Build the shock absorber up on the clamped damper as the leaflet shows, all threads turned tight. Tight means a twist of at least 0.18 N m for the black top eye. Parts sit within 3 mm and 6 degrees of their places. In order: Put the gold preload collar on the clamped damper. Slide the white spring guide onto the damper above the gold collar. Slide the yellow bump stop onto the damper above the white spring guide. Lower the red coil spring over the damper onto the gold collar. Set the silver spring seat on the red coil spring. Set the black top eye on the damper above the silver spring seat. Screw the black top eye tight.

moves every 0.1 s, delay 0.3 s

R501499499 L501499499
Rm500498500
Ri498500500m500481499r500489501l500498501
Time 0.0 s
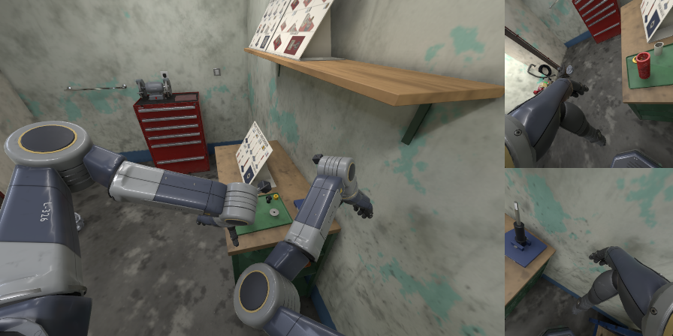C535 R572614353496600502596503529096t515488623i521606624m504606625r487607622l472604602e505591285 L477614338503600501569499427096t515512623i521394624m504394625r487393622l472396602e421537316 E508536

R500500498i496500500m500456485r500458494l502476507
Ri495500500m502446462r502437467l506446496 L500500498
Rm502461457r503451448l507440468
Ri498500500m502484470l505463455
Rl501490466
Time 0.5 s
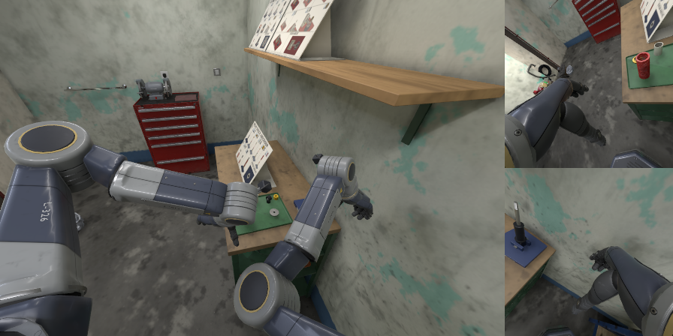C535 R571614353496600502596503529080t515488623i517606624m504560608r488560612l474575609e505592285 L477614338503600501569499427096t515512623i521394624m504394625r487393622l472396602e421537316 E508536

Rm500499494
Rm500500496r500500498l500502495
Rm500500497r500501496l501501497 Le499507502
Rr500501496 Le496515503
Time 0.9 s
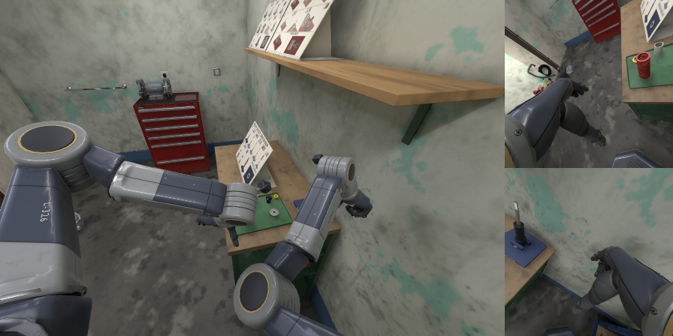C535 R571614353496600502596503529072t515488623i515605624m506544577r490539570l478538563e505592285 L477614338503600501569499427096t515512623i521394624m504394625r487393622l472396602e421537316 E508536

Rr500500498l500500499 Le494522504
Rr500500499
Le499509502
hold
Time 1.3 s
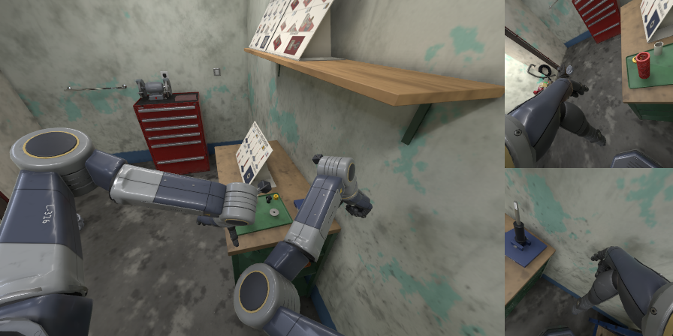C535 R571614353496600502596503529072t515488623i515606624m506544574r490540567l479539560e505591285 L477614338503600501569499427096t515512623i521394624m504394625r487393622l472396602e419543317 E508536

hold
hold
B501502499
B504507498
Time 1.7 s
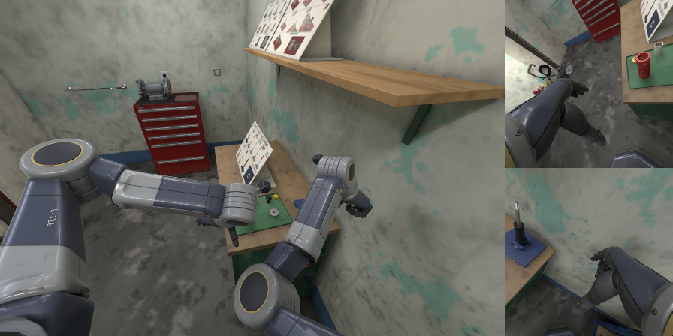C535 R572614353496600502596503529072t515488623i515606624m506544574r490540566l479539560e505592285 L477614338503600501569499427096t515512623i521394624m504394625r487393622l472396602e419545317 E508536

B509513497
L498500501 B513519495
B517525494
B520530492
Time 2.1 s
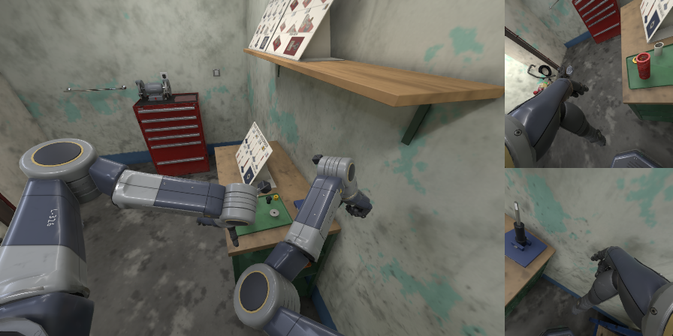C535 R571614353496600502596503529072t515488623i515606624m506544574r490540566l479539560e504592287 L477614338502600501569499427096t515512623i521394624m504394625r487393622l472396602e418545319 E508536

B524535491
B527540489
B529544488
B532547487
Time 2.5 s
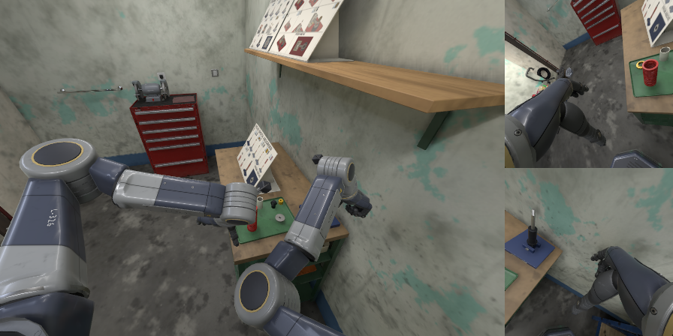C535 R571614353496600502596503529072t515488623i515606624m506544574r490540566l479539560e505592286 L477614338503600501569499427096t515512623i521394624m504394625r487393622l472396602e419545318 E508536

B534551487
B536554486
B538555485
B539556485
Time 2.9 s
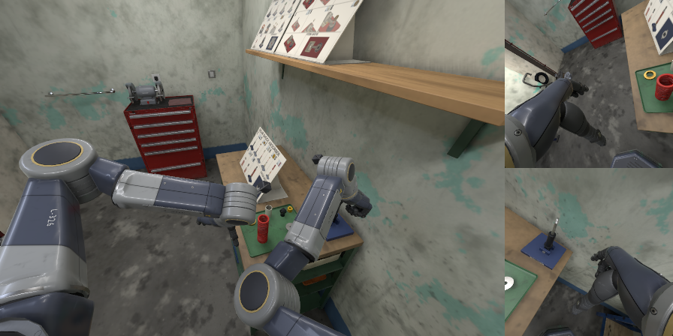C535 R571614353496600502596503529072t515488623i515606624m506544574r490540566l479539560e505592286 L477614338503600501569499427096t515512623i521394624m504394625r487393622l472396602e419545318 E508536

B539558485
B539558485
B539557485
B538556485
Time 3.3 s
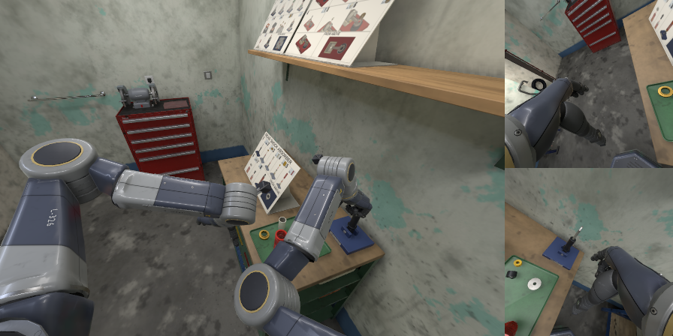C535 R571614353496600502596503529072t515488623i515606624m506544574r490540566l479539560e505592285 L477614338503600501569499427096t515512623i521394624m504394625r487393622l472396602e419545317 E508536

B537555485
B535552486
B533549487
B531545488
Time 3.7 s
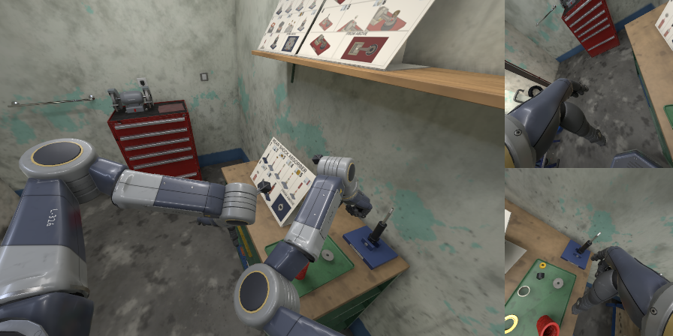C535 R572614353496600502596503529072t515488623i515606624m506544574r490540566l479539560e505592285 L477614338503600501569499427096t515512623i521394624m504394625r487393622l472396602e419545317 E508536

B528541489
B525537490
B521533492
B518527493
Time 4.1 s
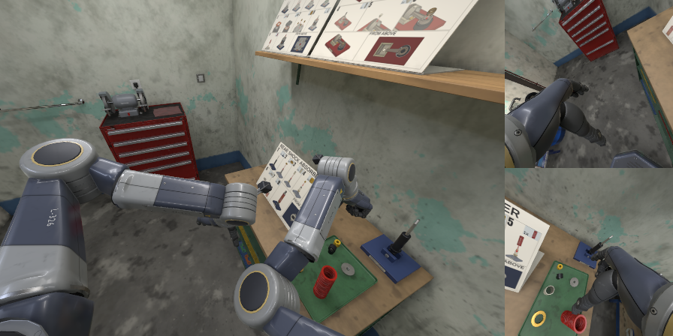C535 R572614352497600502596503529072t515488623i515606624m506544574r490540566l479539560e506592285 L477614338503600501569499427096t515512623i521394624m504394625r487393622l472396602e420545317 E508536

B514521494
B510516496
B506510498
hold
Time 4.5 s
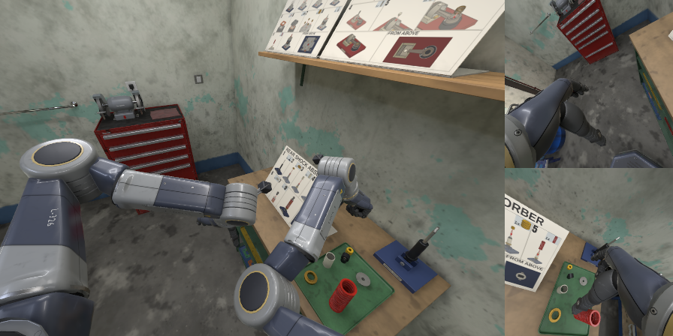C535 R572614352497600501596503529072t515488623i515606624m506544574r490540566l479539560e506592285 L477614338503600501569499427096t515512623i521394624m504394625r487393622l472396602e420545317 E508536

hold
hold
hold
hold
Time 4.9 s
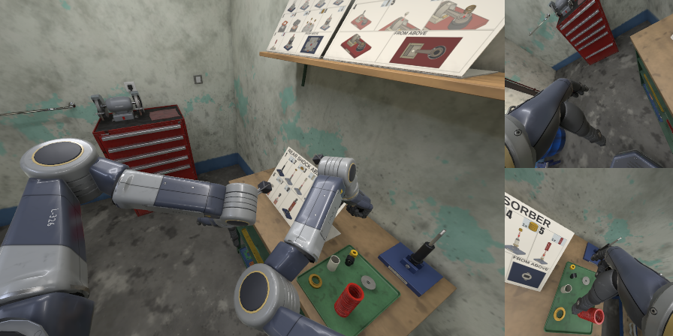C535 R572614352496600502596503529072t515488623i515606624m506544574r490540566l479539560e505592285 L477614338503600501569499427096t515512623i521394624m504394625r487393622l472396602e420545317 E508536

hold
hold
hold
hold
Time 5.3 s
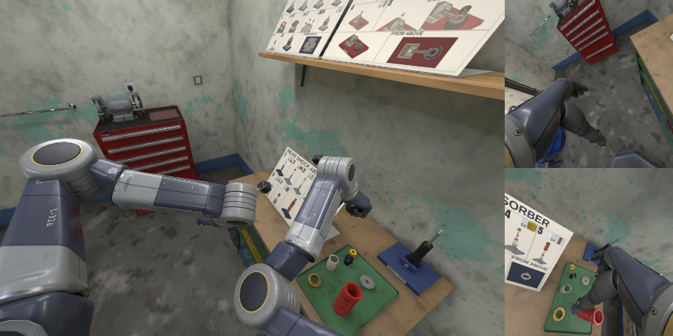C535 R571614353496600502596503529072t515488623i515606624m506544574r490540566l479539560e505592285 L477614338503600501569499427096t515512623i521394624m504394625r487393622l472396602e419545317 E508536

E498500
E483504
E455511
E422519
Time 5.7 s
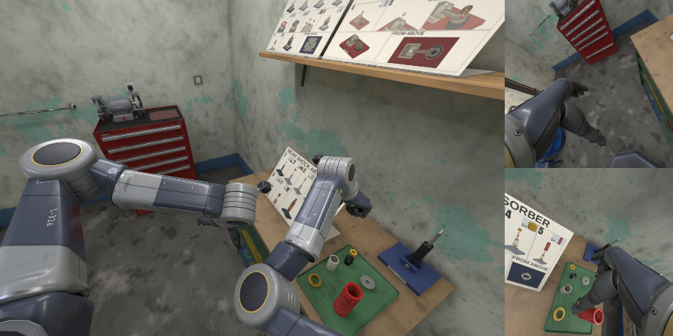C535 R571614353496600502596503529072t515488623i515606624m506544574r490540566l479539560e505592285 L477614338503600501569499427096t515512623i521394624m504394625r487393622l472396602e419545317 E508536

E392525
E373530
E367531
E376529
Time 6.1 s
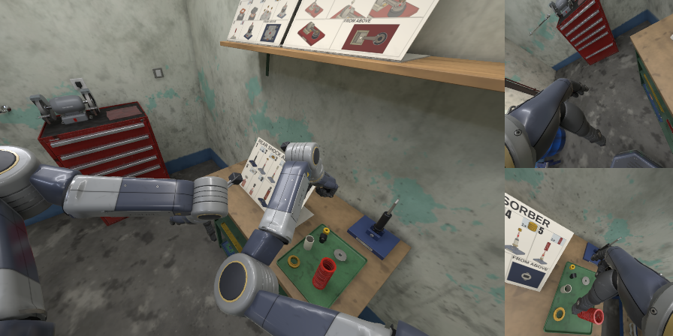C539 R534613369496600500584503555072t515488623i515606624m506544574r490540566l479539560e489590286 L447613329502600502586499450096t515512623i521394624m504394625r487393622l472396602e398544292 E491539

E399523
E433516
hold
hold
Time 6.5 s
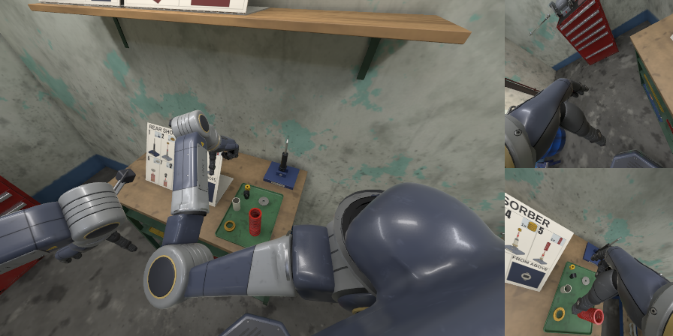C546 R457610370496600498543503590072t515488623i515606624m506544574r490540566l479539560e462588275 L404610289501600503600499503096t515512623i521394624m504394625r487393622l472396602e381542233 E460547

hold
hold
hold
hold
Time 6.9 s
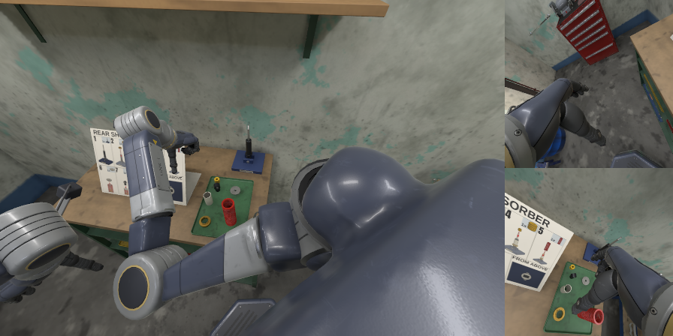C548 R440610364497600498531503595072t515488623i515606624m506544574r490540566l479539560e458588271 L398610278501600503599499515096t515512623i521394624m504394625r487393622l472396602e382541219 E453548

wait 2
R502498502501501501500
R502495505503502502500e501504505
R503492507504503502500e502507508
R503489509505504503500e503508510
R503487512507505504500e504510511
R503485513509505505500e506513513
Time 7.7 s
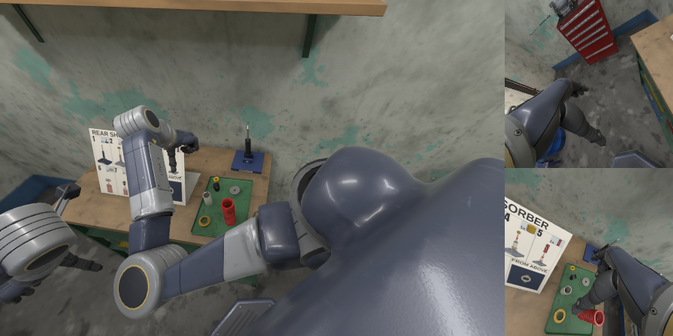C548 R441609366495600501533501594072t515488623i515606624m506544574r490540566l479539560e458589272 L398610278501600503599499515096t515512623i521394624m504394625r487393622l472396602e382541219 E453548

R502483513510505506500e507515515
R502481513511506507500e509517516
R501481512512505508500e511518518
R499481510512504508500e513519519
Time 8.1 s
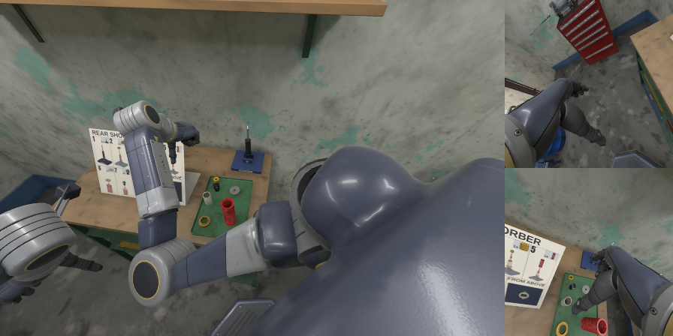C548 R441603372489599513540492591072t515488623i515606624m506544574r490540566l479539560e461595278 L398610278501600503599499515096t515512623i521394624m504394625r487393622l472396602e382541219 E453548

R497483507512504508500e515520519
R495486504512502508500e518520519
R493489501511501508500e521520519
R491492498510500508500e522520520
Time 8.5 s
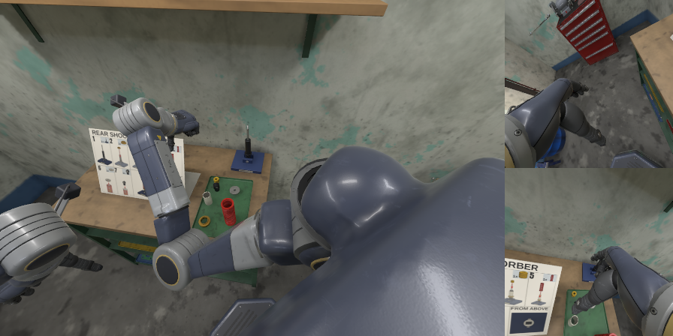C548 R440594377480593532549481585072t515488623i515606624m506544574r490540566l479539560e466603286 L398610278501600503599499515096t515512623i521394624m504394625r487393622l472396602e382541219 E453548

R492496497509499508500e524519521
R496498497508498507500e525517521
R500499498507498505500e526515521
R502502497506498504500e527513521
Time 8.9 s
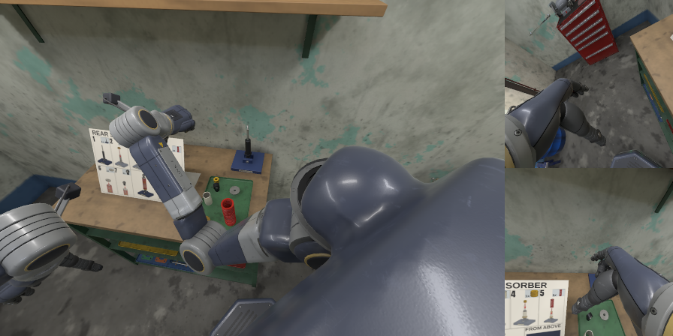C548 R436589378470583547553473581072t515488623i515606624m506544574r490540566l479539560e476612294 L398610278501600503599499515096t515512623i521394624m504394625r487393622l472396602e382541219 E453548

R502507494505497504500e529513519
R502512491504496503500e530512516
R502517489502495502500e529510513
R501522486499495502500e528509510
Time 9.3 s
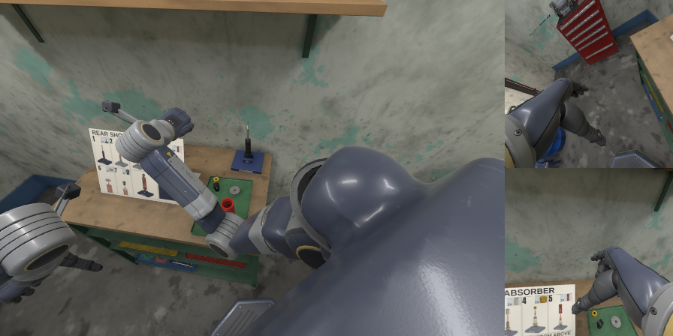C548 R435590377462575554553469579072t515488623i515606624m506544574r490540566l479539560e489619303 L398610278501600503599499515096t515512623i521394624m504394625r487393622l472396602e382541219 E453548

R501526483497495502500e527508508
R502528480496495501500e527507505
R503530478495495501500e525507502
R503530477493496501500e523506500
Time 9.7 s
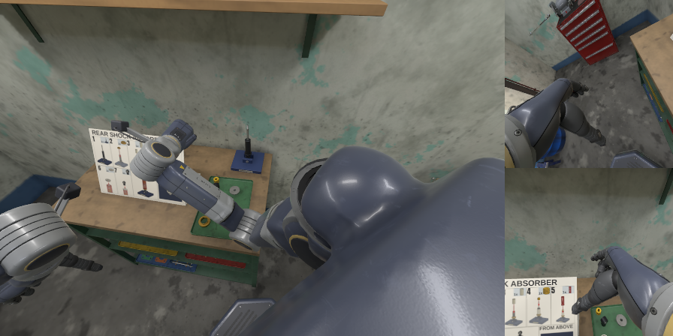C548 R434599372456573553548470582072t515488623i515606624m506544574r490540566l479539560e502623307 L398610278501600503599499515096t515512623i521394624m504394625r487393622l472396602e382541219 E453548

R503530476492496501500e521505499
R504529475492496501500e519504497
R504527475492497501500e517504496
R504524476492497501500e514503497
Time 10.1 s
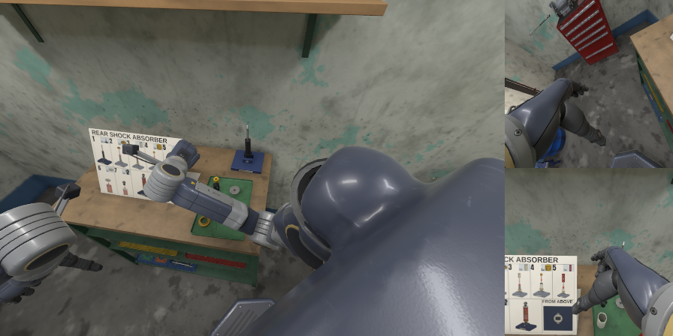C548 R435612362451576543543478588072t515488623i515606624m506544574r490540566l479539560e513626307 L398610278501600503599499515096t515512623i521394624m504394625r487393622l472396602e382541219 E453548

R504521477492497500500e512503497
R504518479493498500500e510502496
R503515481494498501500e508502496
R503511484495498501500e506501498
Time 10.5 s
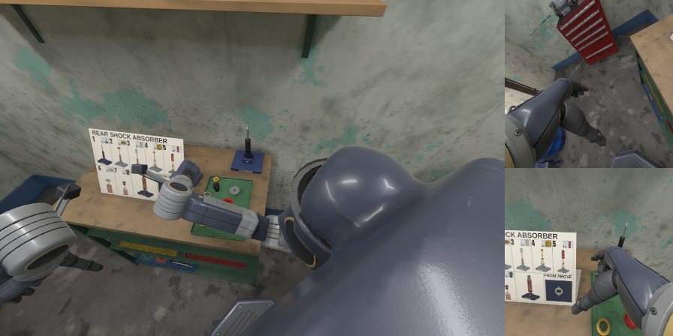C548 R436624350448580531539489592072t515488623i515606624m506544574r490540566l479539560e520628305 L398610278501600503599499515096t515512623i521394624m504394625r487393622l472396602e382541219 E453548

R503508488496499500500e504500499
R502506492497500500500e502500499
R501503495498500500500e501500500
Re500500501
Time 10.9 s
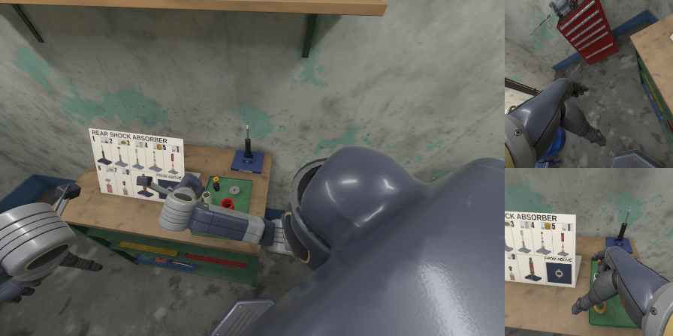C548 R437631342447581523536498593072t515488623i515606624m506544574r490540566l479539560e523629303 L398610278501600503599499515096t515512623i521394624m504394625r487393622l472396602e382541219 E453548

hold
hold
hold
hold
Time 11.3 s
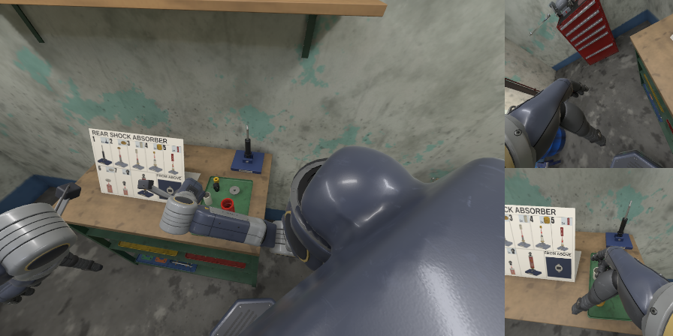C548 R437632341447582521536500593072t515488623i515606624m506544574r490540566l479539560e523629303 L398610278501600503599499515096t515512623i521394624m504394625r487393622l472396602e382541219 E453548

R502499499
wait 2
R502500499t500501500i500499500
R504504498500502500500t500509502i500491502
R506510495500505500500t500512501i500488501
R510519492500509500500t500514501i500485501
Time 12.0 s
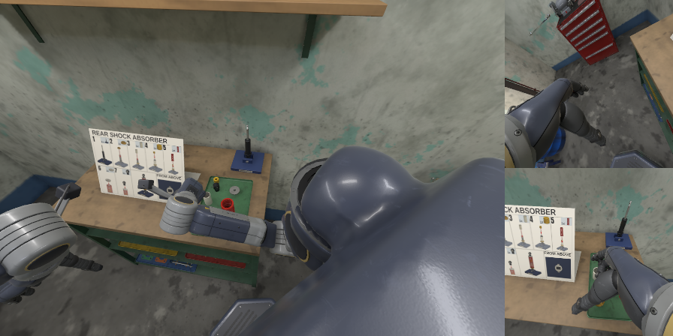C548 R438632341447582521536500593072t515488623i515605624m506544574r490540566l479539560e524629302 L398610278501600503599499515096t515512623i521394624m504394625r487393622l472396602e382541219 E453548

R513526490500513500500t500511500i500489500
R515530488500515501500t500504500i500495500
R516532487500515500500t500504500i500498500
R516532487500516500500t500506500i500494500m500500499r500500499l500500499
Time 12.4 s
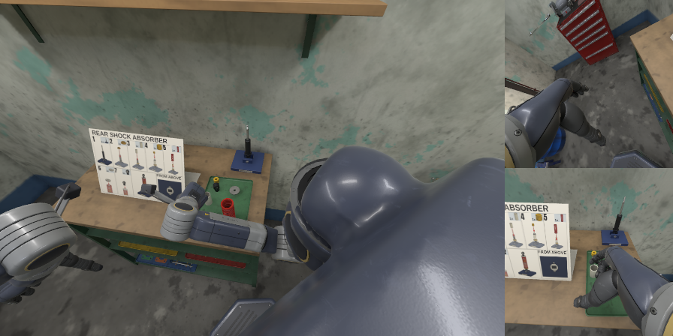C548 R441638338449582526546500589050t515502625i515590625m506544574r490540566l479539560e525631295 L398610278501600503599499515096t515512623i521394624m504394625r487393622l472396602e382541219 E453548

R515530489500515500500t500502500i500499500m501500500r499500500l501500500
R512524493500512500500t500505500i500495500m500500499r500500499
R508518496500508500500t500499500i500502500m500500501r500500501
R507517500500504500500
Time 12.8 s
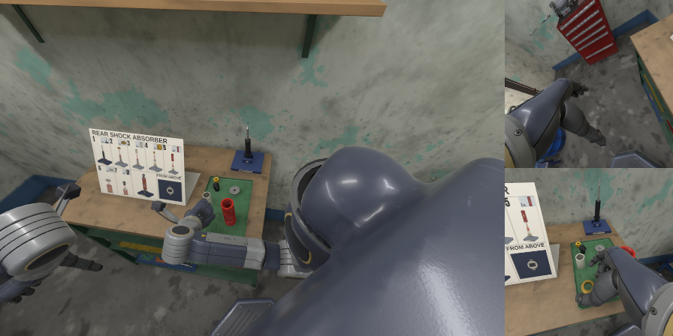C548 R448653334456582538565500576040t515509625i515583625m506544574r490540566l479539559e527632289 L398610278501600503599499515096t515512623i521394624m504394625r487393622l472396602e382541219 E453548

R506519502
R505518503
R504514503
R503508502r500500499
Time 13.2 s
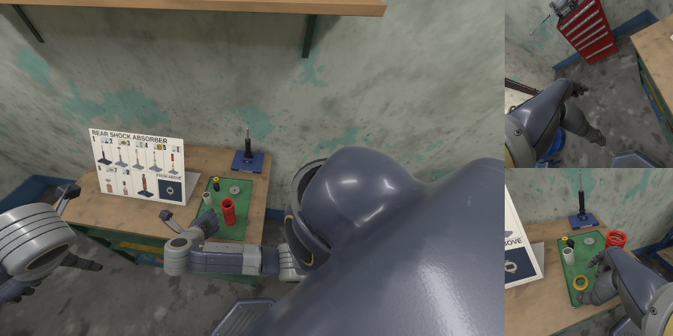C548 R451662333460582542573500568041t515509625i515585625m506544575r490540567l479539560e528632285 L398610278501600503599499515096t515512623i521394624m504394625r487393622l472396602e382541219 E453548

hold
hold
R501499499
R501500500t500502500i500498500
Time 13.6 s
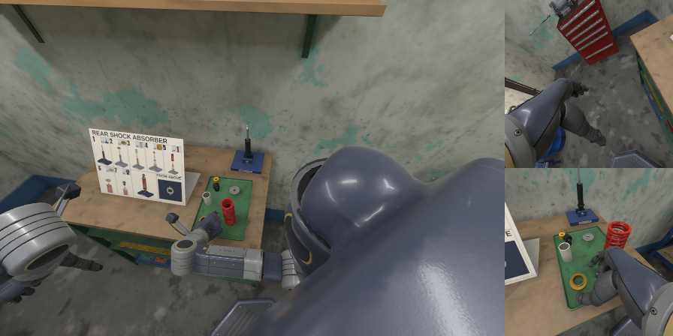C548 R452667334460582542573500568041t515508625i515585625m506544575r490540566l479539560e529632283 L398610278501600503599499515096t515512623i521394624m504394625r487393622l472396602e382541219 E453548

R499507503t500505500i500494500m500500499l500500499
R497515507t500502500i500499500l499500500
R496519509t500506500i500494500
R496519509t500499500i500502500e494499519
R495516508l501500500e493499520
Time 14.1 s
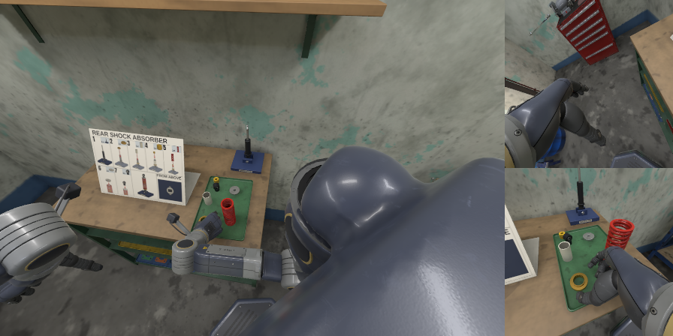C548 R452669335461582542573500568037t515511625i515581625m506544574r490540566l479539559e529632284 L398610278501600503599499515096t515512623i521394624m504394625r487393622l472396602e382541219 E453548

R496512507e493498514
R498506502
hold
R501500499
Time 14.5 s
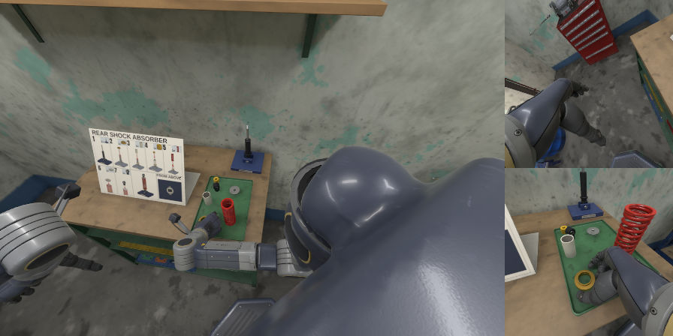C548 R449678339461582542573500568038t515511625i515583626m506544574r490540566l479539560e526632291 L398610278501600503599499515096t515512623i521394624m504394625r487393622l472396602e382541219 E453548

Rt499499500
hold
Rt498499500i499500500
Rt499504500i500495500
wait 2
Rt499504500i499495500
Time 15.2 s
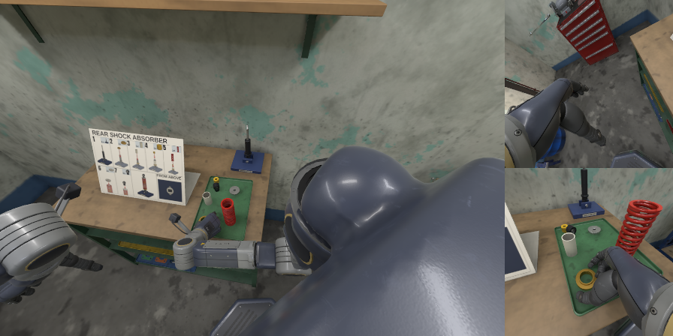C548 R449678340460582542573500568038t516511625i515583626m506544574r490540566l479539560e526632292 L398610278501600503599499515096t515512623i521394624m504394625r487393622l472396602e382541219 E453548

Ri499495500
Rt499504500i500495500
Rt499504500i500494500
Rt499505500i500494500
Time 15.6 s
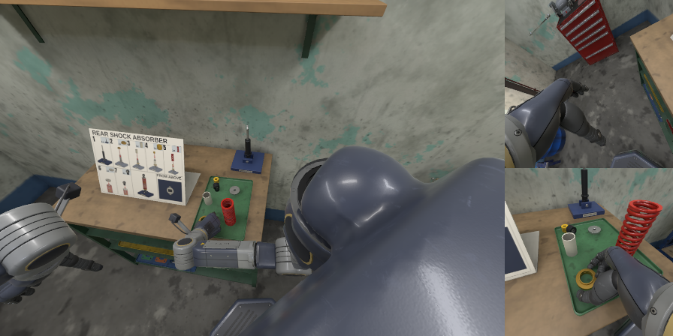C548 R449678340460582542573500568032t516514625i515578626m506544574r490540566l479539560e526632292 L398610278501600503599499515096t515512623i521394624m504394625r487393622l472396602e382541219 E453548

Ri500499500
Rt500508498i501491498
Rt501516497i502483496m500500497r500500497l500500498
Rt501522495i503476494
Rm500500497r500500497l501500497
Rt501523495m500500497r500500497
Rm500500497r500500497l501501498
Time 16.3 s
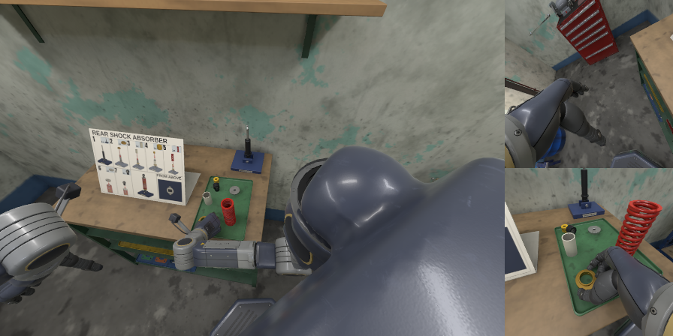C548 R449678339460582542573500569027t516517624i515574625m506544572r490540564l479539558e526632292 L398610278501600503599499515096t515512623i521394624m504394625r487393622l472396602e382541219 E453548

Rm500500497r500500497l500500498
hold
R501496500m500500497r500501497l500500498
R501488500
R501475500m500500497l500501498
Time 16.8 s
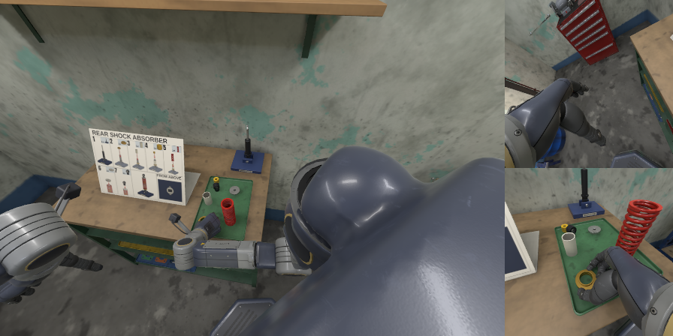C548 R449678339460582542573500569027t516517624i516573625m506544568r490540560l479540555e526632292 L398610278501600503599499515096t515512623i521394624m504394625r487393622l472396602e382541219 E453548

R502463500500499500500
R502455500500497500500t502522495m500501498r499501499
R502450501500497500500l500501499
R505449505501497500500e496498514
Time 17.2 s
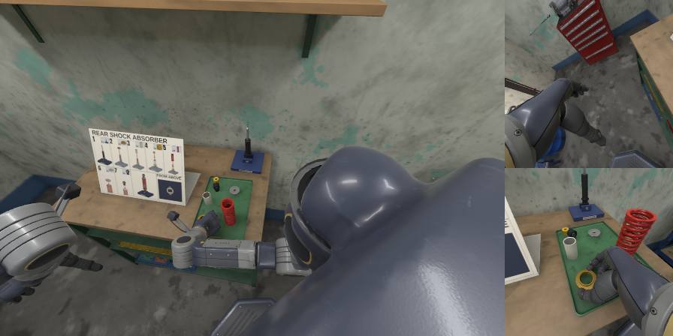C548 R449671339460582542573500569026t515517624i516573625m506544564r490541558l479540552e527632290 L398610278501600503599499515096t515512623i521394624m504394625r487393622l472396602e382541219 E453548

R510451512r500501499l500501499e498498514
R517458522500497500500
R523466531500494500500
R527474536501493500500
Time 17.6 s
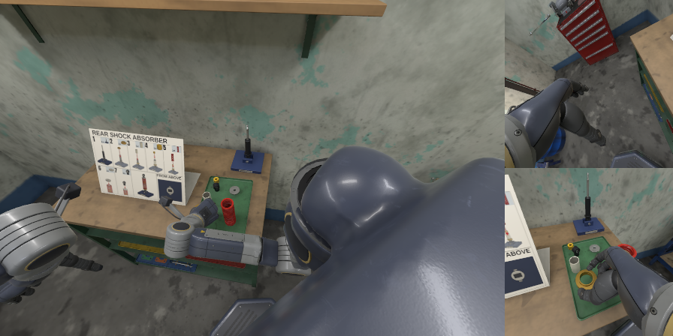C548 R450649341459582540569500572027t515517624i516573625m506545563r490542557l478541552e526631294 L398610278501600503599499515096t515512623i521394624m504394625r487393622l472396602e382541219 E453548

R530480539501494500500
R531483540500495500500
R530483540500495500500
R530483540501495500500t503522495r500501500
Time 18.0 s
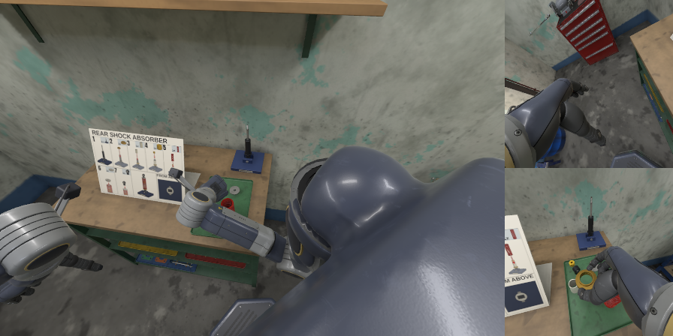C548 R459636353456582536564500577027t515517624i516573625m506545563r490542556l478542551e529632290 L398610278501600503599499515096t515512623i521394624m504394625r487393622l472396602e382541219 E453548

R531483540501495500500e509496520
R531483540501495500500e512494526
R531484540501495500500e513492528
R530483540500495500500
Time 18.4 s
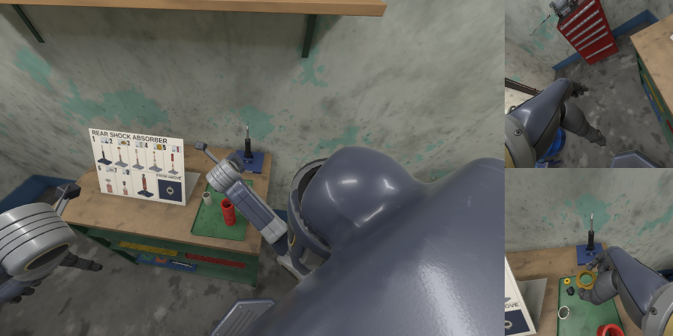C548 R474628374453582532556500583027t516517624i516573625m506545563r490543556l478542551e532631293 L398610278501600503599499515096t515512623i521394624m504394625r487393622l472396602e382541219 E453548

R531483540500495500500
R530483540501495500500
R530483539501495500500
R530485538500495500500e517482528
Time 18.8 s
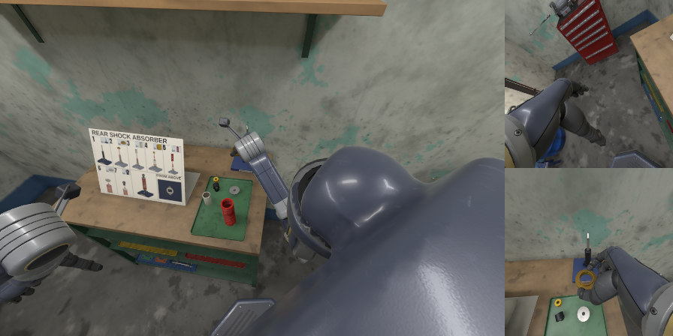C548 R487620392450582528550500587027t516517624i516573625m506545563r490543556l478542551e538627306 L398610278501600503599499515096t515512623i521394624m504394625r487393622l472396602e382541219 E453548

R530490538500497500500e517481525
R525494532
R518497522
R510499512
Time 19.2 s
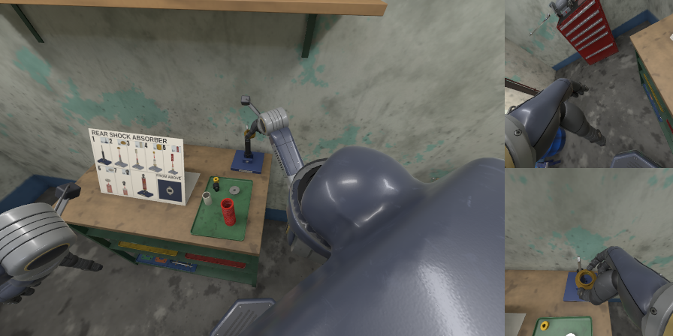C548 R500614410448582524542500591027t516517624i516573625m506545563r490543556l478542551e545619318 L398610278501600503599499515096t515512623i521394624m504394625r487393622l472396602e382541219 E453548

R503499504
hold
R500499498
hold
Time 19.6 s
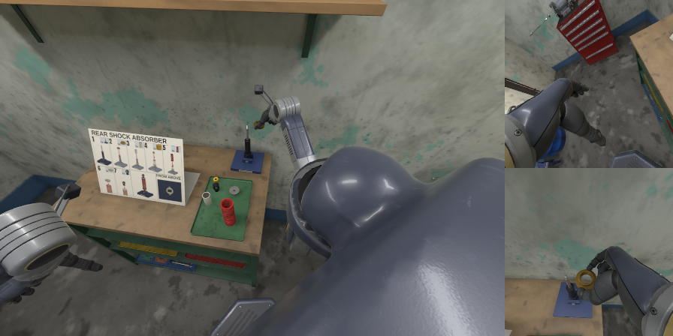C548 R507614419448582524542500591027t516517624i516573625m506545563r490543556l478542551e547616322 L398610278501600503599499515096t515512623i521394624m504394625r487393622l472396602e381541218 E453548

hold
R500499498
R499499497
hold
hold
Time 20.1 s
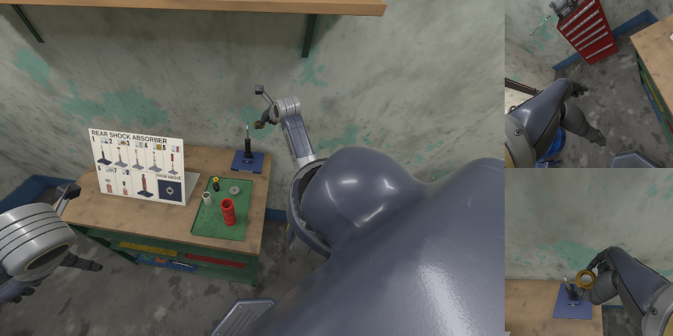C548 R507614419448582524542500591027t516517624i516573625m506545563r490543556l478542551e547616322 L398610278501600503599499515096t515512623i521394624m504394625r487393622l472396602e382541218 E453548

hold
R493499502
R484499506
R474498511
R470501514
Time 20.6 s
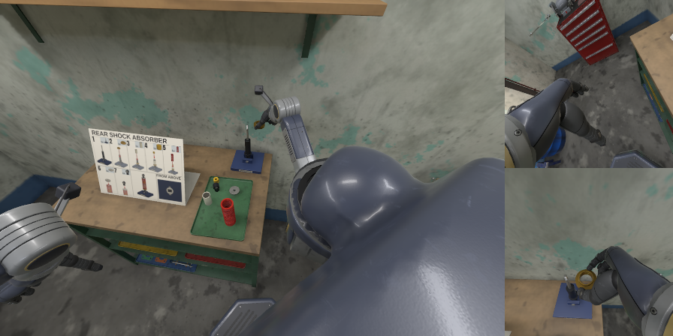C548 R506614419448582524542500591027t516517624i516573625m506545563r490543556l478542551e546616322 L398610278501600503599499515096t515512623i521394624m504394625r487393622l472396602e382541219 E453548

R478516510e492498506
R490531504e496507493
R497539499e497512486
R500538498
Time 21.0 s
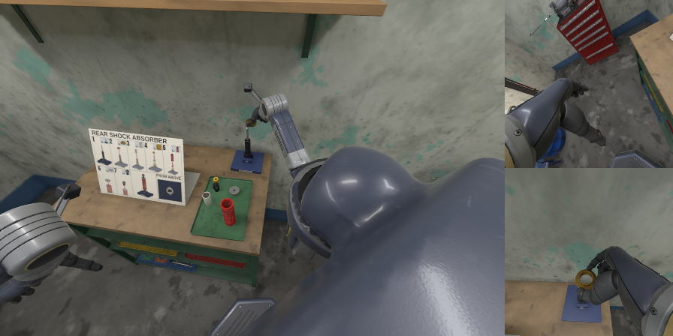C548 R495615425448582524542500591027t516517624i516573625m506545563r490543556l478542551e542614327 L398610278501600503599499515096t515512623i521394624m504394625r487393622l472396602e382541218 E453548

R501531498
R500524498
R500518499
R500514499
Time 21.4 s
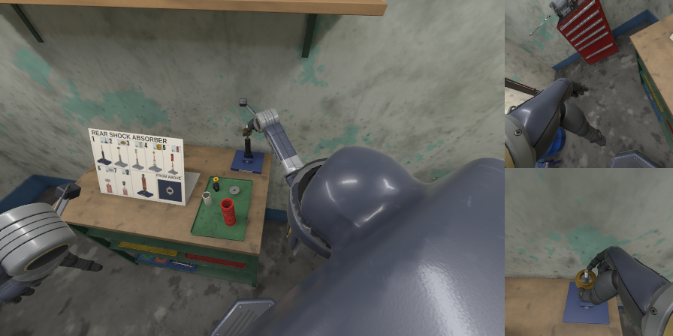C548 R494632426448582524542500591027t516517624i516573625m506545563r490543556l478542551e541618321 L398610278501600503599499515096t515512623i521394624m504394625r487393622l472396602e382541218 E453548

R501513498
R501516498
R500523499
R499529499
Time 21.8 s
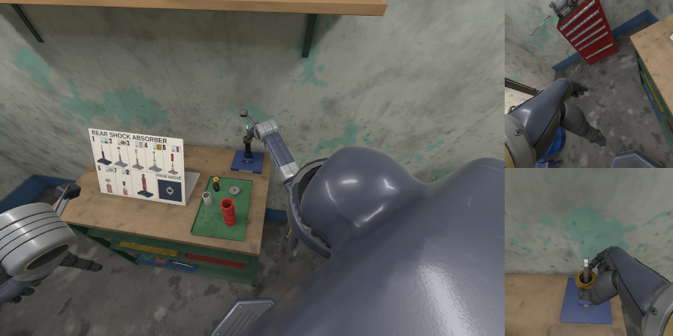C548 R494640426448582524542500591027t516517624i516573625m506545563r490543556l478542551e540620319 L398610278501600503599499515096t515512623i521394624m504394625r487393622l472396602e382541218 E453548

R500529499
R500526498e500501497
R500519499
R501512499
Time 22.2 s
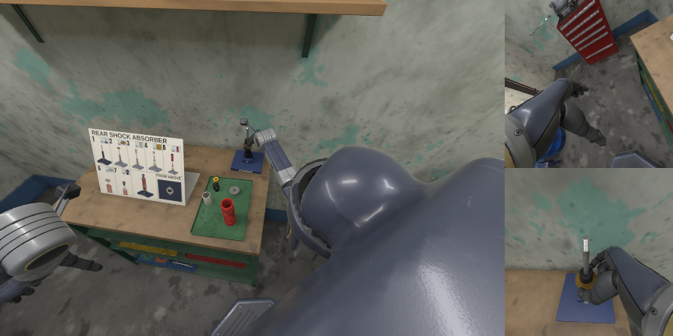C548 R493652426448582524542500591027t516517624i516573625m506545563r490543556l478542551e538622316 L398610278501600503599499515096t515512623i521394624m504394625r487393622l472396602e382541219 E453548

R500505498
hold
hold
R500500499500499500500t501511499i500489498
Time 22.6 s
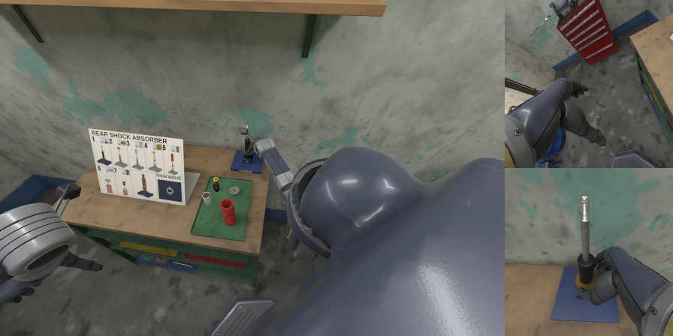C548 R494660426448582524542500591027t516517624i516573625m506545563r490543556l478542551e538622315 L398610278501600503599499515096t515512623i521394624m504394625r487393622l472396602e382541219 E453548

R501499499t500499500i500499500
R501499499500498500500t500499500i500501500
R502499498t500498500i501503500
R509498495t500497500i501504500
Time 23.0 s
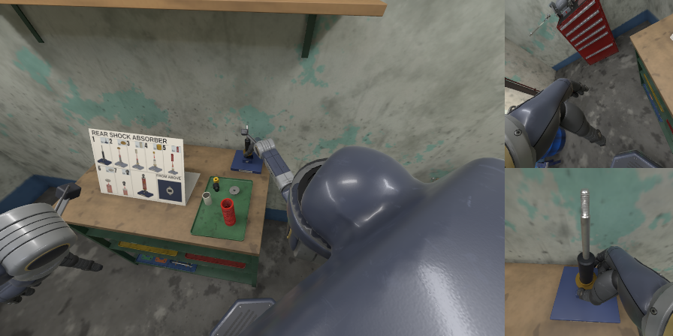C548 R494660426448582524541500591028t516516624i515574625m506545563r490543556l478542551e538622316 L398610278501600503599499515096t515512623i521394624m504394625r487393622l472396602e382541219 E453548

R517496490t499493500i500509500m500499503r500499502l500499501
R525491482500499500500t499495500m500499507r500500504l500499503
R527488473500496500500m500498507r500499504
R513484465500487500500i499501500m500500506r500497504l501499506
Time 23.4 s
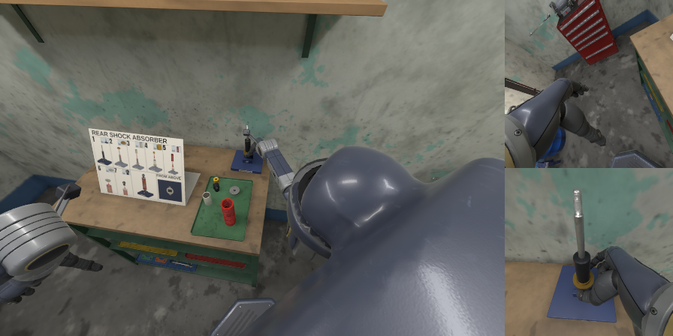C548 R498659423448582523540500592035t516512624i516580626m506544563r490543557l478541551e540623313 L398610278501600503599499515096t515512623i521394624m504394625r487393622l472396602e382541218 E453548

R495481461500477500500m500500505r500498504
R485480458500473500500r500498503e509502486
R482480456500472500500r500500502l500500502e508502489
R481479455500472500500r500500502e505501492
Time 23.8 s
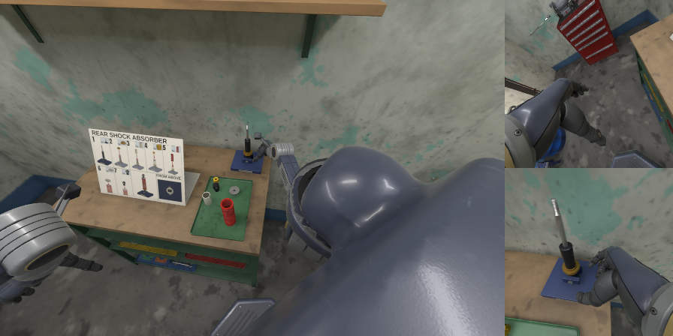C548 R503653409444582513522500597040t515509624i515584626m506543572r490540562l478540557e543627302 L398610278501600503599499515096t515512623i521394624m504394625r487393622l472396602e381541219 E453548

R479480455499472500500e504500496
R476484458499471499500r500500502l501499501e506497503
R471490461500470499500e506496509
R463501469500474500500e503496512 L500500499
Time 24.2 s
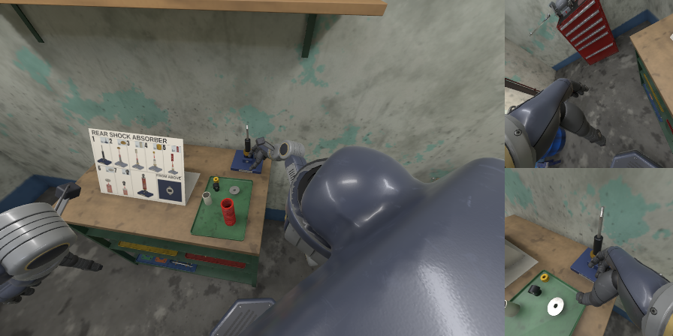C548 R494644389444582490481499598040t515509624i515584626m506543574r490540565l478540559e545628297 L398610278501600503599499515096t515512623i521394624m504394625r487393622l472396602e382541219 E453548

R456511476499478500500
R453518483499481500500
R453522489500482500500
R455522491500483500500
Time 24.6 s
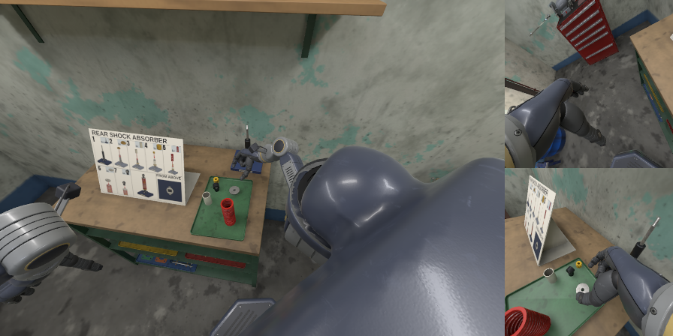C548 R479644375453583469445500583040t515509624i515584626m506543574r490540566l479539560e546626301 L398610278501600503599499515096t515512623i521394624m504394625r487393622l472396602e381541219 E453548

R458521492500485501500
R468516494501489501500
R479511495501493500500
R489505497
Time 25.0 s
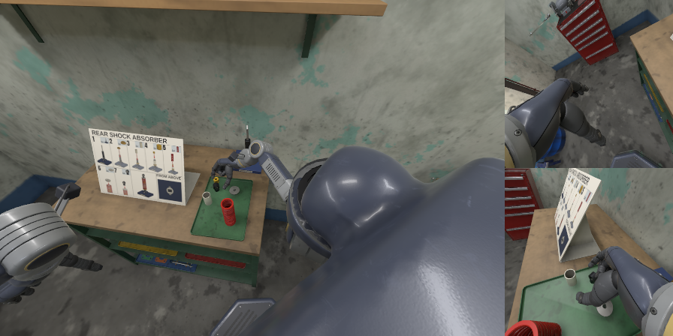C548 R459654370463583457425500566040t515509624i515584626m506543574r490540566l479539560e542623313 L398610278501600503599499515096t515512623i521394624m504394625r487393622l472396602e382541219 E453548

hold
hold
R501499499500500500500
hold
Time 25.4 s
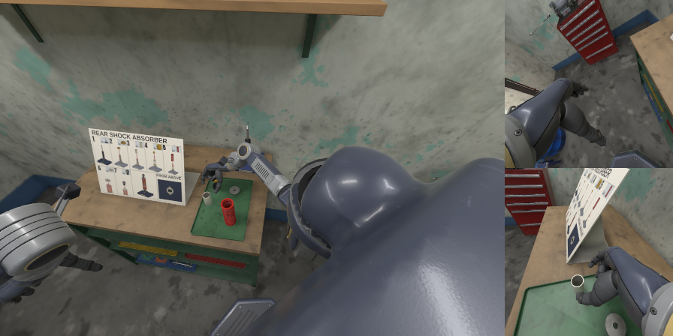C548 R453657369466583456421500561040t515509624i515584626m506543574r490540566l479539560e540622316 L398610278501600503599499515096t515512623i521394624m504394625r487393622l472396602e382541219 E453548

R500501499t500504500i500496500
R498507496t500505500
R496515493i500495500
R495520491t499504500i500495500e498503496
R494520490
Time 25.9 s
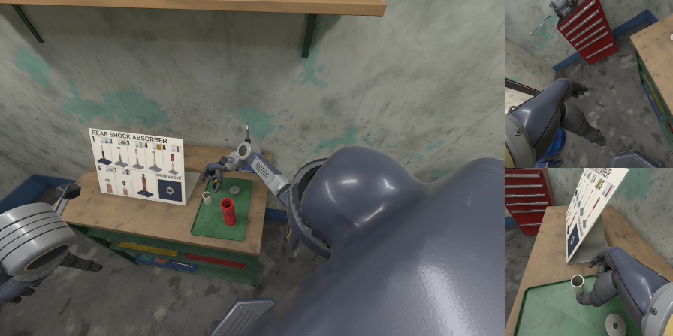C548 R453658369466583456421500561037t515511624i515582626m506543574r490540566l479539560e539622316 L398610278501600503599499515096t515512623i521394624m504394625r487393622l472396602e382541219 E453548

R494517491t500504500i500497500
R495513492i500496500r500501499l500500499
R498506495t501509499i501490498m500500498r500501498l500500498
R500502498t500501500i500501500m500500501r500501500l500501500
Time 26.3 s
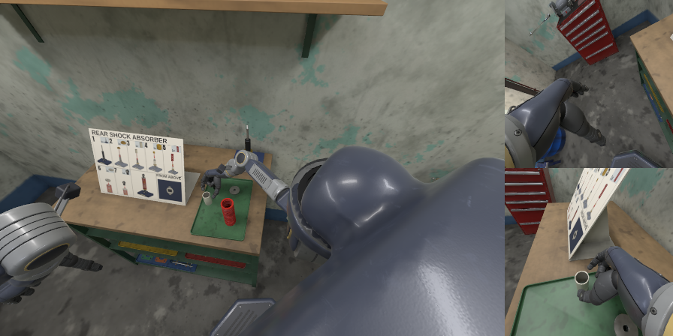C548 R450667366466583455421500561030t515515624i515577626m506543574r490540566l479539560e538624313 L398610278501600503599499515096t515512623i521394624m504394625r487393622l472396602e382541219 E453548

Ri500504500r500500501l500500501
Rl500500501
hold
Rt500499500
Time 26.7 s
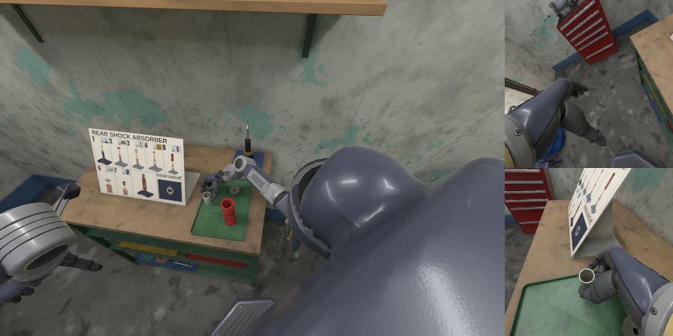C548 R449670364466583456421500561023t515520624i515573625m506543574r490541565l479539559e537624312 L398610278501600503599499515096t515512623i521394624m504394625r487393622l472396602e382541219 E453548

hold
R501498500
hold
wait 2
Rt500505500i500496500
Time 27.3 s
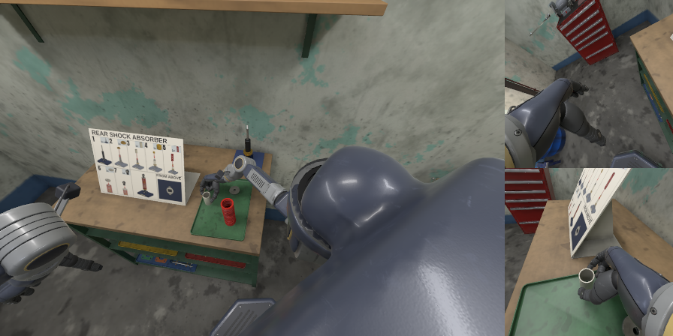C548 R449669364466583456421500561027t515518624i515576625m506543575r490540566l479539560e537624313 L398610278501600503599499515096t515512623i521394624m504394625r487393622l472396602e382541219 E453548

hold
Rt500505500i500496500
Rt500504500i500496500
Rt500504500i500496500
Rt500504500i500496500
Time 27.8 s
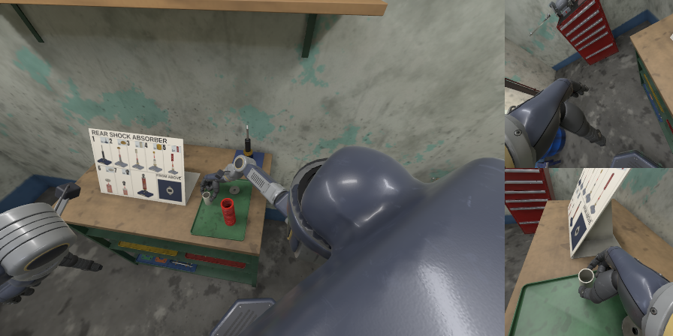C548 R449669364466583456421500561020t515523624i515572625m506543575r490540566l479539560e537624313 L398610278501600503599499515096t515512623i521394624m504394625r487393622l472396602e382541219 E453548

Rt500501500i500499500
Rt500507498i500493498m500500498r500500499l500500499
Rt501513497i502487497m500500497r500500497l500500497
Rt501517496i502484496m500500497l501500497
Rt501516496m500500497r500500497
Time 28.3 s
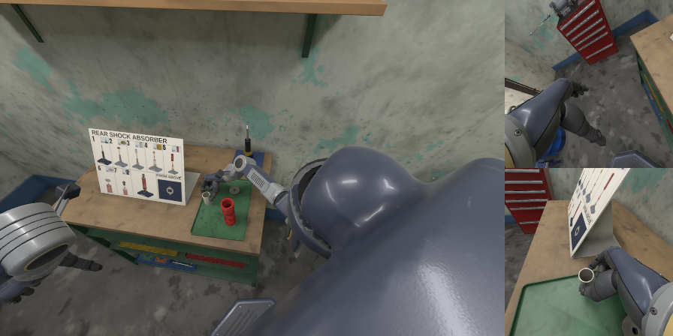C548 R449669364466583456421500561017t515525625i515570625m506543575r490540566l479539560e537624313 L398610278501600503599499515096t515512623i521394624m504394625r487393622l472396602e382541219 E453548

Rt502517495i502484495m500500497r500500497l501501497
R501494499m500500497
R501487498i502483496m500500497r500500497l500500498
R501476499500502501500t501516496m500500497r500500497l500500498
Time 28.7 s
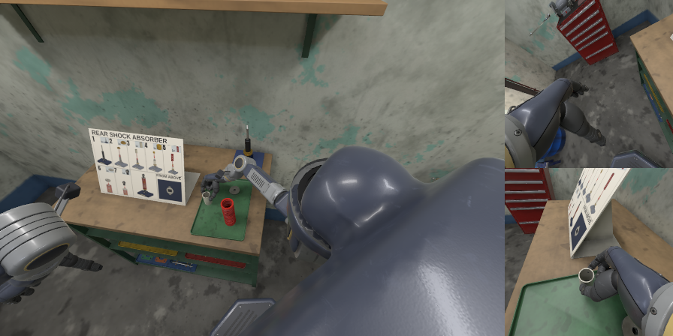C548 R449669364466583456421500561015t515527624i515569625m506543570r490540562l479539556e537624313 L398610278501600503599499515096t515512623i521394624m504394625r487393622l472396602e382541219 E453548

R500464499500505500500
R503455501500506500500m500500497r500501498l500501498e507497503
R507451506500507500500e508493509
R512455514500509500500e508492511
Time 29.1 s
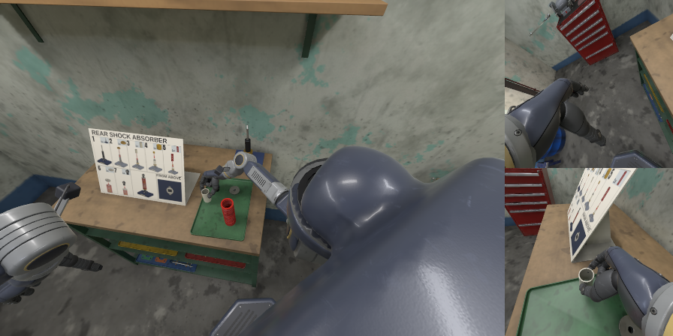C548 R450659364464583457423500564015t515526624i515568625m507543566r491540559l479540553e539624312 L398610278501600503599499515096t515512623i521394624m504394625r487393622l472396602e382541218 E453548

R518463522500512500500t501517495m500501498r499501499l500501499
R523468529500514500500
R526471533500514500500
R527472534500513501500m500501500r500501499
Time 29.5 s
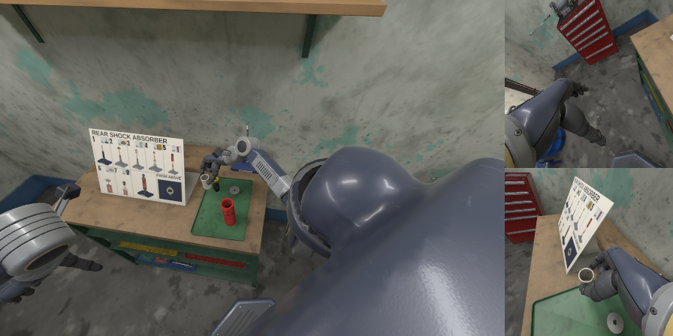C548 R455640371458583463433500575015t515526624i515568625m507544564r490541557l479541552e543622315 L398610278501600503599499515096t515512623i521394624m504394625r487393622l472396602e382541219 E453548

R527472534500513501500
R527472534500513500500e510484519
R527472535500513499500
R527471535500513500500
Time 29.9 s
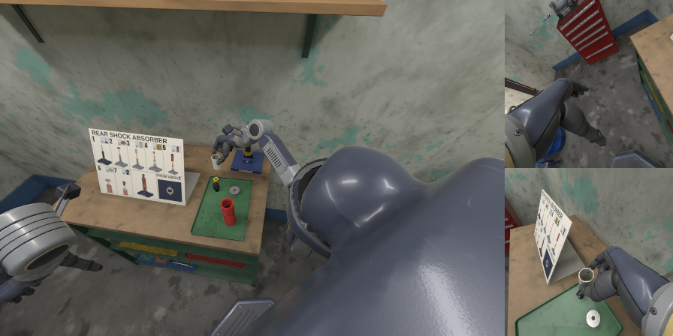C548 R466627387451583472451500587015t515526624i515568625m506545563r490542556l478542551e546618320 L398610278501600503599499515096t515512623i521394624m504394625r487393622l472396602e382541219 E453548

R526471534500513500500
R525472533500513500500
R525473532501514500500e506481516
R525478532501512500500e506480515
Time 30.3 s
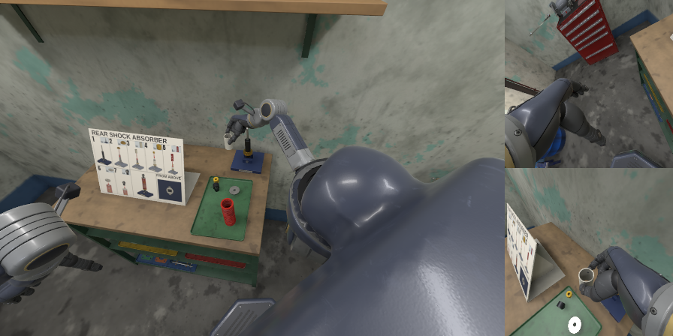C548 R478615404447583482469500595015t515526624i515568625m506545563r490542556l478542551e549610328 L398610278501600503599499515096t515512623i521394624m504394625r487393622l472396602e382541218 E453548

R525484532500508500500e503480516
R522490528e501482514
R517496522
R510499513
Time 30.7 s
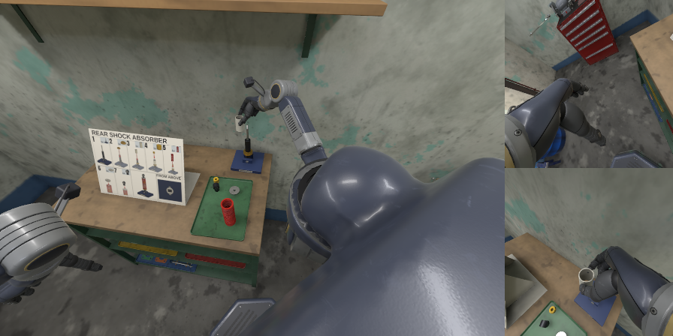C548 R489605419444583491486501599015t515526624i515568625m506545563r490542556l478542551e552601335 L398610278501600503599499515096t515512623i521394624m504394625r487393622l472396602e382541219 E453548

R503499504501501500500
hold
hold
hold
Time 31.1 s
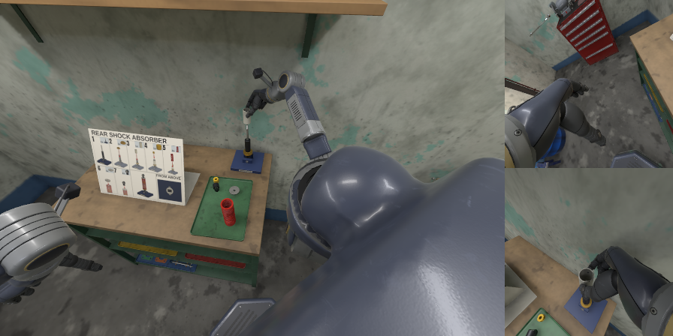C548 R494605426444583492487500599015t515526624i515568625m506545563r490542556l478542551e551597338 L398610278501600503599499515096t515512623i521394624m504394625r487393622l472396602e381541218 E453548

hold
R501505497502500499500
R501511497503500499500
R500520497
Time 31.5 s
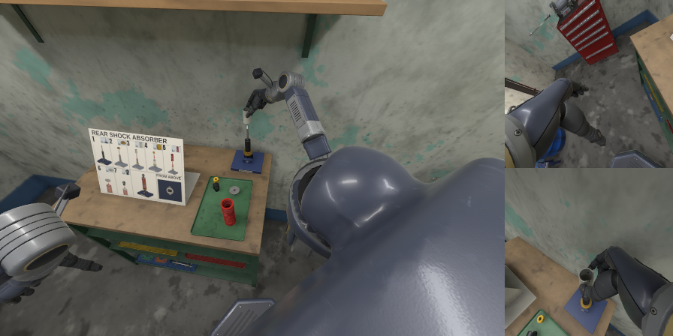C548 R494605426444583493487500599015t515526624i515568625m506545563r490542556l478542551e552597338 L398610278501600503599499515096t515512623i521394624m504394625r487393622l472396602e382541218 E453548

R500530498
R500537499
R500537499
R500530498e498509492
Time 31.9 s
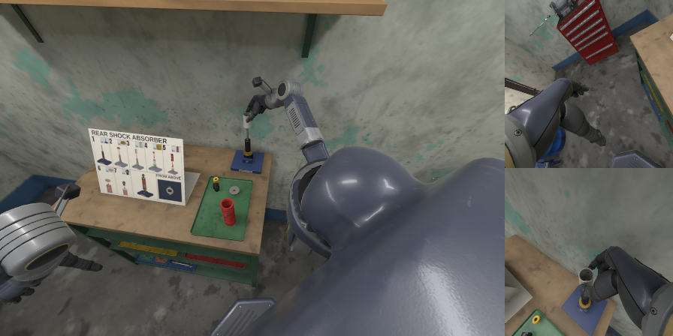C548 R494614426445583495487498599015t515526624i515568625m506545563r490542556l478542551e551603334 L398610278501600503599499515096t515512623i521394624m504394625r487393622l472396602e382541218 E453548

R500521498
R501516498
R500514498
R500519498
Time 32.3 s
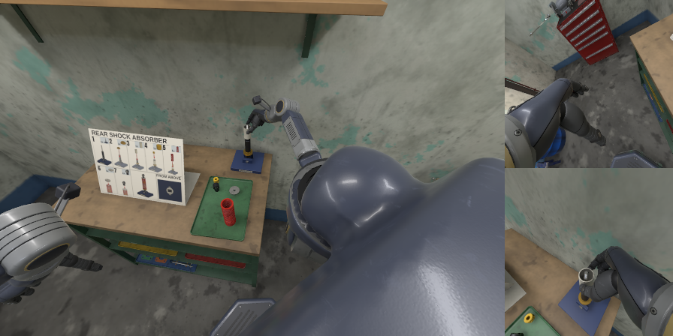C548 R494628426445583494487498599015t515526624i515568625m506545563r490542556l478542551e549608330 L398610278501600503599499515096t515512623i521394624m504394625r487393622l472396602e382541218 E453548

R500524499
R500527499
R500526499
R501520499
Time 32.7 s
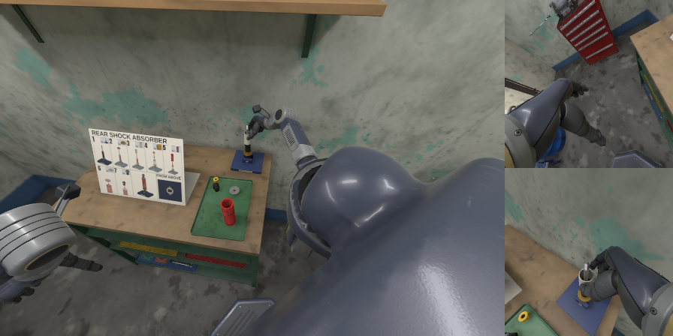C548 R494637426445583494487498599016t516526624i515568625m506545563r490542556l478542551e548610329 L398610278501600503599499515096t515512623i521394624m504394625r487393622l472396602e382541219 E453548

R501513499
R500506499
hold
Rt500517495i502484495
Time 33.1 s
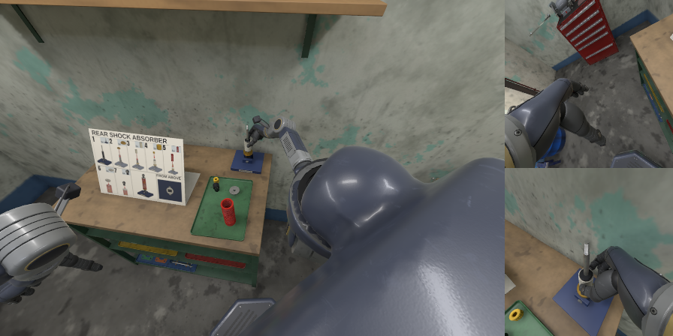C548 R494647426445583494487498599016t515526624i515568625m506545563r490542556l478542551e546612327 L398610278501600503599499515096t515512623i521394624m504394625r487393622l472396602e382541219 E453548

hold
Rt500513497i502488497
R501500499500499500500t500505499i501496499
Rt500499500i500501500
R500499499500498500500t500498500i500502500
R502499499t500497500i500503500
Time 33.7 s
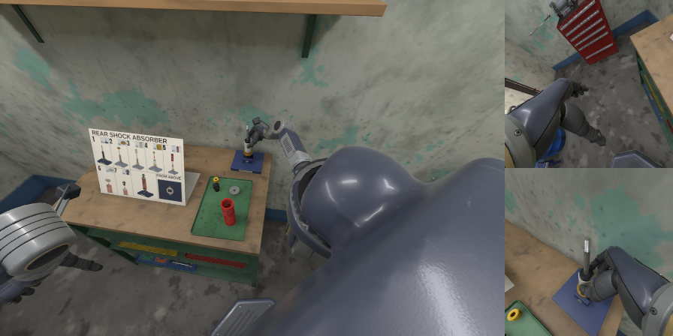C548 R494647426445583494486498599016t516525624i516568625m506545563r490542556l478542551e546612327 L398610278501600503599499515096t515512623i521394624m504394625r487393622l472396602e382541219 E453548

R509497500t500496500i500504500
R518495500t499494500i499506500m500499505r500500503l500499501
R526493493501497500500m500499506r500499504l500498505e513499496
R529492482501494499500i500503500m500500506r500500505l500499504e517502489
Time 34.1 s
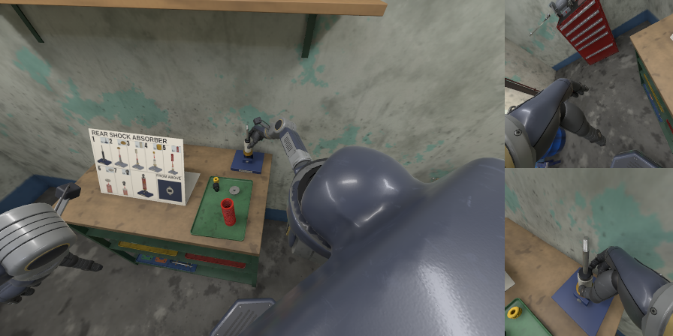C548 R496647426445583493485498599022t516522624i516572625m506545563r490542556l478542551e546612328 L398610278501600503599499515096t515512623i521394624m504394625r487393622l472396602e382541218 E453548

R518494466501491498500m500500506r500500504
R502498452502488497500m500499505r500500503l500500502
R490500448502486496500
R482501452502485496500r500500502
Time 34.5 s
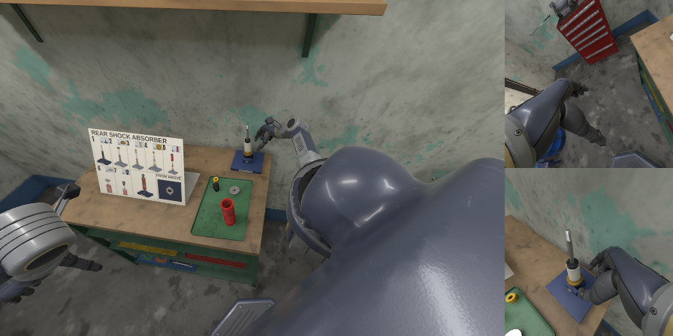C548 R506645418447584490476497597028t515517624i515577625m507544570r490542562l478540555e552614322 L398610278501600503599499515096t515512623i521394624m504394625r487393622l472396602e381541218 E453548

R474504467502483495500m500500501l501500502
R467506484502482495500e498495511
R460508494502482496500r500499501
R456509499502482496500l500500501
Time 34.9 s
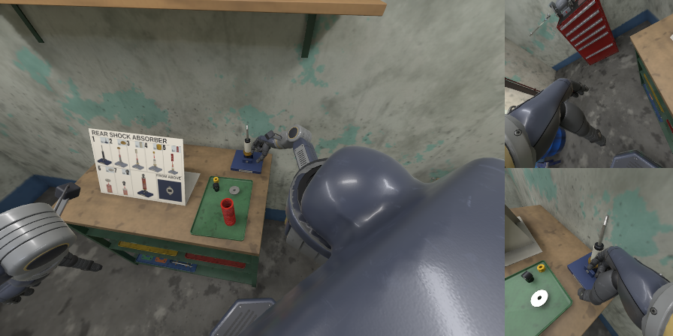C548 R499646399456588483455495589028t515517624i515577625m506543574r490542564l478540557e551620312 L398610278501600503599499515096t515512623i521394624m504394625r487393622l472396602e382541219 E453548

R453509500502482495500r500499501l500499501
R452508500503483495500r500499501
R452508499503483496500
R454509499503483496500
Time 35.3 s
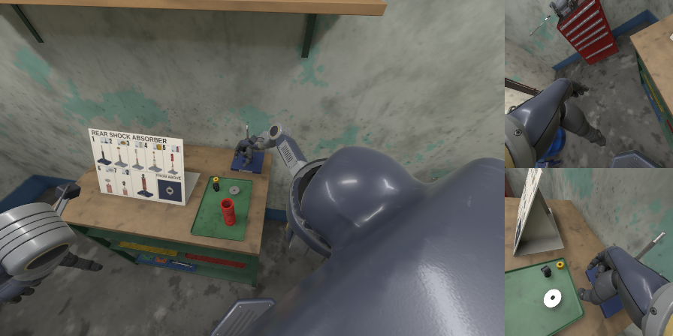C548 R480650398469591474432497573028t515517624i515577625m506543574r490541565l479539559e547615323 L398610278501600503599499515096t515512623i521394624m504394625r487393622l472396602e381541218 E453548

R462513498503486497500
R472518497502490498500
R484520496
R494518495501499500500
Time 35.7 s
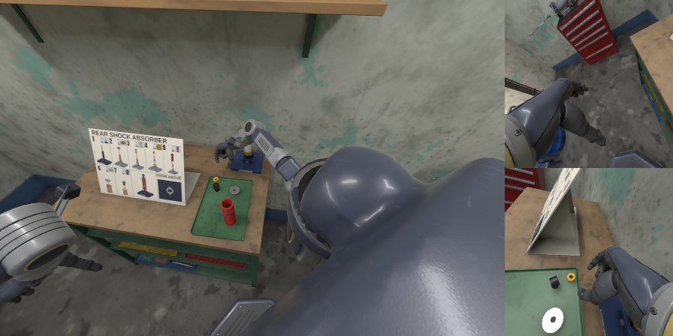C548 R463654398481594472417499555028t515517624i515577625m506543574r490540566l479539559e538609333 L398610278501600503599499515096t515512623i521394624m504394625r487393622l472396602e382541218 E453548

R500511496
hold
hold
hold
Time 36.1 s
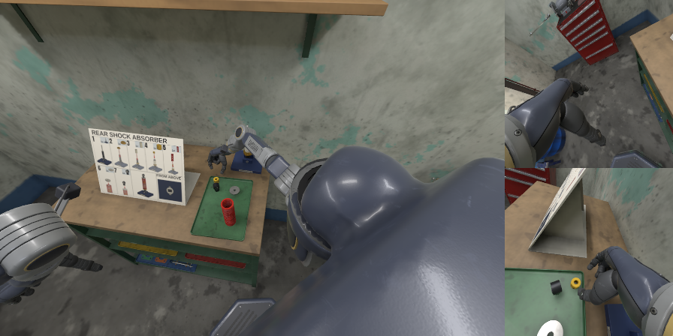C548 R457663397484594471413500549028t515517624i515577625m506543574r490540566l479539559e530608335 L398610278501600503599499515096t515512623i521394624m504394625r487393622l472396602e382541218 E453548

R499508497t500504500i500496500
R497517494t500505500i500495500
R497521493i500495500e495502498
R496522493t500503500
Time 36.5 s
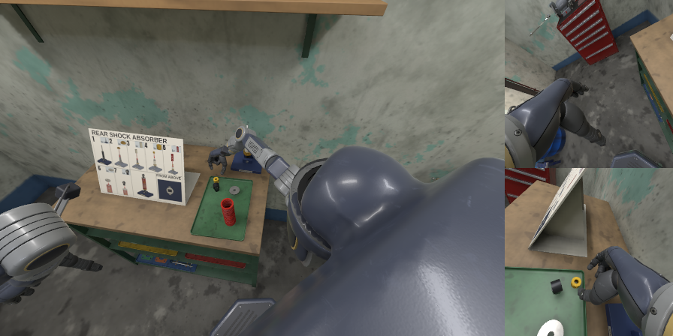C548 R457664397484595472413500550028t515517624i515577625m506543574r490540566l479539559e530608335 L398610278501600503599499515096t515512623i521394624m504394625r487393622l472396602e382541218 E453548

R497519493t501508499i501492499m500500498r500500498l500501498
R498514494t500502500i500497500m499500500r499500500l501500500
R499507496t499499500i499501500m500500501r500500501l500500501
Rr500500501l500500501
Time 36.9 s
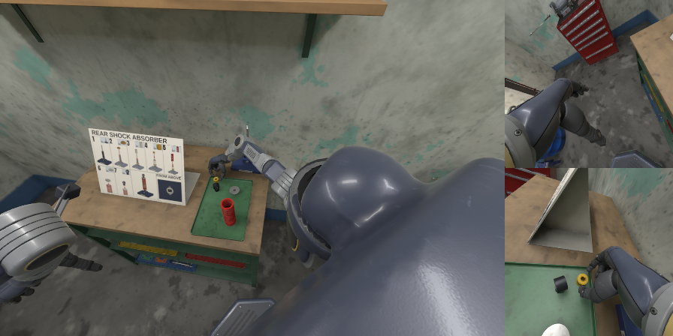C548 R455675394484594471413500549018t515524624i516570625m507543574r490540566l478539559e527610333 L398610278501600503599499515096t515512623i521394624m504394625r487393622l472396602e382541218 E453548

hold
Rt500499500i500501500
Rt500504500i500496500
Rt500505500
Ri500495500
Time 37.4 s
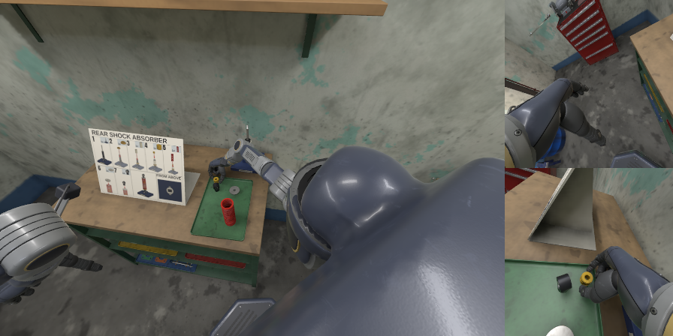C548 R455677393484595472413500550019t515523624i515571625m507543575r490540566l478539559e526611333 L398610278501600503599499515096t515512623i521394624m504394625r487393622l472396602e382541218 E453548

Rt500504500i500495500
Rt500504500i500495500
Rt500499500i500499500
Rt501506498i501493498m500500499r500500499l501500499
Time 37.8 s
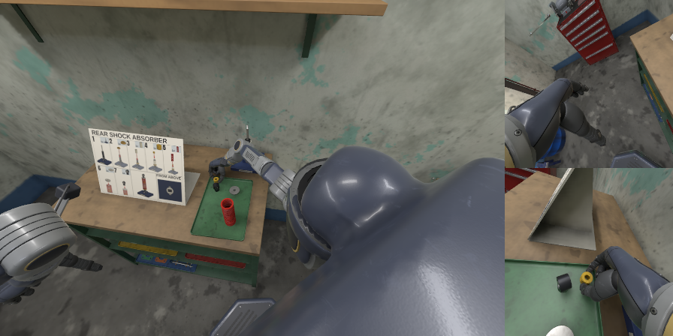C548 R455677393484595472413500550012t515528624i515566625m507543575r490540566l478539559e527611333 L398610278501600503599499515096t515512623i521394624m504394625r487393622l472396602e382541218 E453548

Rt501513496i502487496m500500497r500500497l501500497
R500498499t502517495i503484495
R500491499500501500500m500500497r500500497l501500497
R500481499500502500500t501516496i502484495m500500497r500500497
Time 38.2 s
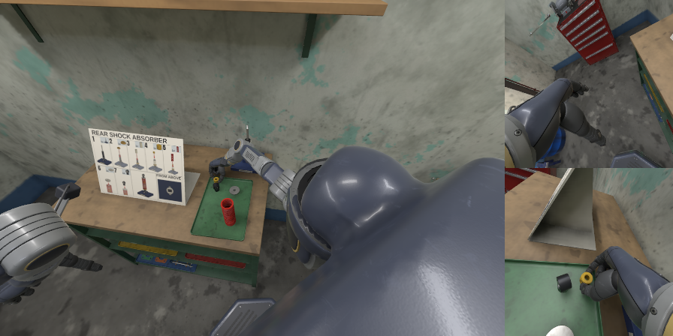C548 R455677393484595472413500550010t515528624i515564625m507543574r490540565l479539559e526611333 L398610278501600503599499515096t515512623i521394624m504394625r487393622l472396602e382541218 E453548

R501469498500504500500m500500497r500500497l500500498
R501459498500506500500m500500497r500500497l500500498
R502452498500507500500e516496502
R502449500500507500500t501516495m500500497r500501497l500501498
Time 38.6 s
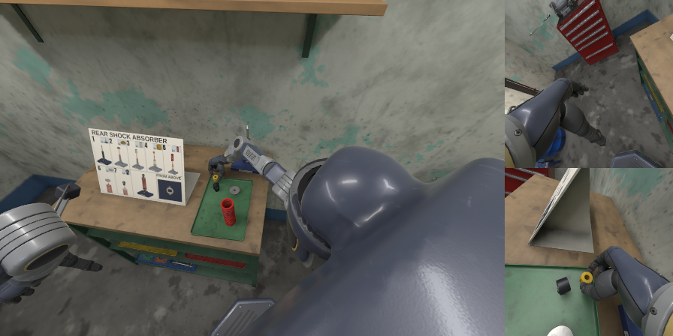C548 R455669393483595472415500553009t515529624i515563625m507544570r490540561l479539555e530611332 L398610278501600503599499515096t515512623i521394624m504394625r487393622l472396602e382541218 E453548

R507448504500508500500
R512451508500509500500m500500497l500501498
R517457512500512500500
R520464515499516500500m500501498r500501499l500501499
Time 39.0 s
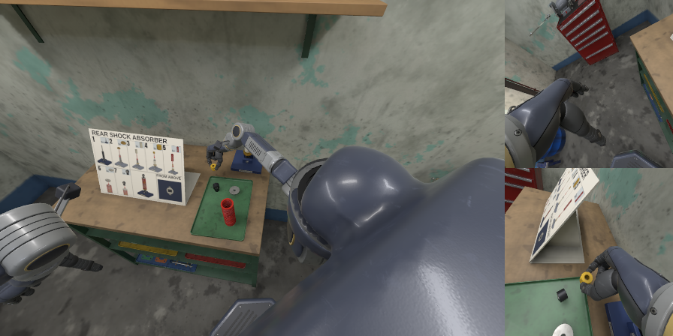C548 R456647394480595475422500562009t515530624i515563625m507544566r490541558l479540553e537610333 L398610278501600503599499515096t515512623i521394624m504394625r487393622l472396602e382541219 E453548

R526468519499518500500e513490506
R530470522500518500500
R532470524500518500500m500501499r499501499
R532470524500518500500
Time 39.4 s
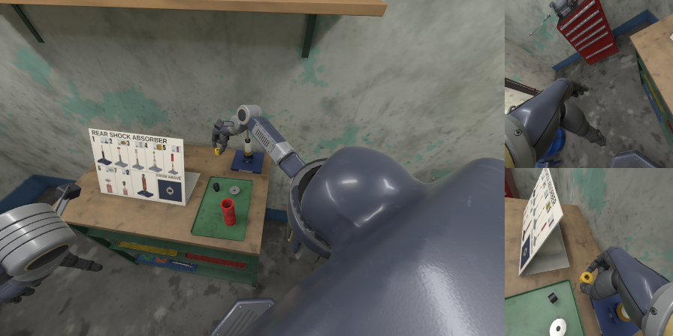C548 R465630402474595480438500579009t515530624i515563625m507544564r490541557l478541551e542606335 L398610278501600503599499515096t515512623i521394624m504394625r487393622l472396602e382541218 E453548

R531472523500518500500
R529475522500516500500
R529481523500512499500e508484508
R529488523500507499500
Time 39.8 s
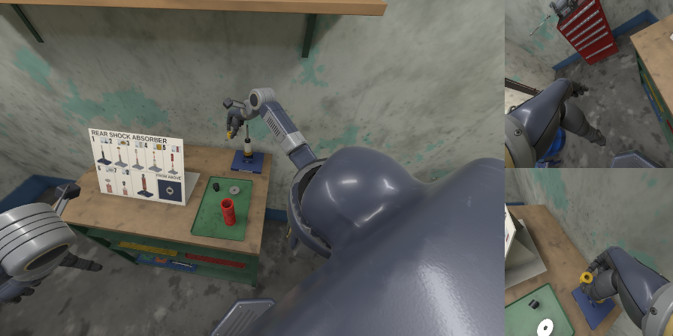C548 R479617413469594488463500593010t515530624i515563625m507545563r490542556l478541551e546601337 L398610278501600503599499515096t515512623i521394624m504394625r487393622l472396602e382541218 E453548

R524494518
R518498512
R510499506501500500500
hold
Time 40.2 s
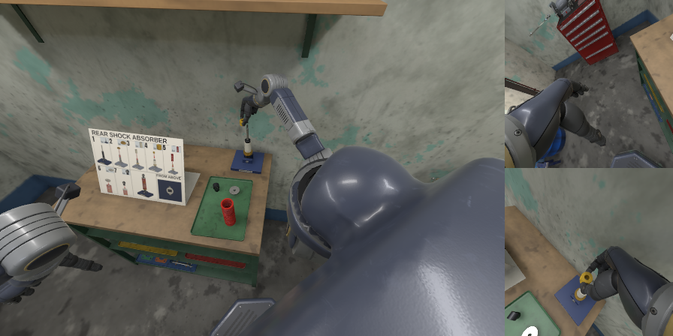C548 R490612423469595491474501597010t515530624i515563625m507545563r490542556l478541551e549596340 L398610278501600503599499515096t515512623i521394624m504394625r487393622l472396602e382541218 E453548

hold
hold
hold
hold
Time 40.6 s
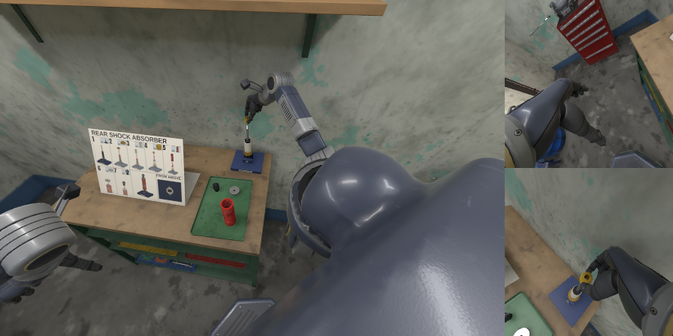C548 R493612425469595492474500597010t515530624i515563625m507545563r490542556l478541551e550595340 L398610278501600503599499515096t515512623i521394624m504394625r487393622l472396602e382541218 E453548

R499499498
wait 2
R500499498
hold
R501502499
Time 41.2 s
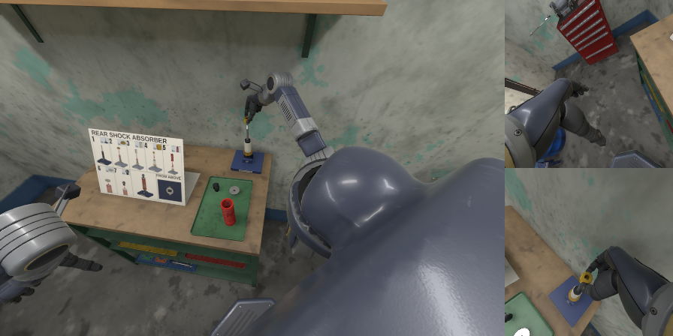C548 R493612425469595492474500597010t515530624i515563625m507545563r490542556l478541551e550595340 L398610278501600503599499515096t515512623i521394624m504394625r487393622l472396602e382541218 E453548

R501506499
R500509499
R500511499
R500514499
R500517498
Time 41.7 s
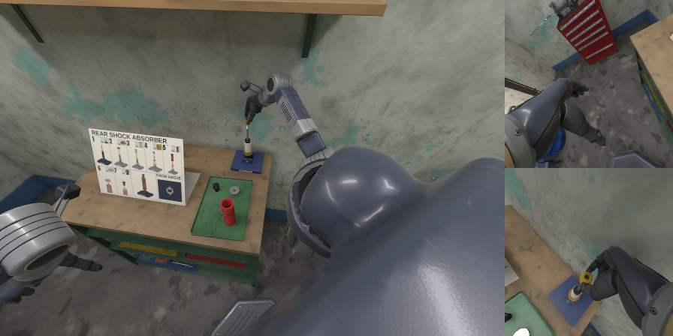C548 R493614425469595492474500597010t515530624i515563625m507545563r490542556l478541551e549596340 L398610278501600503599499515096t515512623i521394624m504394625r487393622l472396602e382541218 E453548

R500522498
R500528499e499509494
R500528499
R501524498
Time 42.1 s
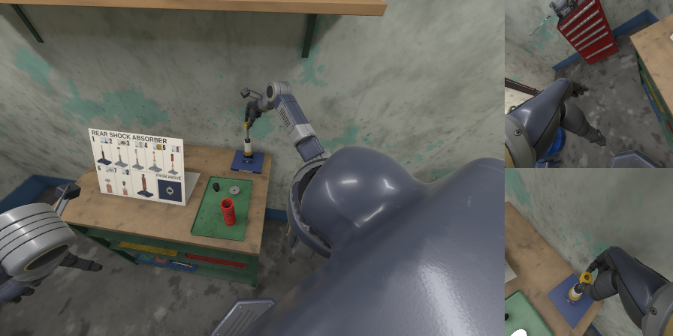C548 R493622425469595492474500597010t515530624i515564625m507545563r490542556l478541551e548600337 L398610278501600503599499515096t515512623i521394624m504394625r487393622l472396602e382541218 E453548

R500518498
R500513498
R500508498
hold
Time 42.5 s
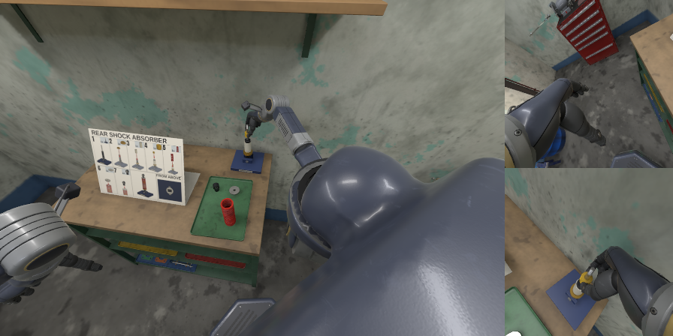C548 R493632426469595491474500597010t515530624i515564625m507545563r490542556l478541551e548603335 L398610278501600503599499515096t515512623i521394624m504394625r487393622l472396602e382541218 E453548

hold
hold
R500500499t500512496i502487496r500501500
R501500499500499500500t500504499i501496499
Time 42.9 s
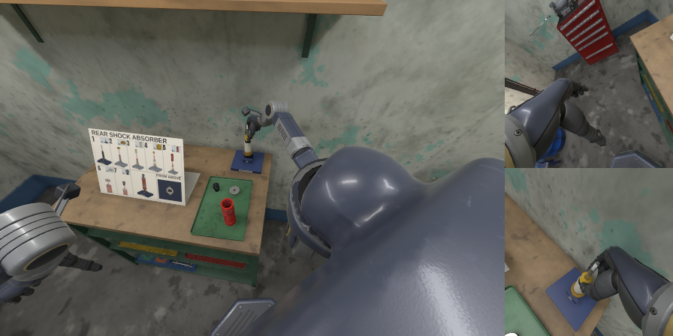C548 R493637426469595492474500597010t515530624i515564625m507545563r490542556l478541551e547605334 L398610278501600503599499515096t515512623i521394624m504394625r487393622l472396602e382541218 E453548

R501500499500498500500t500499500i500501500r500499500
R502499499t500498500i500502500r500499500
R507494500t500497500i500503500
R515487502t500496500i500504500
R525479500500499500500t500489500i500512500m500499505r500500503l500500503
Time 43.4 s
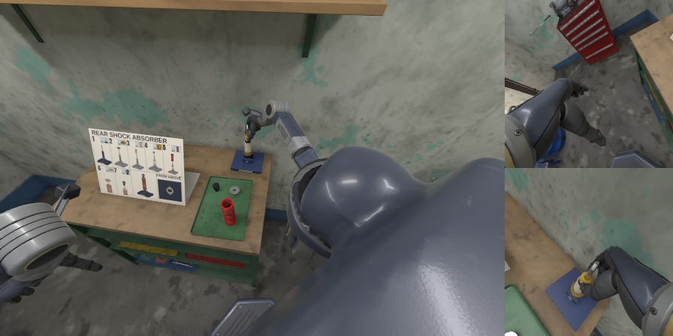C548 R493637426469595491473500596013t515528624i515565625m507545563r490542556l478541551e547604335 L398610278501600503599499515096t515512623i521394624m504394625r487393622l472396602e382541219 E453548

R532475495500498501500t500482500i500518500m500498507r500499504l500499503
R532482479498495503500m499498507r500499507l501498506
R527492462496490504500m499500506e520509480
R521498453496489505500r500500504l500500503e518514475
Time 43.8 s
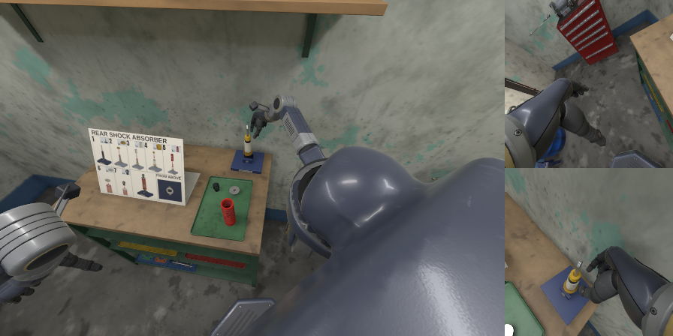C548 R504629426468594491471500596030t515517624i515578626m507544567r490541559l478541553e552602334 L398610278501600503599499515096t515512623i521394624m504394625r487393622l472396602e382541218 E453548

R514500451496489505500m500500503r500500502l500500502e513516473
R502502453495488506500r500500502
R490502456494487506500
R480503457494486507500l501500501
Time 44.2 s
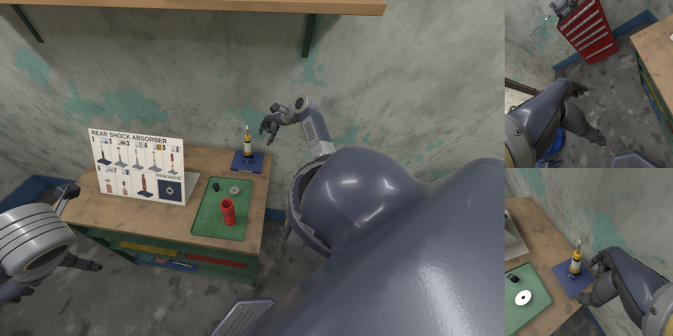C548 R513627407464591481457502590042t515508624i515585625m506544573r490541565l478540558e559608323 L398610278501600503599499515096t515512623i521394624m504394625r487393622l472396602e381541218 E453548

R473503457494485507500
R470503456494486507500e493512489
R470503456494486506500e492511488
R471503456494486506500e489511488
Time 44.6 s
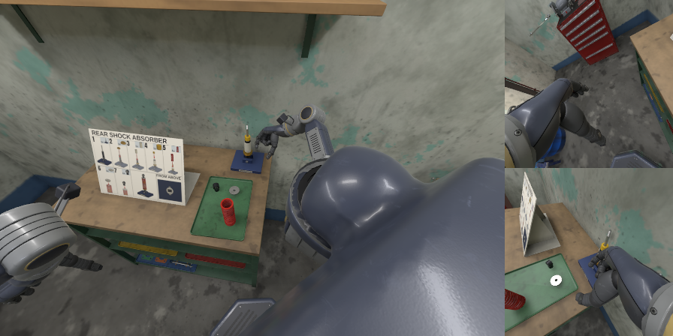C548 R506629388461585466439504580042t515508624i515585625m506543574r490541566l479539559e558615316 L398610278501600503599499515096t515512623i521394624m504394625r487393622l472396602e381541219 E453548

R470503457494486507500e488512488
R471503457495487507500e488512488
R472504458495487507500
R475509463495489506500
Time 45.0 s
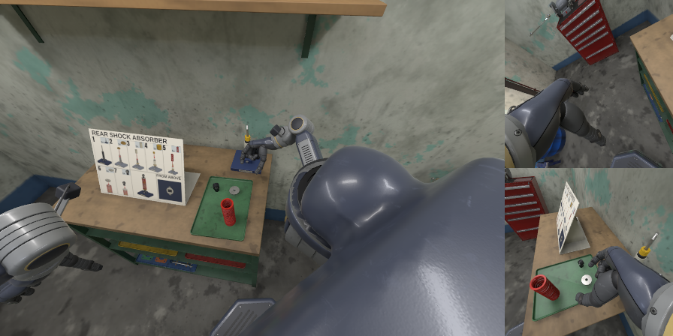C548 R492630368461578451424503565042t515508624i515585625m506543574r490541566l479539560e553620310 L398610278501600503599499515096t515512623i521394624m504394625r487393622l472396602e381541219 E453548

R480514469496492504500
R487516479
R494515489500499500500
R498510495
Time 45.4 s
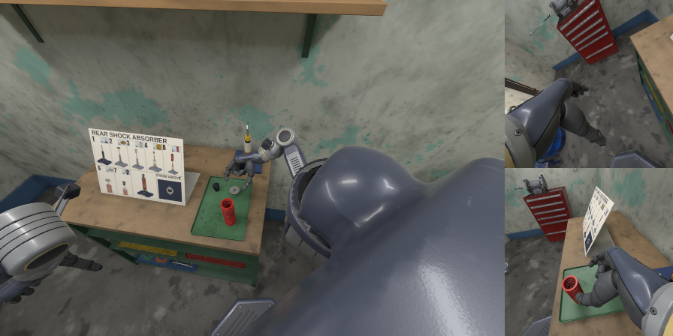C548 R481634352464571439414500551042t515508624i515585625m506543574r490541566l479539560e547625303 L398610278501600503599499515096t515512623i521394624m504394625r487393622l472396602e382541219 E453548

R500503498
hold
hold
hold
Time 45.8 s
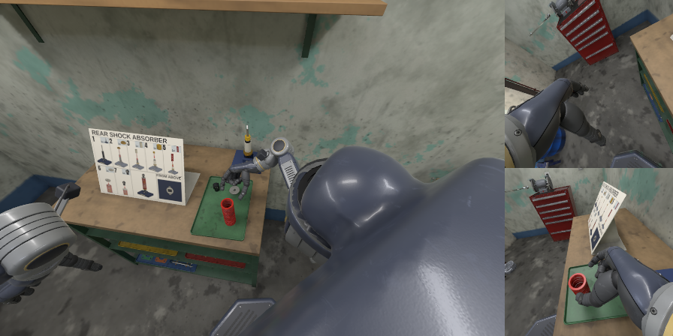C548 R480638349465571439414500550042t515508624i515585625m506543574r490541566l479539560e545627300 L398610278501600503599499515096t515512623i521394624m504394625r487393622l472396602e382541219 E453548

hold
R501499500
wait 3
R498507494t500503500i500497500
R495515490t500509500i500492500m500500499r500500498l500500499
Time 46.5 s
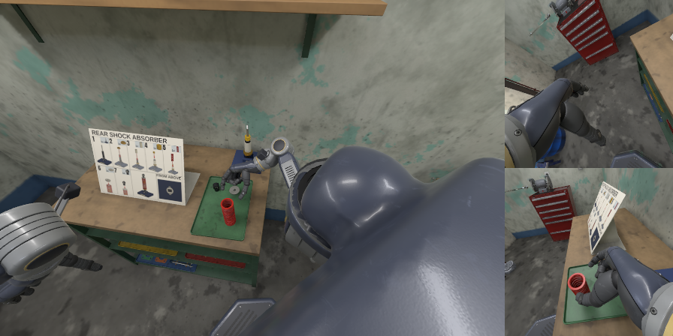C548 R480638349465571439414500550042t515508624i515585625m506543574r490541566l479539560e545627300 L398610278501600503599499515096t515512623i521394624m504394625r487393622l472396602e382541219 E453548

R494518487500500501500t500504500i500497500m500501500r500499500l500499500
R494518487t500499500i500501500
R494515488m500500501r500500501l500500501
R495511490i500502500
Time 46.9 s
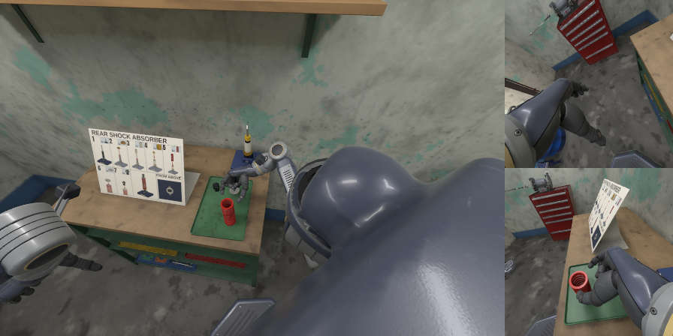C548 R478644346464571439414500550033t515513624i515580625m506543574r490540565l479539559e542629295 L398610278501600503599499515096t515512623i521394624m504394625r487393622l472396602e382541219 E453548

R498505494
hold
hold
Rt500505500i500496500
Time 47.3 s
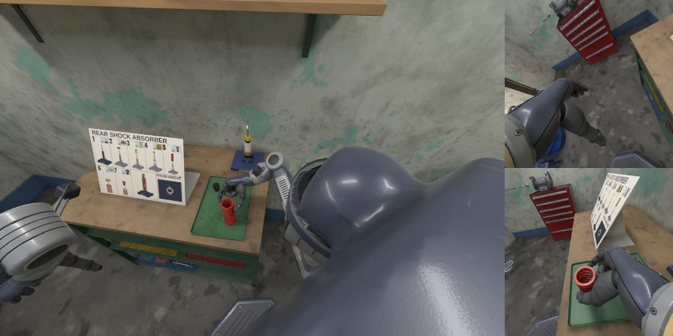C548 R476649342464571439414500550038t515510624i515583625m506544574r490540566l479539560e539631290 L398610278501600503599499515096t515512623i521394624m504394625r487393622l472396602e382541219 E453548

Rt500506500i500495500
Ri500495500
R500500499t500504500i500495500
Rt500503500i500495500
Rt500503500i500495500
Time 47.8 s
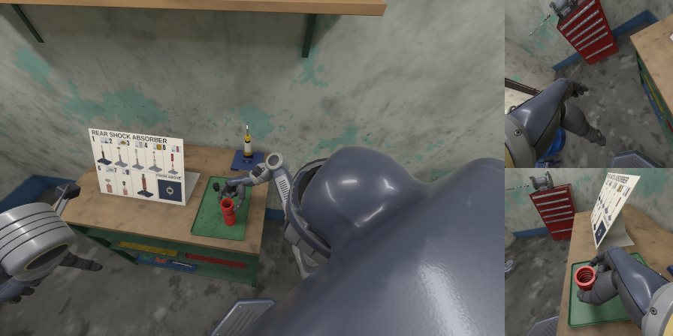C548 R476649342464571439414500550032t515515624i515579625m506544574r490540566l479539560e539631290 L398610278501600503599499515096t515512623i521394624m504394625r487393622l472396602e382541219 E453548

Rt500504500i500495500l500500499
Rt501516497i502484496m500500498r500500497l500500498
Rt502528493i503473492m500500497l501500497
Rt502531492i504470491m500500497r500500497
R501498499t502532491i504469490m500500497r500500497l501501497
R501491498m500500497r500500497
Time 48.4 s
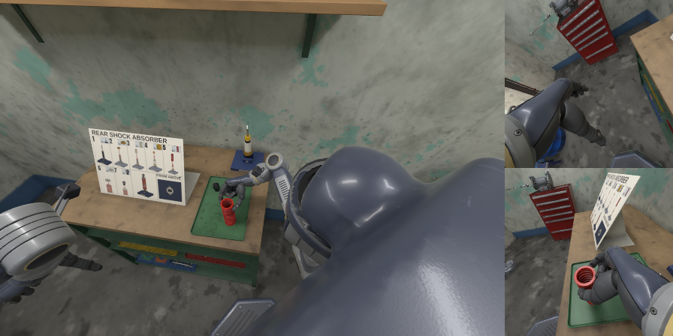C548 R476649342464571439414500550026t515518624i515574625m506543572r490540564l479539558e539631290 L398610278501600503599499515096t515512623i521394624m504394625r487393622l472396602e382541219 E453548

R501481499m500500497r500500497l500500498e508497508
R501468501t505531491m500500497r500500497l500500498
R502459504
R504461513500505500500m500500497r500501497l500501498
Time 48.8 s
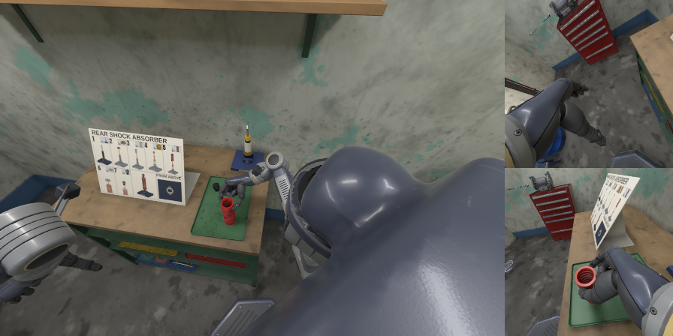C548 R476645342464571439414500550025t513519624i514574625m506543569r490540561l479540555e540630291 L398610278501600503599499515096t515512623i521394624m504394625r487393622l472396602e382541219 E453548

R506466523500511500500
R509468531500514501500m500500497l500501498
R510468537500516501500
R510468539500516500500m500501498r500501499l500501499e514486524
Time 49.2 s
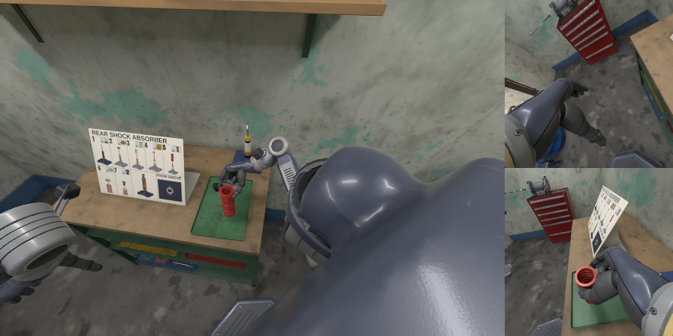C548 R477629348460571442418500557025t515519624i514574625m506544565r490541557l478541552e545627300 L398610278501600503599499515096t515512623i521394624m504394625r487393622l472396602e382541219 E453548

R511467538500516500500e514484524
R511467537500517501500e511485523
R510468537500517501500m500501500r499502499e509485523
R510467537500516500500e508482524
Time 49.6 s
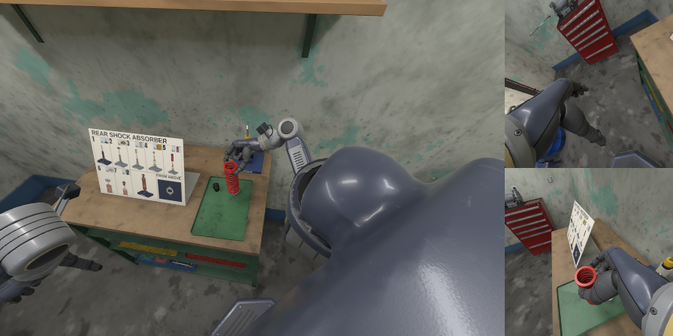C548 R481616366447571454434500575026t515519624i514574625m506544563r490542556l478542551e551621310 L398610278501600503599499515096t515512623i521394624m504394625r487393622l472396602e382541218 E453548

R510467537500516500500e507480524
R509468537501517500500e506480523
R509468537501517500500
R509471534500517500500
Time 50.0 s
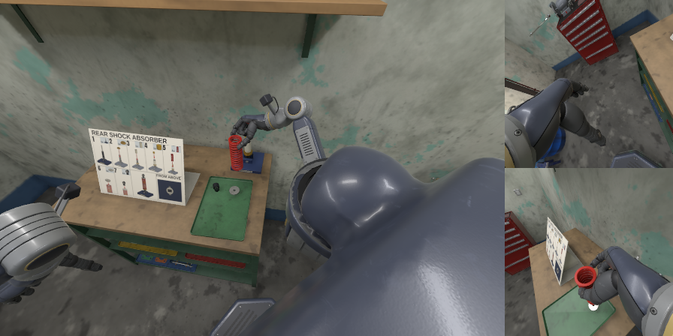C548 R485602384437570468455501589026t515519624i514574625m506545563r490543555l478542551e555613320 L398610278501600503599499515096t515512623i521394624m504394625r487393622l472396602e382541218 E453548

R508475530500517500500
R508479532501513500500
R509482537501507500500
R509488541500503500500
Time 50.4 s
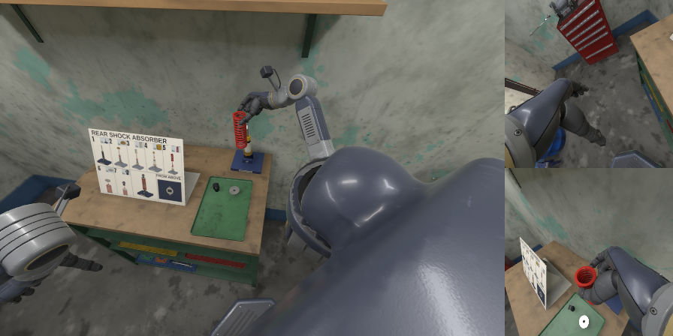C548 R488590401431571485480501598026t515519624i514574625m506545563r490543555l478542551e556605329 L398610278501600503599499515096t515512623i521394624m504394625r487393622l472396602e382541218 E453548

R509492541e496475520
R508496532e496480515
R506498520e495487509
R502498508e497494504
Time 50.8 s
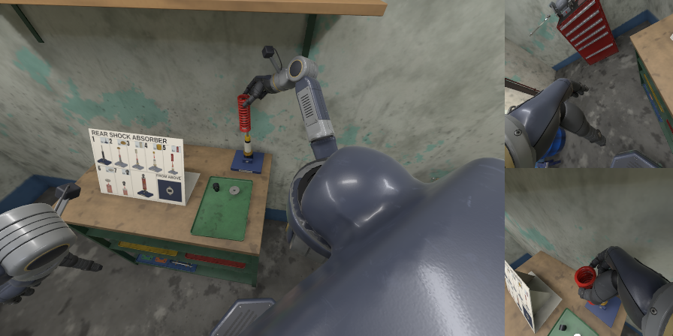C548 R492585420430570489486501599026t515519624i514574625m506545563r490543555l478542551e554594339 L398610278501600503599499515096t515512623i521394624m504394625r487393622l472396602e382541218 E453548

hold
hold
hold
hold
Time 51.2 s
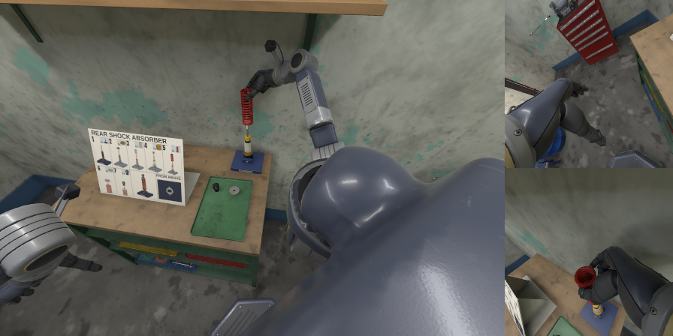C548 R494584426430571490486501599026t515519624i514574625m506545563r490543555l478542551e553591341 L398610278501600503599499515096t515512623i521394624m504394625r487393622l472396602e381541218 E453548

hold
hold
hold
hold
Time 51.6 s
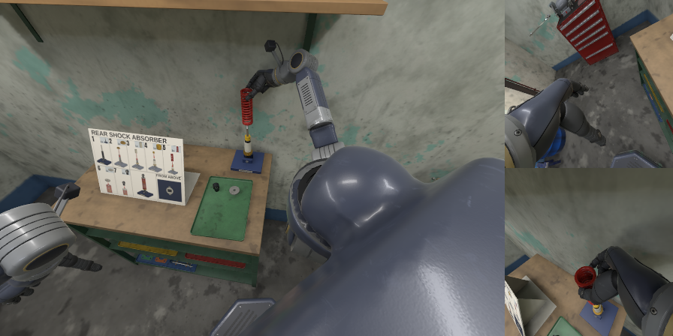C548 R494585426430571490486501599026t515519624i514574625m506545563r490543555l478542551e553591341 L398610278501600503599499515096t515512623i521394624m504394625r487393622l472396602e382541218 E453548

R500504497
R500512497
R501522498
R501530498
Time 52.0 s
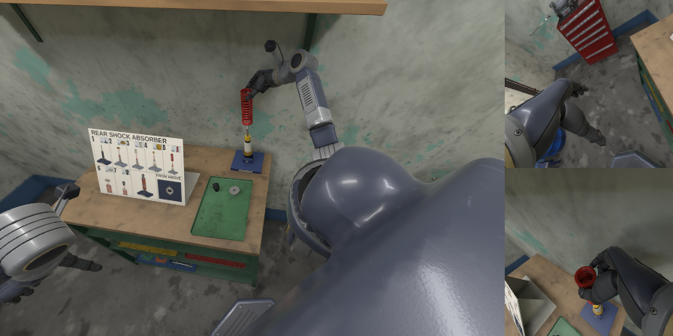C548 R494586425430571490486501599026t515519624i514574625m506545563r490543555l478542551e553591341 L398610278501600503599499515096t515512623i521394624m504394625r487393622l472396602e382541218 E453548

R500536498
R500536498
R500529498e498511492
R501519498
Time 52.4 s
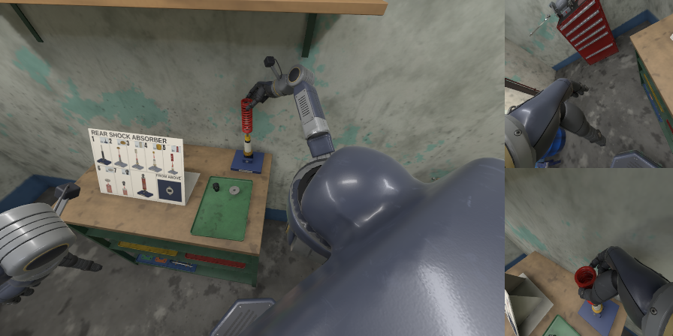C548 R494599425430571490486501599026t515519624i514574625m506545563r490543555l478542551e552599337 L398610278501600503599499515096t515512623i521394624m504394625r487393622l472396602e382541218 E453548

R501508498
hold
R500498498
hold
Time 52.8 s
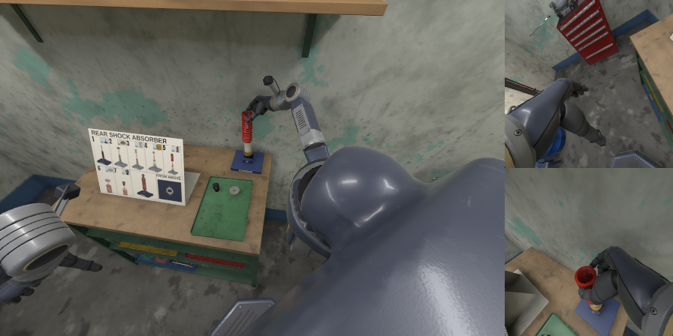C548 R494610425430571490486501599026t515519624i514574625m506545563r490543555l478542551e551603334 L398610278501600503599499515096t515512623i521394624m504394625r487393622l472396602e382541218 E453548

Rt503531491
R500501497
R499505496
R499508497
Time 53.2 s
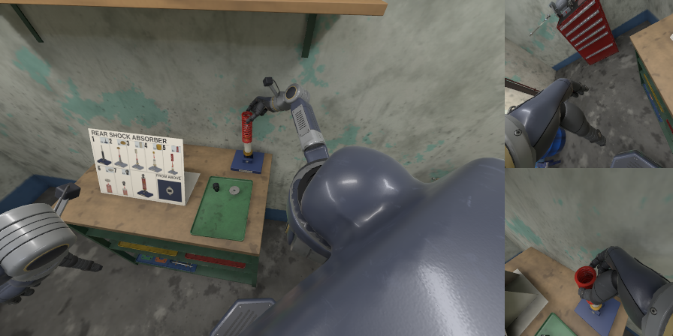C548 R494610425430571490486501599026t515519624i514574625m506545563r490543555l478542551e551603334 L398610278501600503599499515096t515512623i521394624m504394625r487393622l472396602e382541218 E453548

R500510498
R501517499
R501523499
R501523498
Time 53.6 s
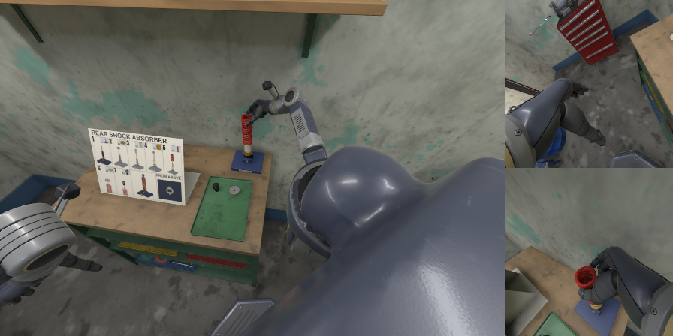C548 R493614425430571490486501599026t514519624i514574625m506545563r490543555l478542551e550605332 L398610278501600503599499515096t515512623i521394624m504394625r487393622l472396602e382541218 E453548

R501520498
R501515498
R501509498
R501503498
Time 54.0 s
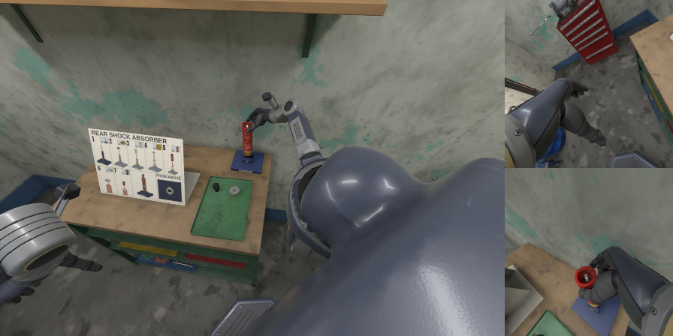C548 R493625425430571490486501599026t514519624i514574625m506545563r490543555l478542551e548608330 L398610278501600503599499515096t515512623i521394624m504394625r487393622l472396602e382541218 E453548

hold
R500499498
hold
Rt503524494i503477494
Rt501508499i501492499
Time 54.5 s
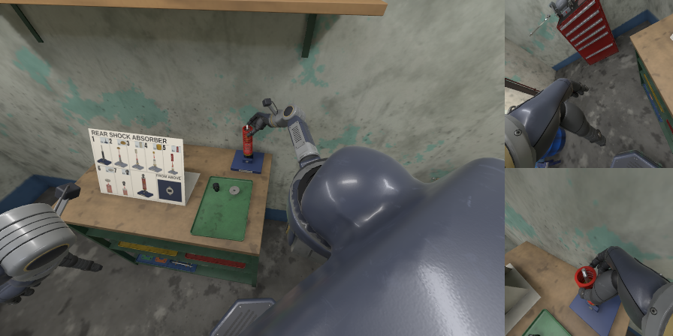C548 R494628425430571490486501599026t514519624i514574625m506545563r490543555l478542551e548609329 L398610278501600503599499515096t515512623i521394624m504394625r487393622l472396602e382541218 E453548

R500499498500499500500t500499500i500501500
R500499498500498500500t500498500i500502500
R502499499500498500500t500497500i500502500
R509498500t500496500i500503500
R518497500t500490500i500510500m500499505r500498504l500498504
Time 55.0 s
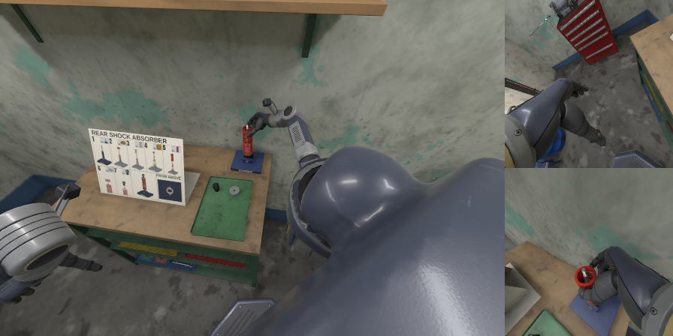C548 R494628425430571490486501599028t514518624i514576625m506545563r490543555l478542551e548609330 L398610278501600503599499515096t515512623i521394624m504394625r487393622l472396602e382541218 E453548

R530497498t501492500i501508500m500498507l500499503e512496498
R537500492500499500500i501504500m500498507r500498507l501498505e515498494
R529511478501495499500m500500506r500500504l501500503e511507486
R516522464501492499500m500500504r500500504l500500503e506517477
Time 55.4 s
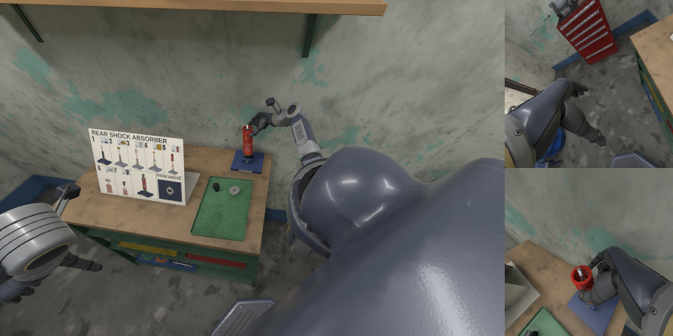C548 R499627426430571488484501599039t514510624i514584625m506544565r490542558l478541553e551608330 L398610278501600503599499515096t515512623i521394624m504394625r487393622l472396602e382541218 E453548

R508527458500491499500m500500503l500500502
R506528458500491498500t500501500r500500502
R503529459501491498500r500500502l501500501
R499529459501491499500l501500501
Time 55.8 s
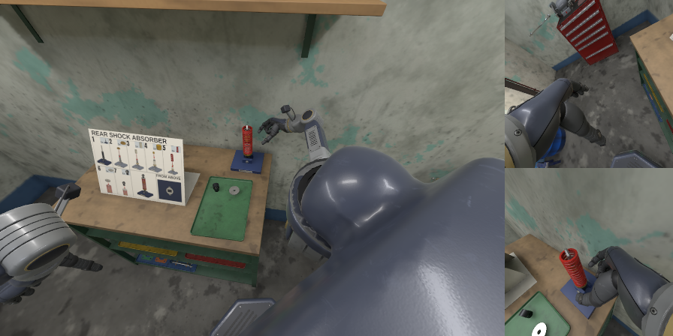C548 R510634415432571483476500597043t515507624i515586625m506543573r490541563l478540557e554614320 L398610278501600503599499515096t515512623i521394624m504394625r487393622l472396602e381541218 E453548

R489529463500491499500r500499501
R479530468500492499500l500499501
R469528474500493499500
R462526480500494499500e488508489
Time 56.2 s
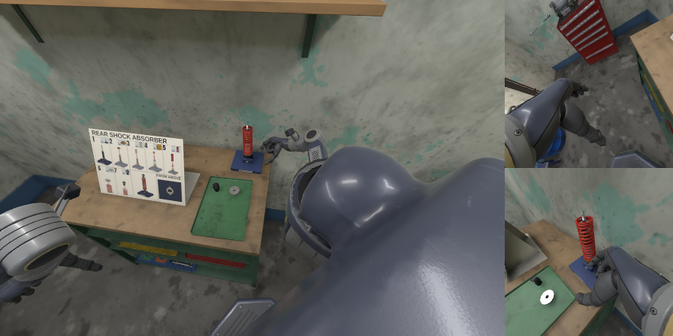C548 R511648397436573476464499593042t515508624i515586625m506543574r490541566l479540559e551622308 L398610278501600503599499515096t515512623i521394624m504394625r487393622l472396602e381541219 E453548

R460523483500495499500e490506493
R463521485500496499500
R472516489501496500500
R482510492501498500500
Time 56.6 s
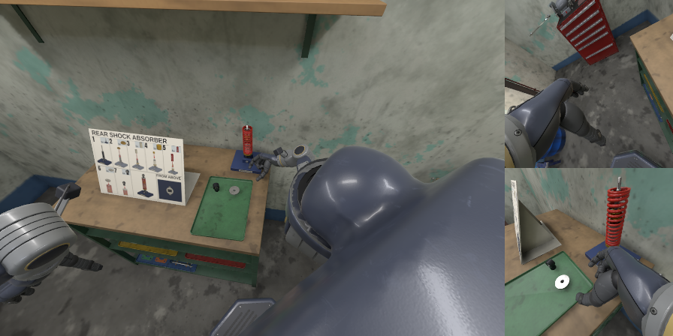C548 R496660386440574469454500589042t515508624i515586625m506543574r490540566l478539560e545626302 L398610278501600503599499515096t515512623i521394624m504394625r487393622l472396602e382541219 E453548

R491504496
R497501498500500500500
hold
R501499499
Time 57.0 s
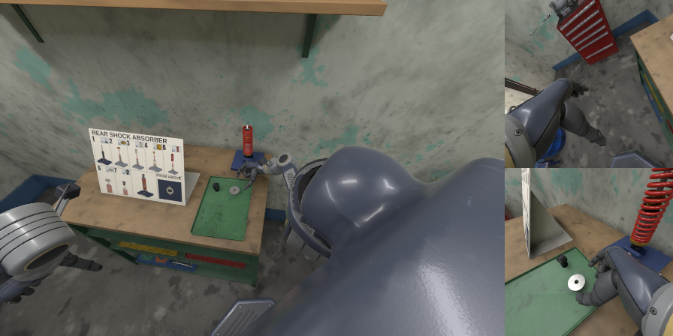C548 R485667382442575467450500587042t515508624i515586625m506543574r490540566l478539560e542628301 L398610278501600503599499515096t515512623i521394624m504394625r487393622l472396602e382541219 E453548

hold
hold
R496506497t500502500i500497500
R492514495t500509500i500490500m500500499r500500499l501500499
R489519493t500503500i500497500m500501500r501500500l501500500
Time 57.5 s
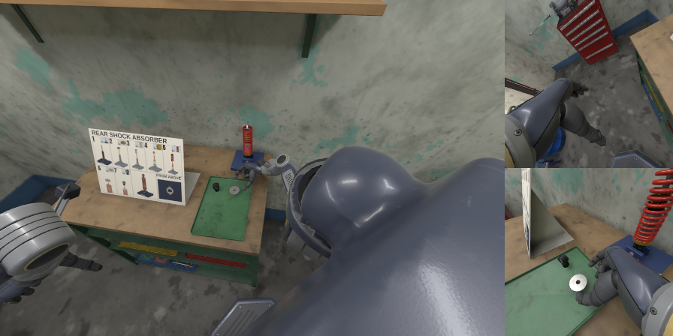C548 R485667382442575467450500587042t515508624i515586625m506543574r490540566l478539560e542628301 L398610278501600503599499515096t515512623i521394624m504394625r487393622l472396602e382541219 E453548

R489519493t500499500i500502500m500500501r500500501
R490515494t500497500m500500501r500500501
R492511495
R496506496
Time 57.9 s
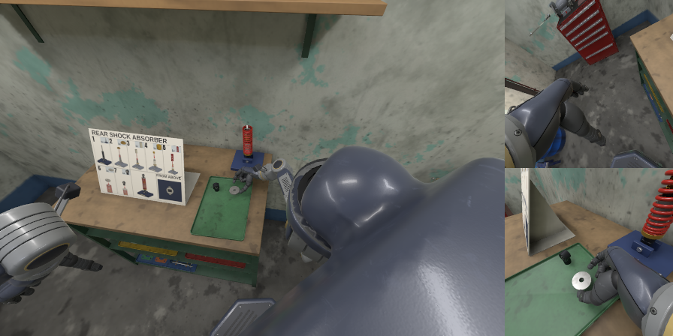C548 R480675380442575467450500587036t515512624i515581625m506544574r490540566l479539559e540628300 L398610278501600503599499515096t515512623i521394624m504394625r487393622l472396602e382541219 E453548

hold
hold
R500499499
hold
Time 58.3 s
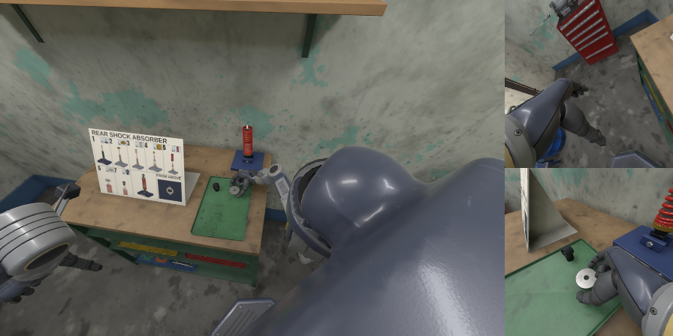C548 R478678378442575467450500587038t515510624i515583625m506543574r490540566l479539560e539629299 L398610278501600503599499515096t515512623i521394624m504394625r487393622l472396602e382541219 E453548

hold
Rt500506500i500495500
hold
Ri500495500
Rt500504500i500495500
Ri500495500
Rt500499500i501500500
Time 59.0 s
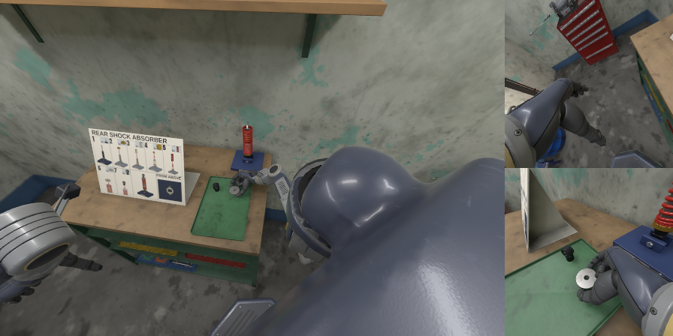C548 R478678378442575467450500587029t515516624i515577625m506543574r490540566l479539560e539629299 L398610278501600503599499515096t515512623i521394624m504394625r487393622l472396602e382541219 E453548

Rt500507499i501493499m500500499r500500499l500500499
Rt501515497i502485497m500500497r500500497l500500498
Rt501522495i502479495l501500497
Rm500500497r500500497
Rt501521495i502478495m500500497r500500497l501501497
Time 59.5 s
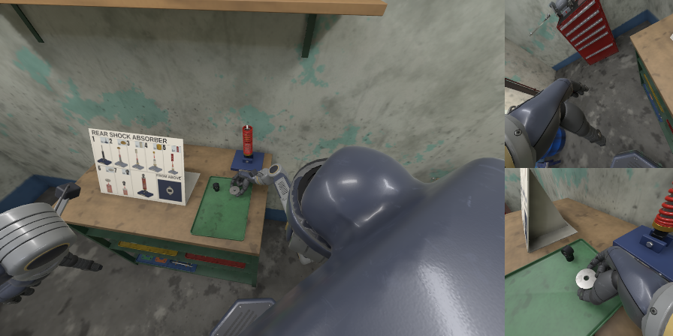C548 R478678378442575467450500587027t515517624i516575625m506543573r490540565l479539559e539629299 L398610278501600503599499515096t515512623i521394624m504394625r487393622l472396602e382541219 E453548

Rt502521496m500500497r500500497
Rm500500497r500500497l500500498
Rm500500497r500500497l500500498
hold
R500494499i502479495m500500497r500501497l500501498
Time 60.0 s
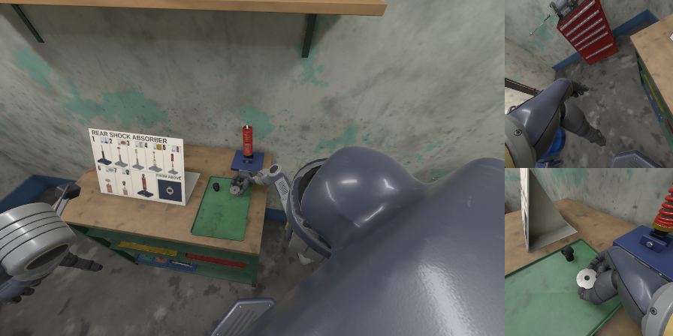C548 R478678378442575467450500587026t515518624i515575625m506543569r490540561l479540555e539629299 L398610278501600503599499515096t515512623i521394624m504394625r487393622l472396602e382541219 E453548

R500486499
R502476502500501500500
R504466507500504500500m500501498r499501499l500501499
R506458513500508500500e507498503
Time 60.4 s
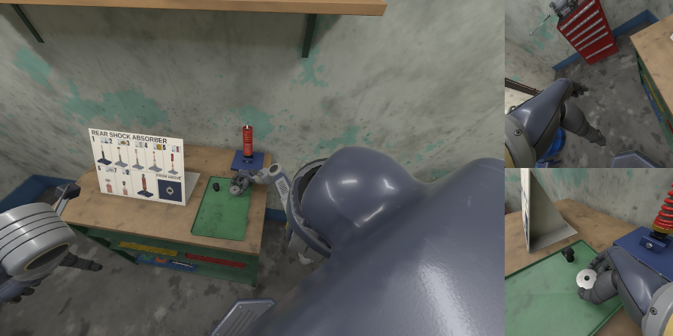C548 R478675378442575467450500587026t515518624i515574625m506544565r490541557l479540552e539629299 L398610278501600503599499515096t515512623i521394624m504394625r487393622l472396602e382541219 E453548

R507454518500510500500
R508452521500512500500m500501500r500502499l500501500
R508452522500512500500
R509453521500512500500
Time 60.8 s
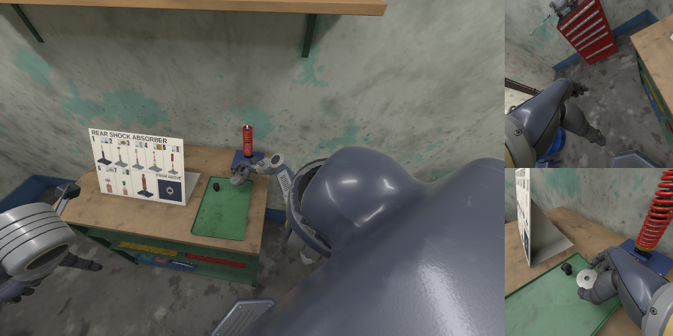C548 R480658385439575473460500592026t516518624i515574625m506544563r490541557l478541551e541628300 L398610278501600503599499515096t515512623i521394624m504394625r487393622l472396602e382541219 E453548

R509452521500512501500
R508452521500512501500e509488521
R508453522500513500500e510486524
R509457524500513500500e508485526
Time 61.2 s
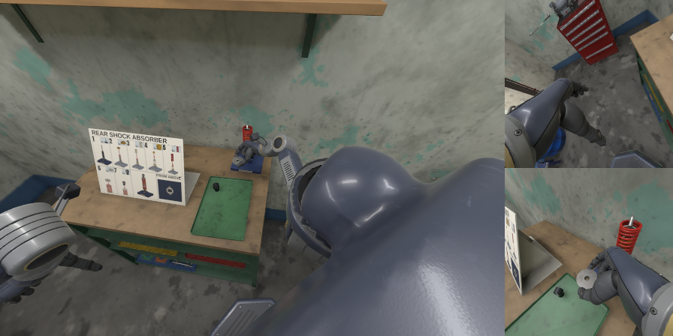C548 R484637395435575485478500597027t516518624i515574625m506545563r490543556l478542551e544625306 L398610278501600503599499515096t515512623i521394624m504394625r487393622l472396602e382541219 E453548

R510462528500511500500
R512471535501508500500
R514482540
R513491537
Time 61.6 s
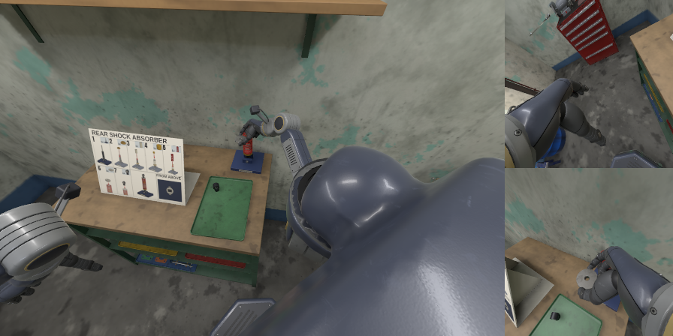C548 R488618408434575497496500600027t516518624i515574625m506545563r490543556l478542551e548618318 L398610278501600503599499515096t515512623i521394624m504394625r487393622l472396602e382541219 E453548

R510496527
R506499515
hold
R500499499
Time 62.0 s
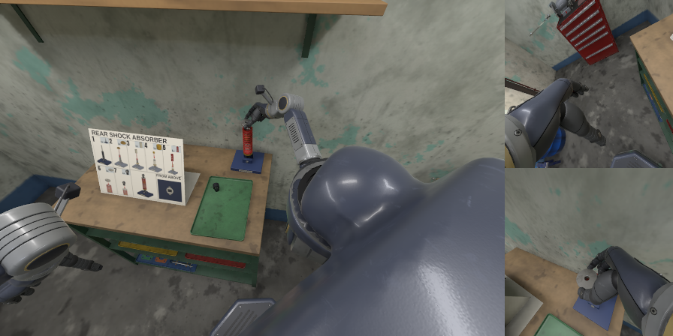C548 R493613423434575499499500600027t516518624i515574625m506545563r490543556l478542551e548609329 L398610278501600503599499515096t515512623i521394624m504394625r487393622l472396602e382541218 E453548

R500499498
hold
R500502499
R500508499
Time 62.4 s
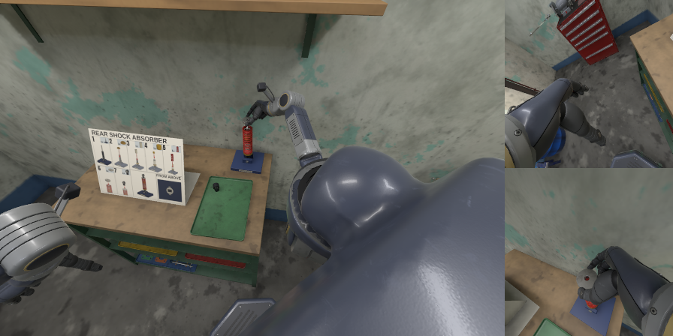C548 R494613425434575500499500600027t516518624i515574625m506545563r490543556l478542551e548609330 L398610278501600503599499515096t515512623i521394624m504394625r487393622l472396602e382541218 E453548

R499512498
R499513498e500503497
R500513498
R501513498
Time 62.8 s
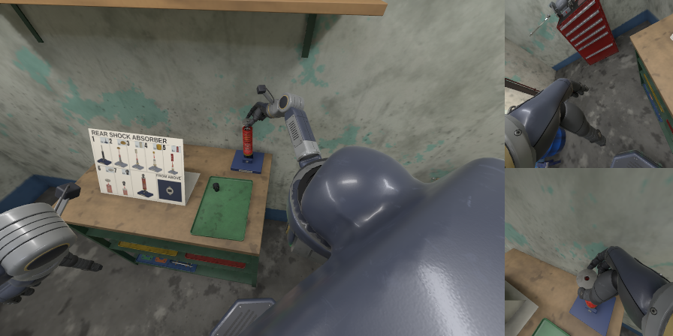C548 R493617425434575500500500600027t516518624i515574625m506545563r490543556l478542551e548610329 L398610278501600503599499515096t515512623i521394624m504394625r487393622l472396602e382541218 E453548

R501509499
R500503499t500522495
hold
hold
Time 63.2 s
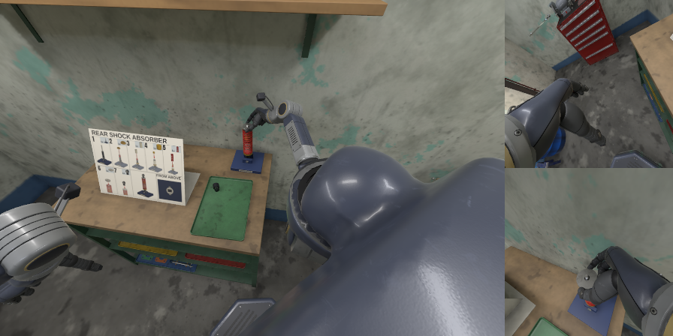C548 R494622425433575500500499600027t516518624i515575625m506545563r490543556l478542551e547611327 L398610278501600503599499515096t515512623i521394624m504394625r487393622l472396602e382541218 E453548

hold
R501498498500499500500t500511498i501489498
Rt501500500i500499500
R501499498500499500500t500498500i500501500
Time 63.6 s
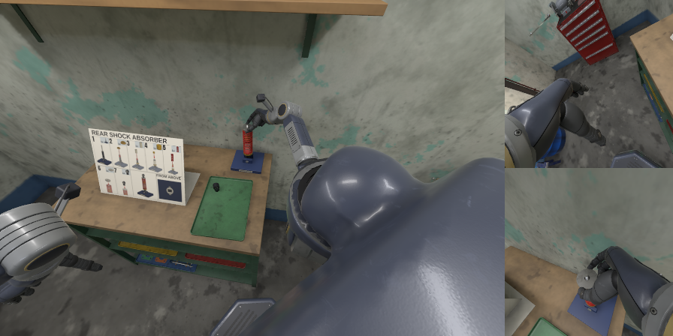C548 R493623425434575500500500600027t515519624i515575625m506545563r490543556l478542551e547611327 L398610278501600503599499515096t515512623i521394624m504394625r487393622l472396602e382541218 E453548

R503498498500498500500t500497500i500502500
R510497499t500496500i500503500
R519495498t500492500i500507500m500499503r500499502l500499501
R529493491500500499500t500494500m500498507r500497503l501498505
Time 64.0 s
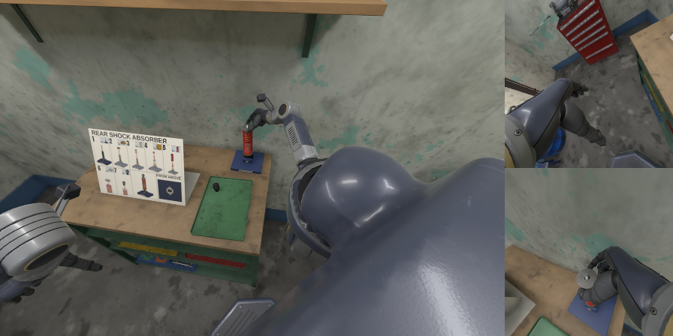C548 R494623425434575498497500600030t515516624i515578625m506545563r490543556l478542551e548611328 L398610278501600503599499515096t515512623i521394624m504394625r487393622l472396602e382541218 E453548

R532492482501499497500i501503500m500498507r500499505l500499503
R517495467501498493500m500500506r500499503l501498503
R497500455501496489500m500500504r500500502l501498503e505515476
R480507456502495486500m500500503r500500502e500514479
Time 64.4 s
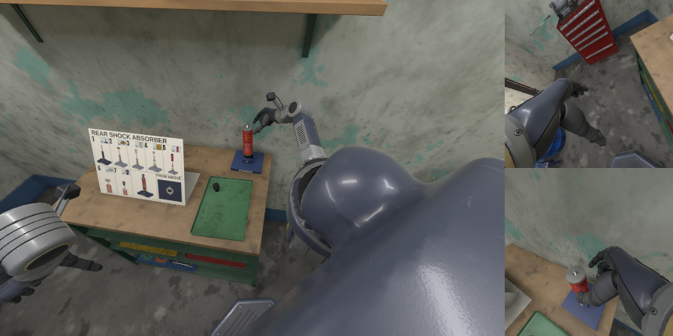C548 R505621422435576498496499600039t515510624i515584625m506543569r490541559l478540555e552612324 L398610278501600503599499515096t515512623i521394624m504394625r487393622l472396602e382541218 E453548

R469513465502495485500m500500502r500500502l500500502
R460518473502495485500r500500502l500500502
R456522477502495485500r500500502
R455523478502495485500r500500502
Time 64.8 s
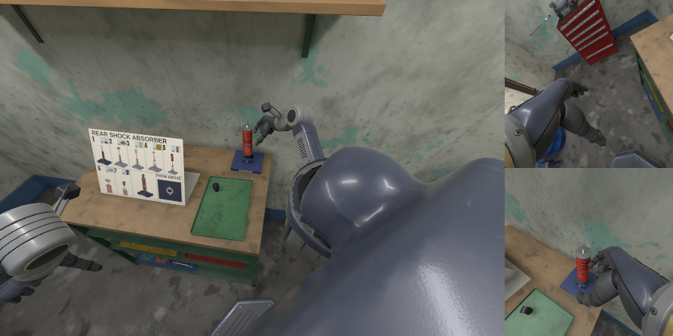C548 R499624405452587497490498600040t515509624i515584625m506543574r490541562l479539557e551618316 L398610278501600503599499515096t515512623i521394624m504394625r487393622l472396602e381541219 E453548

R455523478502495485500r500500502l500501501e486501507
R456523478502495485500e485498511
R458524479502496485500e482498512
R461527479502496487500e481499509
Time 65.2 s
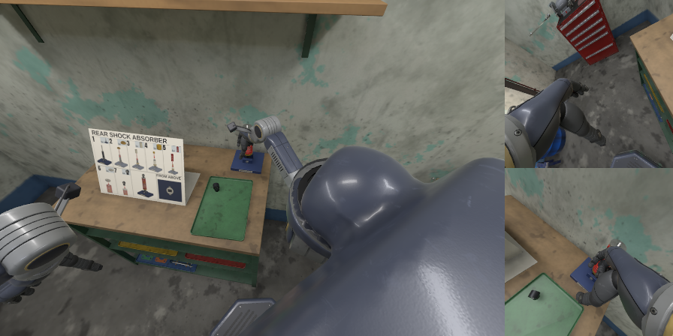C548 R480635395473596497482498598040t515509624i515584625m506543574r490541565l479539559e545620316 L398610278501600503599499515096t515512623i521394624m504394625r487393622l472396602e382541218 E453548

R466530480502496490500e482501505
R472535481501498493500e485503500
R478537482501499495500
R485530486501499496500
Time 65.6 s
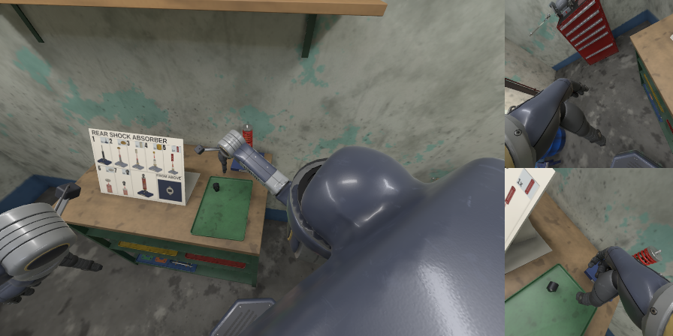C548 R466646387492600499476499597040t515509624i515584625m506543574r490541566l478539560e539620319 L398610278501600503599499515096t515512623i521394624m504394625r487393622l472396602e382541219 E453548

R491520490
R496510495500499499500
R499502498
hold
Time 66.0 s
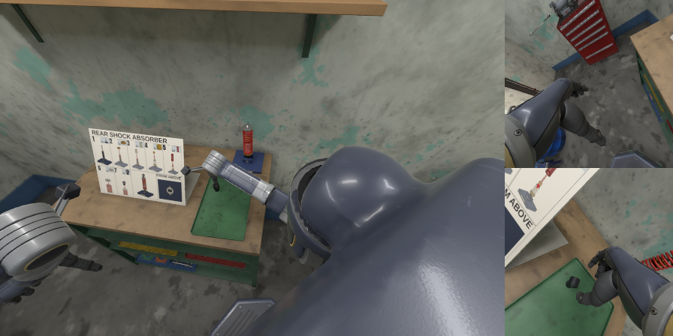C548 R457661381500600500475500597040t515509624i515584625m506543574r490541566l478539560e533622318 L398610278501600503599499515096t515512623i521394624m504394625r487393622l472396602e382541219 E453548

hold
R501506499t500504500i500495500
R500513499500499501500t500512500i500487500
R500517498
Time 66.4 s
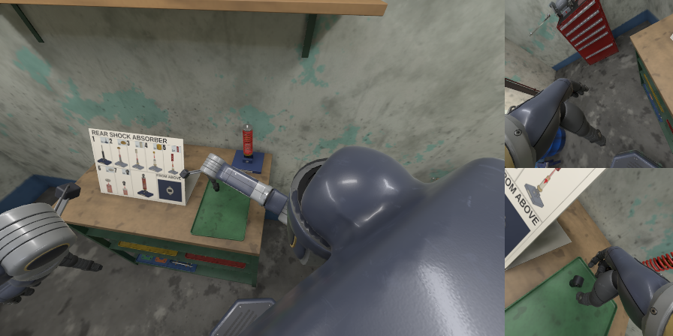C548 R456662380500600500474500597040t515509624i515584625m506543574r490541566l478539560e532622318 L398610278501600503599499515096t515512623i521394624m504394625r487393622l472396602e382541219 E453548

R501517499t500509500i500495500
R501515499t500502500i500498500
R501512499t500502500
R500506499i500496500
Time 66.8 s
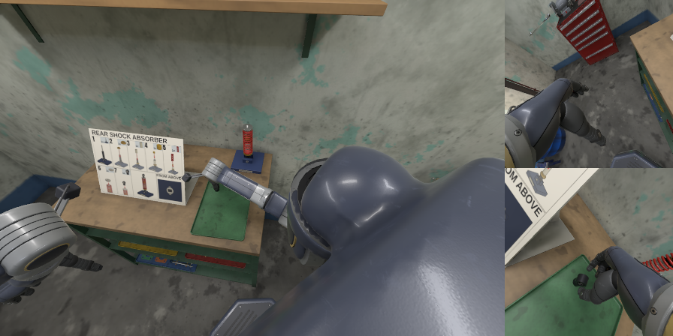C548 R456669380500600499473500596023t515520624i515572625m506543574r490541566l478539560e532623315 L398610278501600503599499515096t515512623i521394624m504394625r487393622l472396602e382541219 E453548

R500501499t501509498i501490498m500500498r500500498l501500498
Rt500503500i500497500m500501500r500499500l501500500
Rt499499500i499503500m500500501
Rt499496501l500500501
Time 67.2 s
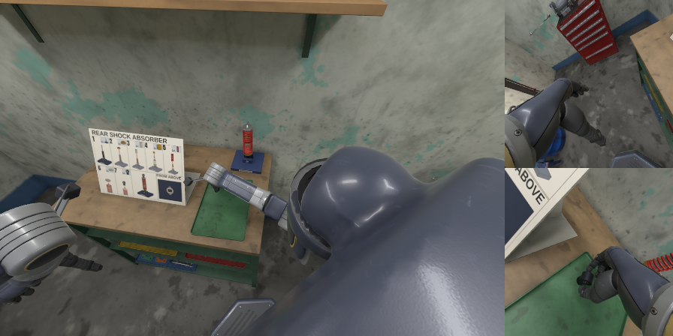C548 R456672380500600500473500596017t516524624i516568625m506543573r490541565l479539559e532624314 L398610278501600503599499515096t515512623i521394624m504394625r487393622l472396602e382541219 E453548

Rr500500501
hold
R501500500
hold
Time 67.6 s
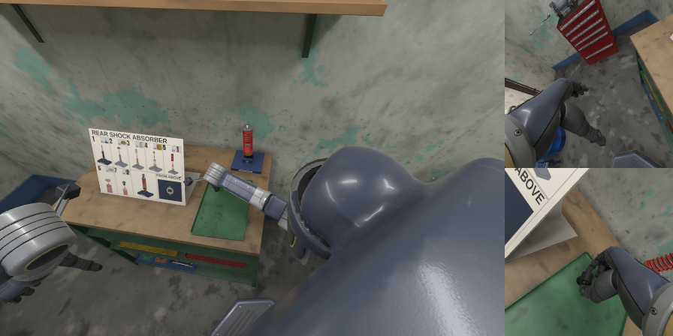C548 R456672380500600500473500596019t515523624i515570625m506543574r490540566l479539560e532624314 L398610278501600503599499515096t515512623i521394624m504394625r487393622l472396602e382541219 E453548

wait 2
Rt500506500i500497501
hold
Rt500505500i500496500
Rt500505500i500493500
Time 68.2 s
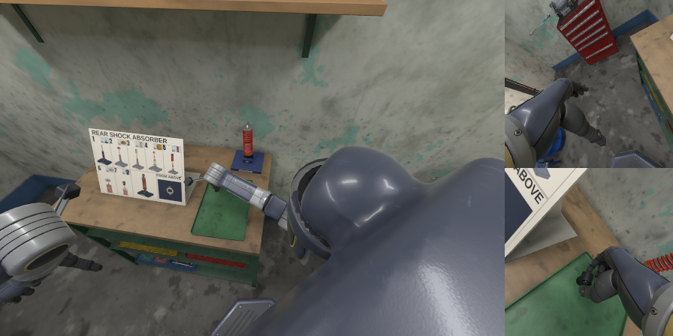C548 R456672380500600500473500596018t515524624i515570625m506543574r490540566l479539560e532624314 L398610278501600503599499515096t515512623i521394624m504394625r487393622l472396602e382541219 E453548

Rt500504500
Rt500504500i500494500
Rt500504500i501493500
Rt500503499i501495499
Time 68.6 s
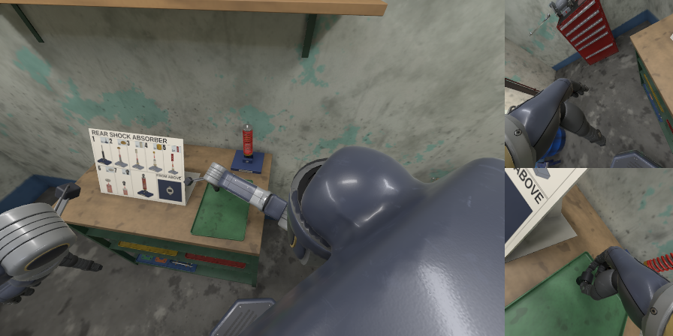C548 R456672380500600500473500596008t515531625i515563626m506543574r490540566l479539560e532624314 L398610278501600503599499515096t515512623i521394624m504394625r487393622l472396602e382541219 E453548

Rt501507498i502491497m500500497r500501498l500500498
Rt501510497i502490496r500500497
R500495499t501512497i501489497m500500497r500500497l501500497
R500488499t501512497i501490497m500500497r500500497e502496506
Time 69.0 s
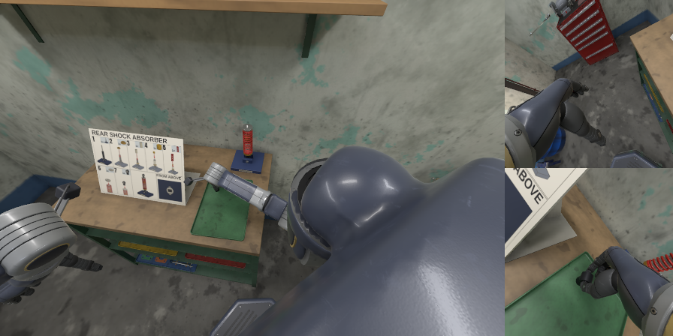C548 R456672381500600500473500596006t515531625i516561626m506543574r490540566l479539560e532624315 L398610278501600503599499515096t515512623i521394624m504394625r487393622l472396602e382541219 E453548

R501480499m500500497r500500497l501501498
R501473499t500508498i501492498m500500497r500500497l500500498
R501472499t501510497i502490497m500500497r500500497l500500498
R500477499t501512496i502488496m500500497r500500497l500500498
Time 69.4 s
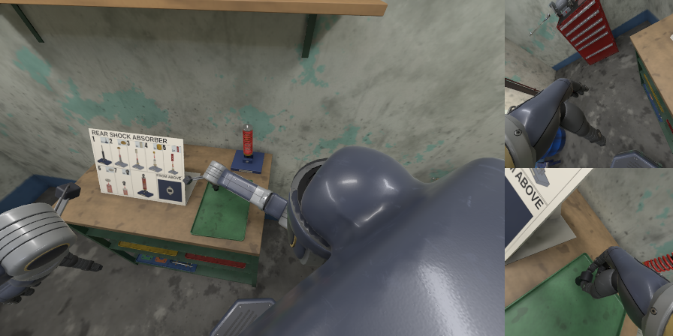C548 R456668380500600500473500596004t515533624i516560626m506544570r490540562l479540556e533623316 L398610278501600503599499515096t515512623i521394624m504394625r487393622l472396602e382541219 E453548

R500485499t501514496i502486495m500500497l500501498
Rt501515495i502485494m500500497r500501498l500501498
Rt502517494i503484494l500501498
Rt502518494i503483494m500501498
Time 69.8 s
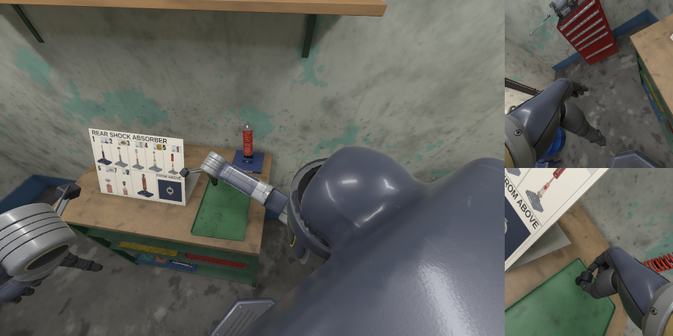C548 R456658380500600500473500596004t515533624i516560626m507544566r490540558l479540553e533622318 L398610278501600503599499515096t515512623i521394624m504394625r487393622l472396602e382541219 E453548

Rr499501499l500501499
R501497499 L501497499
R501491499e501491504 L501492499e500493500
R501483500t502517494r500502499e501482504 L500484499e500485500
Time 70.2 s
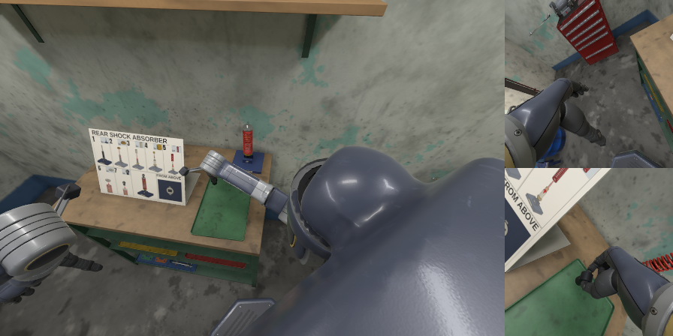C548 R456658380500600500473500596004t515534624i516559626m507545563r490541557l478541551e532622318 L398610278501600503599499515096t515512623i521394624m504394625r487393622l472396602e382541219 E453548

R501477500e499478502 L500478499e500480500
R501473499e498478502 L501474498e500477499
R500476498e499478502 L501476498e500478500
R500479499e499478502 L501479499e500480501
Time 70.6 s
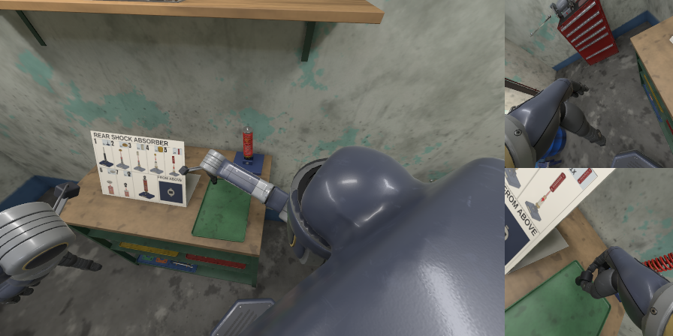C548 R456657380500600500473500596004t515534624i516559626m507545563r490543556l478542551e533621319 L398609278501600503599499515096t515512623i521394624m504394625r487393622l472396602e382541218 E453548

R500479499e499479502 L500480499e500480501
R500479499e499480501 L500480499e500481500
R501479499e499480501 L501480499e500481500
R501481499e500480501 L501481499e500482501
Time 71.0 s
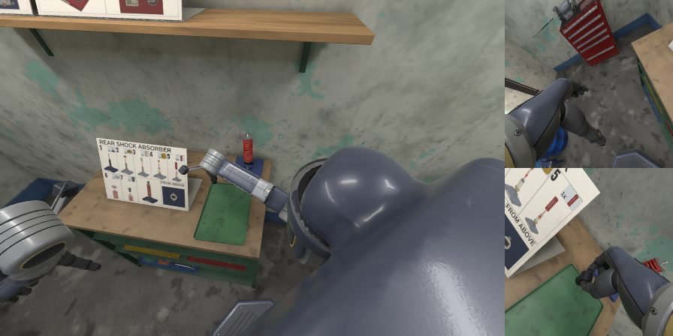C548 R456656380500600500473500596004t515534624i516560626m507545563r490543556l478542551e533621319 L398608278501600503599499515096t515512623i521394624m504394625r487393622l472396602e382540218 E453548

R501485499e500480500 L501486499e499484502
Re500488499 L501493498
hold
hold
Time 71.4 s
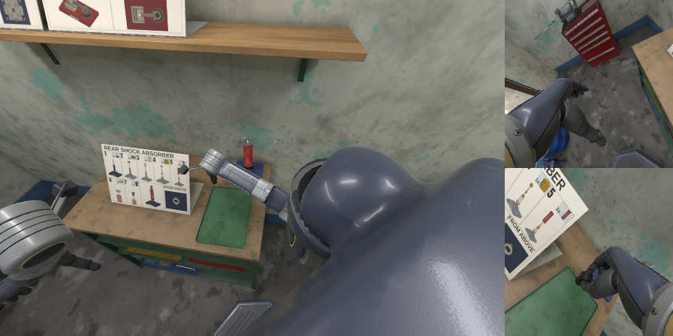C548 R456657380500600500473500596004t515534624i516560626m507545563r490543556l478542551e533621319 L398609278501600503599499515096t515512623i521394624m504394625r487393622l472396602e382541218 E453548

hold
hold
R501490498500499500500 L501499499
R501480498500498500500
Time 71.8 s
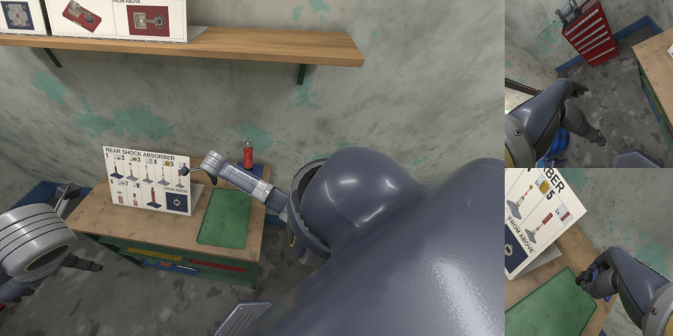C548 R456658380500600500473500596004t515534624i516560626m507545563r490543556l478542551e533621319 L398610278501600503599499515096t515512623i521394624m504394625r487393622l472396602e382541218 E453548

R501468499501496500500
R500459500500493500500
R501452500500491500500e502483523
R503449501500490500500
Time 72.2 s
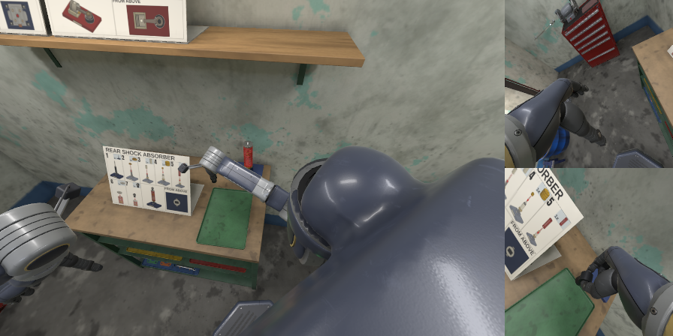C548 R456652380500600500471500596004t515534624i516560626m507545563r490543556l478542551e533621320 L398610278501600503599499515096t515512623i521394624m504394625r487393622l472396602e382541219 E453548

R509453509500488500500
R513460515500486499500
R516472519500485500500
R518485521500483500500t503517495
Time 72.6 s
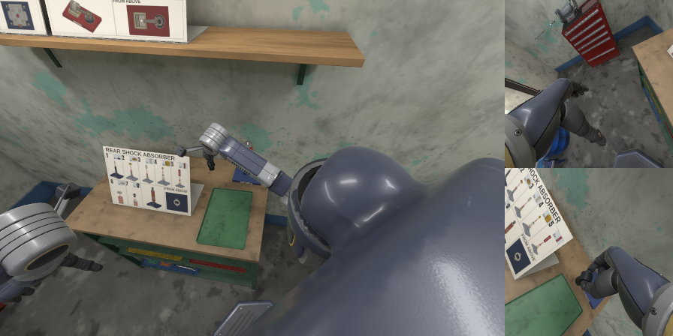C548 R458629382500600500455500589004t515534624i516560626m507545563r490543556l478542551e535613330 L398610278501600503599499515096t515512623i521394624m504394625r487393622l472396602e382541219 E453548

R522493525500482500500
R525495528500482500500e515486508
R526497530500482500500e513484510
R526499532500482500500e509483511
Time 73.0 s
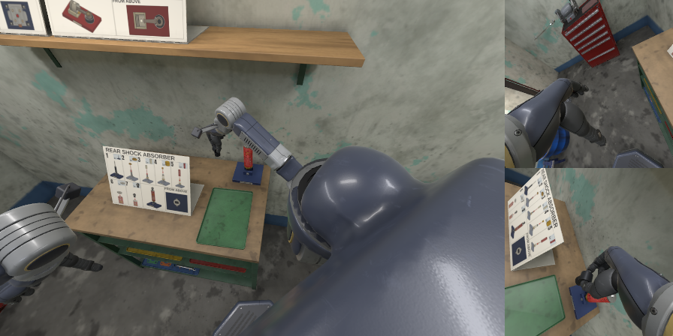C548 R466621392500600500434500575004t516534624i516559626m507545563r490543556l478542551e540607335 L398610278501600503599499515096t515512623i521394624m504394625r487393622l472396602e382541218 E453548

R526499532500482500500
R526498531501482500500
R523501527501482500500
R520505524501484500500
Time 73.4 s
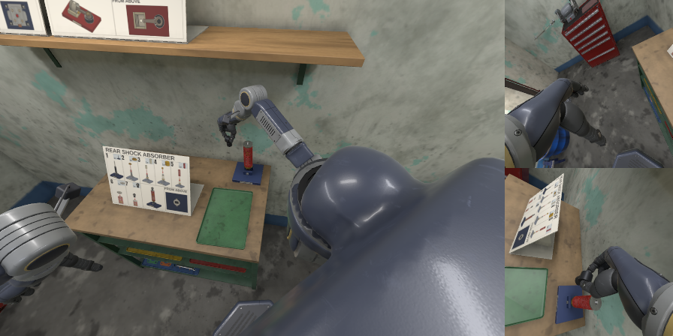C548 R477621407500600499416501554004t516534624i516559626m507545563r490543556l478542551e545599339 L398610278501600503599499515096t515512623i521394624m504394625r487393622l472396602e382541218 E453548

R521514524501491500500
R522522524
R517521519
R511516511
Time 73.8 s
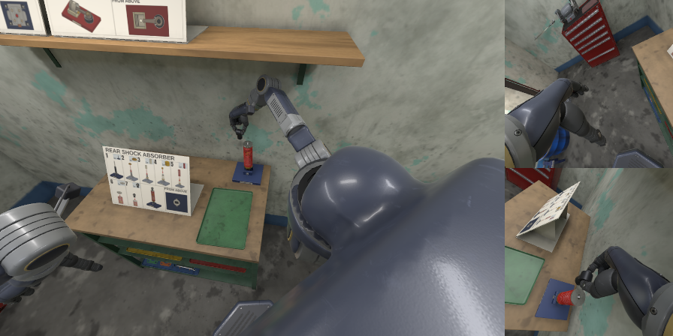C548 R487624419500600500406500534004t516534624i516559626m507545563r490543556l478542551e542591345 L398610278501600503599499515096t515512623i521394624m504394625r487393622l472396602e382541218 E453548

R505507504
R502501500
R500498498
hold
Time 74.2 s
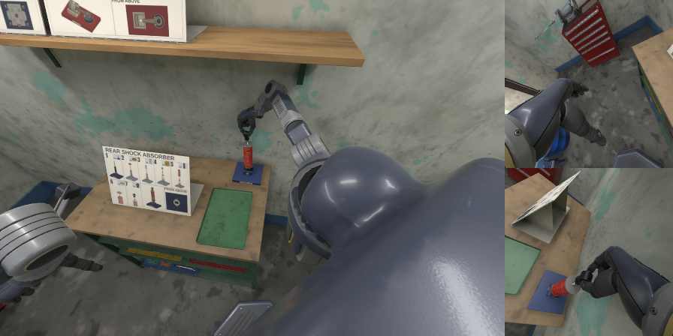C548 R492632426500600500406500534004t516534624i516559626m507545563r490543556l478542551e540589346 L398610278501600503599499515096t515512623i521394624m504394625r487393622l472396602e382541218 E453548

R500500498
R501504498
R501507497
R501508498
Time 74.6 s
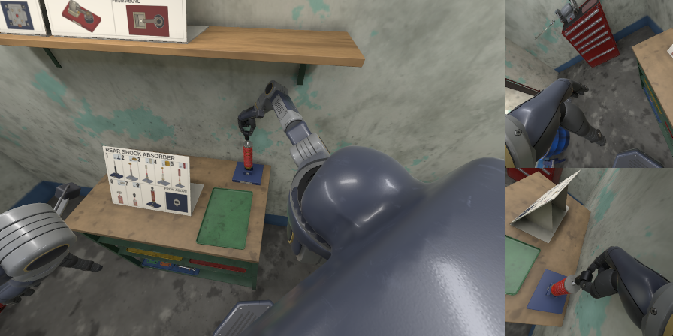C548 R492632426500600500406500534004t516534624i516559626m507545563r490543556l478542551e540589347 L398610278501600503599499515096t515512623i521394624m504394625r487393622l472396602e382541218 E453548

R500507498
R500506497
R500504497t501517494
R500502497
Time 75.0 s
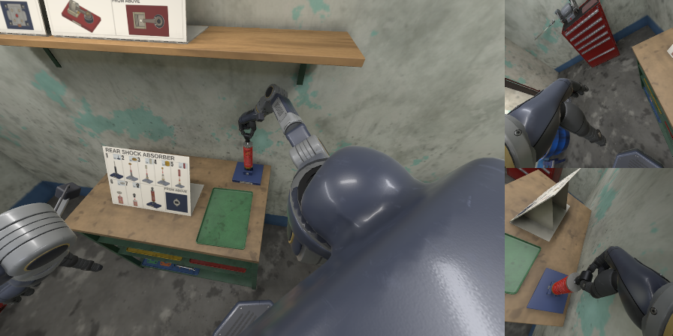C548 R493636426500600500406500534004t516534624i516559626m507545563r490543556l478542551e539590346 L398610278501600503599499515096t515512623i521394624m504394625r487393622l472396602e382541218 E453548

hold
hold
R499499498500505500500
R500498497500511500500e508508494
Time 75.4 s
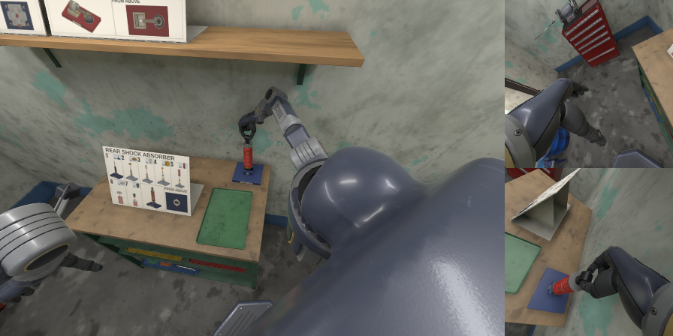C548 R493638426500600500406500534004t516533625i516559625m507545563r490543556l478542551e539591346 L398610278501600503599499515096t515512623i521394624m504394625r487393622l472396602e382541218 E453548

R500498497500520500500
R500499497500529500500
R500499497500537500500e500526483
R500499497500543500500e488527483
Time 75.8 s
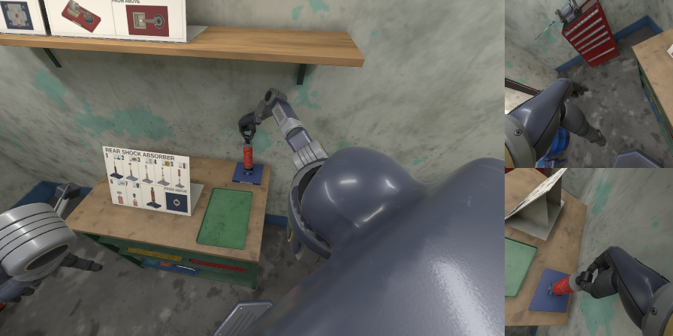C548 R493638425500600500413500550004t515533625i516558625m507545563r490543556l478542551e543595342 L398610278501600503599499515096t515512623i521394624m504394625r487393622l472396602e382541218 E453548

R500499497500547500500
R500499497500548500500
R500499497500550500500
R500499497500552499500
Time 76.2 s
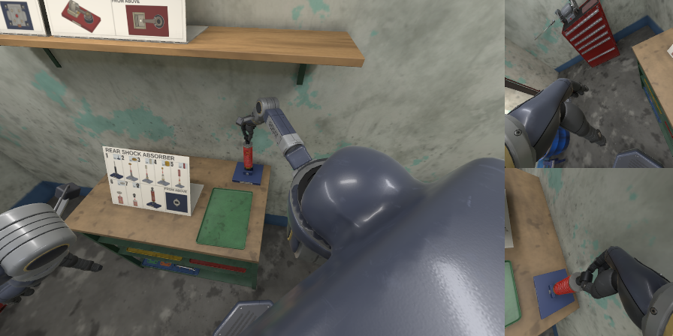C548 R493638425500600500460500592004t514533624i516559626m507545563r490543556l478542551e541606335 L398610278501600503599499515096t515512623i521394624m504394625r487393622l472396602e382541218 E453548

R500499497499554499500
R500499497499554500500t504518494i502484494e461478520
R500499497500550499500
R500499497500544499500
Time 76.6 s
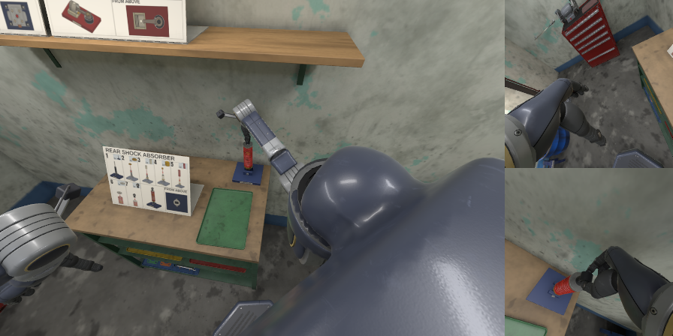C548 R493638425499600500537500593004t515533624i516559626m507545563r490543556l478542551e529606337 L398610278501600503599499515096t515512623i521394624m504394625r487393622l472396602e382541218 E453548

R500499497499539500500
R500499496502531501500
R500499495507522502500
R501499494509517503500
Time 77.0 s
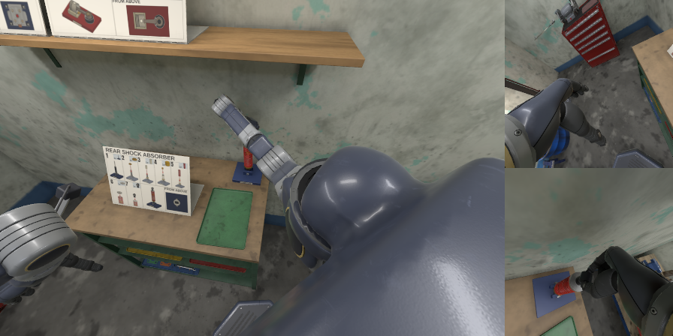C548 R493638425500600501588500548004t515533624i516559625m507545563r490543556l478542551e512593345 L398610278501600503599499515096t515512623i521394624m504394625r487393622l472396602e382541218 E453548

R501499494510515504500
R500499494510513505500
R500499494510510505500
R500499495507507503500
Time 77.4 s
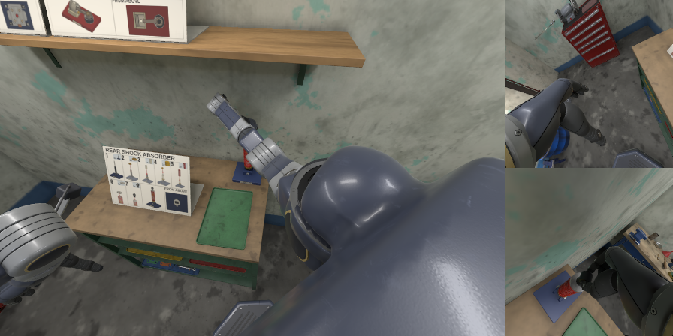C548 R493638425497599515598500521004t516533624i516559625m507545563r490543556l478542551e510593344 L398610278501600503599499515096t515512623i521394624m504394625r487393622l472396602e382541218 E453548

R500499496503503502500
hold
hold
R500498497500498500500t501512496i502489496
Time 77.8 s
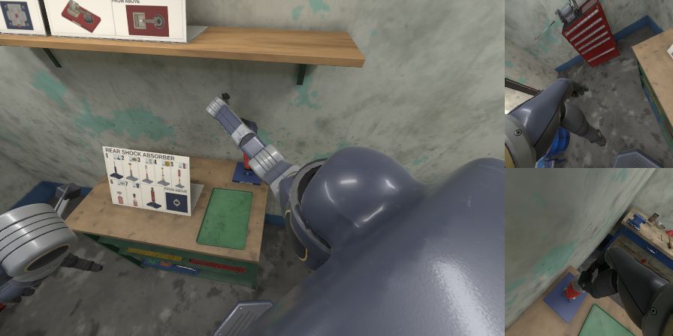C548 R493638424495597526599503510004t516533624i516559625m507545563r490543556l478542551e511596342 L398610278501600503599499515096t515512623i521394624m504394625r487393622l472396602e382541218 E453548

R500498497500496499500t500504499i500497499
R500498497500491498500t500499500i500501500
R500498497501484496500t500498500i500502500
R501498498502472493500t500497500i500503500e526520490
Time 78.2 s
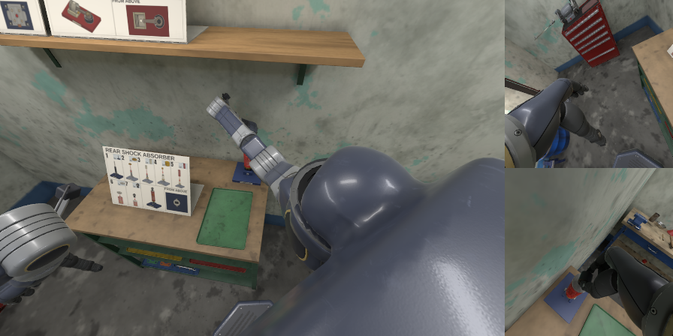C548 R493638424495597526599502512005t517533625i516559625m507545563r490543556l478542551e512597342 L398610278501600503599499515096t515512623i521394624m504394625r487393622l472396602e382541218 E453548

R501498499502460490500t499496500i499503500m500500501
R501498499503453488500t499487499i500512499m500501504r500499502l500500503
R500499499503450487500t498486499i500513499m500500505r500498506l500499504e541522478
R500500499503449487500t498492499m500499508r500499504l501497504
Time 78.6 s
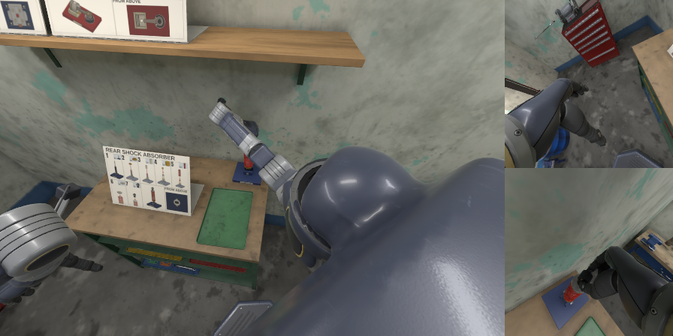C548 R493637425495597525585491552011t517529625i515565626m507545563r490543556l478542551e523606338 L398610278501600503599499515096t515512623i521394624m504394625r487393622l472396602e382541218 E453548

R500499499503449487500t499499500i500502500m500498507r500499506l501498505e539509481
R500499499503450487500i500498500r500499505l500500503
R501499499503451488500r500498503l500500503
R501499500503455489500m500500501r500500502e533483503
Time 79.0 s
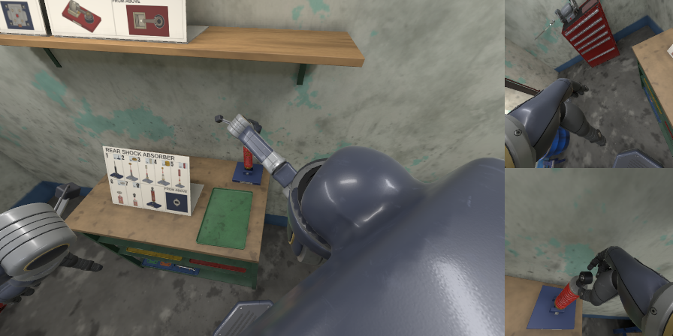C548 R493637425495597525521477595028t515518624i515577625m507544572r490541562l479539556e541613328 L398610278501600503599499515096t515512623i521394624m504394625r487393622l472396602e382541218 E453548

R501499500503459490500r500500501
R502499500502460490500
R502499500502461490500
R501498500502462490500
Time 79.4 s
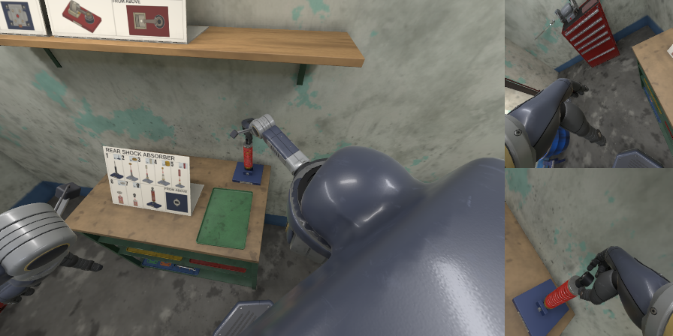C548 R492638425495597526451475584025t515519624i515575625m507543574r490540566l478539559e554607328 L398610278501600503599499515096t515512623i521394624m504394625r487393622l472396602e382541219 E453548

R500498499501461490500
R500497499502459490500
R499498499502458490500
R499498499502461490500
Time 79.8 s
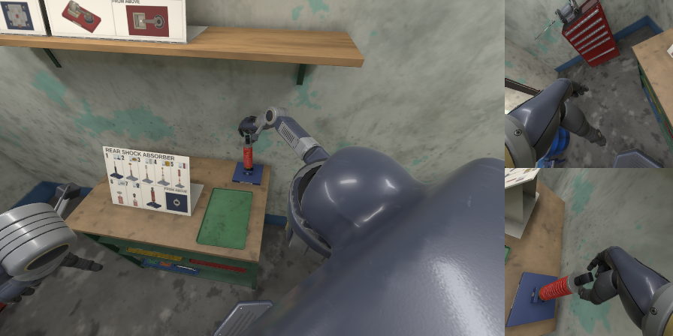C548 R493638425496597525410486540025t515519624i515575625m507543574r490540566l478539559e556597336 L398610278501600503599499515096t515512623i521394624m504394625r487393622l472396602e381541218 E453548

R499497498502468492500
R499498498501482496500
R500498498
hold
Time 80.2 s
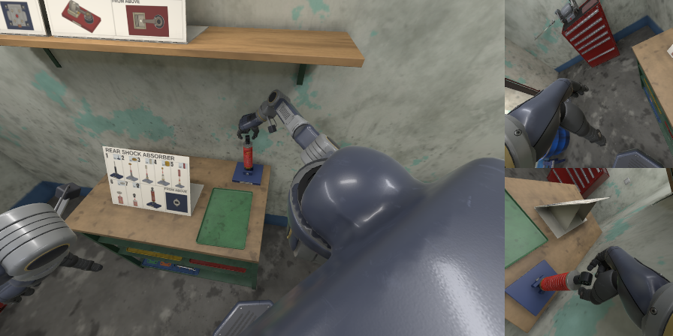C548 R493638425495597525401499484025t515519624i515575625m507543574r490540566l478539559e544586347 L398610278501600503599499515096t515512623i521394624m504394625r487393622l472396602e382541218 E453548

hold
hold
hold
R499499498
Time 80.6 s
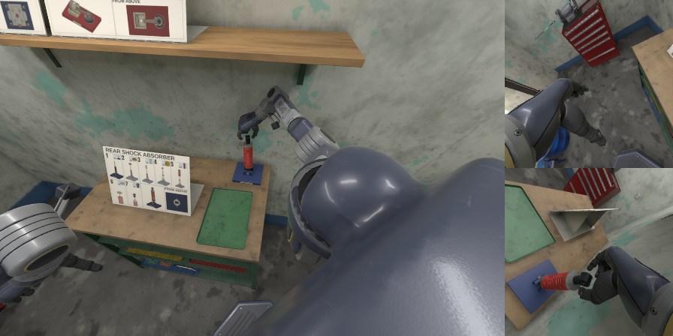C548 R493637425494597525402500479025t515519624i515575625m507543574r490540566l478539559e542584348 L398610278501600503599499515096t515512623i521394624m504394625r487393622l472396602e382541218 E453548

R499499497
hold
hold
Rt500501500
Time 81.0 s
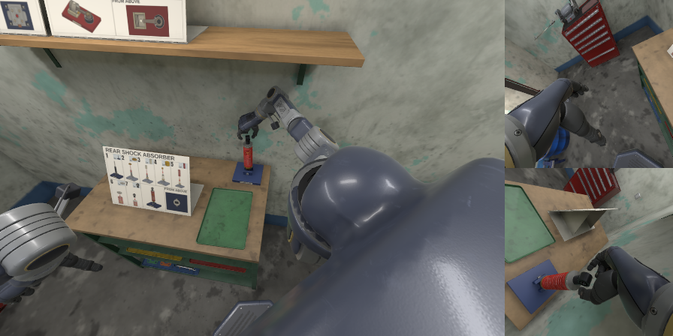C548 R492637425494597525402500479025t515519624i515575625m507543574r490540566l478539559e543584348 L398610278501600503599499515096t515512623i521394624m504394625r487393622l472396602e382541218 E453548

R500499498500501500500t500504500i500496500
R500499498500502500500t500504500
R500499498500504501500t500504500i500496500
R500499498500507502500t500504500i500496500
R501499498500511503500t500504500i500496500
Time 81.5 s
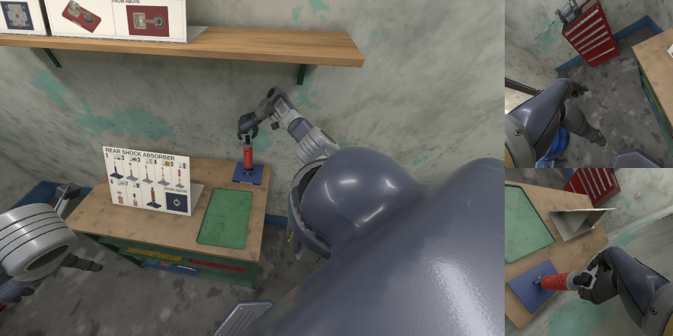C548 R492637425495597525402500480024t515520624i515574625m507543574r490540566l478539559e543585348 L398610278501600503599499515096t515512623i521394624m504394625r487393622l472396602e382541218 E453548

R501499498499521505500t500504500i500496500e520514487
R501499498499531508500t500504500i500496500
R501499498498538510500t500504500i500496500
R500499498498542512500t500504500i500496500e511532472
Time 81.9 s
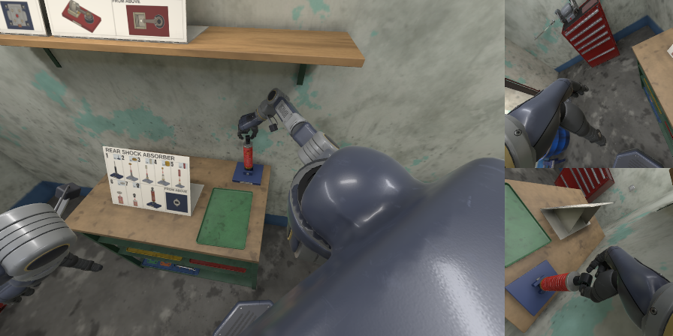C548 R492637425495597525400496495015t515526624i515568625m507543574r490540566l478539559e549590343 L398610278501600503599499515096t515512623i521394624m504394625r487393622l472396602e382541218 E453548

R499498498498543512500t500499500i500496500e498537472
R499498498498541511500t502504499
R500499498498540511500t502510497i501491497m500500497r500501498l501500498
R500499498498541511500t503516496i502487496r500500497
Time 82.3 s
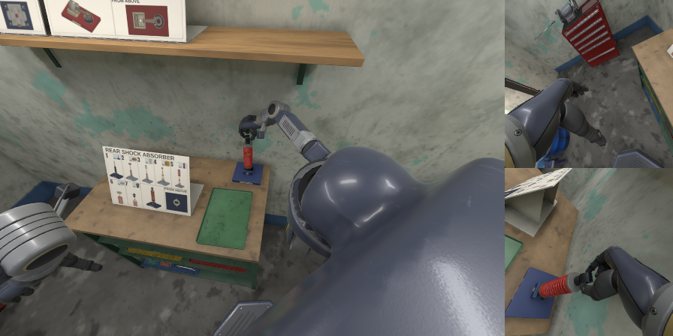C548 R492638425495597525416482552011t514528625i515565626m507543574r490540566l478539559e555603332 L398610278500600503599499515096t515512623i521394624m504394625r487393622l472396602e381541218 E453548

R500499498498541510500t503514496m500500497r500500497l501500497
R501498498498544511500t503514497i502486496m500500497r500500497
R501499498497547512500m500500497r500500497l500500498
R500499498497550512500t502512497i502485495m500500497r500500497l500500498e464497514
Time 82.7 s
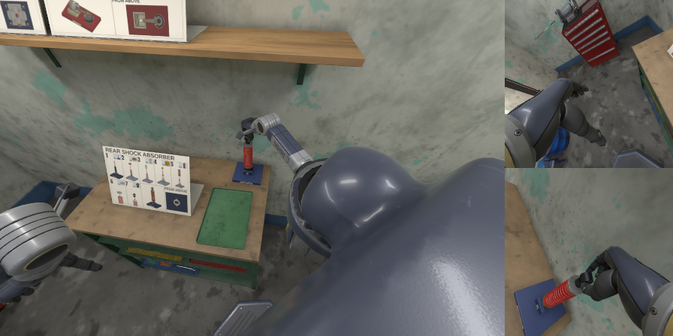C548 R493637424494597525466475591008t514531624i515564625m507543571r490540564l479539557e548613325 L398610278501600503599499515096t515512623i521394624m504394625r487393622l472396602e382541218 E453548

R501499498497552512500m500500497r500500497l500501498
R501499497497552512500
R501499497496552513500t500512496m500500497r500501497l500501498
R500499497496552513500e456467528
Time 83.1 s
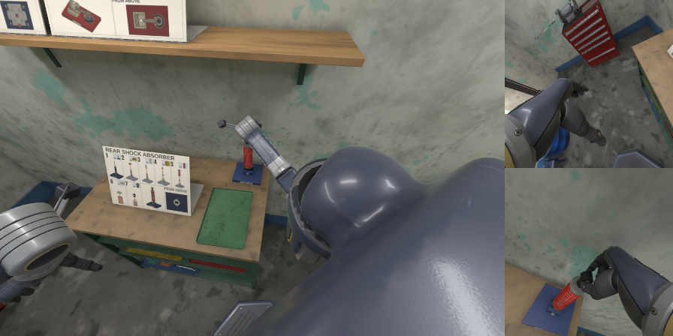C548 R493638425493597525539479590007t515532624i515564625m507544568r490540560l479540554e532614329 L398610278501600503599499515096t515512623i521394624m504394625r487393622l472396602e382541218 E453548

R500499496496550512500
R500498495497538509500t500513496m500501498r499501499l500501499
R499497495499517504500
R499497496500504501500r500501499l500501499
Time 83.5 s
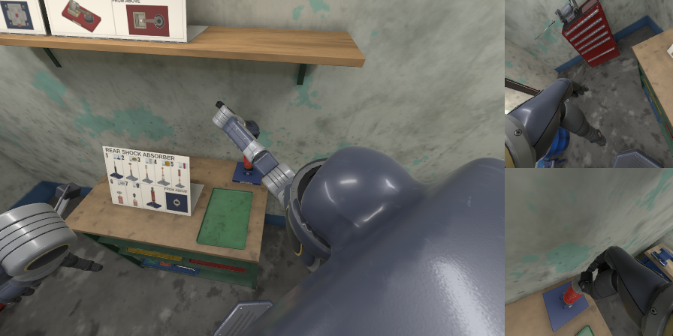C548 R493638425494596526594497534006t516532624i516561624m507544564r490541557l479541552e514601340 L398610278501600503599499515096t515512623i521394624m504394625r487393622l472396602e382541218 E453548

Rr500502499
hold
R500498497500500500500
hold
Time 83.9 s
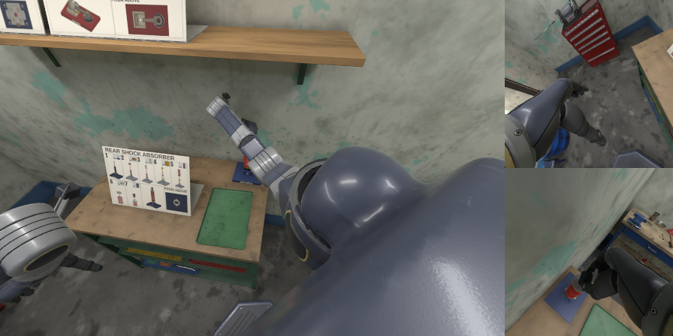C548 R493638424495596526599503510004t515533624i516560624m507545563r490542556l478542551e510597341 L398610278501600503599499515096t515512623i521394624m504394625r487393622l472396602e382541218 E453548

hold
hold
R499498496500498500500t501507498i501494498
R499497496500495499500t500501500i500499500
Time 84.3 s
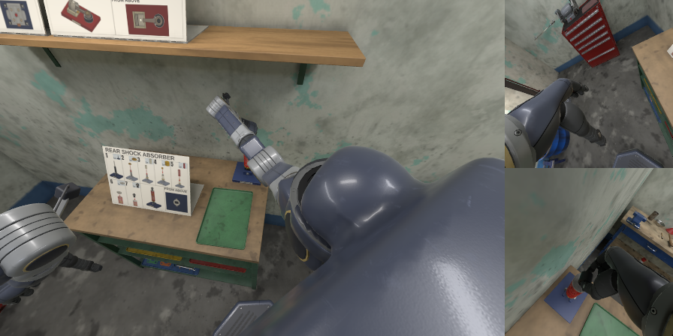C548 R493638424495596526600503509004t515533624i516560624m507545563r490543556l478542551e510597342 L398610278501600503599499515096t515512623i521394624m504394625r487393622l472396602e382541218 E453548

R499497496500490498500t500499500i500501500
R499498497501483496500t500498500i500502500
R500498497502471492500t499496500i500502500
R500498498502460490500t499492500i500505500m500500502r500499501l500499501
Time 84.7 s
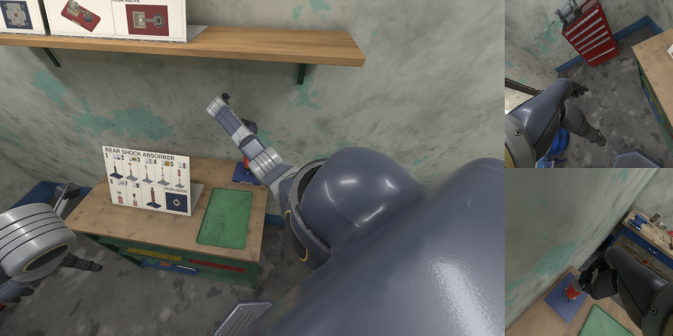C548 R493638424495597525599501516006t516532624i516562625m507545563r490543556l478542551e511599341 L398610278501600503599499515096t515512623i521394624m504394625r487393622l472396602e382541218 E453548

R500499499503456489500t500490500i500511500m500499506r500499502l500500503
R500499499503455488500t500492500i500511500r500498506l500499504e537521480
R500500499503455488500i500508500m499500506r500499504l501497504
R500500499503455488500i500501500m499500506r500499507l501498505
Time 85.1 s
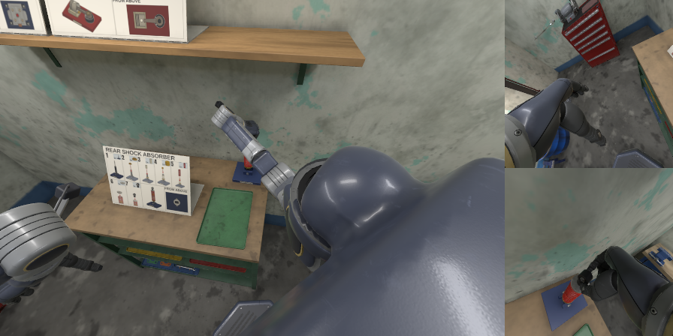C548 R493637425494597525575487565018t515524624i515569625m507544565r490542557l478541552e524610334 L398610278501600503599499515096t515512623i521394624m504394625r487393622l472396602e382541218 E453548

R500499499503455488500i500498500r500499505
R501499499502455489500t500499500r500499503e532499492
R501499499502456489500m500500501r500500501l500500501
R501499499503457489500r500500501
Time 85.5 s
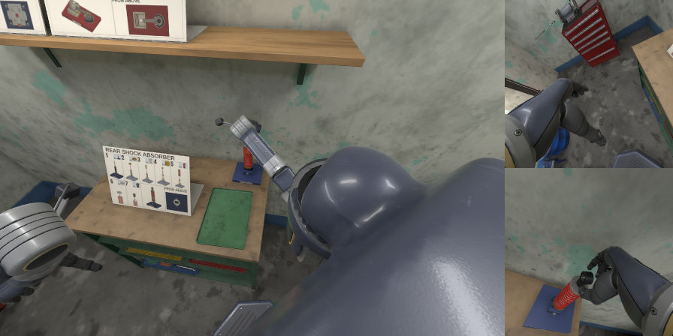C548 R492637425495597525512475596025t515520624i515575625m506544573r490541564l479539558e538616325 L398610278501600503599499515096t515512623i521394624m504394625r487393622l472396602e382541218 E453548

R501499499502458490500
R501499499502460491500
R501499500502460490500
R501499499501459490500
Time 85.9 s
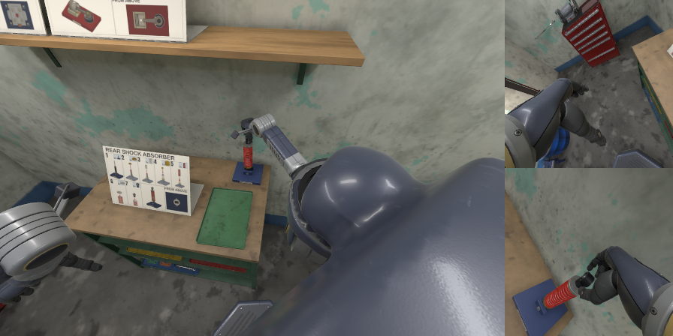C548 R492637424496597525446476581025t515520624i515575625m506543574r490540566l478539559e551610327 L398610278501600503599499515096t515512623i521394624m504394625r487393622l472396602e382541218 E453548

R500498499501458490500
R499498499502457489500
R499498498503457489500
R499498498502460490500
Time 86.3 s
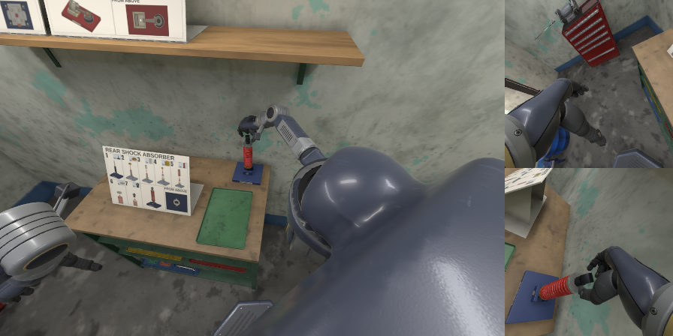C548 R493638425495597525406487533025t515520624i515575625m506543574r490540566l478539559e552599336 L398610278501600503599499515096t515512623i521394624m504394625r487393622l472396602e382541218 E453548

R499497498502470493500l501500501
R499497498501486497500
hold
hold
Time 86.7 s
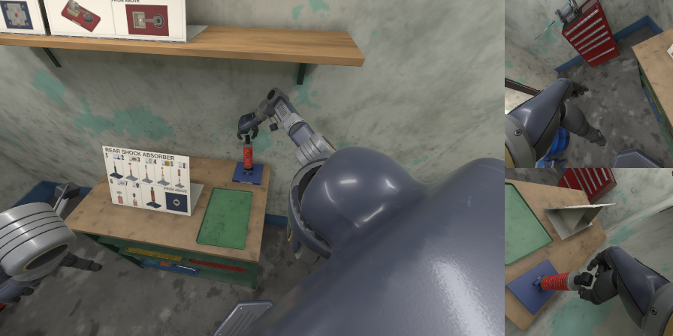C548 R492637425494597525403501476025t515520624i515575625m506543574r490540566l479539559e541585348 L398610278501600503599499515096t515512623i521394624m504394625r487393622l472396602e382541218 E453548

hold
R501499498
Rt500502500i500498500
Rt500504500i500496500
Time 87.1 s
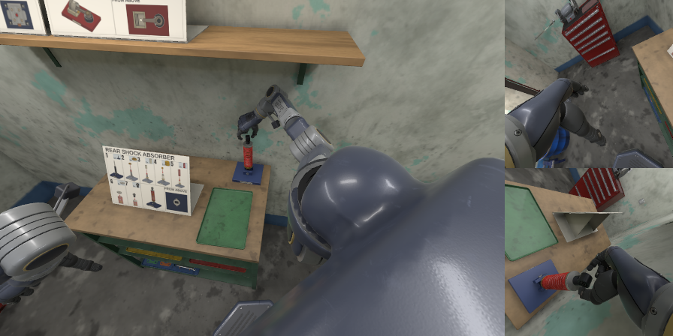C548 R492637425494597525404501473025t515520624i515575625m506543574r490540566l479539560e539584349 L398610278501600503599499515096t515512623i521394624m504394625r487393622l472396602e382541218 E453548

R500499498500501500500
R500499498500502500500t500503500i500496500
R500498498500503501500t500503500i500496500
R500498498500506502500t500503500
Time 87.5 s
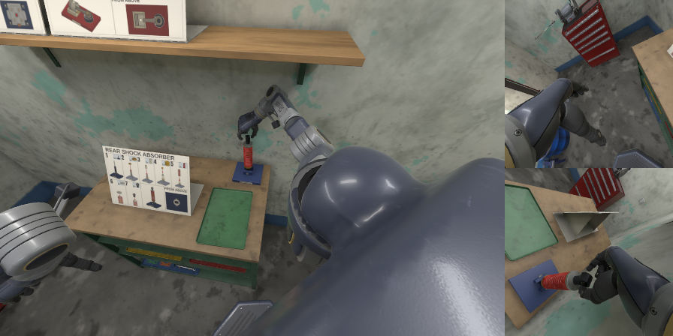C548 R492637425495597525403501474020t515523624i515572625m506543574r490540566l479539560e540584349 L398610278501600503599499515096t515512623i521394624m504394625r487393622l472396602e382541218 E453548

R500499498500510503500t500503500i500496500e512508493
R501500498499520505500t500503500
R501499498498530508500t500503500i500496500
R501499497498537510500t500503500i500496500
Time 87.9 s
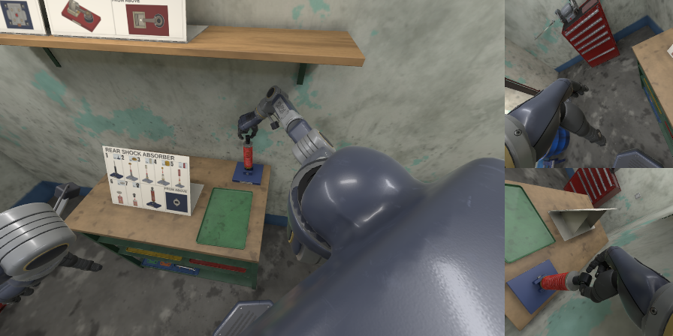C548 R492637425495597525401499484015t515526624i516568625m506543574r490540566l479539560e543587347 L398610278501600503599499515096t515512623i521394624m504394625r487393622l472396602e382541218 E453548

R501499497498541511500t500498500i500496500
R499498498498541511500i500496500
R499498498498540511500t501503499i500498499e499527477
R500499498498540511500t502511498i501494498m500500498r500500498l500500498
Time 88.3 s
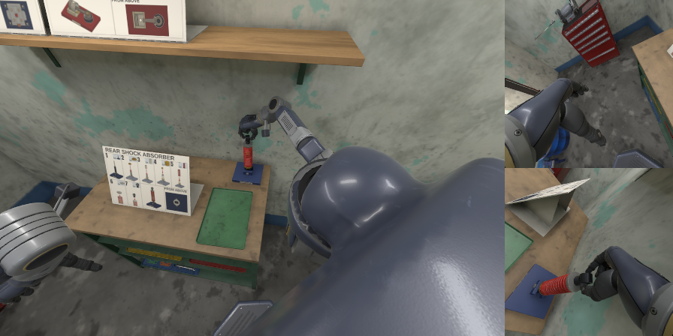C548 R493638425495597525408486537012t514527624i516564626m506543574r490540566l479539560e553600335 L398610278501600503599499515096t515512623i521394624m504394625r487393622l472396602e381541218 E453548

R500499499498540511500t502516496i501489496m500500497r500500497
R500498499498540510500i501486496m500500497r500500497l501500497
R500498498498543511500t502513497m500500497r500500497
R501499498498545511500m500500497r500500497l501500497
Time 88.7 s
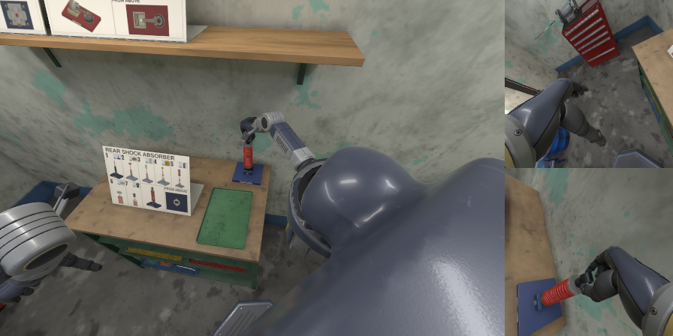C548 R493638425494597525450476583010t514529624i516563625m506544572r490540564l479539558e551611326 L398610278501600503599499515096t515512623i521394624m504394625r487393622l472396602e382541218 E453548

R501499498497546511500m500500497r500500497
R501499497497546511500i502486495m500500497r500500497l500500498e469494515
R501499497497546511500t501511497m500500497r500500497l500500498
R502499497497546511500
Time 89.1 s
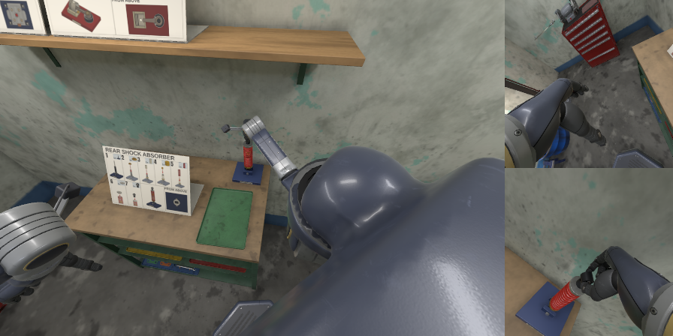C548 R493638425494597525516476596008t515530624i515563625m506544569r490540561l480539555e537616325 L398610278501600503599499515096t515512623i521394624m504394625r487393622l472396602e382541218 E453548

R501499496497546511500t500510497m500500497r500501498l500501498
R500499496497547512500
R500499496496548512500
R499498495496542511500t499512497m500501498r499501499l500501499
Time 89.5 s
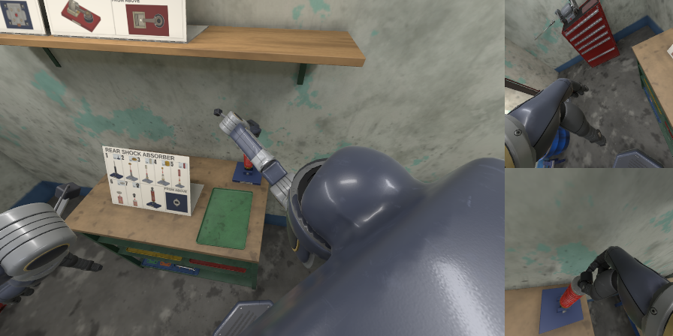C548 R493638425494596526571486569007t516531624i515562625m506544566r491540558l479539553e527613331 L398610278501600503599499515096t515512623i521394624m504394625r487393622l472396602e382541218 E453548

R499498494498523506500
R499498494499507501500
R499498495499501500500i502488497r500502499l500501499
hold
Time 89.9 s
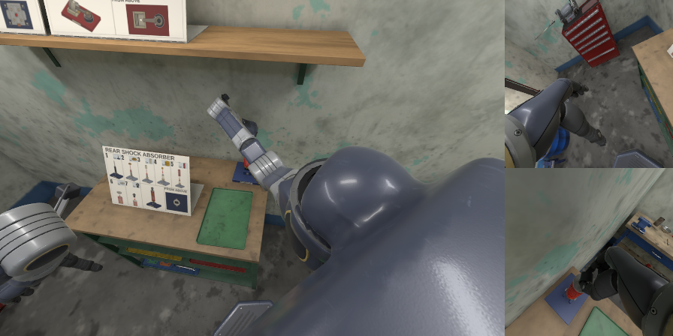C548 R493638424494596526599503511004t515533623i516560624m506545563r490541557l478541551e510598340 L398610278501600503599499515096t515512623i521394624m504394625r487393622l472396602e382541218 E453548

R500498497500500500500
Rt500512497i502487496
hold
hold
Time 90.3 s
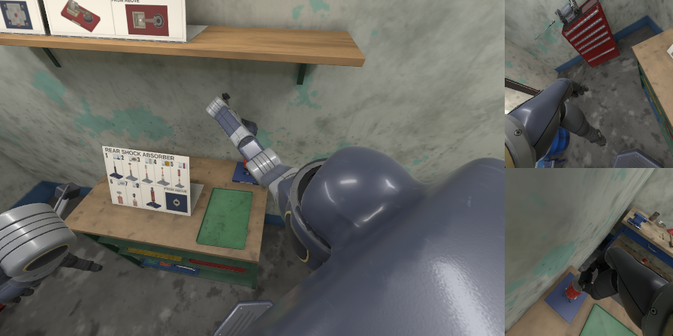C548 R493638424495596527599503510005t515532624i516559625m506545562r490543556l478542551e509598341 L398610278501600503599499515096t515512623i521394624m504394625r487393622l472396602e382541218 E453548

R500499498500500500500
hold
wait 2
R500498497499498500500t500511497i501489497
R499498496499496500500t500504499i500495499
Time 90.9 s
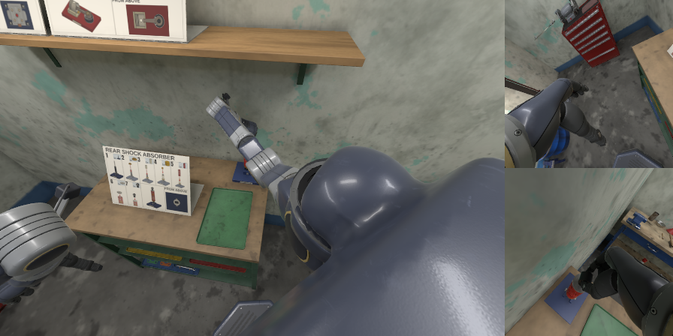C548 R493638425495596527600502509004t515533624i516559625m506545562r490543556l478542550e509598341 L398610278501600503599499515096t515512623i521394624m504394625r487393622l472396602e382541218 E453548

R499498496500491498500t500499500i500500499
R500499496501484496500t500498500i501501500
R500499497502472493500t499497500i500502500
R500498498502461490500t499496500i500503500
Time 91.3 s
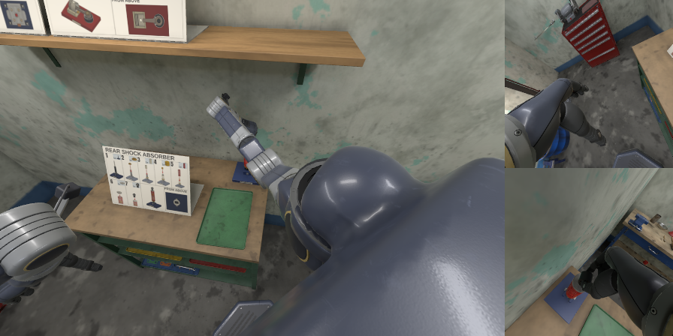C548 R493638424495597526599501517006t515532624i516561625m506545562r490543556l478542550e510599340 L398610278501600503599499515096t515512623i521394624m504394625r487393622l472396602e382541218 E453548

R500498499503456488500t500490500i500510500m500499504r500499504l500498503
R500499500503455488500t500490500i500512499l500499503e535522479
R500500499502454488500i500511499m500498508r500498507l501498506
R500500499503454488500i499504500m500499507l501499503
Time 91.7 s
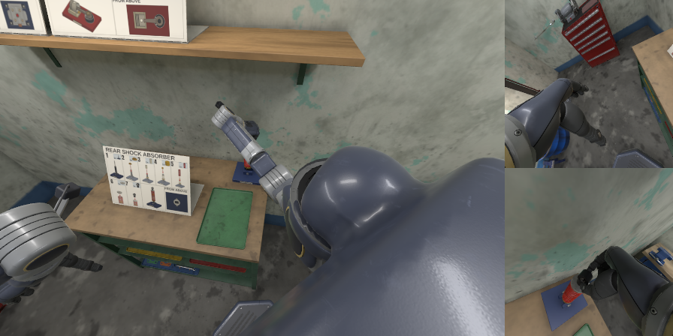C548 R493637425495597525575487565015t515527624i516568626m506544563r490543557l478541551e522611333 L398610278501600503599499515096t515512623i521394624m504394625r487393622l472396602e382541219 E453548

R501499498503455489500i499499501m500500506r500501503l500500502e531508485
R501499498503455489500m500501504r500500502l500500502
R501499499503455489500i500498500r500500502
R501499500503456489500r500499502
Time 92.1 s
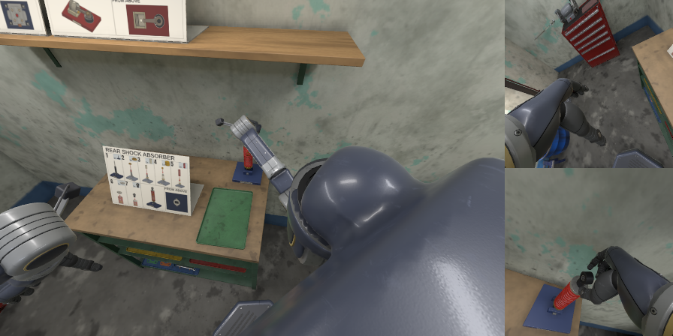C548 R493637424495597525512476596025t515520624i515576625m506543572r490541563l478540556e537617324 L398610278501600503599499515096t515512623i521394624m504394625r487393622l472396602e382541218 E453548

R501499500502458489500l500500502
R501500500502459489500
R501499499502458490500
R502499499501457489500
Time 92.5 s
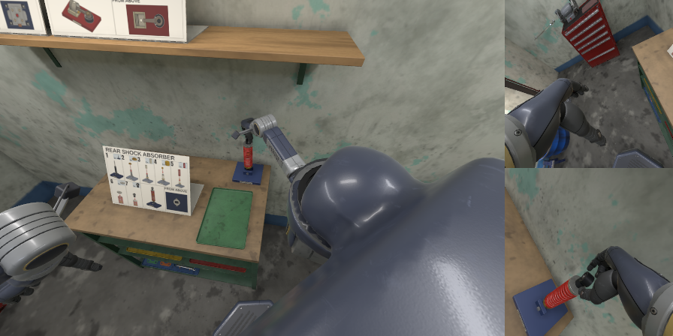C548 R492637425495597526452475584025t515519624i515574625m506543574r490541565l478540558e546615324 L398610278501600503599499515096t515512623i521394624m504394625r487393622l472396602e382541218 E453548

R500498499502456489500
R499498499502455489500
R499498498502457489500
R499498498502461490500
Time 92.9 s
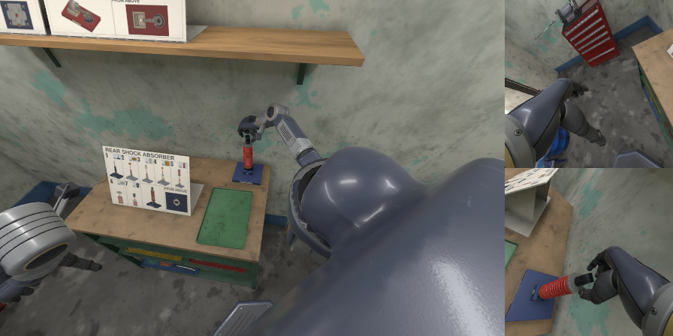C548 R492638425495597526405488528025t515519624i515574625m506543574r490541566l478540560e550600337 L398610278501600503599499515096t515512623i521394624m504394625r487393622l472396602e382541218 E453548

R500498498502473493500
R500497497
R501498497500498500500
hold
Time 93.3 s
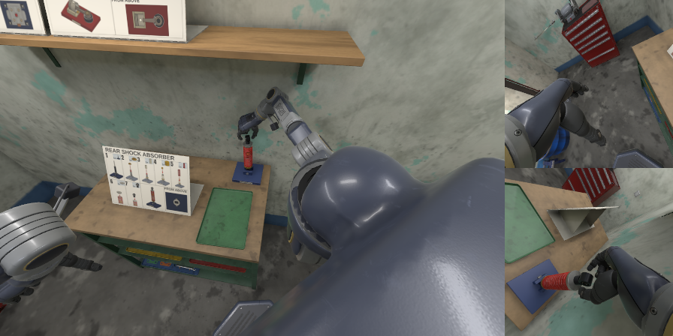C548 R492638425495596526404502473025t515519624i515574625m506543574r490541566l478540560e539586348 L398610278501600503599499515096t515512623i521394624m504394625r487393622l472396602e382541218 E453548

hold
Rt500501500i500499500
Rt500505500i500495500
R500499498500501500500
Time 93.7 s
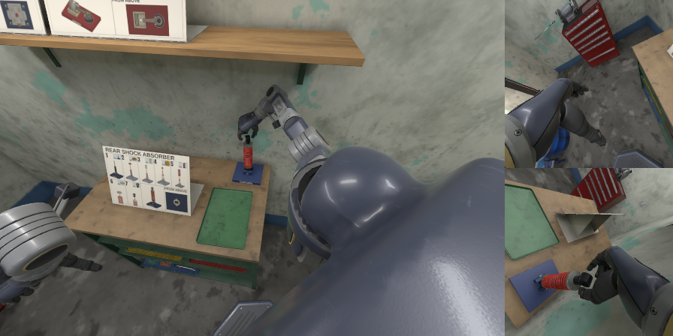C548 R492637425494597525404502471025t515519624i515574625m506543574r490541566l478540560e538585349 L398609278501600503599499515096t515512623i521394624m504394625r487393622l472396602e382541218 E453548

R500499498500503500500t500505500i500495500
R501498498500504501500t500504500i500495500
R501498497500506502500t500504500i500495500
R501499498499511503500t500504500i500495500e512508492
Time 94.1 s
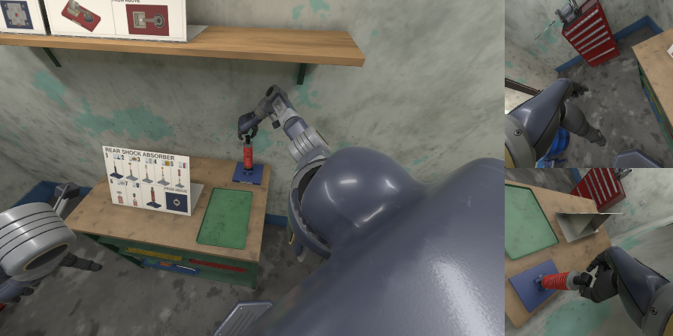C548 R492637425495597525404502473018t515524624i515570625m506543574r490541566l478540560e539585348 L398610278501600503599499515096t515512623i521394624m504394625r487393622l472396602e382541218 E453548

R500500499499521505500t500504500i500495500
R500500498498531508500t500505500i500495500
R500499497498539510500t500499500i500494500
R500499497498543512500t501501500i500498500
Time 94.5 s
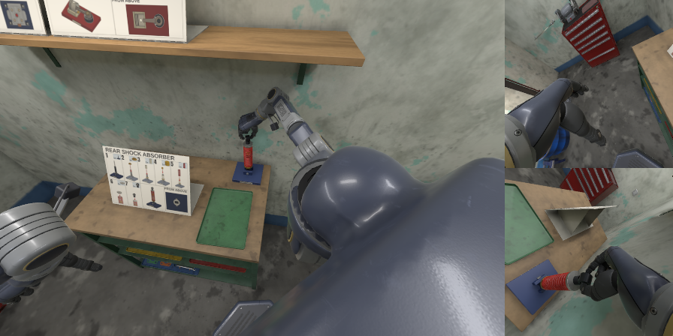C548 R493637425495597525401498487011t515528624i515565626m506543574r490541566l478540560e542588346 L398610278501600503599499515096t515512623i521394624m504394625r487393622l472396602e382541218 E453548

R500499498498543512500t502507498i501493498m500500499l501500499
R501499498498542511500t503514497i502489496m500500497r500500497l501500498
R500499498498541511500t504517495i503485494l501500497
R500498499498540511500t503515496i502485495m500500497r500500497
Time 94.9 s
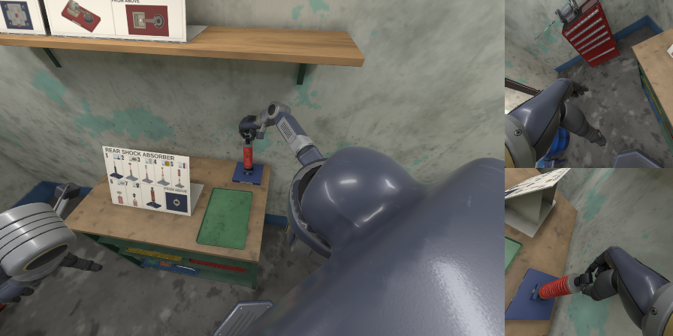C548 R492638425495597525417482553010t513528625i515562626m506544574r490541566l478540559e552605332 L398610278501600503599499515096t515512623i521394624m504394625r487393622l472396602e382541218 E453548

R500498498498541510500i502484495m500500497r500500497l500500498e479517490
R500498498498544511500m500500497r500500497l500500498
R501498498498546511500m500500497r500500497l500500498
R501498498498546511500m500500497r500500497l501501498e469501508
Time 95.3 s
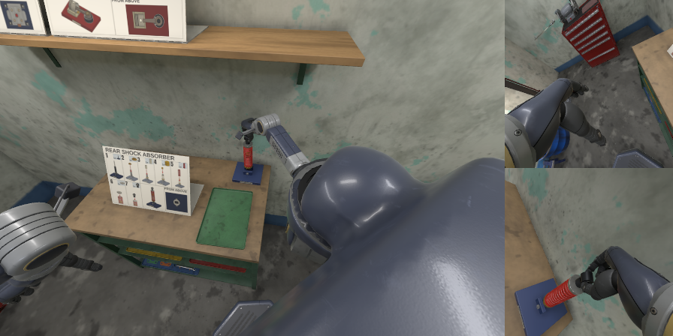C548 R492638424494597524467475591006t514532624i515562626m507544570r490540562l479540556e546614324 L398610278501600503599499515096t515512623i521394624m504394625r487393622l472396602e382541218 E453548

R501498497498547511500
R502498497498547511500m500500497r500501498l500501498
R501498497497546511500
R501498496497546511500m500500497r499501498l500500498e463474526
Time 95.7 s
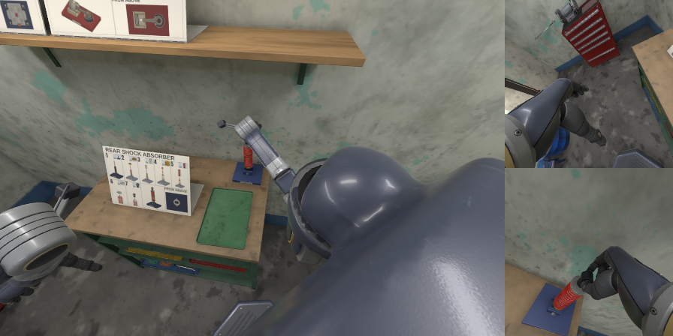C548 R493638424493597525529478593006t515532624i515562626m507544567r490540559l479540554e537616325 L398610278501600503599499515096t515512623i521394624m504394625r487393622l472396602e382541218 E453548

R500498496497547511500e462468526
R499499497496548512500t500511497m500501498r499501499l500501499e458461526
R498498496497537509500t500509497i502488496r500502499
R498498495498517504500t501509497i502490496
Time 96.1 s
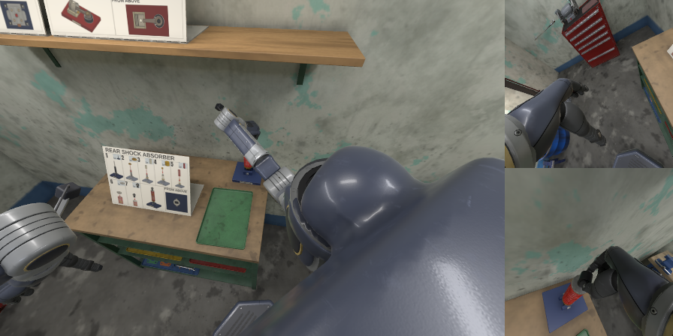C548 R493638425494596526590494543004t515533624i516559625m507544563r490541557l479541551e517606336 L398610278500600503599499515096t515512623i521394624m504394625r487393622l472396602e382541218 E453548

R499499495499504501500t501510497i502489496
Rt502512496i502487495
hold
R500498497500500500500t501513496
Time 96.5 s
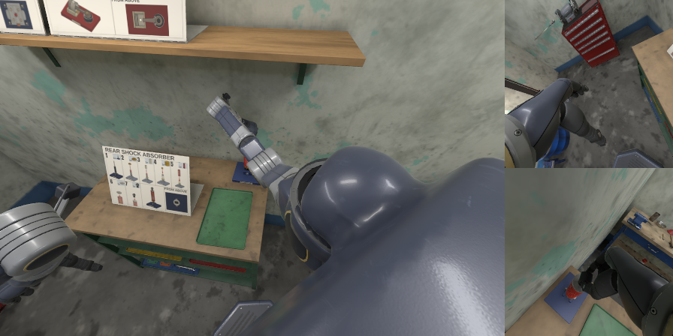C548 R493638424495596526599503510005t514532624i516559625m507545562r490543556l478542551e509598341 L398610278501600503599499515096t515512623i521394624m504394625r487393622l472396602e382541218 E453548

hold
hold
hold
R498498496500498500500t501508498i501492498
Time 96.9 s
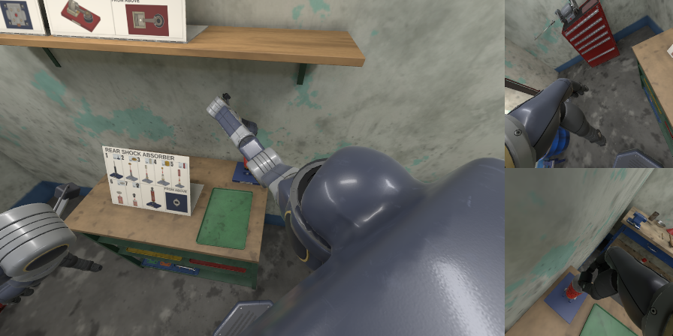C548 R493638424495596526600503509005t515532624i516559625m507545562r490543556l478542551e509597341 L398610278501600503599499515096t515512623i521394624m504394625r487393622l472396602e382541218 E453548

R498498496500496500500t500501500i500499500
R498498496500490498500t500499500i500501500
R498499496500483496500t500497500i500502500
R499499497501471492500t500496499i500502499
R500499498502461489500t500494500i500505499m500500502r500499501l500499501
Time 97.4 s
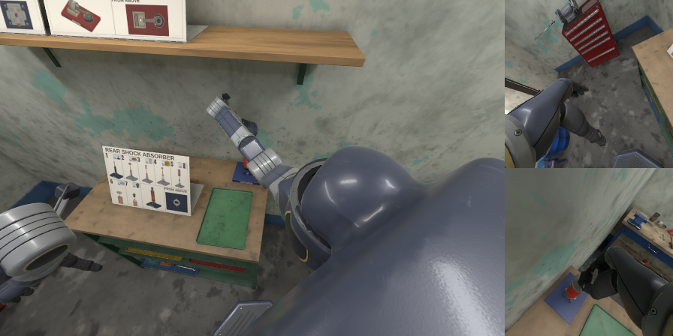C548 R493638424495596526599502514006t515532624i516560625m507545562r490543556l478542551e511600340 L398610278501600503599499515096t515512623i521394624m504394625r487393622l472396602e382541218 E453548

R500499499503456489500t500490500i500511499m500499506r500499502l500500503
R500498500503454489500i500512500r500498506l500498505e536522479
R500499499503454488500i499509500m500500506r500499504l500499503
R500500499503454488500i499502500m499500506r500497504l501498504
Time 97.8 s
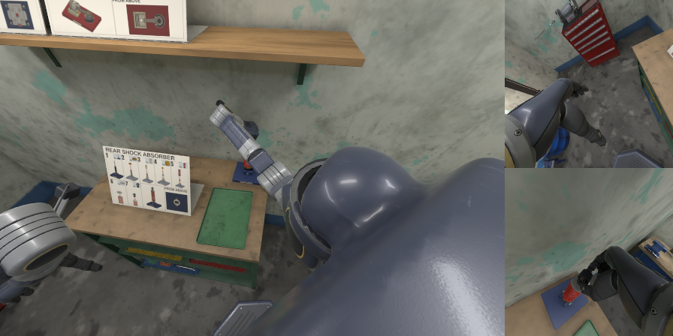C548 R493638424495597525581489558015t515526624i516567625m507545564r490542556l478541552e523611333 L398610278501600503599499515096t515512623i521394624m504394625r487393622l472396602e382541218 E453548

R501500499503454488500i499498500r500498503e531507486
R501499499503455488500m500499503r500499503l501499503
R501499499503456489500
R501499499502456489500m500500501r500501502l500500502
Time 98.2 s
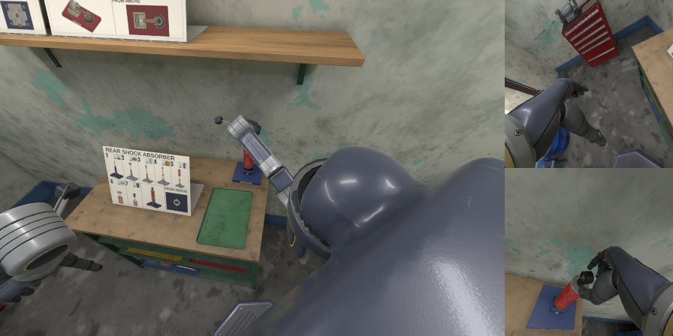C548 R492638424495597525520477595026t515520624i515577625m506544572r490539562l478539557e537617324 L398610278501600503599499515096t515512623i521394624m504394625r487393622l472396602e382541218 E453548

R502499499502457489500e528477514
R501499500502458490500
R502500500502459490500
R501499499502458489500
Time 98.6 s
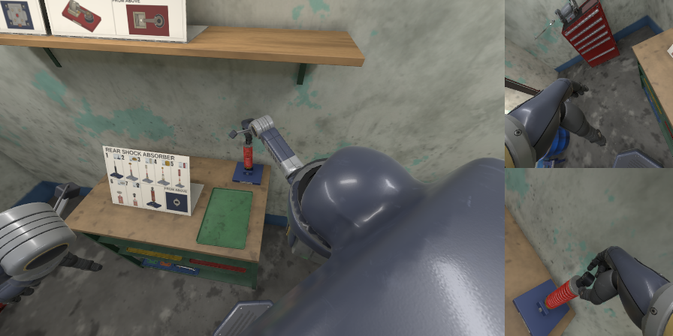C548 R492638424495597525452476584025t515519624i515575625m506543574r490540565l479539559e550611326 L398610278501600503599499515096t515512623i521394624m504394625r487393622l472396602e382541218 E453548

R500498499502457489500
R499498499502456489500
R499498498502457489500
R499498498502461490500
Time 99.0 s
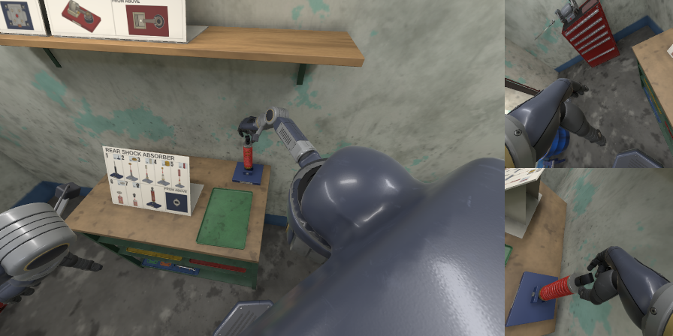C548 R492638425496597526408486536025t515519624i515575625m506543574r490540566l478539560e551600337 L398610278501600503599499515096t515512623i521394624m504394625r487393622l472396602e381541218 E453548

R500497498501472493500
R500497497501487497500
hold
hold
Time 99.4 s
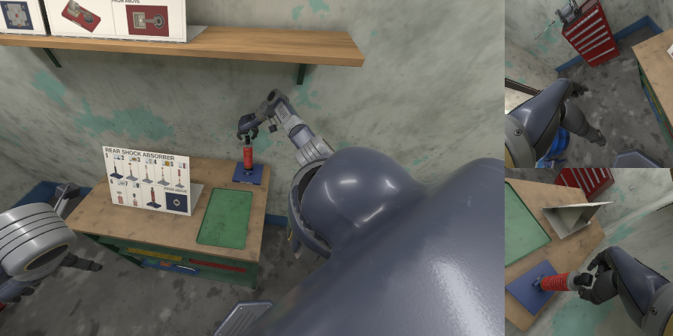C548 R492638425495597525403501476025t515519624i515575625m506543574r490540566l478539560e539585349 L398610278501600503599499515096t515512623i521394624m504394625r487393622l472396602e382541218 E453548

hold
hold
Rt500503500i500497500
R499499498500501500500t500504500i500496500
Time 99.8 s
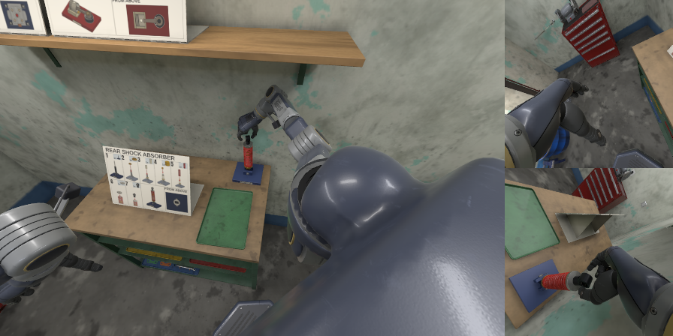C548 R492638424494597526405502470025t515519624i515575625m506543574r490540566l478539560e538584349 L398610278501600503599499515096t515512623i521394624m504394625r487393622l472396602e382541218 E453548

R500499498500502500500i500496500
R501499498500504501500t500503500i500496500
R501498498500507502500t500503500i500496500
R501498498499511503500t500503500i500496500
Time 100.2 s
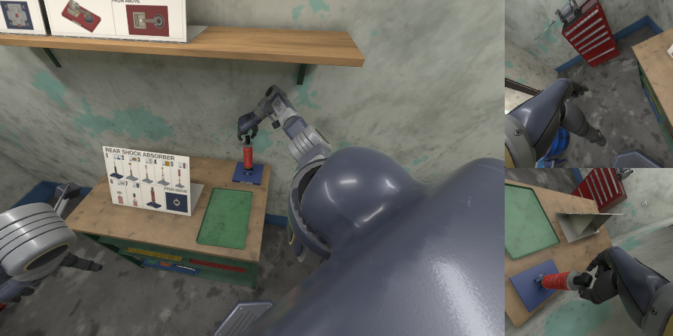C548 R492638424495597525404502471021t515522624i515572625m506543574r490540566l478539560e539585349 L398610278501600503599499515096t515512623i521394624m504394625r487393622l472396602e382541218 E453548

R500500498499521506500t500503500i500496500
R500500498499531508500t500503500i500496500e526527478
R501499498498538510500t500503500i500496500
R501498498498543512500t500501500i500496500
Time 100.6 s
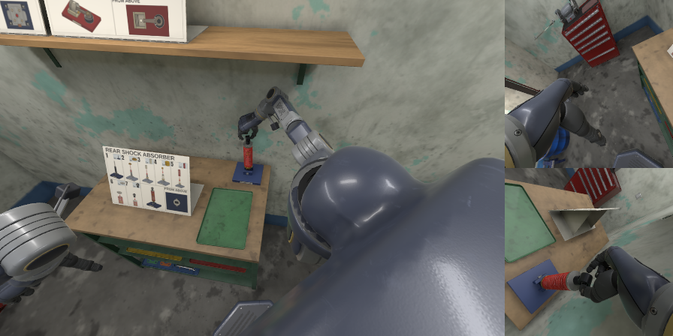C548 R492638425495597525401498486015t515526624i515568625m506543574r490540566l478539560e544591344 L398610278501600503599499515096t515512623i521394624m504394625r487393622l472396602e382541218 E453548

R500498497498543512500t500498500i500496500
R499499497498541511500t501502499i500497499
R499499498498540511500t502509498i501492497m500500498r500501499l500500498
R500499499498540511500t503515497i502487496m500500497r500500497l501500497
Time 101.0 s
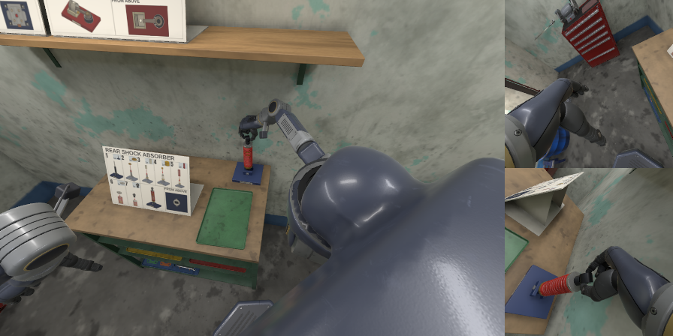C548 R493638425495597525412484545012t514527624i515565626m506543574r490540566l478539560e553604332 L398610278501600503599499515096t515512623i521394624m504394625r487393622l472396602e381541218 E453548

R500499498498541511500t503515497i502487496m500500497
R500499498498544511500t502513497m500500497r500500497l501501497
R501499498497546511500i502486496m500500497r500500497e469509502
R501499498497546511500m500500497r500500497l501500498
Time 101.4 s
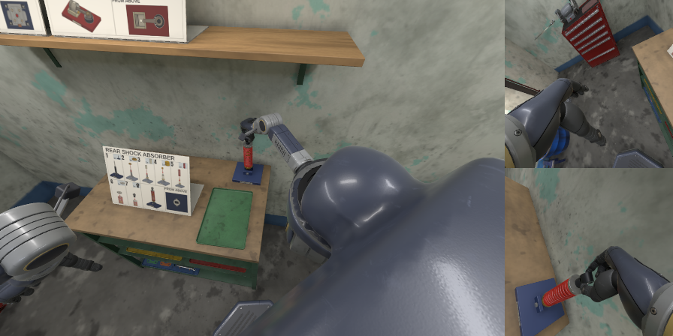C548 R493638424494597525458475587010t515529624i515563625m506544572r490540564l479539558e547614324 L398610278501600503599499515096t515512623i521394624m504394625r487393622l472396602e382541218 E453548

R501499498497546511500m500500497r500500497l500500498
R501499497497547511500e466488520
R501499496497547511500m500500497r500501497l500500498
R501499496497547511500
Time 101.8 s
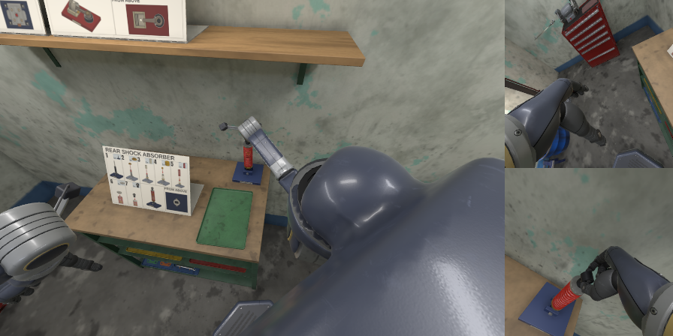C548 R493638425494597525527477594009t515530624i516564625m506544568r490540560l479540555e534616326 L398610278501600503599499515096t515512623i521394624m504394625r487393622l472396602e382541218 E453548

R500499496496547512500m500500497l500501498
R499499496496548512500t500511497m500501498r499501499
R499499495497539509500t500512497i502487496m500501498
R499498494498520505500
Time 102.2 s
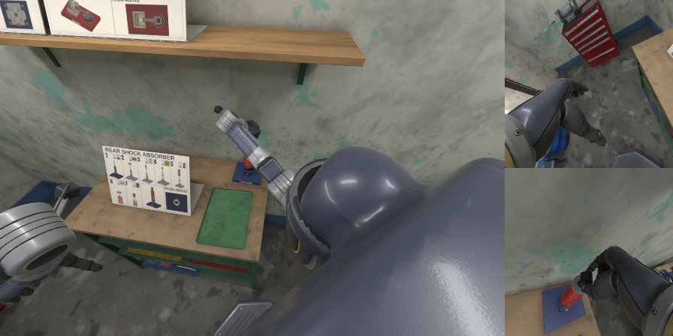C548 R493638425494596526585491553007t516531624i516562625m506544565r491541557l479540552e518607336 L398610278501600503599499515096t515512623i521394624m504394625r487393622l472396602e382541218 E453548

Rt500512496r500502499l500501499
hold
hold
R500498497500500500500
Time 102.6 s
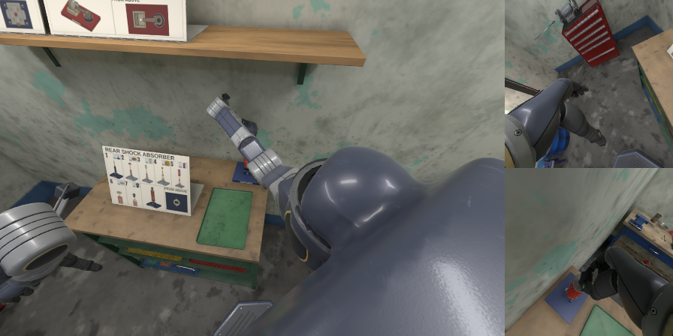C548 R493638424494596526599503510005t515533624i516560625m506545563r490542556l478541551e510598341 L398610278501600503599499515096t515512623i521394624m504394625r487393622l472396602e382541218 E453548

hold
hold
hold
R499498496499499500500t501508498i501492498
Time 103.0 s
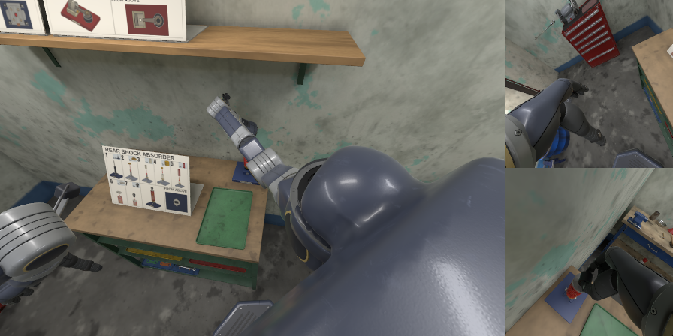C548 R493638424494596527599503510005t515532623i517559625m506545563r490543556l478542551e509598341 L398609278501600503599499515096t515512623i521394624m504394625r487393622l472396602e382541218 E453548

R498498496499496499500t500502500i500498500
R498498496500490497500t500499500i500501500
R499499496500483496500t500497500i500502500
R500499497501472493500t500496499i500502499
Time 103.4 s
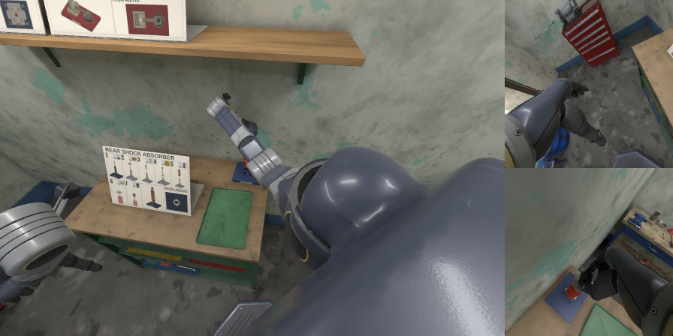C548 R493638424495596526599502512005t516532624i516560625m506545563r490543556l478542551e509598341 L398609278501600503599499515096t515512623i521394624m504394625r487393622l472396602e382541218 E453548

R500499498502461490500t500494500i500504499m500500501r500499501l500500501
R500499499503456488500t500491501i500511500m500499505r500498504l500499503
R500499499503455488500t500492501i500511500m500499506l501497504e536522479
R500500499503454488500i499508500m500500506r500498506l500499504
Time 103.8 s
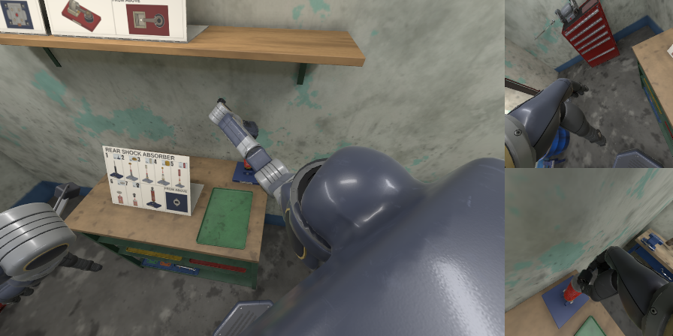C548 R493638424494597525590494544011t515529623i516564625m506545563r490543556l478542551e515605337 L398610278501600503599499515096t515512623i521394624m504394625r487393622l472396602e382541218 E453548

R500500499503454488500t500497500i499502500m500500506r500500504l500500502
R501499499503454488500i500499500m500500505r500500504l500500502
R501499499503454489500i500498500r500500502e531499492
R501499499502455489500r500500502l501500502
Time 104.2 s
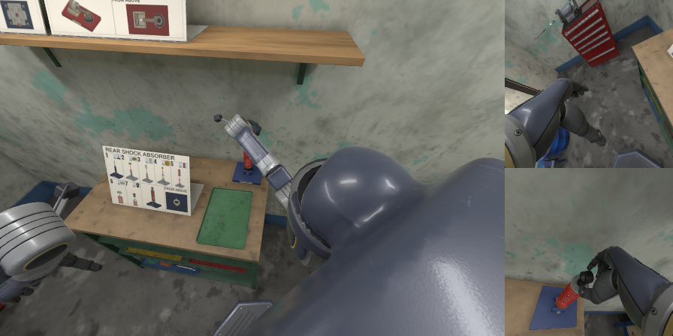C548 R492638424495597525529477593025t515520624i515576625m506544571r490541562l478540555e534617326 L398609278501600503599499515096t515512623i521394624m504394625r487393622l472396602e382541218 E453548

R502499499502457489500m500500501r500500502
R502500499502458489500l500500502
R501500500502458490500
R501499500502458490500l500500501
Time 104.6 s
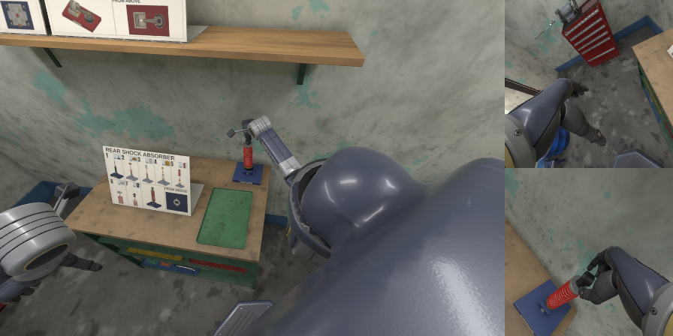C548 R492638424495597525459475588025t515519624i515575625m506544574r490541565l479540557e546614325 L398610278501600503599499515096t515512623i521394624m504394625r487393622l472396602e382541218 E453548

R501498499502458489500l501500501
R500498499502457489500
R500498499502455489500
R500498498502457489500
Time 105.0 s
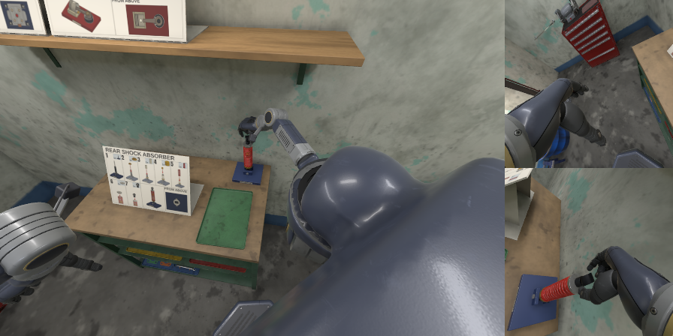C548 R492638424496597526411485544025t515519624i515575625m506544574r490541566l478540559e552603333 L398610278501600503599499515096t515512623i521394624m504394625r487393622l472396602e382541218 E453548

R499498498502461490500
R499498498501472493500
R499497498501487497500
R501498497
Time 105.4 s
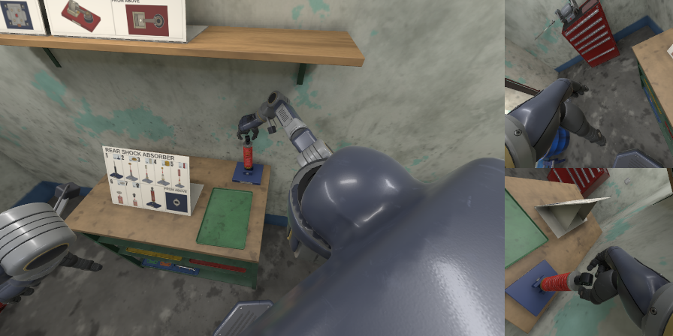C548 R492638424495597525402500480025t515519624i515575625m506544574r490541566l479539559e541588347 L398610278501600503599499515096t515512623i521394624m504394625r487393622l472396602e382541218 E453548

hold
hold
hold
R499499498500501500500t500504500i500497500
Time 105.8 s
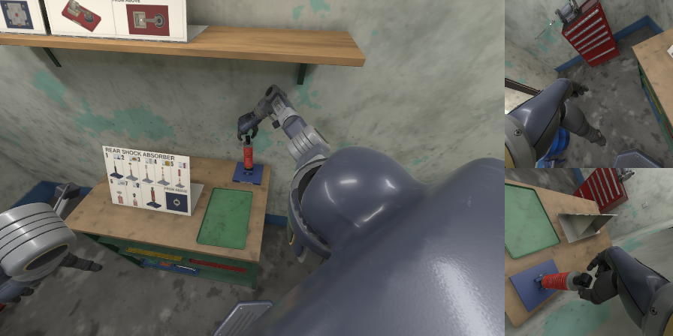C548 R492638424494597526405503469025t515519624i515575625m506544574r490541566l479539559e538584349 L398610278501600503599499515096t515512623i521394624m504394625r487393622l472396602e382541218 E453548

R499499498i500496500
R500499498500502501500t500504500i500496500
R501499498500504501500t500504500i500496500
R501498498500507502500i500496500
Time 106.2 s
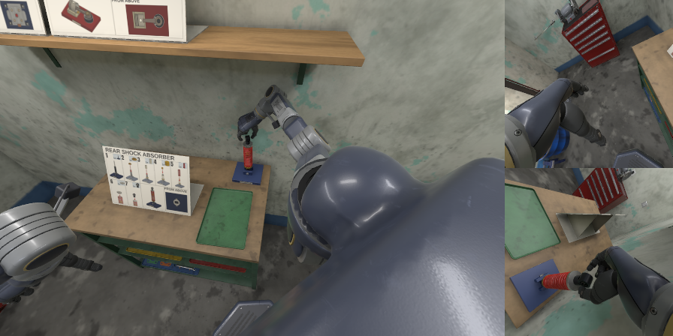C548 R492638424495597525405503470021t515522624i515572625m506544574r490541566l479539559e538584349 L398610278501600503599499515096t515512623i521394624m504394625r487393622l472396602e382541218 E453548

R501499498500511503500t500503500i500496500
R501500498499521505500t500503500i500496500e520518487
R500499498498531508500t500504500i500496500
R500499498498538511500i500496500
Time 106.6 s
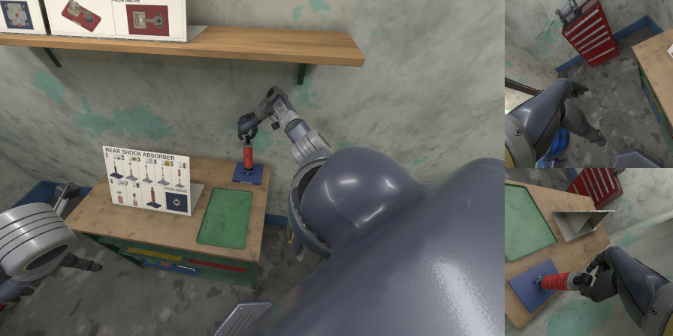C548 R492638424494597526402500478015t515526624i515568625m506544574r490541566l479539559e540587348 L398610278501600503599499515096t515512623i521394624m504394625r487393622l472396602e382541218 E453548

R501499498498543512500t500499500i500496500
R500499497498543511500i500496500
R499498498498541511500t501504499i500497499 L499500498
R500499498498540511500t502511497i501492497m500500497r500500498l500500498
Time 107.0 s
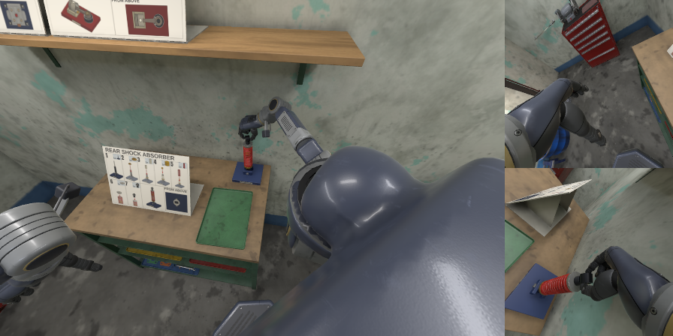C548 R493638425495597525405488528011t514528624i516564625m506544574r490541566l479539559e550598338 L398610278501600503599499515096t515512623i521394624m504394625r487393622l472396602e381541218 E453548

R500499498498540511500t503517496i502487496r500500497
R500498498498541511500i502486495m500500497l500500497
R500498498498543511500t502513497m500500497r500500497e474515494
R501498498498544511500i502486495m500500497r500500497l501501498
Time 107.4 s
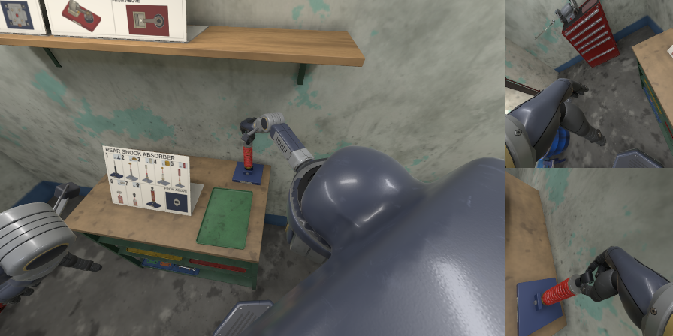C548 R493638424494597525450476583009t514530624i516564625m506544572r490541564l479540558e550612325 L398610278501600503599499515096t515512623i521394624m504394625r487393622l472396602e382541218 E453548

R501498498498545511500m500500497r500500497l501501498
R501498498497547512500i502486496m500500497r500500497l500501498e468495515
R502498497497547512500
R502498497497547511500i502485495m500500497r500501497l500500498
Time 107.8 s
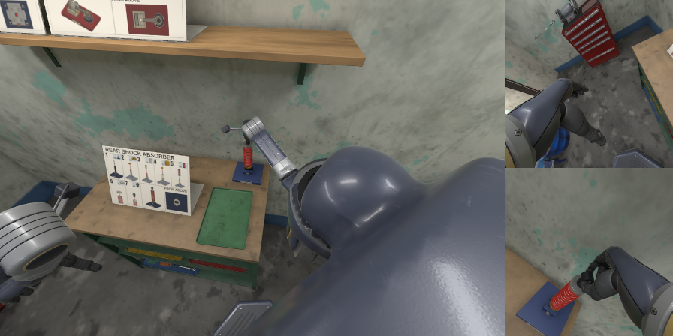C548 R493638424494597525516476596007t515532624i516563625m507544568r490541561l479540555e538617324 L398610278501600503599499515096t515512623i521394624m504394625r487393622l472396602e382541218 E453548

R501498496497547511500
R501499496496547511500t499510497m500500497l500501498
R500499495496548512500i501488496m500501498r499501498e459462527
R499498494497541510500
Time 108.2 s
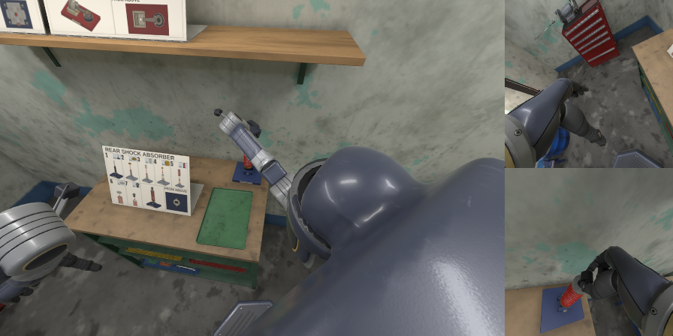C548 R493638425493596526578489561006t516532624i516562625m507544565r490541558l479541553e523610333 L398609278501600503599499515096t515512623i521394624m504394625r487393622l472396602e382541218 E453548

R499498494497522505500t500512497r499501499l500500499
hold
R499498495499501500500
Ri502489497r500501500
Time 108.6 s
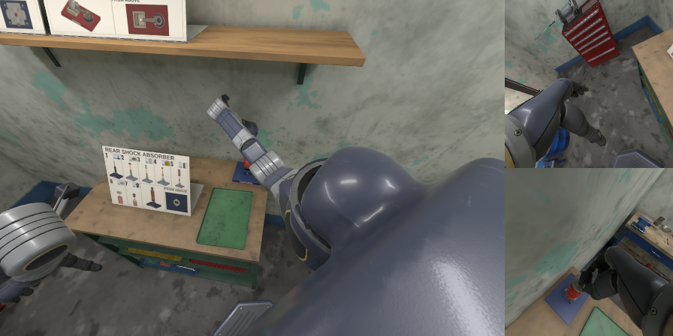C548 R493638424495596526599503511004t515533623i516560624m507545563r490542556l478542551e510598341 L398610278501600503599499515096t515512623i521394624m504394625r487393622l472396602e382541218 E453548

hold
R500498497500500500500
hold
hold
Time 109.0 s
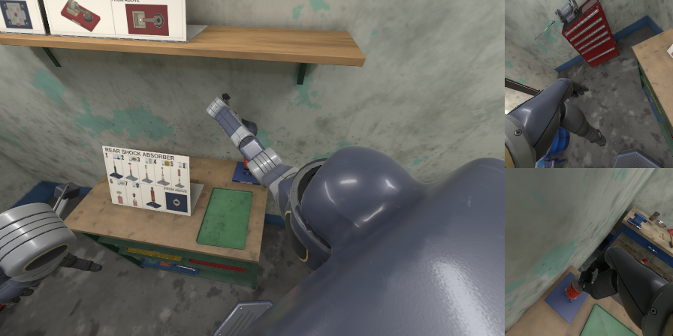C548 R493638424495596526599502510004t515533624i516560625m507545563r490543556l478542551e509598341 L398610278501600503599499515096t515512623i521394624m504394625r487393622l472396602e382541218 E453548

hold
R500499498500500500500
hold
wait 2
R500499497499499500500t500509497i501491497
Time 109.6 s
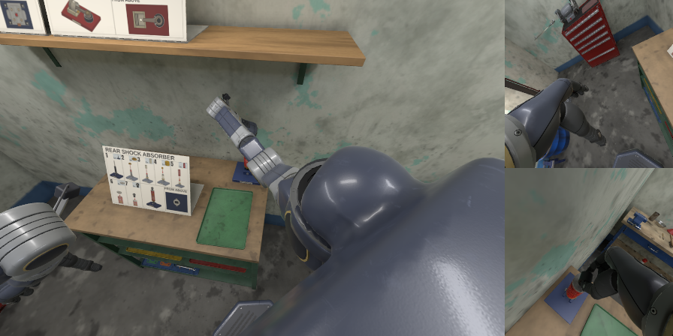C548 R493638425495596527599502510004t515533624i516559624m507545563r490543556l478542551e509597341 L398610278501600503599499515096t515512623i521394624m504394625r487393622l472396602e382541218 E453548

R499499495499496500500t500503499i500497499
R499499495500491498500t500499500i500501500
R500499496500484496500t500498500i500502500
R500499497501472493500t499496500i500502500
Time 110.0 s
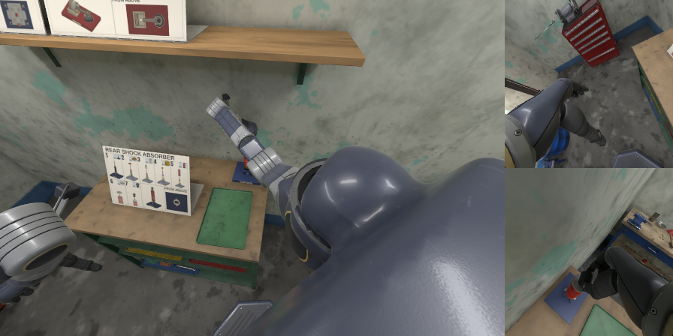C548 R493638424495596526599502512005t515533624i516560625m507545563r490543556l478542551e510598341 L398610278501600503599499515096t515512623i521394624m504394625r487393622l472396602e382541218 E453548

R500499497502461490500t499496500i500503500
R501498498503456489500t499489500i500511500m500500503r500500503l500499501
R500499500503455488500i500512500m500498507r500497506l501498505e536522479
R500500500503455488500t500493500i499510500m500498508r500499504l501499504
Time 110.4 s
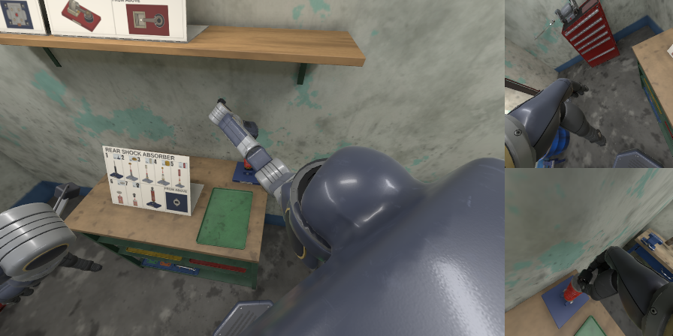C548 R493638424495597525586492551011t515529624i516565625m507545563r490543556l478542551e519608335 L398610278501600503599499515096t515512623i521394624m504394625r487393622l472396602e382541218 E453548

R500500499503455489500i499502500m500499507r500498505l500499503
R500499499503455489500r500499505l501498503e531506485
R501499499503455488500i500498500r500498503
R502499499503456489500m499500501r500500502l501499502
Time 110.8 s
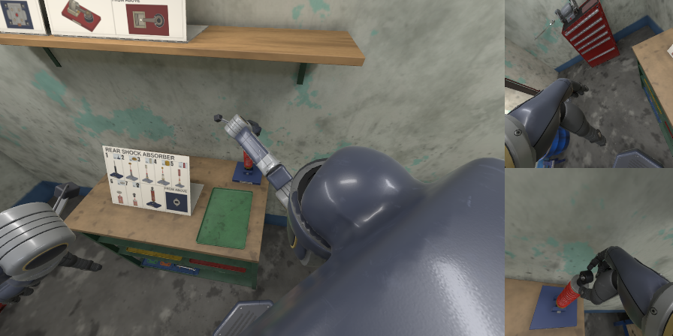C548 R493638424495597525530478593025t515520624i515577625m507543572r490541562l478540555e534616326 L398609278501600503599499515096t515512623i521394624m504394625r487393622l472396602e382541218 E453548

R501499499502457489500
R501499500502458489500l500501501
R501499500502458490500
R502499499502459490500l500501501
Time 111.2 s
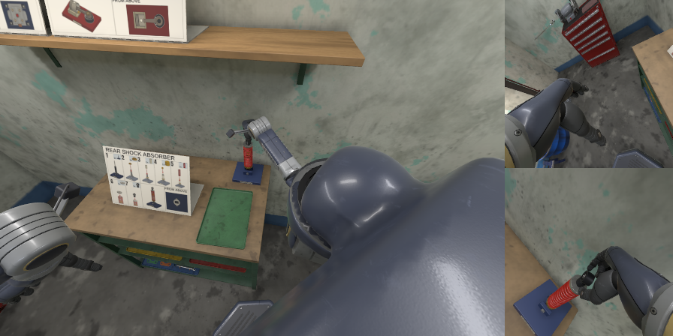C548 R492638424495597525461475589025t515519624i515575625m506543574r490540565l479538558e547614325 L398610278501600503599499515096t515512623i521394624m504394625r487393622l472396602e382541218 E453548

R502499499502459490500
R500499499501458490500l500500501
R499498499502456489500
R499498499502457489500
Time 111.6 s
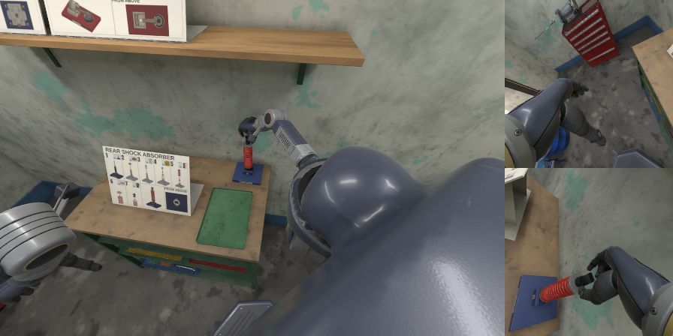C548 R493639424495597526413483547025t515519624i515575625m506543574r490540566l479539559e552604333 L398610278501600503599499515096t515512623i521394624m504394625r487393622l472396602e382541218 E453548

R499498498502461490500
R499497498502472493500
R500497498501488497500
hold
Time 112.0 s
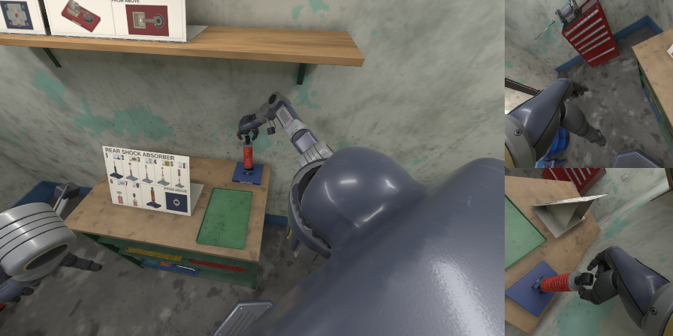C548 R492639424495597525401499485025t515519624i515575625m506543574r490540566l478539559e542589346 L398610278501600503599499515096t515512623i521394624m504394625r487393622l472396602e382541218 E453548

R502499497
hold
hold
Rt500504500i500496500
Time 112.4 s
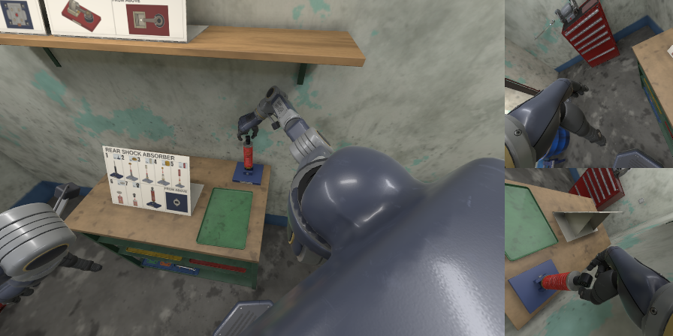C548 R492638424494597525403501474025t515519624i515575625m506543574r490540566l478539559e539585348 L398610278501600503599499515096t515512623i521394624m504394625r487393622l472396602e382541218 E453548

hold
R500499498500502500500t500504500i500496500
R500498498500504501500t500503500i500496500
R500498498500506502500t500503500i500496500
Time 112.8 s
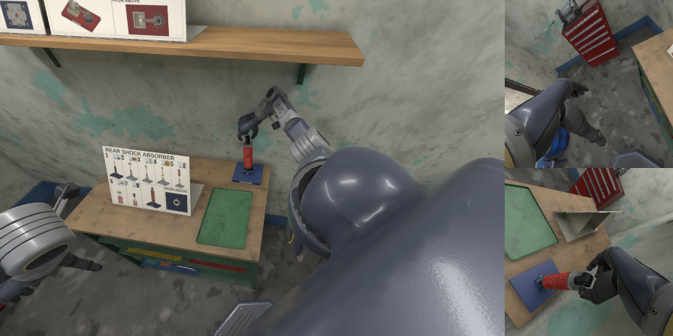C548 R492638424495597525403501474022t515521624i515573625m506543574r490540566l478539559e539585348 L398610278501600503599499515096t515512623i521394624m504394625r487393622l472396602e382541218 E453548

R501499498500511503500t500503500i500496500e512509493
R501500498499521505500t500503500i500496500
R500499498498531508500t500503500i500496500
R501498498498539511500t500504500i500496500
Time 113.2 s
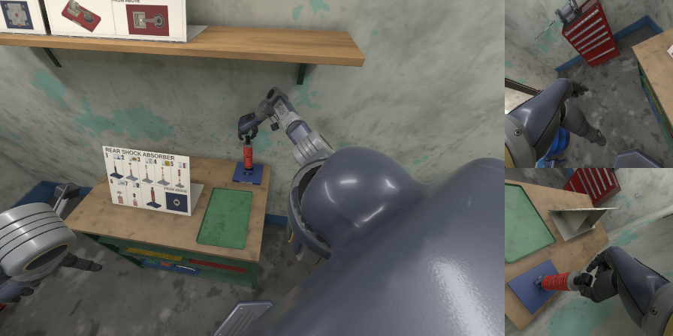C548 R493638425495597525401499485015t515525624i515568625m506543574r490540566l478539559e543589346 L398610278501600503599499515096t515512623i521394624m504394625r487393622l472396602e382541218 E453548

R501499498498543512500t500501500i500496500e520529471
R500499497498542511500t501498500i500495500
R499499497498540511500t501503499i500496499
R499499499498539511500t502510498i501491497m500501498r500500498l501501498
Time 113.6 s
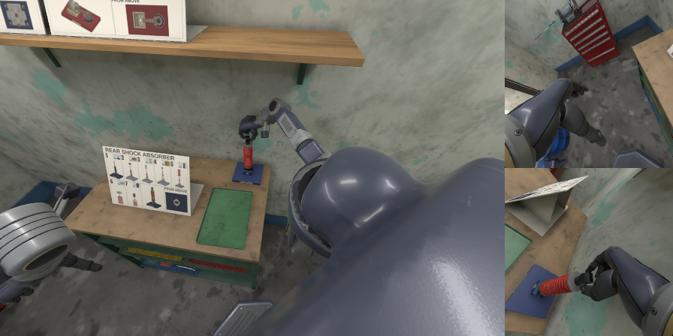C548 R493638425495597525410485540011t514528624i516565626m506543574r490540566l478539559e553601334 L398610278501600503599499515096t515512623i521394624m504394625r487393622l472396602e381541218 E453548

R500499499498539511500t503516496i502486495m501500497r500500497
R501498498498541511500m501500497r500500497l501501497
R501498498498544511500i502486496m500500497r500500497
R501498498498545511500t501512497m500500497r500500497l500500498
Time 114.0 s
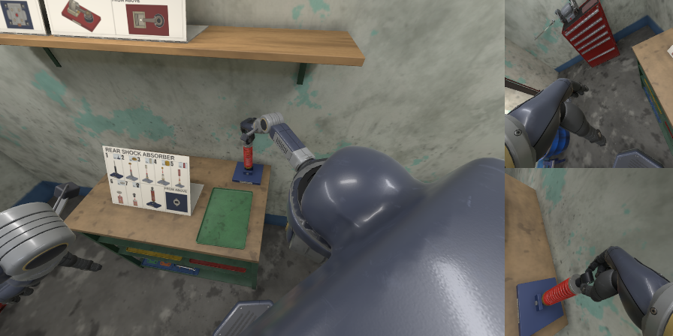C548 R493638424494597525452475584010t514529624i516563625m506544572r490540564l479540558e551611326 L398609278501600503599499515096t515512623i521394624m504394625r487393622l472396602e382541218 E453548

R501498498497546511500m500500497r500500497l500500498e468501509
R502499497497546511500
R502498497498546511500i502485495m500500497r500501497l500501498
R502498497497546511500
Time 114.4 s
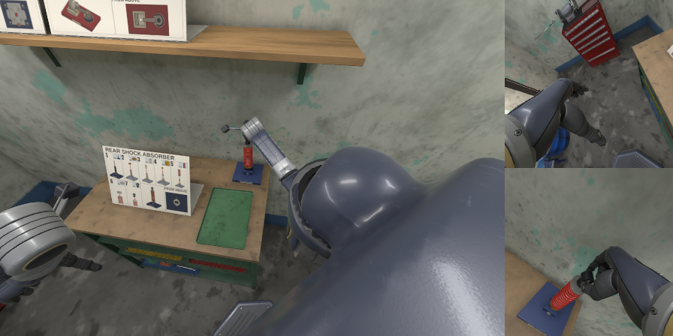C548 R493638424494597525520477595007t516532624i516563626m507543568r490540561l479540555e538616325 L398610278501600503599499515096t515512623i521394624m504394625r487393622l472396602e382541218 E453548

R501499496496546511500m500500497r500501498l500501498e463475526
R501499496496547512500
R501498496496548512500t499511497i501488496m500501498r500501498l500501498
R500498495497539509500
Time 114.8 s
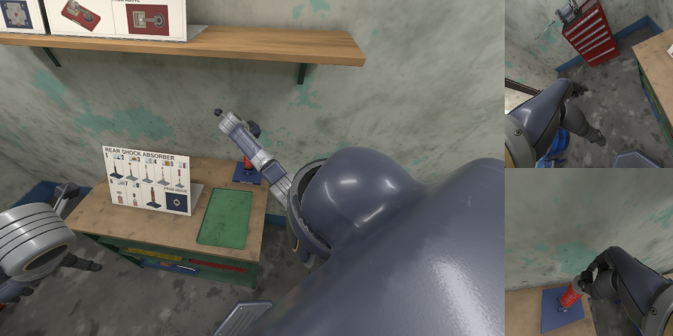C548 R493639424494596526579489560006t516532624i517561625m507544565r490541558l478541553e523610334 L398610278501600503599499515096t515512623i521394624m504394625r487393622l472396602e382541218 E453548

R499499494498520505500t499514496i501489497m500501499r500501499
hold
hold
R499499495
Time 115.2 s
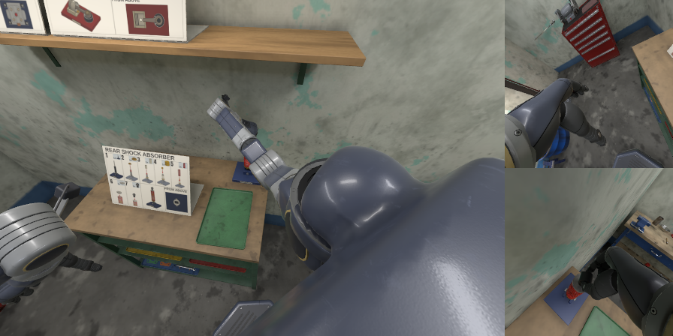C548 R493638424494596527599503511004t514533624i516559624m507545563r490542556l478542551e510598341 L398610278501600503599499515096t515512623i521394624m504394625r487393622l472396602e382541218 E453548

R500498497500500500500
hold
hold
hold
R500498498500500500500t502512496i501489496r499501500
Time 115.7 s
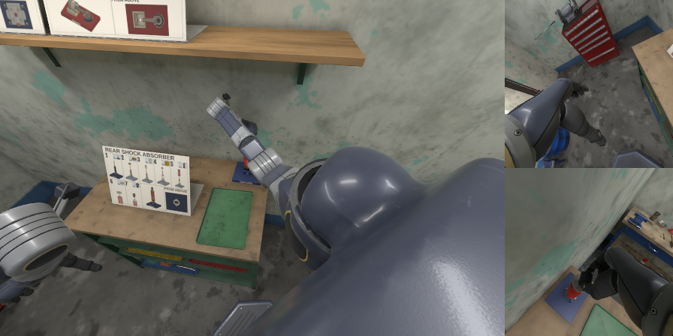C548 R493638425495596527599503510004t514533624i516559625m507545563r490542556l478542551e510598341 L398610278501600503599499515096t515512623i521394624m504394625r487393622l472396602e382541218 E453548

hold
hold
hold
R499499496499499500500t502510497i501492497
R499499495499497500500t501503499i501497499
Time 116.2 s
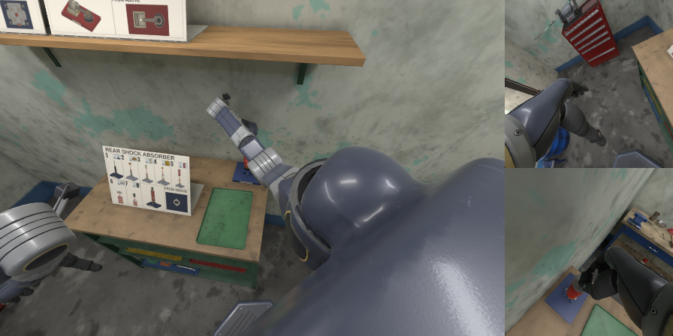C548 R493638425495596527599502510004t514533624i516559625m507545563r489543556l478542551e510598341 L398610278501600503599499515096t515512623i521394624m504394625r487393622l472396602e382541218 E453548

R499499495499491498500t500499500i500501500
R499499495500483496500t499497500i500502500
R500499496502471493500t498496500i499502500
R501499497502461490500t499496500i500502500
R500499498503456488500t500490500i499511500m500499505r500498503l501498504
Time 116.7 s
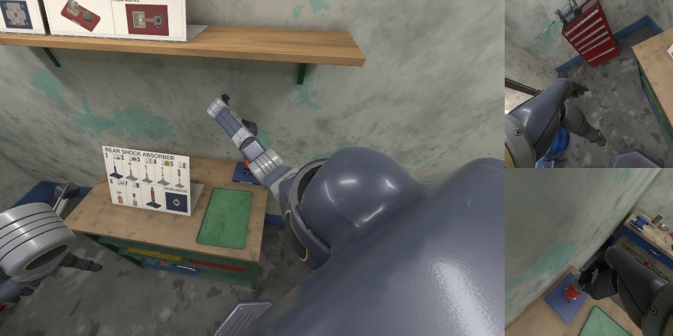C548 R493638424495597525598500520007t515532624i516562625m507545563r489543556l478542551e513601339 L398610278501600503599499515096t515512623i521394624m504394625r487393622l472396602e382541218 E453548

R500499500503455488500t501491500i500512500m500499504r501497504l500499503e536521479
R500500500503454488500i500511500m500499508r500498506l501498505
R500500499503454488500i500504500l500500503
R500499499503454488500i500499500m499500506l500500503e532506485
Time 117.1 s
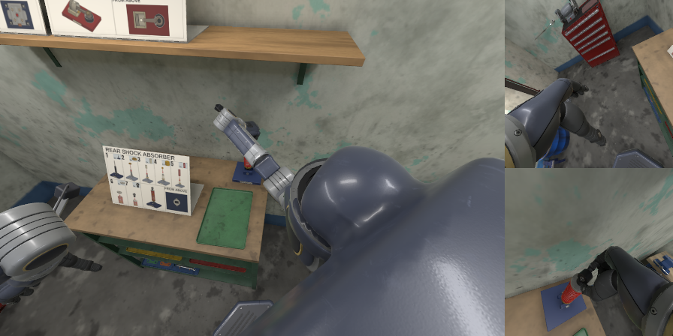C548 R493638424495597525568485572018t514524624i515570625m507544565r490542558l478541553e528613331 L398609278501600503599499515096t515512623i521394624m504394625r487393622l472396602e382541218 E453548

R501499499503454488500r500500502l500500502
R502499499503455489500i500498500r500500502
R501499499502456489500m500500501r500500502l501500501
R501499500502458489500r500500502l501500501
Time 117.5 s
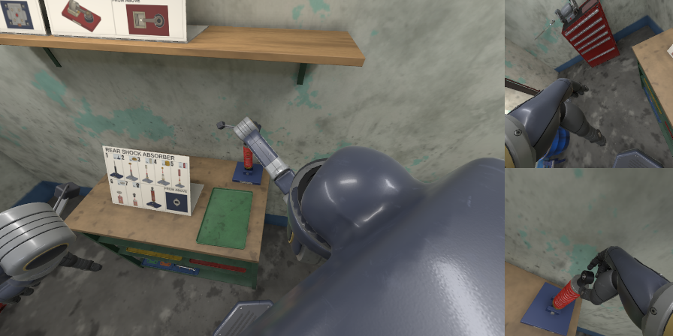C548 R492639424495597525501475597025t515520624i515576625m506543573r490540563l478540557e542616324 L398610278501600503599499515096t515512623i521394624m504394625r487393622l472396602e382541218 E453548

R501499500502459490500
R502499499501459490500l500499501
R502499499501459490500
R500498499502458490500
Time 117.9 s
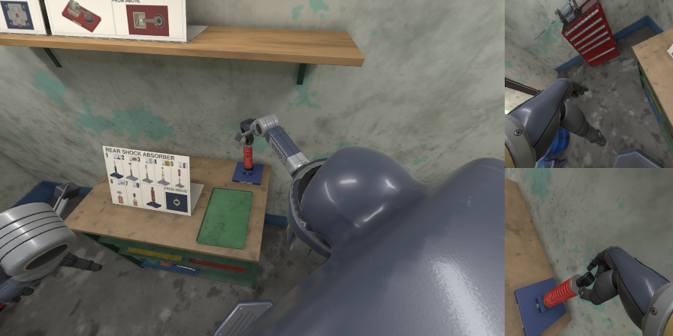C548 R492639424496597526437477575025t515520624i515575625m506543574r490540565l479540559e552608328 L398610278501600503599499515096t515512623i521394624m504394625r487393622l472396602e382541218 E453548

R499498499502455489500
R499498499502456489500
R499498498503460490500
R499497497502470492500
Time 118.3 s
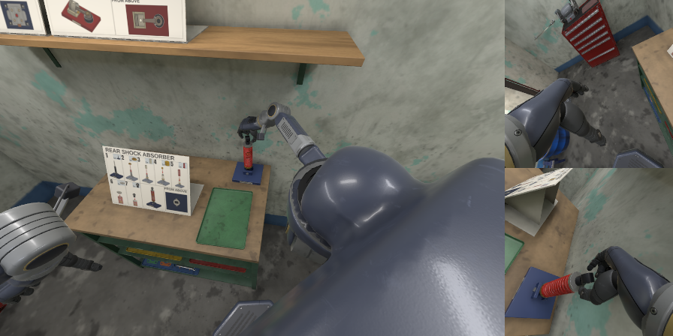C548 R493639424495597525403490521025t515520624i515575625m506543574r490540566l478539559e549596340 L398610278501600503599499515096t515512623i521394624m504394625r487393622l472396602e381541218 E453548

R500497498501486496500
hold
R502499497500500500500
hold
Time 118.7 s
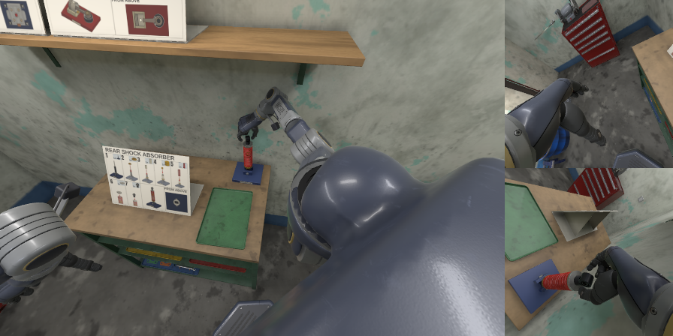C548 R492638424495597525405503469025t515520624i515575625m506543574r490540566l478539559e538583349 L398610278501600503599499515096t515512623i521394624m504394625r487393622l472396602e382541218 E453548

R500499498t500504500i500496500
R499499498500501500500
R499499498500502500500i500496500
R500499498500503501500t500503500i500496500
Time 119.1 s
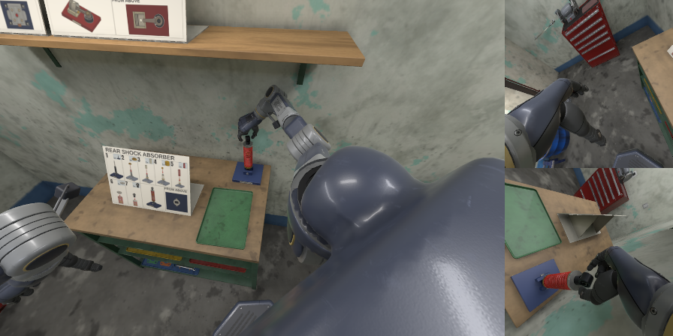C548 R492638424494597525405503468025t515520624i515575625m506543574r490540566l478539559e537583349 L398610278501600503599499515096t515512623i521394624m504394625r487393622l472396602e382541218 E453548

R501498498500504502500i500496500
R501498498500508502500t500503500i500496500
R501499498499515503500t500503500i500496500e516513490
R501500498499525506500i500495500
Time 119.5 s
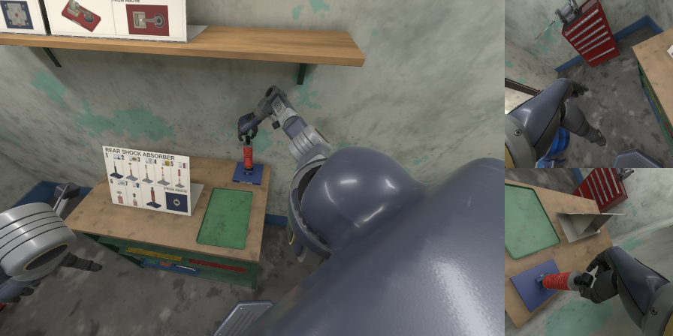C548 R492638424494597525404502472017t515524624i515570625m506543574r490540566l478539559e539585348 L398610278501600503599499515096t515512623i521394624m504394625r487393622l472396602e382541218 E453548

R501500498499534509500t500503500i500495500
R500499498498541511500t500503500i500495500e525530471
R500498498498544512500t500503500i500495500
R500498498498542512500t501504499i500494498
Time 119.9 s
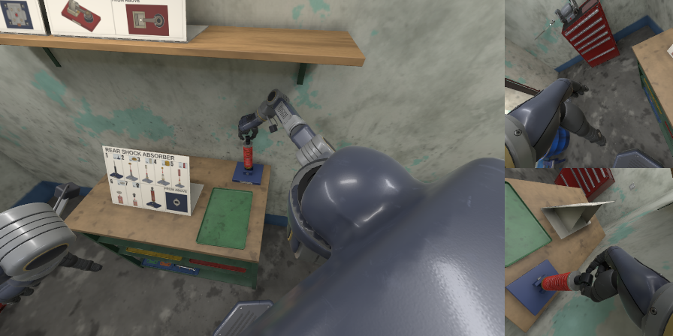C548 R493639424495597525400495502012t515527624i516565625m506543574r490540566l478539559e549595341 L398610278501600503599499515096t515512623i521394624m504394625r487393622l472396602e382541218 E453548

R500498498498540512500t503517495i503481493m500500498r500500498l501500498
R500498498498540511500t505529488i506469485m500500497r500500497
R500498498498539511500t505532486i507468483m500500497l501501497
R501497498498540511500t505531486i506467482m500500497r500500497
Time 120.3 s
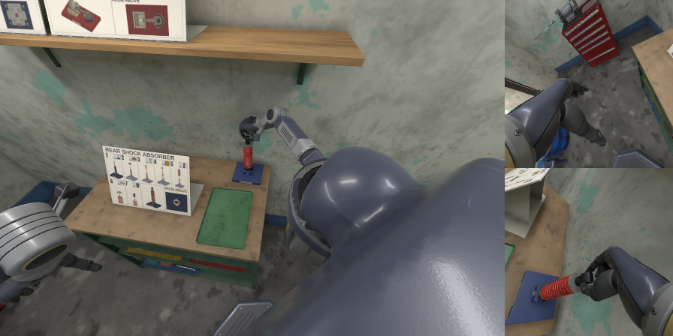C548 R493639425495597525424480561008t514529624i515562626m506543574r490540566l478539559e554606329 L398609278501600503599499515096t515512623i521394624m504394625r487393622l472396602e382541218 E453548

R501497498498543511500i507467483m500500497r500500497l501500498
R501497497498545511500t506530487m500500497r500500497l500500498e468509502
R502497497498546511500m500500497r500500497l500500498
R503497497498547512500
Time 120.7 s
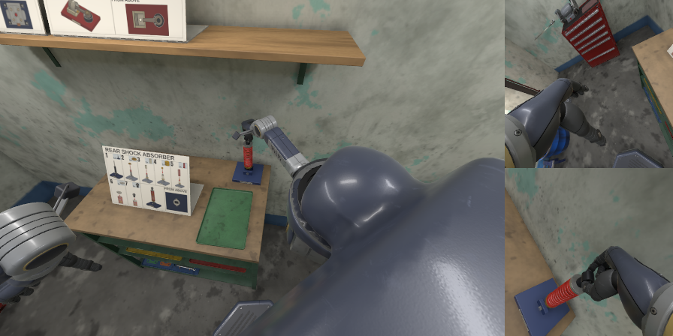C548 R493639424494597524477475594004t513533623i516560625m506543570r490540562l479540556e545615324 L398610278501600503599499515096t515512623i521394624m504394625r487393622l472396602e382541218 E453548

R502497496498548512500t505529487m500500497r500501497l500501498e465488521
R502497496498548511500e463480525
R501498495497547511500m500500497l500501498e460475525
R500498495497547512500e458470525
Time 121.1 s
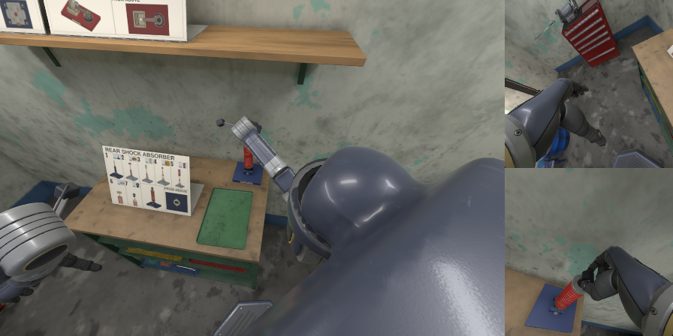C548 R493639424493597525547481586004t516534623i516561625m506544567r490540559l479540554e531614329 L398610278501600503599499515096t515512623i521394624m504394625r487393622l472396602e382541217 E453548

R499498496496548512500t502530487i507467482m500501498r500501499l500501499
R499498495497536509500
R498499494498516504500t503529488i505472486m500501499r500501499
Rt505532486i506471485r500502499
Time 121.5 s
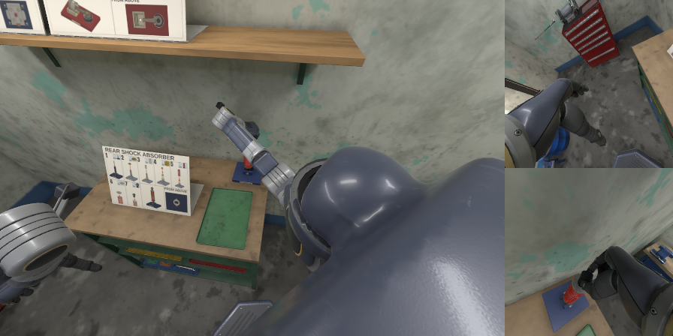C548 R493639425494596527594497533002t516534623i516557624m506544564r490541557l478541552e514601340 L398609278500600503599499515096t515512623i521394624m504394625r487393622l472396602e382541218 E453548

Rt505534484i506469483
R500498497500500500500
Rt505533484
hold
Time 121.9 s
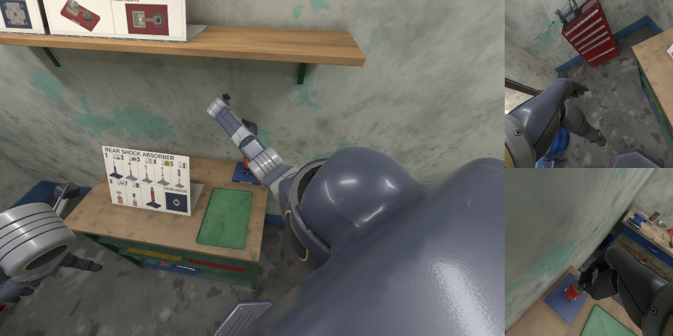C548 R493639424495596526599502510003t515533624i517556624m506545563r490543556l478542551e510598341 L398609278501600503599499515096t515512623i521394624m504394625r487393622l472396602e382541218 E453548

hold
hold
R501498498500500500500
hold
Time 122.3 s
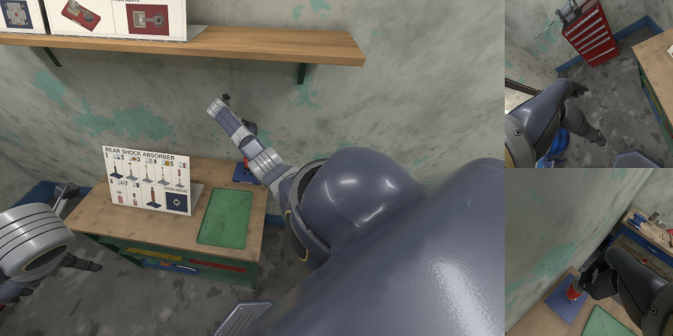C548 R494639425496596527600502510003t514533624i516556624m506545563r490543556l478542551e510597341 L398609278501600503599499515096t515512623i521394624m504394625r487393622l472396602e382541218 E453548

Rt506534484i506471484
hold
R500498497t504523491i504480491
R499499495499498501500t501506499i501495499
R498499494499495501500t500499500i500501500
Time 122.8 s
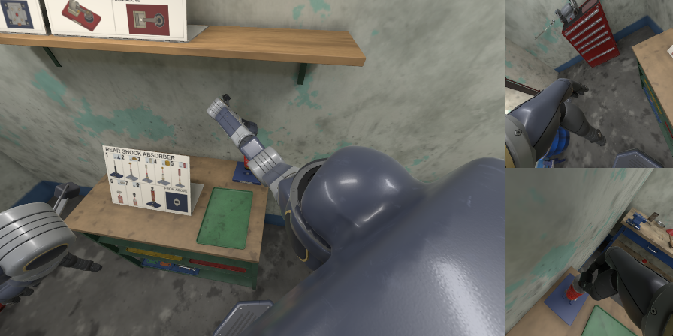C548 R494639425496596527600501510003t514533624i516556624m506545562r490543556l478542551e510597342 L398610278501600503599499515096t515512623i521394624m504394625r487393622l472396602e382541218 E453548

R498499494499490499500t500498500i500502500
R499499495500481495500t499497499i500503499
R499500496502469492500t499495500i499504500m500500501r500499501l500500501
R500499497503460489500t500488500i499513500m500499505r500498504l501498503
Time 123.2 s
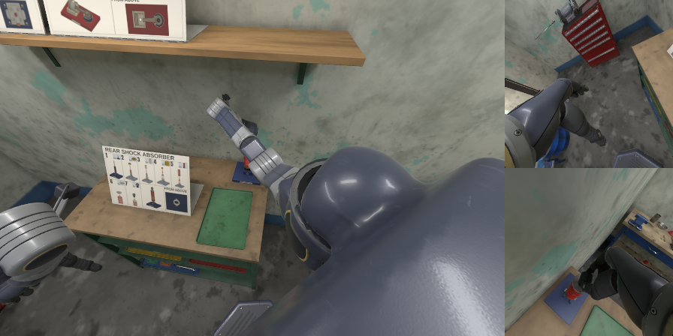C548 R493638424494596526599502515006t515531624i516559625m506545562r490543556l478542551e512600340 L398609278501600503599499515096t515512623i521394624m504394625r487393622l472396602e382541218 E453548

R500498499503456488500t500491500i499515500m500499504l500499503
R500499500502455488500t501494500i500514500m500499507r500499506l501498505e536520480
R501501499502454488500i500503500m500500506l500500503
R500500499503454489500i500498501m500500506r500500504l500500503
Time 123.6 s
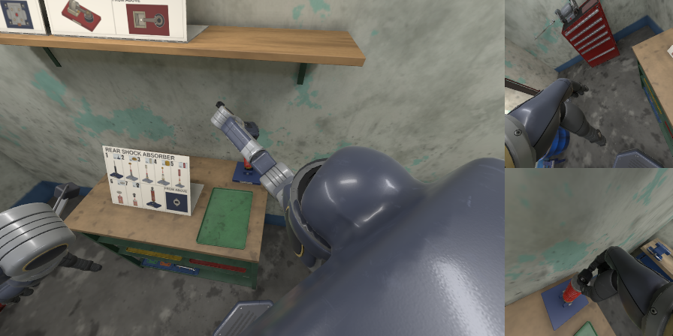C548 R493638424495597526578488561020t514522624i515569625m506544566r490541558l478541553e525611333 L398609278501600503599499515096t515512623i521394624m504394625r487393622l472396602e382541218 E453548

R500499499503454489500l500500502e532504486
R501499499503455488500r500500502
R501499499503456489500i500499500m500500501
R500499499502456490500r500499501l501500501e530482508
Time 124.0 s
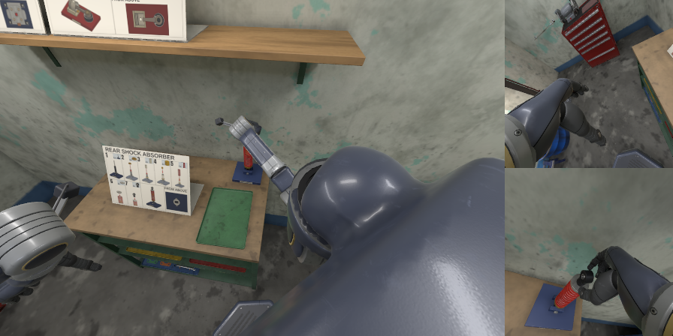C548 R492638424495597525517476596026t515519624i515576625m506544573r490541564l478540557e540616324 L398609278501600503599499515096t515512623i521394624m504394625r487393622l472396602e382541218 E453548

R501499500502458490500r500499501
R502499500502460490500l500499501
R502499499502460490500
R501499499502459490500
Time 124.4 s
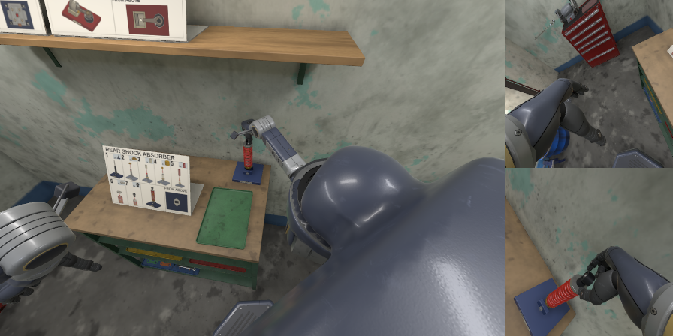C548 R492639424495597525449476583026t515519624i515575626m506543574r490540565l479540559e552610327 L398609278501600503599499515096t515512623i521394624m504394625r487393622l472396602e382541218 E453548

R500498499502457489500
R499498499502455488500
R499498498502457489500
R499498498502462491500
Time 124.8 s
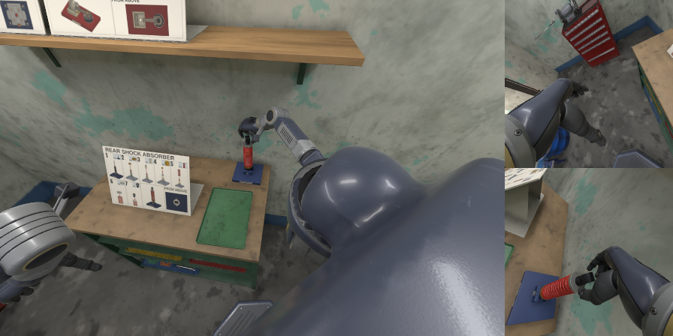C548 R493639424495597525408486536026t515519624i515575626m506543574r490540566l478539560e552598337 L398609278501600503599499515096t515512623i521394624m504394625r487393622l472396602e381541218 E453548

R499497498502474494500
R499497497501489497500
hold
R502498498500500500500
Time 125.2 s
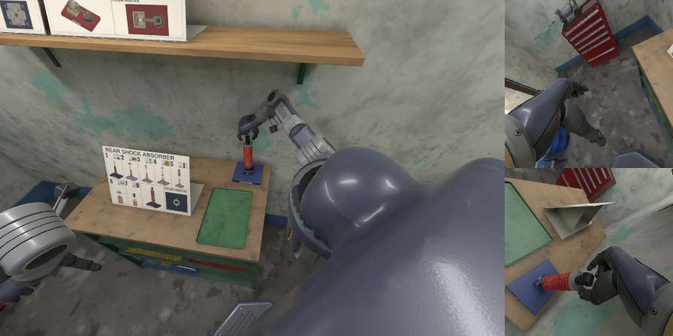C548 R492639424494597525403501476026t515519624i515575626m506543574r490540566l478539560e540585348 L398610278501600503599499515096t515512623i521394624m504394625r487393622l472396602e382541218 E453548

hold
Ri500498500
Rt500504501i500494500
hold
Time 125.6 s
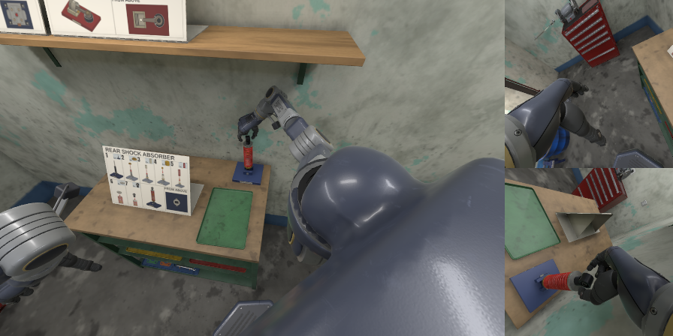C548 R492638424494597525404502471026t515519624i515575626m506543574r490540566l478539560e539584349 L398609278501600503599499515096t515512623i521394624m504394625r487393622l472396602e382541218 E453548

R500499498500502500500t500504500i500494500
R501499497500503501500t500505500i500494500
R501499497500505502500t500505500i500494500
R500499498500509502500t499505500i500494500
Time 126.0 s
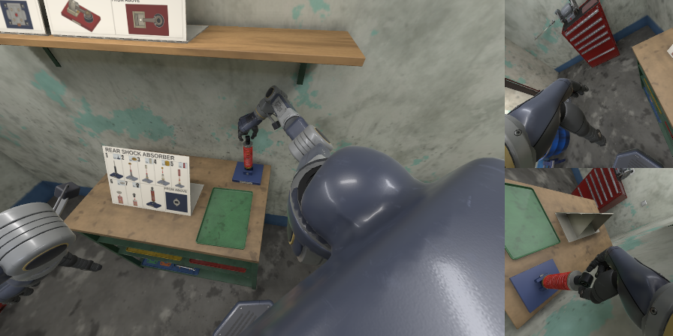C548 R492638424494597525404502471020t515522625i515569626m506543574r490540566l478539560e539584349 L398610278501600503599499515096t515512623i521394624m504394625r487393622l472396602e382541218 E453548

R500499499499517504500t500505500i501494500e516513490
R501499499498527507500t500505500i501493500
R501500498498535509500t500501500i501493500
R501500497498540511500t501508498i501491497
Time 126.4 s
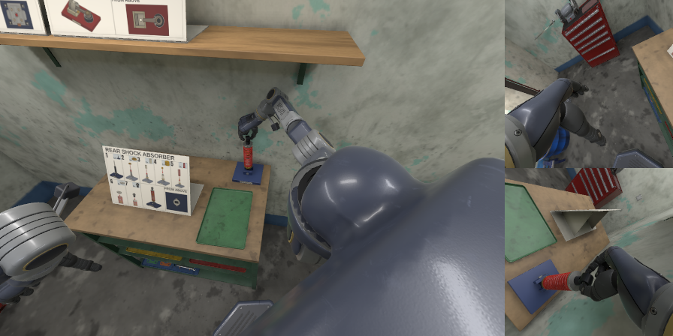C548 R492639424495597525401499483011t515528625i515562626m506544574r490540566l478539560e544589345 L398609278501600503599499515096t515512623i521394624m504394625r487393622l472396602e382541218 E453548

R501500497498542511500t504522492i504479490m500500497r500500498l501501498
R500500498498541511500t506534485i506468482r500500497
R500499498498540511500t507535484i505465480m500500497l501501497e495526478
R499499497498539510500t510534485m500500497r500500497
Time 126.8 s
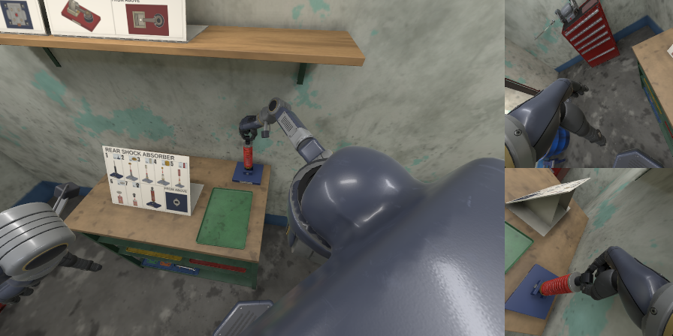C548 R493639424495597525408486538007t513530624i516559626m506544574r490540566l478539560e554602334 L398609278501600503599499515096t515512623i521394624m504394625r487393622l472396602e382541218 E453548

R501498498499540510500i505466481m500500497r500500497l500500498
R502498498499542511500t514533485m500500497r500500497l500500498
R502497498498542511500t515533485m500500497r500500497l500500498
R503497498498537510500
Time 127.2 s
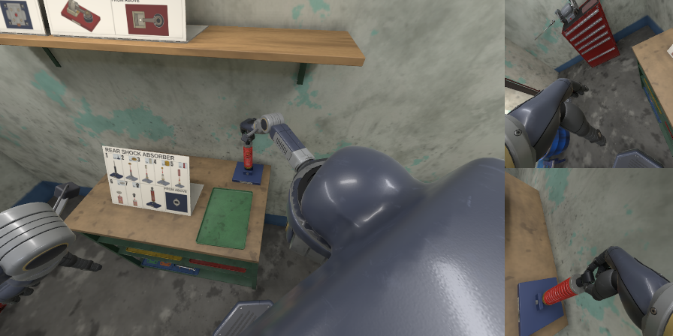C548 R492639424495597525450476583003t508533623i517558625m506544570r490540562l479540556e549612325 L398610278501600503599499515096t515512623i521394624m504394625r487393622l472396602e382541218 E453548

R503497497499532508500t516532485m500500497r500501497l500501498
R503497497500528507500
R503497496500523506500e486496509
R502497496500519504500t512531485m500501498r499501499l500501498
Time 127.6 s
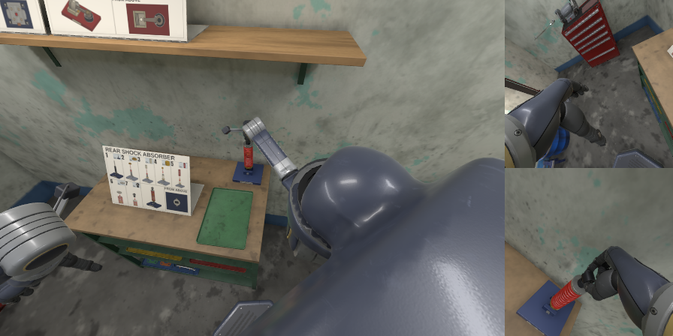C548 R493639424494597524508476597003t510534623i517560626m506544566r491540559l479540554e538617324 L398610278501600503599499515096t515512623i521394624m504394625r487393622l472396602e382541218 E453548

R502497496500517503500
R502497496500514503500
R502497496500512502500t511531486r500502499
R502497495500510502500
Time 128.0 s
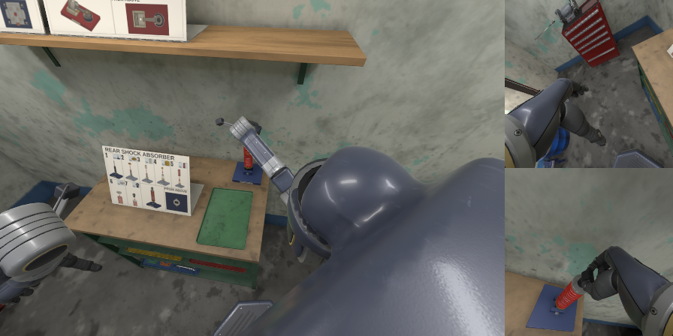C548 R493639424494597525540479589004t514534623i517560626m507544564r490541557l478541552e533615326 L398610277501600503599499515096t515512623i521394624m504394625r487393622l472396602e382541217 E453548

R503497495500508501500
hold
R502497495500502500500
hold
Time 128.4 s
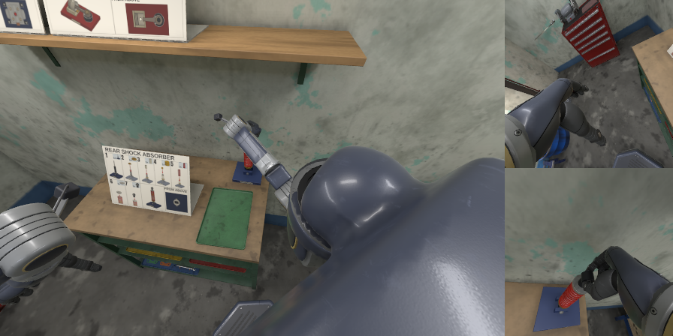C548 R493639424494596525554482582004t514533623i517560626m507545563r490543556l478542551e530614328 L398610277501600503599499515096t515512623i521394624m504394625r487393622l472396602e382541217 E453548

hold
R501498497500500500500
hold
hold
hold
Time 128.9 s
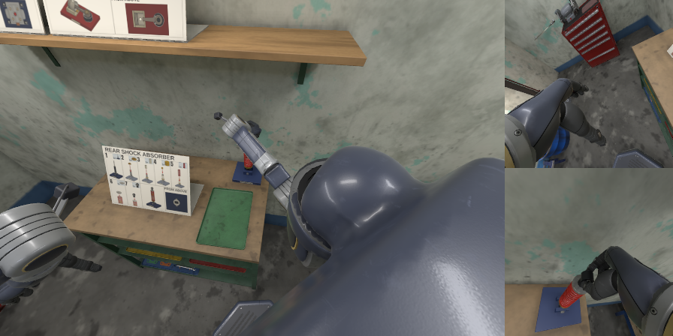C548 R493639424494597525556482581004t514533623i517560626m507545563r490543556l478542551e530614328 L398610277501600503599499515096t515512623i521394624m504394625r487393622l472396602e382541217 E453548

R501497496501497498500t509524491i504471487
R501497495501492496500t503509498i501490497
R501497495501490496500t500499500i500501500
R501496495501490497500t499498500i500502500
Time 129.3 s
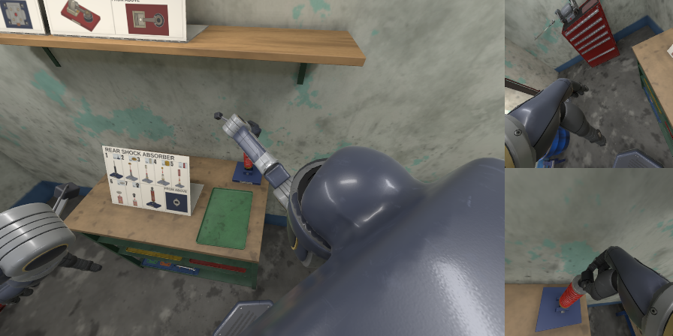C548 R493639424493597525555482582004t514533623i517560626m507545563r490543556l478542551e530614328 L398610278501600503599499515096t515512623i521394624m504394625r487393622l472396602e382541218 E453548

R502490494500494498500t499497499i499502499
R503484492t500495500i500501499
R509479488500499499500t500489500i499508498m500499505r500498504l500498504
R518476484t501484501i500514498m500498507r500499503l500499503
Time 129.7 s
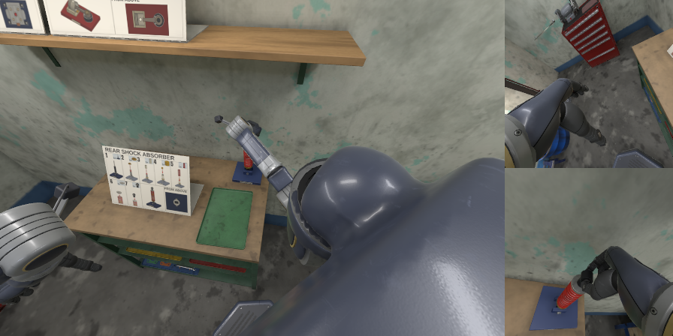C548 R493638424494596526542479588009t514532624i517565627m507545563r490543556l478542551e533616326 L398609278501600503599499515096t515512623i521394624m504394625r487393622l472396602e382541218 E453548

R529479480t500488501i499513499m500498507r500498506l501498506
R536484478i499505500m500500506r500500504e517508484
R537487478t500498500r500500504l500500503
R534488481m500501503r500500502l500500502
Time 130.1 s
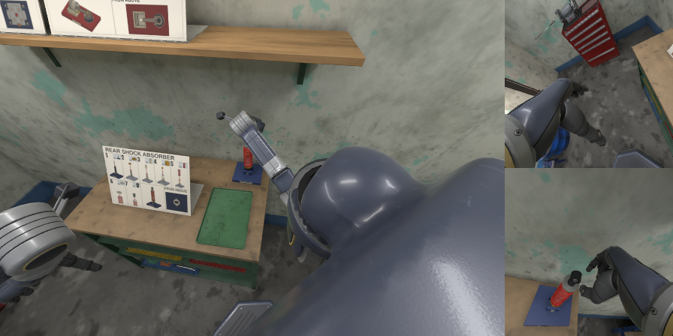C548 R499629419495596526541479589027t515518624i516578625m507543569r490542559l478540554e536618323 L398610278501600503599499515096t515512623i521394624m504394625r487393622l472396602e382541218 E453548

R525491485r500500502l500500502
R516494490
R507497495r500499502
hold
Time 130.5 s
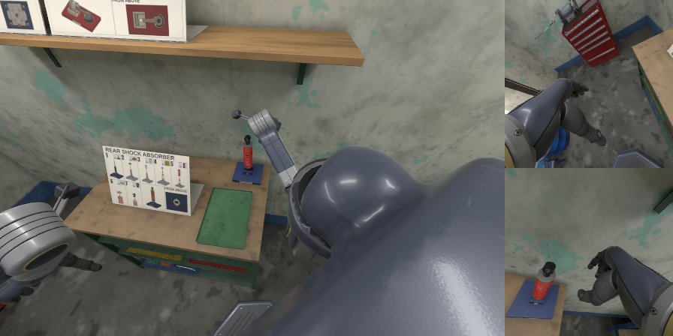C548 R514623411494596526541479589032t515515624i515579625m507543574r490541564l478539558e541622316 L398609278501600503599499515096t515512623i521394624m504394625r487393622l472396602e381541218 E453548

hold
hold
hold
hold
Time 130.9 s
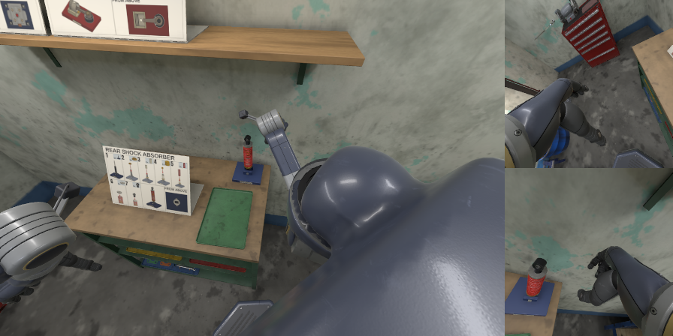C548 R517622409495597525541479589032t515515624i515579625m506544574r490540566l478539559e542622315 L398610278501600503599499515096t515512623i521394624m504394625r487393622l472396602e382541218 E453548

hold
hold
hold
hold
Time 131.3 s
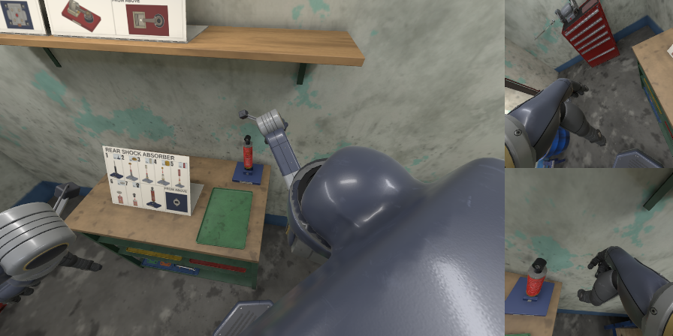C548 R517622409495597525541479589032t515515624i515579625m506544574r490540566l478539559e542622315 L398610278501600503599499515096t515512623i521394624m504394625r487393622l472396602e382541218 E453548

hold
R501499498
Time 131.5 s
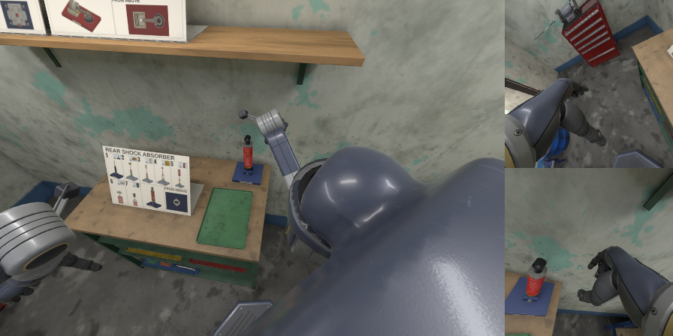C548 R517622409495597525541479589032t515515624i515579625m506544574r490540566l478539559e542622315 L398610278501600503599499515096t515512623i521394624m504394625r487393622l472396602e382541218 E453548

done
